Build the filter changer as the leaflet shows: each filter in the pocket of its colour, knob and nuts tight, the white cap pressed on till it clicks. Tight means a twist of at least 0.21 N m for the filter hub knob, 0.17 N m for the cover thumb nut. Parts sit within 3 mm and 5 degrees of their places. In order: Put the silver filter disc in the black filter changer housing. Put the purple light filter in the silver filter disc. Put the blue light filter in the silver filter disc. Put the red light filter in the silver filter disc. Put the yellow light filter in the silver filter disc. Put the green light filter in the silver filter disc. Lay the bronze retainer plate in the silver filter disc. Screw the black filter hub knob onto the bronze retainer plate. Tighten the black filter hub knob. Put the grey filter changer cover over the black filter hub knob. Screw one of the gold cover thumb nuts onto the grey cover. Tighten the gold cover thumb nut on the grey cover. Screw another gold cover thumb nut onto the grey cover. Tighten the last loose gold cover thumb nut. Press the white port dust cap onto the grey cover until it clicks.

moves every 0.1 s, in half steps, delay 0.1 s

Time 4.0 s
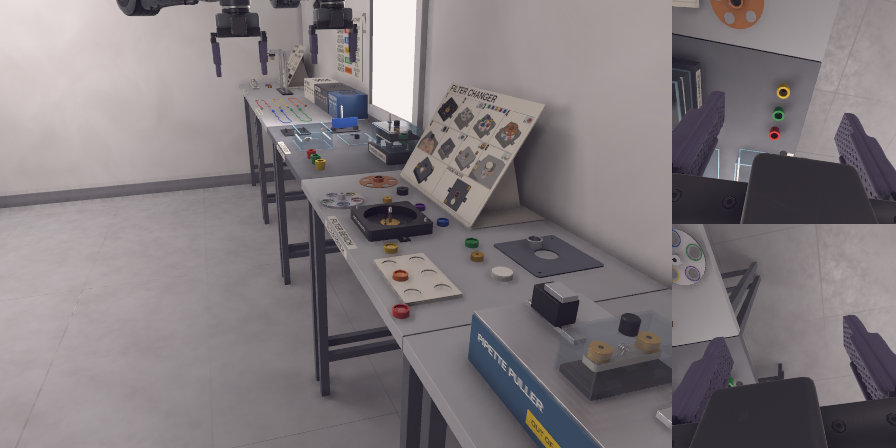C523 R444531551500600500403500475094e371485605 L498529598500600500403500474094e460481680

hold
B502499501
B506498504
B512495508
B518493512
B524490516
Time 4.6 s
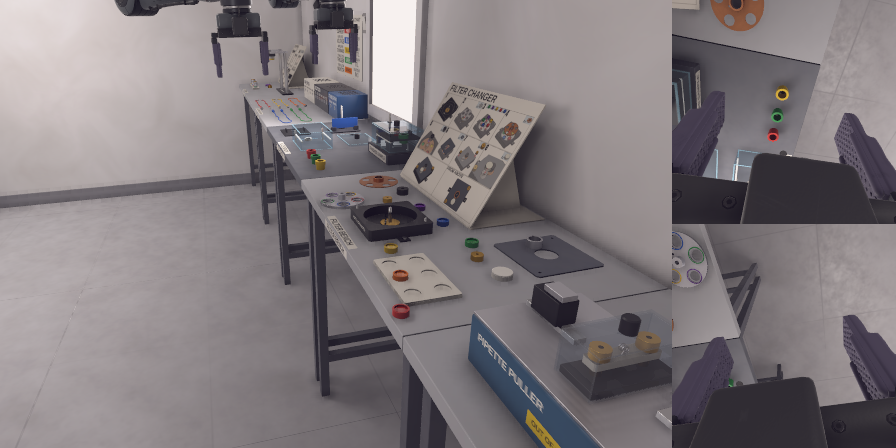C523 R445531548500600500404500473094e372485601 L498529596500600500404500473094e459481678

B530488520
B535486524
B540485527
B545483530
B549481533
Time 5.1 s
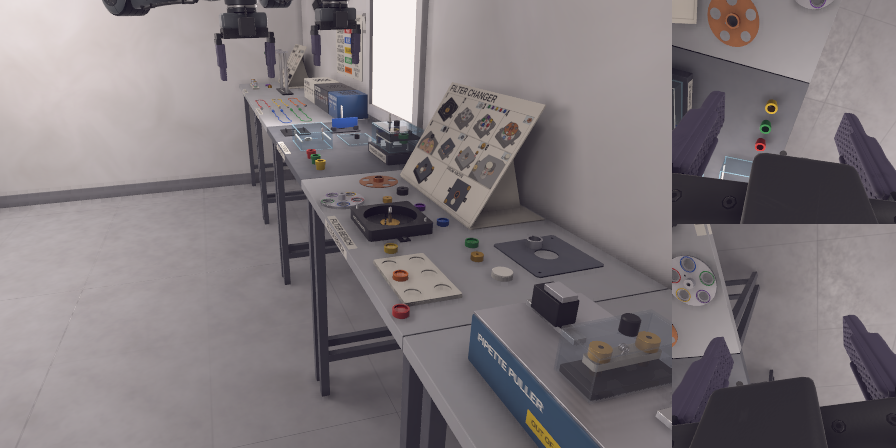C523 R451531531500600500406500465094e373485580 L500529583500600500407500464094e454481663

B553480536
B557479539
B560478541
B562477542
B564476543
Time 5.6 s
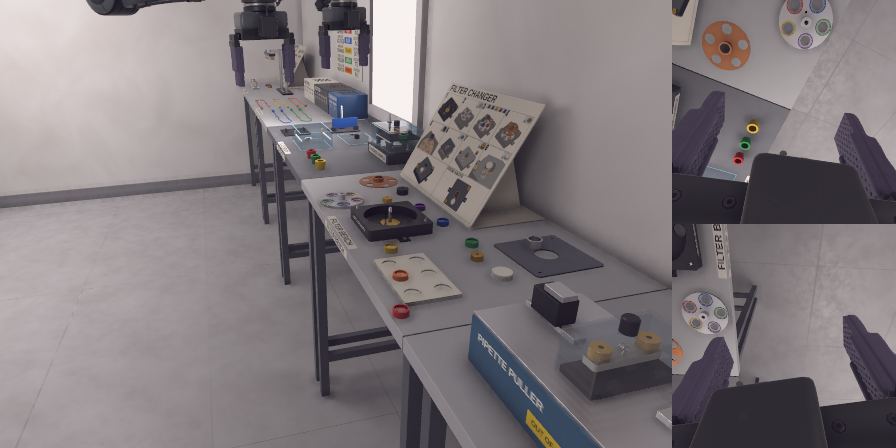C523 R465531505500600500412500452094e380485543 L505529564500600500413500451094e449481637

B566476544
B568476545
B568475545
B567475546
B566476545
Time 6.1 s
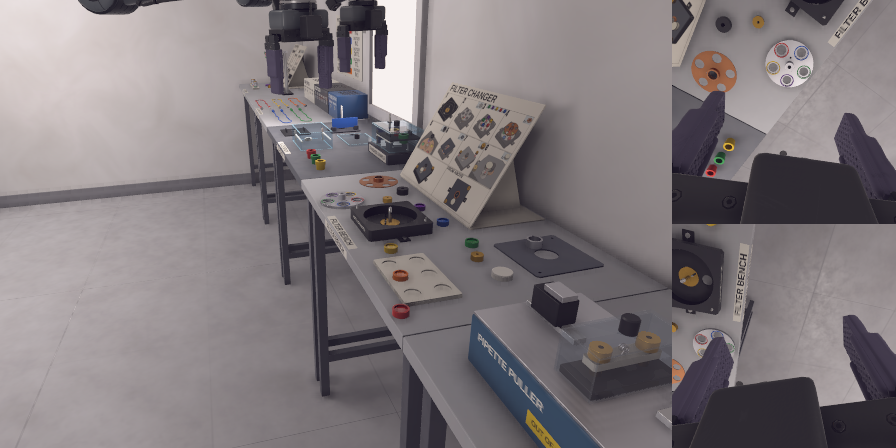C523 R486531477500600500422500437094e396485501 L515529542500600500422500437094e447481605

B565476544
B564476543
B562477542
B559478540
B555480537
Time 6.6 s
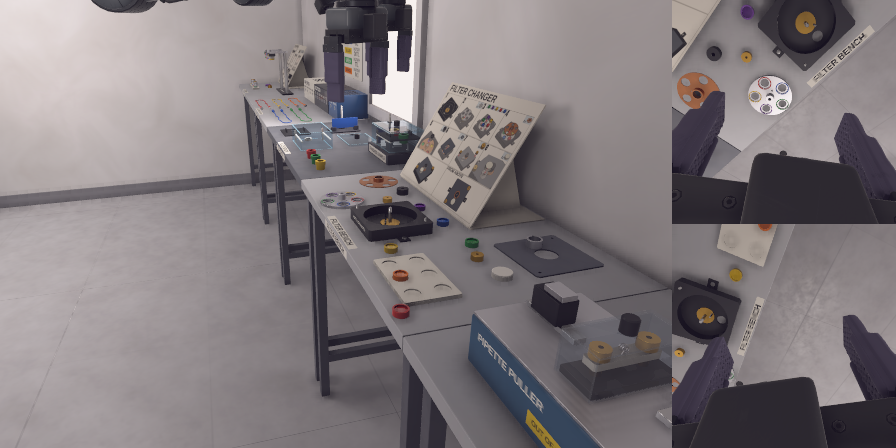C523 R510531454500600500433500425094e418485462 L528529523500600500434500425094e451481573

B552481535
B548482532
B543483529
B538485526
B533487523
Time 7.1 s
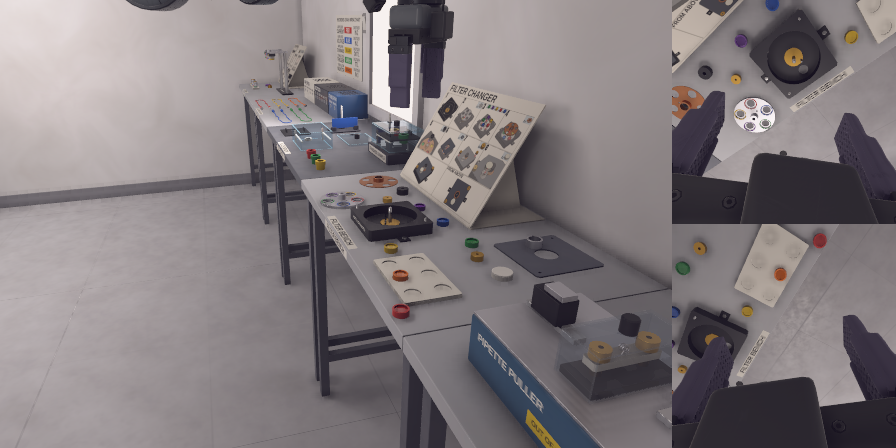C523 R531531440500600500443500418094e439485435 L540529510500600500444500417094e457481550

B527489519
B522491515
B516494511
B510496506
B504498502
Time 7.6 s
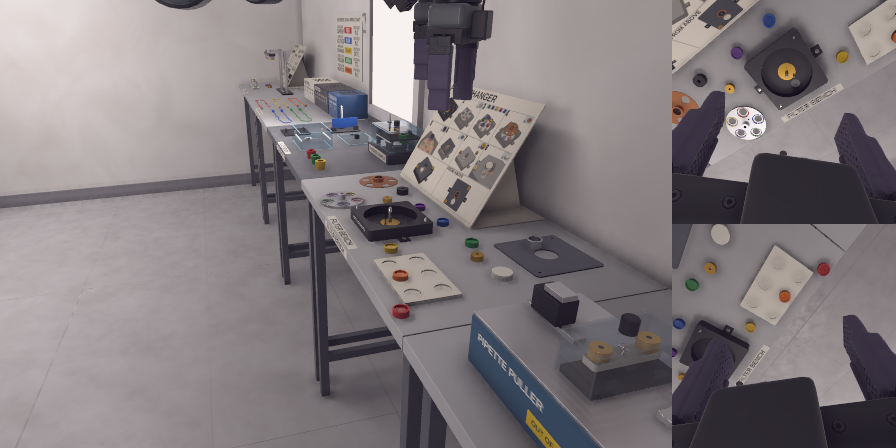C523 R541531434500600500448500414094e451485422 L547529505500600500449500414094e462481538

hold
hold
hold
hold
hold
R500506500e500506500 L500506500e500506500
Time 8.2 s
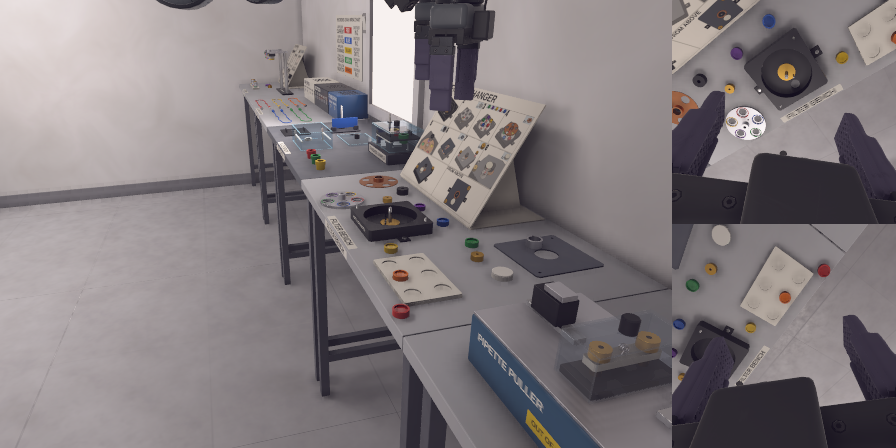C523 R541531434500600500448500414094e452485422 L547529505500600500449500414094e462481537

R500518500e500518500 L500518500e500518500
R500532500e500532500 L500532500e500532500
R500544500e500540500 L500544500e500540500
R500554500e500542500 L500554500e499542498
R500548500e500542500 L500548500e500540500
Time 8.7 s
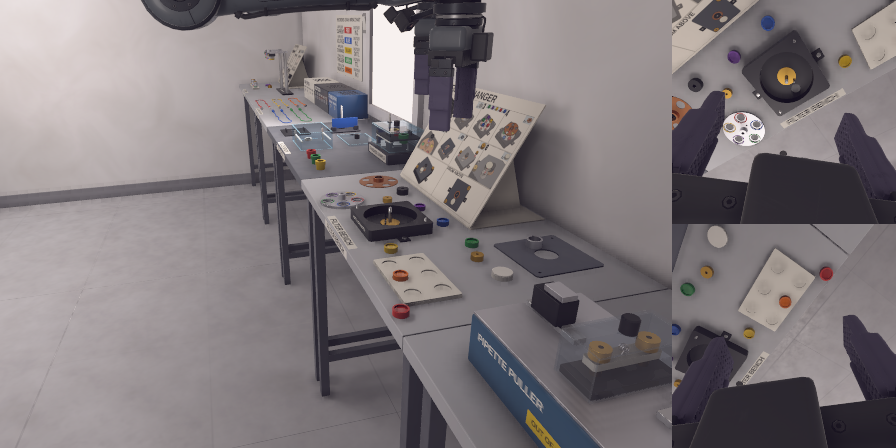C523 R541540434500600500448500414094e452491421 L547538505500600500449500414094e462487537

R500540500e500540500 L500540500e500540500
R500538500e500540500 L500538500e500540500
R500540500e500540500 L500540500e500540500
R500540500e500540500 L500538500e500540500
R500540500e500540500 L500540500e500540500
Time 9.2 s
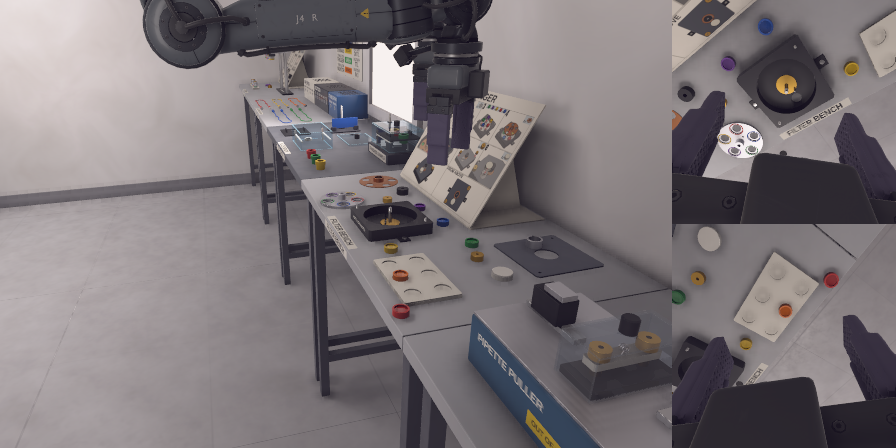C523 R541552434500600500448500414094e452503421 L547550505500600500449500414094e462499537

R500540500e500540500 L500540500e500540500
R500538500e500540500 L498538501e500540500
R500538500e500540500 L500538500e500540500
R500534500e500540500 L500536500e500540500
R500524500e500538500 L500524500e501538502
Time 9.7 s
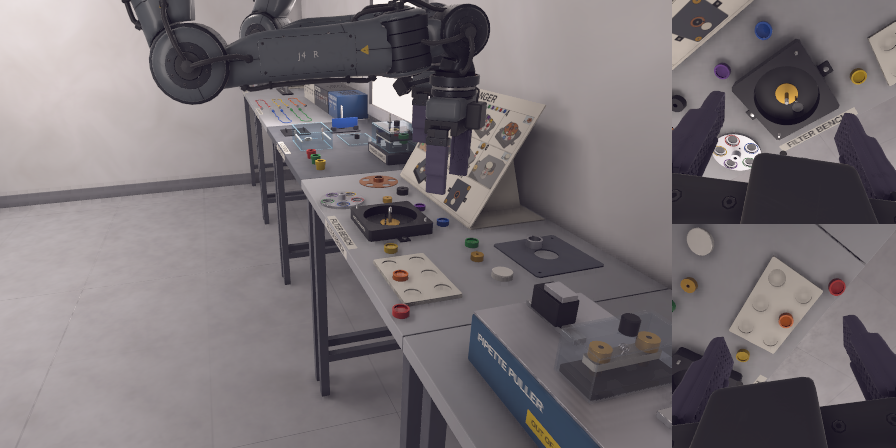C523 R541562434500600500448500414094e452514421 L547561505500600500449500414094e462510537

hold
hold
hold
hold
hold
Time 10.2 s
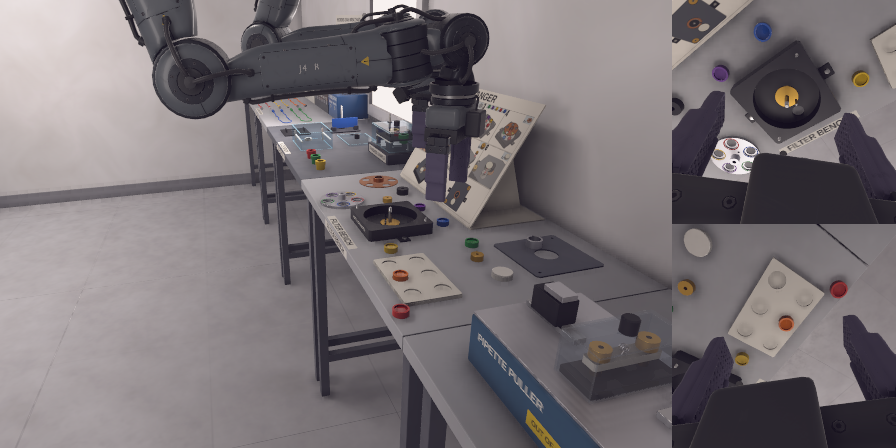C523 R541564434500600500448500414094e452518421 L547562505500600500449500414094e462515537

hold
L502502499
L503502500500500497500
L507504500504500495500
L511506502504502492500
L514506502505504489500
L513508501503504488500
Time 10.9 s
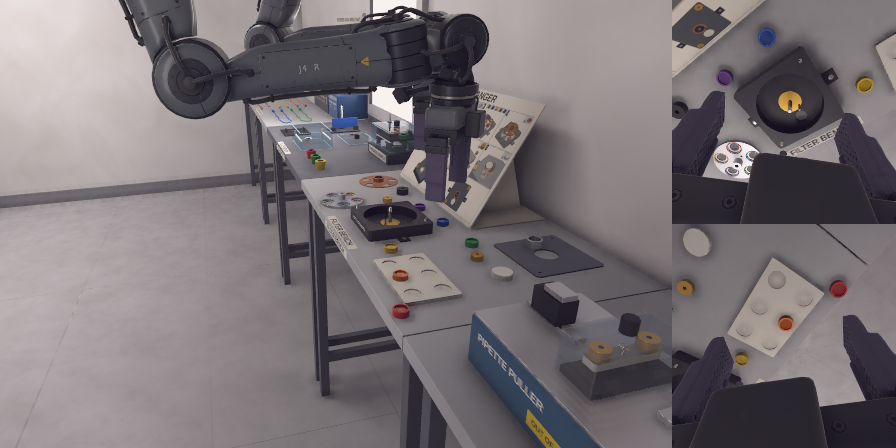C523 R541564434500600500448500414094e452518421 L548563505504600502449504414094e464514541

L513510501505504487500
L512512499504504485500
L508516497503506483500
L500520497501508484500
L494522499500508486500
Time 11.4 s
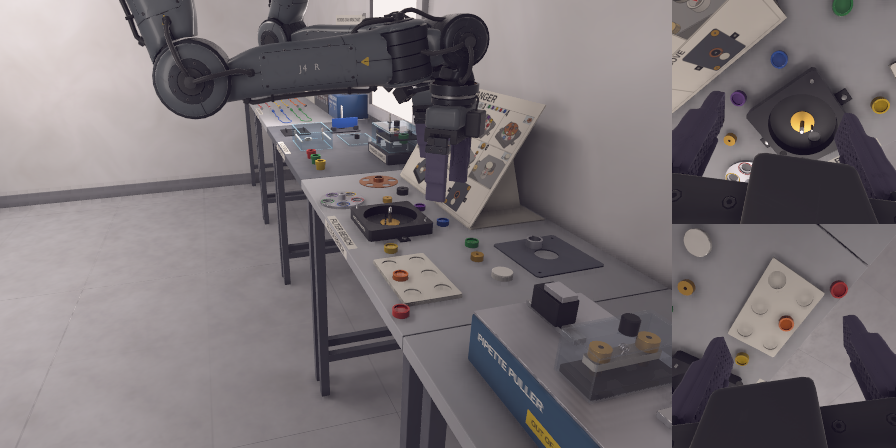C523 R541564434500600500448500414094e452518421 L552566505517598506446514417094e470511557

L486526498498510487500
L477530502497512490500
L467534509497512492500e548454574
L454536515495512496500e556446575
L446538524496512501500e556444568
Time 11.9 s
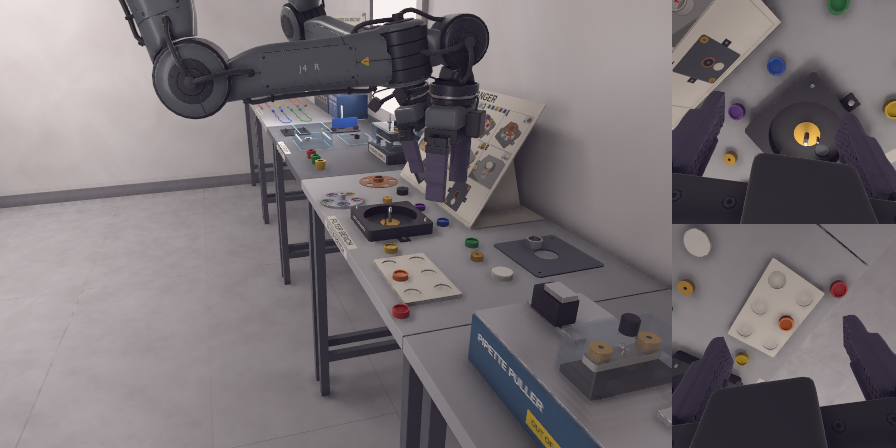C523 R541564434500600500448500414094e452518421 L547574505529596503441520422094e482501578

L436538531495510503500e551442557
L430536540495510506500e553438553
L428534554495510511500e555436546
L428530564498508514500e559434541
L427524570499506516500e558436533
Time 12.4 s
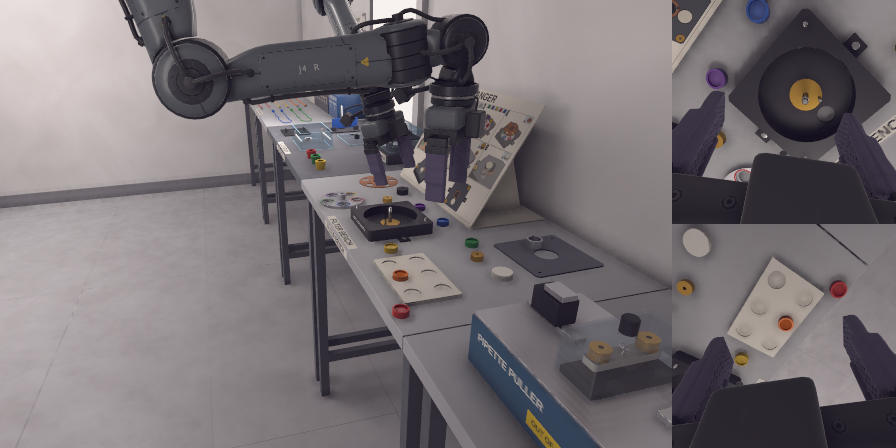C523 R541565434500600500448500414094e452519421 L530584516525597496432514428094e498485594

L430518574502504516500e556438527
L435512578502502516500e554442518
R500500500 L440506577502502516500e551444513
L447500574503502515500e546450509
L457498567505500514500e541460503
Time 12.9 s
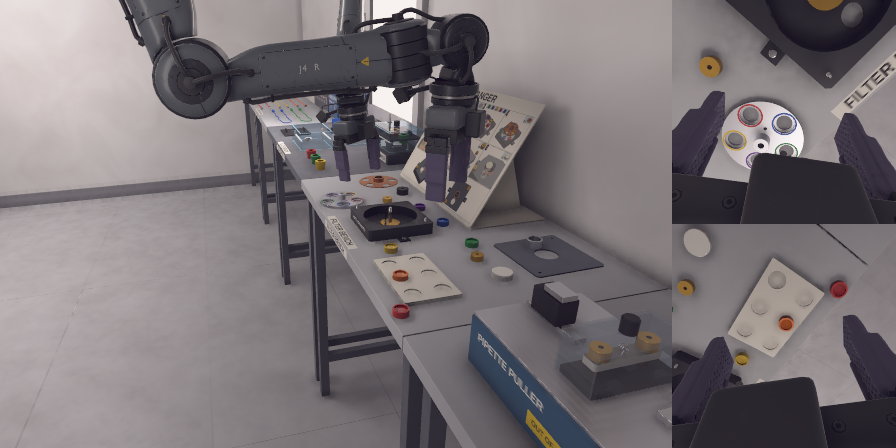C523 R541564434500600500448500414094e452518421 L511588536511599496428505430094e513468600

L465496557505498511500
L475494547504498509500
L478496535503500508500
L487496524503500505500
L494498509
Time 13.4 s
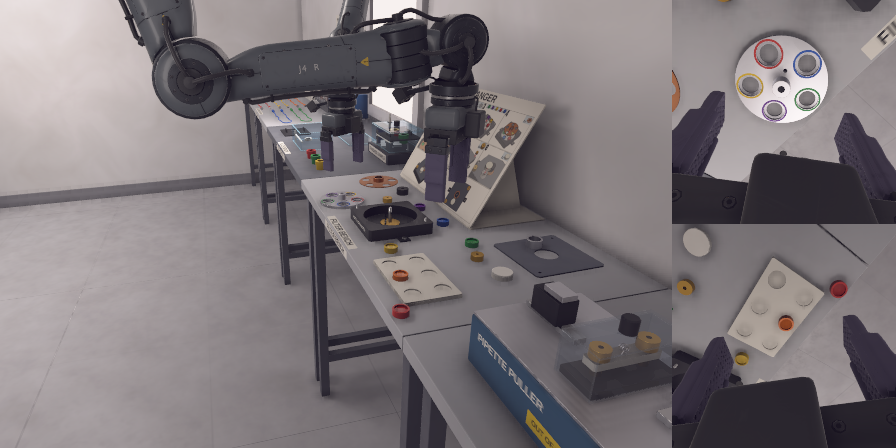C523 R541565434500600500448500414094e452518421 L502587551501600499429500430094e521459601

L498500501
hold
hold
L500504500500500500460
L500522500500500500460
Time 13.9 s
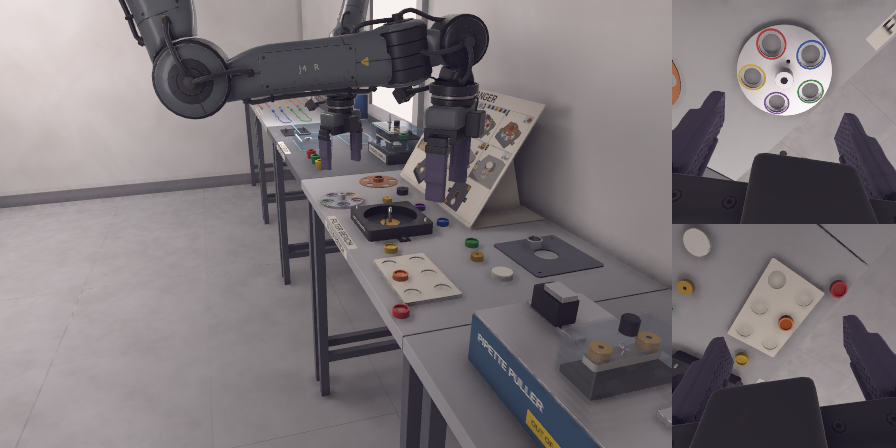C523 R541564434500600500448500414094e452518421 L501587552500600500429500430094e521459601

L500542500500500500460
L500564500
L500574500500500500462
L500560497
L500538500
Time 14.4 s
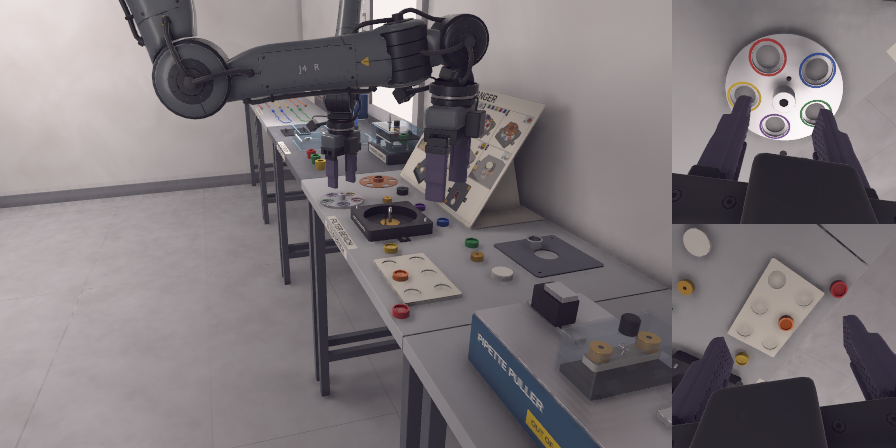C523 R541565434500600500448500414094e452518421 L501602552500600500429500430046e513469600

L501518502
hold
hold
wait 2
L500510500e504508495
L500520500500500500494
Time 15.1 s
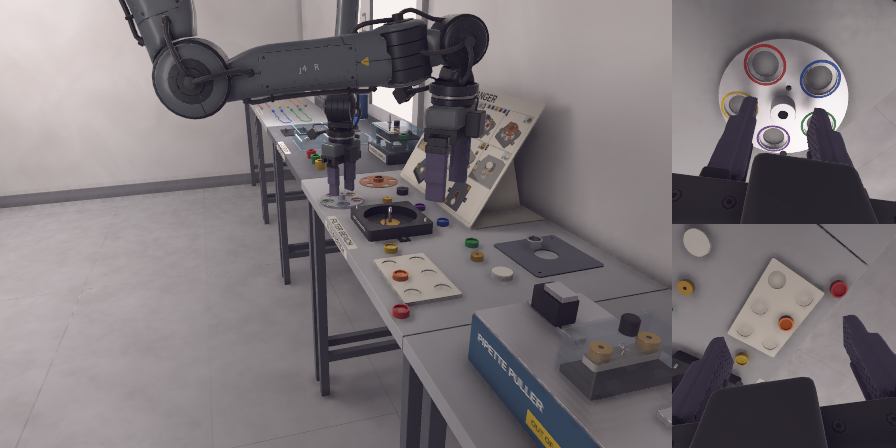C523 R541564434500600500448500414094e452518421 L501605552500600500429500430044e510473599

L502518499
L500510500
L501506502
L500502500
hold
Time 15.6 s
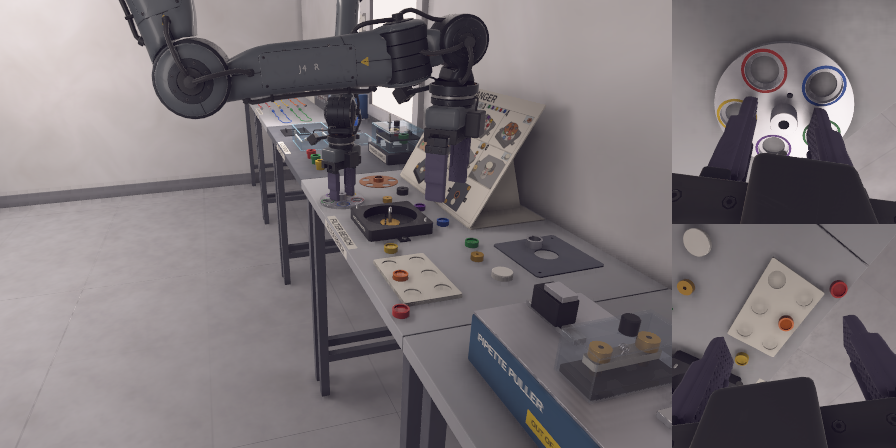C523 R541564434500600500448500414094e452518421 L502609552500600500429500430038e509476598

L500500500500500500462
hold
hold
hold
hold
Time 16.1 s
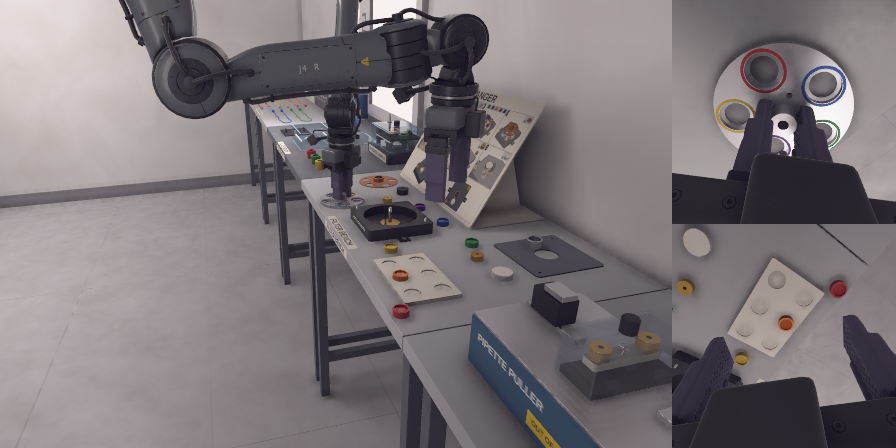C523 R541565434500600500448500414094e452518421 L501609552500600500429500430021e509476598

hold
L500478500
L500454497500502500500
L509430489500506500500
L520420473500516500500
L536440444500548500500
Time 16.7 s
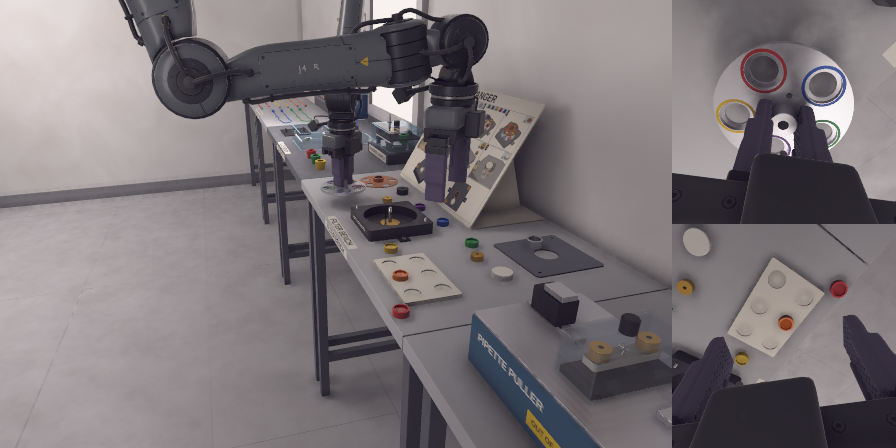C523 R541565434500600500448500414094e452518421 L503597550500600500426500432021e514469600

L550472422498580501500
L558492409498594501500
L560498408500598500500
L561498410500598500500
L559500411500594500500
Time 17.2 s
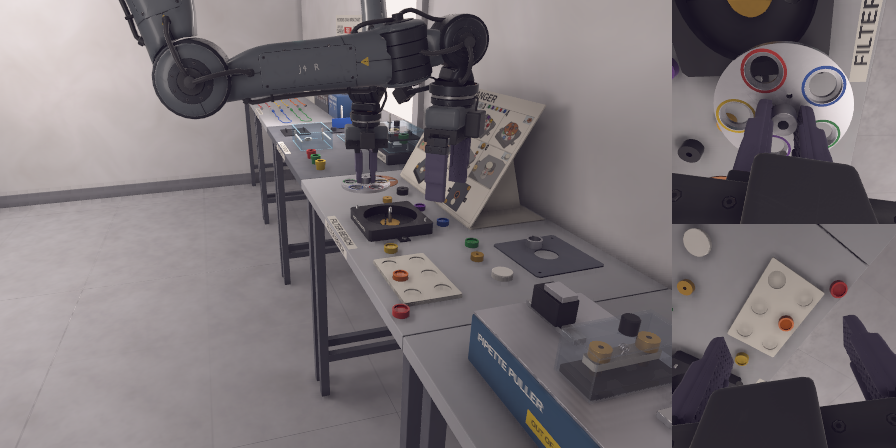C523 R541564434500600500448500414094e452518421 L517591528500600500400500505021e521474595

L552506421500580500500
L542512438502560499500
L527518459500534500500
L514520478
L504512492
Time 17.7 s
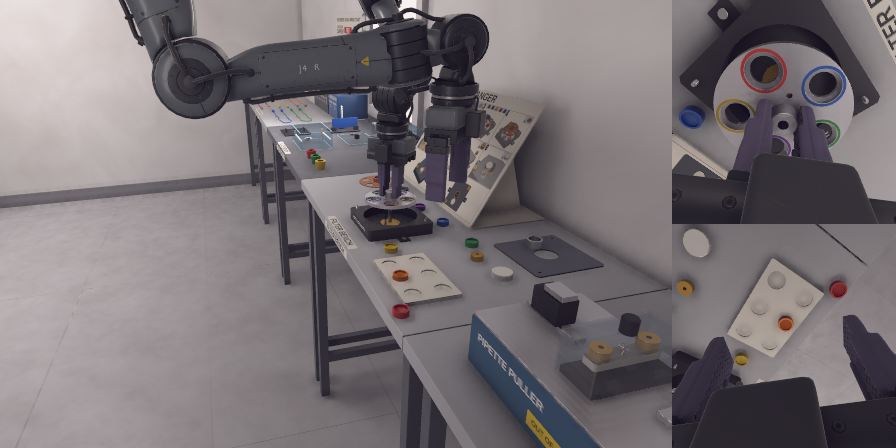C523 R541564434500600500448500414094e452518421 L528595511500600500418500558021e526489582

hold
hold
L500508500
L497516500
L496516498
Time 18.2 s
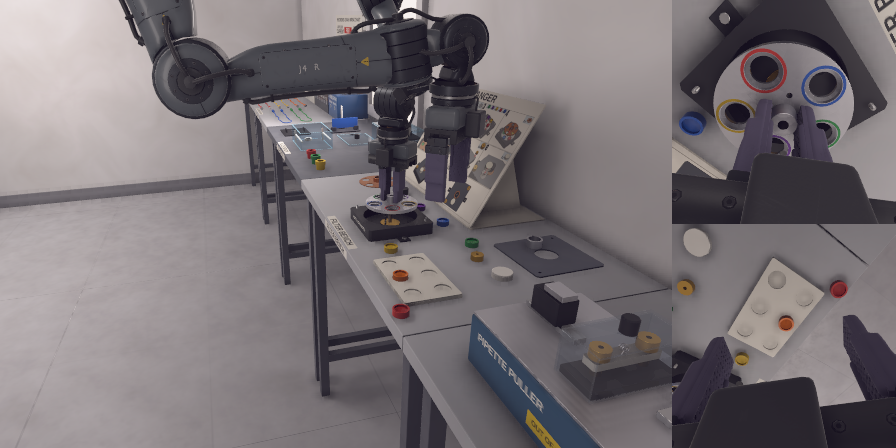C523 R541564434500600500448500414094e452518421 L529597511500600500418500557021e526491581

L497512500
L502508499
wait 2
L500498500
L500500500
L500510500500502500500
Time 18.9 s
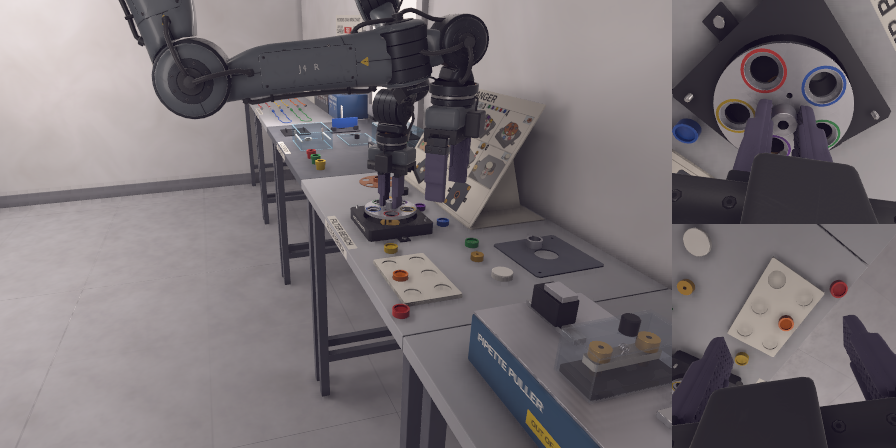C523 R541565434500600500448500414094e452518421 L528599510500600500418500557021e525492580

L500520500
L500524500
L500524500
L500522500
L502518499
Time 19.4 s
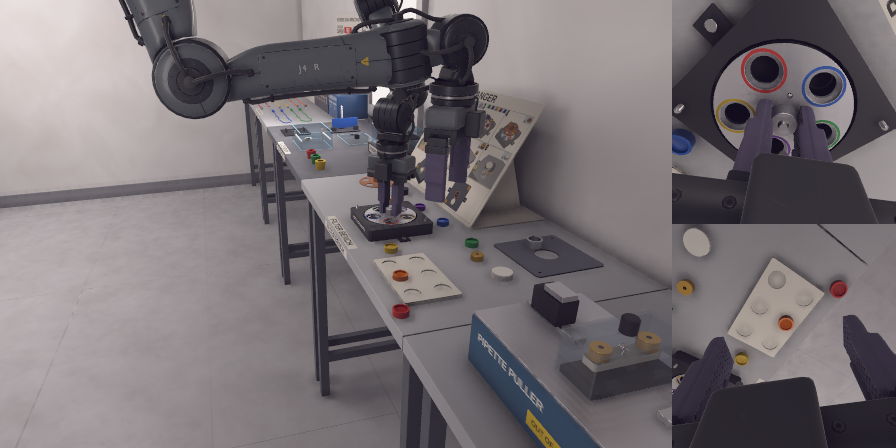C523 R541565434500600500448500414094e452518421 L528605511500600500418500558021e524494578

hold
L500502500
hold
hold
L500502500500500500521
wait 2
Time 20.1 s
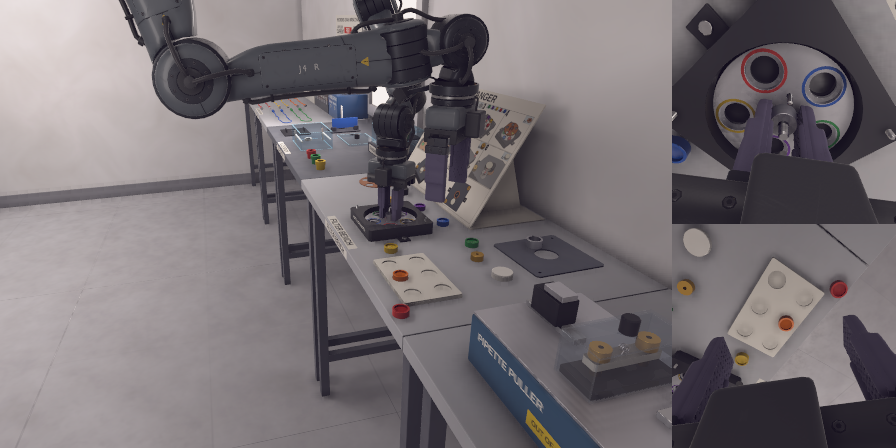C523 R541565434500600500448500414094e452518421 L528607511500600500418500558021e524495577

hold
hold
hold
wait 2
L500478500500500500504
L504456502
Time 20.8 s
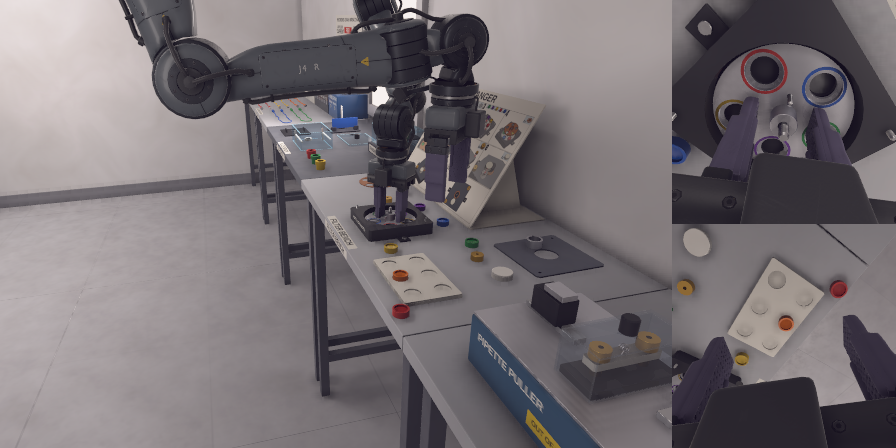C523 R541565434500600500448500414094e452518421 L528607511500600500418500558042e524495577

L513438515
L528430532500504500500
L551448557500512500500
L569478579501520502500
L574508587501522502500
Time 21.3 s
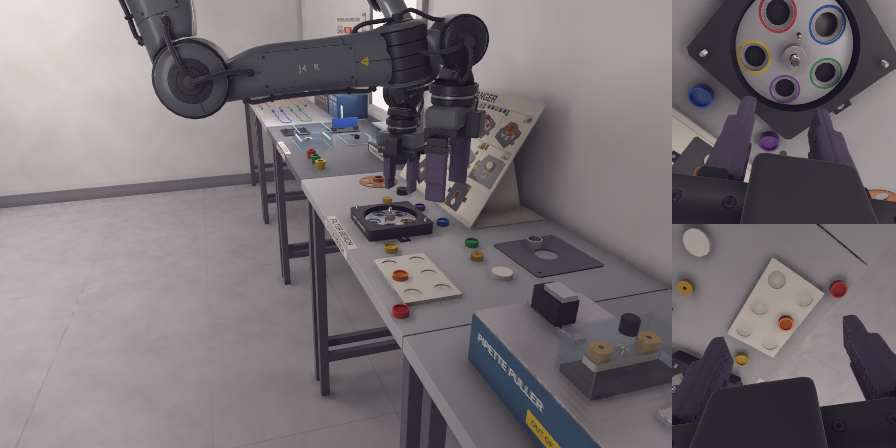C523 R541564434500600500448500414094e452518422 L536592520500600500422500563046e529484585

L569532576500518500500
L543554550500512500500
L520568525
L505558507
L500538500
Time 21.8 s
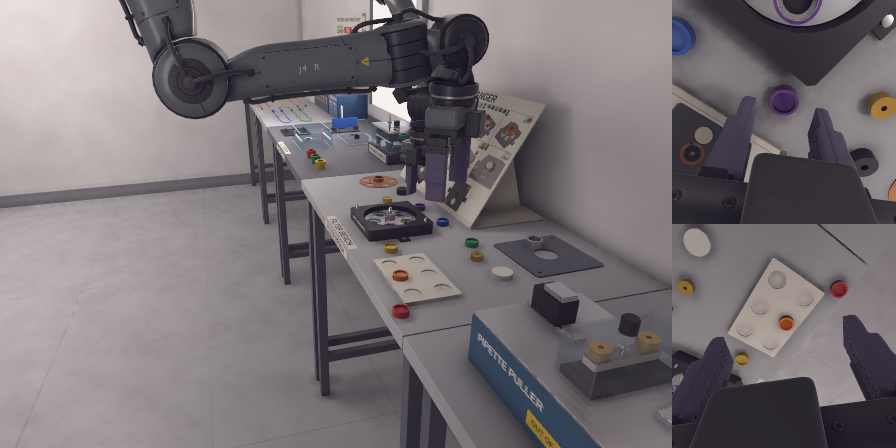C523 R541564434500600500448500414094e452518421 L549604534499600500430500572046e531480586

L503518500
hold
hold
hold
L497508500500500500492
L496514498500500500460
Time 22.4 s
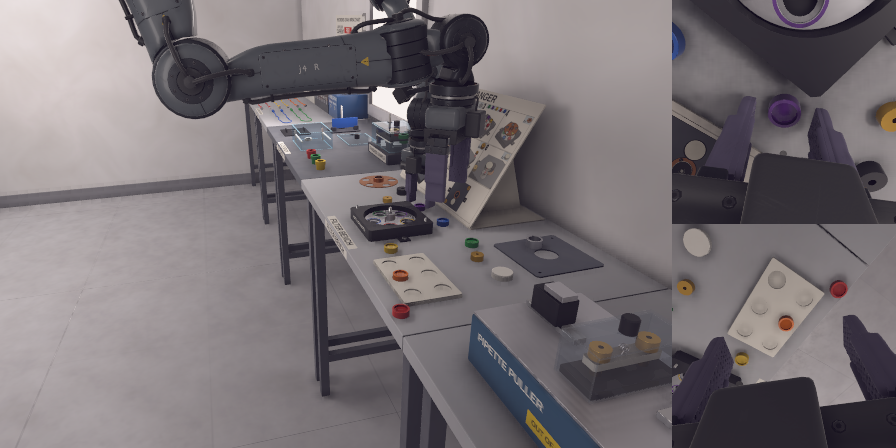C523 R541565434500600500448500414094e452518421 L549608534500600500430500572046e530484584

L498512497500500500460
L499504498500500500460
hold
L501500502500500500467
hold
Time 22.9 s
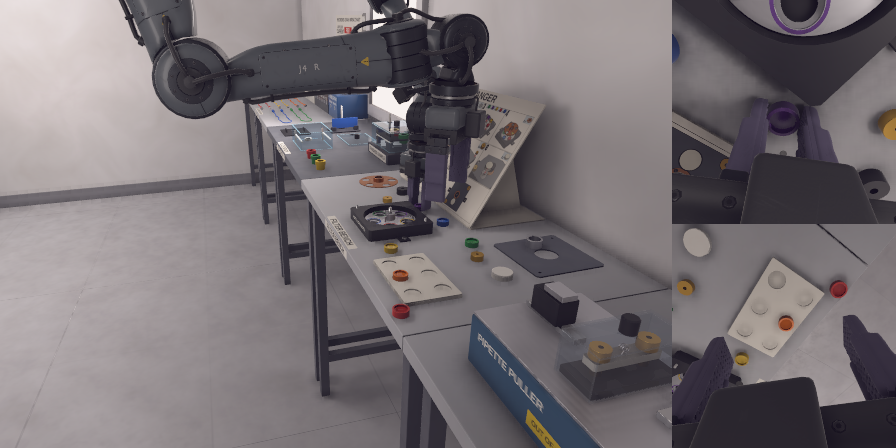C523 R541564434500600500448500414094e452518421 L549610534500600500430500572027e530485583

hold
L500500500
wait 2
L500480500
L499456498
L494430492
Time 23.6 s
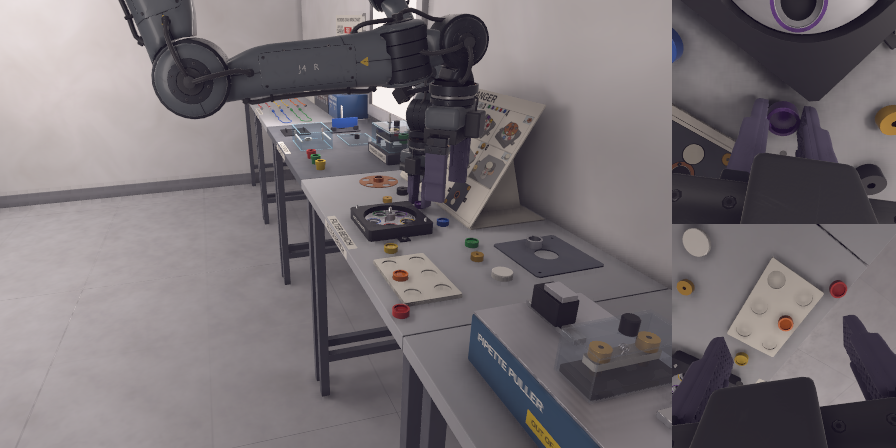C523 R541565434500600500448500414094e452518421 L549607534500600500430500572027e530484584

L483418480500498500500
L457440454500490500500
L436474430500484500500
L440516433500486500500
L458544451500490500500
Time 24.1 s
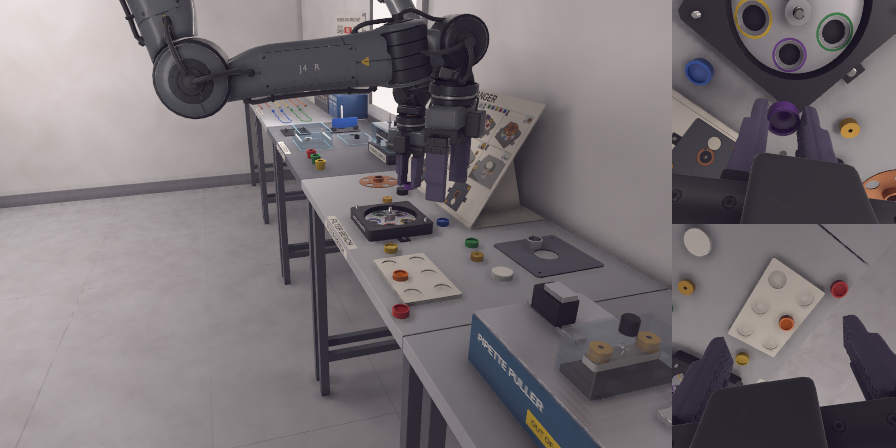C523 R541565434500600500448500414094e452518422 L538593522500600500425500566027e531479587

L478546476
L491534491
L499518498
L500506500
hold
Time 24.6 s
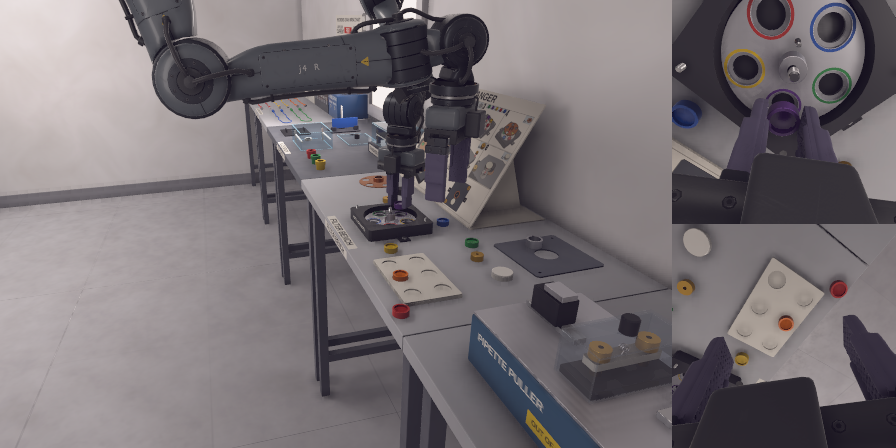C523 R541564434500600500448500414094e452518421 L534602518500600500423500563027e527489582

hold
L500512500
L500524500
L502524499
L503516500
L501508502
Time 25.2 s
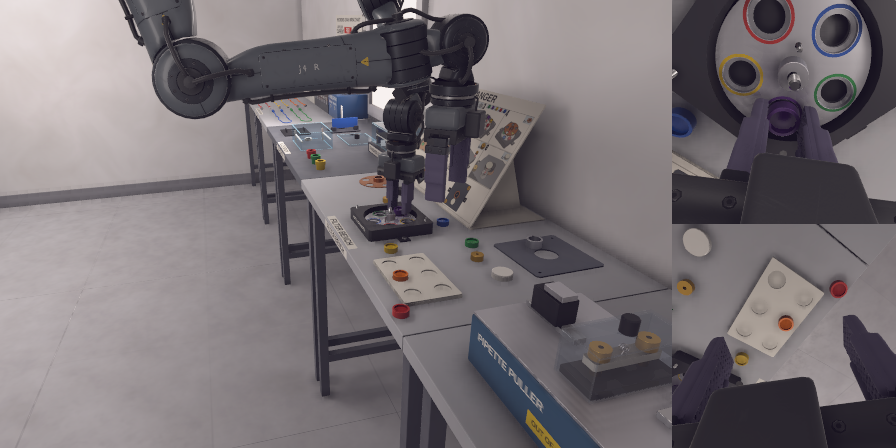C523 R541565434500600500448500414094e452518421 L534606518500600500423500563027e526491581

hold
hold
L500500500500500500510
L500500500500500500507
hold
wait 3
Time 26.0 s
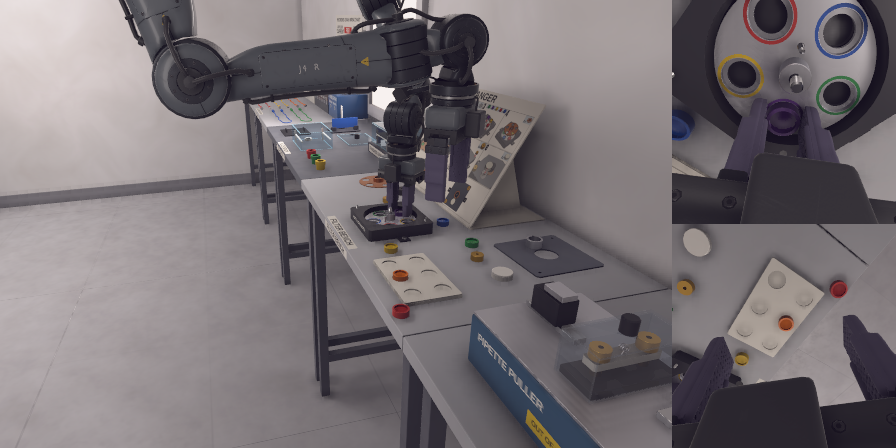C523 R541565434500600500448500414094e452518421 L535607518500600500423500563034e526491580

hold
hold
L500482500
L502462499500500500512
L513442498
L529432492
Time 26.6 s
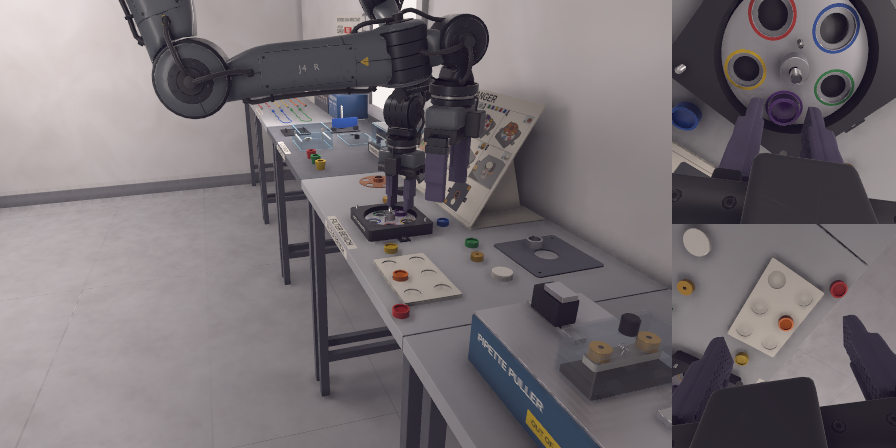C523 R541565434500600500448500414094e452518421 L535602518500600500423500563034e526489582

L559446480500508500500
L585474471501514502500
L593510468501514502500
L582538473500512500500
L550558484
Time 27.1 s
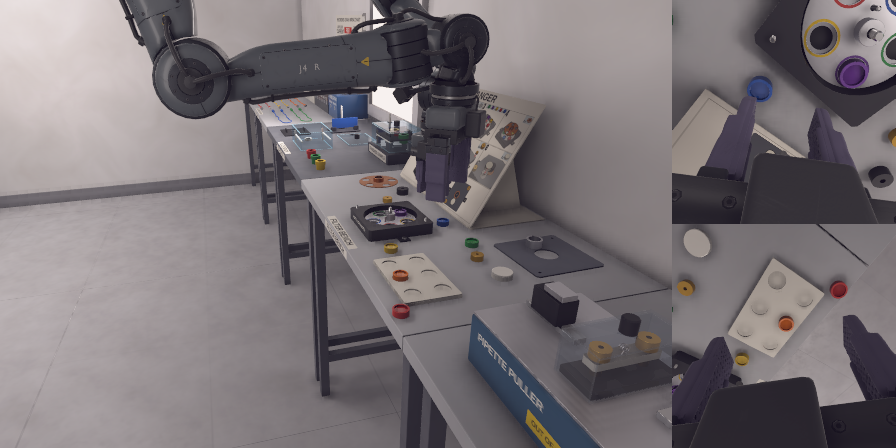C523 R541564434500600500448500414094e452518421 L554595511500600500429500570046e534489577

L521564492
L503552498500500500500
L500532500
L501514502
hold
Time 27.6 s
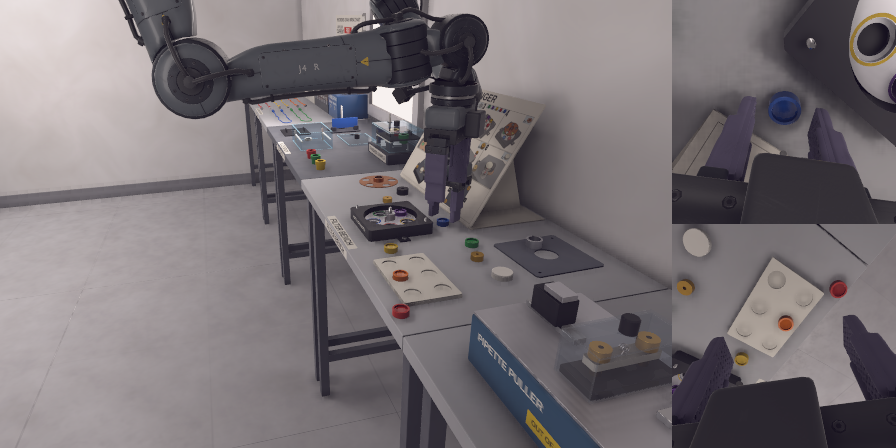C523 R541564434500600500448500414094e452518421 L559608510500600500430500571046e534496569

hold
L500510500500500500493
L499516498500500500460
L499512498500500500460
L500504500500500500460
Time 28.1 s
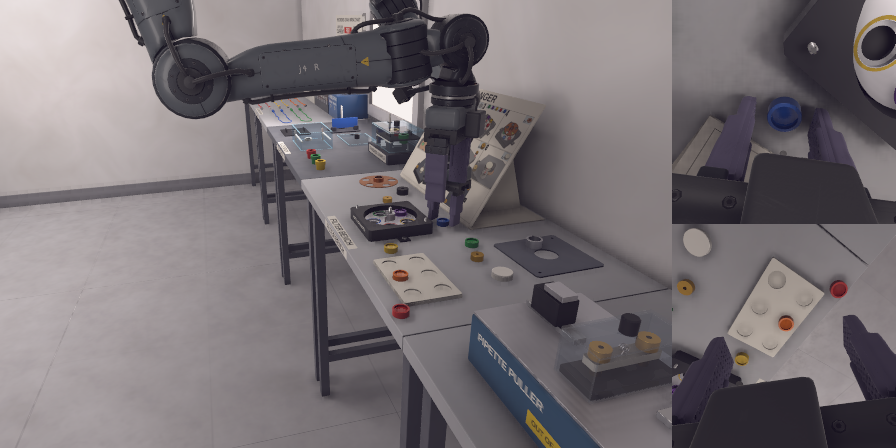C523 R541565434500600500448500414094e452518421 L558610510500600500430500571046e534497568

hold
L500500500500500500469
hold
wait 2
L500476500
L497450500
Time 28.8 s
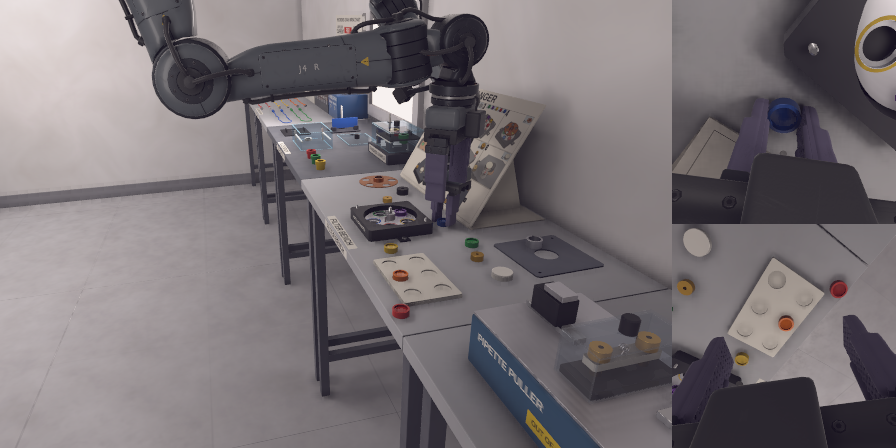C523 R541564434500600500448500414094e452518421 L559610510500600500430500571026e534497568

L486426500500502500500
L463418500500508500500
L424440497500528500500
L389472496501546502500
L371492491501554502500
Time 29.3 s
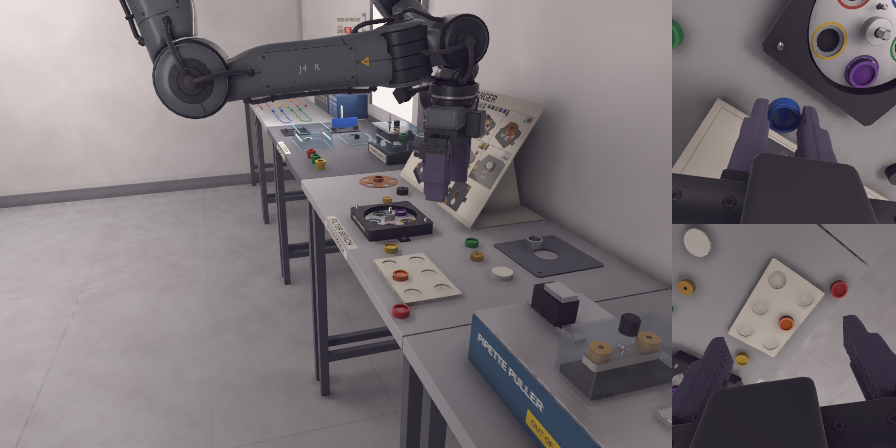C523 R542564434500600500448500414094e452518422 L550593510501600500437500578026e534489576

L375504493498552501500
L399528496498540501500
L427548498500526500500
L460548496500512500500
L486536498
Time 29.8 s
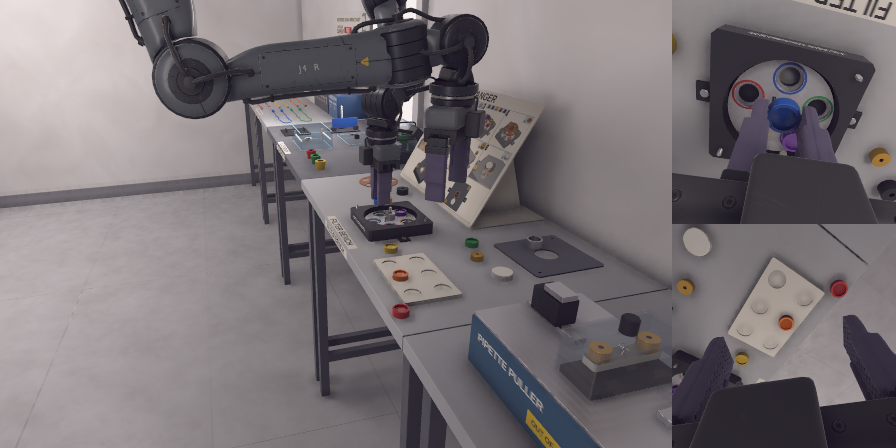C523 R541565434500600500448500414094e452518421 L521597508500600500473500596026e528492578

L500520500
hold
L500500500
hold
L500502500
L498512501
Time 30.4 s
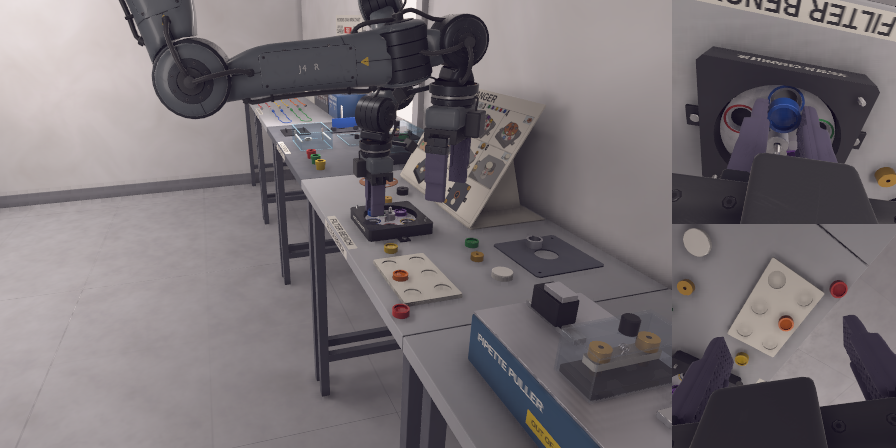C523 R541564434500600500448500414094e452518421 L519603508500600500474500597026e527494577

L498522501
L498522501
L501516502
L501508502
hold
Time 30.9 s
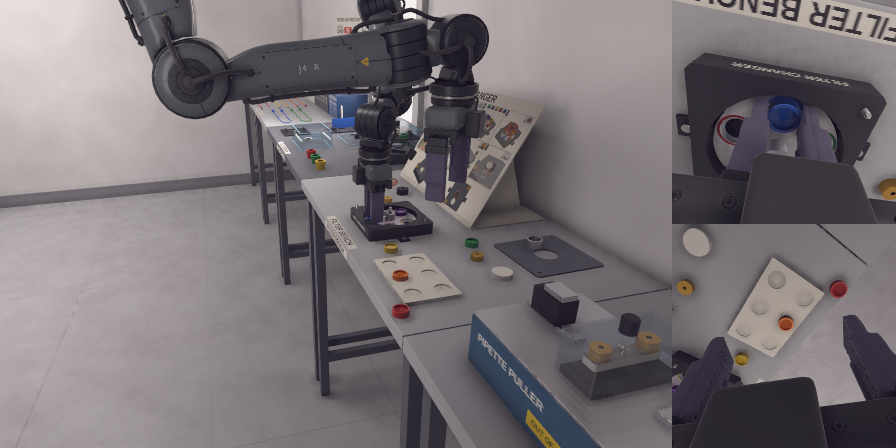C523 R541564434500600500448500414094e452518421 L519607508500600500474500597026e526495576

hold
L500500500500500500510
L500500500500500500508
hold
hold
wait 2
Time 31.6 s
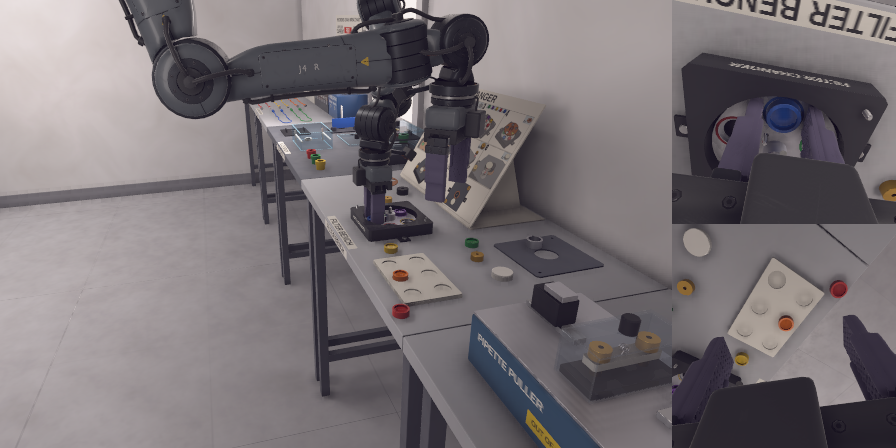C523 R541564434500600500448500414094e452518421 L519607508500600500474500597034e526495576

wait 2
R485500489500510500500 L500478500
R465498476500522500500 L502454496500500500512
R443500462500534500500 L502436479500496500500
R428498451500544500500 L501430453500488500500
R413498440500552500500 L502450417500474500500
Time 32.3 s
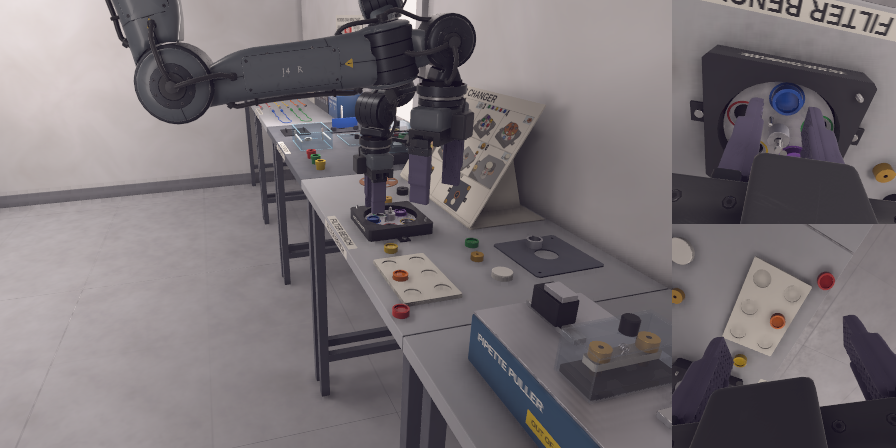C523 R534564429500600500436500423094e445520419 L519598507500600500473500596034e527493578

R402498432500558500500 L506478388500462500500
R398498430498560501500 L505496373500456500500
R401498430500560503500 L504500372501456502500
R404498434501560502500 L507500375500456500500
R402498432500560500500 L507500375502456499500
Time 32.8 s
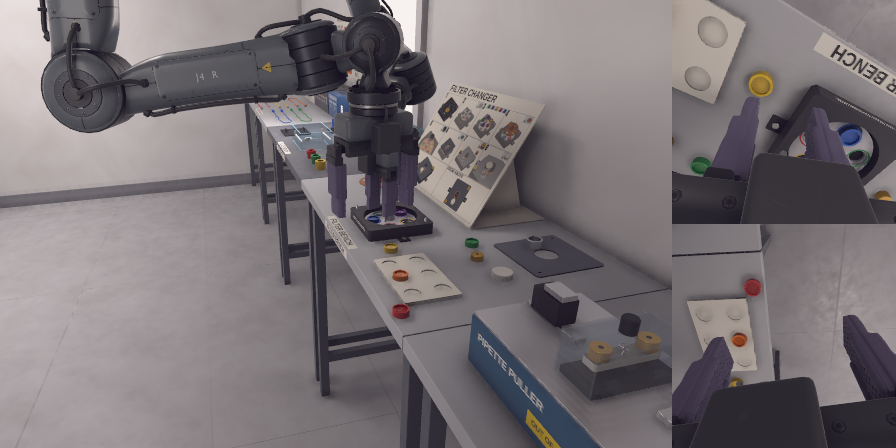C523 R508563411500600500405500468094e419521413 L520592478500600500443500582047e520511554

R401498433500560500500 L505500376502456499500
R400498432498560501500 L505500373500456500500
R402498432498560501500 L506500378500456500500
R402498432498558501500 L507502379500458500500
R402498432500560500500 L507512382499458498500
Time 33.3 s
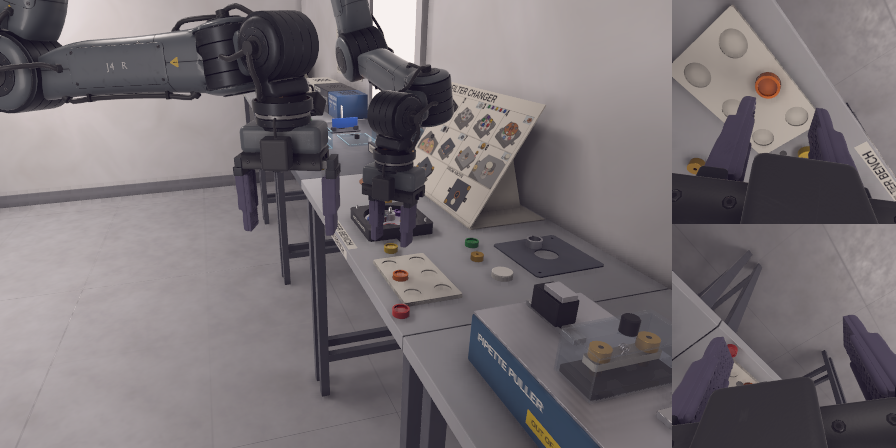C523 R481563393501600500403500525094e396514419 L522592443499600500414499551046e512519521

R402498432500560500500 L505526390499462498500
R404500434500558503500 L504552426499476498500
R405500435500558503500 L503570463
R417500446498550501500 L506562491
R434500456500542500500 L506542501
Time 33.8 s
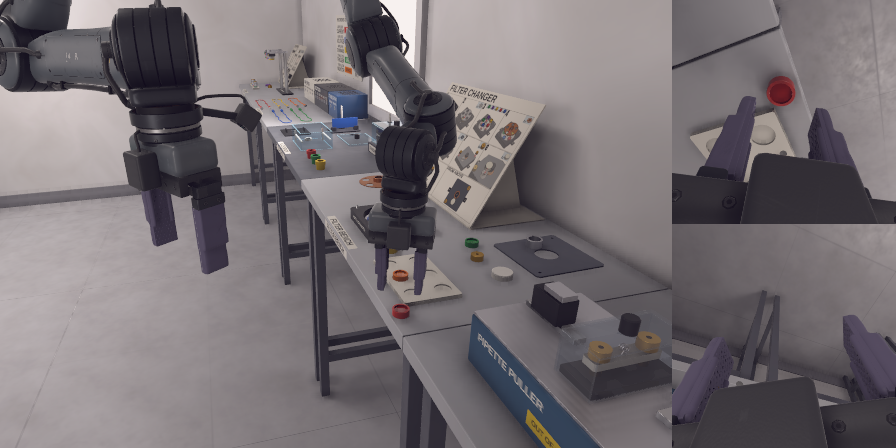C523 R454562374500600500432500573094e393511436 L522602420499600501403499526046e518514498

R454500467501530502500 L504522502
R472500478500518503500
R486502490
R496502498500502500500
hold
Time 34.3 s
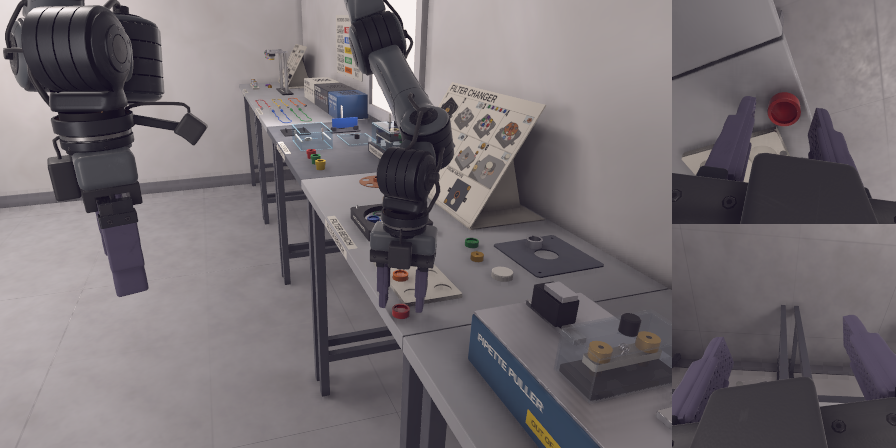C523 R442561366500600500451500587094e397512438 L523608419500600500404500527046e519513497

hold
L499510498500500500493
L499516498500500500460
L500512497500500500460
L502504499500500500460
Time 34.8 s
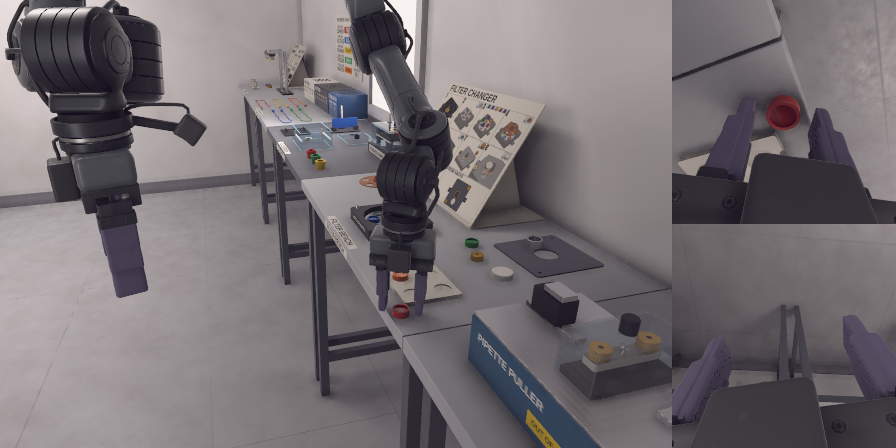C523 R442561366500600500452500588094e397512439 L523610419500600500404500527046e519512496

L500500500
L500498500500500500464
hold
L500500500
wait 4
L500478500
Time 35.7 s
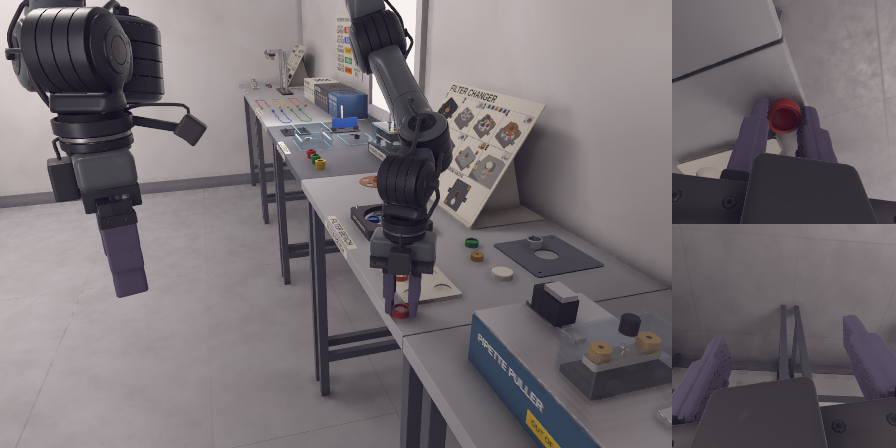C523 R442561366500600500452500588094e397512439 L523610419500600500404500527027e519512495

L498452501
L499428516
L501416536
L507438576500496500500
L509470612502490499500
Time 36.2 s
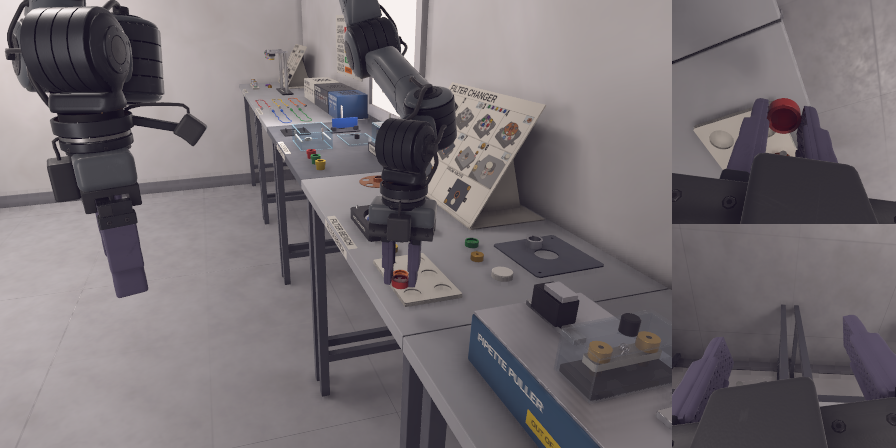C523 R442561366500600500452500588094e397512439 L523595423500600499404500527027e516516504

L507492630503488500500
L507500630503490500500
L507502630502490499500e471500607
L507502630500490500500e477492610
L508502632501490502500e480482610
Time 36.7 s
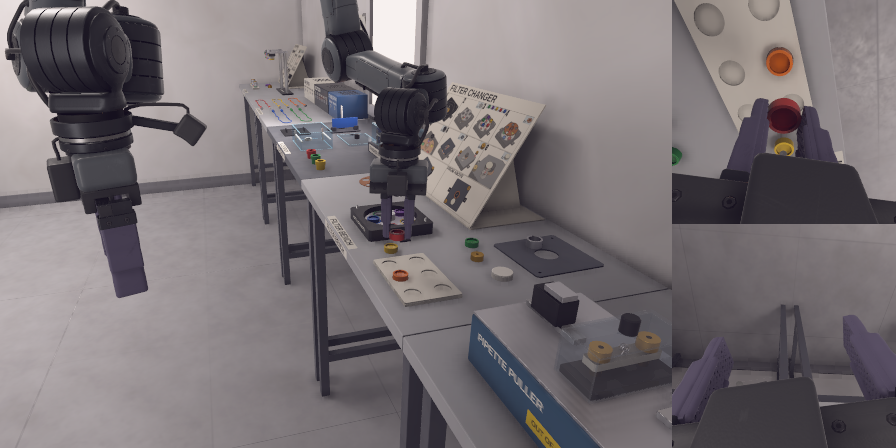C523 R442561366500600500452500588094e397512438 L525591459501600500401501517027e504520539

L507502630501490502500
L506502629500490500500
L507506623500490500500
L505526600500492500500
L504548571500496500500
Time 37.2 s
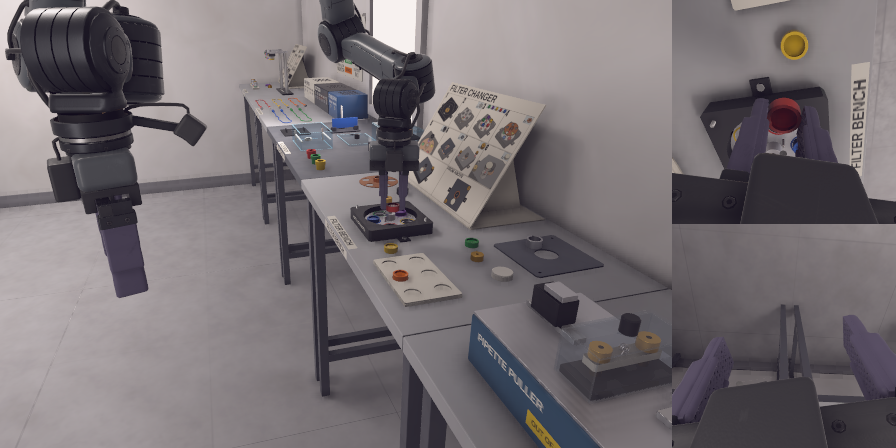C523 R442562366500600500452500588094e397512439 L527592491500600500400500508027e503510565

L502548540500498500500
L500536514
L500520503
hold
hold
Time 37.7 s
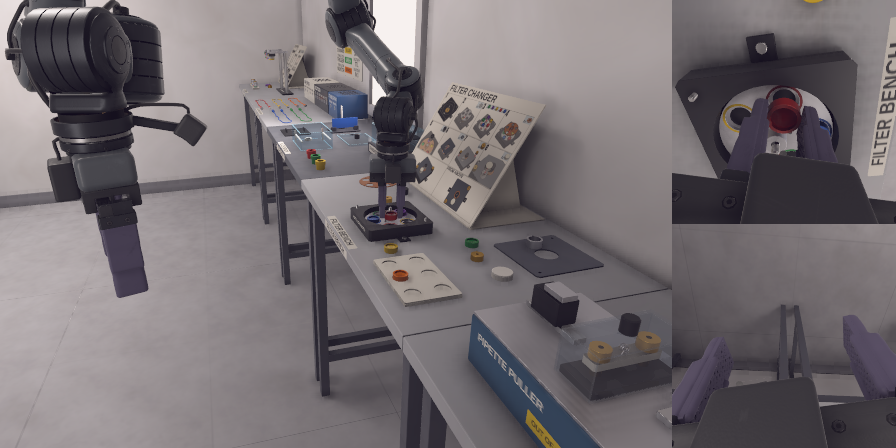C523 R442561366500600500452500588094e397512439 L527602501500600500400500506027e507504573

hold
L500512500
L500526500
L500526500
L500518500
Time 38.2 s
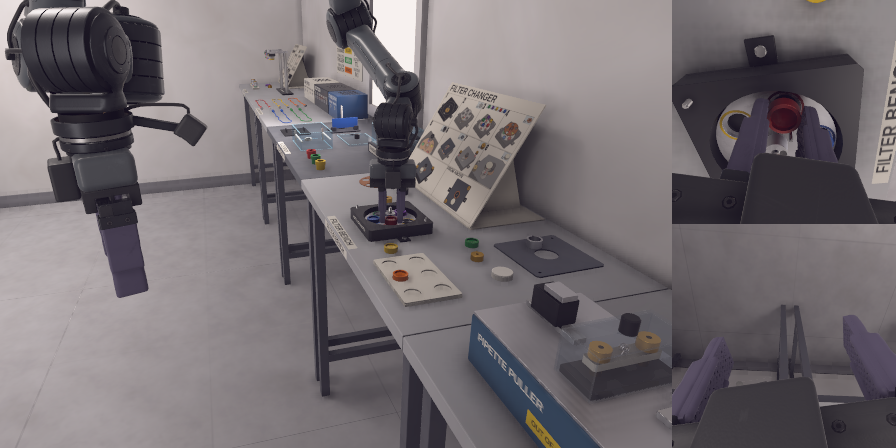C523 R442561366500600500452500588094e397512439 L528606501500600500400500506027e507505573

L498508501
hold
hold
L500500500
L500500500500500500510
L500500500500500500507
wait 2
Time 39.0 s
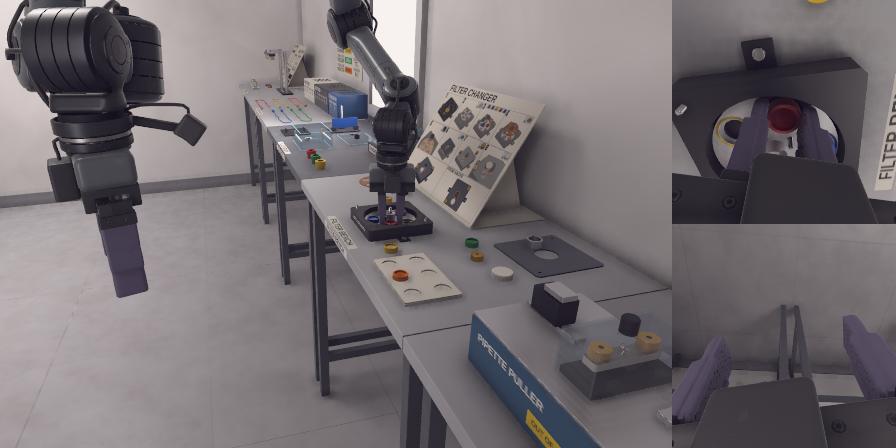C523 R442561366500600500452500588094e397512439 L528607501500600500400500506027e508505572

hold
hold
hold
hold
L500480500
L499456496500498500512
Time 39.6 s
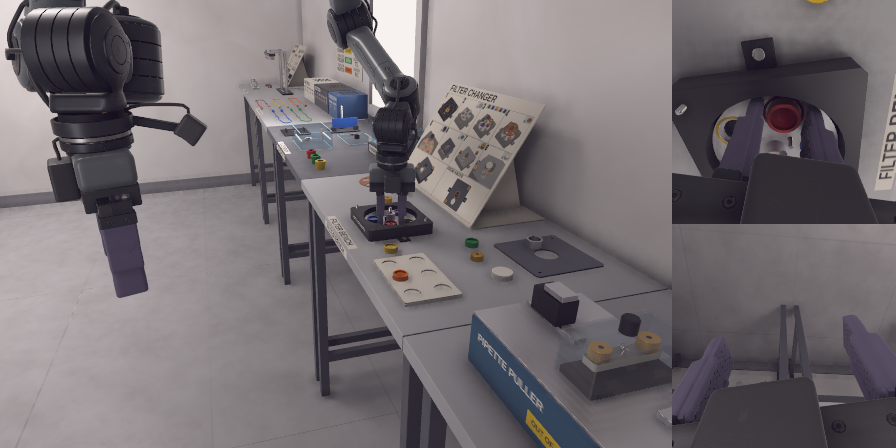C523 R442561366500600500452500588094e397512439 L527607501500600500400500506034e508505572

L499436481500490500500
L495430462500474500500
L494450440500444500500
L494478426500416500500
L491506418501404502500
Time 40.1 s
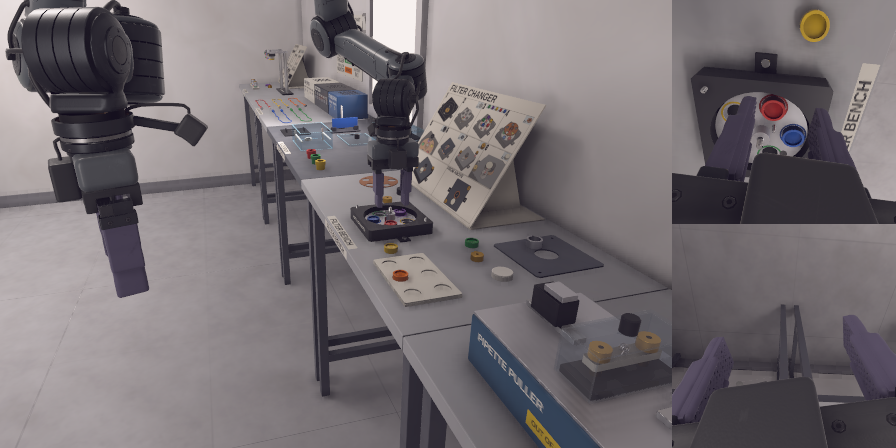C523 R442562366500600500452500588094e397512439 L527592491500600499403500475046e498510567

L490526424501410502500
L493552446502446499500
L499570471
L504562492499498498500
L502540499
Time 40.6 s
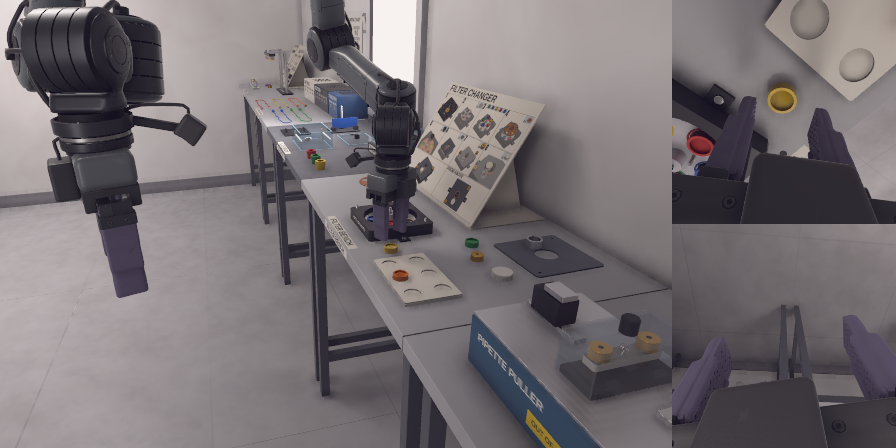C523 R442561366500600500452500588094e397512439 L525604477500600501429500430046e496516553

L498520501
hold
hold
hold
L502510503500500500497
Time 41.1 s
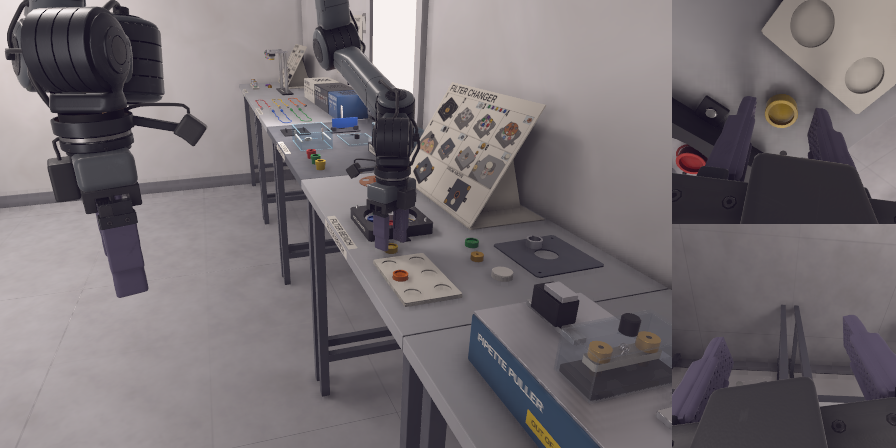C523 R442561366500600500452500588094e397512439 L525608477500600500429500430046e500516553

L502516503500500500460
L502512503500500500460
L501504502500500500460
L500500500500500500460
L500500500500500500472
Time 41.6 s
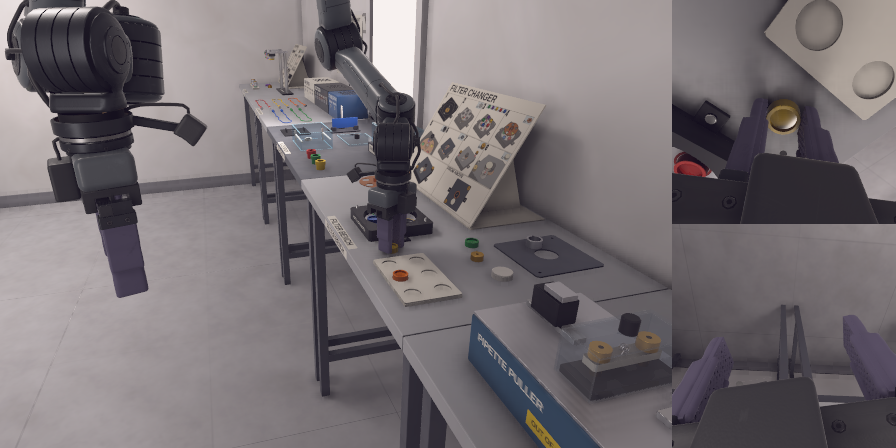C523 R442561366500600500452500588094e397512439 L525610477500600500429500430027e501516553

hold
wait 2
L499480498
L500456500
L503434508
L508422521501498502500
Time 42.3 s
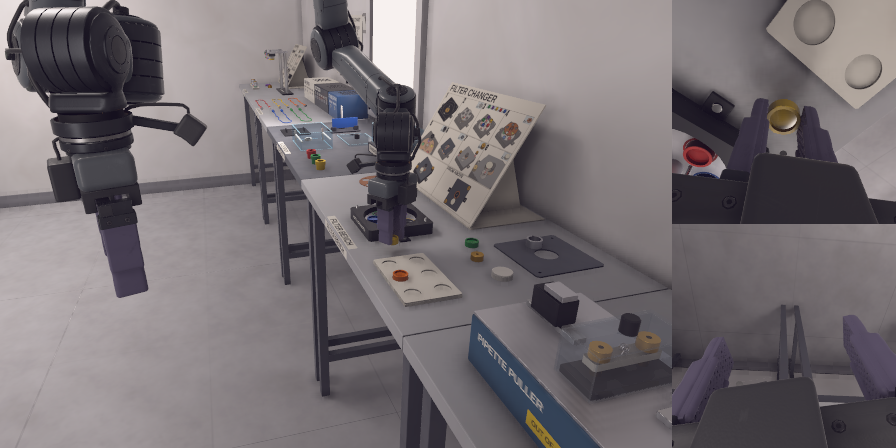C523 R442561366500600500452500588094e397512439 L525604477500600499429500430027e498516554

L521436554501480502500
L533462587502460499500
L540488607502452499500e437484515
L542506603502452499500e458486513
L533530577500466500500e492488523
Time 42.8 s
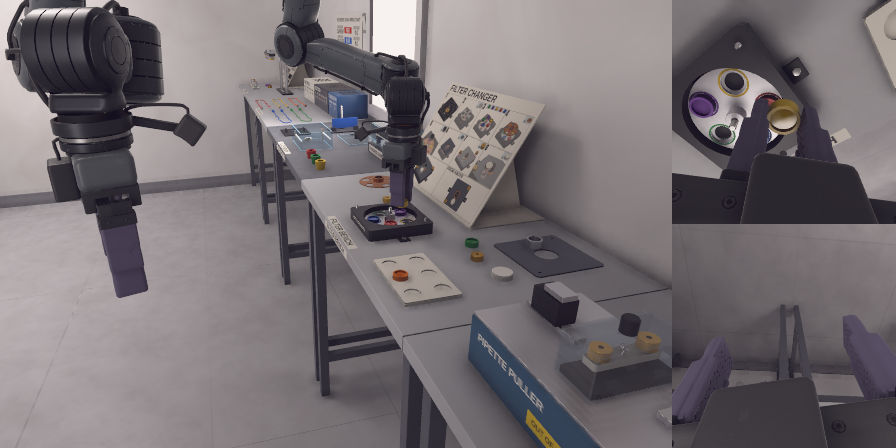C523 R442562366500600500452500588094e397512439 L533592497500600500452500412027e478514556

L520548552500480500500
L512544531
L505532511
L500518500
hold
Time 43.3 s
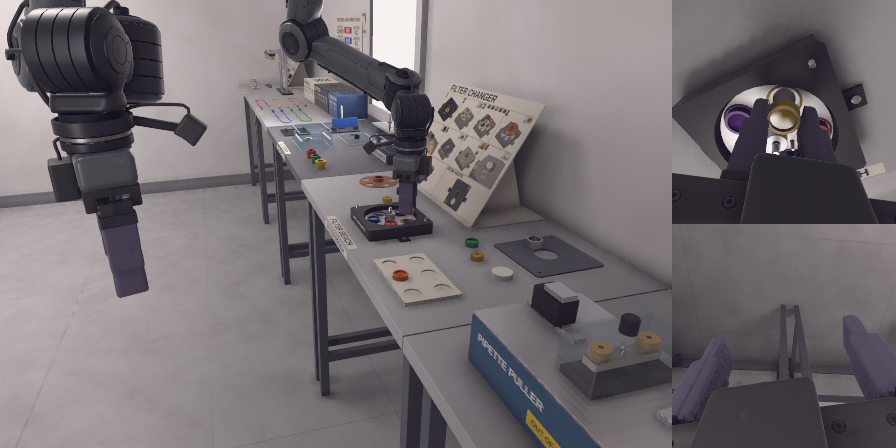C523 R442561366500600500452500588094e397512439 L537602507500600500464500407027e480511562

hold
L500512500
L502526499
L502526499
L502518499
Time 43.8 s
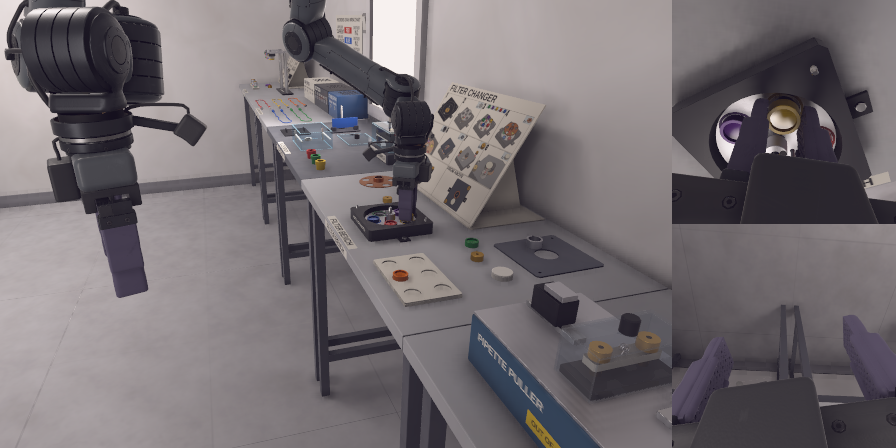C523 R442561366500600500452500588094e397512438 L538606507500600500464500407027e482511563

L498510501
hold
hold
L497502500500500500510
L499502498500500500504
hold
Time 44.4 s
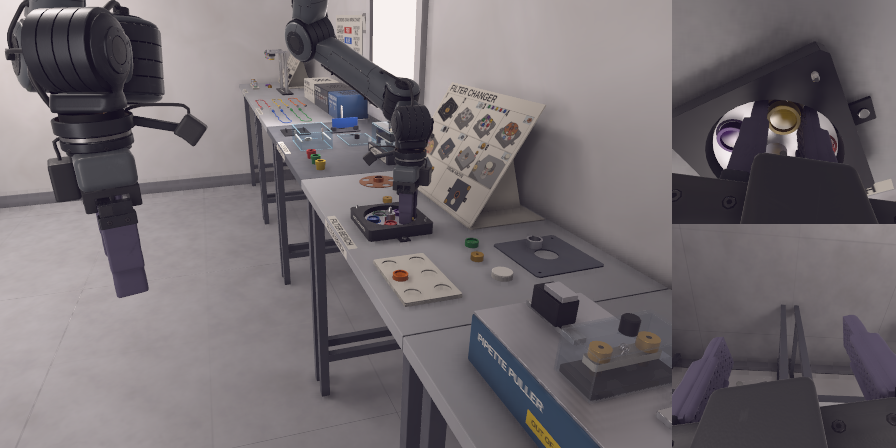C523 R442562366500600500452500588094e397512439 L538607507500600500464500407027e484511563

hold
hold
hold
hold
hold
hold
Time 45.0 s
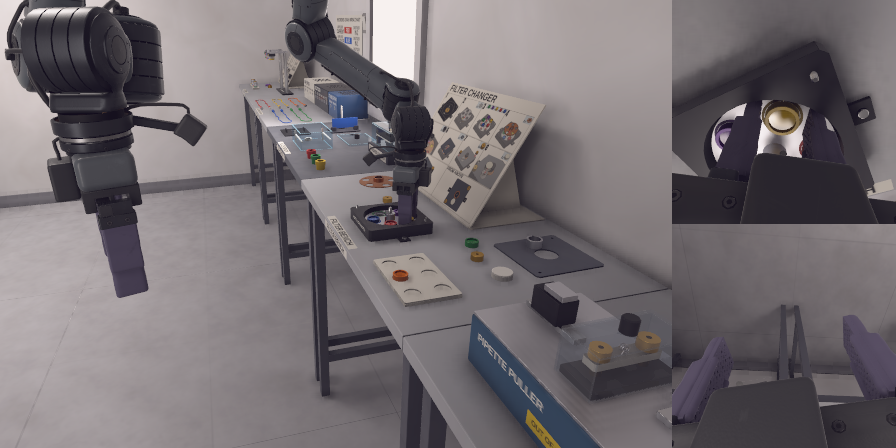C523 R442561366500600500452500588094e397512438 L537608507500600500464500407036e484511563

hold
hold
L500480500
L502460499500500500515
L509440491501498502500
L525430480501496502500
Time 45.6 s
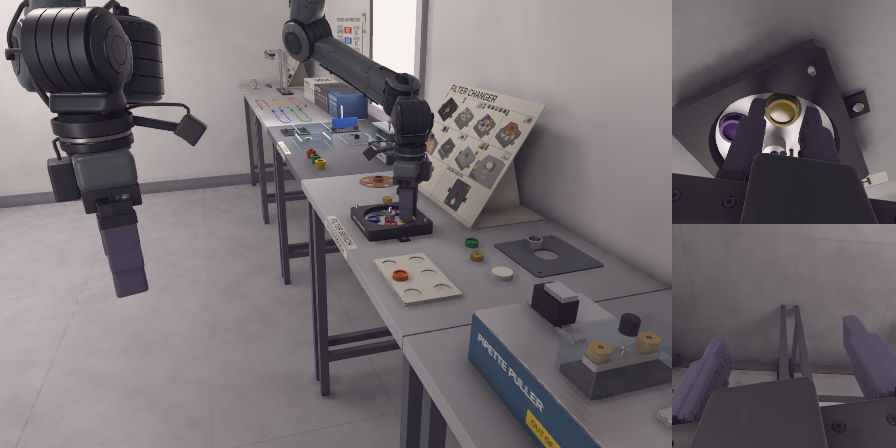C523 R442561366500600500452500588094e397512438 L538603507500600499464500407031e481511563

L553444457500484500500
L576470438502472499500
L588488427502468499500
L590498426500468500500
L583518431500470500500
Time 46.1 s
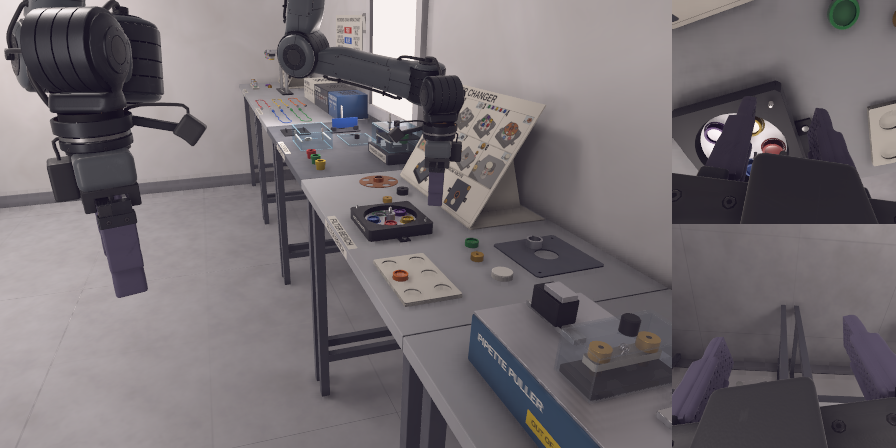C523 R442561366500600500452500588094e397512439 L553592494500600500481500402046e483519540

L572538439500476500500
L546556465500486500500
L521564485
L503554498e539494517
L498536501
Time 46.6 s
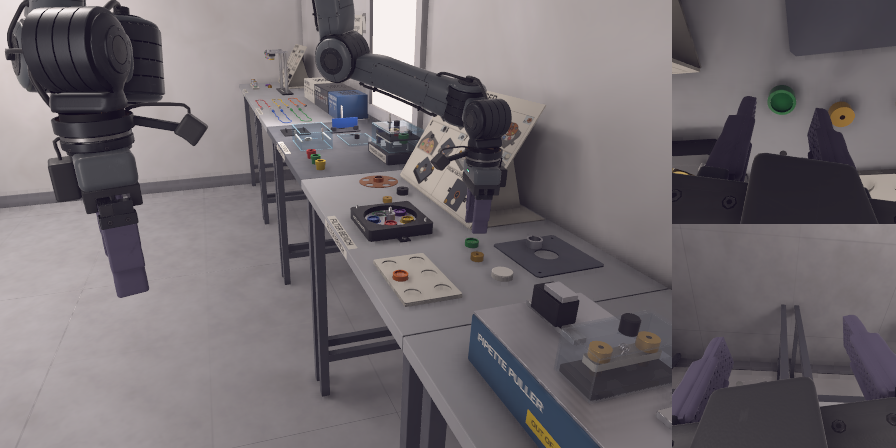C523 R442561366500600500452500588094e397512438 L569603481499600500499500400046e504520533

L500518503
hold
hold
hold
L498508501500500500494
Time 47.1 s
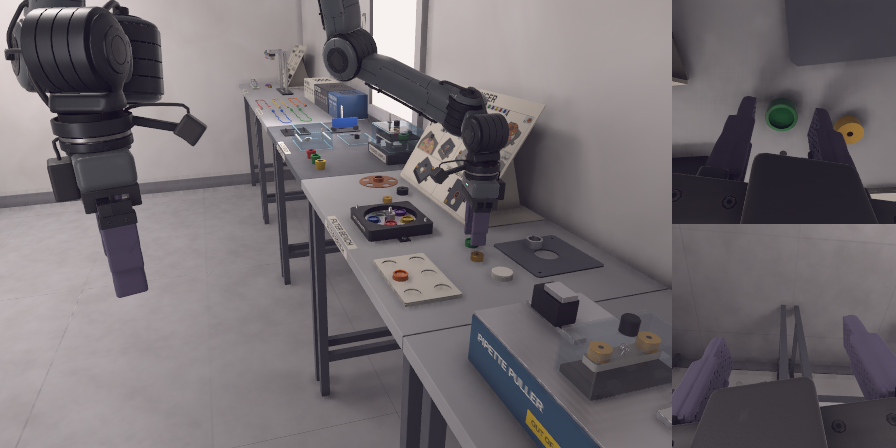C523 R442561366500600500452500588094e397512438 L568608481500600500499500400046e507520534

L494516502500500500460
L496512501500500500460
L498504501502500499460
L501500502502500499466
L500500500500500500500
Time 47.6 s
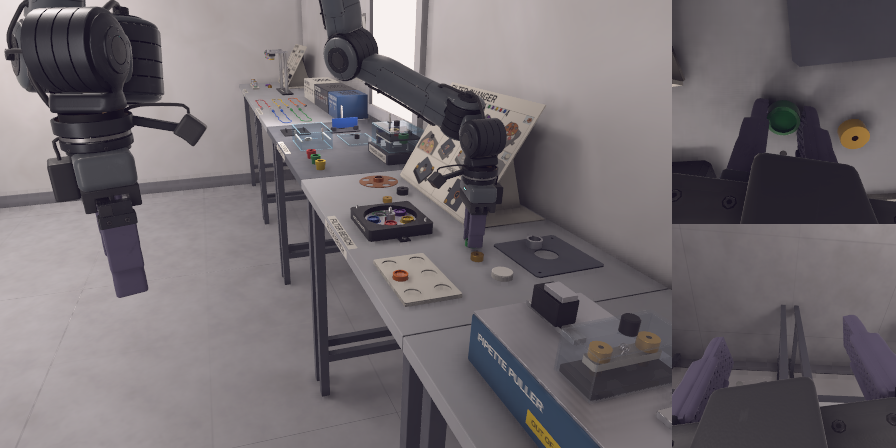C523 R442561366500600500452500588094e397512438 L568610481500600500499500400027e507520535

L500500500
L500500500
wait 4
L500480500
L499458498
L492434503
L480422514500504500500
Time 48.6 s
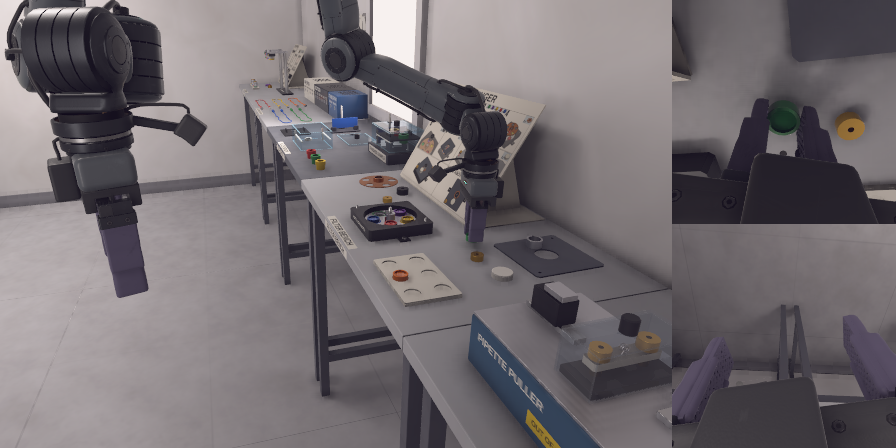C523 R442561366500600500452500588094e397512438 L568605482500600500499500400026e505520535

L455436540500524500500
L427462562501548502500
L413484574501560502500
L409496575501562502500e441478579
L408502578501562502500e458464606
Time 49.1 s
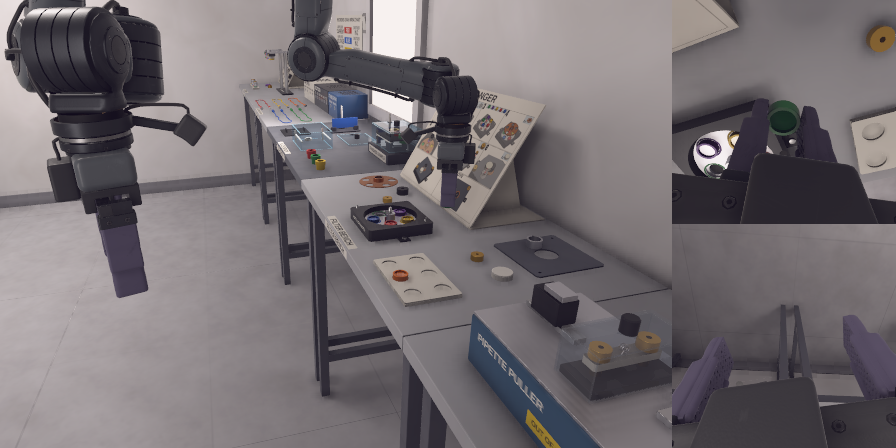C523 R442561366500600500452500588094e397512438 L553591493500600500469500405026e485520539

L410504577501562502500e473450627
L409506575500562503500
L414512569498558501500
L432532553498542501500
L457548536498522501500
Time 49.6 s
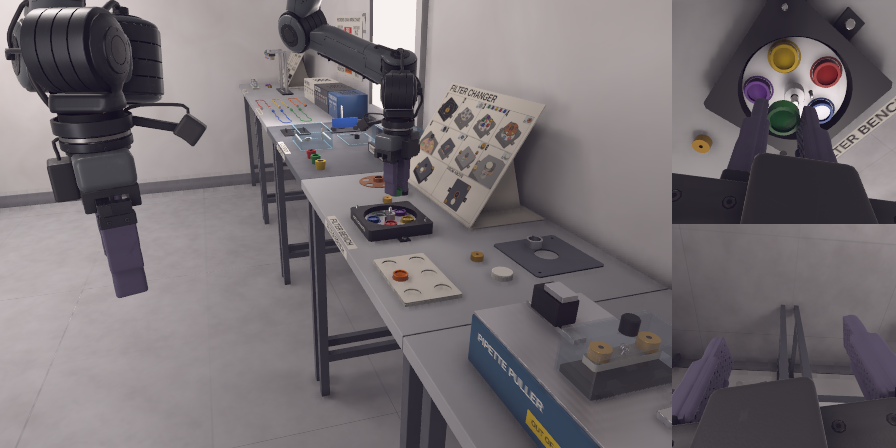C523 R442561366500600500452500588094e397512438 L529593514500600500422500437026e480504574

L479546515500510500500
L492534506
L500518503
hold
hold
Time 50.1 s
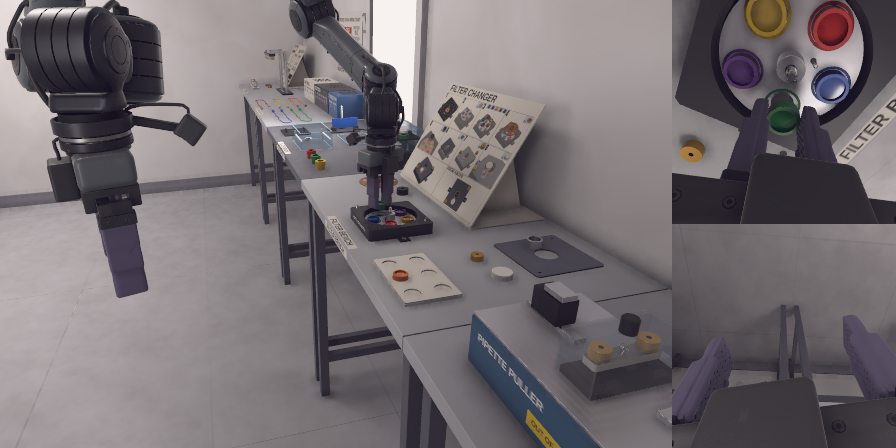C523 R442561366500600500452500588094e397512439 L523602519500600500416500446026e485499581

hold
L498512501
L500522503
L501522502
L500516500
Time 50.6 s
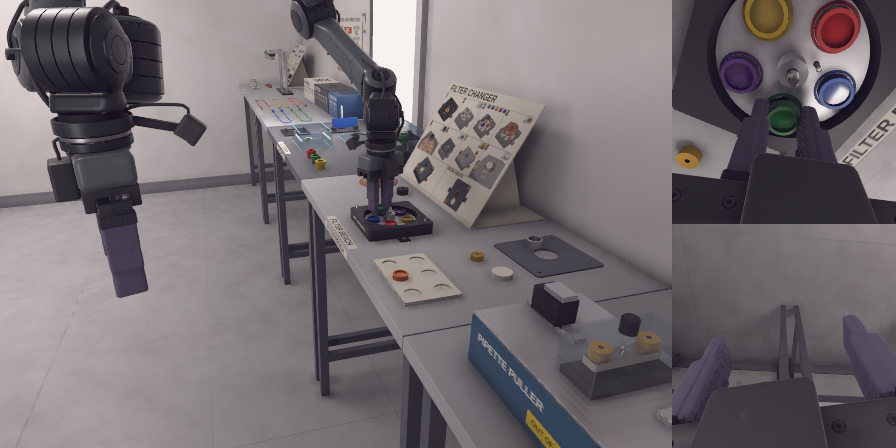C523 R442561366500600500452500588094e397512439 L523606519500600500416500446026e486499581

L500508500
hold
L500500500
hold
L500500500500500500510
L500500500500500500508
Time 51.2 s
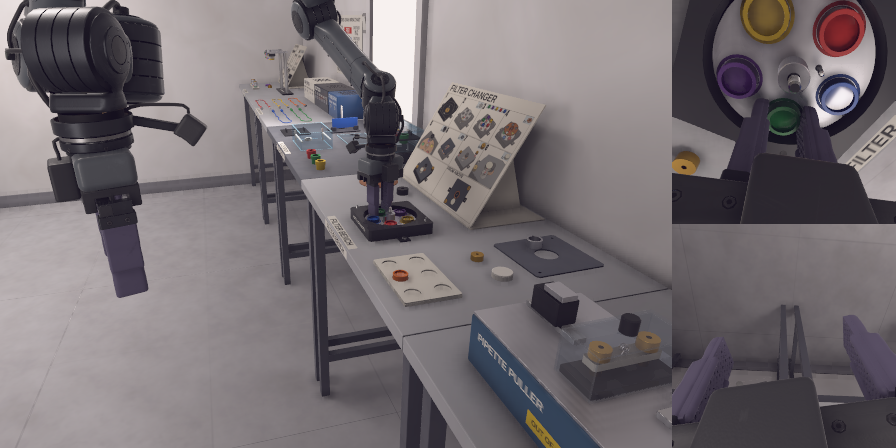C523 R442561366500600500452500588094e397512439 L523607519500600500416500446026e486500580

hold
hold
hold
hold
hold
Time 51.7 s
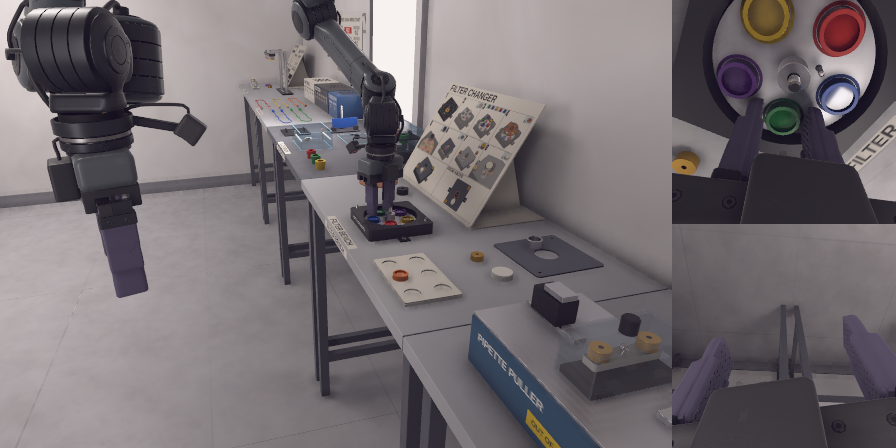C523 R442561366500600500452500588094e397512439 L523607519500600500416500446034e486500580

hold
L500480500
L500458503500498500514
L500438517500492500500
L503432535500480500500
L505450558500450500500
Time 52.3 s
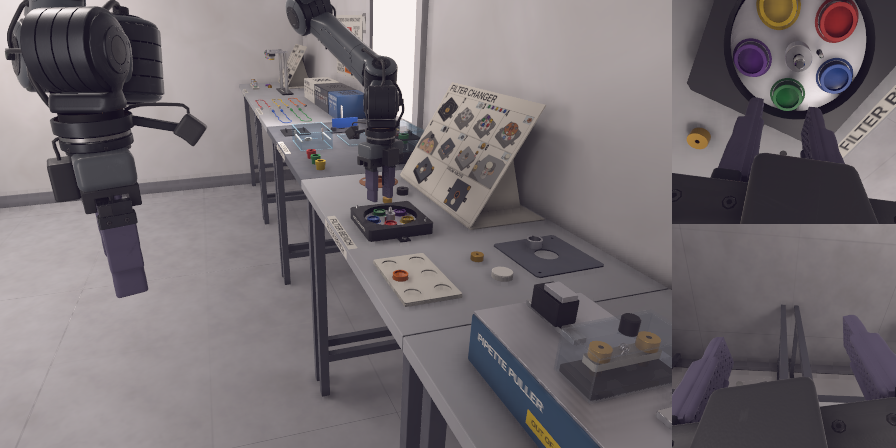C523 R442561366500600500452500588094e397512439 L523597521500600500419500442034e483497583

L505474575500420500500
L504492585500408500500
L504500588500406500500
L506500587500406500500
L506500587501406502500
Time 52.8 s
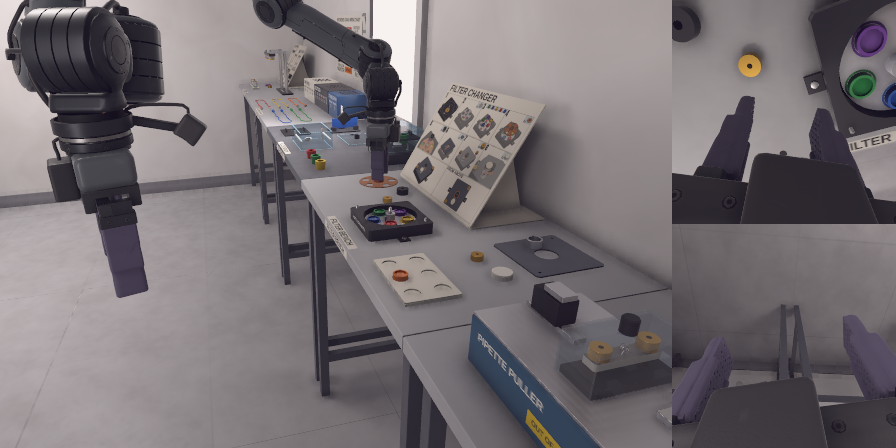C523 R442561366500600500452500588094e397512439 L525591543500600500482500402048e464492581

L506500587501406502500
L507500586500406500500e477514467
L507500586502406499500e487516472
L508500587502406499500
L507500586500406500500
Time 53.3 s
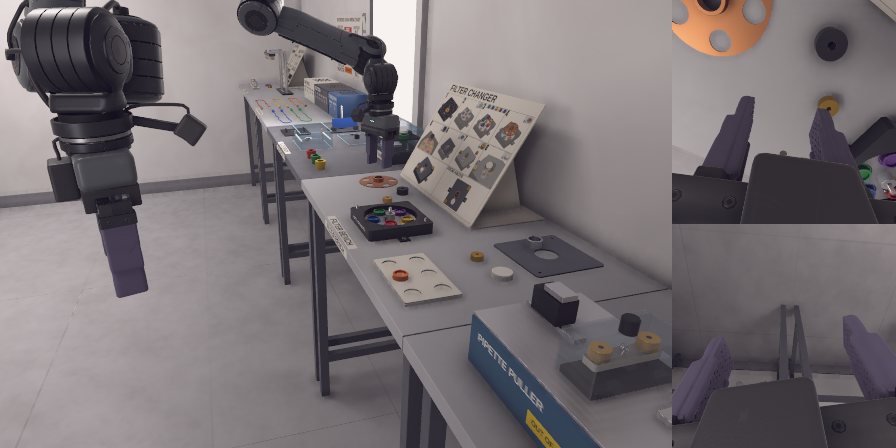C523 R442562366500600500452500588094e397512439 L526591567500600500566500425048e455496572

L504502585501406502500
L505514583501410502500
L506530577500420500500
L504552554502452499500
L503566528
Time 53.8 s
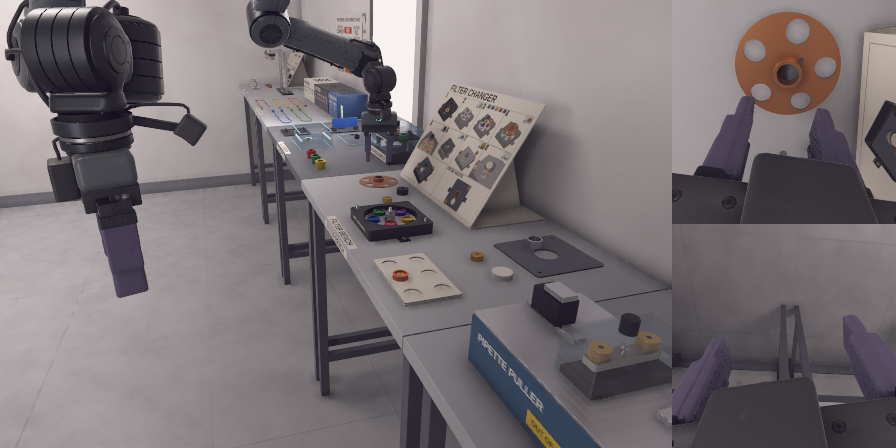C523 R442562366500600500452500588094e397512438 L528598590500600499600500499048e461503566

L501558509
L502536503
L501516502
L500504500500500500500
hold
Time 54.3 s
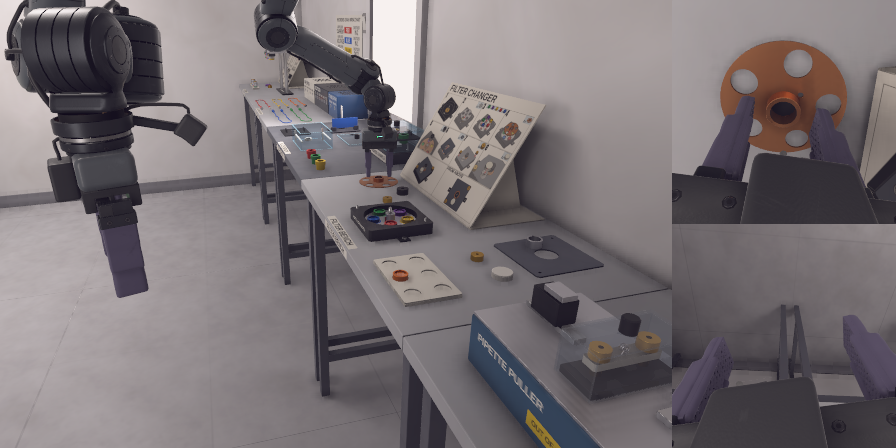C523 R442561366500600500452500588094e397512438 L528607591500600500600500499048e464505566

hold
L500512500500500500495
L500520500500500500460
L501514502500500500460
L501504502502500499460
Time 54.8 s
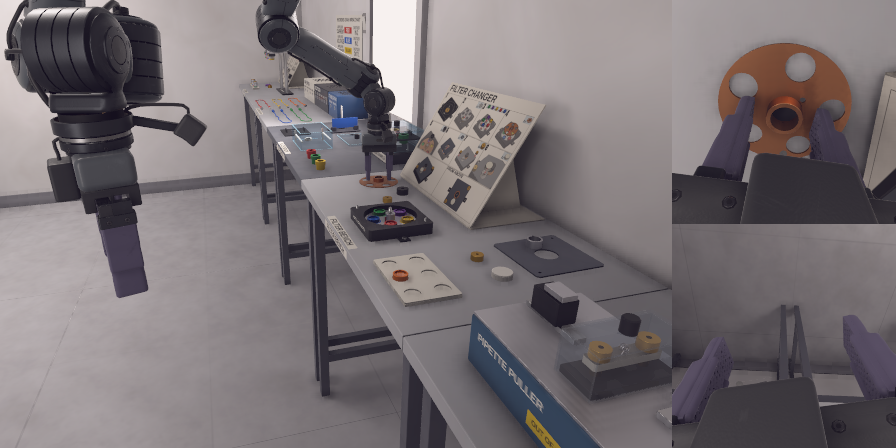C523 R442561366500600500452500588094e397512438 L528610591500600500600500499044e465505565

L500500500502500499464
hold
hold
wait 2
L500480500
L502456499
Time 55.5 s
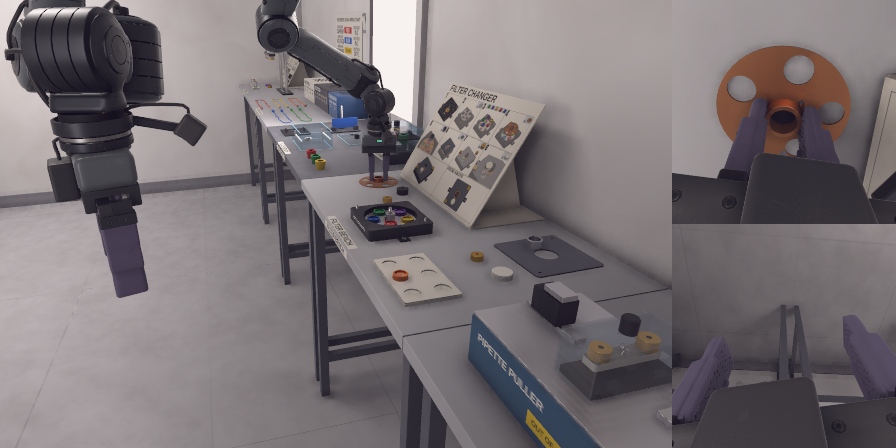C523 R442561366500600500452500588094e397512438 L528610591500600500600500499029e465505565

L500430490
L500418476498508501500e477486502
L499436454498542501500
L501464436500576500500
L500486421500592500500
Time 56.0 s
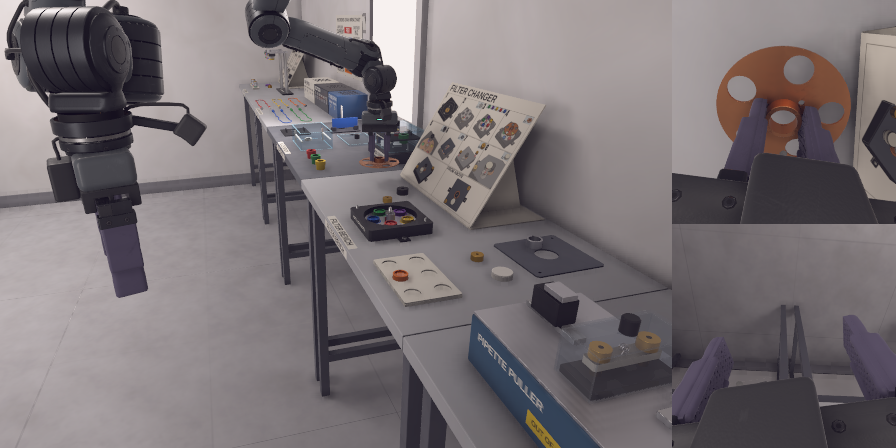C523 R442561366500600500452500588094e397512439 L528593586500600500599500486029e458502566

L501496418498596501500
L501498418498596501500
L501498418500594500500
L500500417500594500500
L501500418498596501500
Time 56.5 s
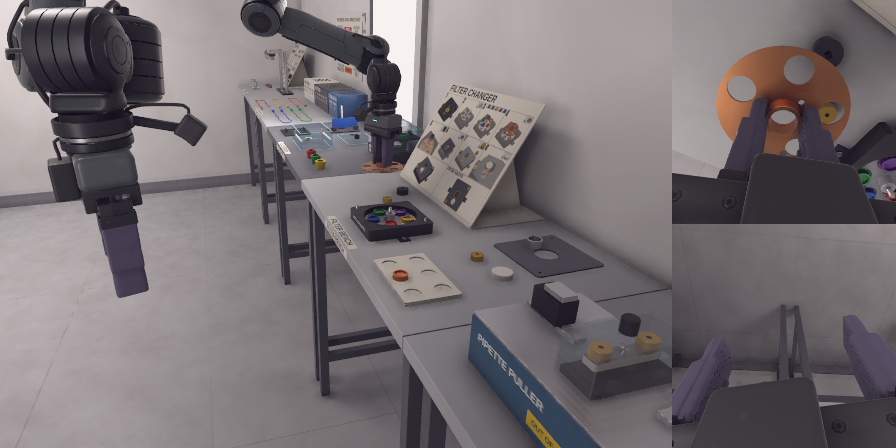C523 R442561366500600500452500588094e397512439 L528591564500600500550500414029e457496573

L502498420498596501500
L502498420499594498500
L500500417499594498500
L500500417500596500500
L502498420500594500500
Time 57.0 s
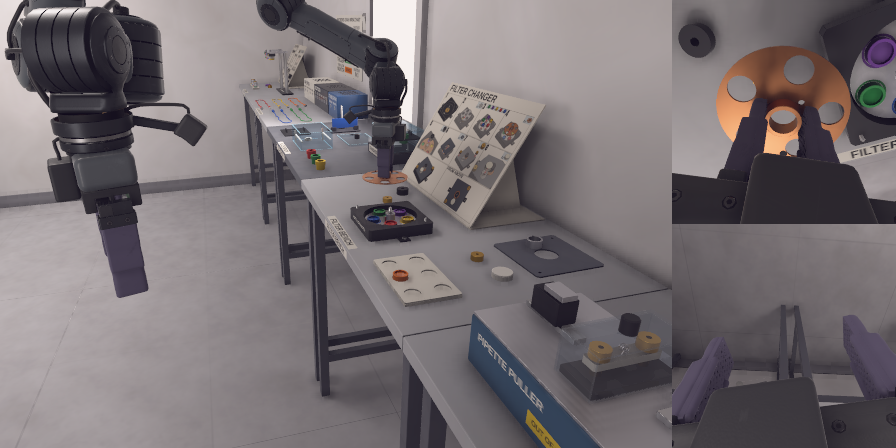C523 R442561366500600500452500588094e397512438 L528592541500600500462500407029e468493582

L502498420498594501500
L501500418498594501500
L500506421500592500500
L501522433500572500500
L500536448500548500500
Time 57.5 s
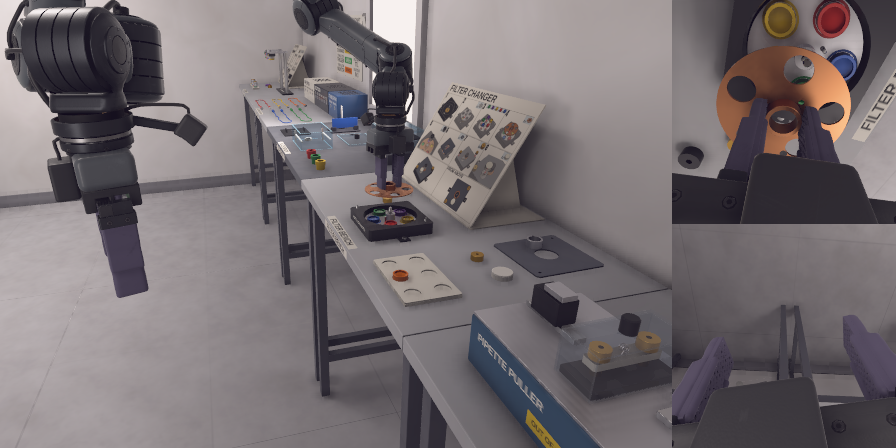C523 R442561366500600500452500588094e397512439 L528592519500600500404500472029e490497583

L498538467498524501500
L501530487
L500516497500500500500
hold
hold
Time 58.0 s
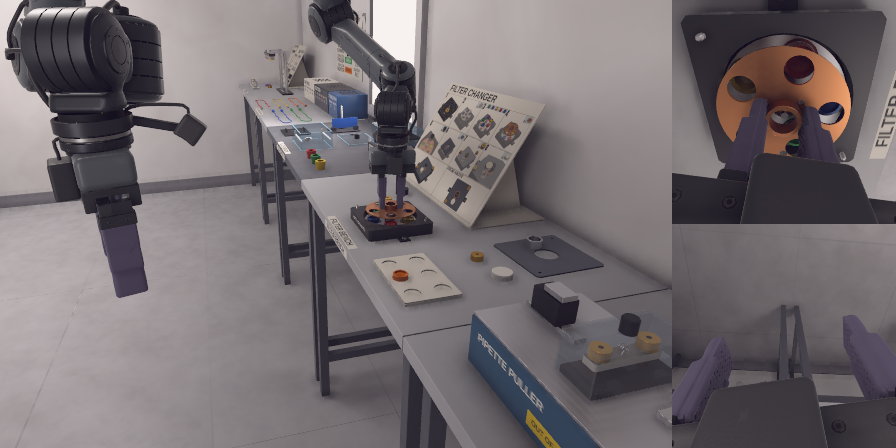C523 R442561366500600500452500588094e397512439 L528601511500600500400500495029e497502578

hold
L500506500
L500514500
L499516498
L499514498
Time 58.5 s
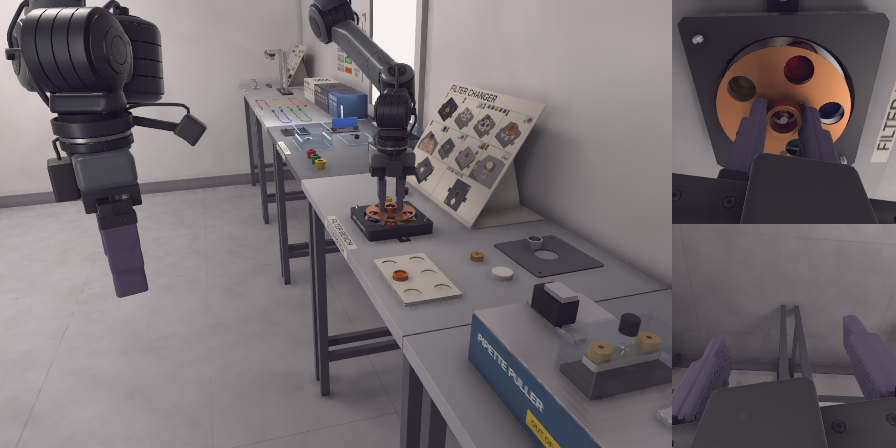C523 R442561366500600500452500588094e397512439 L528602511500600500400500494029e497502578

hold
hold
hold
L500500500500500500515
hold
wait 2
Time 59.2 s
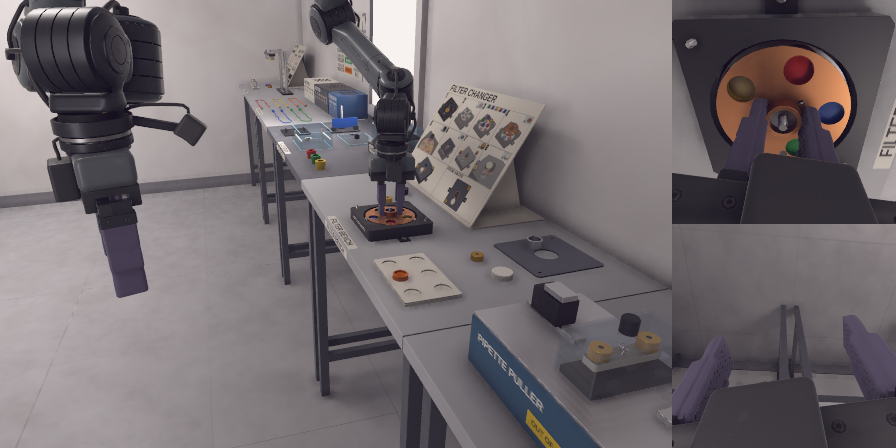C523 R442561366500600500452500588094e397512439 L528604511500600500400500494029e497502577

hold
hold
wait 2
L501482502500500500506
L502462506500498500500
L506448525500490500500
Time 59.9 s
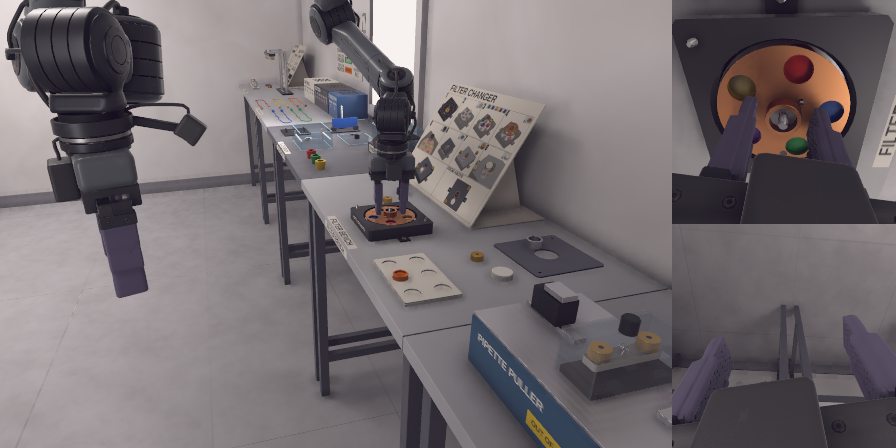C523 R442561366500600500452500588094e397512439 L528603511500600500400500494044e497502578

L511444546500476500500
L519462575500454500500
L527484596500432500500
L528496608501422502500
L527498611501420502500
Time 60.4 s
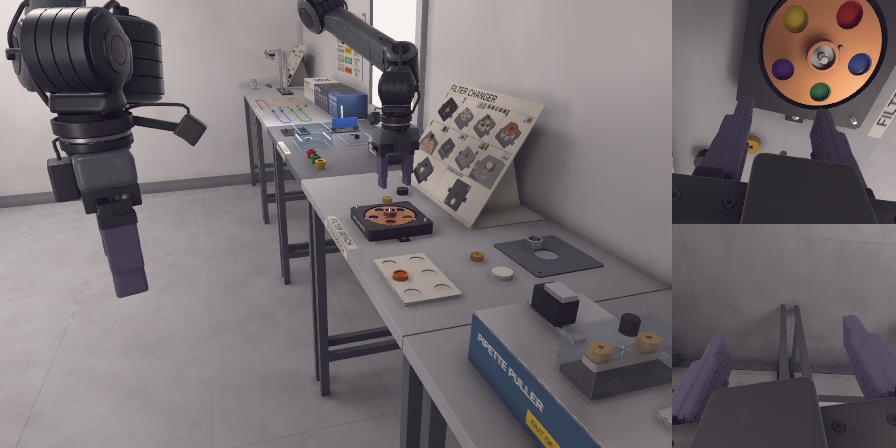C523 R442561366500600500452500588094e397512439 L533592526500600500408500461050e489495585

L529500610500420500500
L529504610500422500500
L526518602502428499500
L524532589502438499500
L516552557500464500500
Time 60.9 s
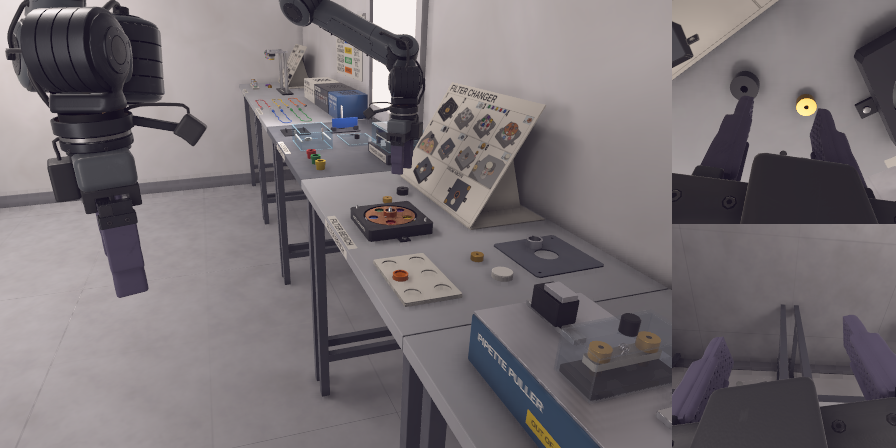C523 R442561366500600500452500588094e397512439 L540593556500600500458500409050e479491587

L509562526
L503552508
L500534503
L500516500
L500504500
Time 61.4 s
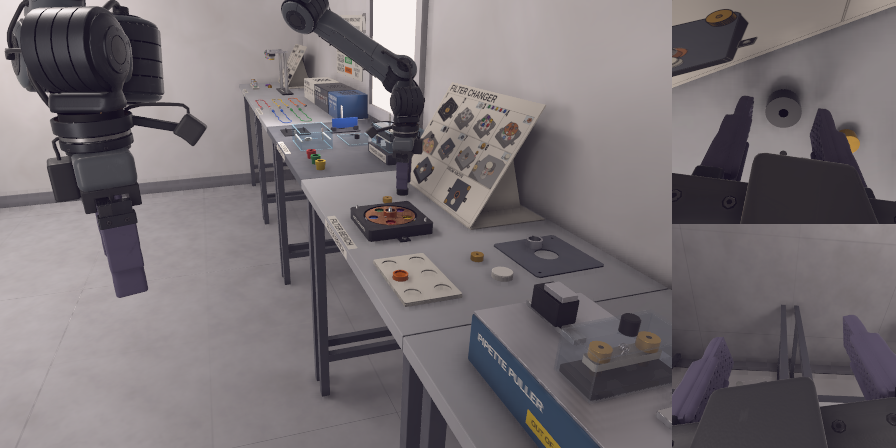C523 R442561366500600500452500588094e397512439 L543606564500600499473499404050e481496584

hold
hold
L499510498
L497522500500500500497
L497520500
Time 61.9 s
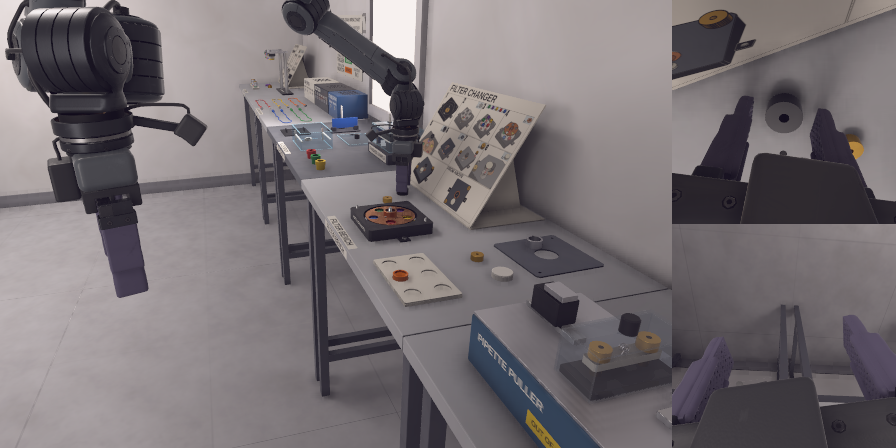C523 R442562366500600500452500588094e397512439 L542608564500600500473500404050e481496583

L500512500
hold
L499502498500500500497
L499500498500500500460
L498500501500500500460
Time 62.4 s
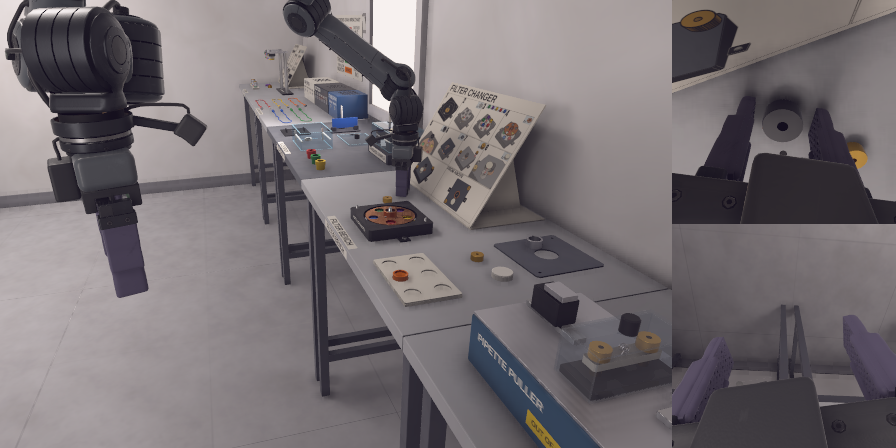C523 R442561366500600500452500588094e397512439 L542611564500600500473500404040e482497582

L501500502500500500467
L500500500
L500500500
hold
hold
L500480500
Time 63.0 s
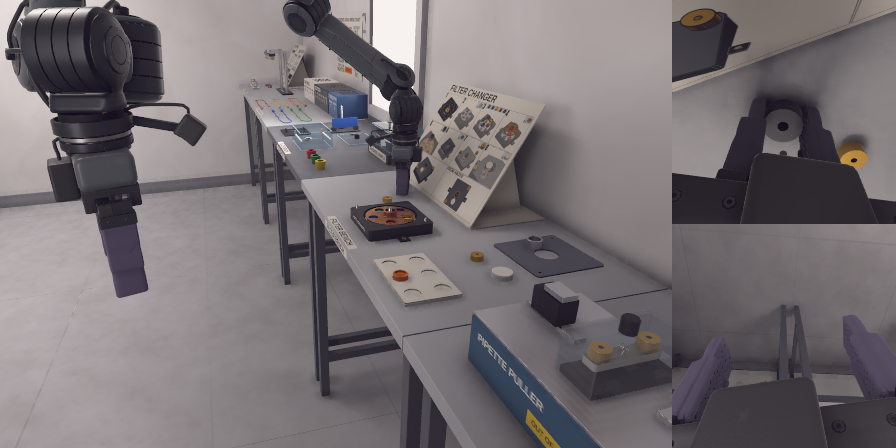C523 R442561366500600500452500588094e397512439 L542611564500600500473500404030e482497582

L499456498
L498432494
L496420481500494500500
L488434449500464500500
L480460421501430502500
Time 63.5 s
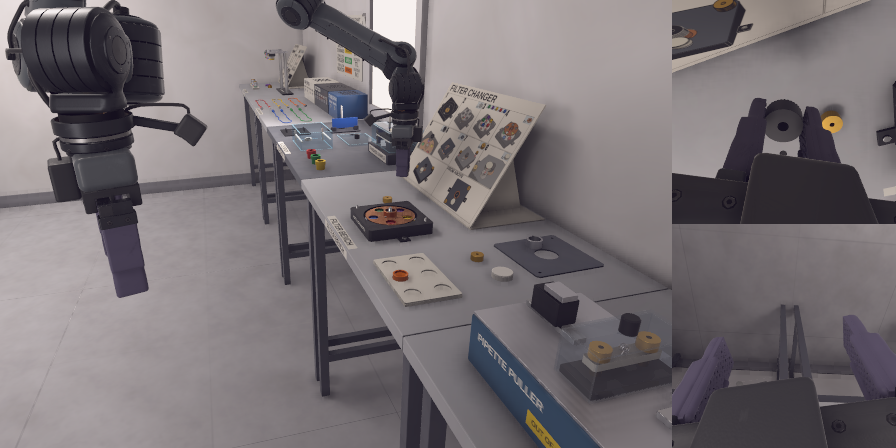C523 R442562366500600500452500588094e397512439 L542595561501600500478500402030e477493585

L473482401500412500500
L474494395500408500500
L474500398500406500500
L477502399500406500500
L475502400500408500500
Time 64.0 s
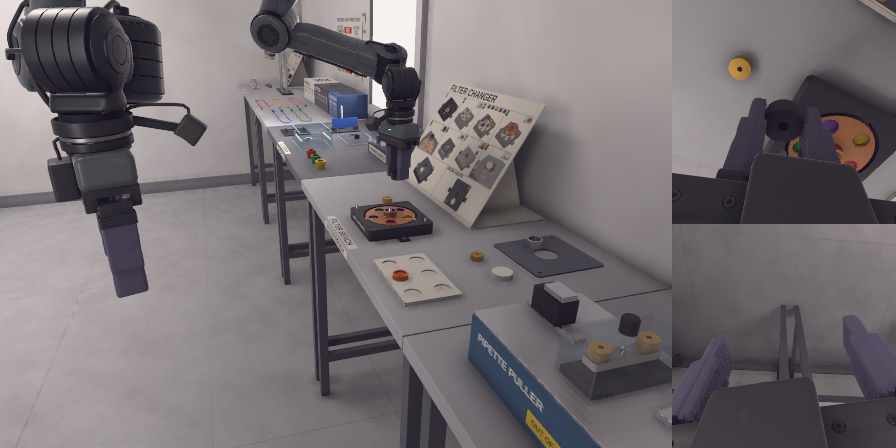C523 R442561366500600500452500588094e397512439 L534591535500600500558500419030e464505564

L476500401500412500500
L480508416499428498500
L483516436499446498500
L488522462500472500500
L493522480500492500500e524502527
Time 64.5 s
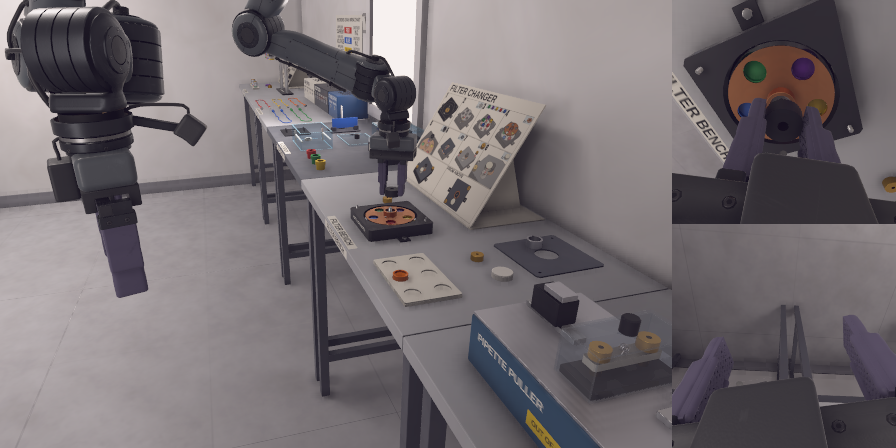C523 R442562366500600500452500588094e397512439 L529594512500600500596500473030e456507551

L500514493e518500522
Le505500507
hold
hold
L498510501
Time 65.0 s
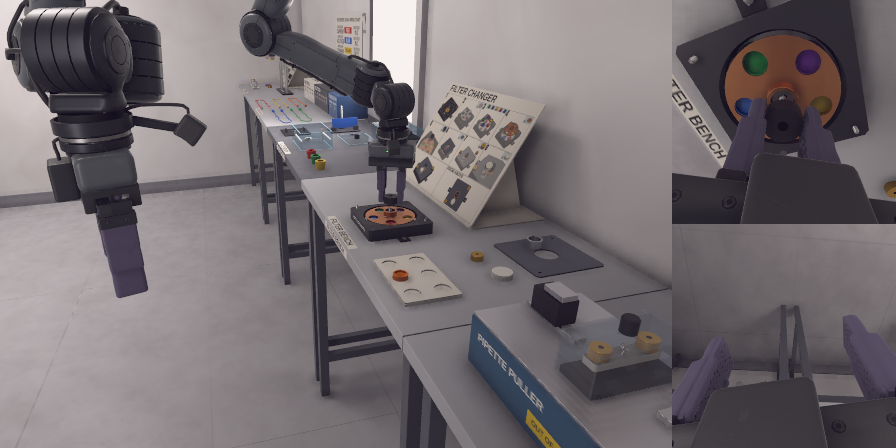C523 R442561366500600500452500588094e397512439 L528597511500600500597500474030e459508555

L497518502
L498518501
L500514500
L500508500
hold
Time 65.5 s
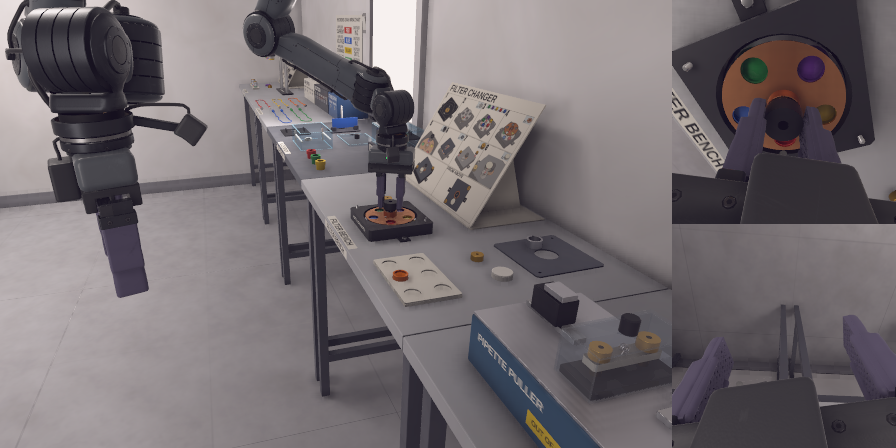C523 R442561366500600500452500588094e397512439 L528600511500600500596500474030e461508556

hold
L499502498500548500500
L500502500500594500500
L500502500500612500500e576492569
L500502500500614500500
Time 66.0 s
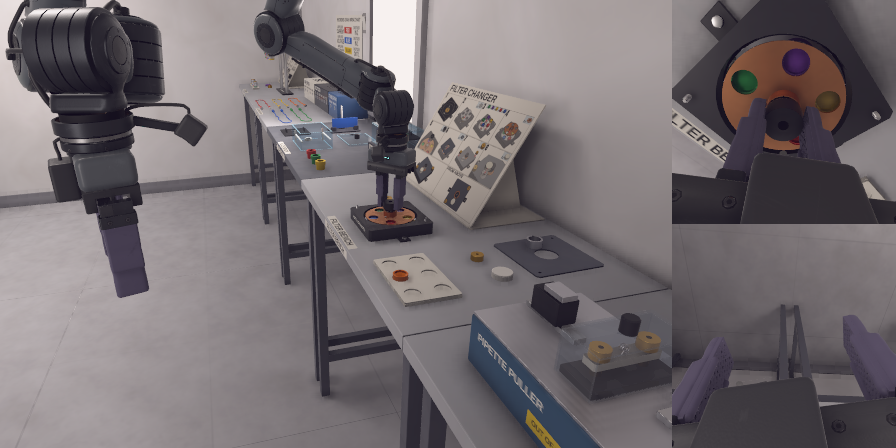C523 R442562366500600500452500588094e397512439 L528600511500600500576500435030e466508561

L500502500500614500500
L500502500500614500500e600478557
L500502500500614500500
L500502500500614500500
L498502501500612500500
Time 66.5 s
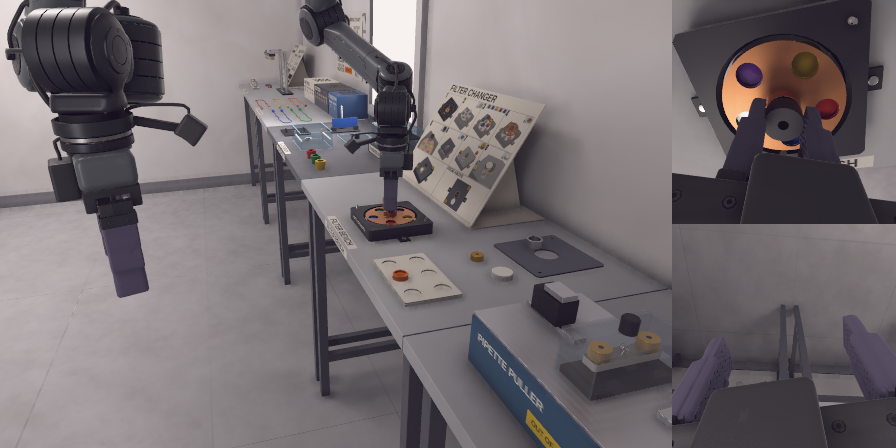C523 R442562366500600500452500588094e397512439 L528600511500600500478500402030e491503577

L498502501500612500500
L498502501500614500500
L498502501500614500500
L498502501500612500500
L500502503500612500500
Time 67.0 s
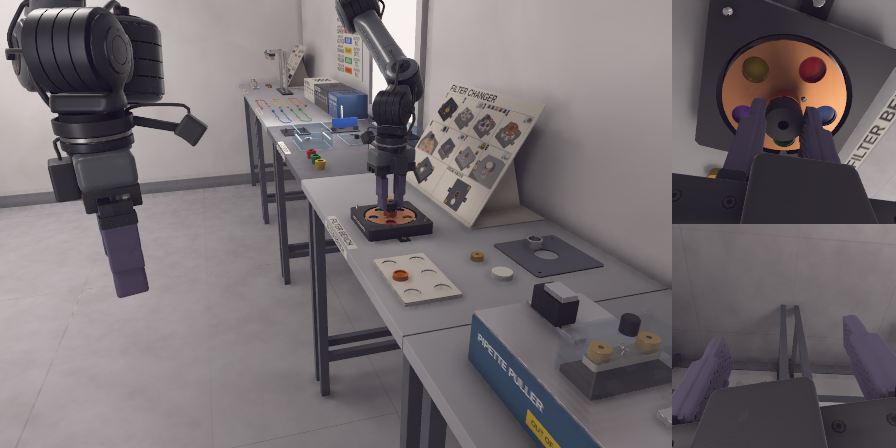C523 R442561366500600500452500588094e397512438 L528600511500600500404500472030e513496581

L500502503501612502500
L500502503501612502500
L500502503500612500500
L500502503501612502500
L500502503501612502500
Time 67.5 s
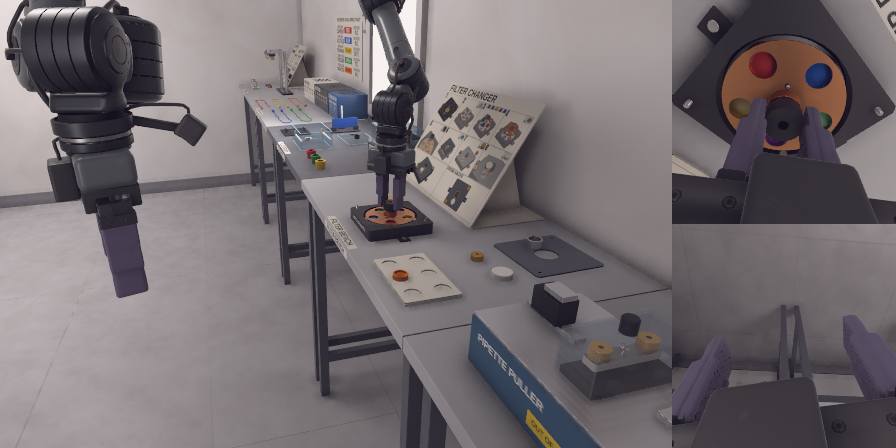C523 R442561366500600500452500588094e397512439 L528600511500600500429500570030e527491580

L500502503501612502500
L500502503501614502500
L500502503500614500500
L500502503500612500500
L500502503501612502500
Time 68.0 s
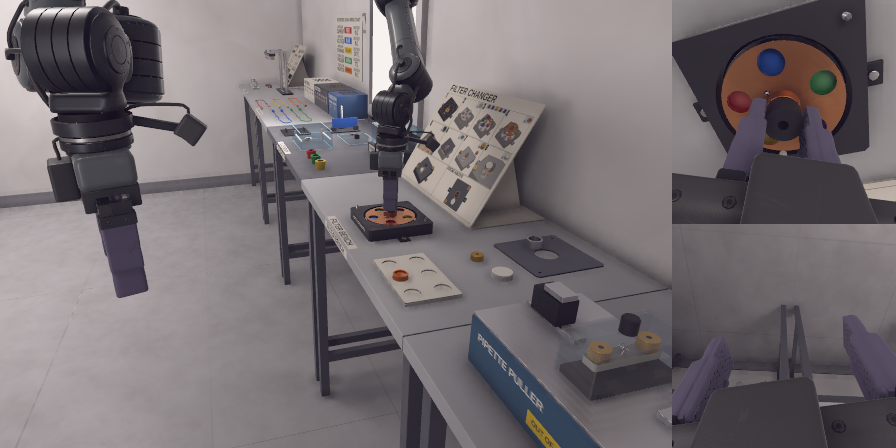C523 R442561366500600500452500588094e397512439 L528600511500600499528500596030e535488577

L500502503500612500500
L500502503500612500500
L500502503502612499500
L500500503500612500500
L500500503501612502500
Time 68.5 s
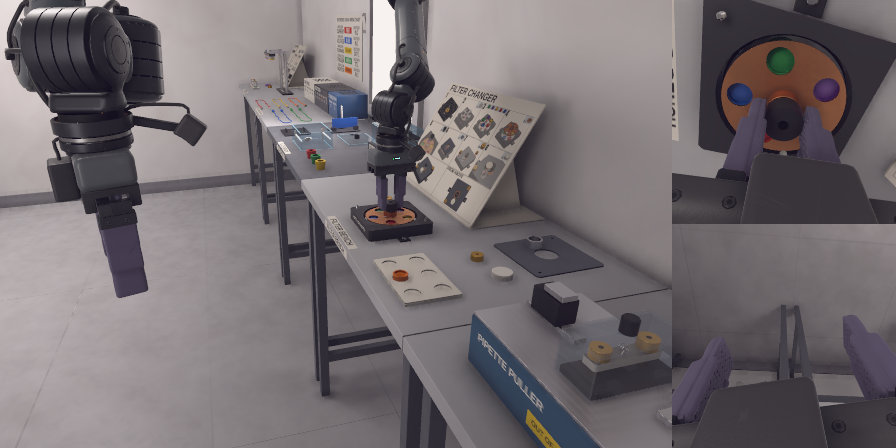C523 R442561366500600500452500588094e397512439 L528600511500600499598500522030e542485573

L500500503502612499500
L500500503500614500500
L500500503500606500512
L500500503502564499500
L500500503502522499500
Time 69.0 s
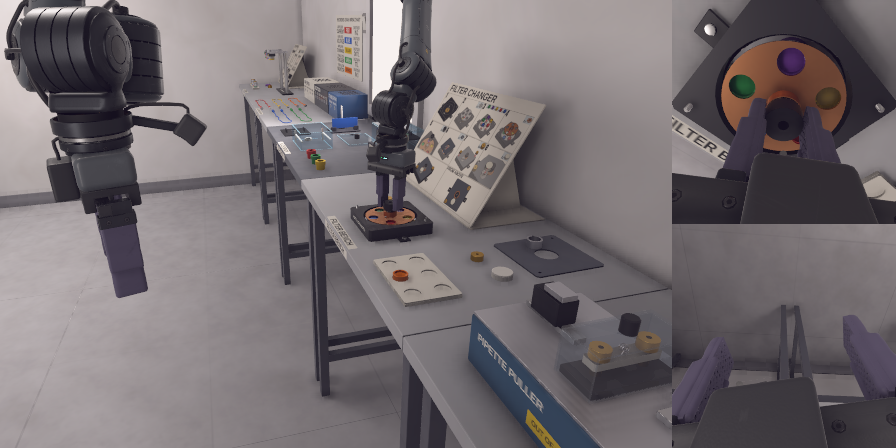C523 R442561366500600500452500588094e397512439 L528601511500600500571500430030e548483570

L500500503500504500500
hold
hold
hold
hold
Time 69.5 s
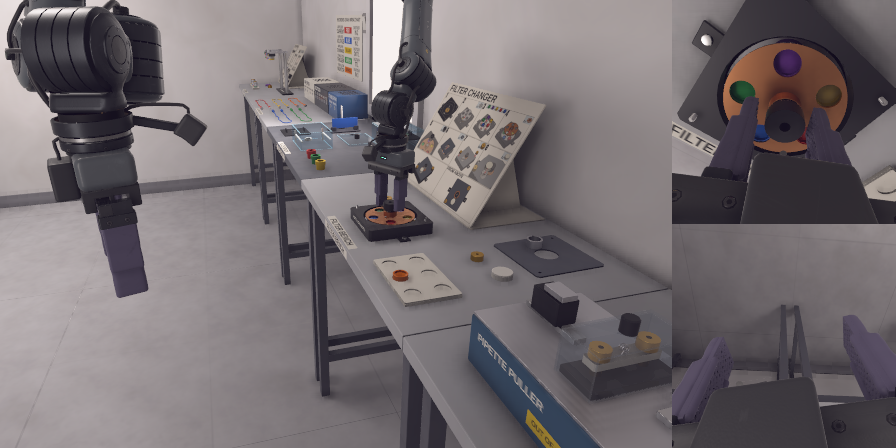C523 R442561366500600500452500588094e397512439 L528601511500600500568500427042e548483570

L500500500500452500500
L499500498500406500500
L497502500500390500500
L499500498500388500500
L502500499500388500500
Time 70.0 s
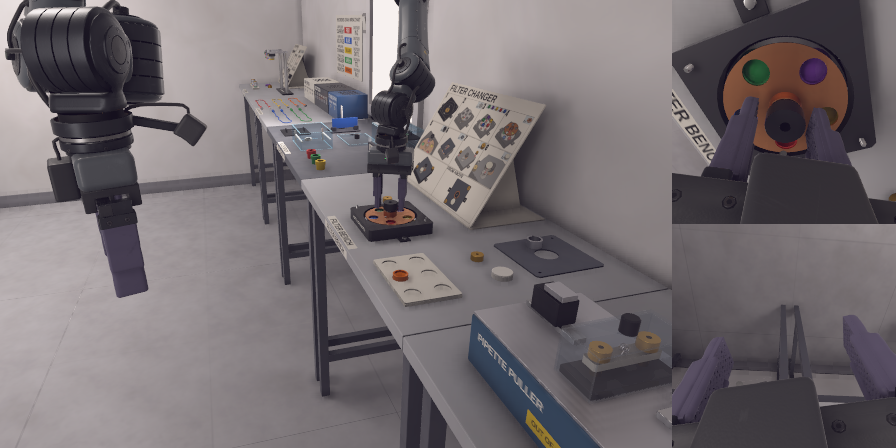C523 R442561366500600500452500588094e397512439 L528601511500600500599500485042e545484571

L502500499502390499500
L500500500502390499500
L499500498500390500500
L500500500500388500500
L503500500500388500500
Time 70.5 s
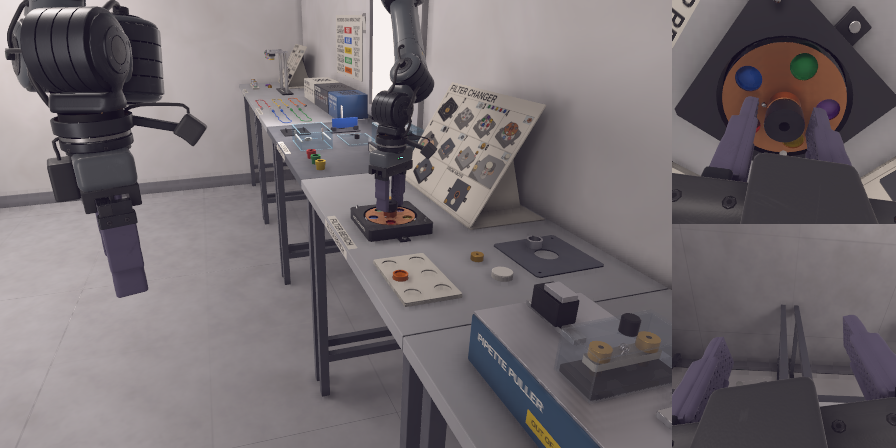C523 R442561366500600500452500588094e397512439 L528601511500600500562500579042e539487575

L503500500500390500500
L500500500502390499500
L500500500502390499500
L499500498499388498500
L500500500500388500500
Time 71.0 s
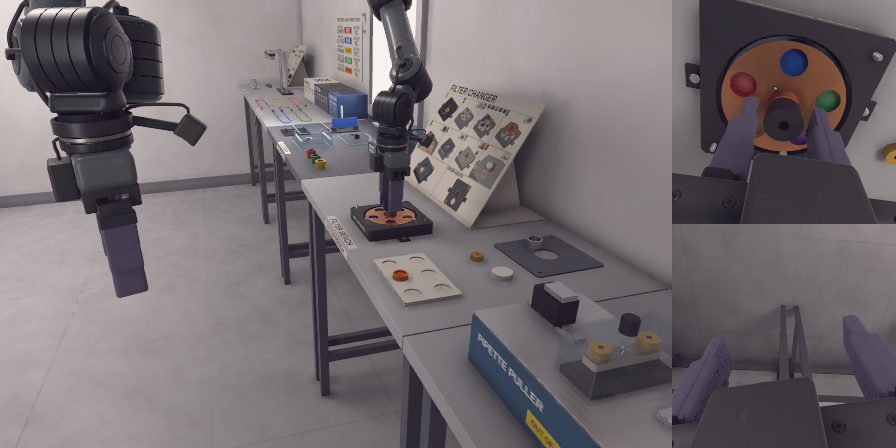C523 R442561366500600500452500588094e397512439 L528601511500600500461500592042e532490578

L498500501500390500500
L500500500502390499500
L500502500502390499500
L500502500500390500500
L500500500500388500500
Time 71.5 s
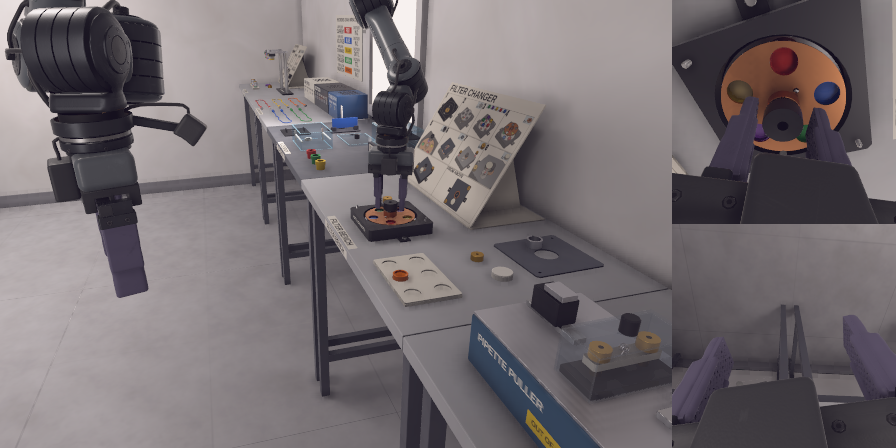C523 R442561366500600500452500588094e397512439 L528601511500600500401500512042e521494580

L500500500500388500500
L500500500500390500500
L500500500500390500500
L499500498502390499500
L499500498502390499500
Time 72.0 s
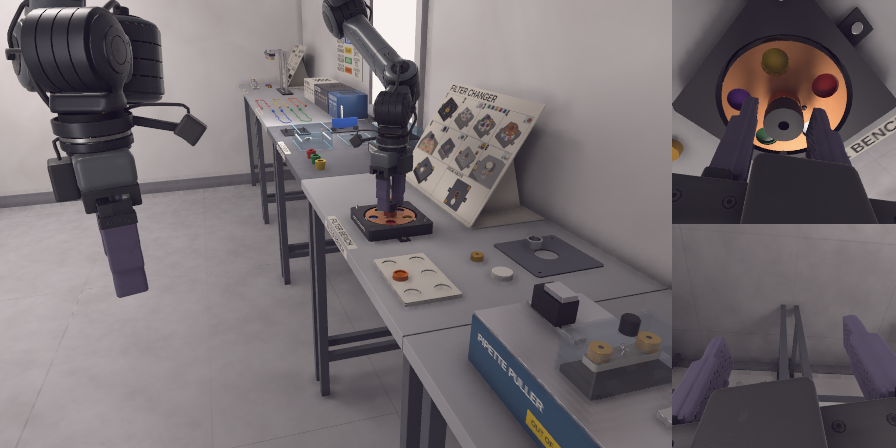C523 R442561366500600500452500588094e397512439 L528601511500600500441500419042e505499580

L500500500500390500500
L500500500500390500500
L500500500502390499500e413518461
L500500497500390497500
L502500499500390497500
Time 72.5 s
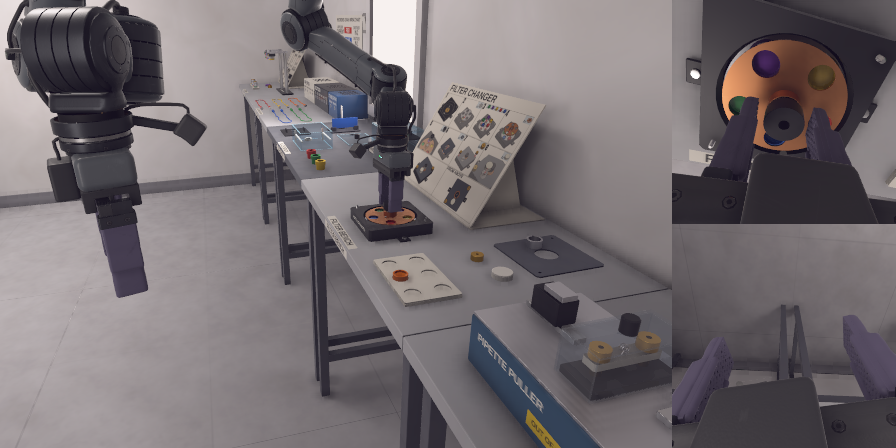C523 R442561366500600500452500588094e397512439 L528601511500600500542500409042e481506572

L500500500500390500500e422510443
L502500499500398500460
L502498499502438499460
L502498499502478499460
hold
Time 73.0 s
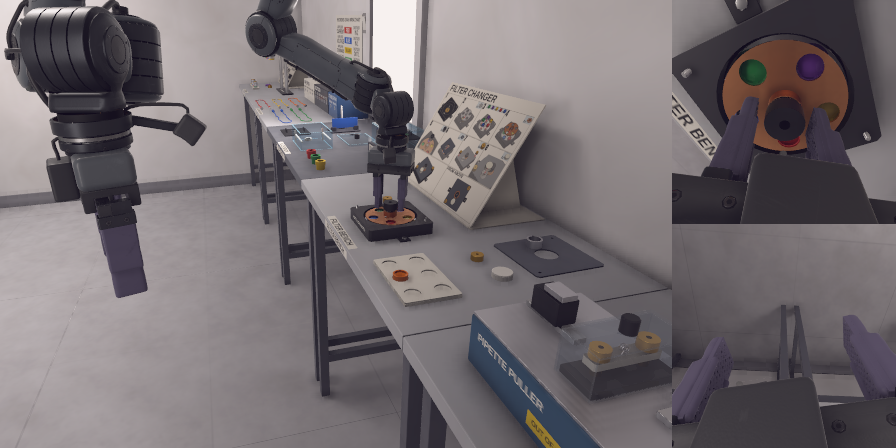C523 R442561366500600500452500588094e397512439 L528601511500600500595500468042e462508557

L501500502
L500500500499502498469
hold
hold
L500500500500550500500
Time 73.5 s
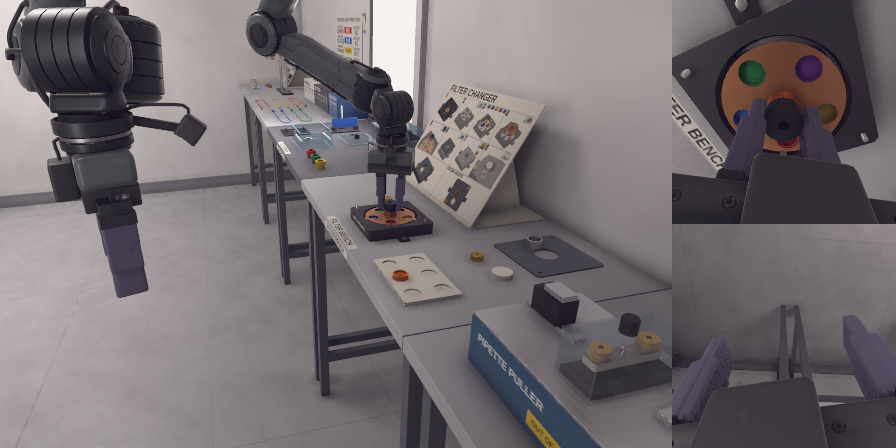C523 R442561366500600500452500588094e397512439 L528601511500600500595500468030e462508558

L500500500500598500500e563494558
L499500498500616500500
L499500498500616500500
L499500498498616501500e600482557
L499500498498616501500
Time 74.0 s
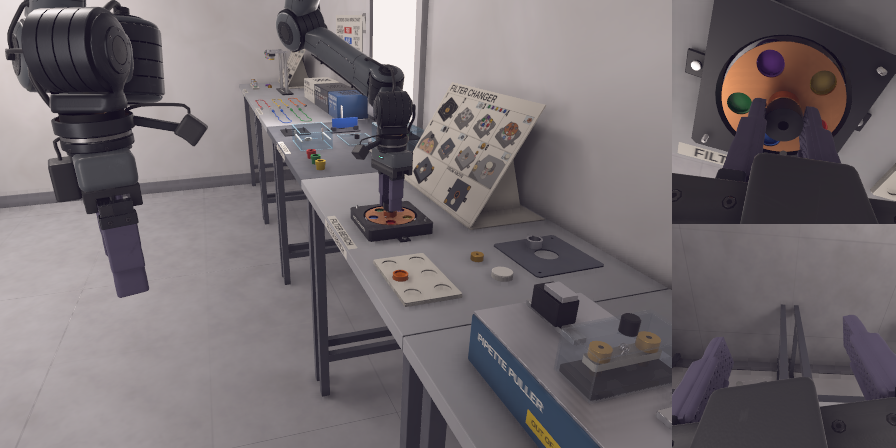C523 R442562366500600500452500588094e397512438 L528601511500600500533500406030e478506571

L499502498500616500500
L500502500500616500500
L498500501498616501500
L498500501500616500500
L498500501500616500500
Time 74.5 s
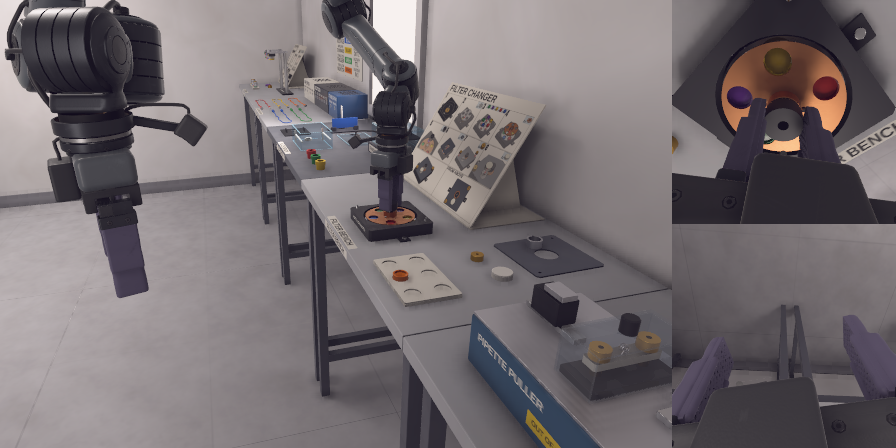C523 R442561366500600500452500588094e397512438 L528601511500600500429500429030e505499580

L498500501501614502500
L498500501501616502500
L498502501500616500500
L498502501500616500500
L500502500501616502500
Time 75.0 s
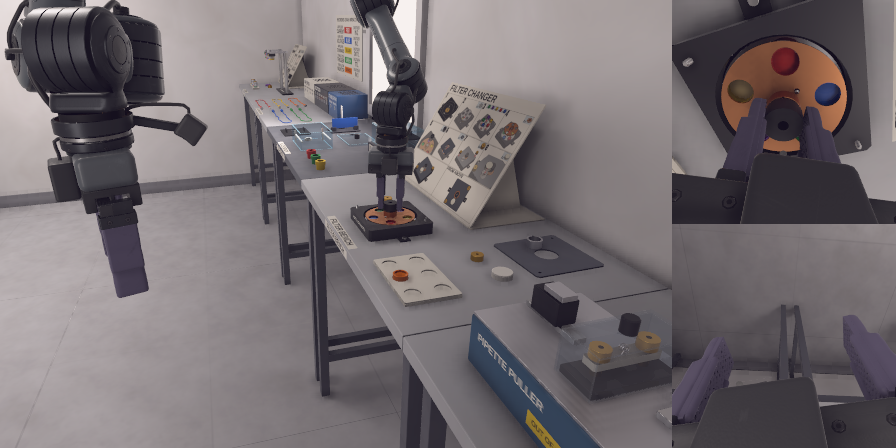C523 R442561366500600500452500588094e397512438 L528601511500600500405500531030e522493580

L500502500500616500500
L500502500500616500500
L500502500500616500500
L500502500500616500500
L500502500500616500500
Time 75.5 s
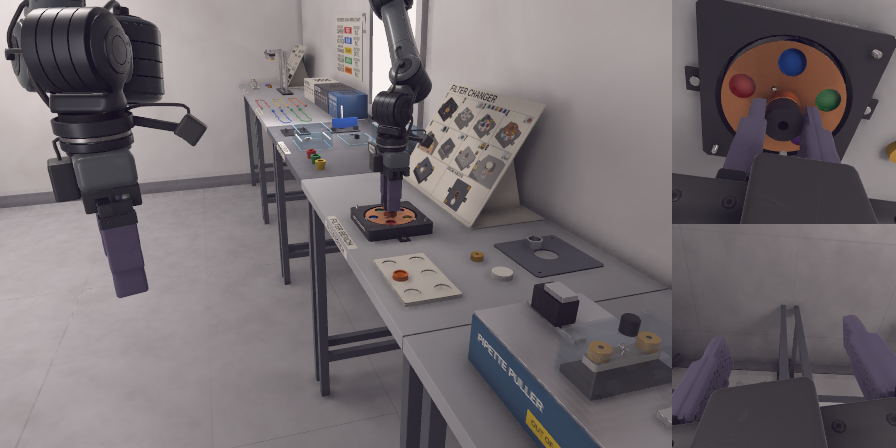C523 R442561366500600500452500588094e397512438 L528601511500600500486500599030e533489578

L500502500500616500500
L500502500500616500500
L500502500500616500500
L500502500500616500500
L500500500500616500500
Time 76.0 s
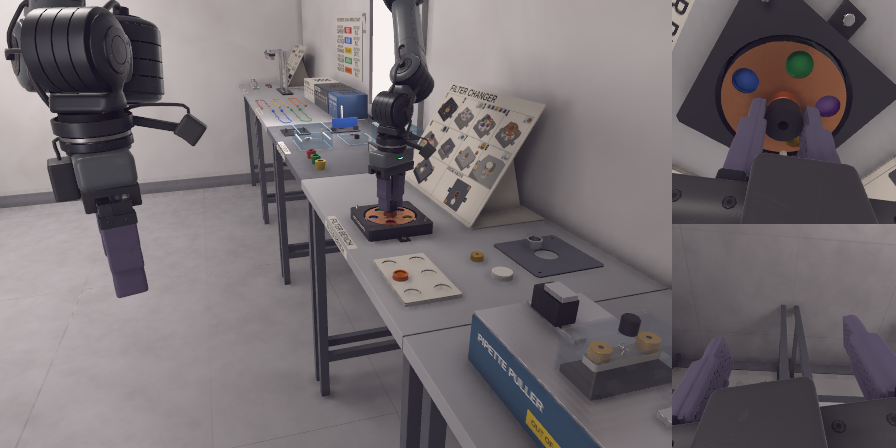C523 R442561366500600500452500588094e397512438 L528601511500600500582500557030e540486574

L500500500500616500500
L499500498500616500500
L499500498500616500500
L499500498500608500512
L499500498500568500500
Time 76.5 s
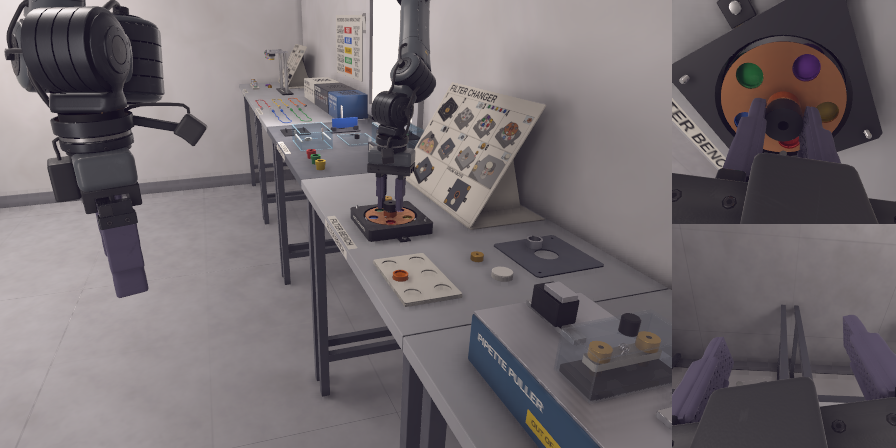C523 R442561366500600500452500588094e397512438 L528601511500600500588500453030e546484571

hold
L499500498500504500500
hold
hold
hold
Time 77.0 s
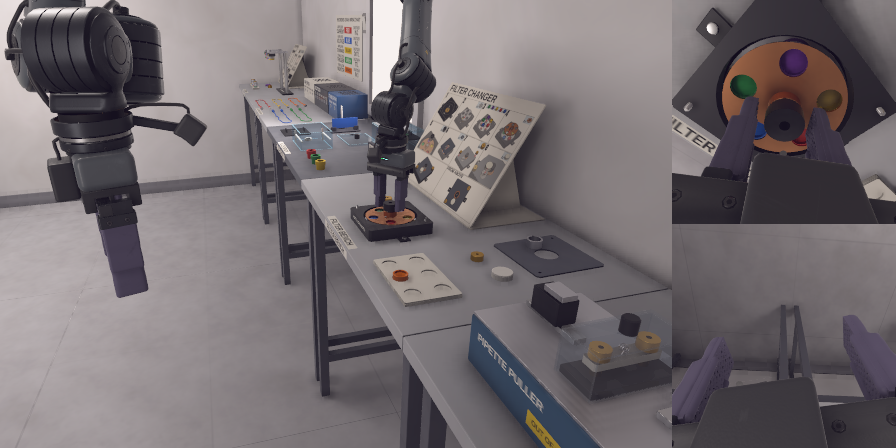C523 R442561366500600500452500588094e397512438 L528601511500600500577500436042e548483569

L502500499
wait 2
L500500500500452500500
L500500500500404500500
L498500501500388500500
L500500500500388500500
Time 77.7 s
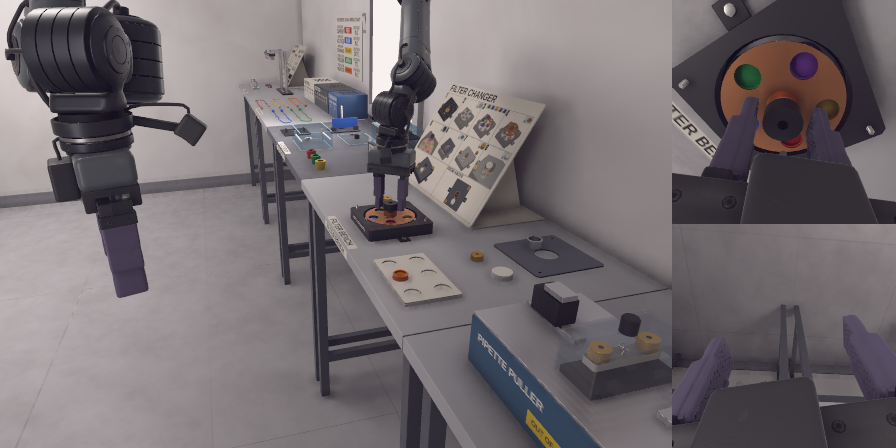C523 R442561366500600500452500588094e397512438 L528601510500600500595500467042e546484571

L500500500500386500500
L501500502502386499500
L500500500502388499500
L500500500500388500500
L500502500500388500500
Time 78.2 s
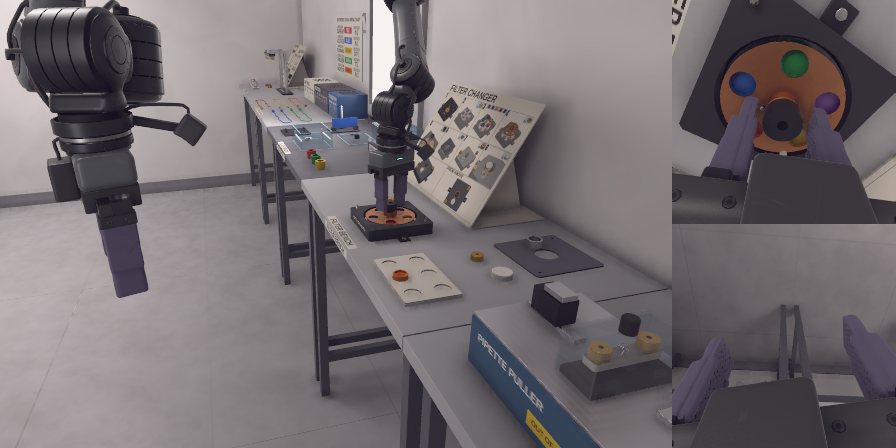C523 R442561366500600500452500588094e397512439 L528601511500600500574500568042e540487574

L500502500500388500500
L500500500500388500500
L500500500502388499500
L500500500502386499500
L500500500500386500500
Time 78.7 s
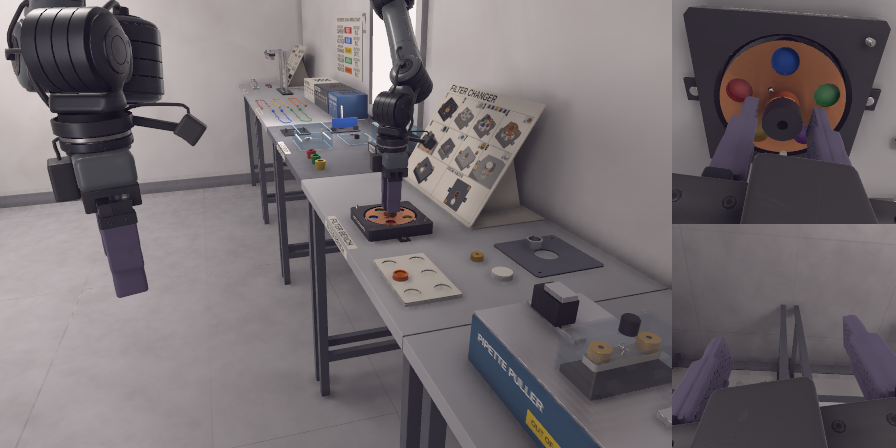C523 R442561366500600500452500588094e397512439 L528601511500600500476500597042e532490577

L500500500500388500500
L500500500502388499500
L500500500502388499500
L500500500500388500500
L500500500500388500500
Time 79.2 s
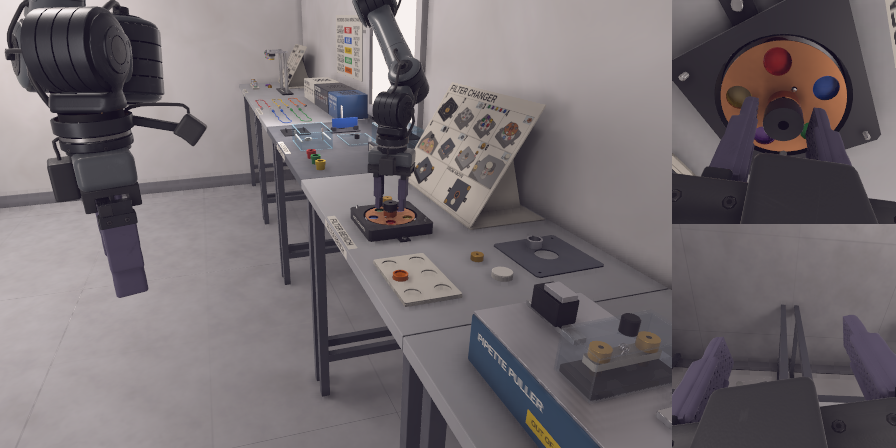C523 R442561366500600500452500588094e397512439 L528601511500600500403500524042e522494580

L500500500500388500500
L499500498500388500500
L500500500502388499500
L500500500502388499500
L500500500500386500500
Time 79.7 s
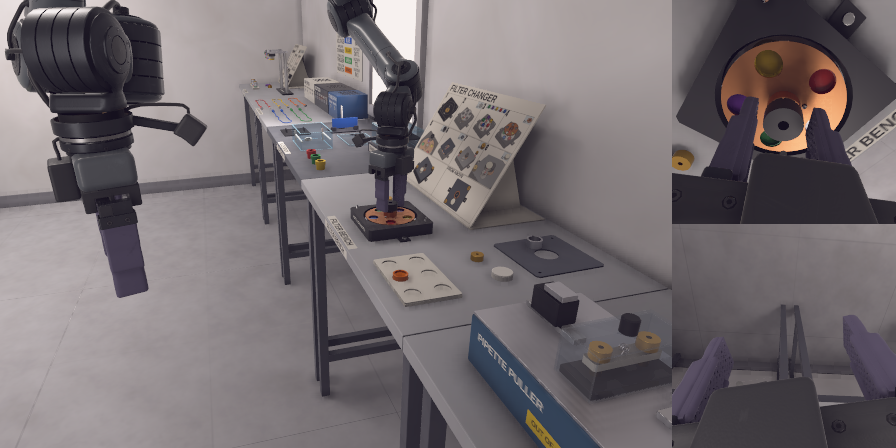C523 R442561366500600500452500588094e397512439 L528601511500600500432500427042e506499580

L500500500500388500500e419520479
L500500500502388499500
L502500499502388499500
L499502498500390500500
L499500498500388497500
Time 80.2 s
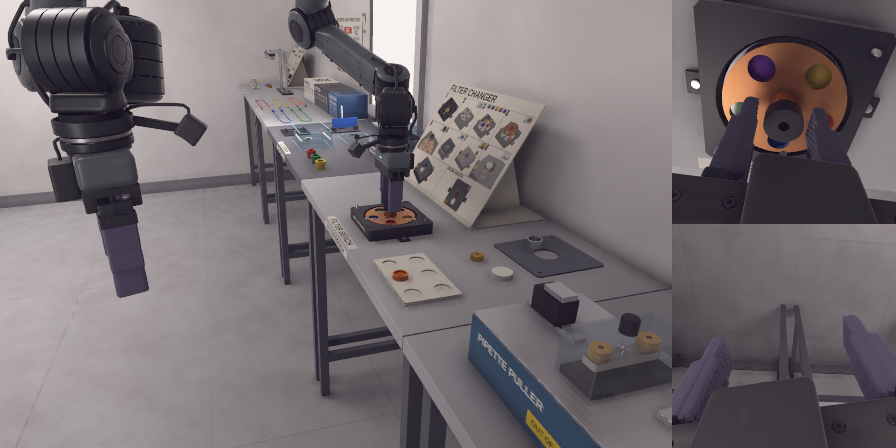C523 R442561366500600500452500588094e397512439 L528601511499600500533500406042e482505572

L500500500502396499460e428508451
L500500500500436500460
L502498499500480497460
L503498500
L500500503500502500469
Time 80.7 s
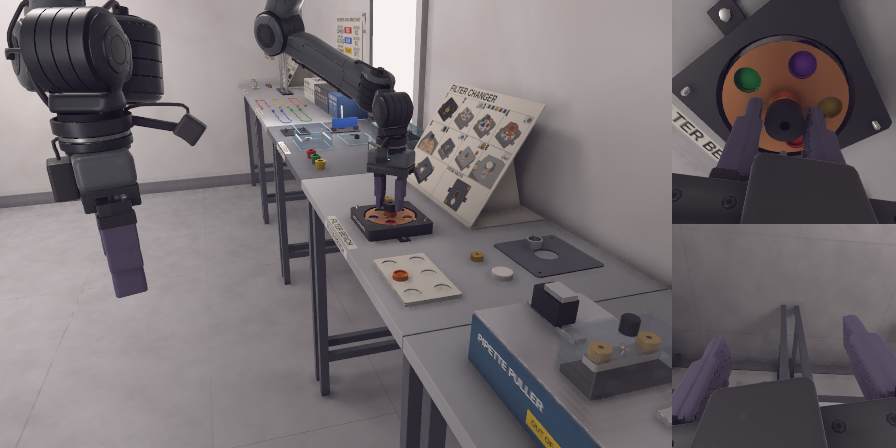C523 R442561366500600500452500588094e397512439 L528601511500600500587500451031e467507562

hold
hold
hold
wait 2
L501500502500548500500
L500500500500596500500
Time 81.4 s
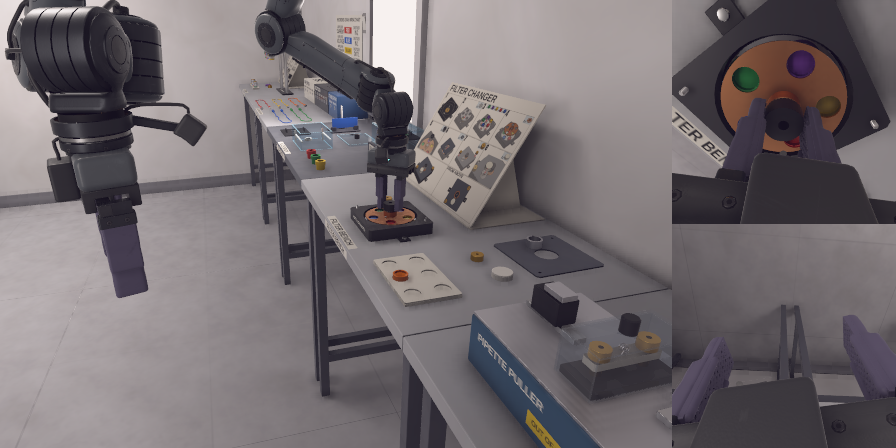C523 R442561366500600500452500588094e397512439 L528601511500600500587500451031e467507562

L500500500500614500500e590486561
L500500500500614500500
L500500500500614500500
L500500500500614500500
L500500500500616500500
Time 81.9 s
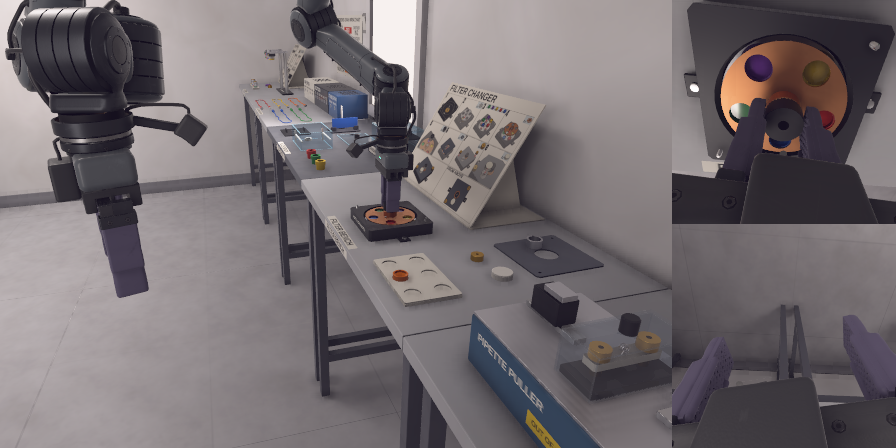C523 R442562366500600500452500588094e397512439 L528601511500600500507500400031e488504576

L500500500500614500500e594474521
L500500500500614500500
L500500500500614500500
L500500500500612500500
L500500500500612500500
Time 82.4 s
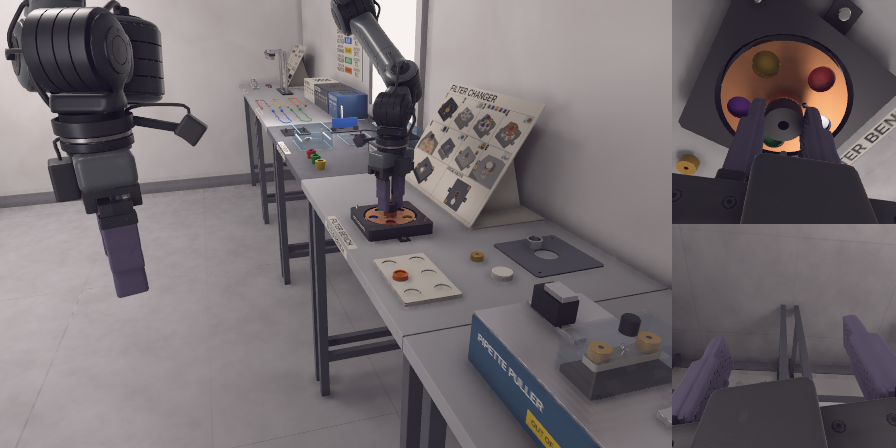C523 R442562366500600500452500588094e397512438 L528601511500600500415500448031e512497581

L500500500500612500500
L500500500500612500500
L500500500500612500500
L500500500500612500500
L500500500500612500500
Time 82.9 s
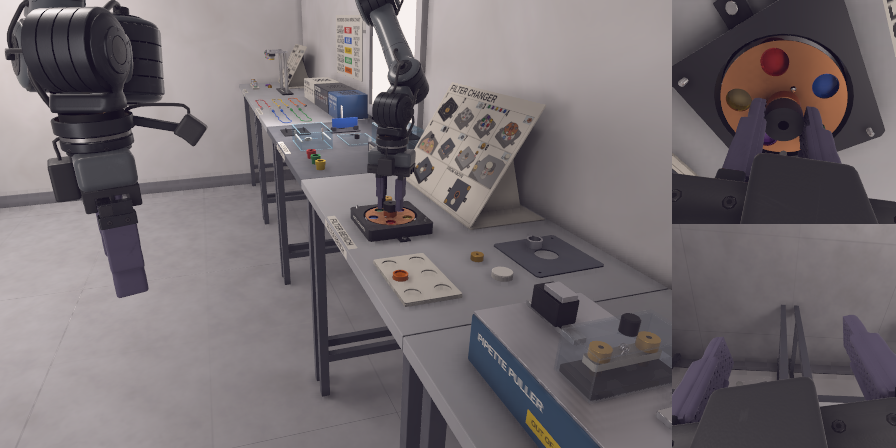C523 R442561366500600500452500588094e397512438 L528601511500600500413500550031e526492579

L500500500500612500500
L500500500500612500500
L500500500500612500500
L500500500501612502500
L500500500501612502500
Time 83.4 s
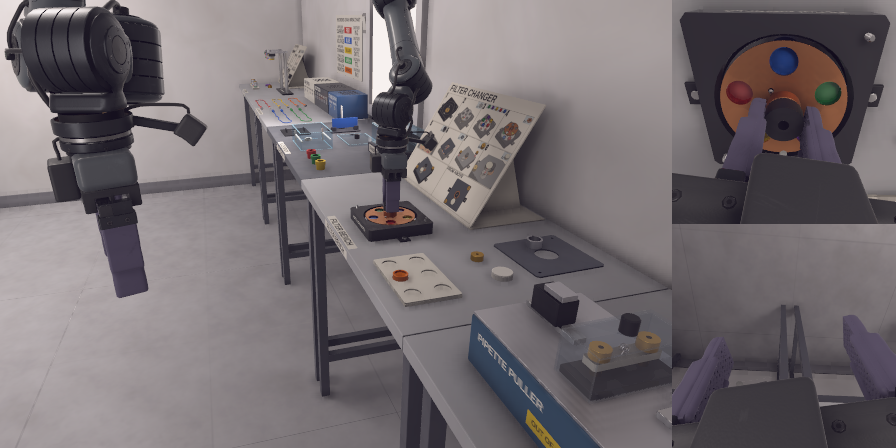C523 R442561366500600500452500588094e397512438 L528601511500600500502500600031e535489576

L500500500500614500500
L500500500500614500500
L500500500500612500500
L500500500500612500500
L500500500500612500500
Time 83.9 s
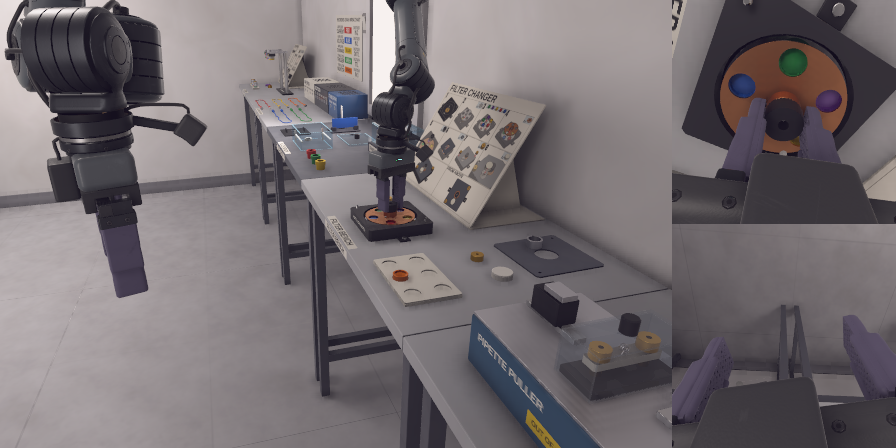C523 R442561366500600500452500588094e397512438 L528601510500600500589500546031e542486573

L500500500500612500500
L500500500500614500500
L500500500501606502511
L500500500501564502500
L500500500500522500500
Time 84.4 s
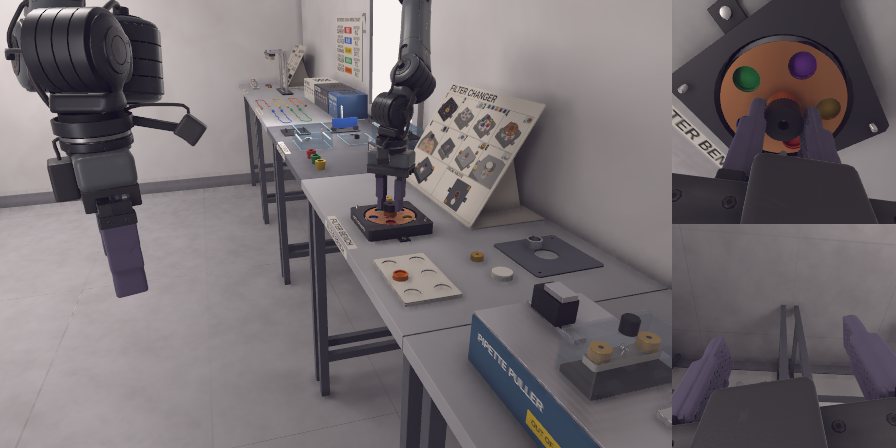C523 R442561366500600500452500588094e397512438 L528601510500600500584500446031e548484569

hold
hold
hold
L500500500500450500500
L500500500500402500500
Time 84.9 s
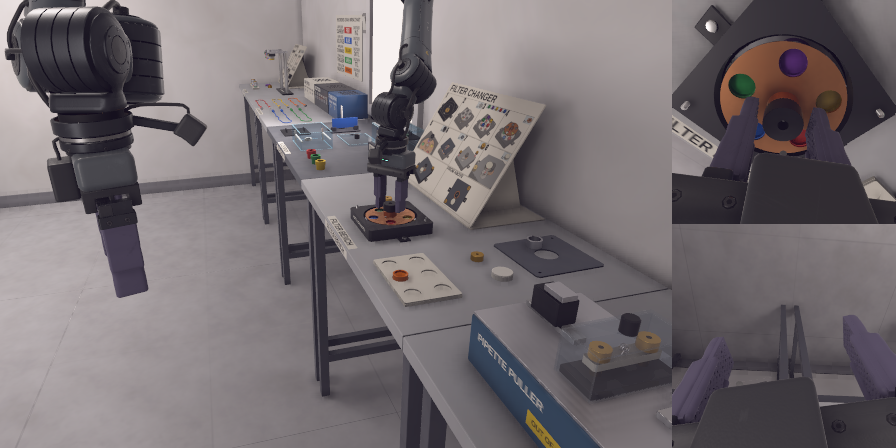C523 R442561366500600500452500588094e397512439 L528601510500600500587500450042e548484569

L500500503500384500500
L501500502500384500500
L500500500500384500500
L500500500500384500500
L500500500502384499500
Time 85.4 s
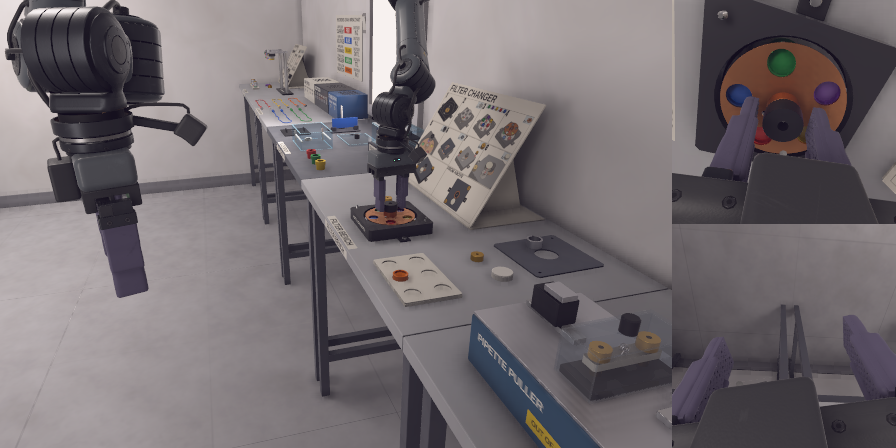C523 R442561366500600500452500588094e397512439 L528601511500600500589500545042e543486573

L500500500502382499500
L499500498500384500500
L500500500499384498500
L501500502502382499500
L500500500500384500500
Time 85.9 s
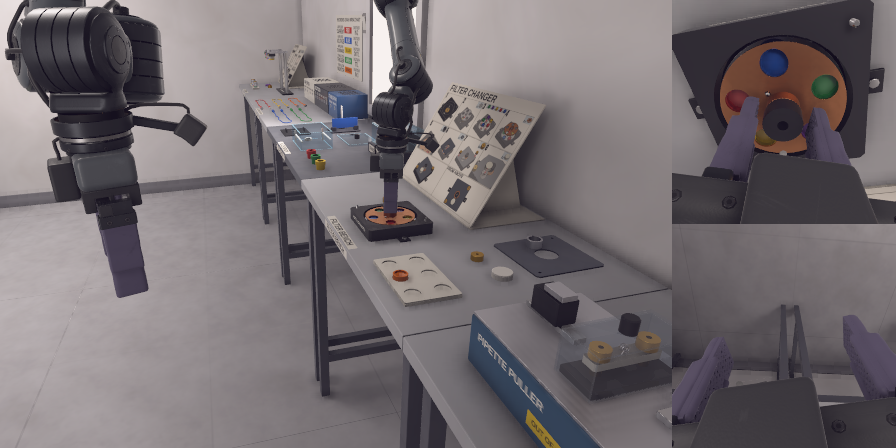C523 R442561366500600500452500588094e397512439 L528601511500600500499500600042e535489576

L499500498500384500500
L498500501500384500500
L500500500502384499500
L500500500502384499500
L500500500500384500500
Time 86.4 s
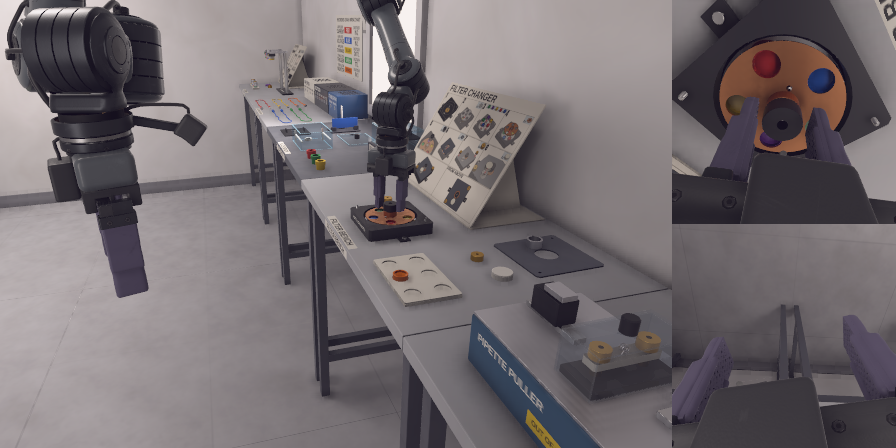C523 R442561366500600500452500588094e397512439 L528601511500600500410500543042e526492579

L500500500500384500500
L500500500500384500500
L499502498500384500500
L500502500502384499500
L500500500502384499500
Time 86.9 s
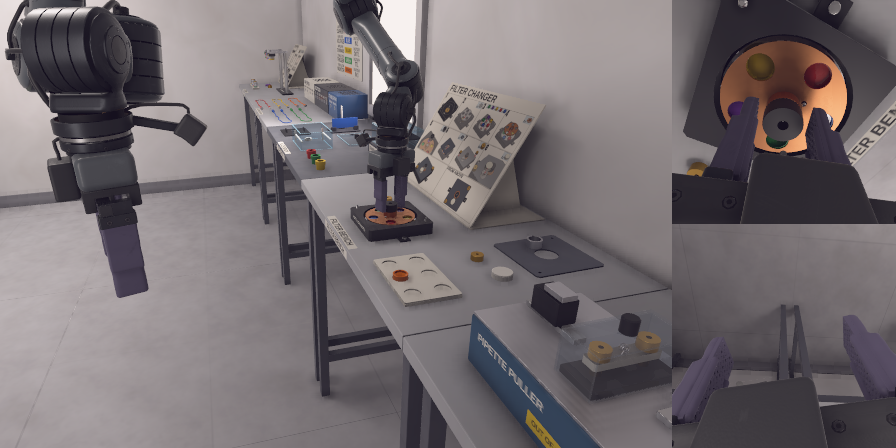C523 R442561366500600500452500588094e397512439 L528601511500600500421500439042e512497580

L499500498500384500500
L500500500499384498500e418522482
L502500499500384497500
L502498499502384499500
L499500498500384500500e406518451
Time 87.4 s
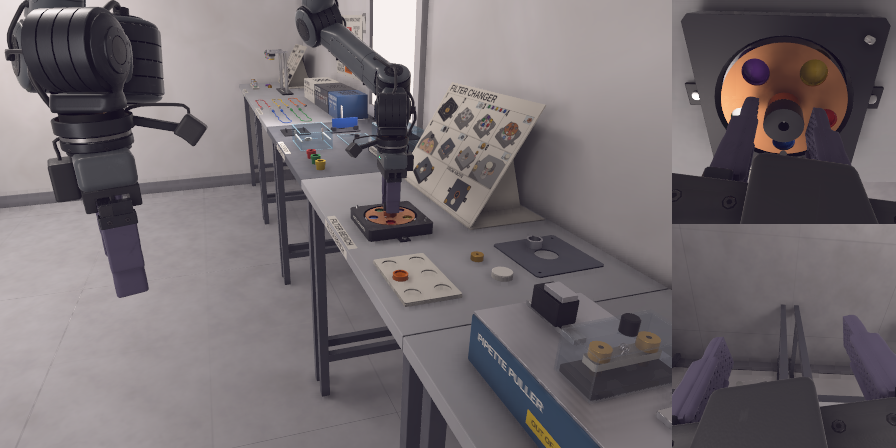C523 R442561366500600500452500588094e397512438 L528601511500600500521500402042e489504576

L500500500500394500460
L501500502500434500460
L500500500502478499460
hold
hold
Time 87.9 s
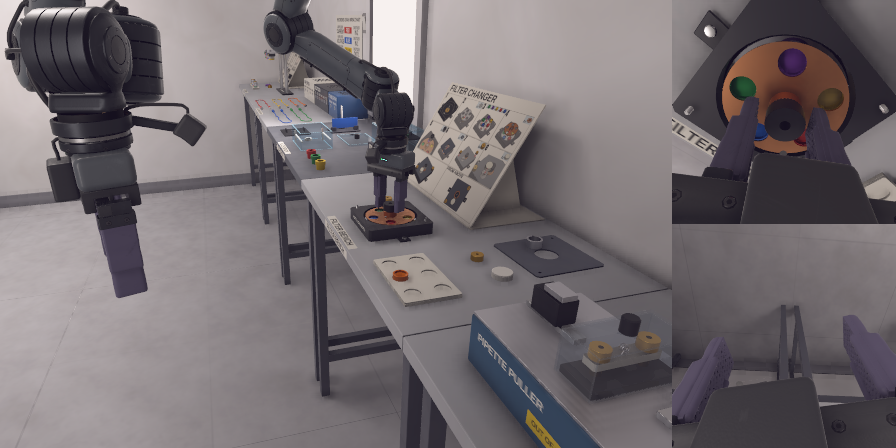C523 R442561366500600500452500588094e397512439 L528601511500600501574501433040e471507566

L500500497497502500467
hold
L499500498500500500500
hold
hold
L499500498500550500500
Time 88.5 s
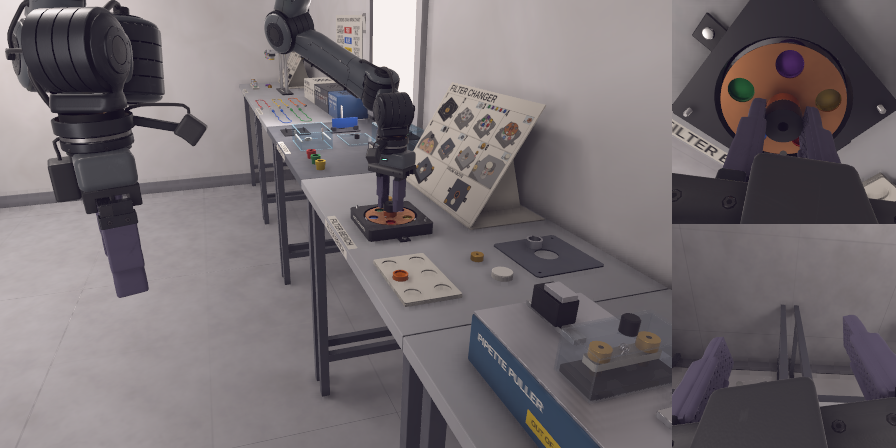C523 R442561366500600500452500588094e397512439 L528601511500600500574500433030e472507566

L499500498500600500500e582486552
L499500498500616500500
L499500498500616500500
L499500498500616500500
L499500498500616500500
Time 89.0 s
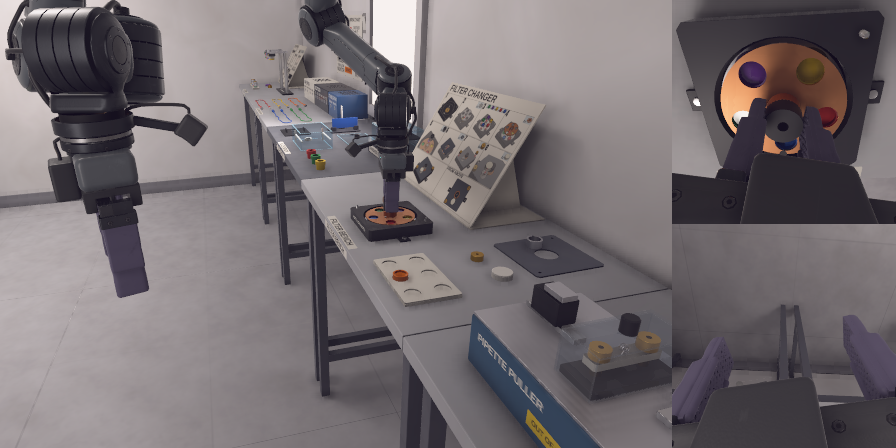C523 R442562366500600500452500588094e397512438 L528601511500600500491500400030e491503576

L499500498500616500500
L497500500500616503500
L497500500501616502500
L497500500500616500500
L498500501500616500500
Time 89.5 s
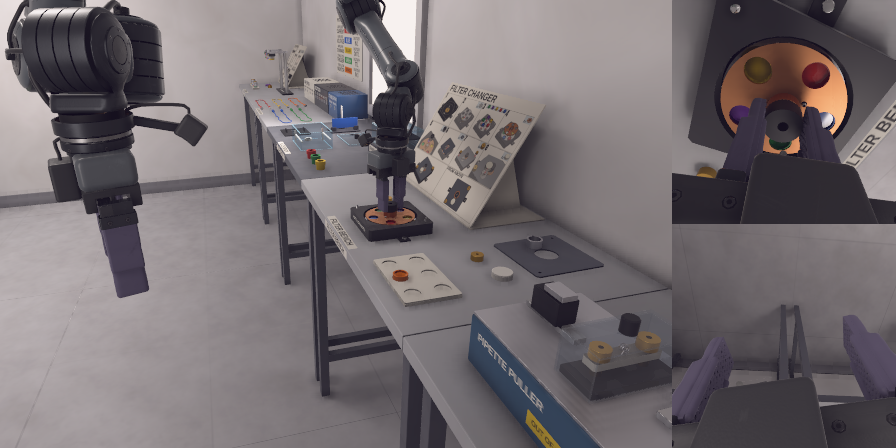C523 R442561366500600500452500588094e397512438 L528601510500600500407500464030e513497580

L498500501501616502500
L498500501501616502500
L498500501501616502500
L498500501501616502500
L498500501501616502500
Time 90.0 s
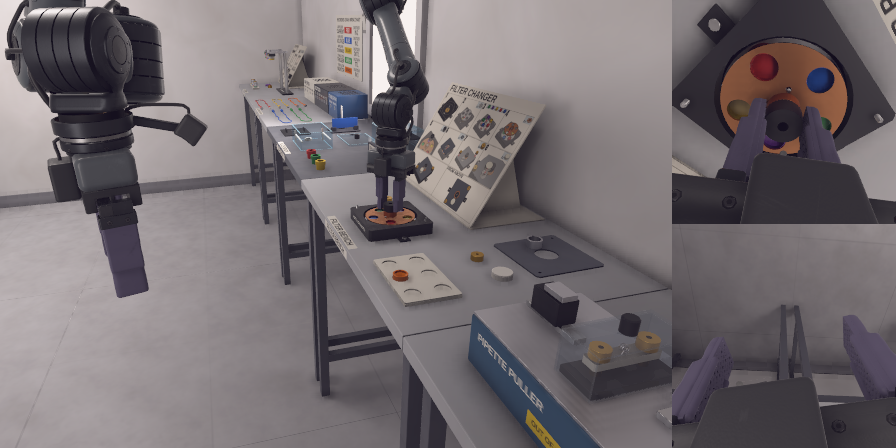C523 R442561366500600500452500588094e397512438 L528601510500600500426500567030e527492579

L498500501501618502500
L498500501501618502500
L500500503501616502500
L500500503501616502500
L500500503501618502500
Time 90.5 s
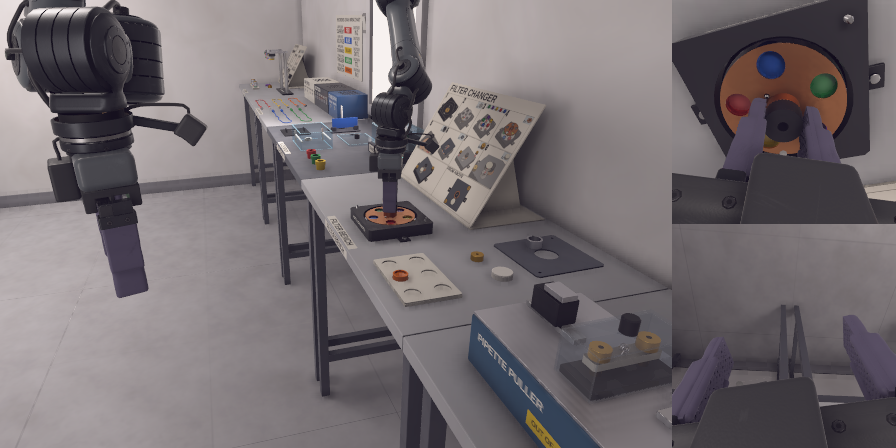C523 R442561366500600500452500588094e397512439 L528601511500600499528500596030e536488576

L500500503501618502500
L500500500500616500500
L500500500500616500500
L500500500500616500500
L500500500500618500500
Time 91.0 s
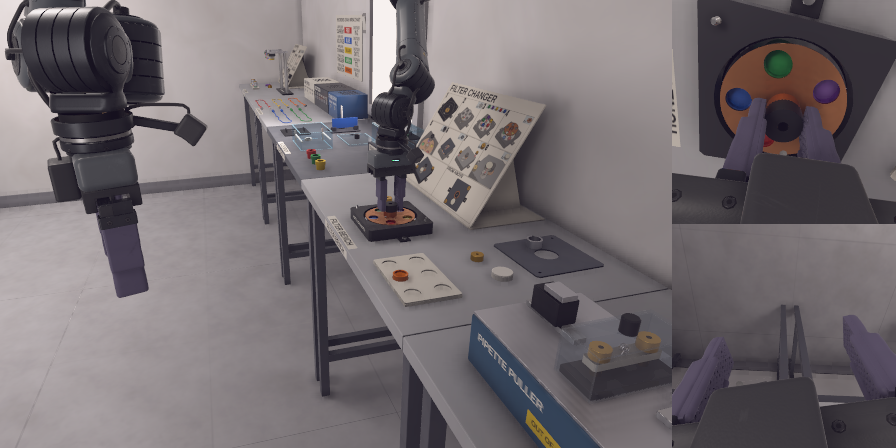C523 R442561366500600500452500588094e397512439 L528602511500600500598500518030e543485572

L500500500500618500500
L500500500500612500500
L499500498500570500500
L499500498501526502500
L498500501
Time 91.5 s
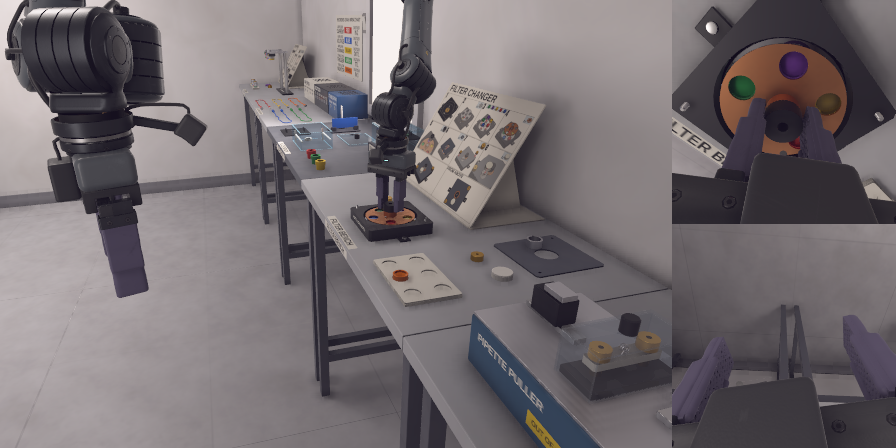C523 R442561366500600500452500588094e397512439 L528602511500600500578500438031e548483569

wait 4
L497500502
hold
hold
L498500501500510500500
L498500501500518500500
L498500501500514500500
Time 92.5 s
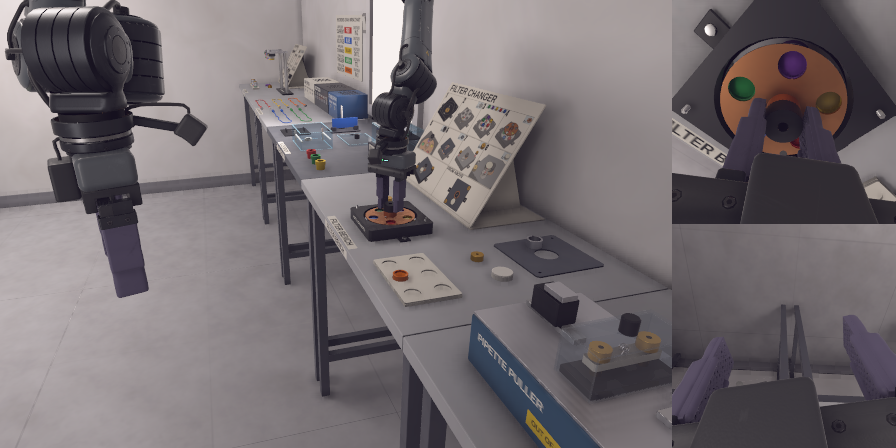C523 R442561366500600500452500588094e397512439 L528602511500600500576500435030e549483569

hold
hold
L497500500500502500512
hold
hold
hold
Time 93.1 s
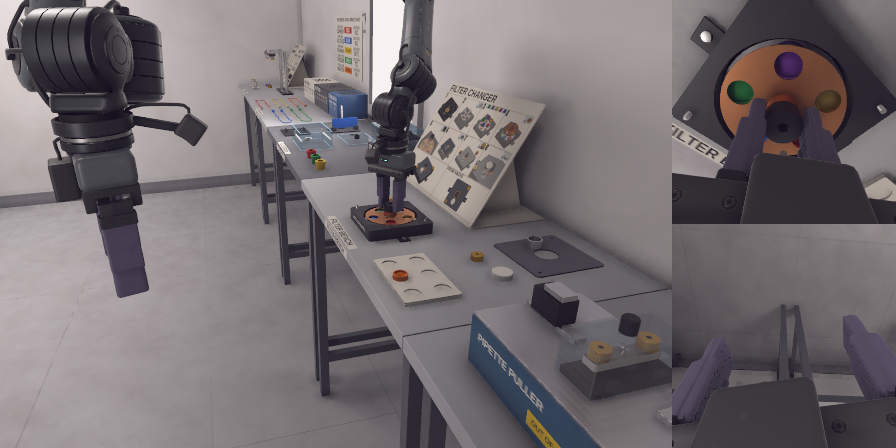C523 R442561366500600500452500588094e397512439 L528602511500600500573500431030e549483568

L498500501
hold
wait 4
L503500498
hold
hold
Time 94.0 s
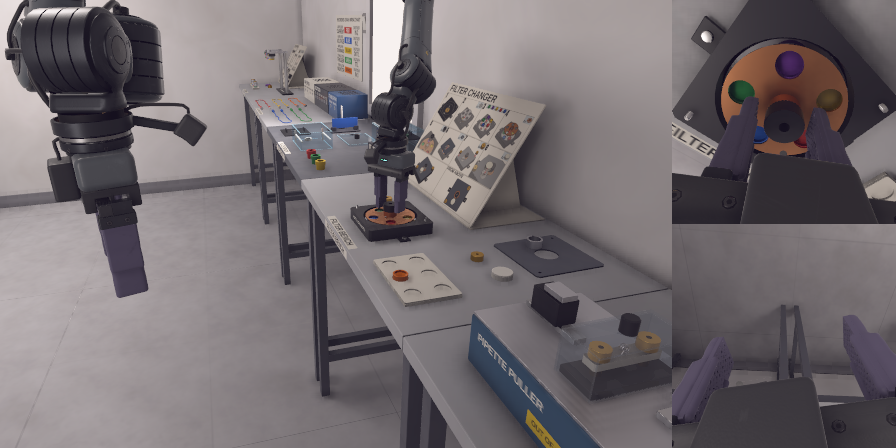C523 R442561366500600500452500588094e397512439 L528602511500600500572500431042e549483568

hold
L503478498500500500510
L513458493500498500500
L538454480500482500500
L565460463500464500500
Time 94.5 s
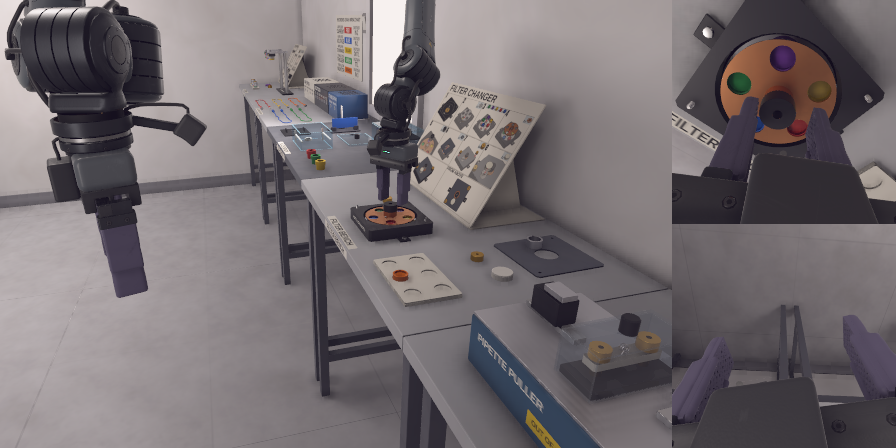C523 R442561366500600500452500588094e397512439 L530596510500600500574500432043e550481570

L586476448501446502500
L602492440501434502500
L606500439500430500500
L606500439500428500500
L606500439500428500500
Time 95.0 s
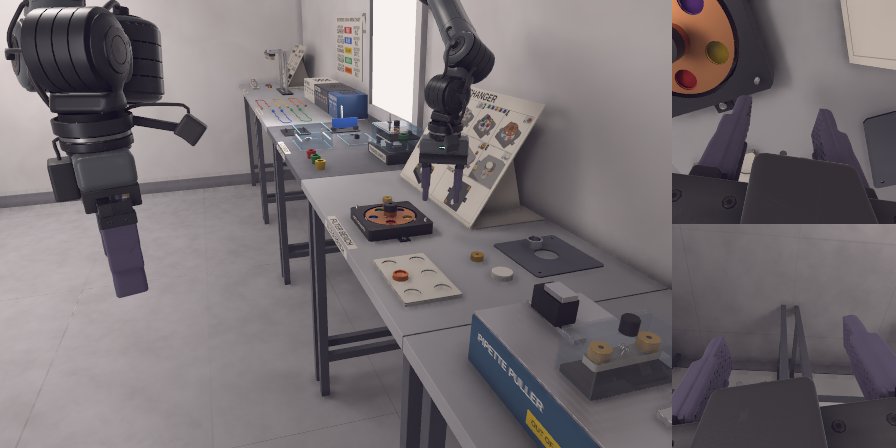C523 R442561366500600500452500588094e397512439 L556592495500600500598500483052e555482561

L608500438502430499500
L609500439502430499500
L608500445499432498500
L609504464499452498500
L606516483502476499500
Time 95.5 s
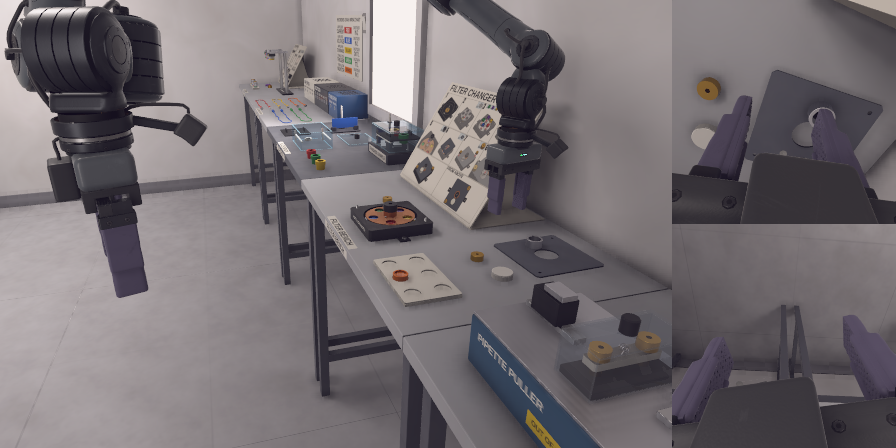C523 R442561366500600500452500588094e397512439 L586592479499600500589501546052e559487541

L574544497502492499500
L533568501
L506564505
L501542504499500498500
L502520503
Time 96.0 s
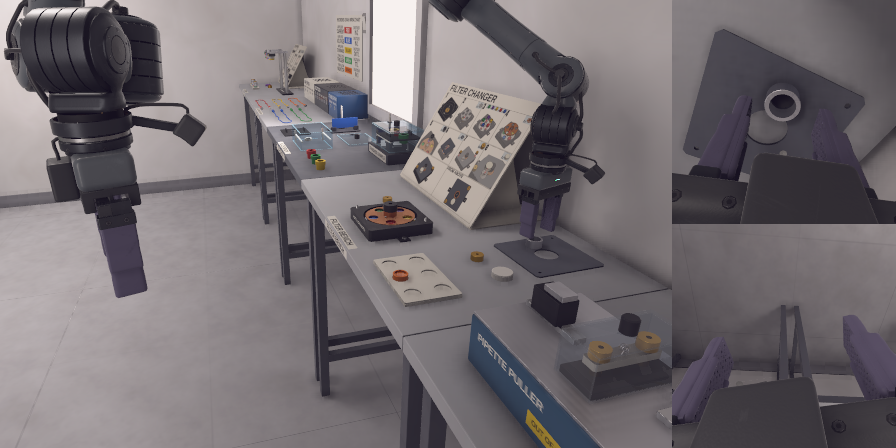C523 R442561366500600500452500588094e397512439 L599604478499600500585501552052e559490522

hold
hold
hold
L496512501
L493524500
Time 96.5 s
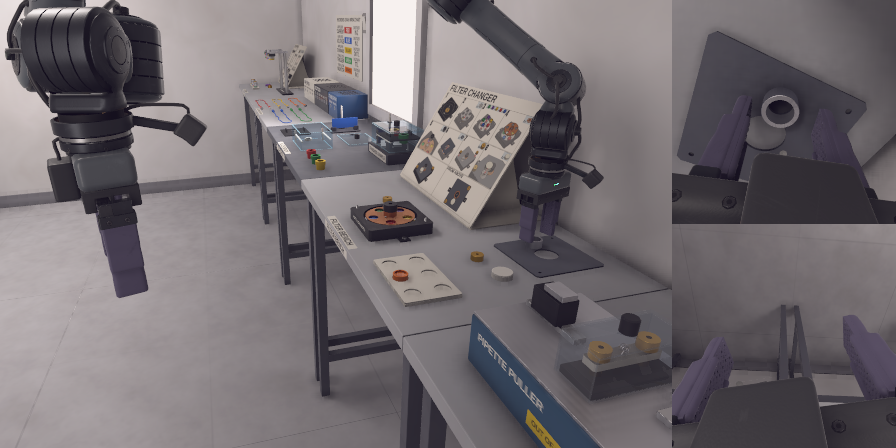C523 R442561366500600500452500588094e397512439 L599606478500600500585500552052e559491521

L494522499
L499512498
hold
hold
L500500500500500500460
L500500500500500500460
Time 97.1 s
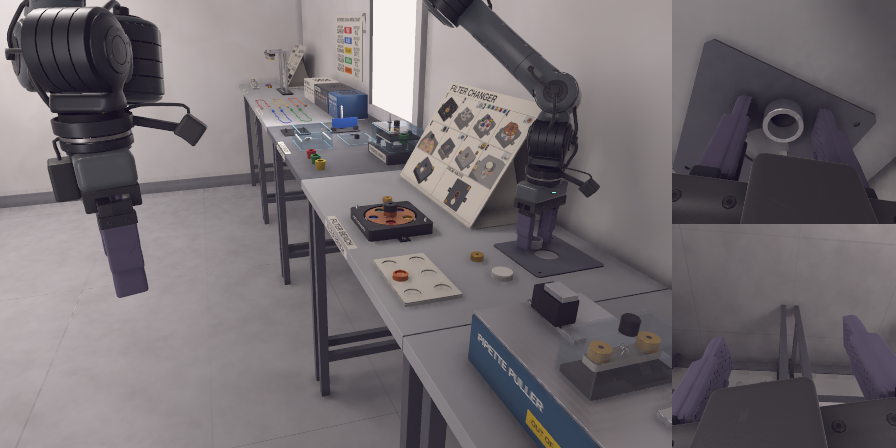C523 R442561366500600500452500588094e397512439 L598610478500600500585500552052e557492518

L500500500500500500460
L500500500
L500500500500500500460
L500500500500500500467
hold
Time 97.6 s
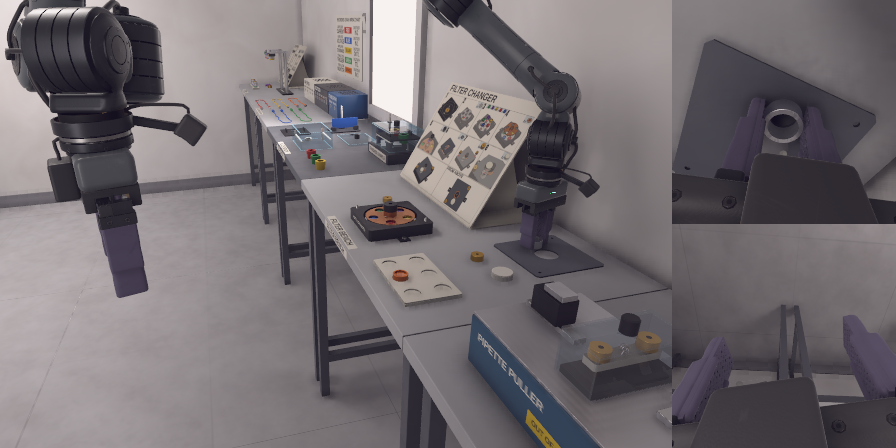C523 R442561366500600500452500588094e397512439 L598610478500600500585500552031e557492518

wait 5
L499478498
L499454498
L490426497
L470412492500500500500
L431434483
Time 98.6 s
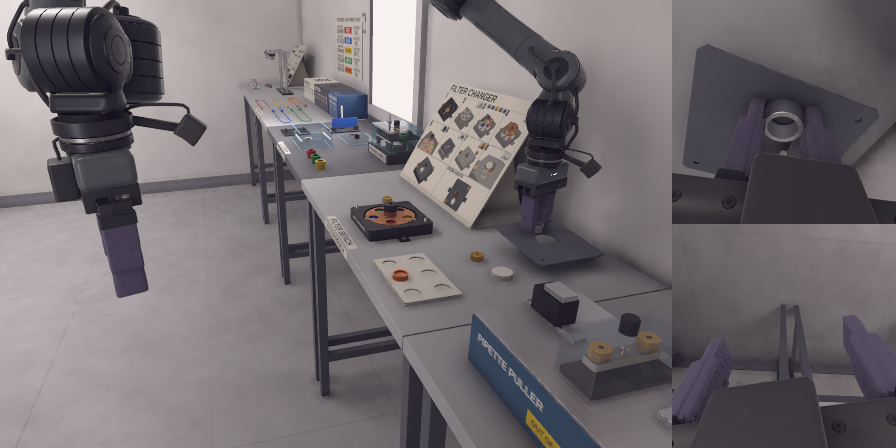C523 R442561366500600500452500588094e397512439 L596598477500600500585500552031e560489527

L397468473
L376490471
L374498475501498502500
L378500498500480500500
L385500521498456501500
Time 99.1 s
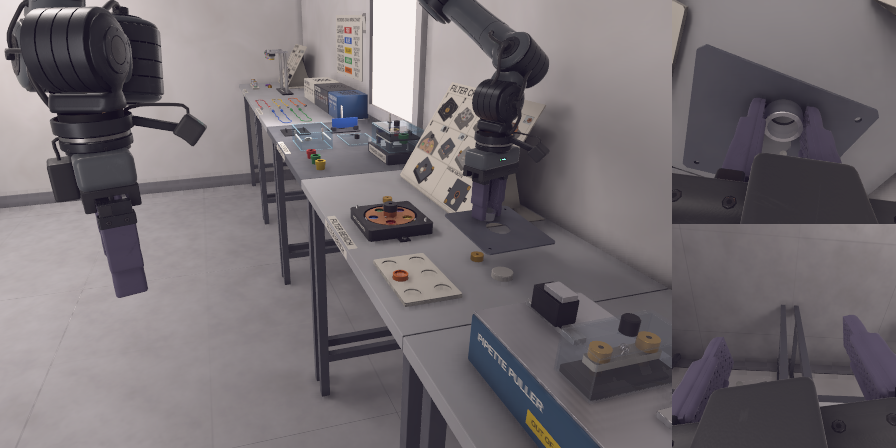C523 R442561366500600500452500588094e397512438 L567591471501600500584499554031e557491538

L394502551498430501500
L404500569500410500500
L411500578500402500500
L413500582498402501500
L413500582498402501500
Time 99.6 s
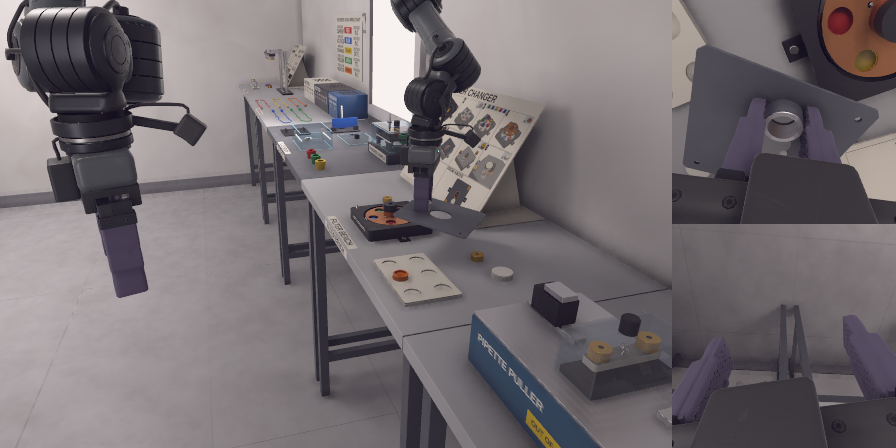C523 R442561366500600500452500588094e397512439 L539591488500600500523500597031e545495557

L417500579500404500500
L426506568500420500500
L441510555500438500500
L462516537500466500500
L481520518500490500500
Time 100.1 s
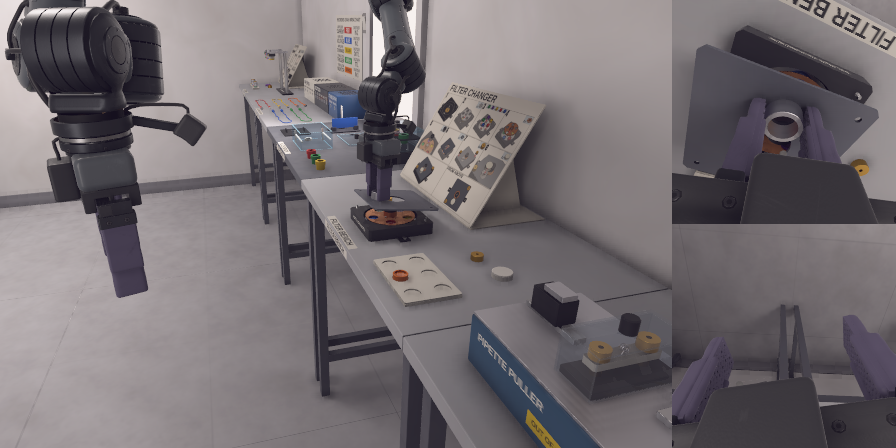C523 R442561366500600500452500588094e397512439 L520593507500600500451500587031e533490577

L493514507
L498504501
L500500500
hold
L500500500500500497500
L500500500504502492500
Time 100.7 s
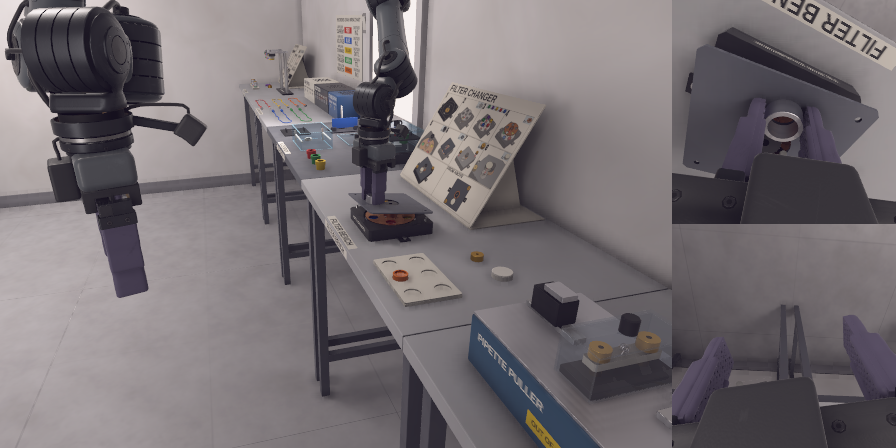C523 R442561366500600500452500588094e397512439 L518596508500600500450500587031e531490578

L500504500510506486500
L503512498510508483500
L502518499508506487500
L501522502504502492500
L501526502
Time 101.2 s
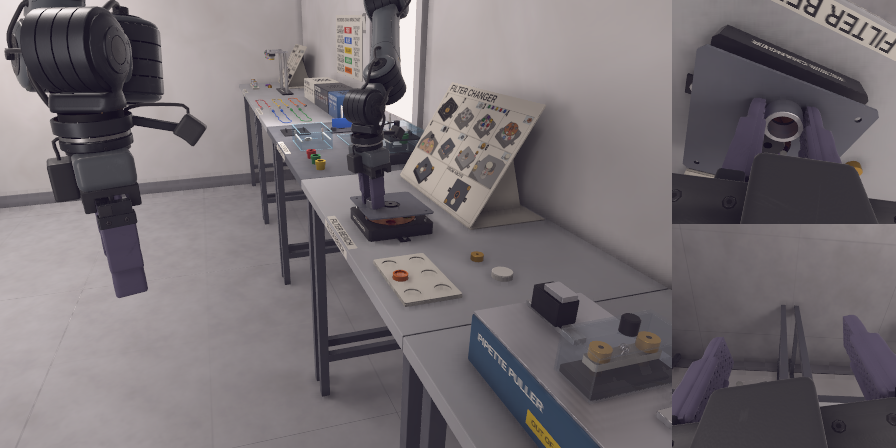C523 R442561366500600500452500588094e397512439 L518598508511599506454499589031e530493575

L502522499
L502518499
L500510500500500500500
hold
hold
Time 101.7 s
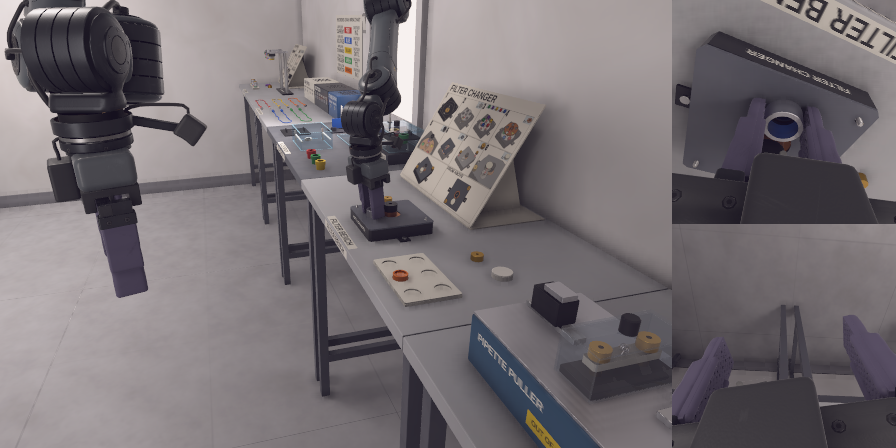C523 R442561366500600500452500588094e397512439 L519604508512599507454500589031e530495573

L500502500500500500515
hold
hold
hold
hold
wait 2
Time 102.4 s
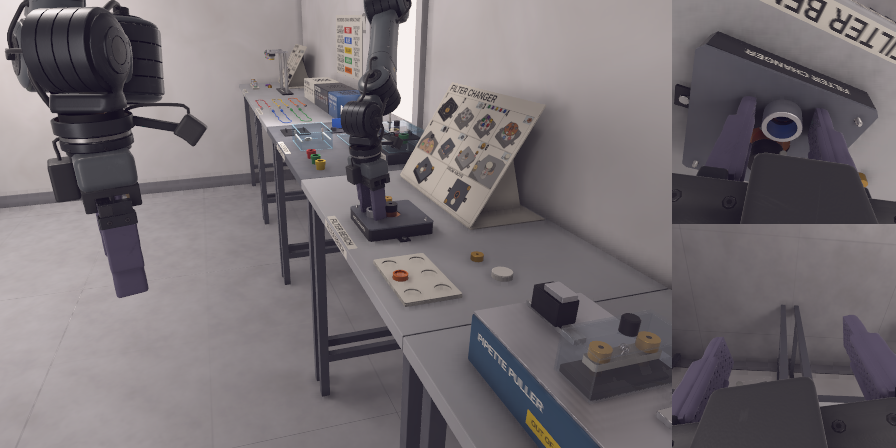C523 R442562366500600500452500588094e397512439 L518604508512599507454500589046e530495573

hold
L501480502500500500497
L502460506500498500500
L508448529498486501500
L513446550494468502500
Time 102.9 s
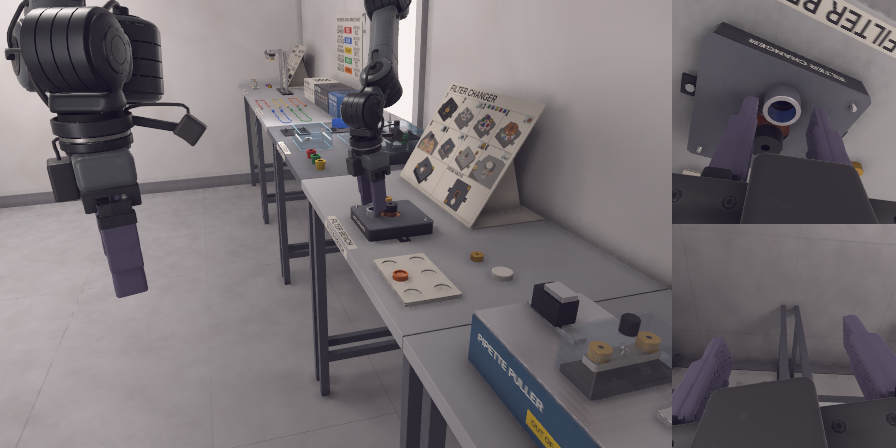C523 R442561366500600500452500588094e397512439 L519598509512599506452500588043e530493575

L521464578491444504500
L528486598489422505500
L530496604489414505500
L532502603490412507500
L530516597493418507500
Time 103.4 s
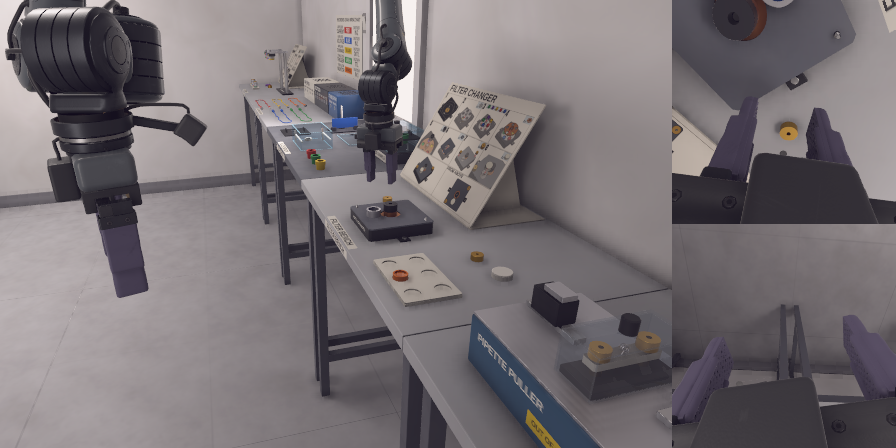C523 R442561366500600500452500588094e397512439 L526591533505600503409503542043e531473591

L526534587495430506500
L515556558495458503500
L507568527498486501500
L502556506
L503536500500500500500
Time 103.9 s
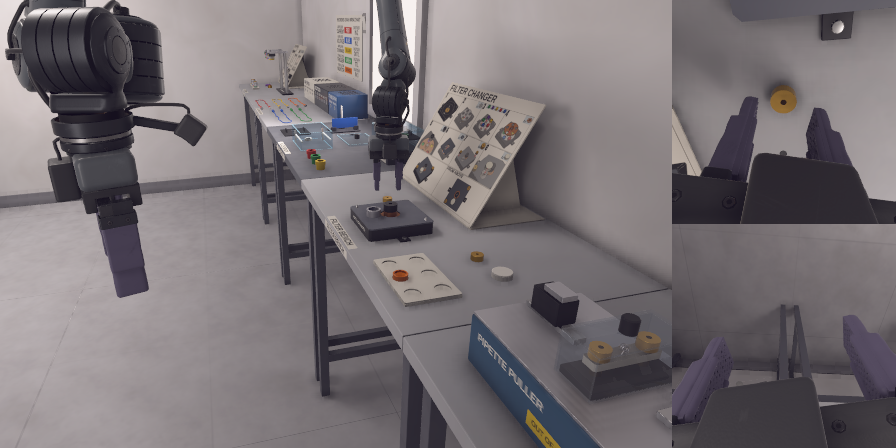C523 R442561366500600500452500588094e397512439 L530604549500600500400500501043e530470593

L501516502
hold
hold
hold
L499512498
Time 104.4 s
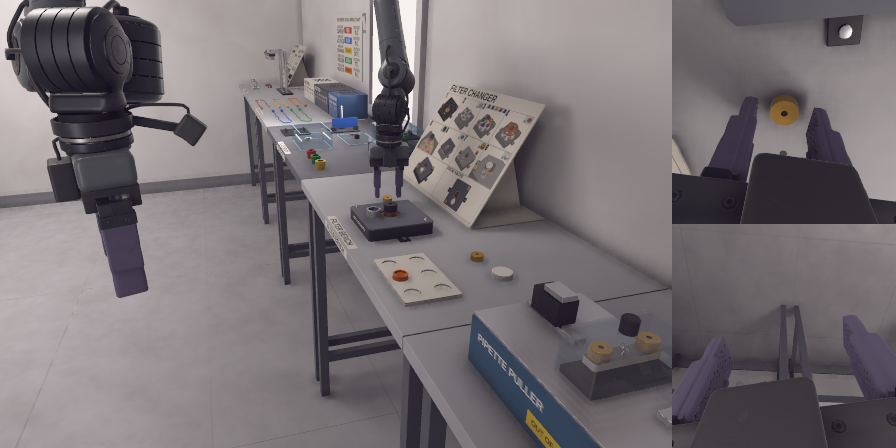C523 R442561366500600500452500588094e397512439 L531608549500600500400500501043e528474592

L498522497500500500460
L498518497500500500460
L500506500500500500460
hold
hold
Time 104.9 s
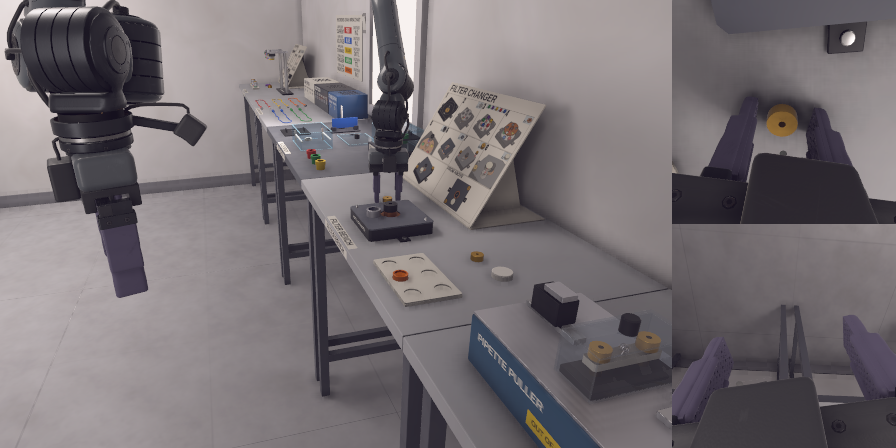C523 R442561366500600500452500588094e397512439 L530611549500600500400500501043e527477591

L500500500500500500463
hold
hold
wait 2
L500482500
L499460498
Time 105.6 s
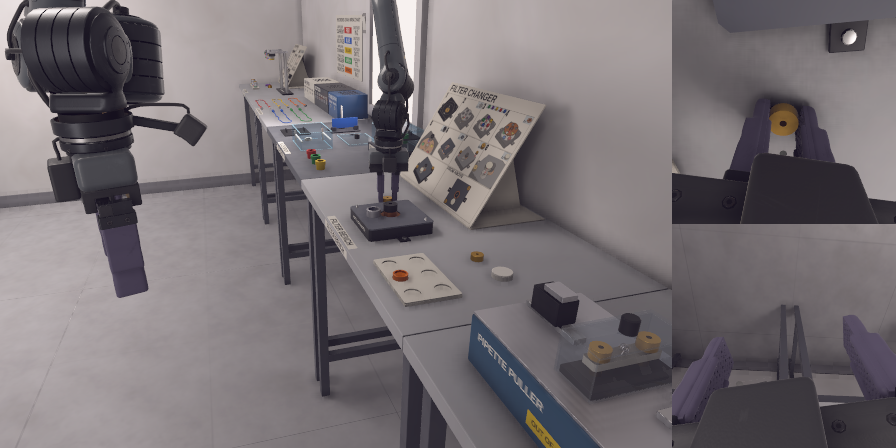C523 R442561366500600500452500588094e397512439 L530610549500600500400500501024e527476591

L498438497
L493424490500496500500
L478432469500472500500
L460450447500444500500
L451474434500424500500
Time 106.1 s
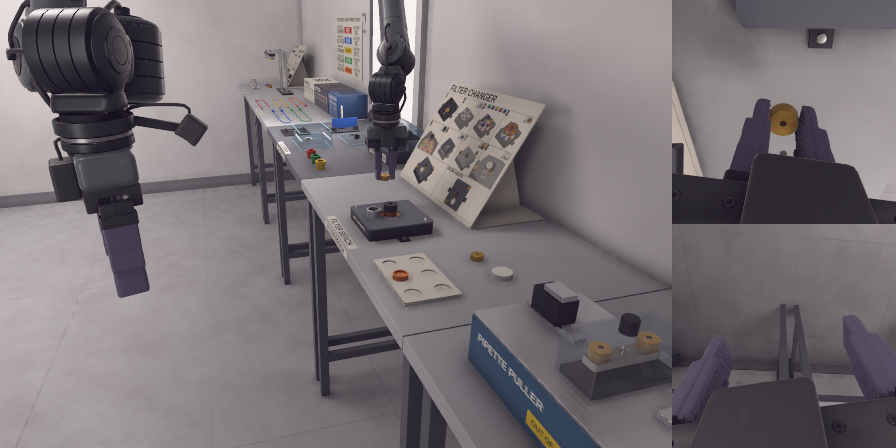C523 R442562366500600500452500588094e397512439 L527593544500600500401500486024e531465595

L450492430500416500500e480546490
L448502431500414500500
L451508432500416500500
L458520444500436500500
L468530459500460500500
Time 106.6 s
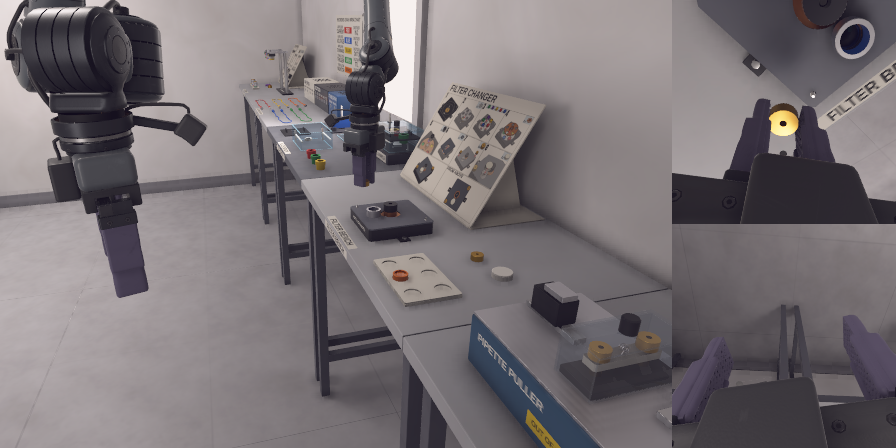C523 R442561366500600500452500588094e397512438 L513593526500600500439500421024e524477592

L481530477500480500500
L493526490
L499516498
L500504500
hold
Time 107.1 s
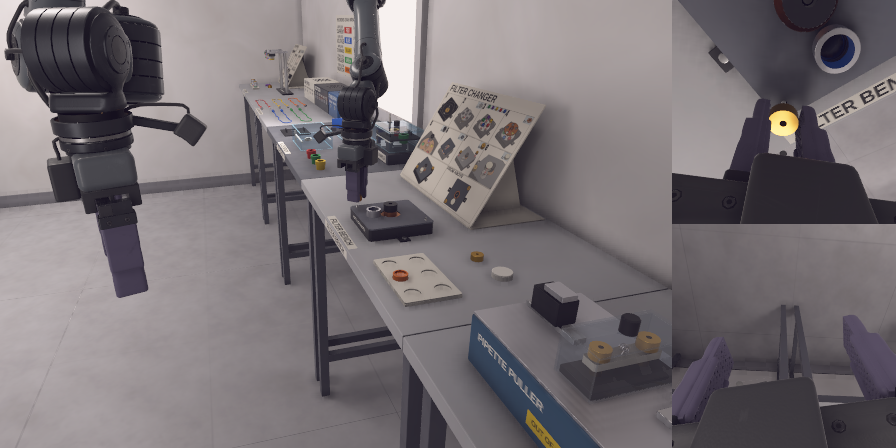C523 R442561366500600500452500588094e397512438 L510599521500600500450500414024e518486589

hold
L502510499
L503518498
L502518496
L502512499
L501506502
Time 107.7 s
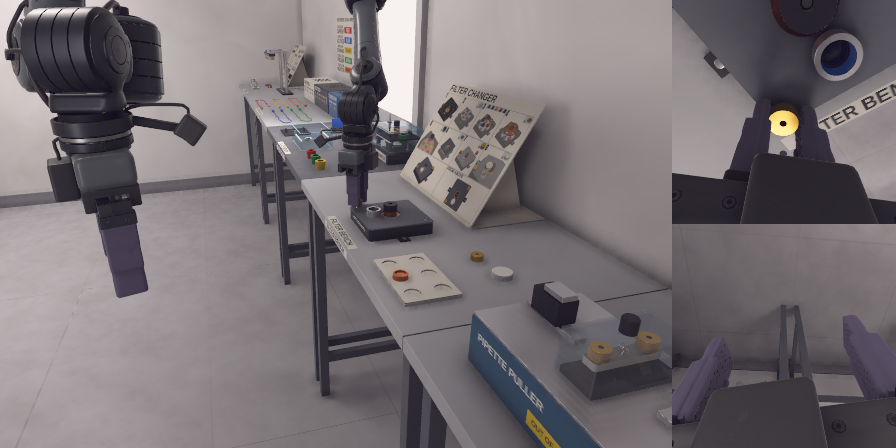C523 R442561366500600500452500588094e397512438 L510602521500600500450500414024e517488588

hold
hold
L499500498498546501500
L498500497498592501500
L499500498500608500500
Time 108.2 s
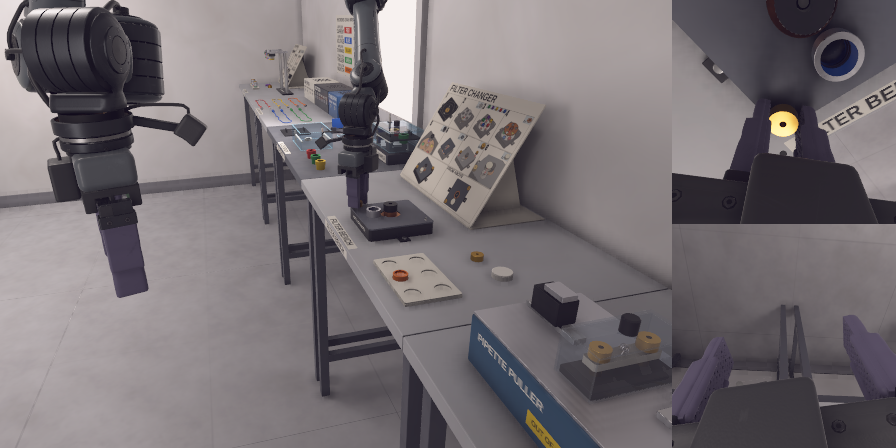C523 R442562366500600500452500588094e397512438 L510603521500600500438500421024e519488587

L499500498500610500500
L497500500498610501500
L497500500498610501500e537492486
L498500501500610500500
L498500501500610500500
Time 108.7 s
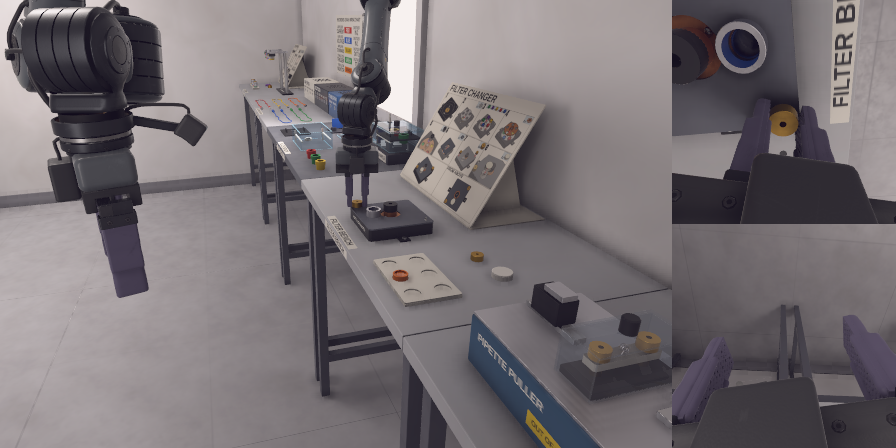C523 R442561366500600500452500588094e397512438 L510603521500600500401500514024e528486584

L498500501500608500500
L498500501500608500500
L498500501500610500500
L500500503500610500500
L500500503500610500500
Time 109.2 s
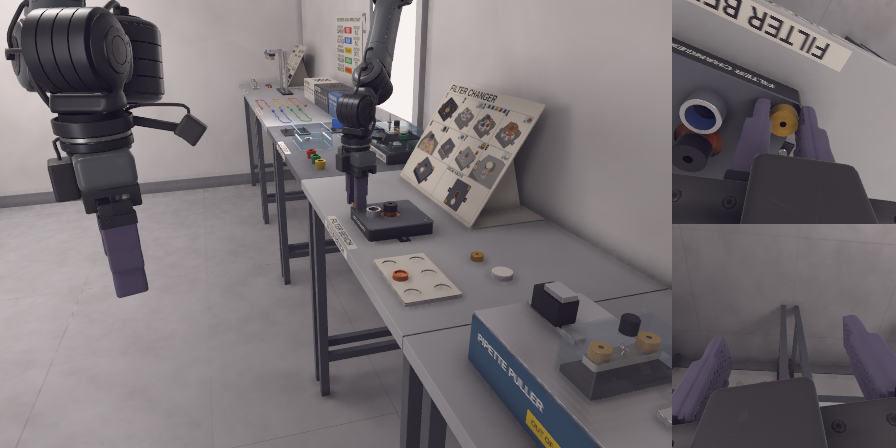C523 R442561366500600500452500588094e397512438 L510603521500600500462500592024e535485580

L500500503500610500500
L501500502500610500500e528496480
L501500502500610500500
L501500502500608500500
L501500502500608500500
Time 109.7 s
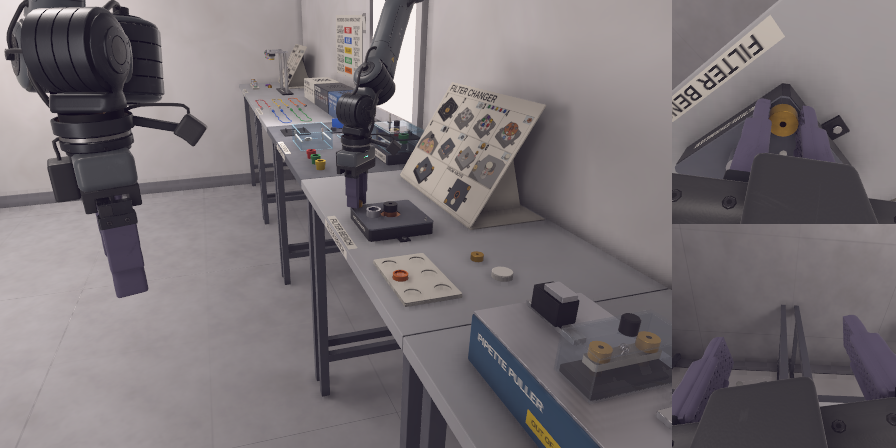C523 R442561366500600500452500588094e397512438 L510603522500600500561500579024e542483576

L501500502500610500500
L501500502500610500500
L501500502500610500500
L503500500500610500500e529494472
L503500500501610502500
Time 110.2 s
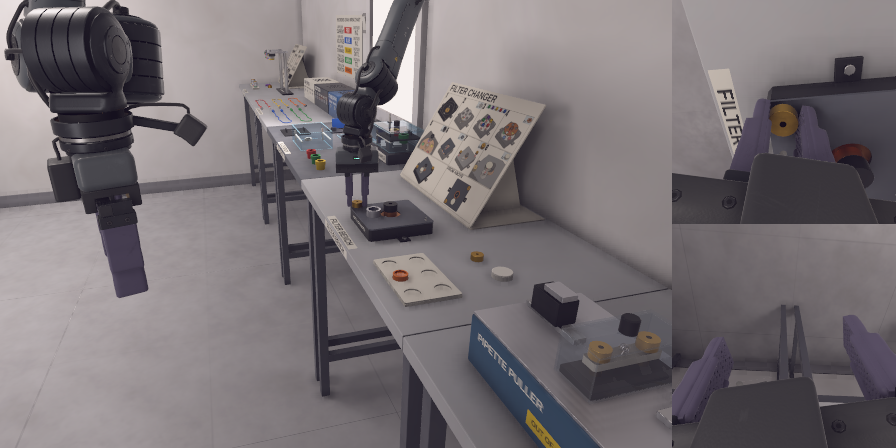C523 R442561366500600500452500588094e397512438 L510603522500600500599500487024e548482571

L503500500500602500511
L501500502500564500500
hold
L501498502502504499500
hold
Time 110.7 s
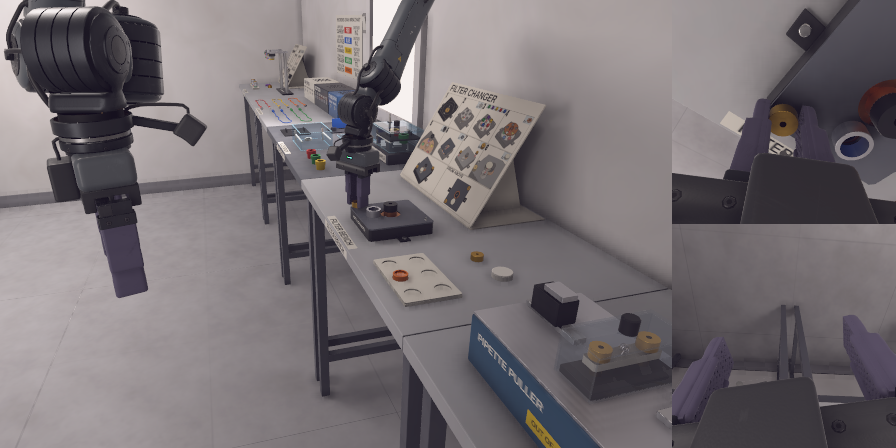C523 R442561366500600500452500588094e397512438 L510603522500600500567500426027e553481565

L499500498
hold
hold
hold
L500500500500450500500
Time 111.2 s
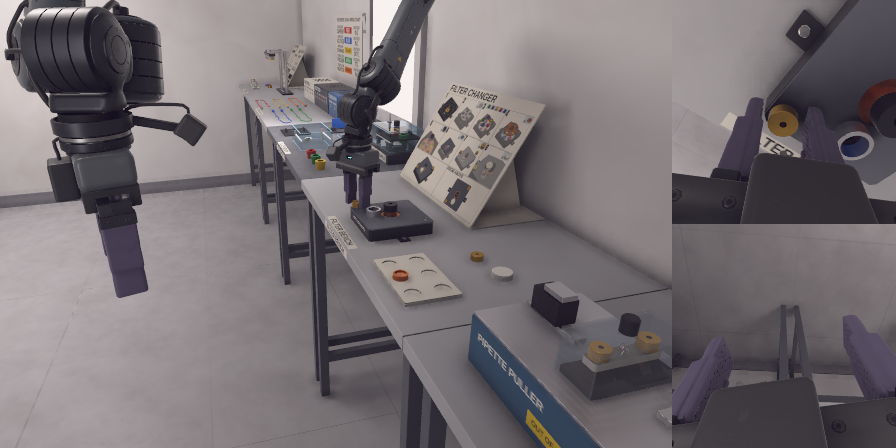C523 R442561366500600500452500588094e397512438 L510603522500600500567500426035e553481565

L497500500500402500500
L497500502500386500500
L499500498500384500500
L500500497499384498500
L499500498499384498500
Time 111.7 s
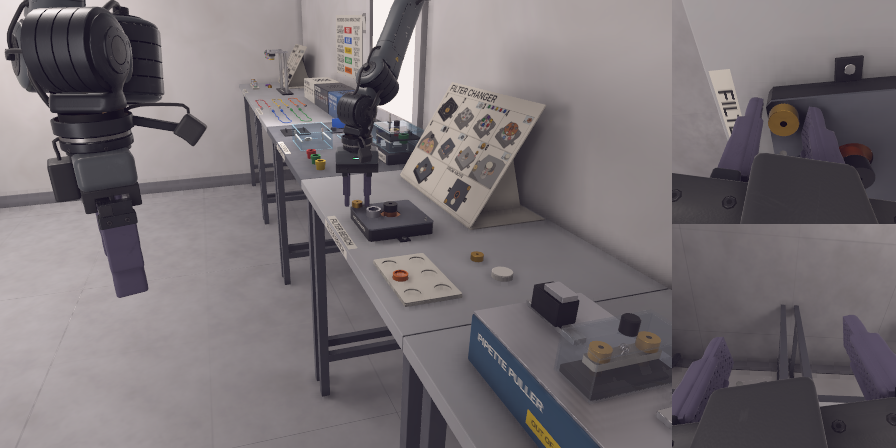C523 R442561366500600500452500588094e397512438 L510603521500600500600500508035e547482571

L500500500500384500500
L502500499500384500500
L502500499500386500500
L500500500500386500500e482504513
L500500500502384499500
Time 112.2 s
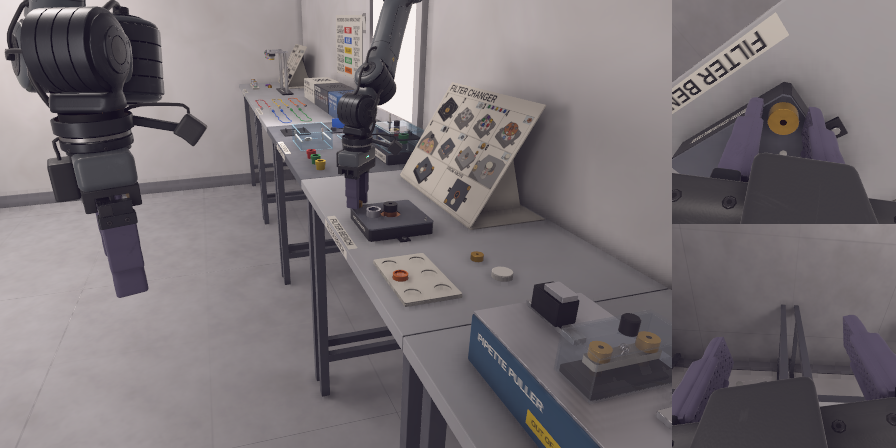C523 R442561366500600500452500588094e397512438 L510603521500600500538500592035e540484577

L502500499502384499500
L499500498500384500500
L500500500500384500500
L500500500500386500500
L500500500500386500500
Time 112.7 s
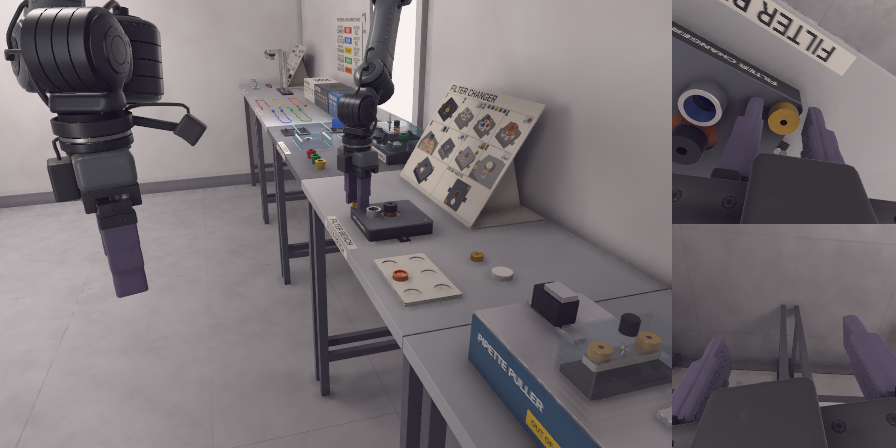C523 R442561366500600500452500588094e397512438 L510603521500600500435500576035e534485581

L500500500502384499500
L500500500502384499500
L500500500500384500500
L500500500499384498500e474502511
L500500500500386500500
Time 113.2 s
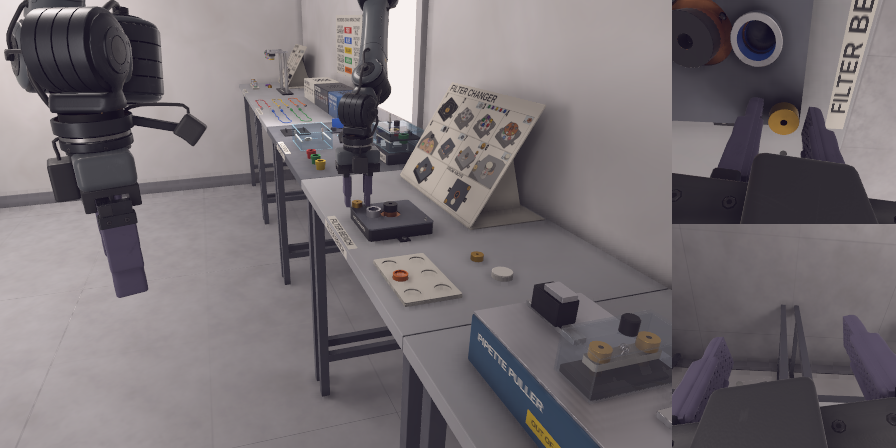C523 R442561366500600500452500588094e397512438 L510603521500600500403500476035e525486585

L499500498500386500500
L499500498500384500500
L499500498500384500500
L501500502502384499500
L500500500502392499465
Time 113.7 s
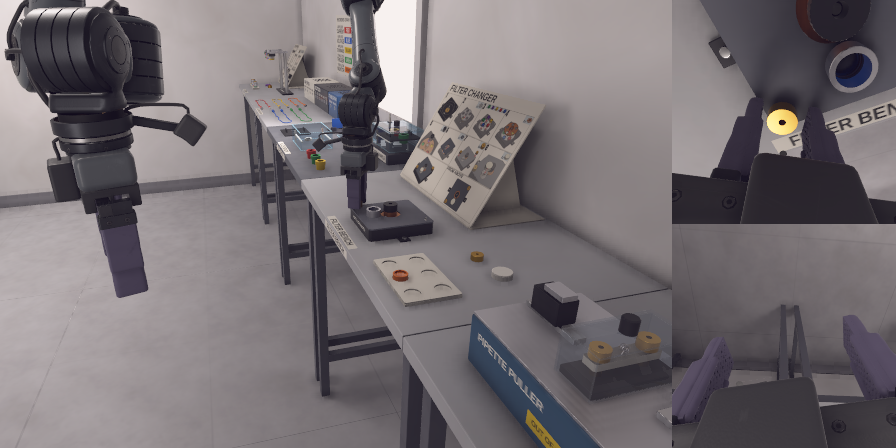C523 R442561366500600500452500588094e397512438 L510603521500600500477500403035e515488588

L500500500500434500500e473502504
L500500500500478500500
hold
hold
hold
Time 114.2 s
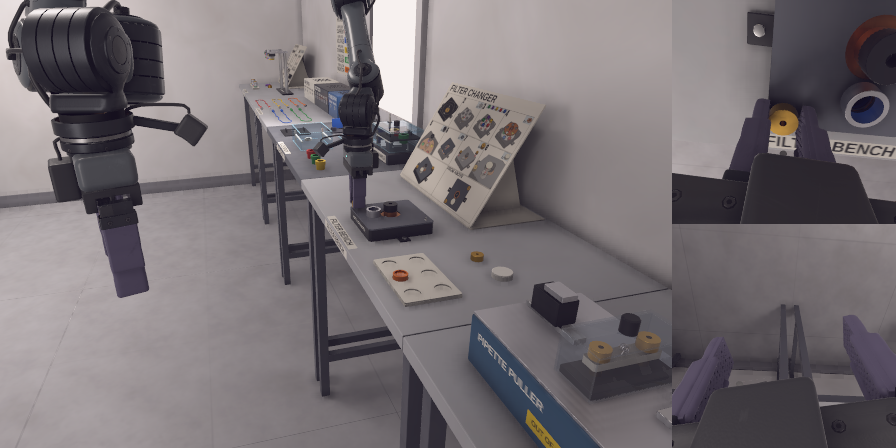C523 R442562366500600500452500588094e397512439 L510603522500600501518501402024e509489589

hold
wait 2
L499500498498548501500
L499500498498596501500
L499500498500612500500
L499500498500612500500
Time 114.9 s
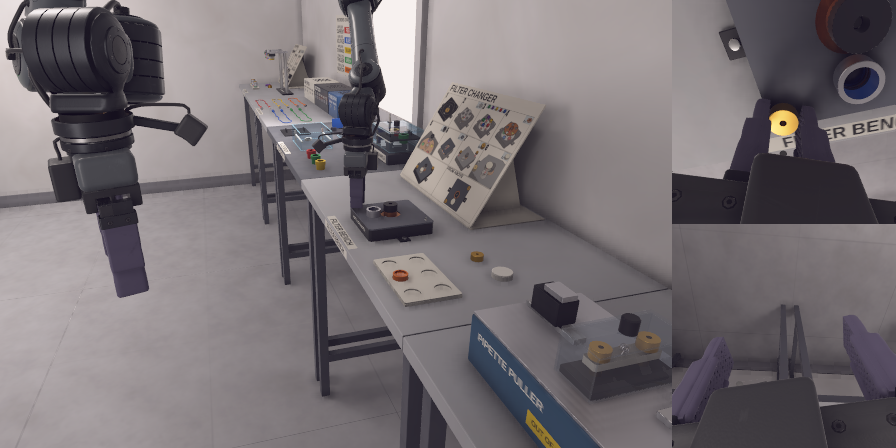C523 R442561366500600500452500588094e397512439 L510603521500600500472500404024e513488588

L500500500498612501500
L500500500498614501500
L500500500500614500500
L500500500500612500500e538496485
L500500500500612500500
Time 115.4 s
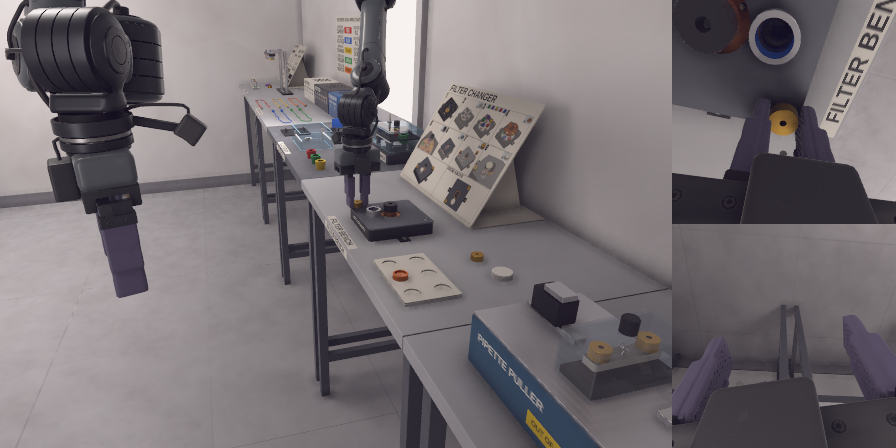C523 R442561366500600500452500588094e397512439 L510603521500600500402500479024e524486585

L500500500500612500500
L500500500500614500500
L500500500500612500500
L500500500500612500500
L500500500500614500500
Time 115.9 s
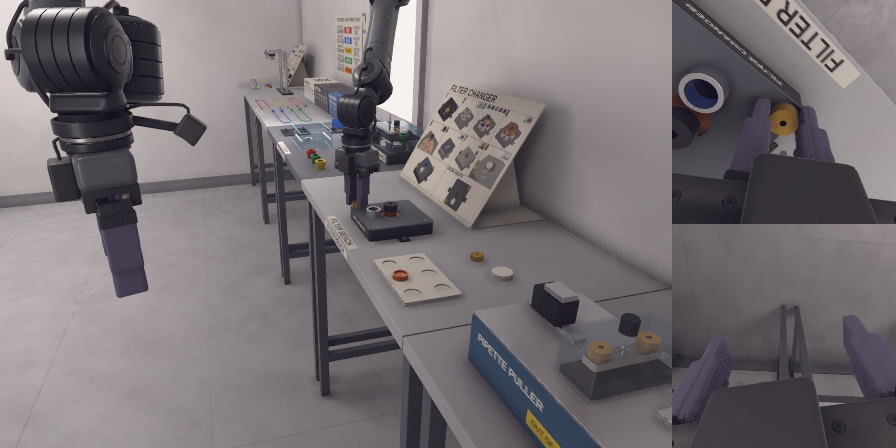C523 R442561366500600500452500588094e397512438 L510603521500600500435500576024e532485582

L500500500500614500500
L500500500500612500500
L500500500500612500500e530494481
L501500502500612500500
L500500500500614500500
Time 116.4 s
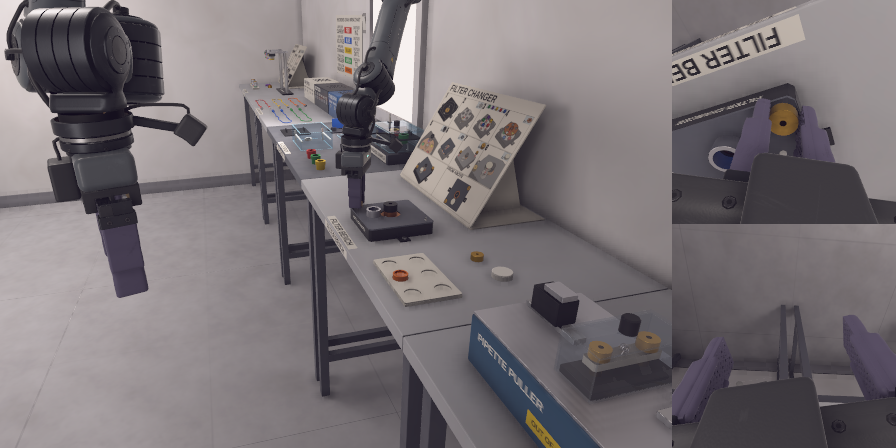C523 R442561366500600500452500588094e397512438 L510603521500600500536500593024e539484578

L500500500500614500500
L500500500500612500500
L500500500500612500500
L502500499500614500500
L502500499500614500500
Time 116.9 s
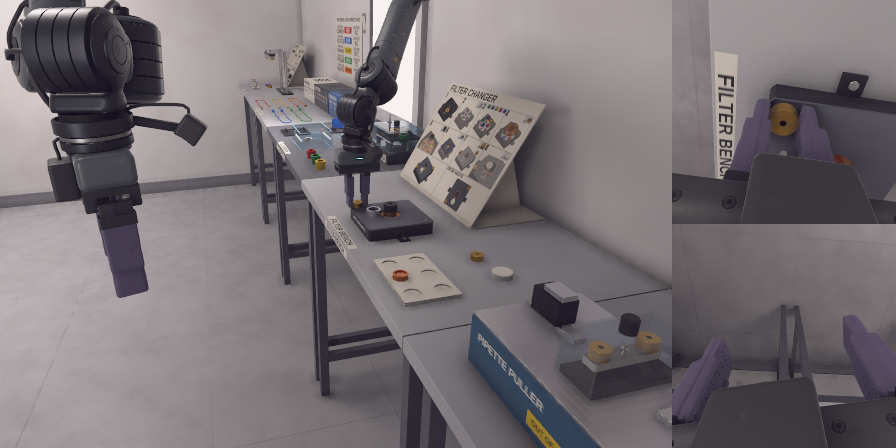C523 R442561366500600500452500588094e397512438 L510603522500600500599500512024e546483573

L502500499500612500500e530494469
L502500499500604500511
L500500500500566500500
hold
L500500500
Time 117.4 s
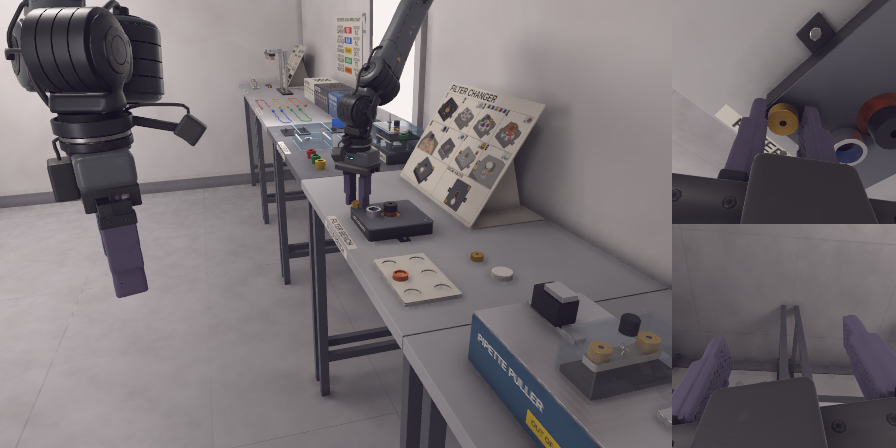C523 R442561366500600500452500588094e397512438 L510603522500600500576500435035e552481566

hold
hold
L500500500500454500500
L500500500500408500500
L498500501501392502500
L498500501500392500500
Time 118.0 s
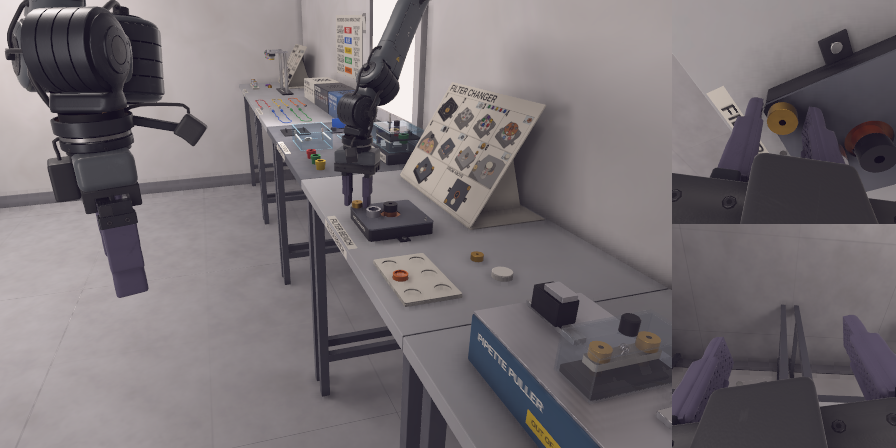C523 R442561366500600500452500588094e397512439 L510603521500600500599500485035e548482570

L500500500502392499500
L500500500500392500500
L502500499500390500500
L500500500500390500500
L499500498502392499500
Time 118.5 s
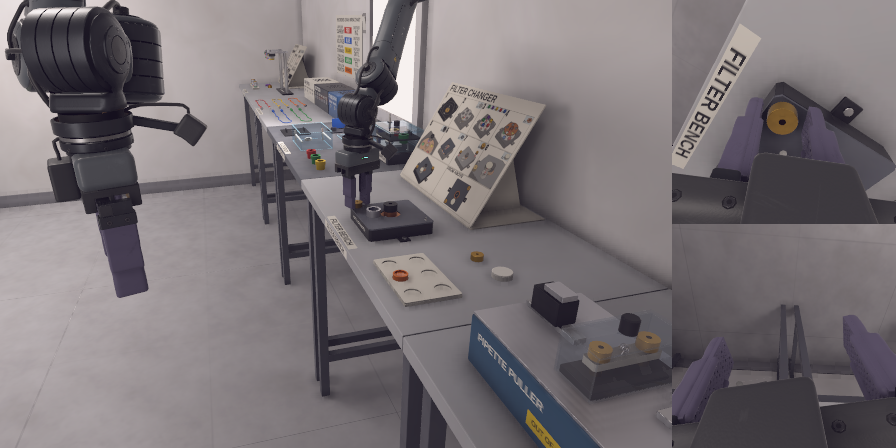C523 R442561366500600500452500588094e397512439 L510603521499600500571500571035e543483575

L500500500502392499500
L500500500499392498500
L500500500499392498500e482502513
L500500500500390500500
L502500499500390500500
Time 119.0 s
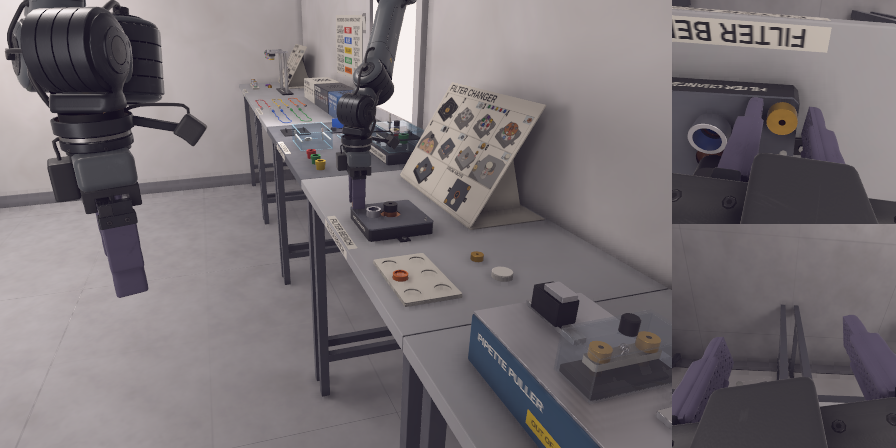C523 R442561366500600500452500588094e397512439 L510603521500600500476500597035e536484579

L498500501500392500500
L498500501500392500500
L500500500500392500500
L500500500500392500500
L500500500500392500500
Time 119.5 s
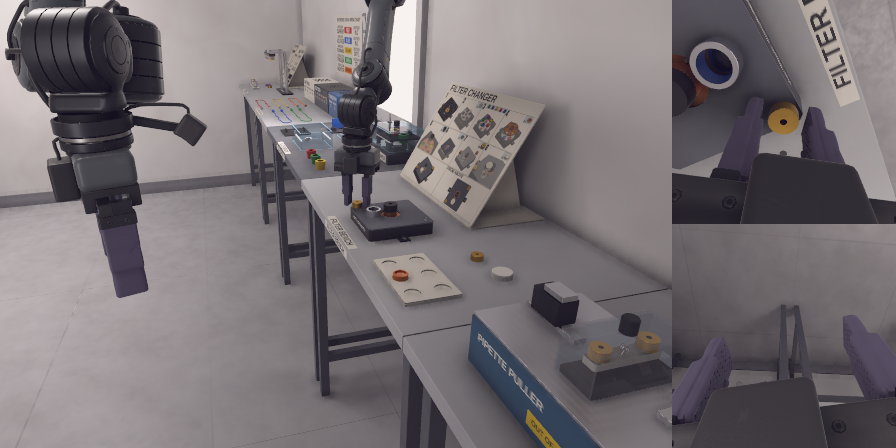C523 R442561366500600500452500588094e397512439 L510603521500600500404500528035e530485583

L500500500500392500500
L502500499500390500500e474506509
L500500500500390500500
L500500500500392500500
L497500500500392500500
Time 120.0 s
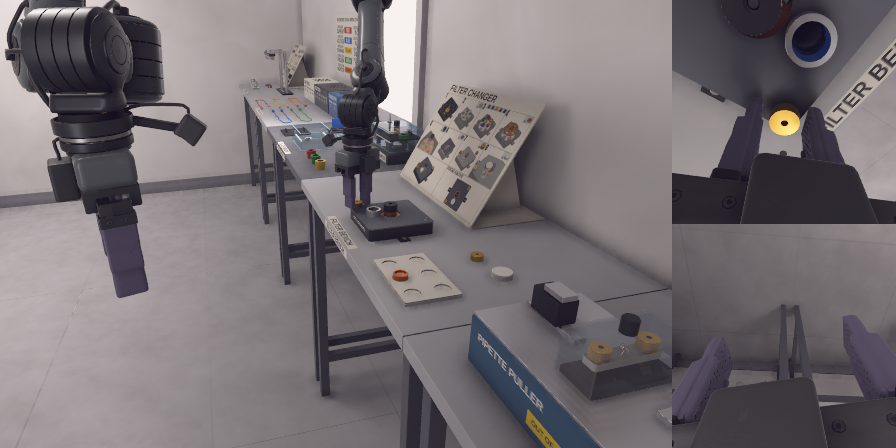C523 R442561366500600500452500588094e397512438 L510603522500600500427500432035e522487587

L499500498500392500500
L500500500500400500465
L500500500500436500500
Le497500500
hold
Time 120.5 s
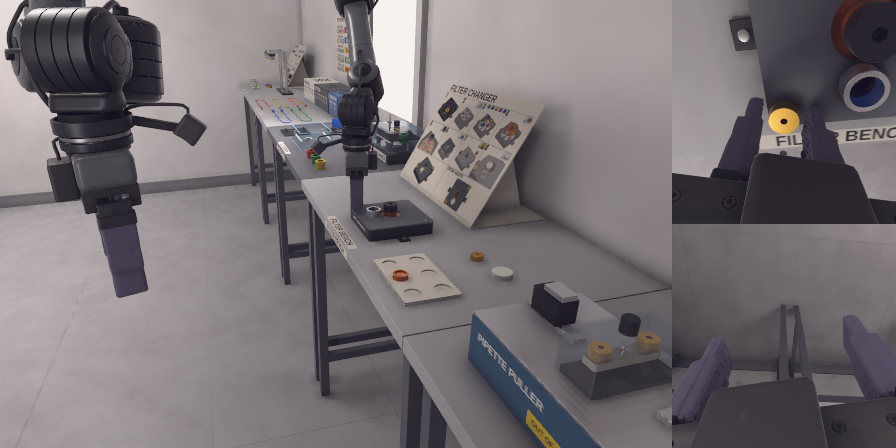C523 R442561366500600500452500588094e397512438 L510603521500600500498500400035e511488589

L503500500
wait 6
L497500500
hold
hold
L497500500500546500500
L497500500500592500500
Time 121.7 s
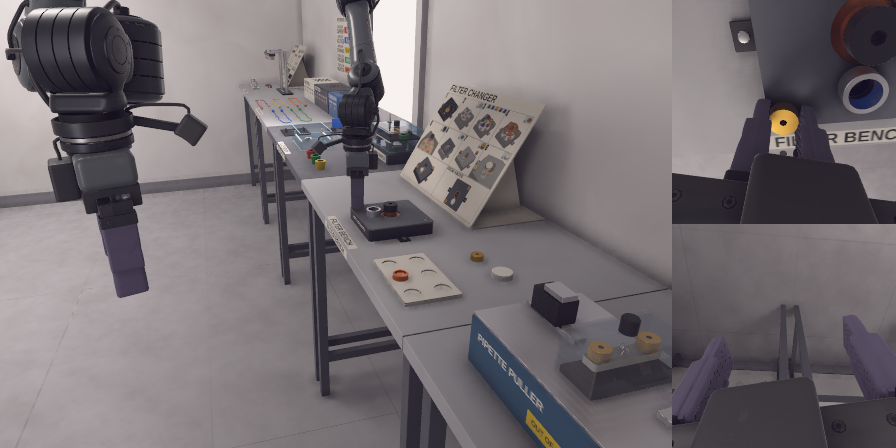C523 R442561366500600500452500588094e397512439 L510603521500600500498500400023e512488589

L497500500500608500500
L498500501500608500500
L498500501501608502500
L498500501500608500500
L498500501500608500500e537496486
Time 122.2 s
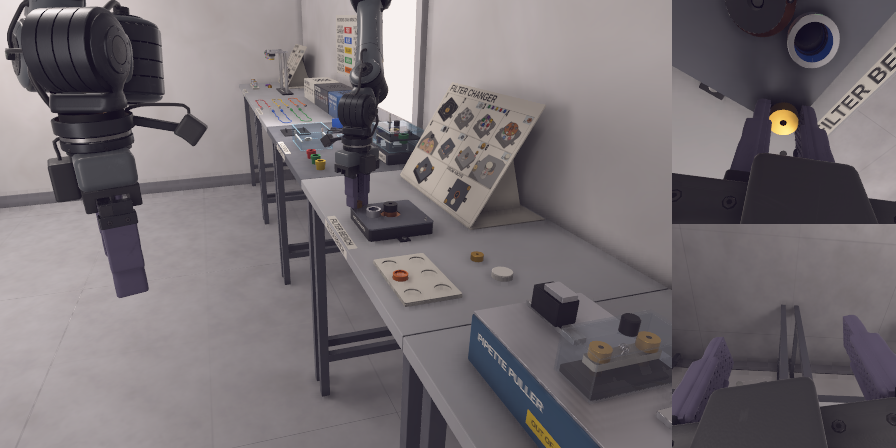C523 R442561366500600500452500588094e397512439 L510603521500600500417500444023e522487586

L498500501500608500500
L498500501500610500500
L498500501500610500500
L498500501500608500500
L498500501500608500500
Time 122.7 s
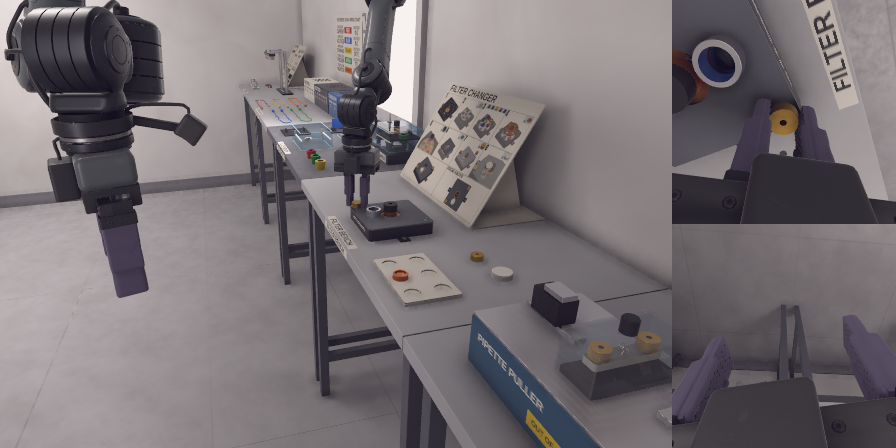C523 R442561366500600500452500588094e397512438 L510603521500600500410500543023e530485583

L498500501500608500500
L498500501500608500500e529496482
L498500501500610500500
L498500501500610500500
L498500501500608500500
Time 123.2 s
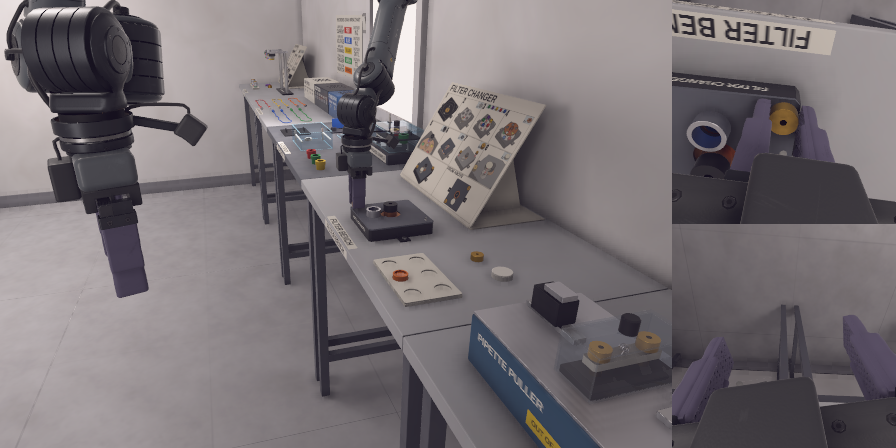C523 R442561366500600500452500588094e397512438 L510603521500600500492500600023e537484579

L498500501500608500500
L498500501500608500500
L498500501500608500500
L498500501500610500500
L498500501500608500500e527496473
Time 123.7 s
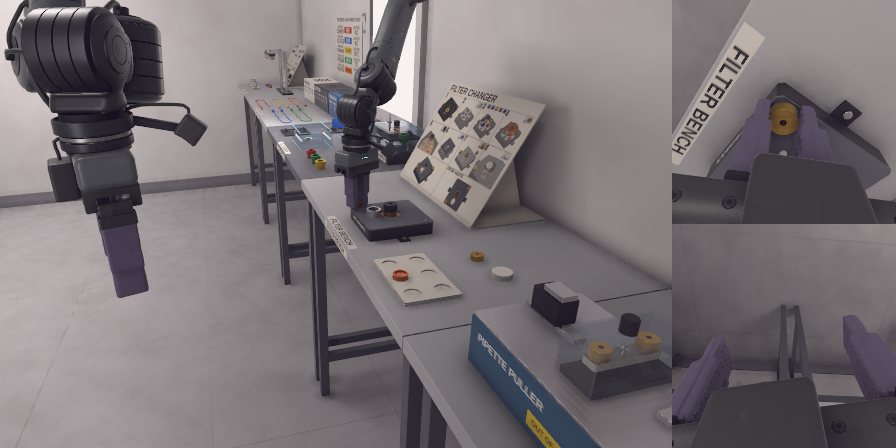C523 R442561366500600500452500588094e397512438 L510603521500600500581500558023e543483575

L500500500500608500500
L500500500501610502500
L500500500500610500500
L498500501500600500511
L498500501500562500500
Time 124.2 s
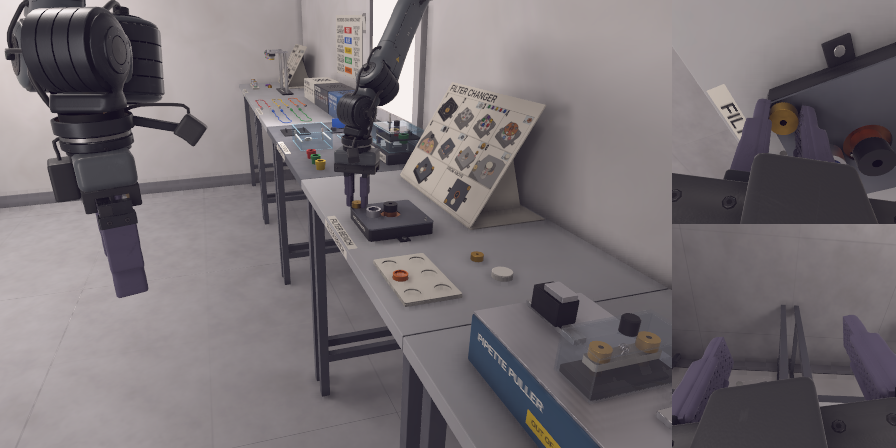C523 R442561366500600500452500588094e397512439 L510603521500600500587500451023e552482566

hold
hold
L500500500500500500500
hold
hold
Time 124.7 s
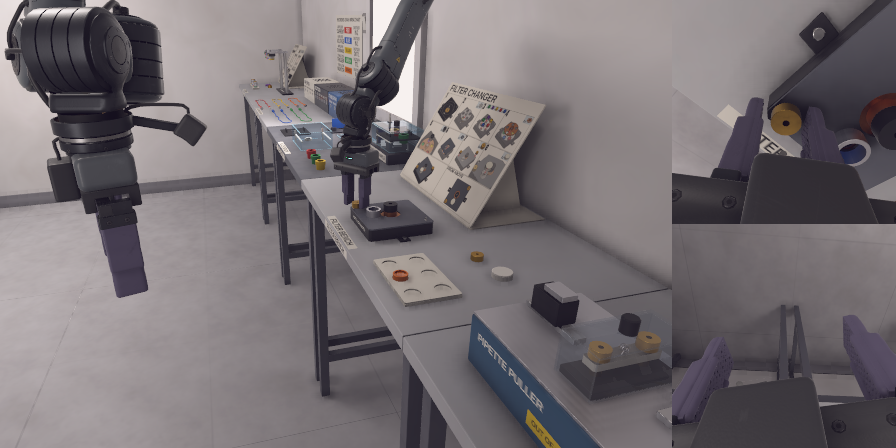C523 R442561366500600500452500588094e397512439 L510603522500600500577500436034e552482566

hold
hold
L499500498500452500500
L499500498500404500500
L497500502500388500500
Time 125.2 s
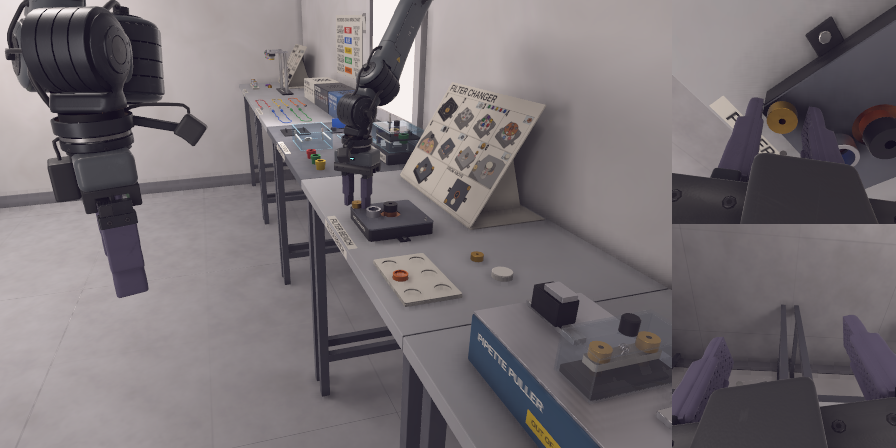C523 R442561366500600500452500588094e397512439 L510603521500600500590500457034e551482567

L500500503500388500500
L500500500500388500500
L502500499500386500500
L500500500500386500500
L500500500500386500500
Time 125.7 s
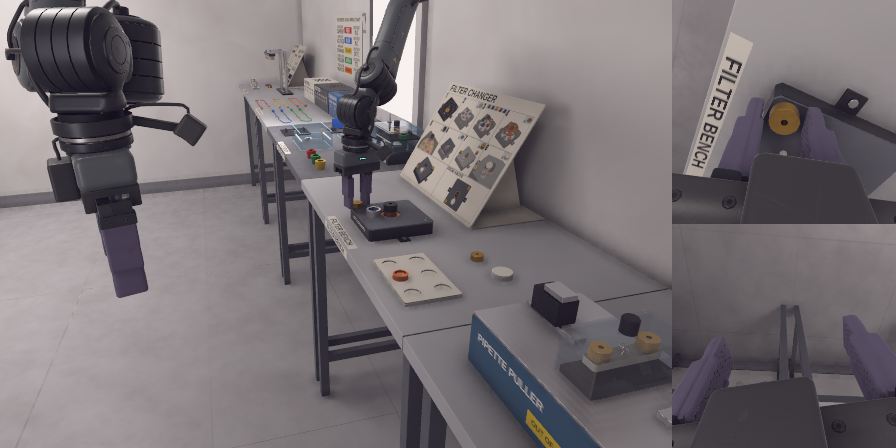C523 R442561366500600500452500588094e397512439 L510603521500600500581500559034e544483574

L500500500502388499500
L500500500502388499500e482504513
L500500500500386500500
L502500499500386500500
L500500500500388500500
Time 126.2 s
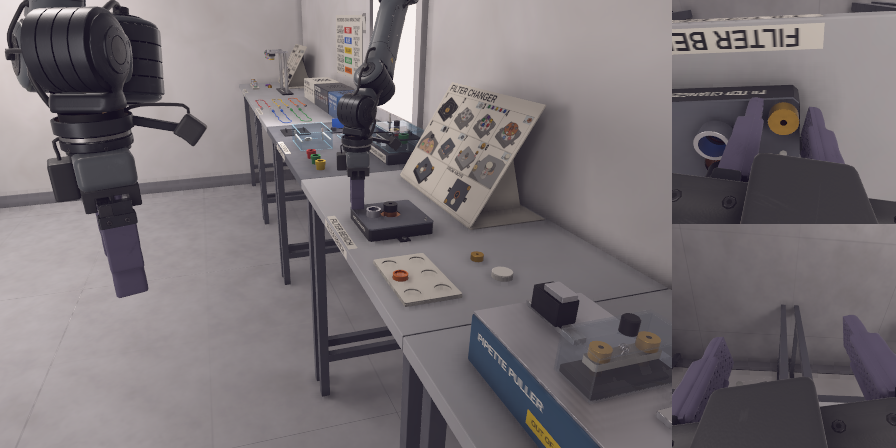C523 R442561366500600500452500588094e397512439 L510603521500600500486500599034e538484579

L500500500499388498500
L500500500502388499500
L498500501500386500500
L500500500500386500500
L500500500500388500500
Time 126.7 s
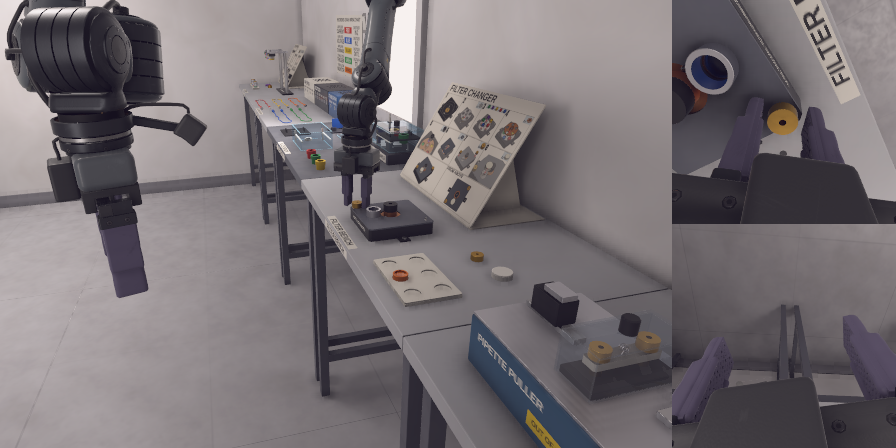C523 R442561366500600500452500588094e397512439 L510603522500600500406500534034e530485583

L500500497500388500500e477506509
L499500498500388500500
L500500500502386499500
L498500501500386500500
L500500500500386500500
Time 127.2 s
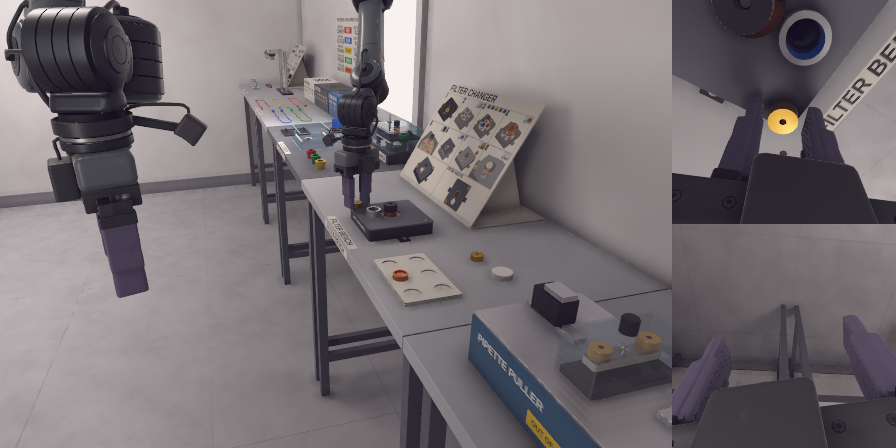C523 R442561366500600500452500588094e397512438 L510603521500600500425500434034e522487586

L500500500500396500465
L500500500500436500500
L500500500500478500500
hold
hold
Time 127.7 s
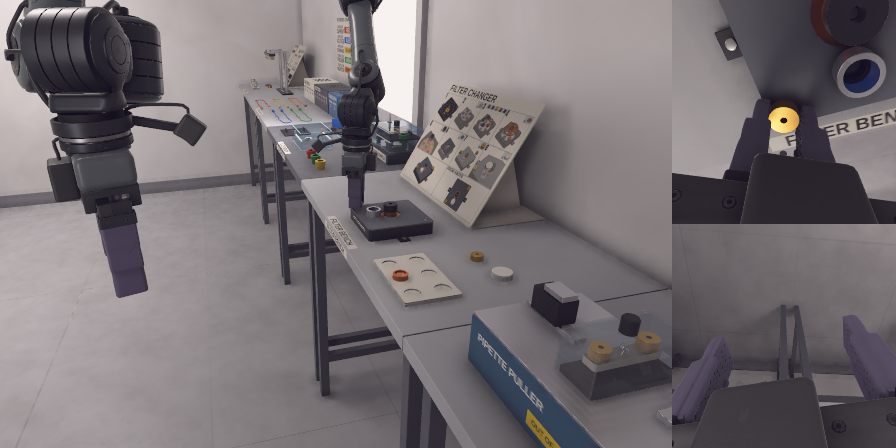C523 R442561366500600500452500588094e397512438 L509603522499600500477500403024e514488588

hold
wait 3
L502500499500548500500
L502500499500596500500
L502500499499612498500e545492487
L500500500499614498500
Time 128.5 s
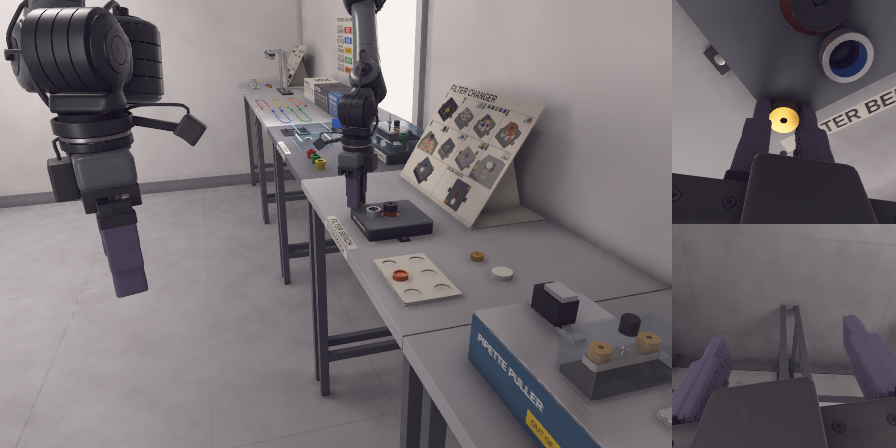C523 R442562366500600500452500588094e397512438 L510603522499600500445500417023e518488587

L500500500500614500500
L500500500500612500500
L500500500500612500500
L500500500500614500500
L500500500500614500500
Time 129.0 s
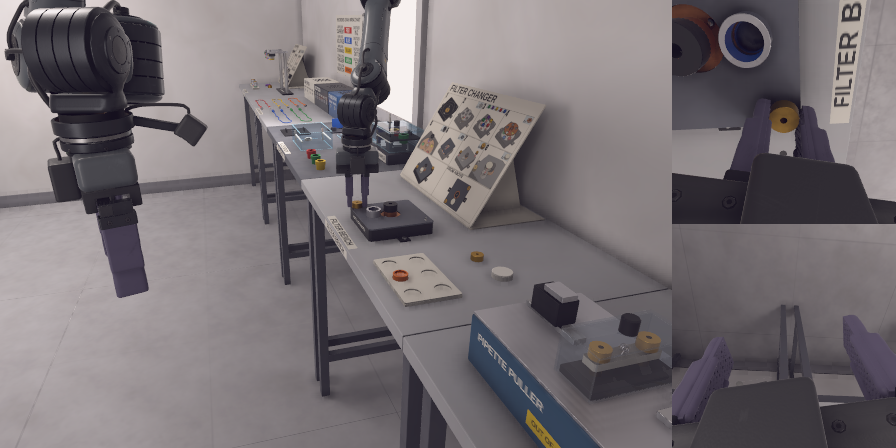C523 R442562366500600500452500588094e397512438 L510603522500600500402500520024e529485584

L500500500500612500500e532496482
L499500498500612500500
L499500498501614502500
L499500498501614502500
L499500498500614500500
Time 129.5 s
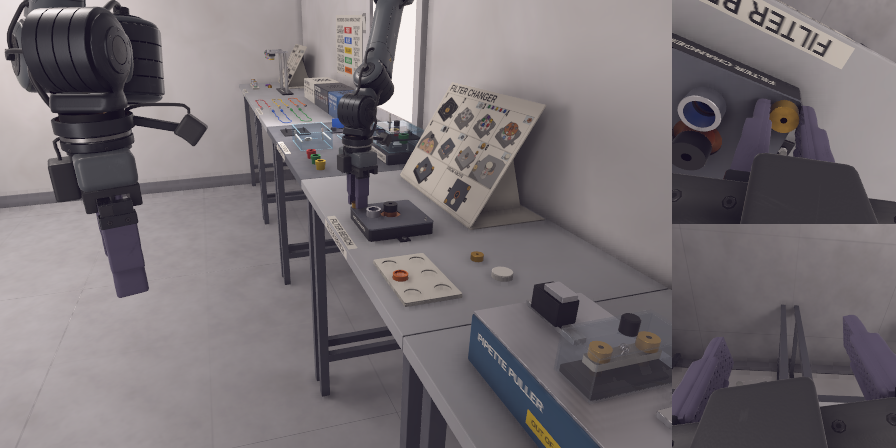C523 R442561366500600500452500588094e397512438 L510603522500600500461500592024e535485580

L499500498500612500500
L499500498500612500500
L497500500501614502500
L497500500501614502500
L497500500498612501500e529496475
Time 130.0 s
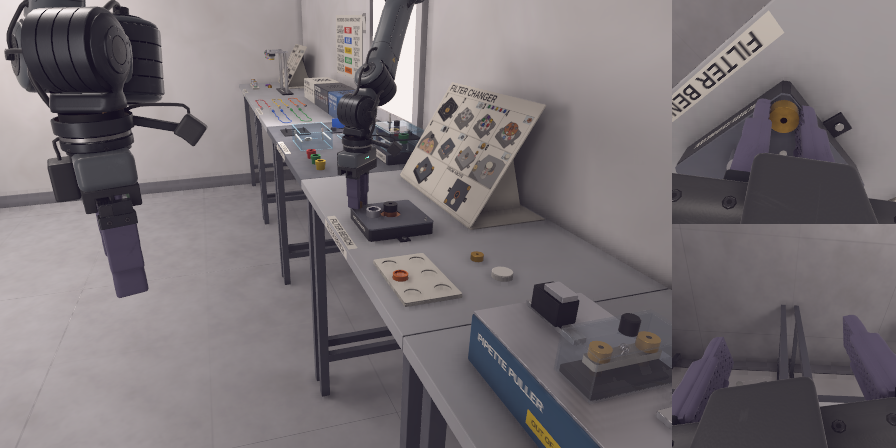C523 R442561366500600500452500588094e397512438 L510603521500600500563500578023e542484576

L497500500498614501500
L497500500501614502500
L497500500501612502500
L497500500501612502500
L498500501498606501511
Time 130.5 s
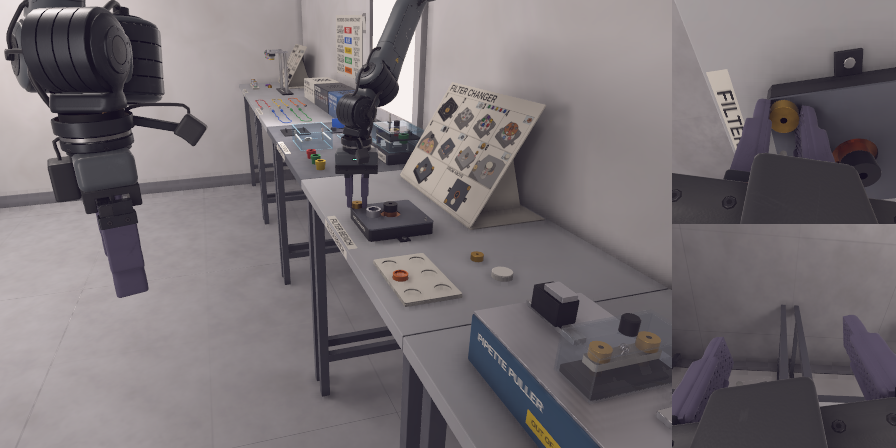C523 R442561366500600500452500588094e397512438 L510603521500600500598500481023e549483569

L498500501498566501500
L498500501501522502500
hold
L500500500500500500500
L500500500
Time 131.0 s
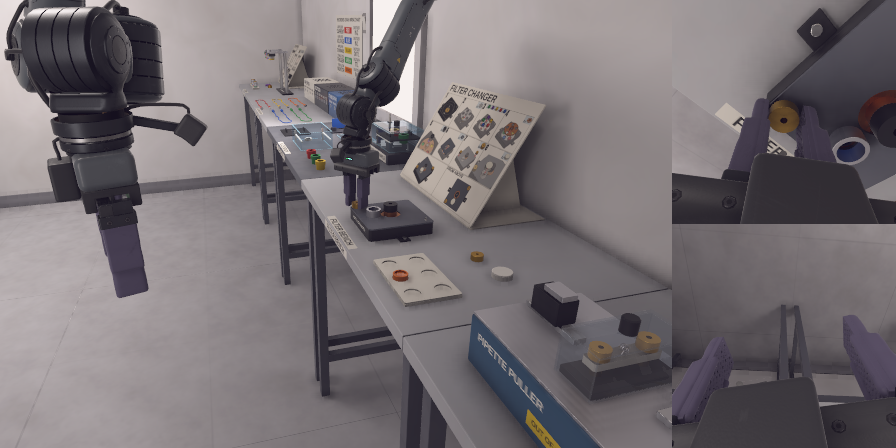C523 R442561366500600500452500588094e397512438 L509603521500600500577500436033e552482565

hold
hold
L502500499500454500500
L502500499500408500500
L500500503500394500500
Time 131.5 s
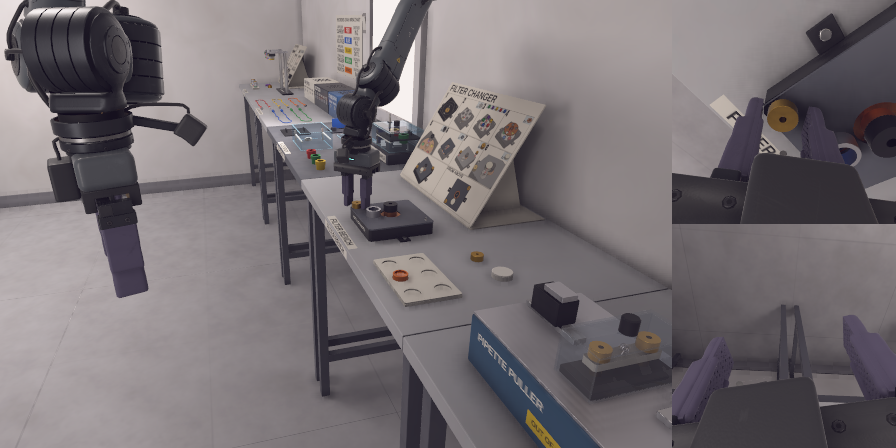C523 R442561366500600500452500588094e397512438 L510603521500600500590500456034e551482567

L501500502500392500500
L501500502500392500500
L501500502500392500500
L500500503500392500500
L498500501502392499500
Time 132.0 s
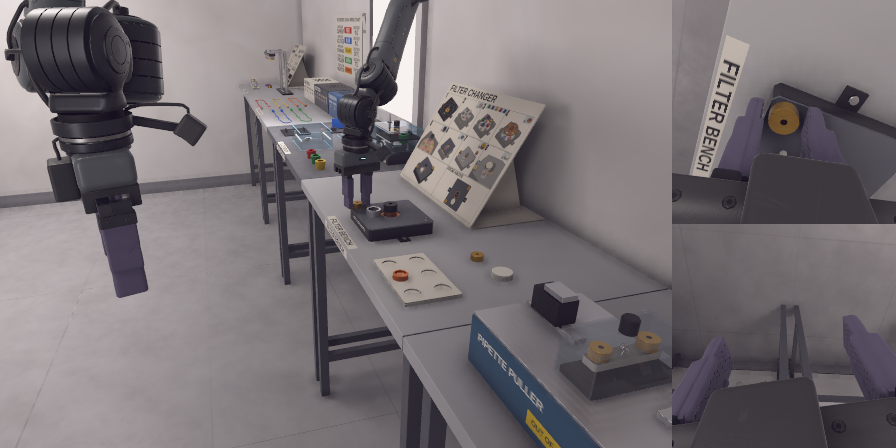C523 R442561366500600500452500588094e397512438 L510603521500600500584500554034e544483574

L500500500502392499500
L500500497500390500500e482504513
L500500500500390500500
L500500500500392500500
L498500501500392500500
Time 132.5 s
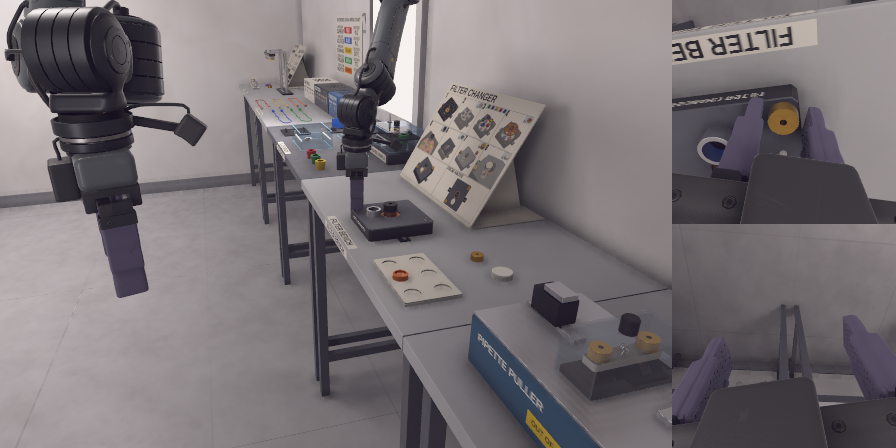C523 R442561366500600500452500588094e397512438 L510603521500600500496500600034e538484578

L500500500502392499500
L500500500502392499500
L500500500499392498500
L500500500499392498500
L500500500500392500500
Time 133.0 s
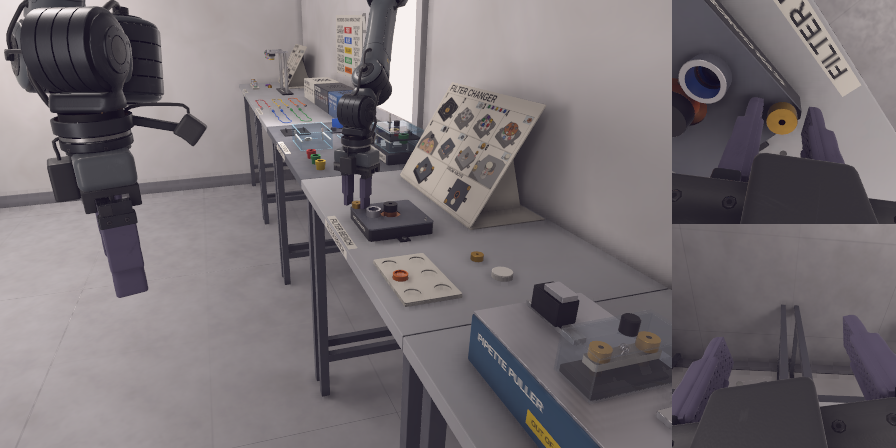C523 R442561366500600500452500588094e397512438 L510603522500600500412500548034e531485583

L499500498500392500500e479504508
L500500500500392500500
L502500499500392500500
L500502500500392500500
L500502500500392500500
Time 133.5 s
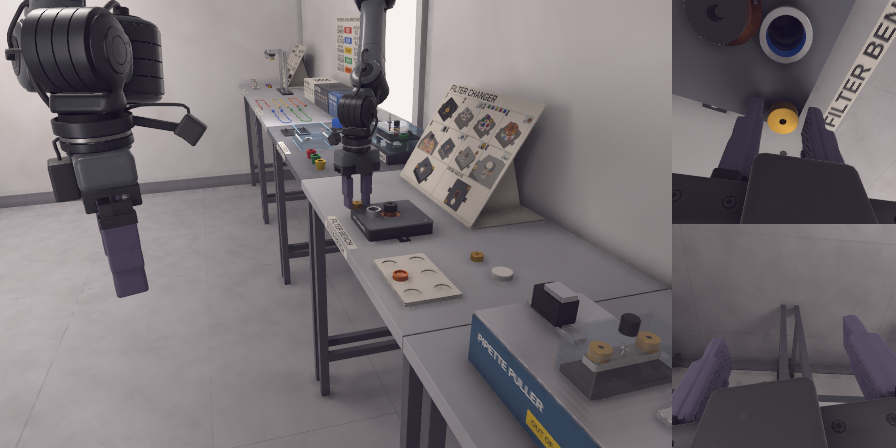C523 R442561366500600500452500588094e397512438 L510603521500600500414500449034e524487586

L500500500500400500465
L500500500500438500500
L500500500500478500500
hold
hold
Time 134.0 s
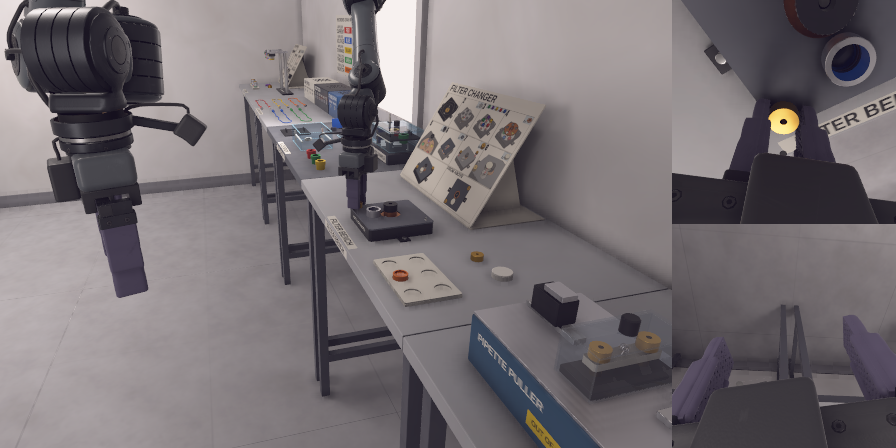C523 R442561366500600500452500588094e397512438 L510603522500600500457500410024e516488588

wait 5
L502498499
hold
hold
L502498499500546500500
L502498499500592500500
L502498499500606500500
L502498499500608500500
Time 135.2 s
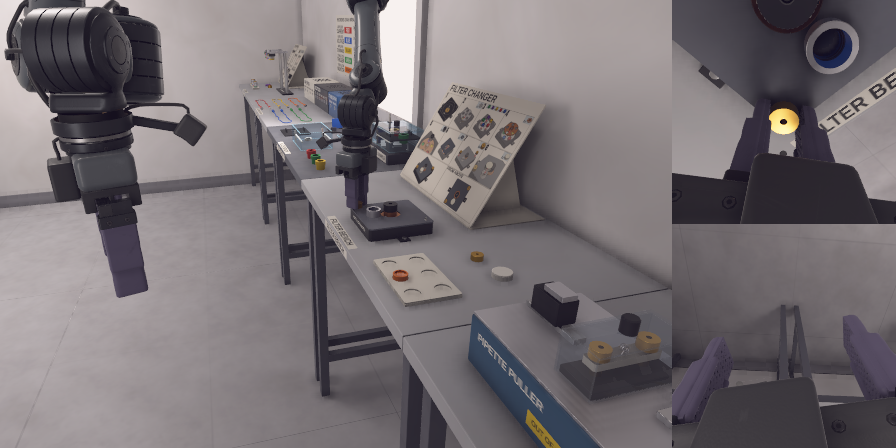C523 R442561366500600500452500588094e397512438 L510603522500600500429500430024e520487587

L502498499500610500500e540492487
L502498499500608500500
L502498499500608500500
L502498499498610501500
L502498499498610501500
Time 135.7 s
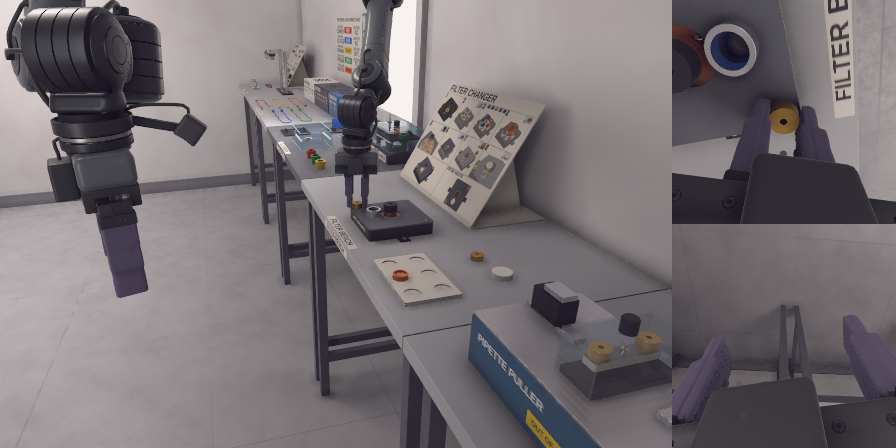C523 R442561366500600500452500588094e397512438 L510603522500600500403500524024e529486583

L502498499500608500500
L502498499500608500500
L502498499500608500500
L502498499500608500500
L500498500500608500500
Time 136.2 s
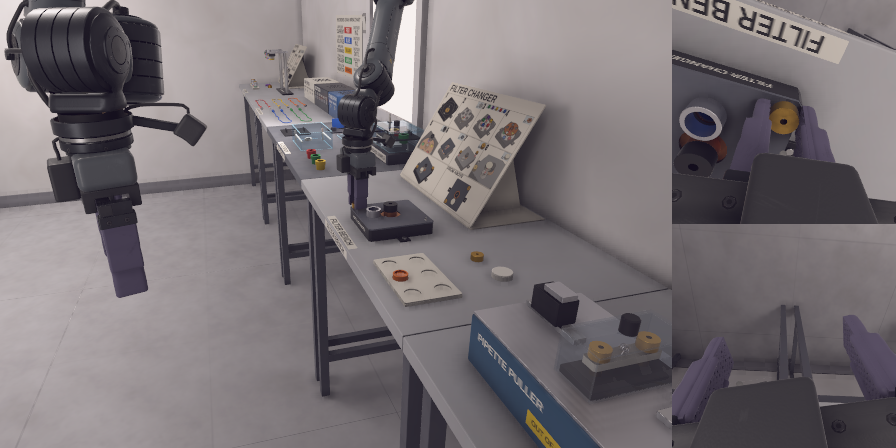C523 R442561366500600500452500588094e397512438 L510604521500600500472500596024e535485580

L500498500500608500500e528496480
L500498500500610500500
L500498500500610500500
L500498500500608500500
L500498500500608500500
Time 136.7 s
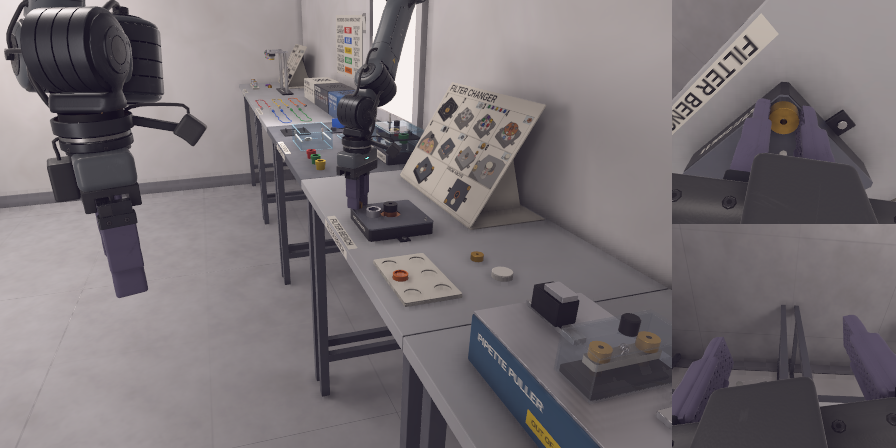C523 R442561366500600500452500588094e397512438 L510604521500600500568500573024e542484575

L500498500501608502500
L500498500501608502500
L500498500500608500500
L498500501500610500500e530494469
L500500500500602500500
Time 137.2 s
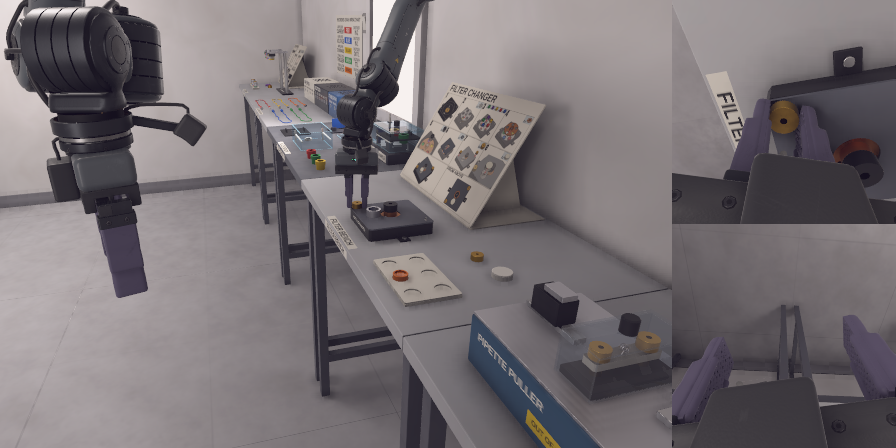C523 R442561366500600500452500588094e397512438 L510603521500600500598500479024e548483569

L500500500501564502500
L500500500500522500500
L500500500500504500500
hold
hold
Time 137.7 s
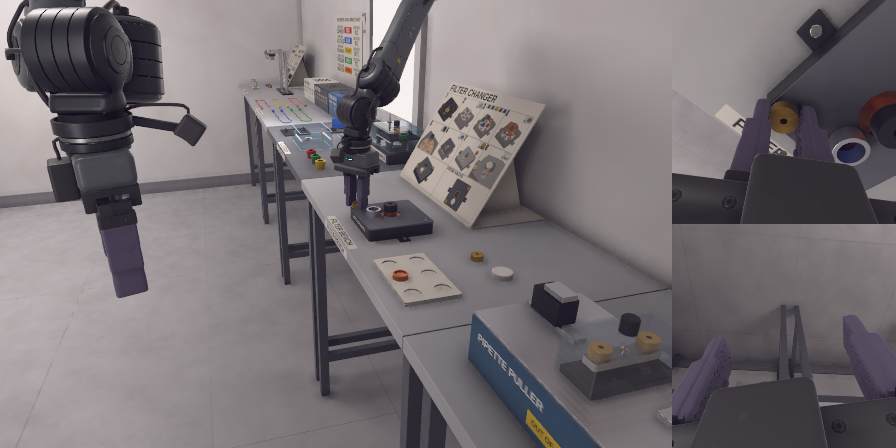C523 R442561366500600500452500588094e397512439 L510603521500600500576500435023e552482565

L500500500500510500500
L500500500500518500500
L500500500500514500500
hold
hold
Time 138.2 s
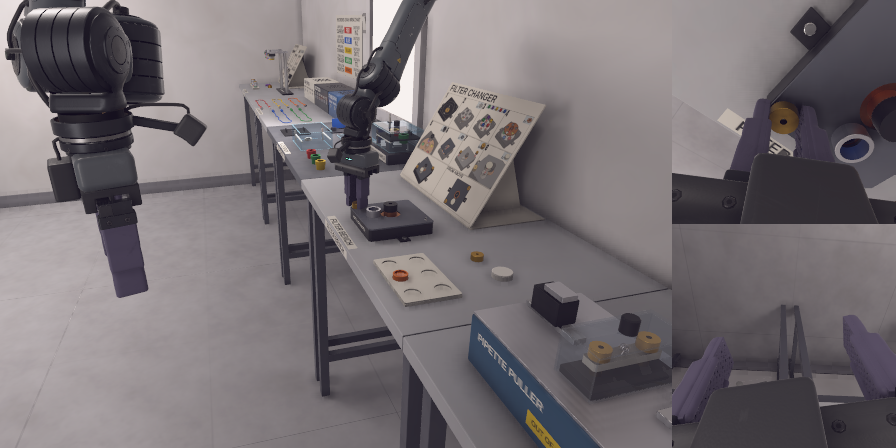C523 R442561366500600500452500588094e397512439 L510603521500600500571500429024e553482564

L500500500500502500511
hold
hold
hold
hold
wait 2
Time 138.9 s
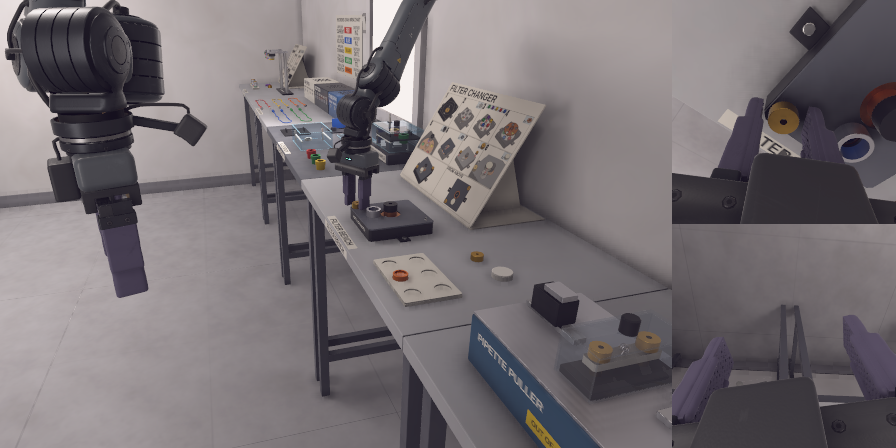C523 R442561366500600500452500588094e397512439 L510603521500600500570500429034e553482564

hold
L500478497500500500508
L505456494500496500500
L523448481500476500500
L537452466500454500500
L547468452500430500500
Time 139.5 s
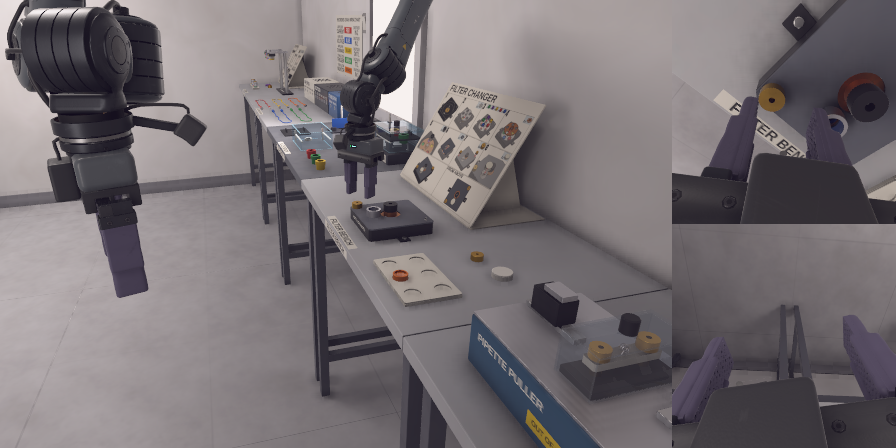C523 R442562366500600500452500588094e397512439 L513594518500600500579500438042e554478567

L555486446500412500500
L557498442500404500500
L556500445500402500500
L556500445500402500500
L556500445502402499500
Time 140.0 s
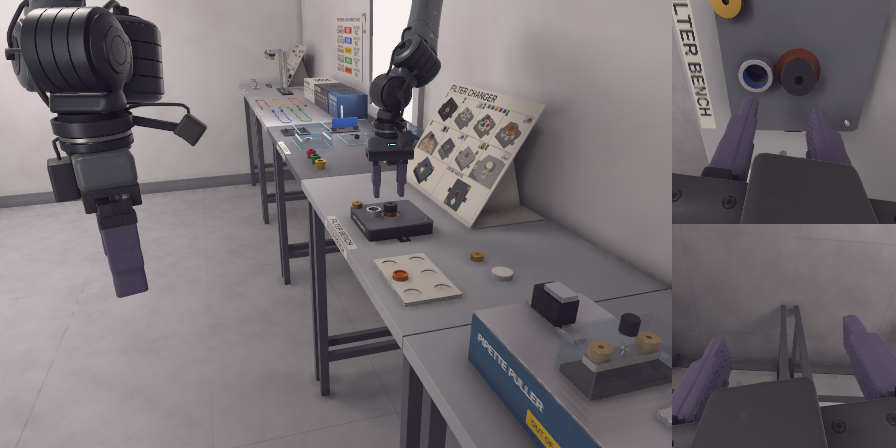C523 R442561366500600500452500588094e397512439 L528591503500600499598500518042e555479564

L558500444502402499500e507522461
L557500442500404500500e507520461
L560500443500404500500e503522463
L556500445500402500500e499524461
L556500445502402499500e500524458
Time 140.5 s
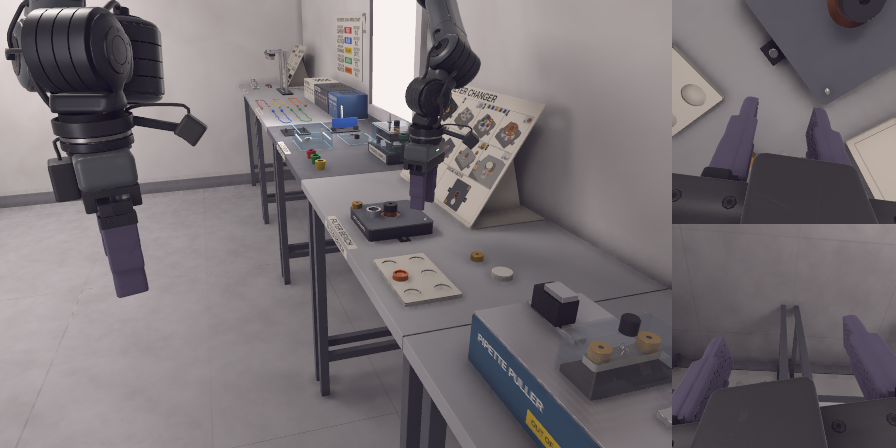C523 R442562366500600500452500588094e397512439 L544591488500600500545500589042e556485555

L556500445502404499500
L557500442499404498500
L555502443499402498500
L553514447500406500500
L551530451500416500500
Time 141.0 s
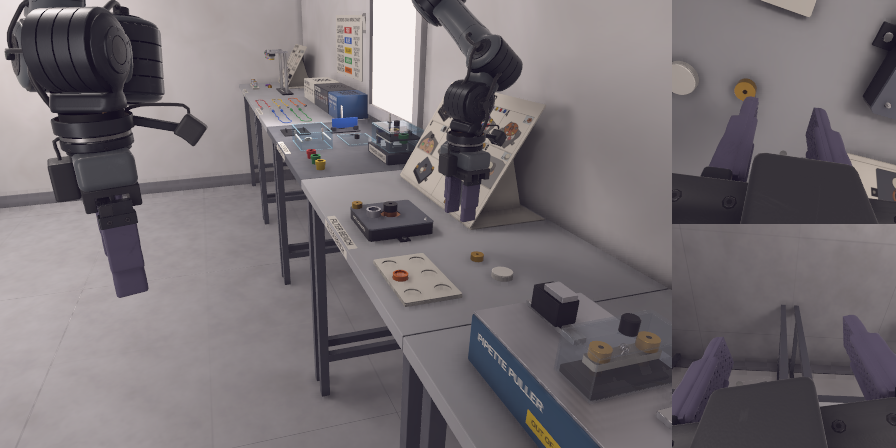C523 R442561366500600500452500588094e397512439 L559592472500600500455500589042e555492543

L536554464502448499500
L520570480
L507560493
L502538499499502498500
L501518502
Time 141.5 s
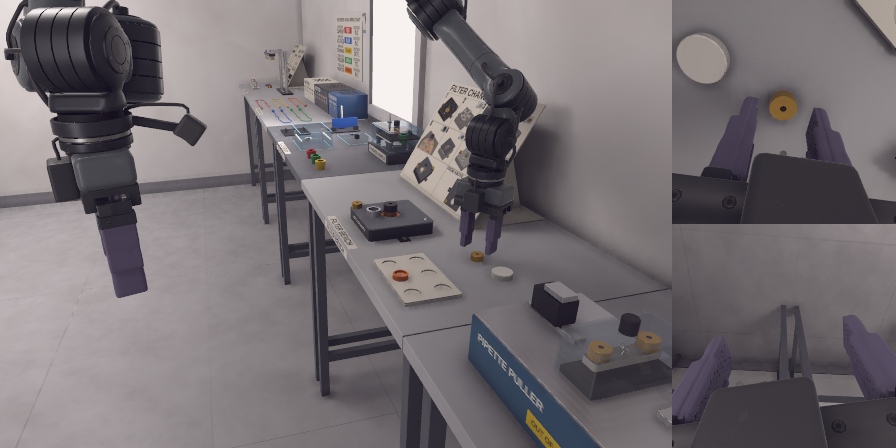C523 R442561366500600500452500588094e397512438 L566606466500600501430499571042e551499529

hold
hold
L500500500
L500502500500500500497
L499512498
L499520498
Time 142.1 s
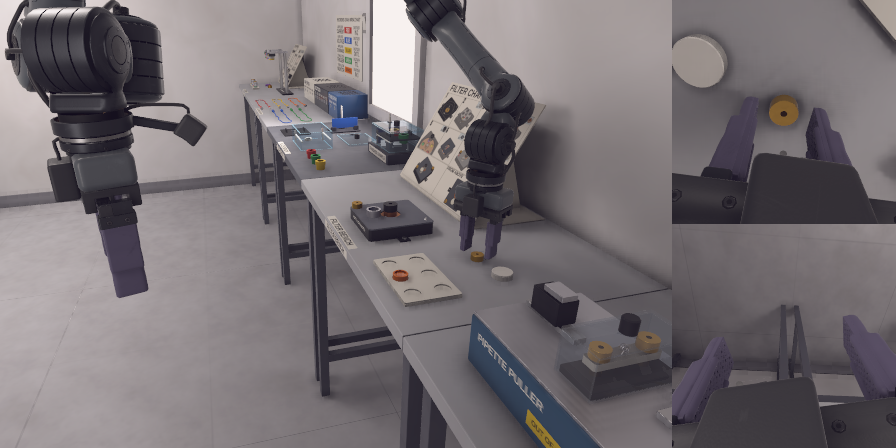C523 R442561366500600500452500588094e397512439 L566608466500600500430500571042e550499528

L499514498
L499504498
hold
L500500500500500500460
hold
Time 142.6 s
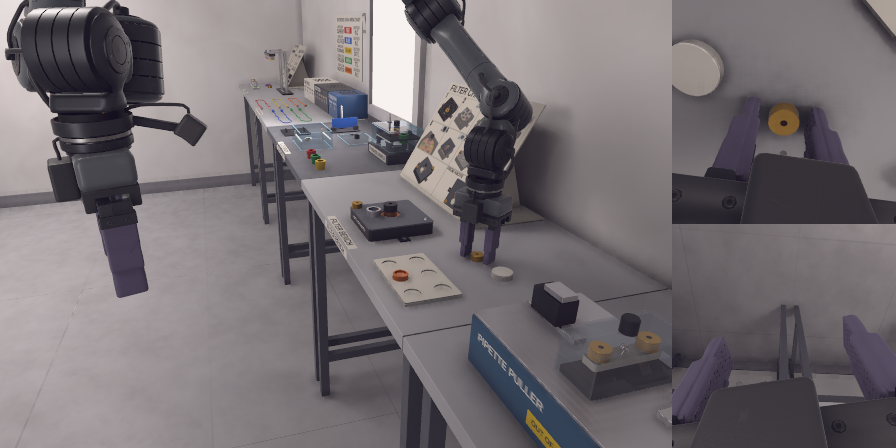C523 R442561366500600500452500588094e397512438 L566611465500600500430500571039e550500527

hold
hold
hold
hold
L500478500
L498454501
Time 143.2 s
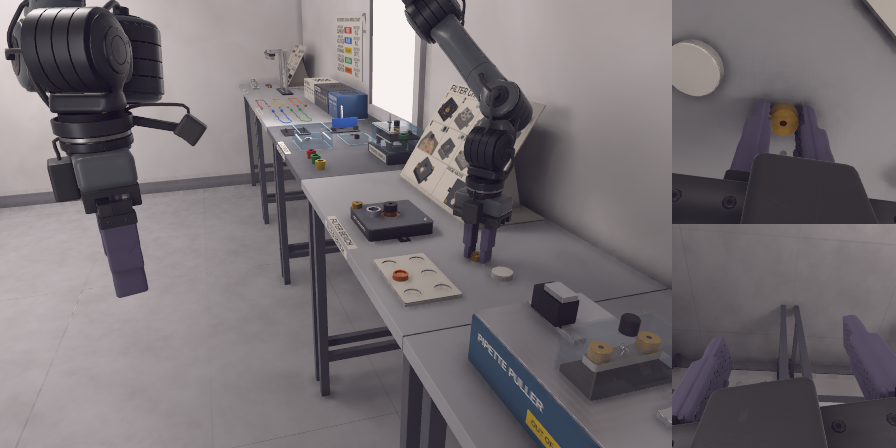C523 R442561366500600500452500588094e397512439 L566610465500600500430500571023e550500527

L497430510
L491418519500494500500
L483434532500460500500
L476464542501424502500
L472486547501406502500e477508551
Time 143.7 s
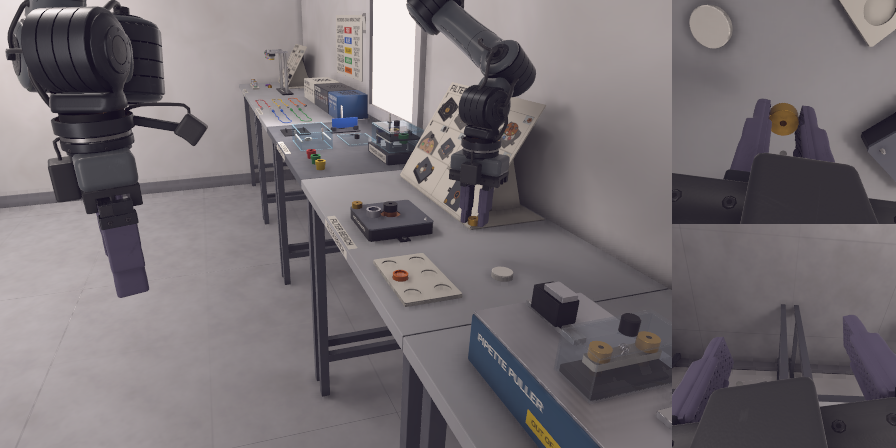C523 R442561366500600500452500588094e397512439 L563593470501600500417501555023e552496538

L472494547500402500500
L473498549500400500500
L470500551500400500500
L472502550500402500500
L473502549500402500500
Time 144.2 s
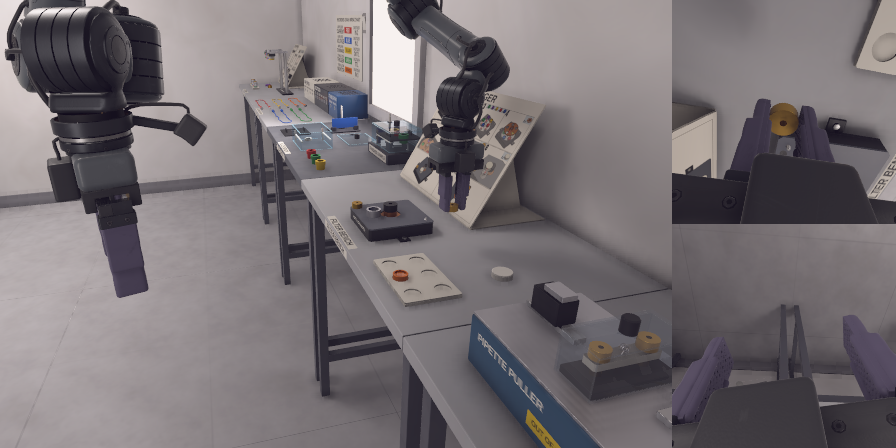C523 R442561366500600500452500588094e397512438 L555591484500600500406500466023e543499553

L472502550500402500500
L472504550500404500500
L472516547500418500500
L476528542500436500500
L485532528500464500500
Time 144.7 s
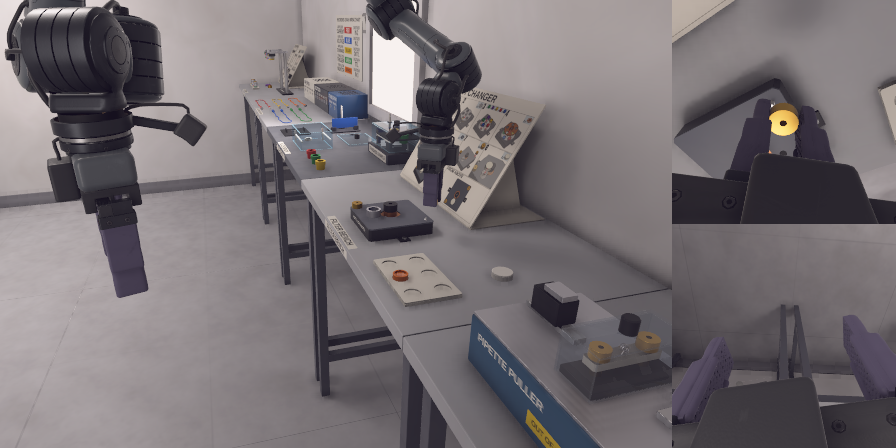C523 R442561366500600500452500588094e397512438 L548594497500600500464500407023e532500566

L494528512
L498516501
L498506501
hold
L500500500500500500500
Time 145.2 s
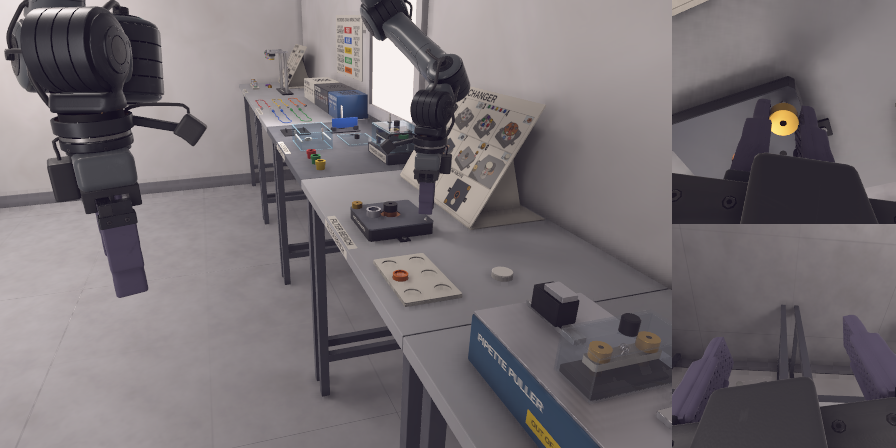C523 R442561366500600500452500588094e397512438 L546599500500600500474500404023e528500569

hold
L500508500
L501516502
L501518502
L501514502
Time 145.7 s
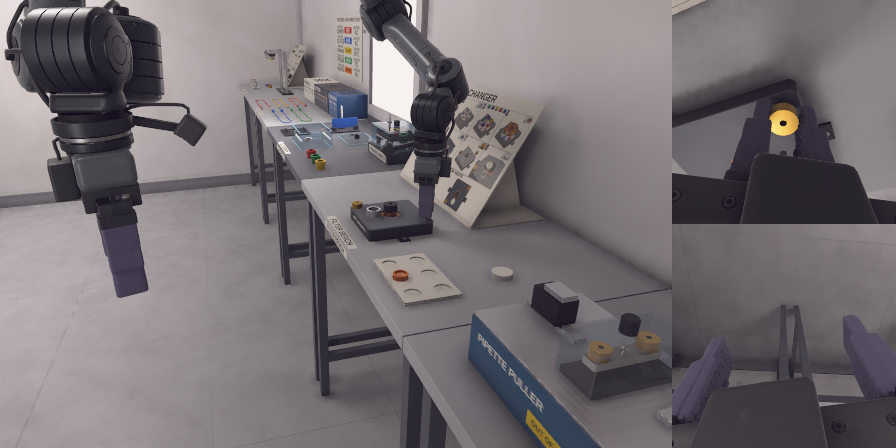C523 R442561366500600500452500588094e397512438 L546601500500600500474500404023e528500568

L500506500
hold
hold
hold
L501500502500546500500
L501500502500594500500e542478497
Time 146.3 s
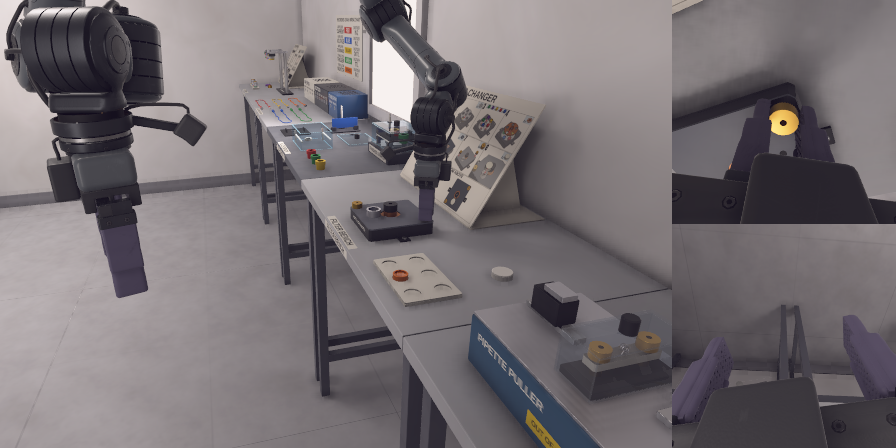C523 R442561366500600500452500588094e397512438 L546603500500600500474500404023e528501568

L501500502500610500500
L501500502500612500500
L501500502500612500500
L500500500500612500500
L500500500500612500500
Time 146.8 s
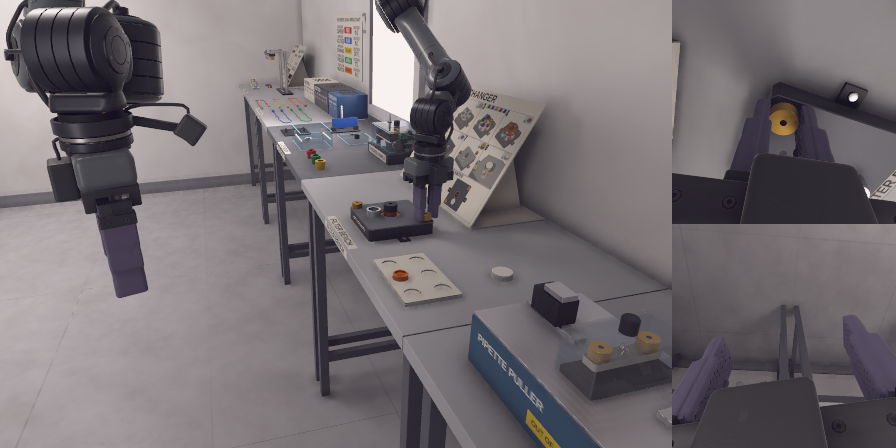C523 R442561366500600500452500588094e397512438 L546603500500600500405500468023e538495567

L500500500500610500500
L500500500500610500500
L500500500500612500500e531480485
L500500500500612500500
L500500500500610500500
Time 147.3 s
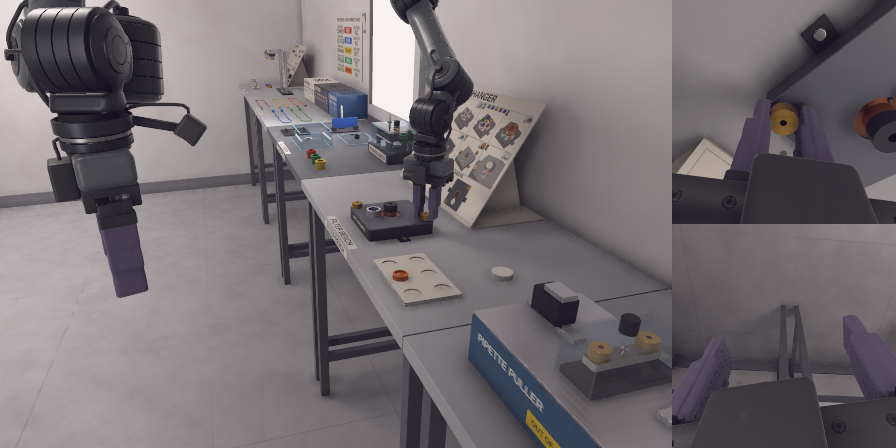C523 R442561366500600500452500588094e397512438 L546603500500600500426500567023e546490564

L500500500500610500500
L500500500500612500500
L500498500500612500500
L500498500500610500500
L500498500501610502500
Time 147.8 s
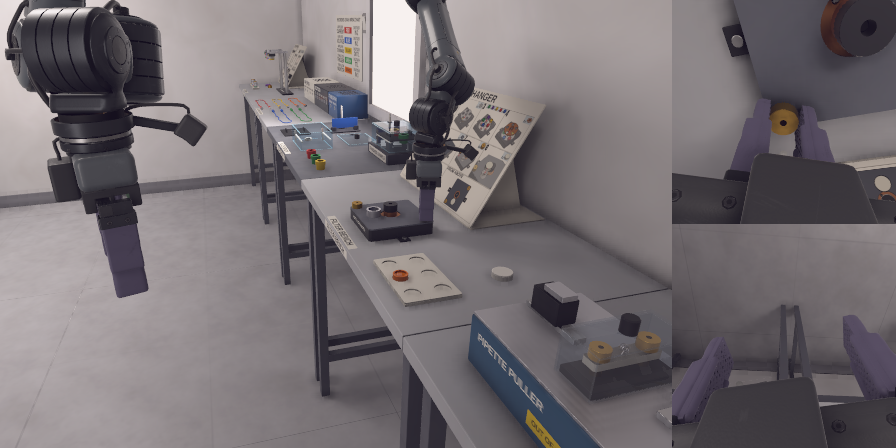C523 R442561366500600500452500588094e397512438 L546603500500600500523500597023e552486560

L500498500501612502500
L500498500500612500500e525480480
L500498500500612500500
L500498500500610500500
L500498500500610500500
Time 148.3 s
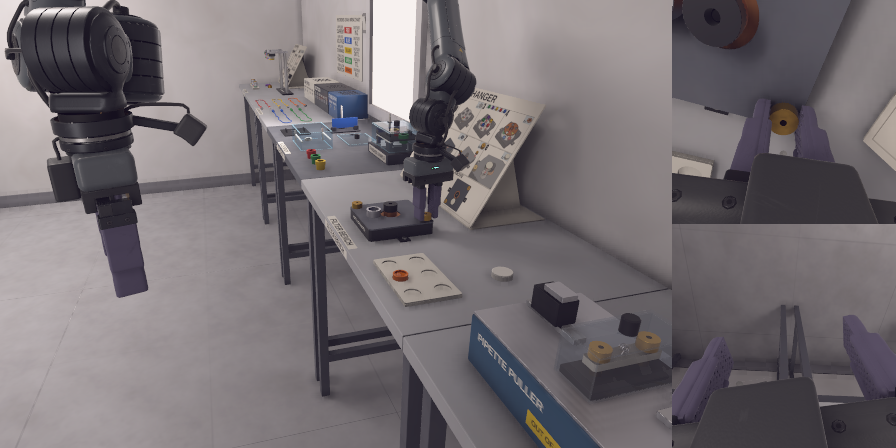C523 R442561366500600500452500588094e397512439 L546603500500600500596500528023e558482555

L500498500500612500500
L500498500500612500500
L500498500501612502500
L500498500501604502511
L501498502500564500500
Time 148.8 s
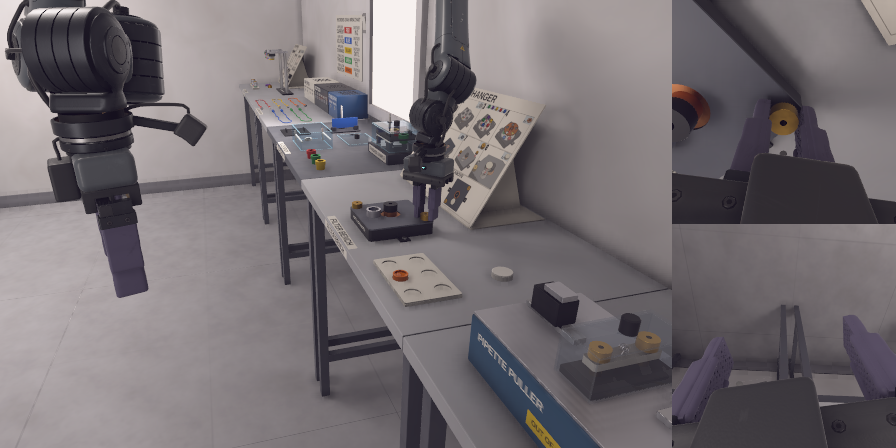C523 R442561366500600500452500588094e397512439 L546603500500600500571500430023e563477549

L501498502500522500500
hold
hold
hold
hold
hold
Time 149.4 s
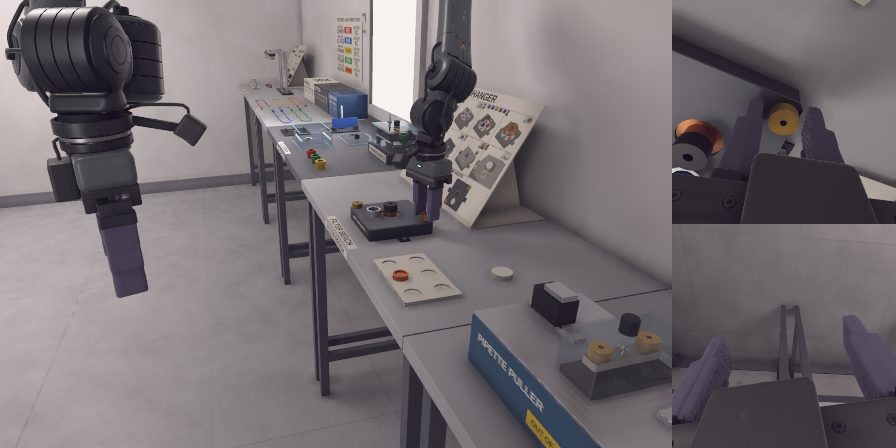C523 R442561366500600500452500588094e397512439 L547603500500600500549500413034e565476548

L499500498500452500500
L499500498500406500500
L498502501500390500500
L501500502500388500500e483514522
L500500500500388500500
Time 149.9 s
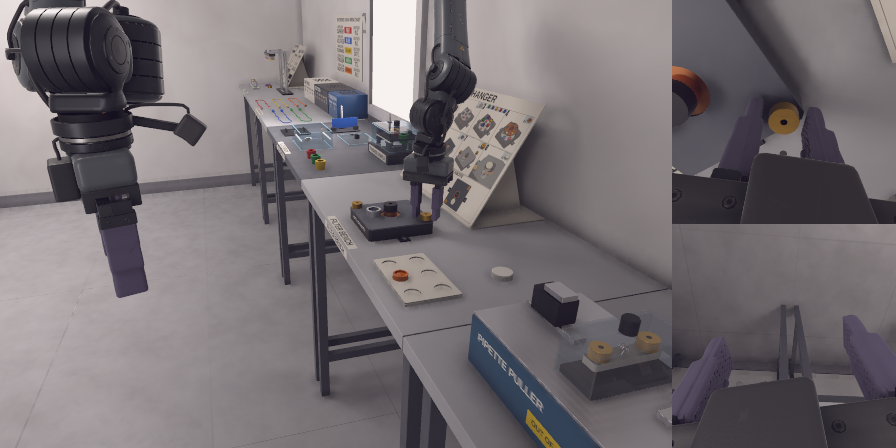C523 R442561366500600500452500588094e397512439 L546603500500600500592500462034e562479551

L500500497500388500500
L498500501500388500500
L500500500502388499500
L500500500502388499500
L500500497499388498500
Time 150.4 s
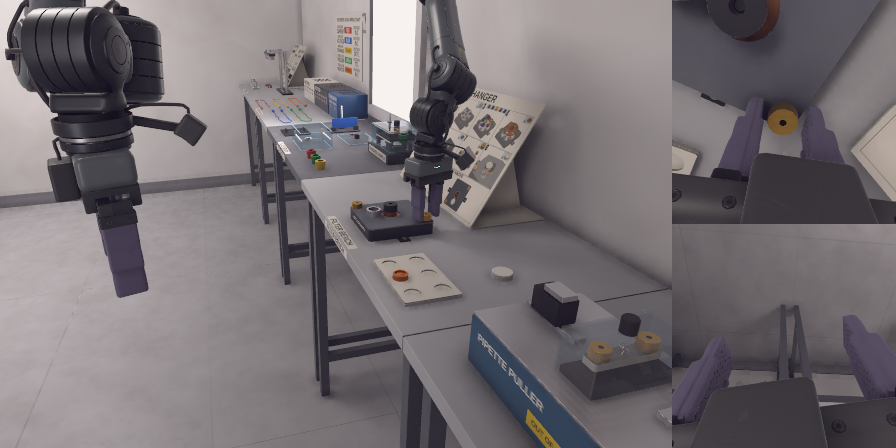C523 R442561366500600500452500588094e397512438 L546603500500600500578500563034e556483557

L500500500499388498500
L501500502500388500500
L500500500500388500500
L500500500500388500500e483512510
L500500500500388500500
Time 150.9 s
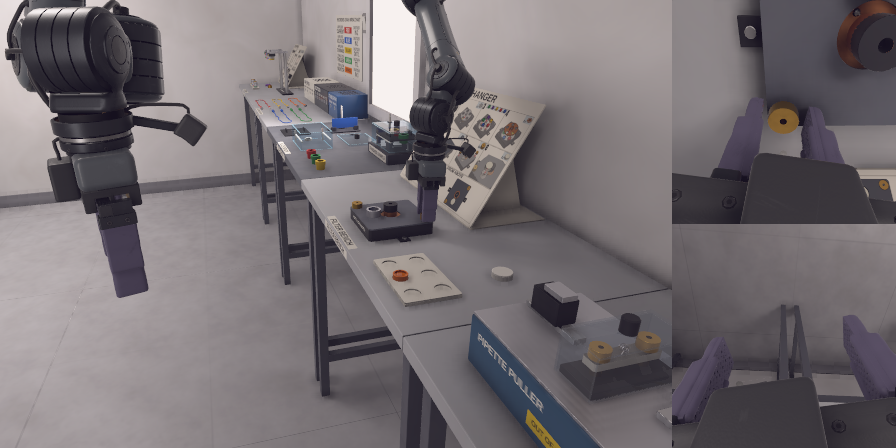C523 R442561366500600500452500588094e397512439 L546603500500600500483500598034e550488562

L502500499500388500500
L500500500500388500500
L500500500502388499500
L500500500500388500500
L499500498500390500500
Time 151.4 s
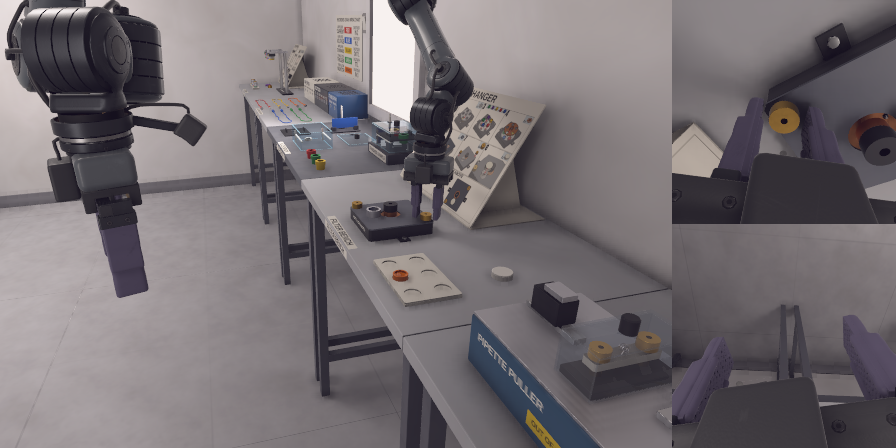C523 R442561366500600500452500588094e397512439 L547603500500600500405500532034e544492565

L498500501500388500500
L500500500500388500500
L500502500500388500500e471518504
L499502498500388500500
L500500500500390500500
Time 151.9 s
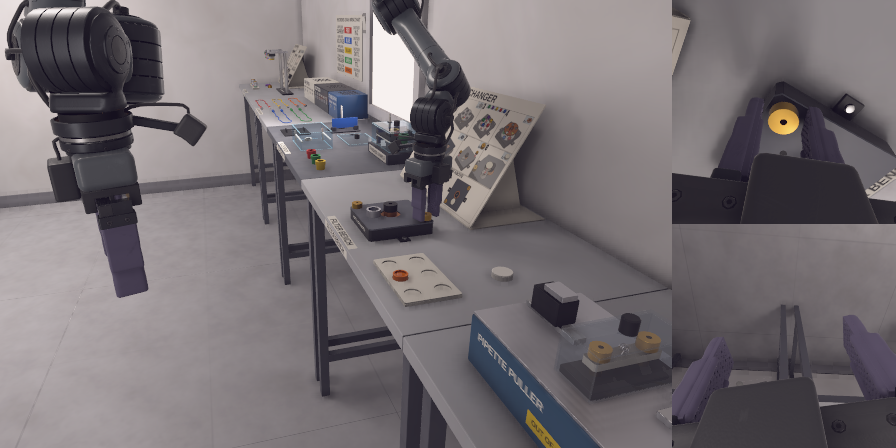C523 R442561366500600500452500588094e397512439 L547603500500600500426500433034e535497567

L500500500502390499500
L500500500502388499500
L499500498500388500500e456522500
L500500500500388500500
L502500499500388500500
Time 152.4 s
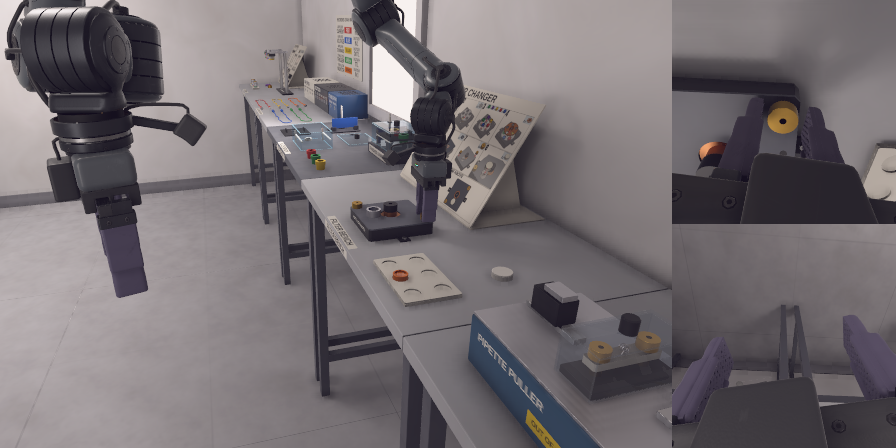C523 R442561366500600500452500588094e397512439 L546603500500600500523500403034e523503567

L499500496499390498500e420536484
L500500497499398498465e385546467
L497500502500436500500
L496502505503478500500
hold
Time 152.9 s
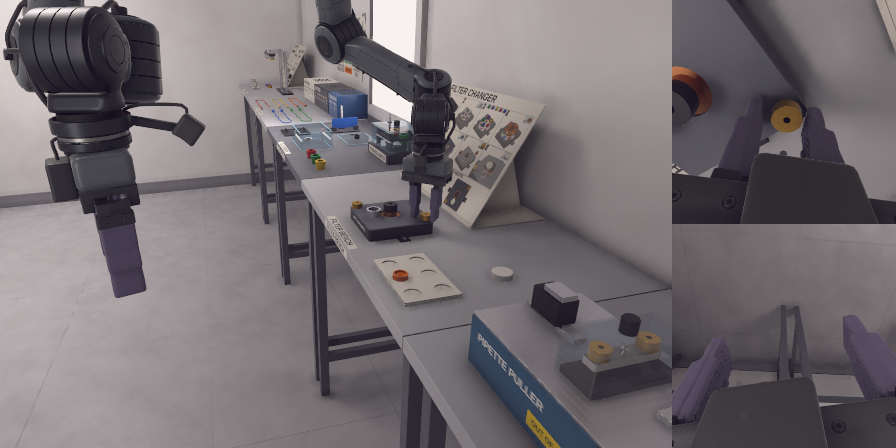C523 R442561366500600500452500588094e397512438 L546603500499600500587500450034e501512562

L503500498500500500500
hold
hold
hold
L499500496499548498500e506496505
L499500496497596500500
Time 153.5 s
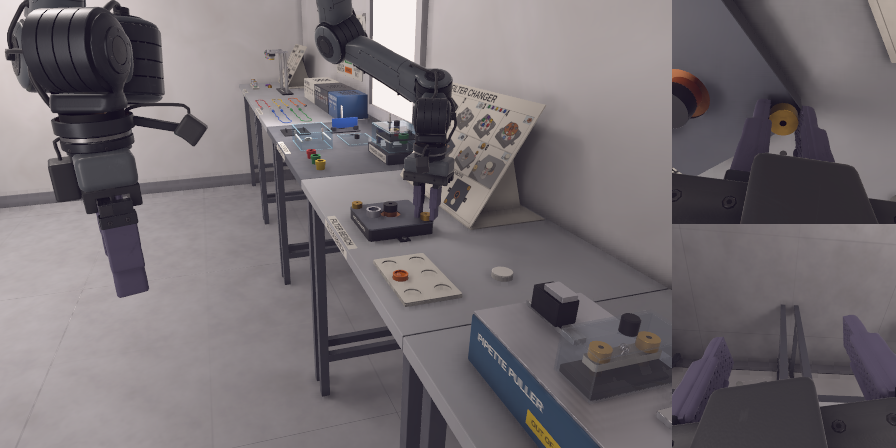C523 R442562366500600500452500588094e397512438 L547603500500600501587501451023e501512562

L499500496498612501500
L498500497498614501500
L499500498500612500500
L499500498500612500500
L499500498501612502500
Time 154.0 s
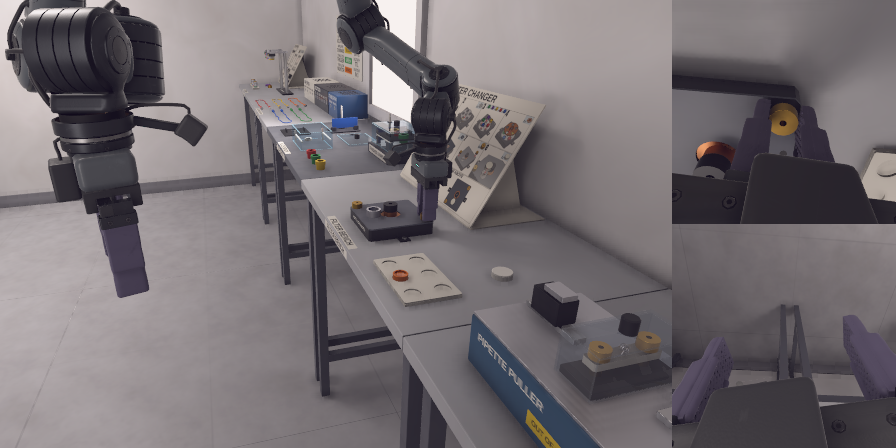C523 R442562366500600500452500588094e397512438 L547603500501600500506500400023e516506567

L499500498501612502500
L499500498500612500500
L499500498500612500500e550472498
L499500498501612502500
L499500498501612502500
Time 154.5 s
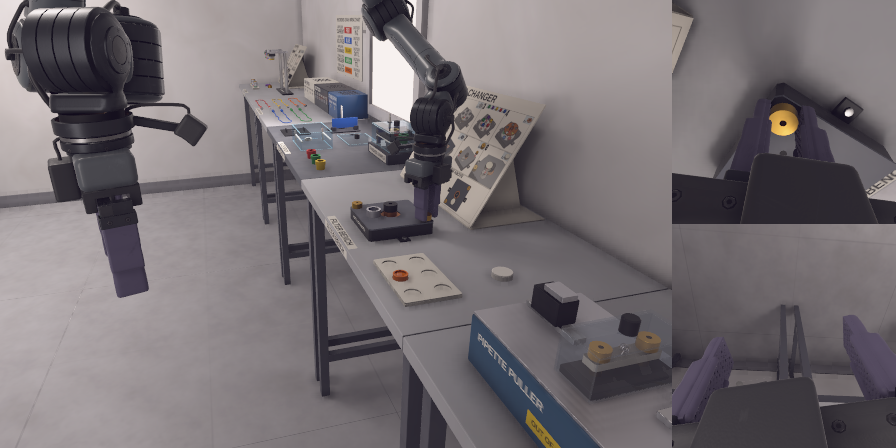C523 R442562366500600500452500588094e397512438 L547603500500600500415500447023e531499567

L500500500498612501500
L500500500498612501500
L500500500500612500500
L500500500500612500500
L500500500500612500500
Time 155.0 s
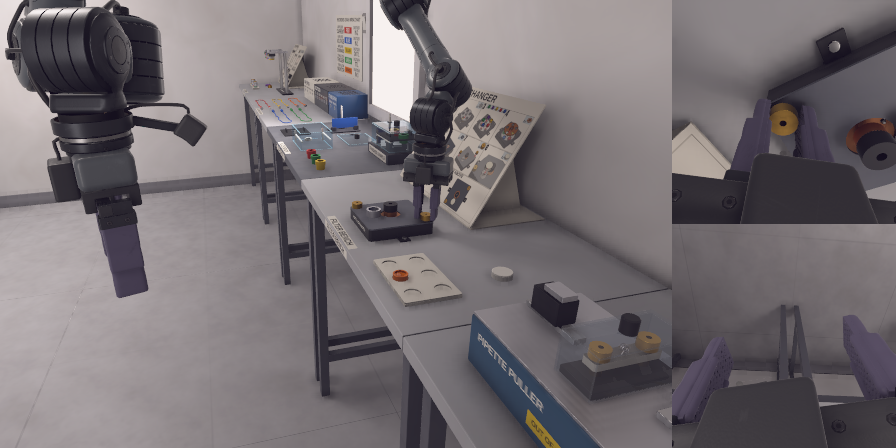C523 R442562366500600500452500588094e397512439 L546603500500600500413500549023e540494566

L500500500500612500500
L500500500500612500500
L501500502500612500500
L501500502500612500500
L501500502500612500500
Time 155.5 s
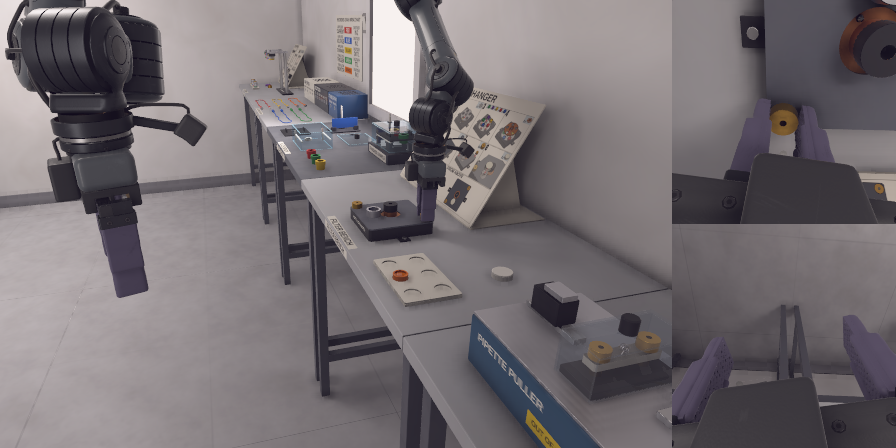C523 R442561366500600500452500588094e397512439 L546603500500600500500500600023e547489563

L501500502500612500500
L501500502500612500500
L502500499500612500500e528482480
L502500499500612500500
L502500499500612500500
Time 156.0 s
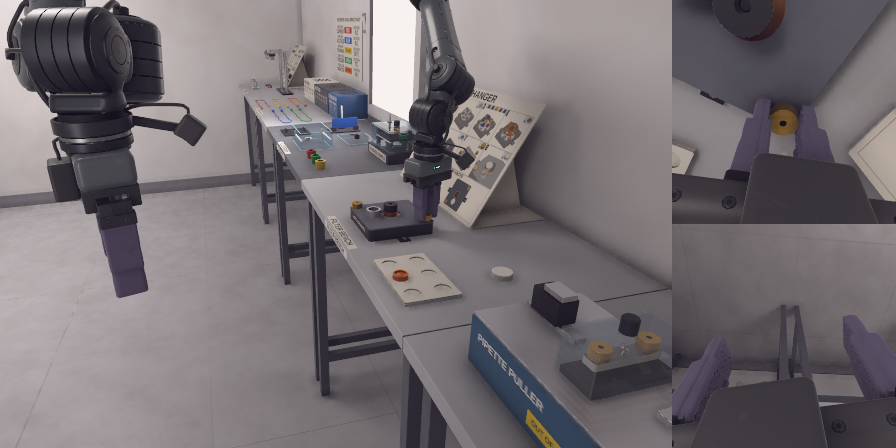C523 R442562366500600500452500588094e397512439 L546603500500600500588500548023e554485559

L502500499500612500500
L502500499501610502500e526482474
L502500499501608502500
L502500499500610500500
L502500499500606500511e522482472
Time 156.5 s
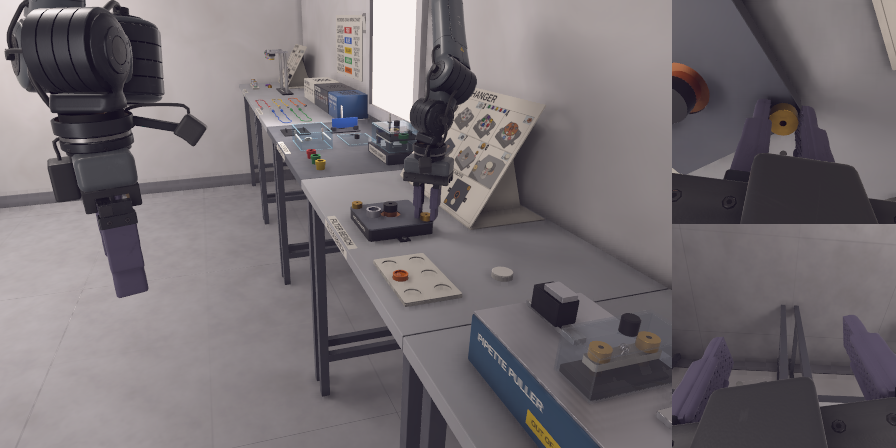C523 R442561366500600500452500588094e397512438 L547603500500600500585500448023e560480553

L502500499500568500500
L500500500500524500500
L500500500500504500500
hold
hold
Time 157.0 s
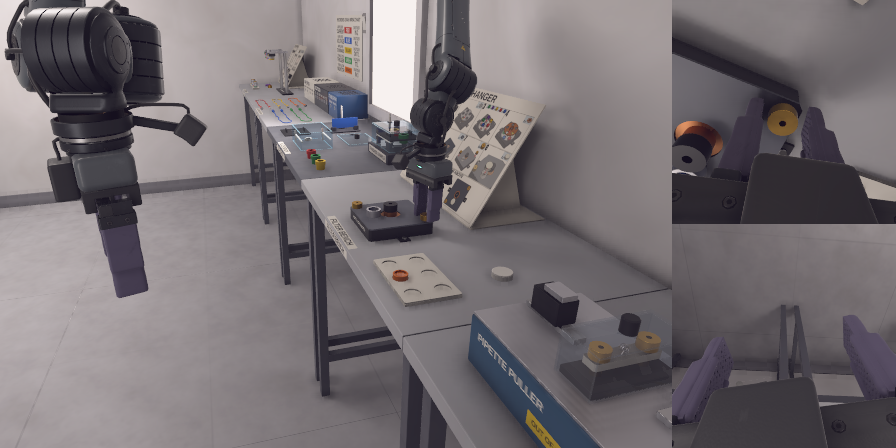C523 R442561366500600500452500588094e397512438 L547603500500600500548500412034e563477549

hold
L500500500500450500500
L500500500500402500500
L498500501500386500500
L500500500500384500500
L500500500500384500500
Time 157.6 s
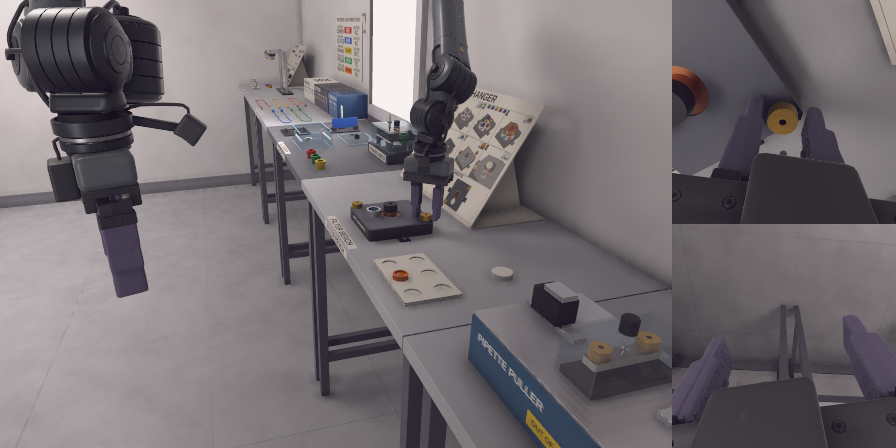C523 R442561366500600500452500588094e397512438 L546603500500600500593500463034e560480553

L500500500500384500500
L498500501500384500500
L499500498502384499500
L499500498502384499500
L499500498499384498500
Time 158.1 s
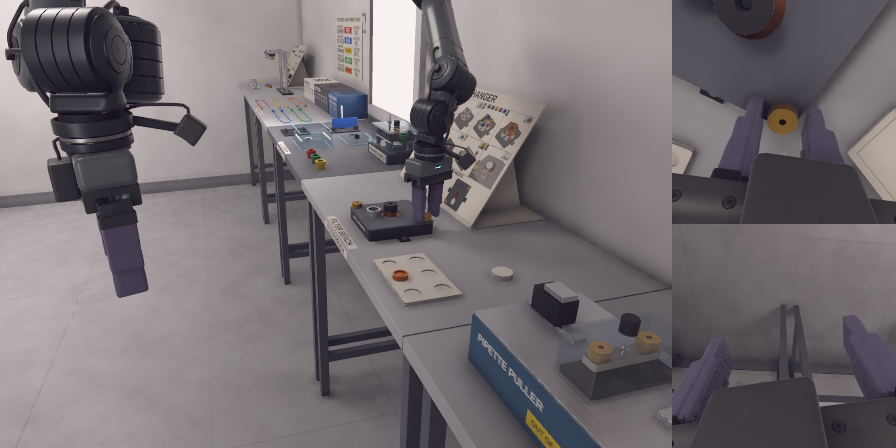C523 R442561366500600500452500588094e397512439 L546603500500600500574500567034e554485559

L500500503500386500500
L501500502500384500500
L500500497502384499500e481514508
L499502498502384499500
L502500499500384500500
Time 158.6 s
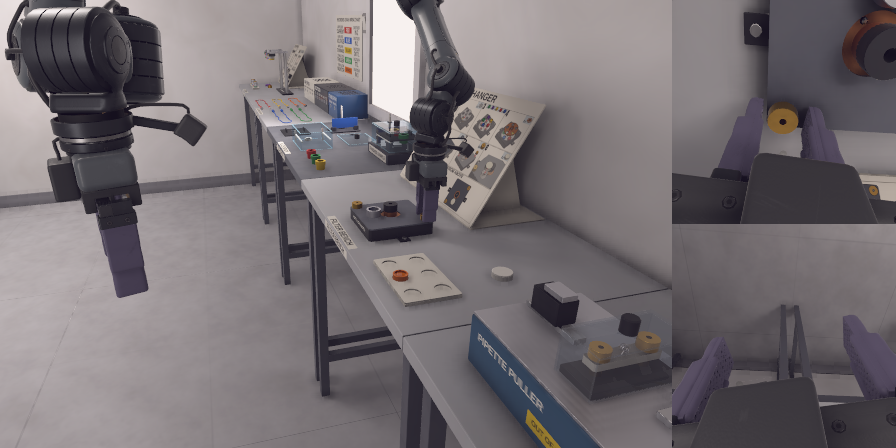C523 R442561366500600500452500588094e397512439 L546603500500600500474500597034e548489563

L500500500500384500500
L498500501500384500500
L499500498500384500500
L500500500502384499500
L501502502502386499500
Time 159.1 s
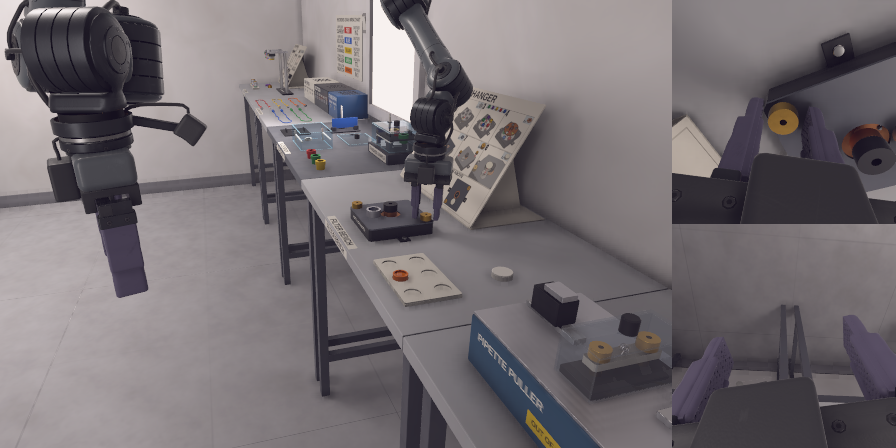C523 R442561366500600500452500588094e397512438 L546603500500600500402500520034e540494566

L500502500500384500500
L500500500500384500500
L499500498500386500500e463520504
L499500498502386499500
L500500500502384499500
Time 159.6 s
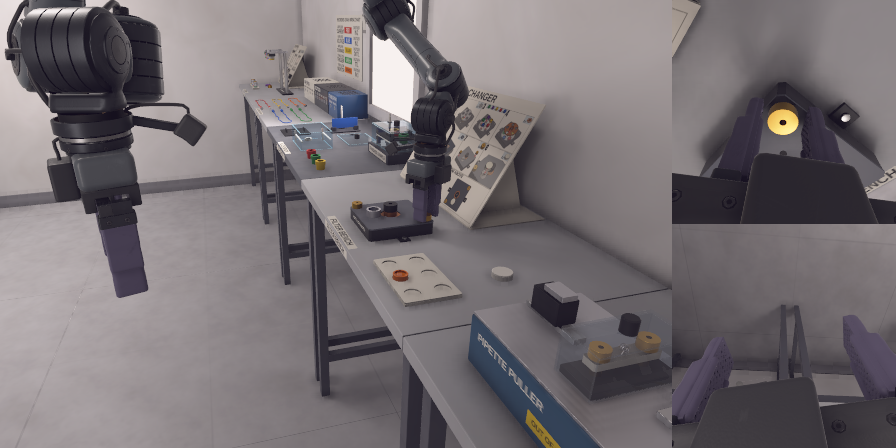C523 R442561366500600500452500588094e397512439 L546603500500600500437500422034e530500567

L500500500500384500500
L500500500499384498500
L500500500500384497500e441524493
L500500500500384500500
L502500496500386500500e414534473
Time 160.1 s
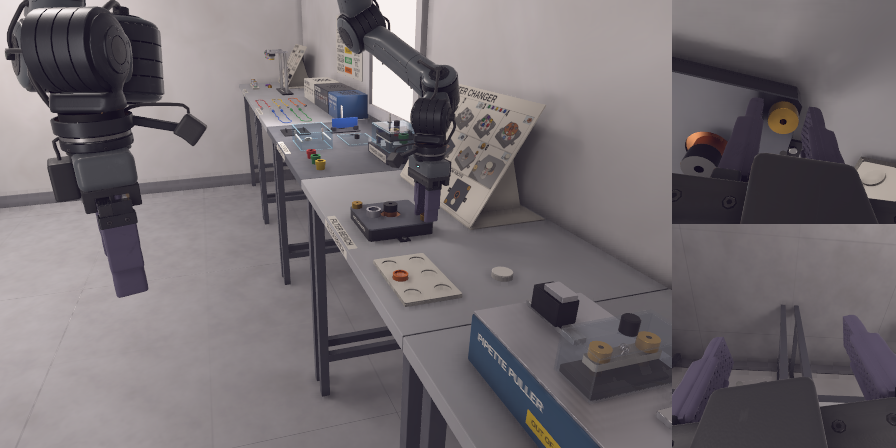C523 R442561366500600500452500588094e397512439 L547603500500600500542500409034e515507566

L502500496499386498500e373544446
L499500498500392500465e354540427
L493502505503434500500e407520449
L500500503502478499500
hold
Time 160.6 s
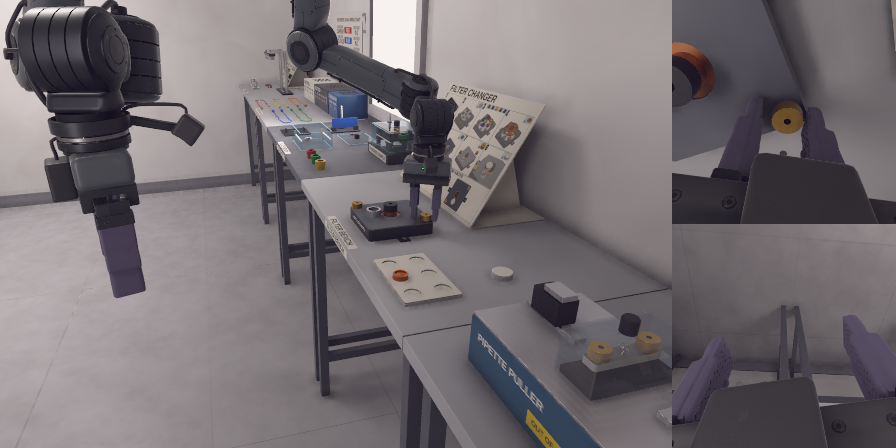C523 R442561366500600500452500588094e397512439 L546603500499600500596501472034e486516553

hold
hold
hold
hold
L499500496500550500500
L499500496500598500500e566486541
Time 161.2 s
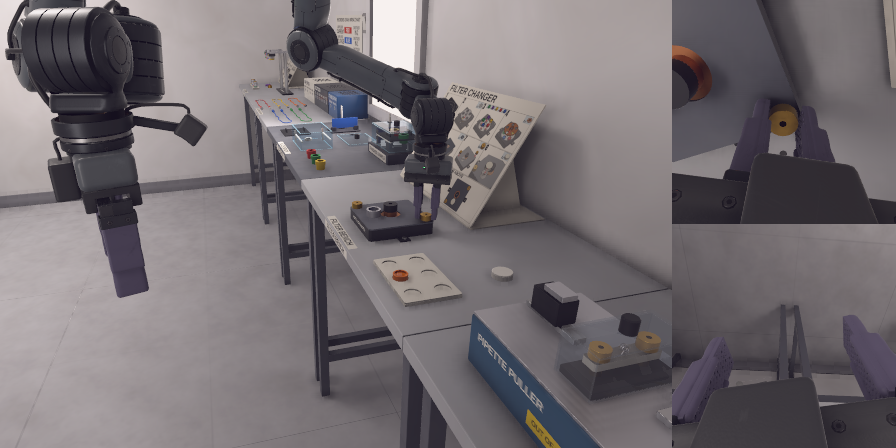C523 R442562366500600500452500588094e397512439 L547603501500600500595500467024e486516553

L499500496498614501500
L499500496498616501500
L499500496500616500500
L499500496500614500500e583470530
L498500497498614501500
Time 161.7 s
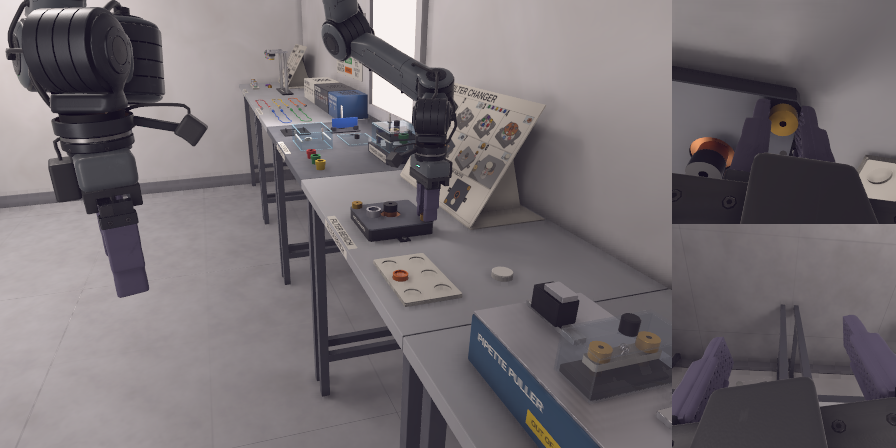C523 R442562366500600500452500588094e397512439 L547603500500600500516500401024e505511563

L498500497498616501500
L499500498500614500500
L499500498500614500500
L499500498500614500500
L499500498501614502500
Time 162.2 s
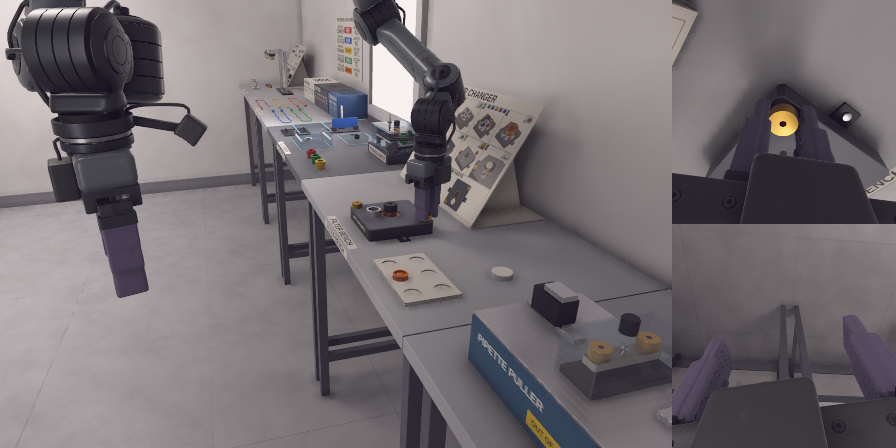C523 R442562366500600500452500588094e397512439 L547603500500600500419500441024e524503567

L499500498501614502500
L499500498500614500500
L498500501500614500500
L498500501500614500500
L498500501500614500500
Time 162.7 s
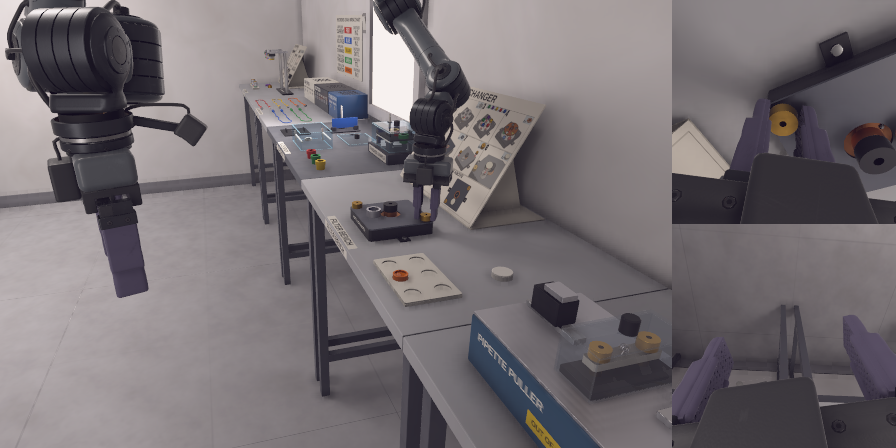C523 R442561366500600500452500588094e397512439 L546603499500600500416500554024e538496566

L498500501500614500500
L498500501500616500500
L501500502501616502500
L501500502501614502500
L501500502500614500500
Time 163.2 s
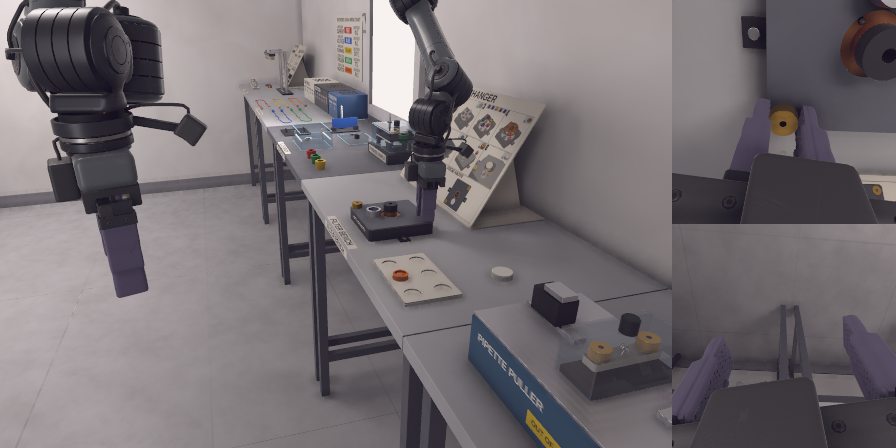C523 R442561366500600500452500588094e397512439 L546603500500600500499500600024e544491564

L501500502500616500500
L501500502500614500500
L501500502500614500500
L503500500500614500500
L503500500501614502500
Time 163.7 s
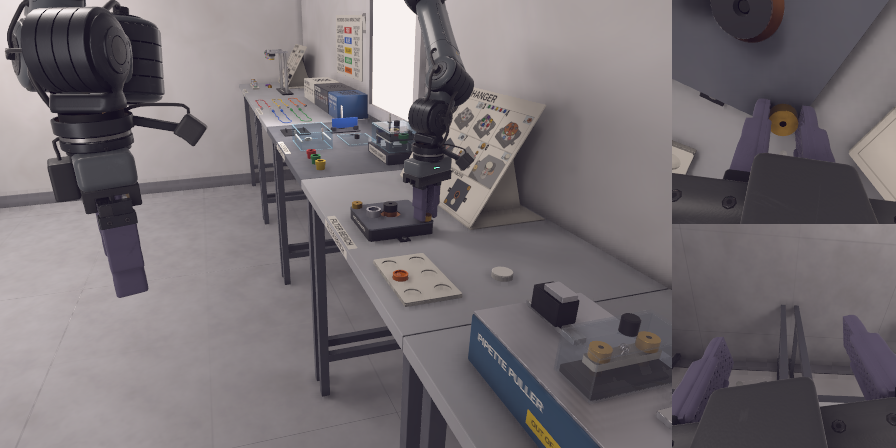C523 R442561366500600500452500588094e397512439 L546603500500600500588500547024e551487561

L502500499501616502500
L502500499498616501500
L502500499498614501500e527480479
L502500499500614500500
L502500499500608500511
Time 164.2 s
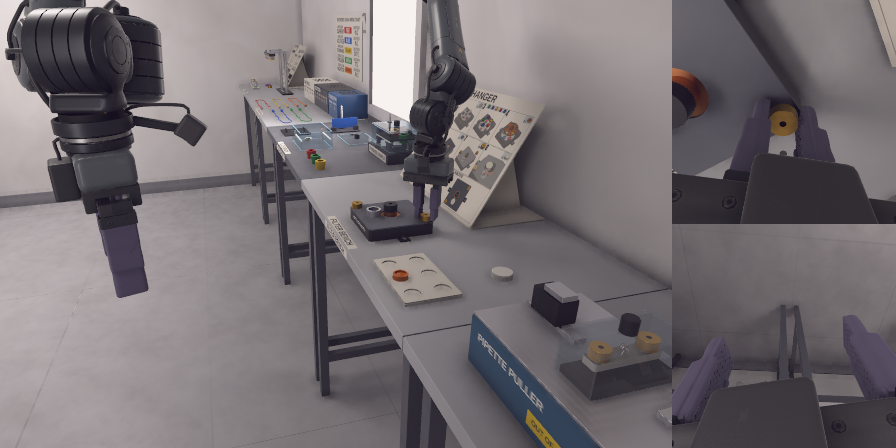C523 R442562366500600500452500588094e397512439 L547603500500600500582500443024e557482556

L502500499501566502500
L500500500500522500500
L500500500
hold
hold
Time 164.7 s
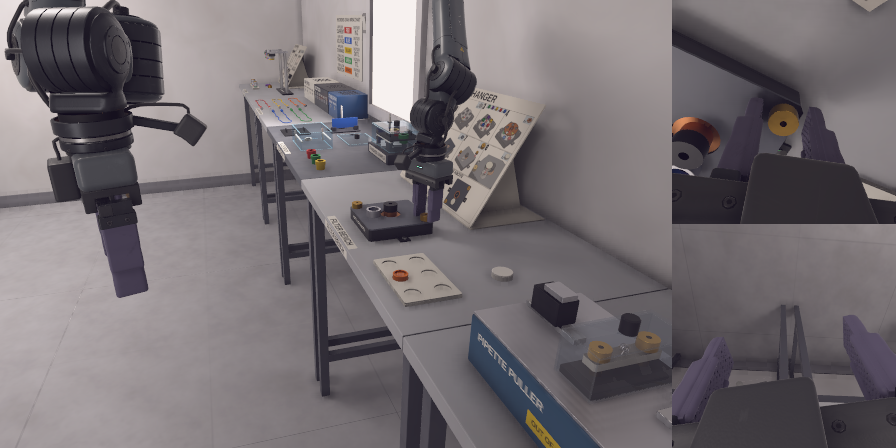C523 R442561366500600500452500588094e397512438 L547603500500600500553500415035e560480553

hold
L500500500500452500500
L498500501500404500500
L497500502501388502500
L497500500500386500500
L500500497502386499500
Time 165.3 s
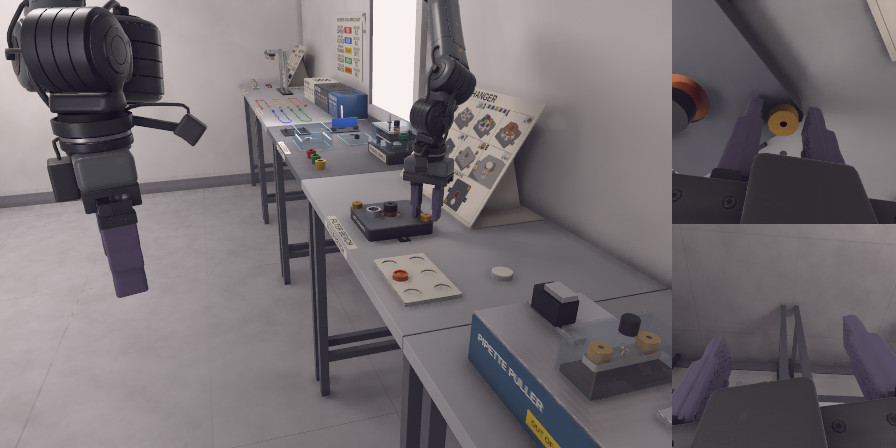C523 R442561366500600500452500588094e397512439 L546603500500600500591500458035e557482556

L499500498500388500500
L499500498500388500500
L500500500502386499500
L500500500502386499500
L500500500499386498500
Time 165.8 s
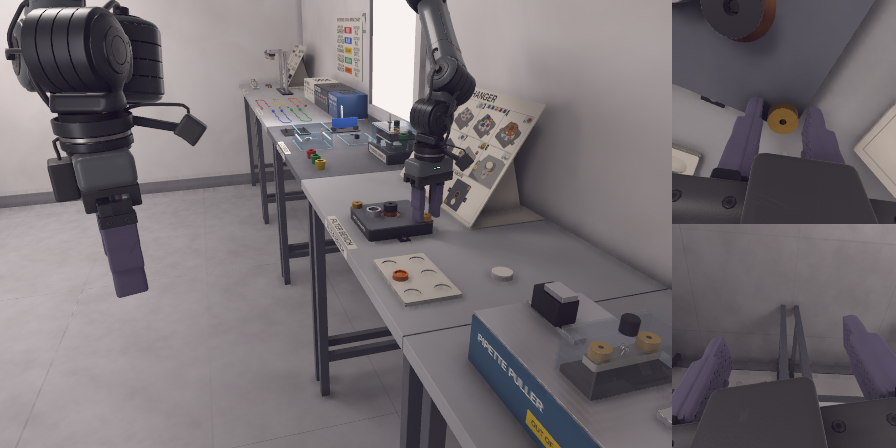C523 R442561366500600500452500588094e397512439 L546603500500600500580500560035e551487560

L500500500499386498500
L500500500500388500500
L500500500500388500500
L500502500500386500500
L500502500500386500500
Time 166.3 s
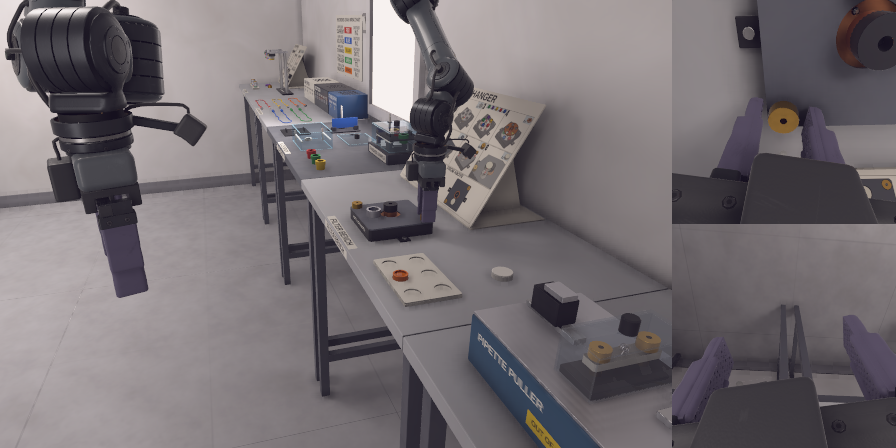C523 R442561366500600500452500588094e397512439 L547603500500600500474500596035e542493565

L499500498500388500500
L500500500502388499500
L500500500502386499500
L499500498500386500500e471518504
L500500500500386500500
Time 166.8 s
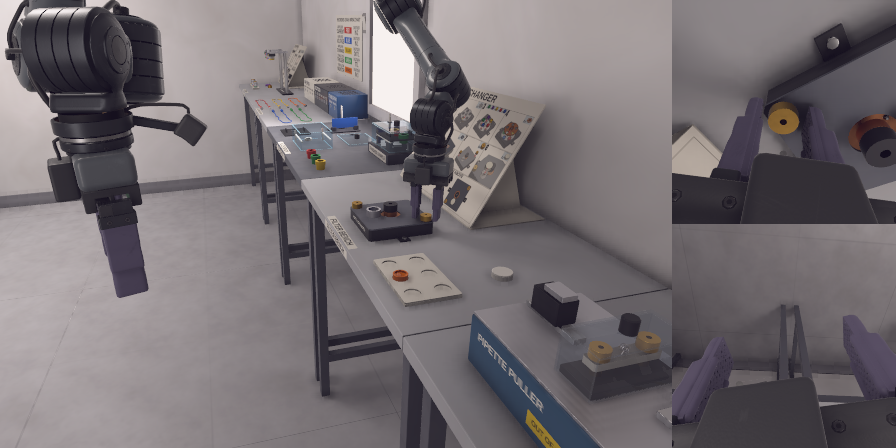C523 R442561366500600500452500588094e397512439 L546603500500600500405500533035e535497567

L502500499500386500500
L500500500500388500500
L500500500500388500500
L500500500500386500500
L500500500500386500500
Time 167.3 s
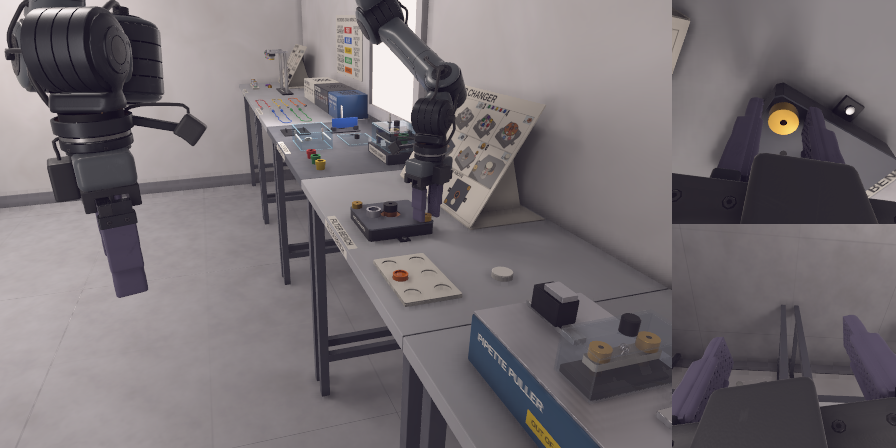C523 R442561366500600500452500588094e397512438 L547603500500600500427500432035e524503567

L499500498502388499500
L500500500502388499500
L500500500500386500500
L500500500500386500500
L499502498502388499500
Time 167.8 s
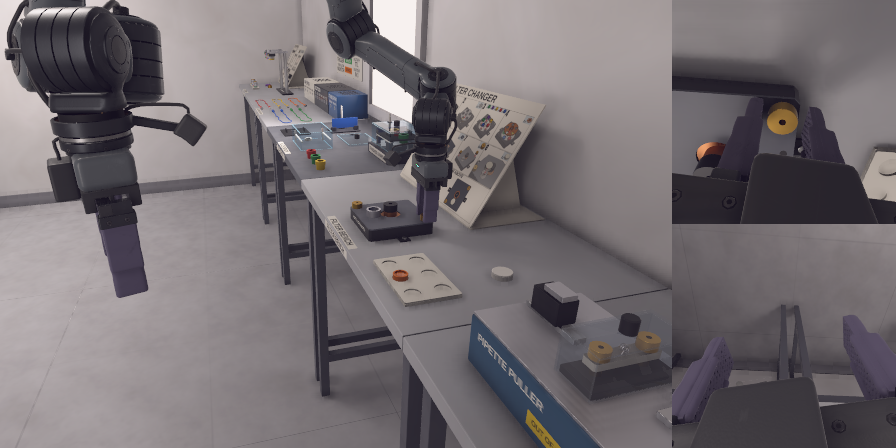C523 R442561366500600500452500588094e397512439 L547603500499600500537500407035e502512561

L499500498500388497500e427520466
L500500500500396497465
L501500502500436500500
L500500500500478500500
hold
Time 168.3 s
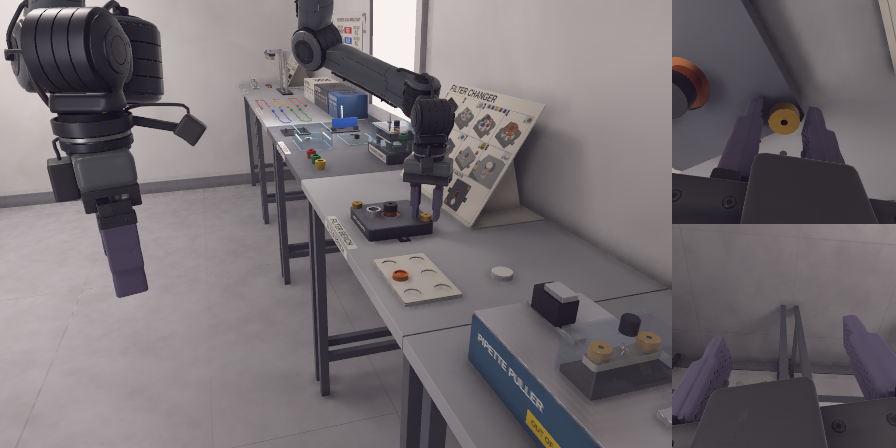C523 R442561366500600500452500588094e397512438 L546603500499600500593501463035e488516554

hold
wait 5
L499500498
hold
hold
L499500498500548500500
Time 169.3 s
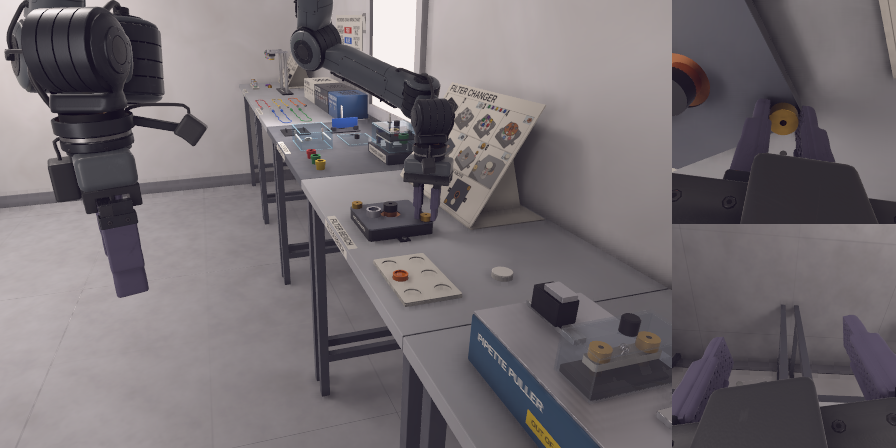C523 R442561366500600500452500588094e397512438 L546603500500600500593500464024e488516554

L498500497500594500500
L498500497500610500500
R499500498 L498500497500612500500
L498500497498612501500
L498500497500610503500
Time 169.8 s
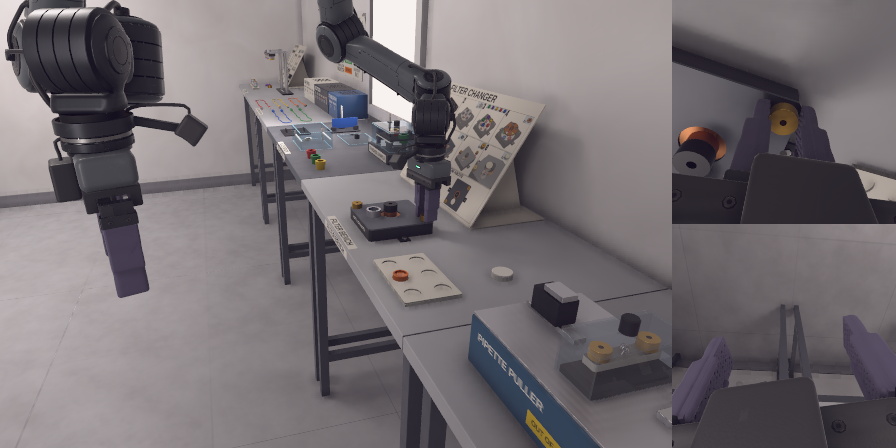C523 R442562366500600500452500588094e397512438 L547603500501600500531500405024e502512562

L498500497500610500500e574470518
L499500498500612500500
L499500498500612500500
L499500498500610500500
L499500498501610502500
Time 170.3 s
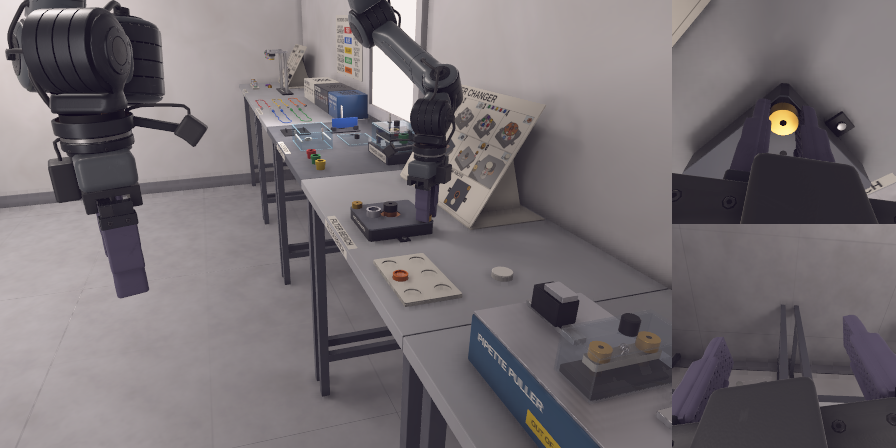C523 R442562366500600500452500588094e397512439 L547603500501600500432500426024e521504567

L499500498501610502500
L499500498500610500500
L499500498498610501500
L499500498498610501500
L499500498500612500500
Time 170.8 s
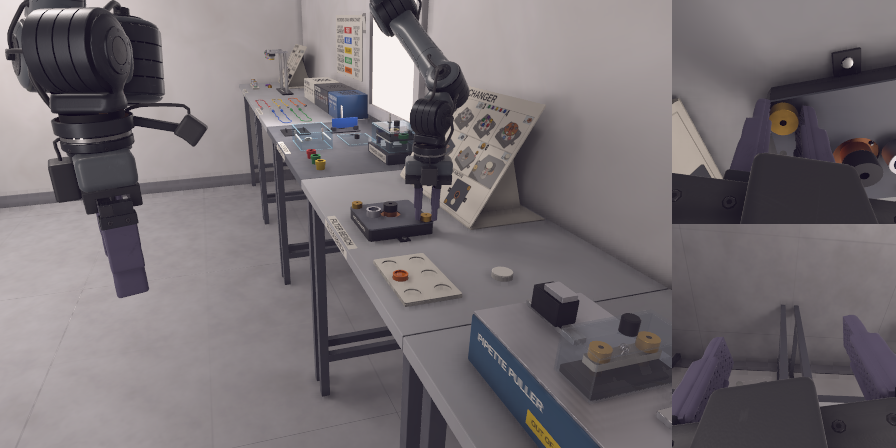C523 R442562366500600500452500588094e397512438 L546603500500600500403500522024e534498567

L497500500500612500500
L497500500500612500500
L500500500500610500500
L500500500501612502500
L500500500501612502500
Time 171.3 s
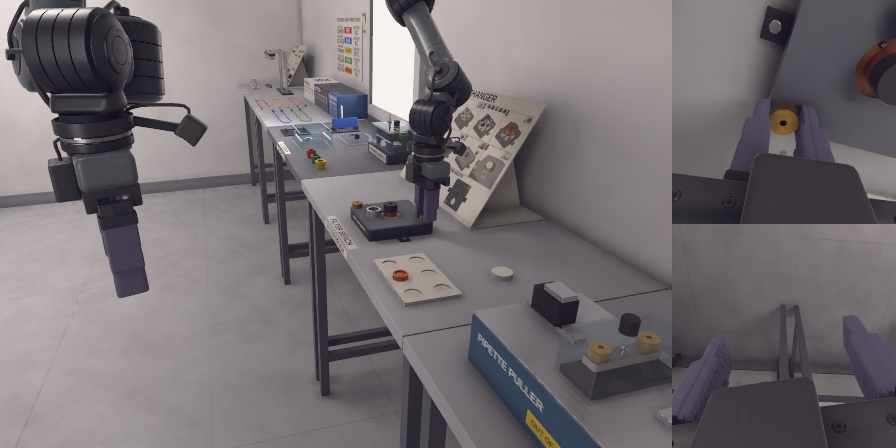C523 R442562366500600500452500588094e397512438 L546603500500600500472500596024e542493565

L500500500500610500500
L500500500500610500500
L500500500500612500500
L500500500500612500500
L500500500500612500500
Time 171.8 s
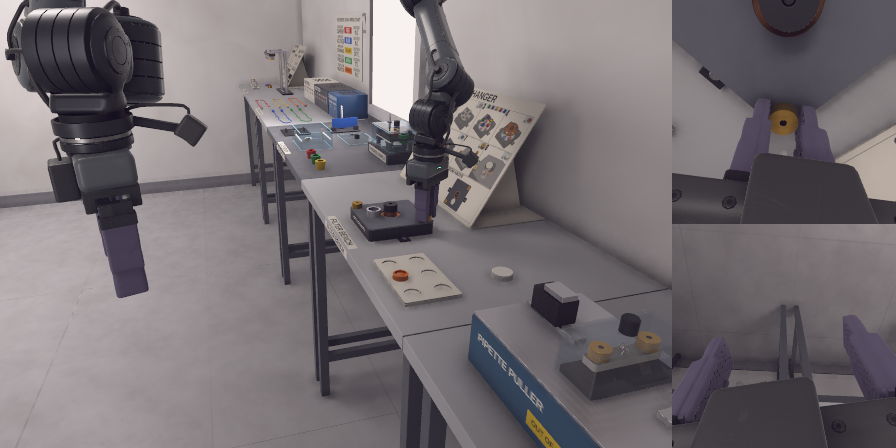C523 R442562366500600500452500588094e397512438 L546603500500600500571500571024e549488562

L500500500500612500500
L500500500501612502500
L500500500501610502500e527480479
L499500498498610501500
L499500498498612501500
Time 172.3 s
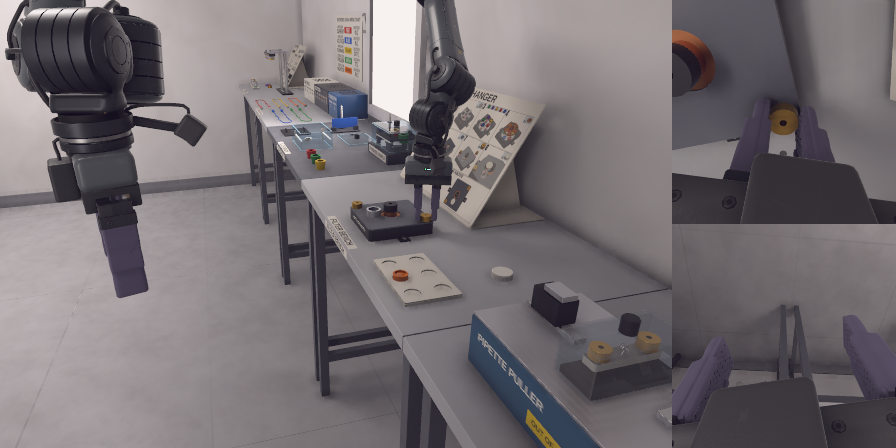C523 R442562366500600500452500588094e397512439 L546603500500600500597500474024e556484557

L500500500500606500500
L500500500501566502500
L500498500500524500500
hold
hold
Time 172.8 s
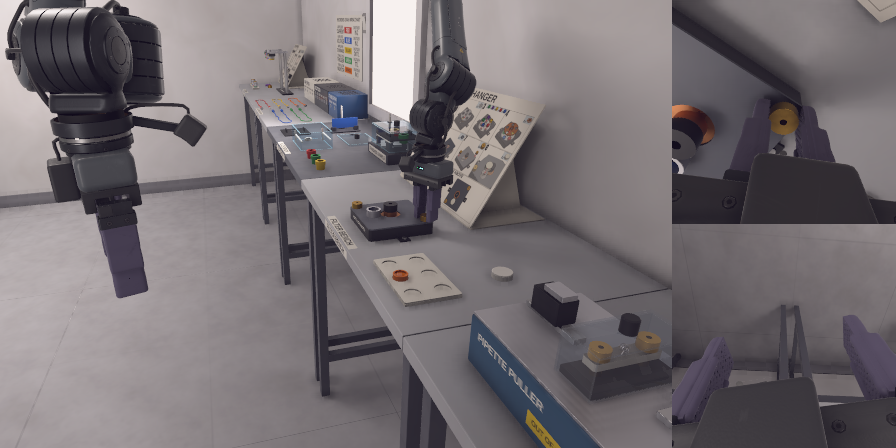C523 R442562366500600500452500588094e397512439 L546603500500600500564500423024e560481553

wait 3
L501498502
hold
hold
L501498502500510500500
L500498500500518500500
hold
L500498500500504500500
hold
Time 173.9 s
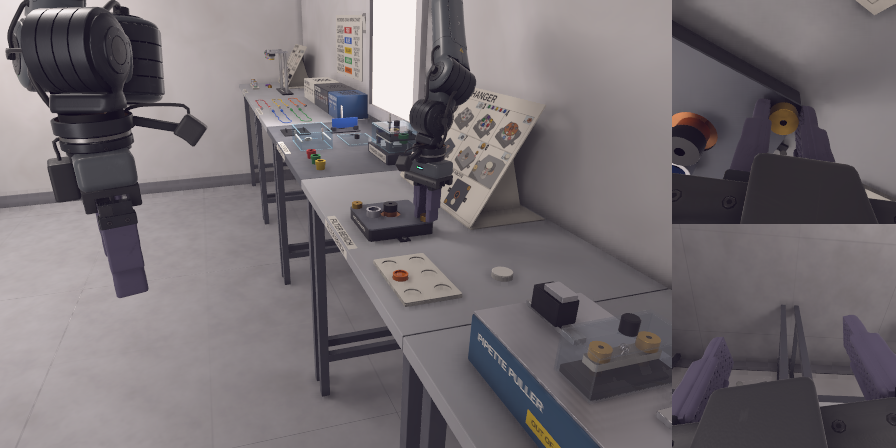C523 R442562366500600500452500588094e397512439 L546603500500600500558500418024e560480553

hold
L500498500500502500511
hold
hold
hold
hold
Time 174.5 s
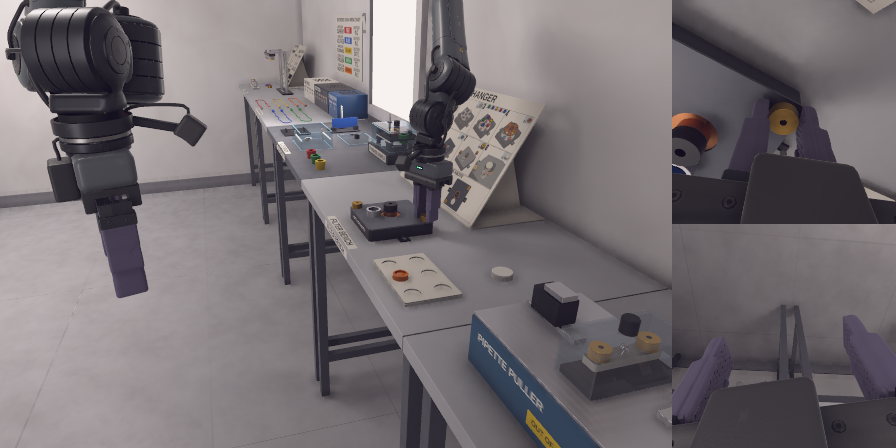C523 R442562366500600500452500588094e397512439 L546603500500600500557500418033e560480553

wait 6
L498502501
hold
hold
hold
L500480497500500500521
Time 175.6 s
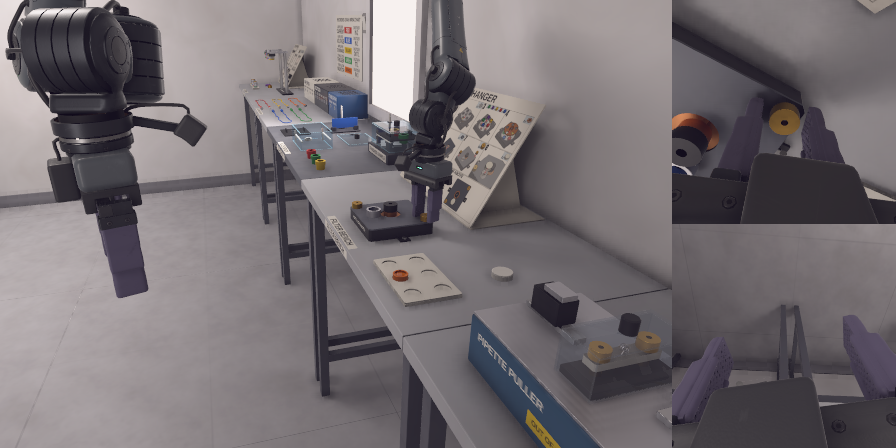C523 R442562366500600500452500588094e397512439 L546603500500600500557500418035e560480553

L504460492500498500500
L516448474500492500500
L526448450501484502500
L539466420501470502500
L549488404500460500500
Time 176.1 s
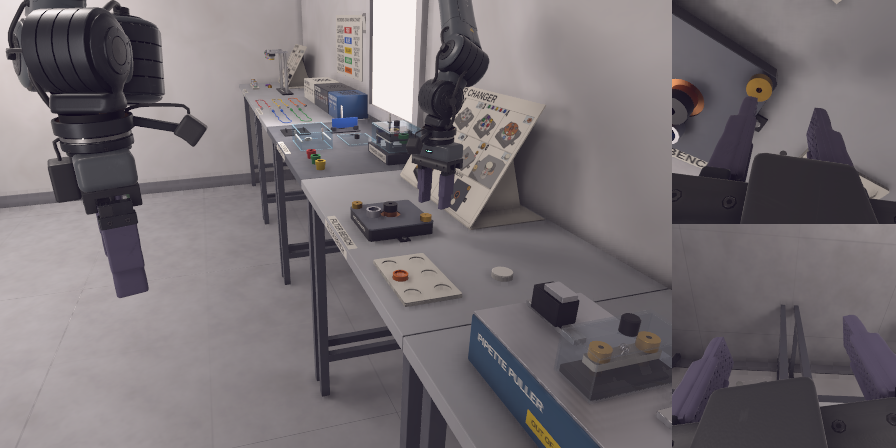C523 R442562366500600500452500588094e397512439 L550592492500600500564500423051e562477553

L552498397502458499500
L552498397502458499500
L552498397500458500500
L553502398500458500500
L550520405500460500500
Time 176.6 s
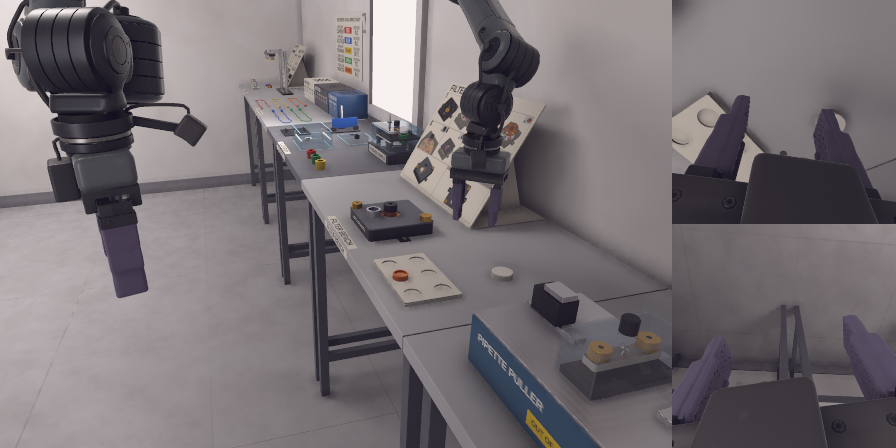C523 R442562366500600500452500588094e397512439 L565592464500600500589500455056e565482530

L543538415499468498500
L524556448500482497500
L511566477
L503558498500500500500
L501536502
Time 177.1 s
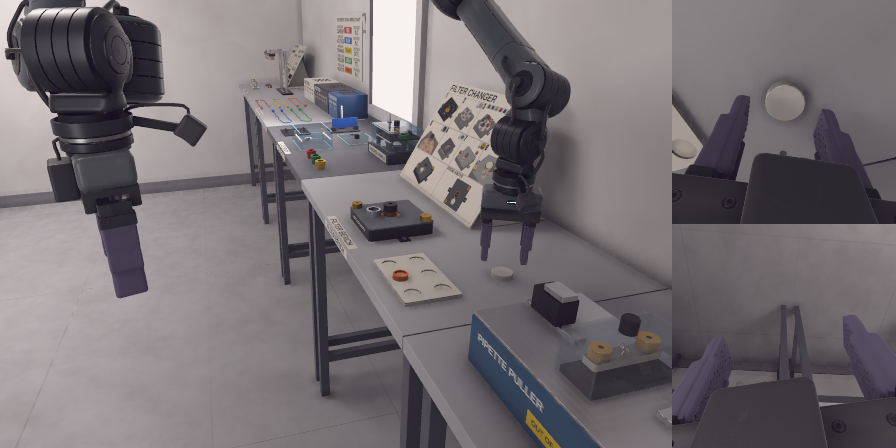C523 R442562366500600500452500588094e397512439 L572604448500600501596500473056e558489506

L501518502
hold
L500500500
hold
L500502500500500500497
L502512499
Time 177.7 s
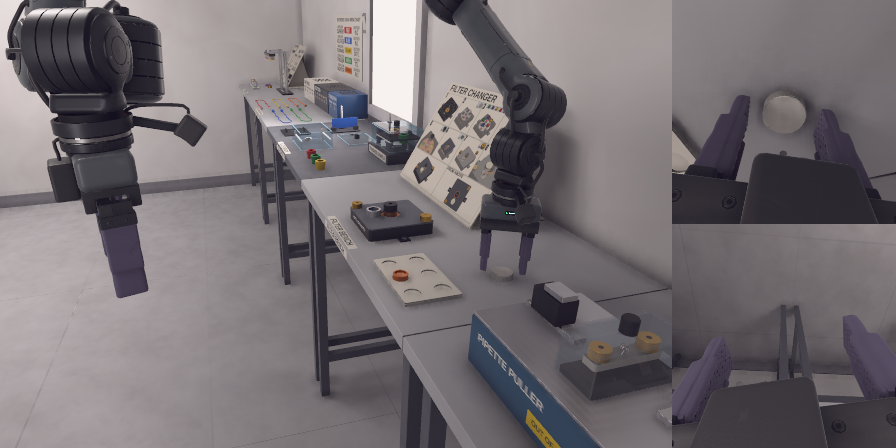C523 R442562366500600500452500588094e397512439 L572608448500600500596500473056e555491503

L499520498
L499514498
hold
hold
L500500500499500498460
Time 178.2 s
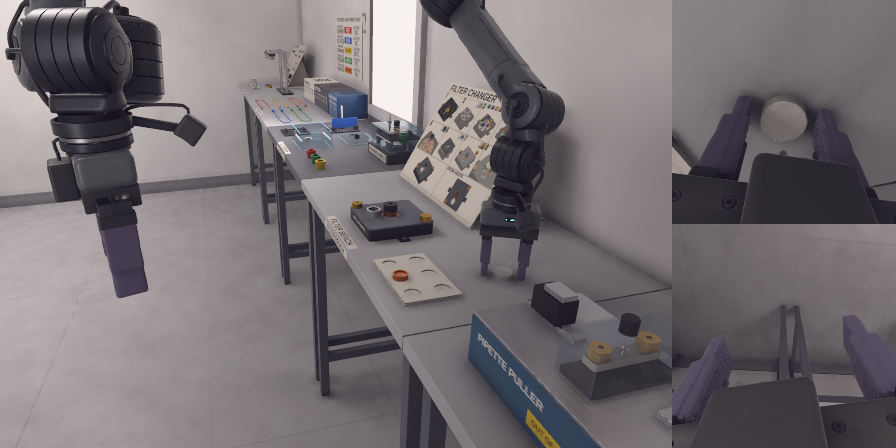C523 R442562366500600500452500588094e397512439 L573611448500600500596500473053e553492500

L500500500499500498460
L498500501500500500461
L500500500
hold
hold
L500478500
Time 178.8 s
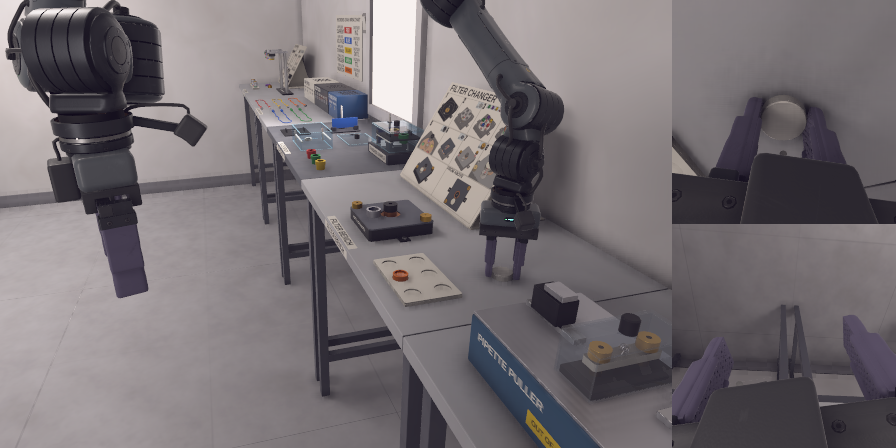C523 R442562366500600500452500588094e397512439 L573611448500600500596500473036e553492501

L498454501
L494428509
L482416523501492502500
L456434549501458502500
L431464576501420502500
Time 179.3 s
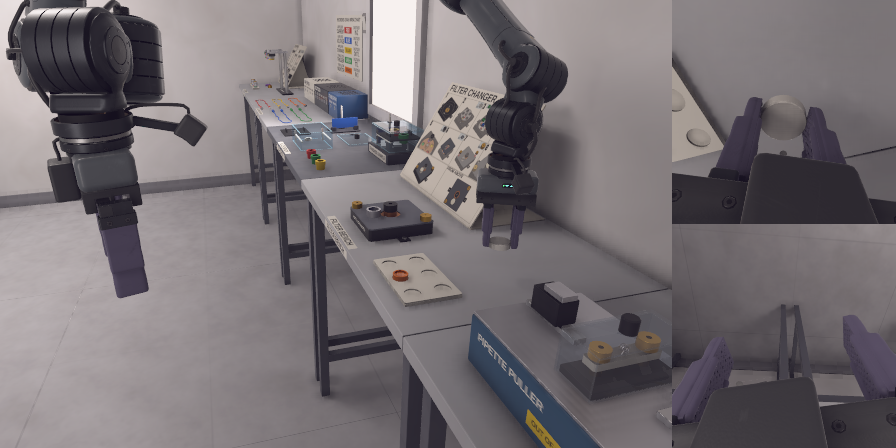C523 R442562366500600500452500588094e397512439 L570594451500600500598500480036e561487512

L416488592501404502500
L414498593500400500500
L416502592500398500500
L415502595500398500500
L414502596500400500500
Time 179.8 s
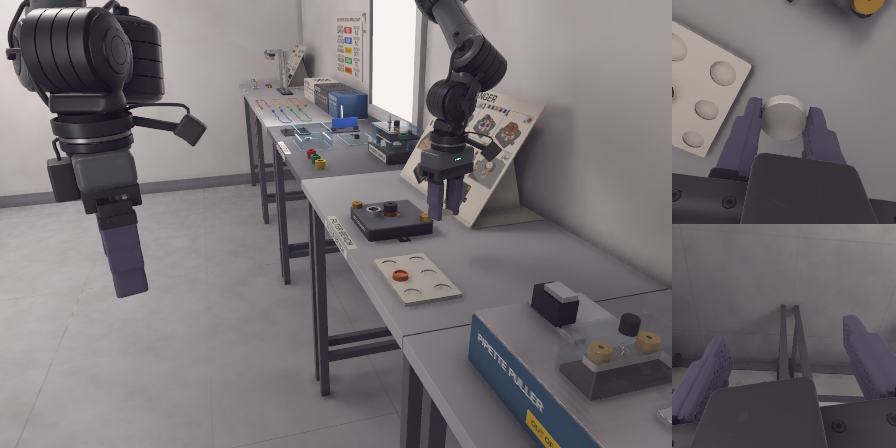C523 R442562366500600500452500588094e397512439 L548591476500600500576500565036e556491542

L414502593501402502500
L417502591501402502500
L420502587500406500500
L430506577500420500500
L445514561500440500500
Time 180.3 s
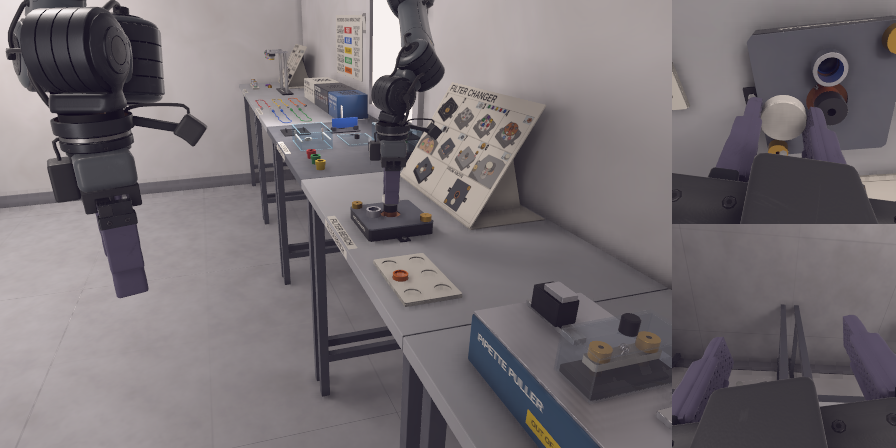C523 R442562366500600500452500588094e397512439 L525592501500600500495500600036e543490568

L467520536500468500500
L483522517
L493516507
L497506502500500500500
L500500500
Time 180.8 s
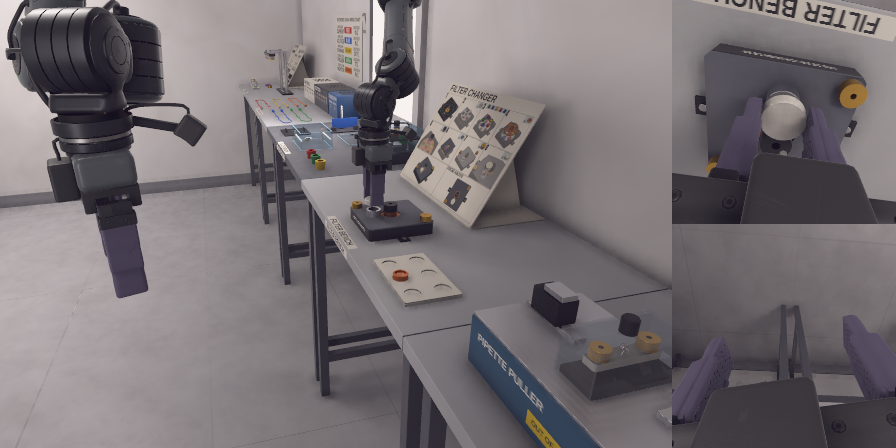C523 R442562366500600500452500588094e397512439 L518596508500600500475500597036e537488575

hold
L502502499
L502512499
L504522499
L503522500
L500518500
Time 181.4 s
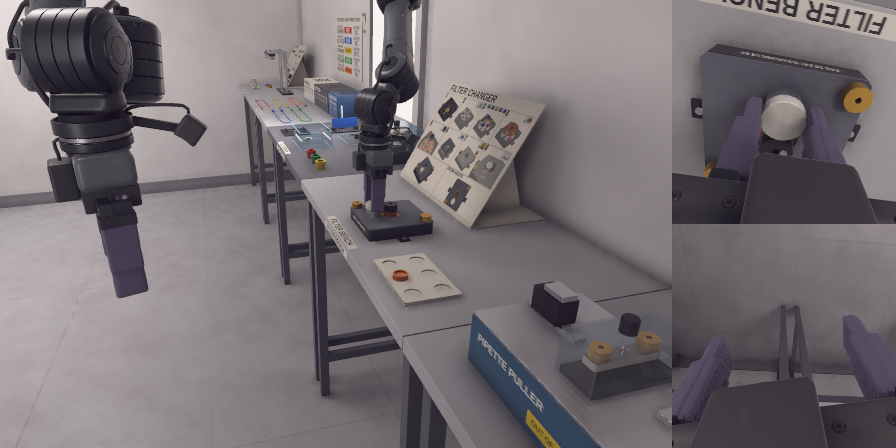C523 R442562366500600500452500588094e397512439 L519599508500600500474500597036e537489574

L500516500
L500516500
hold
L503508500
hold
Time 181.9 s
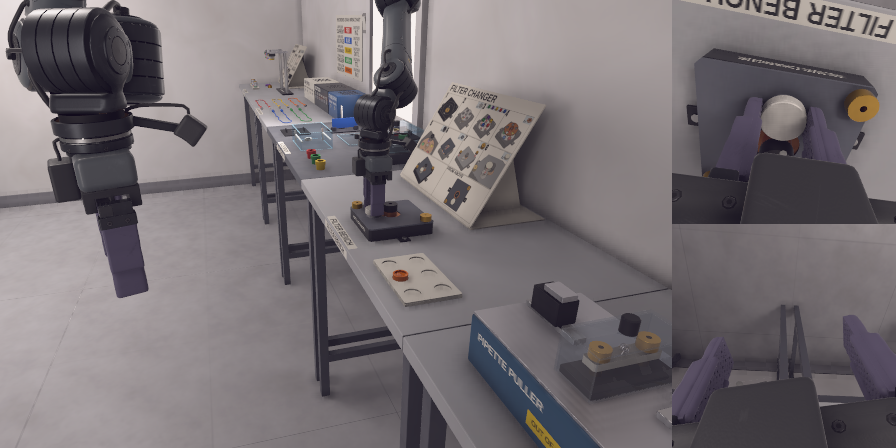C523 R442562366500600500452500588094e397512439 L519602508500600500475500597036e536490573

hold
L503504500
L503502500
L503498500
L503496500
hold
hold
L503496500500500500516
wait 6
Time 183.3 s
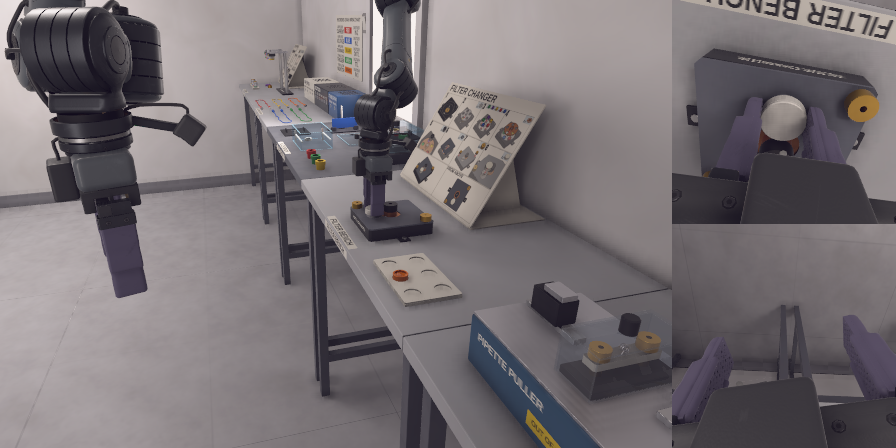C523 R442561366500600500452500588094e397512439 L519602508500600500475500597036e537490574

hold
hold
hold
hold
hold
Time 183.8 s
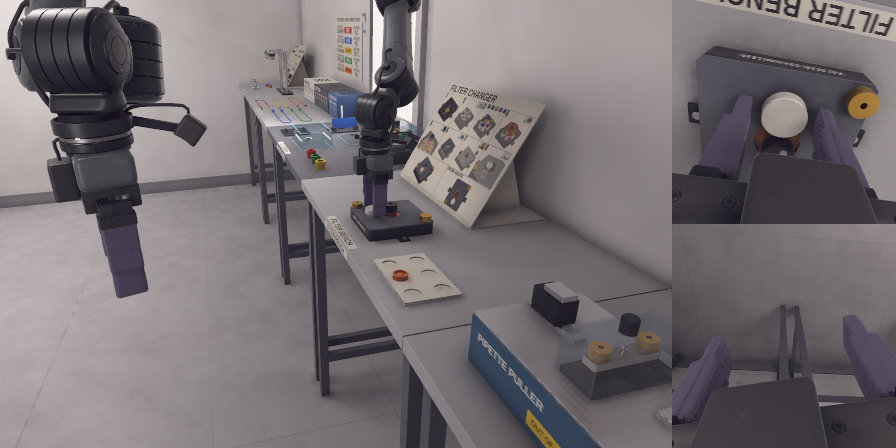C523 R442562366500600500452500588094e397512439 L519601508500600500475500597052e537490574

L500478500
L500452500
L500424500
L500406500
L500402500
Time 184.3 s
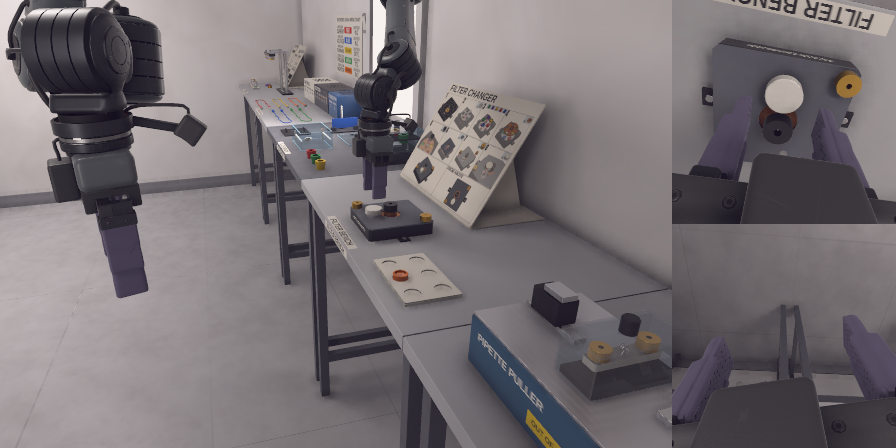C523 R442562366500600500452500588094e397512439 L519589508500600499475500597052e538486576

L501412502
L500434500
L500458500
L500482500
L500496500502500499500
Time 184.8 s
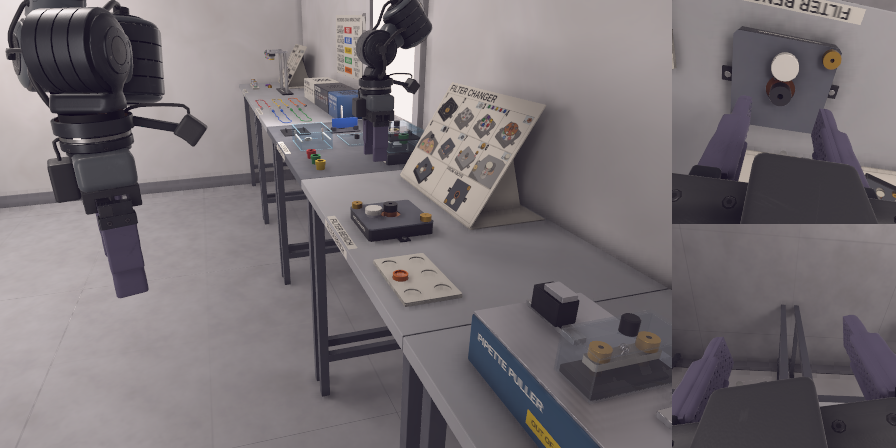C523 R442562366500600500452500588094e397512439 L519570508500600499475501597052e542480578

hold
hold
hold
hold
hold
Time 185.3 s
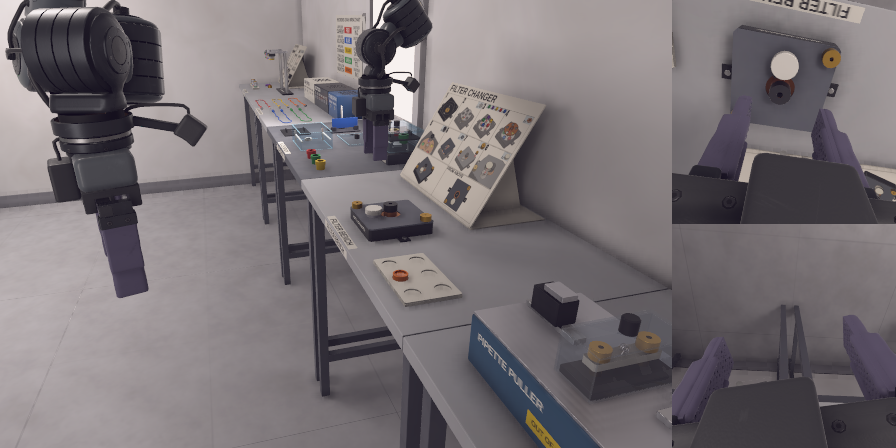C523 R442562366500600500452500588094e397512439 L519570508500600500475500597052e542481577

hold
hold
hold
hold
hold
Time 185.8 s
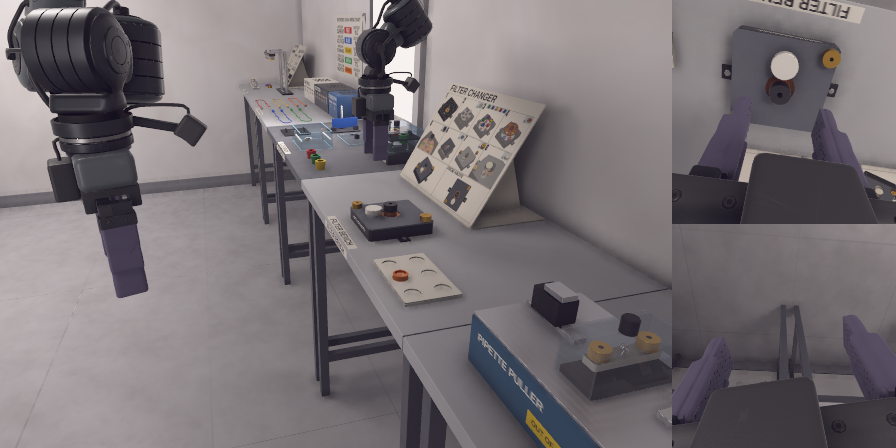C523 R442562366500600500452500588094e397512439 L519570508500600500475500597052e542481577

done
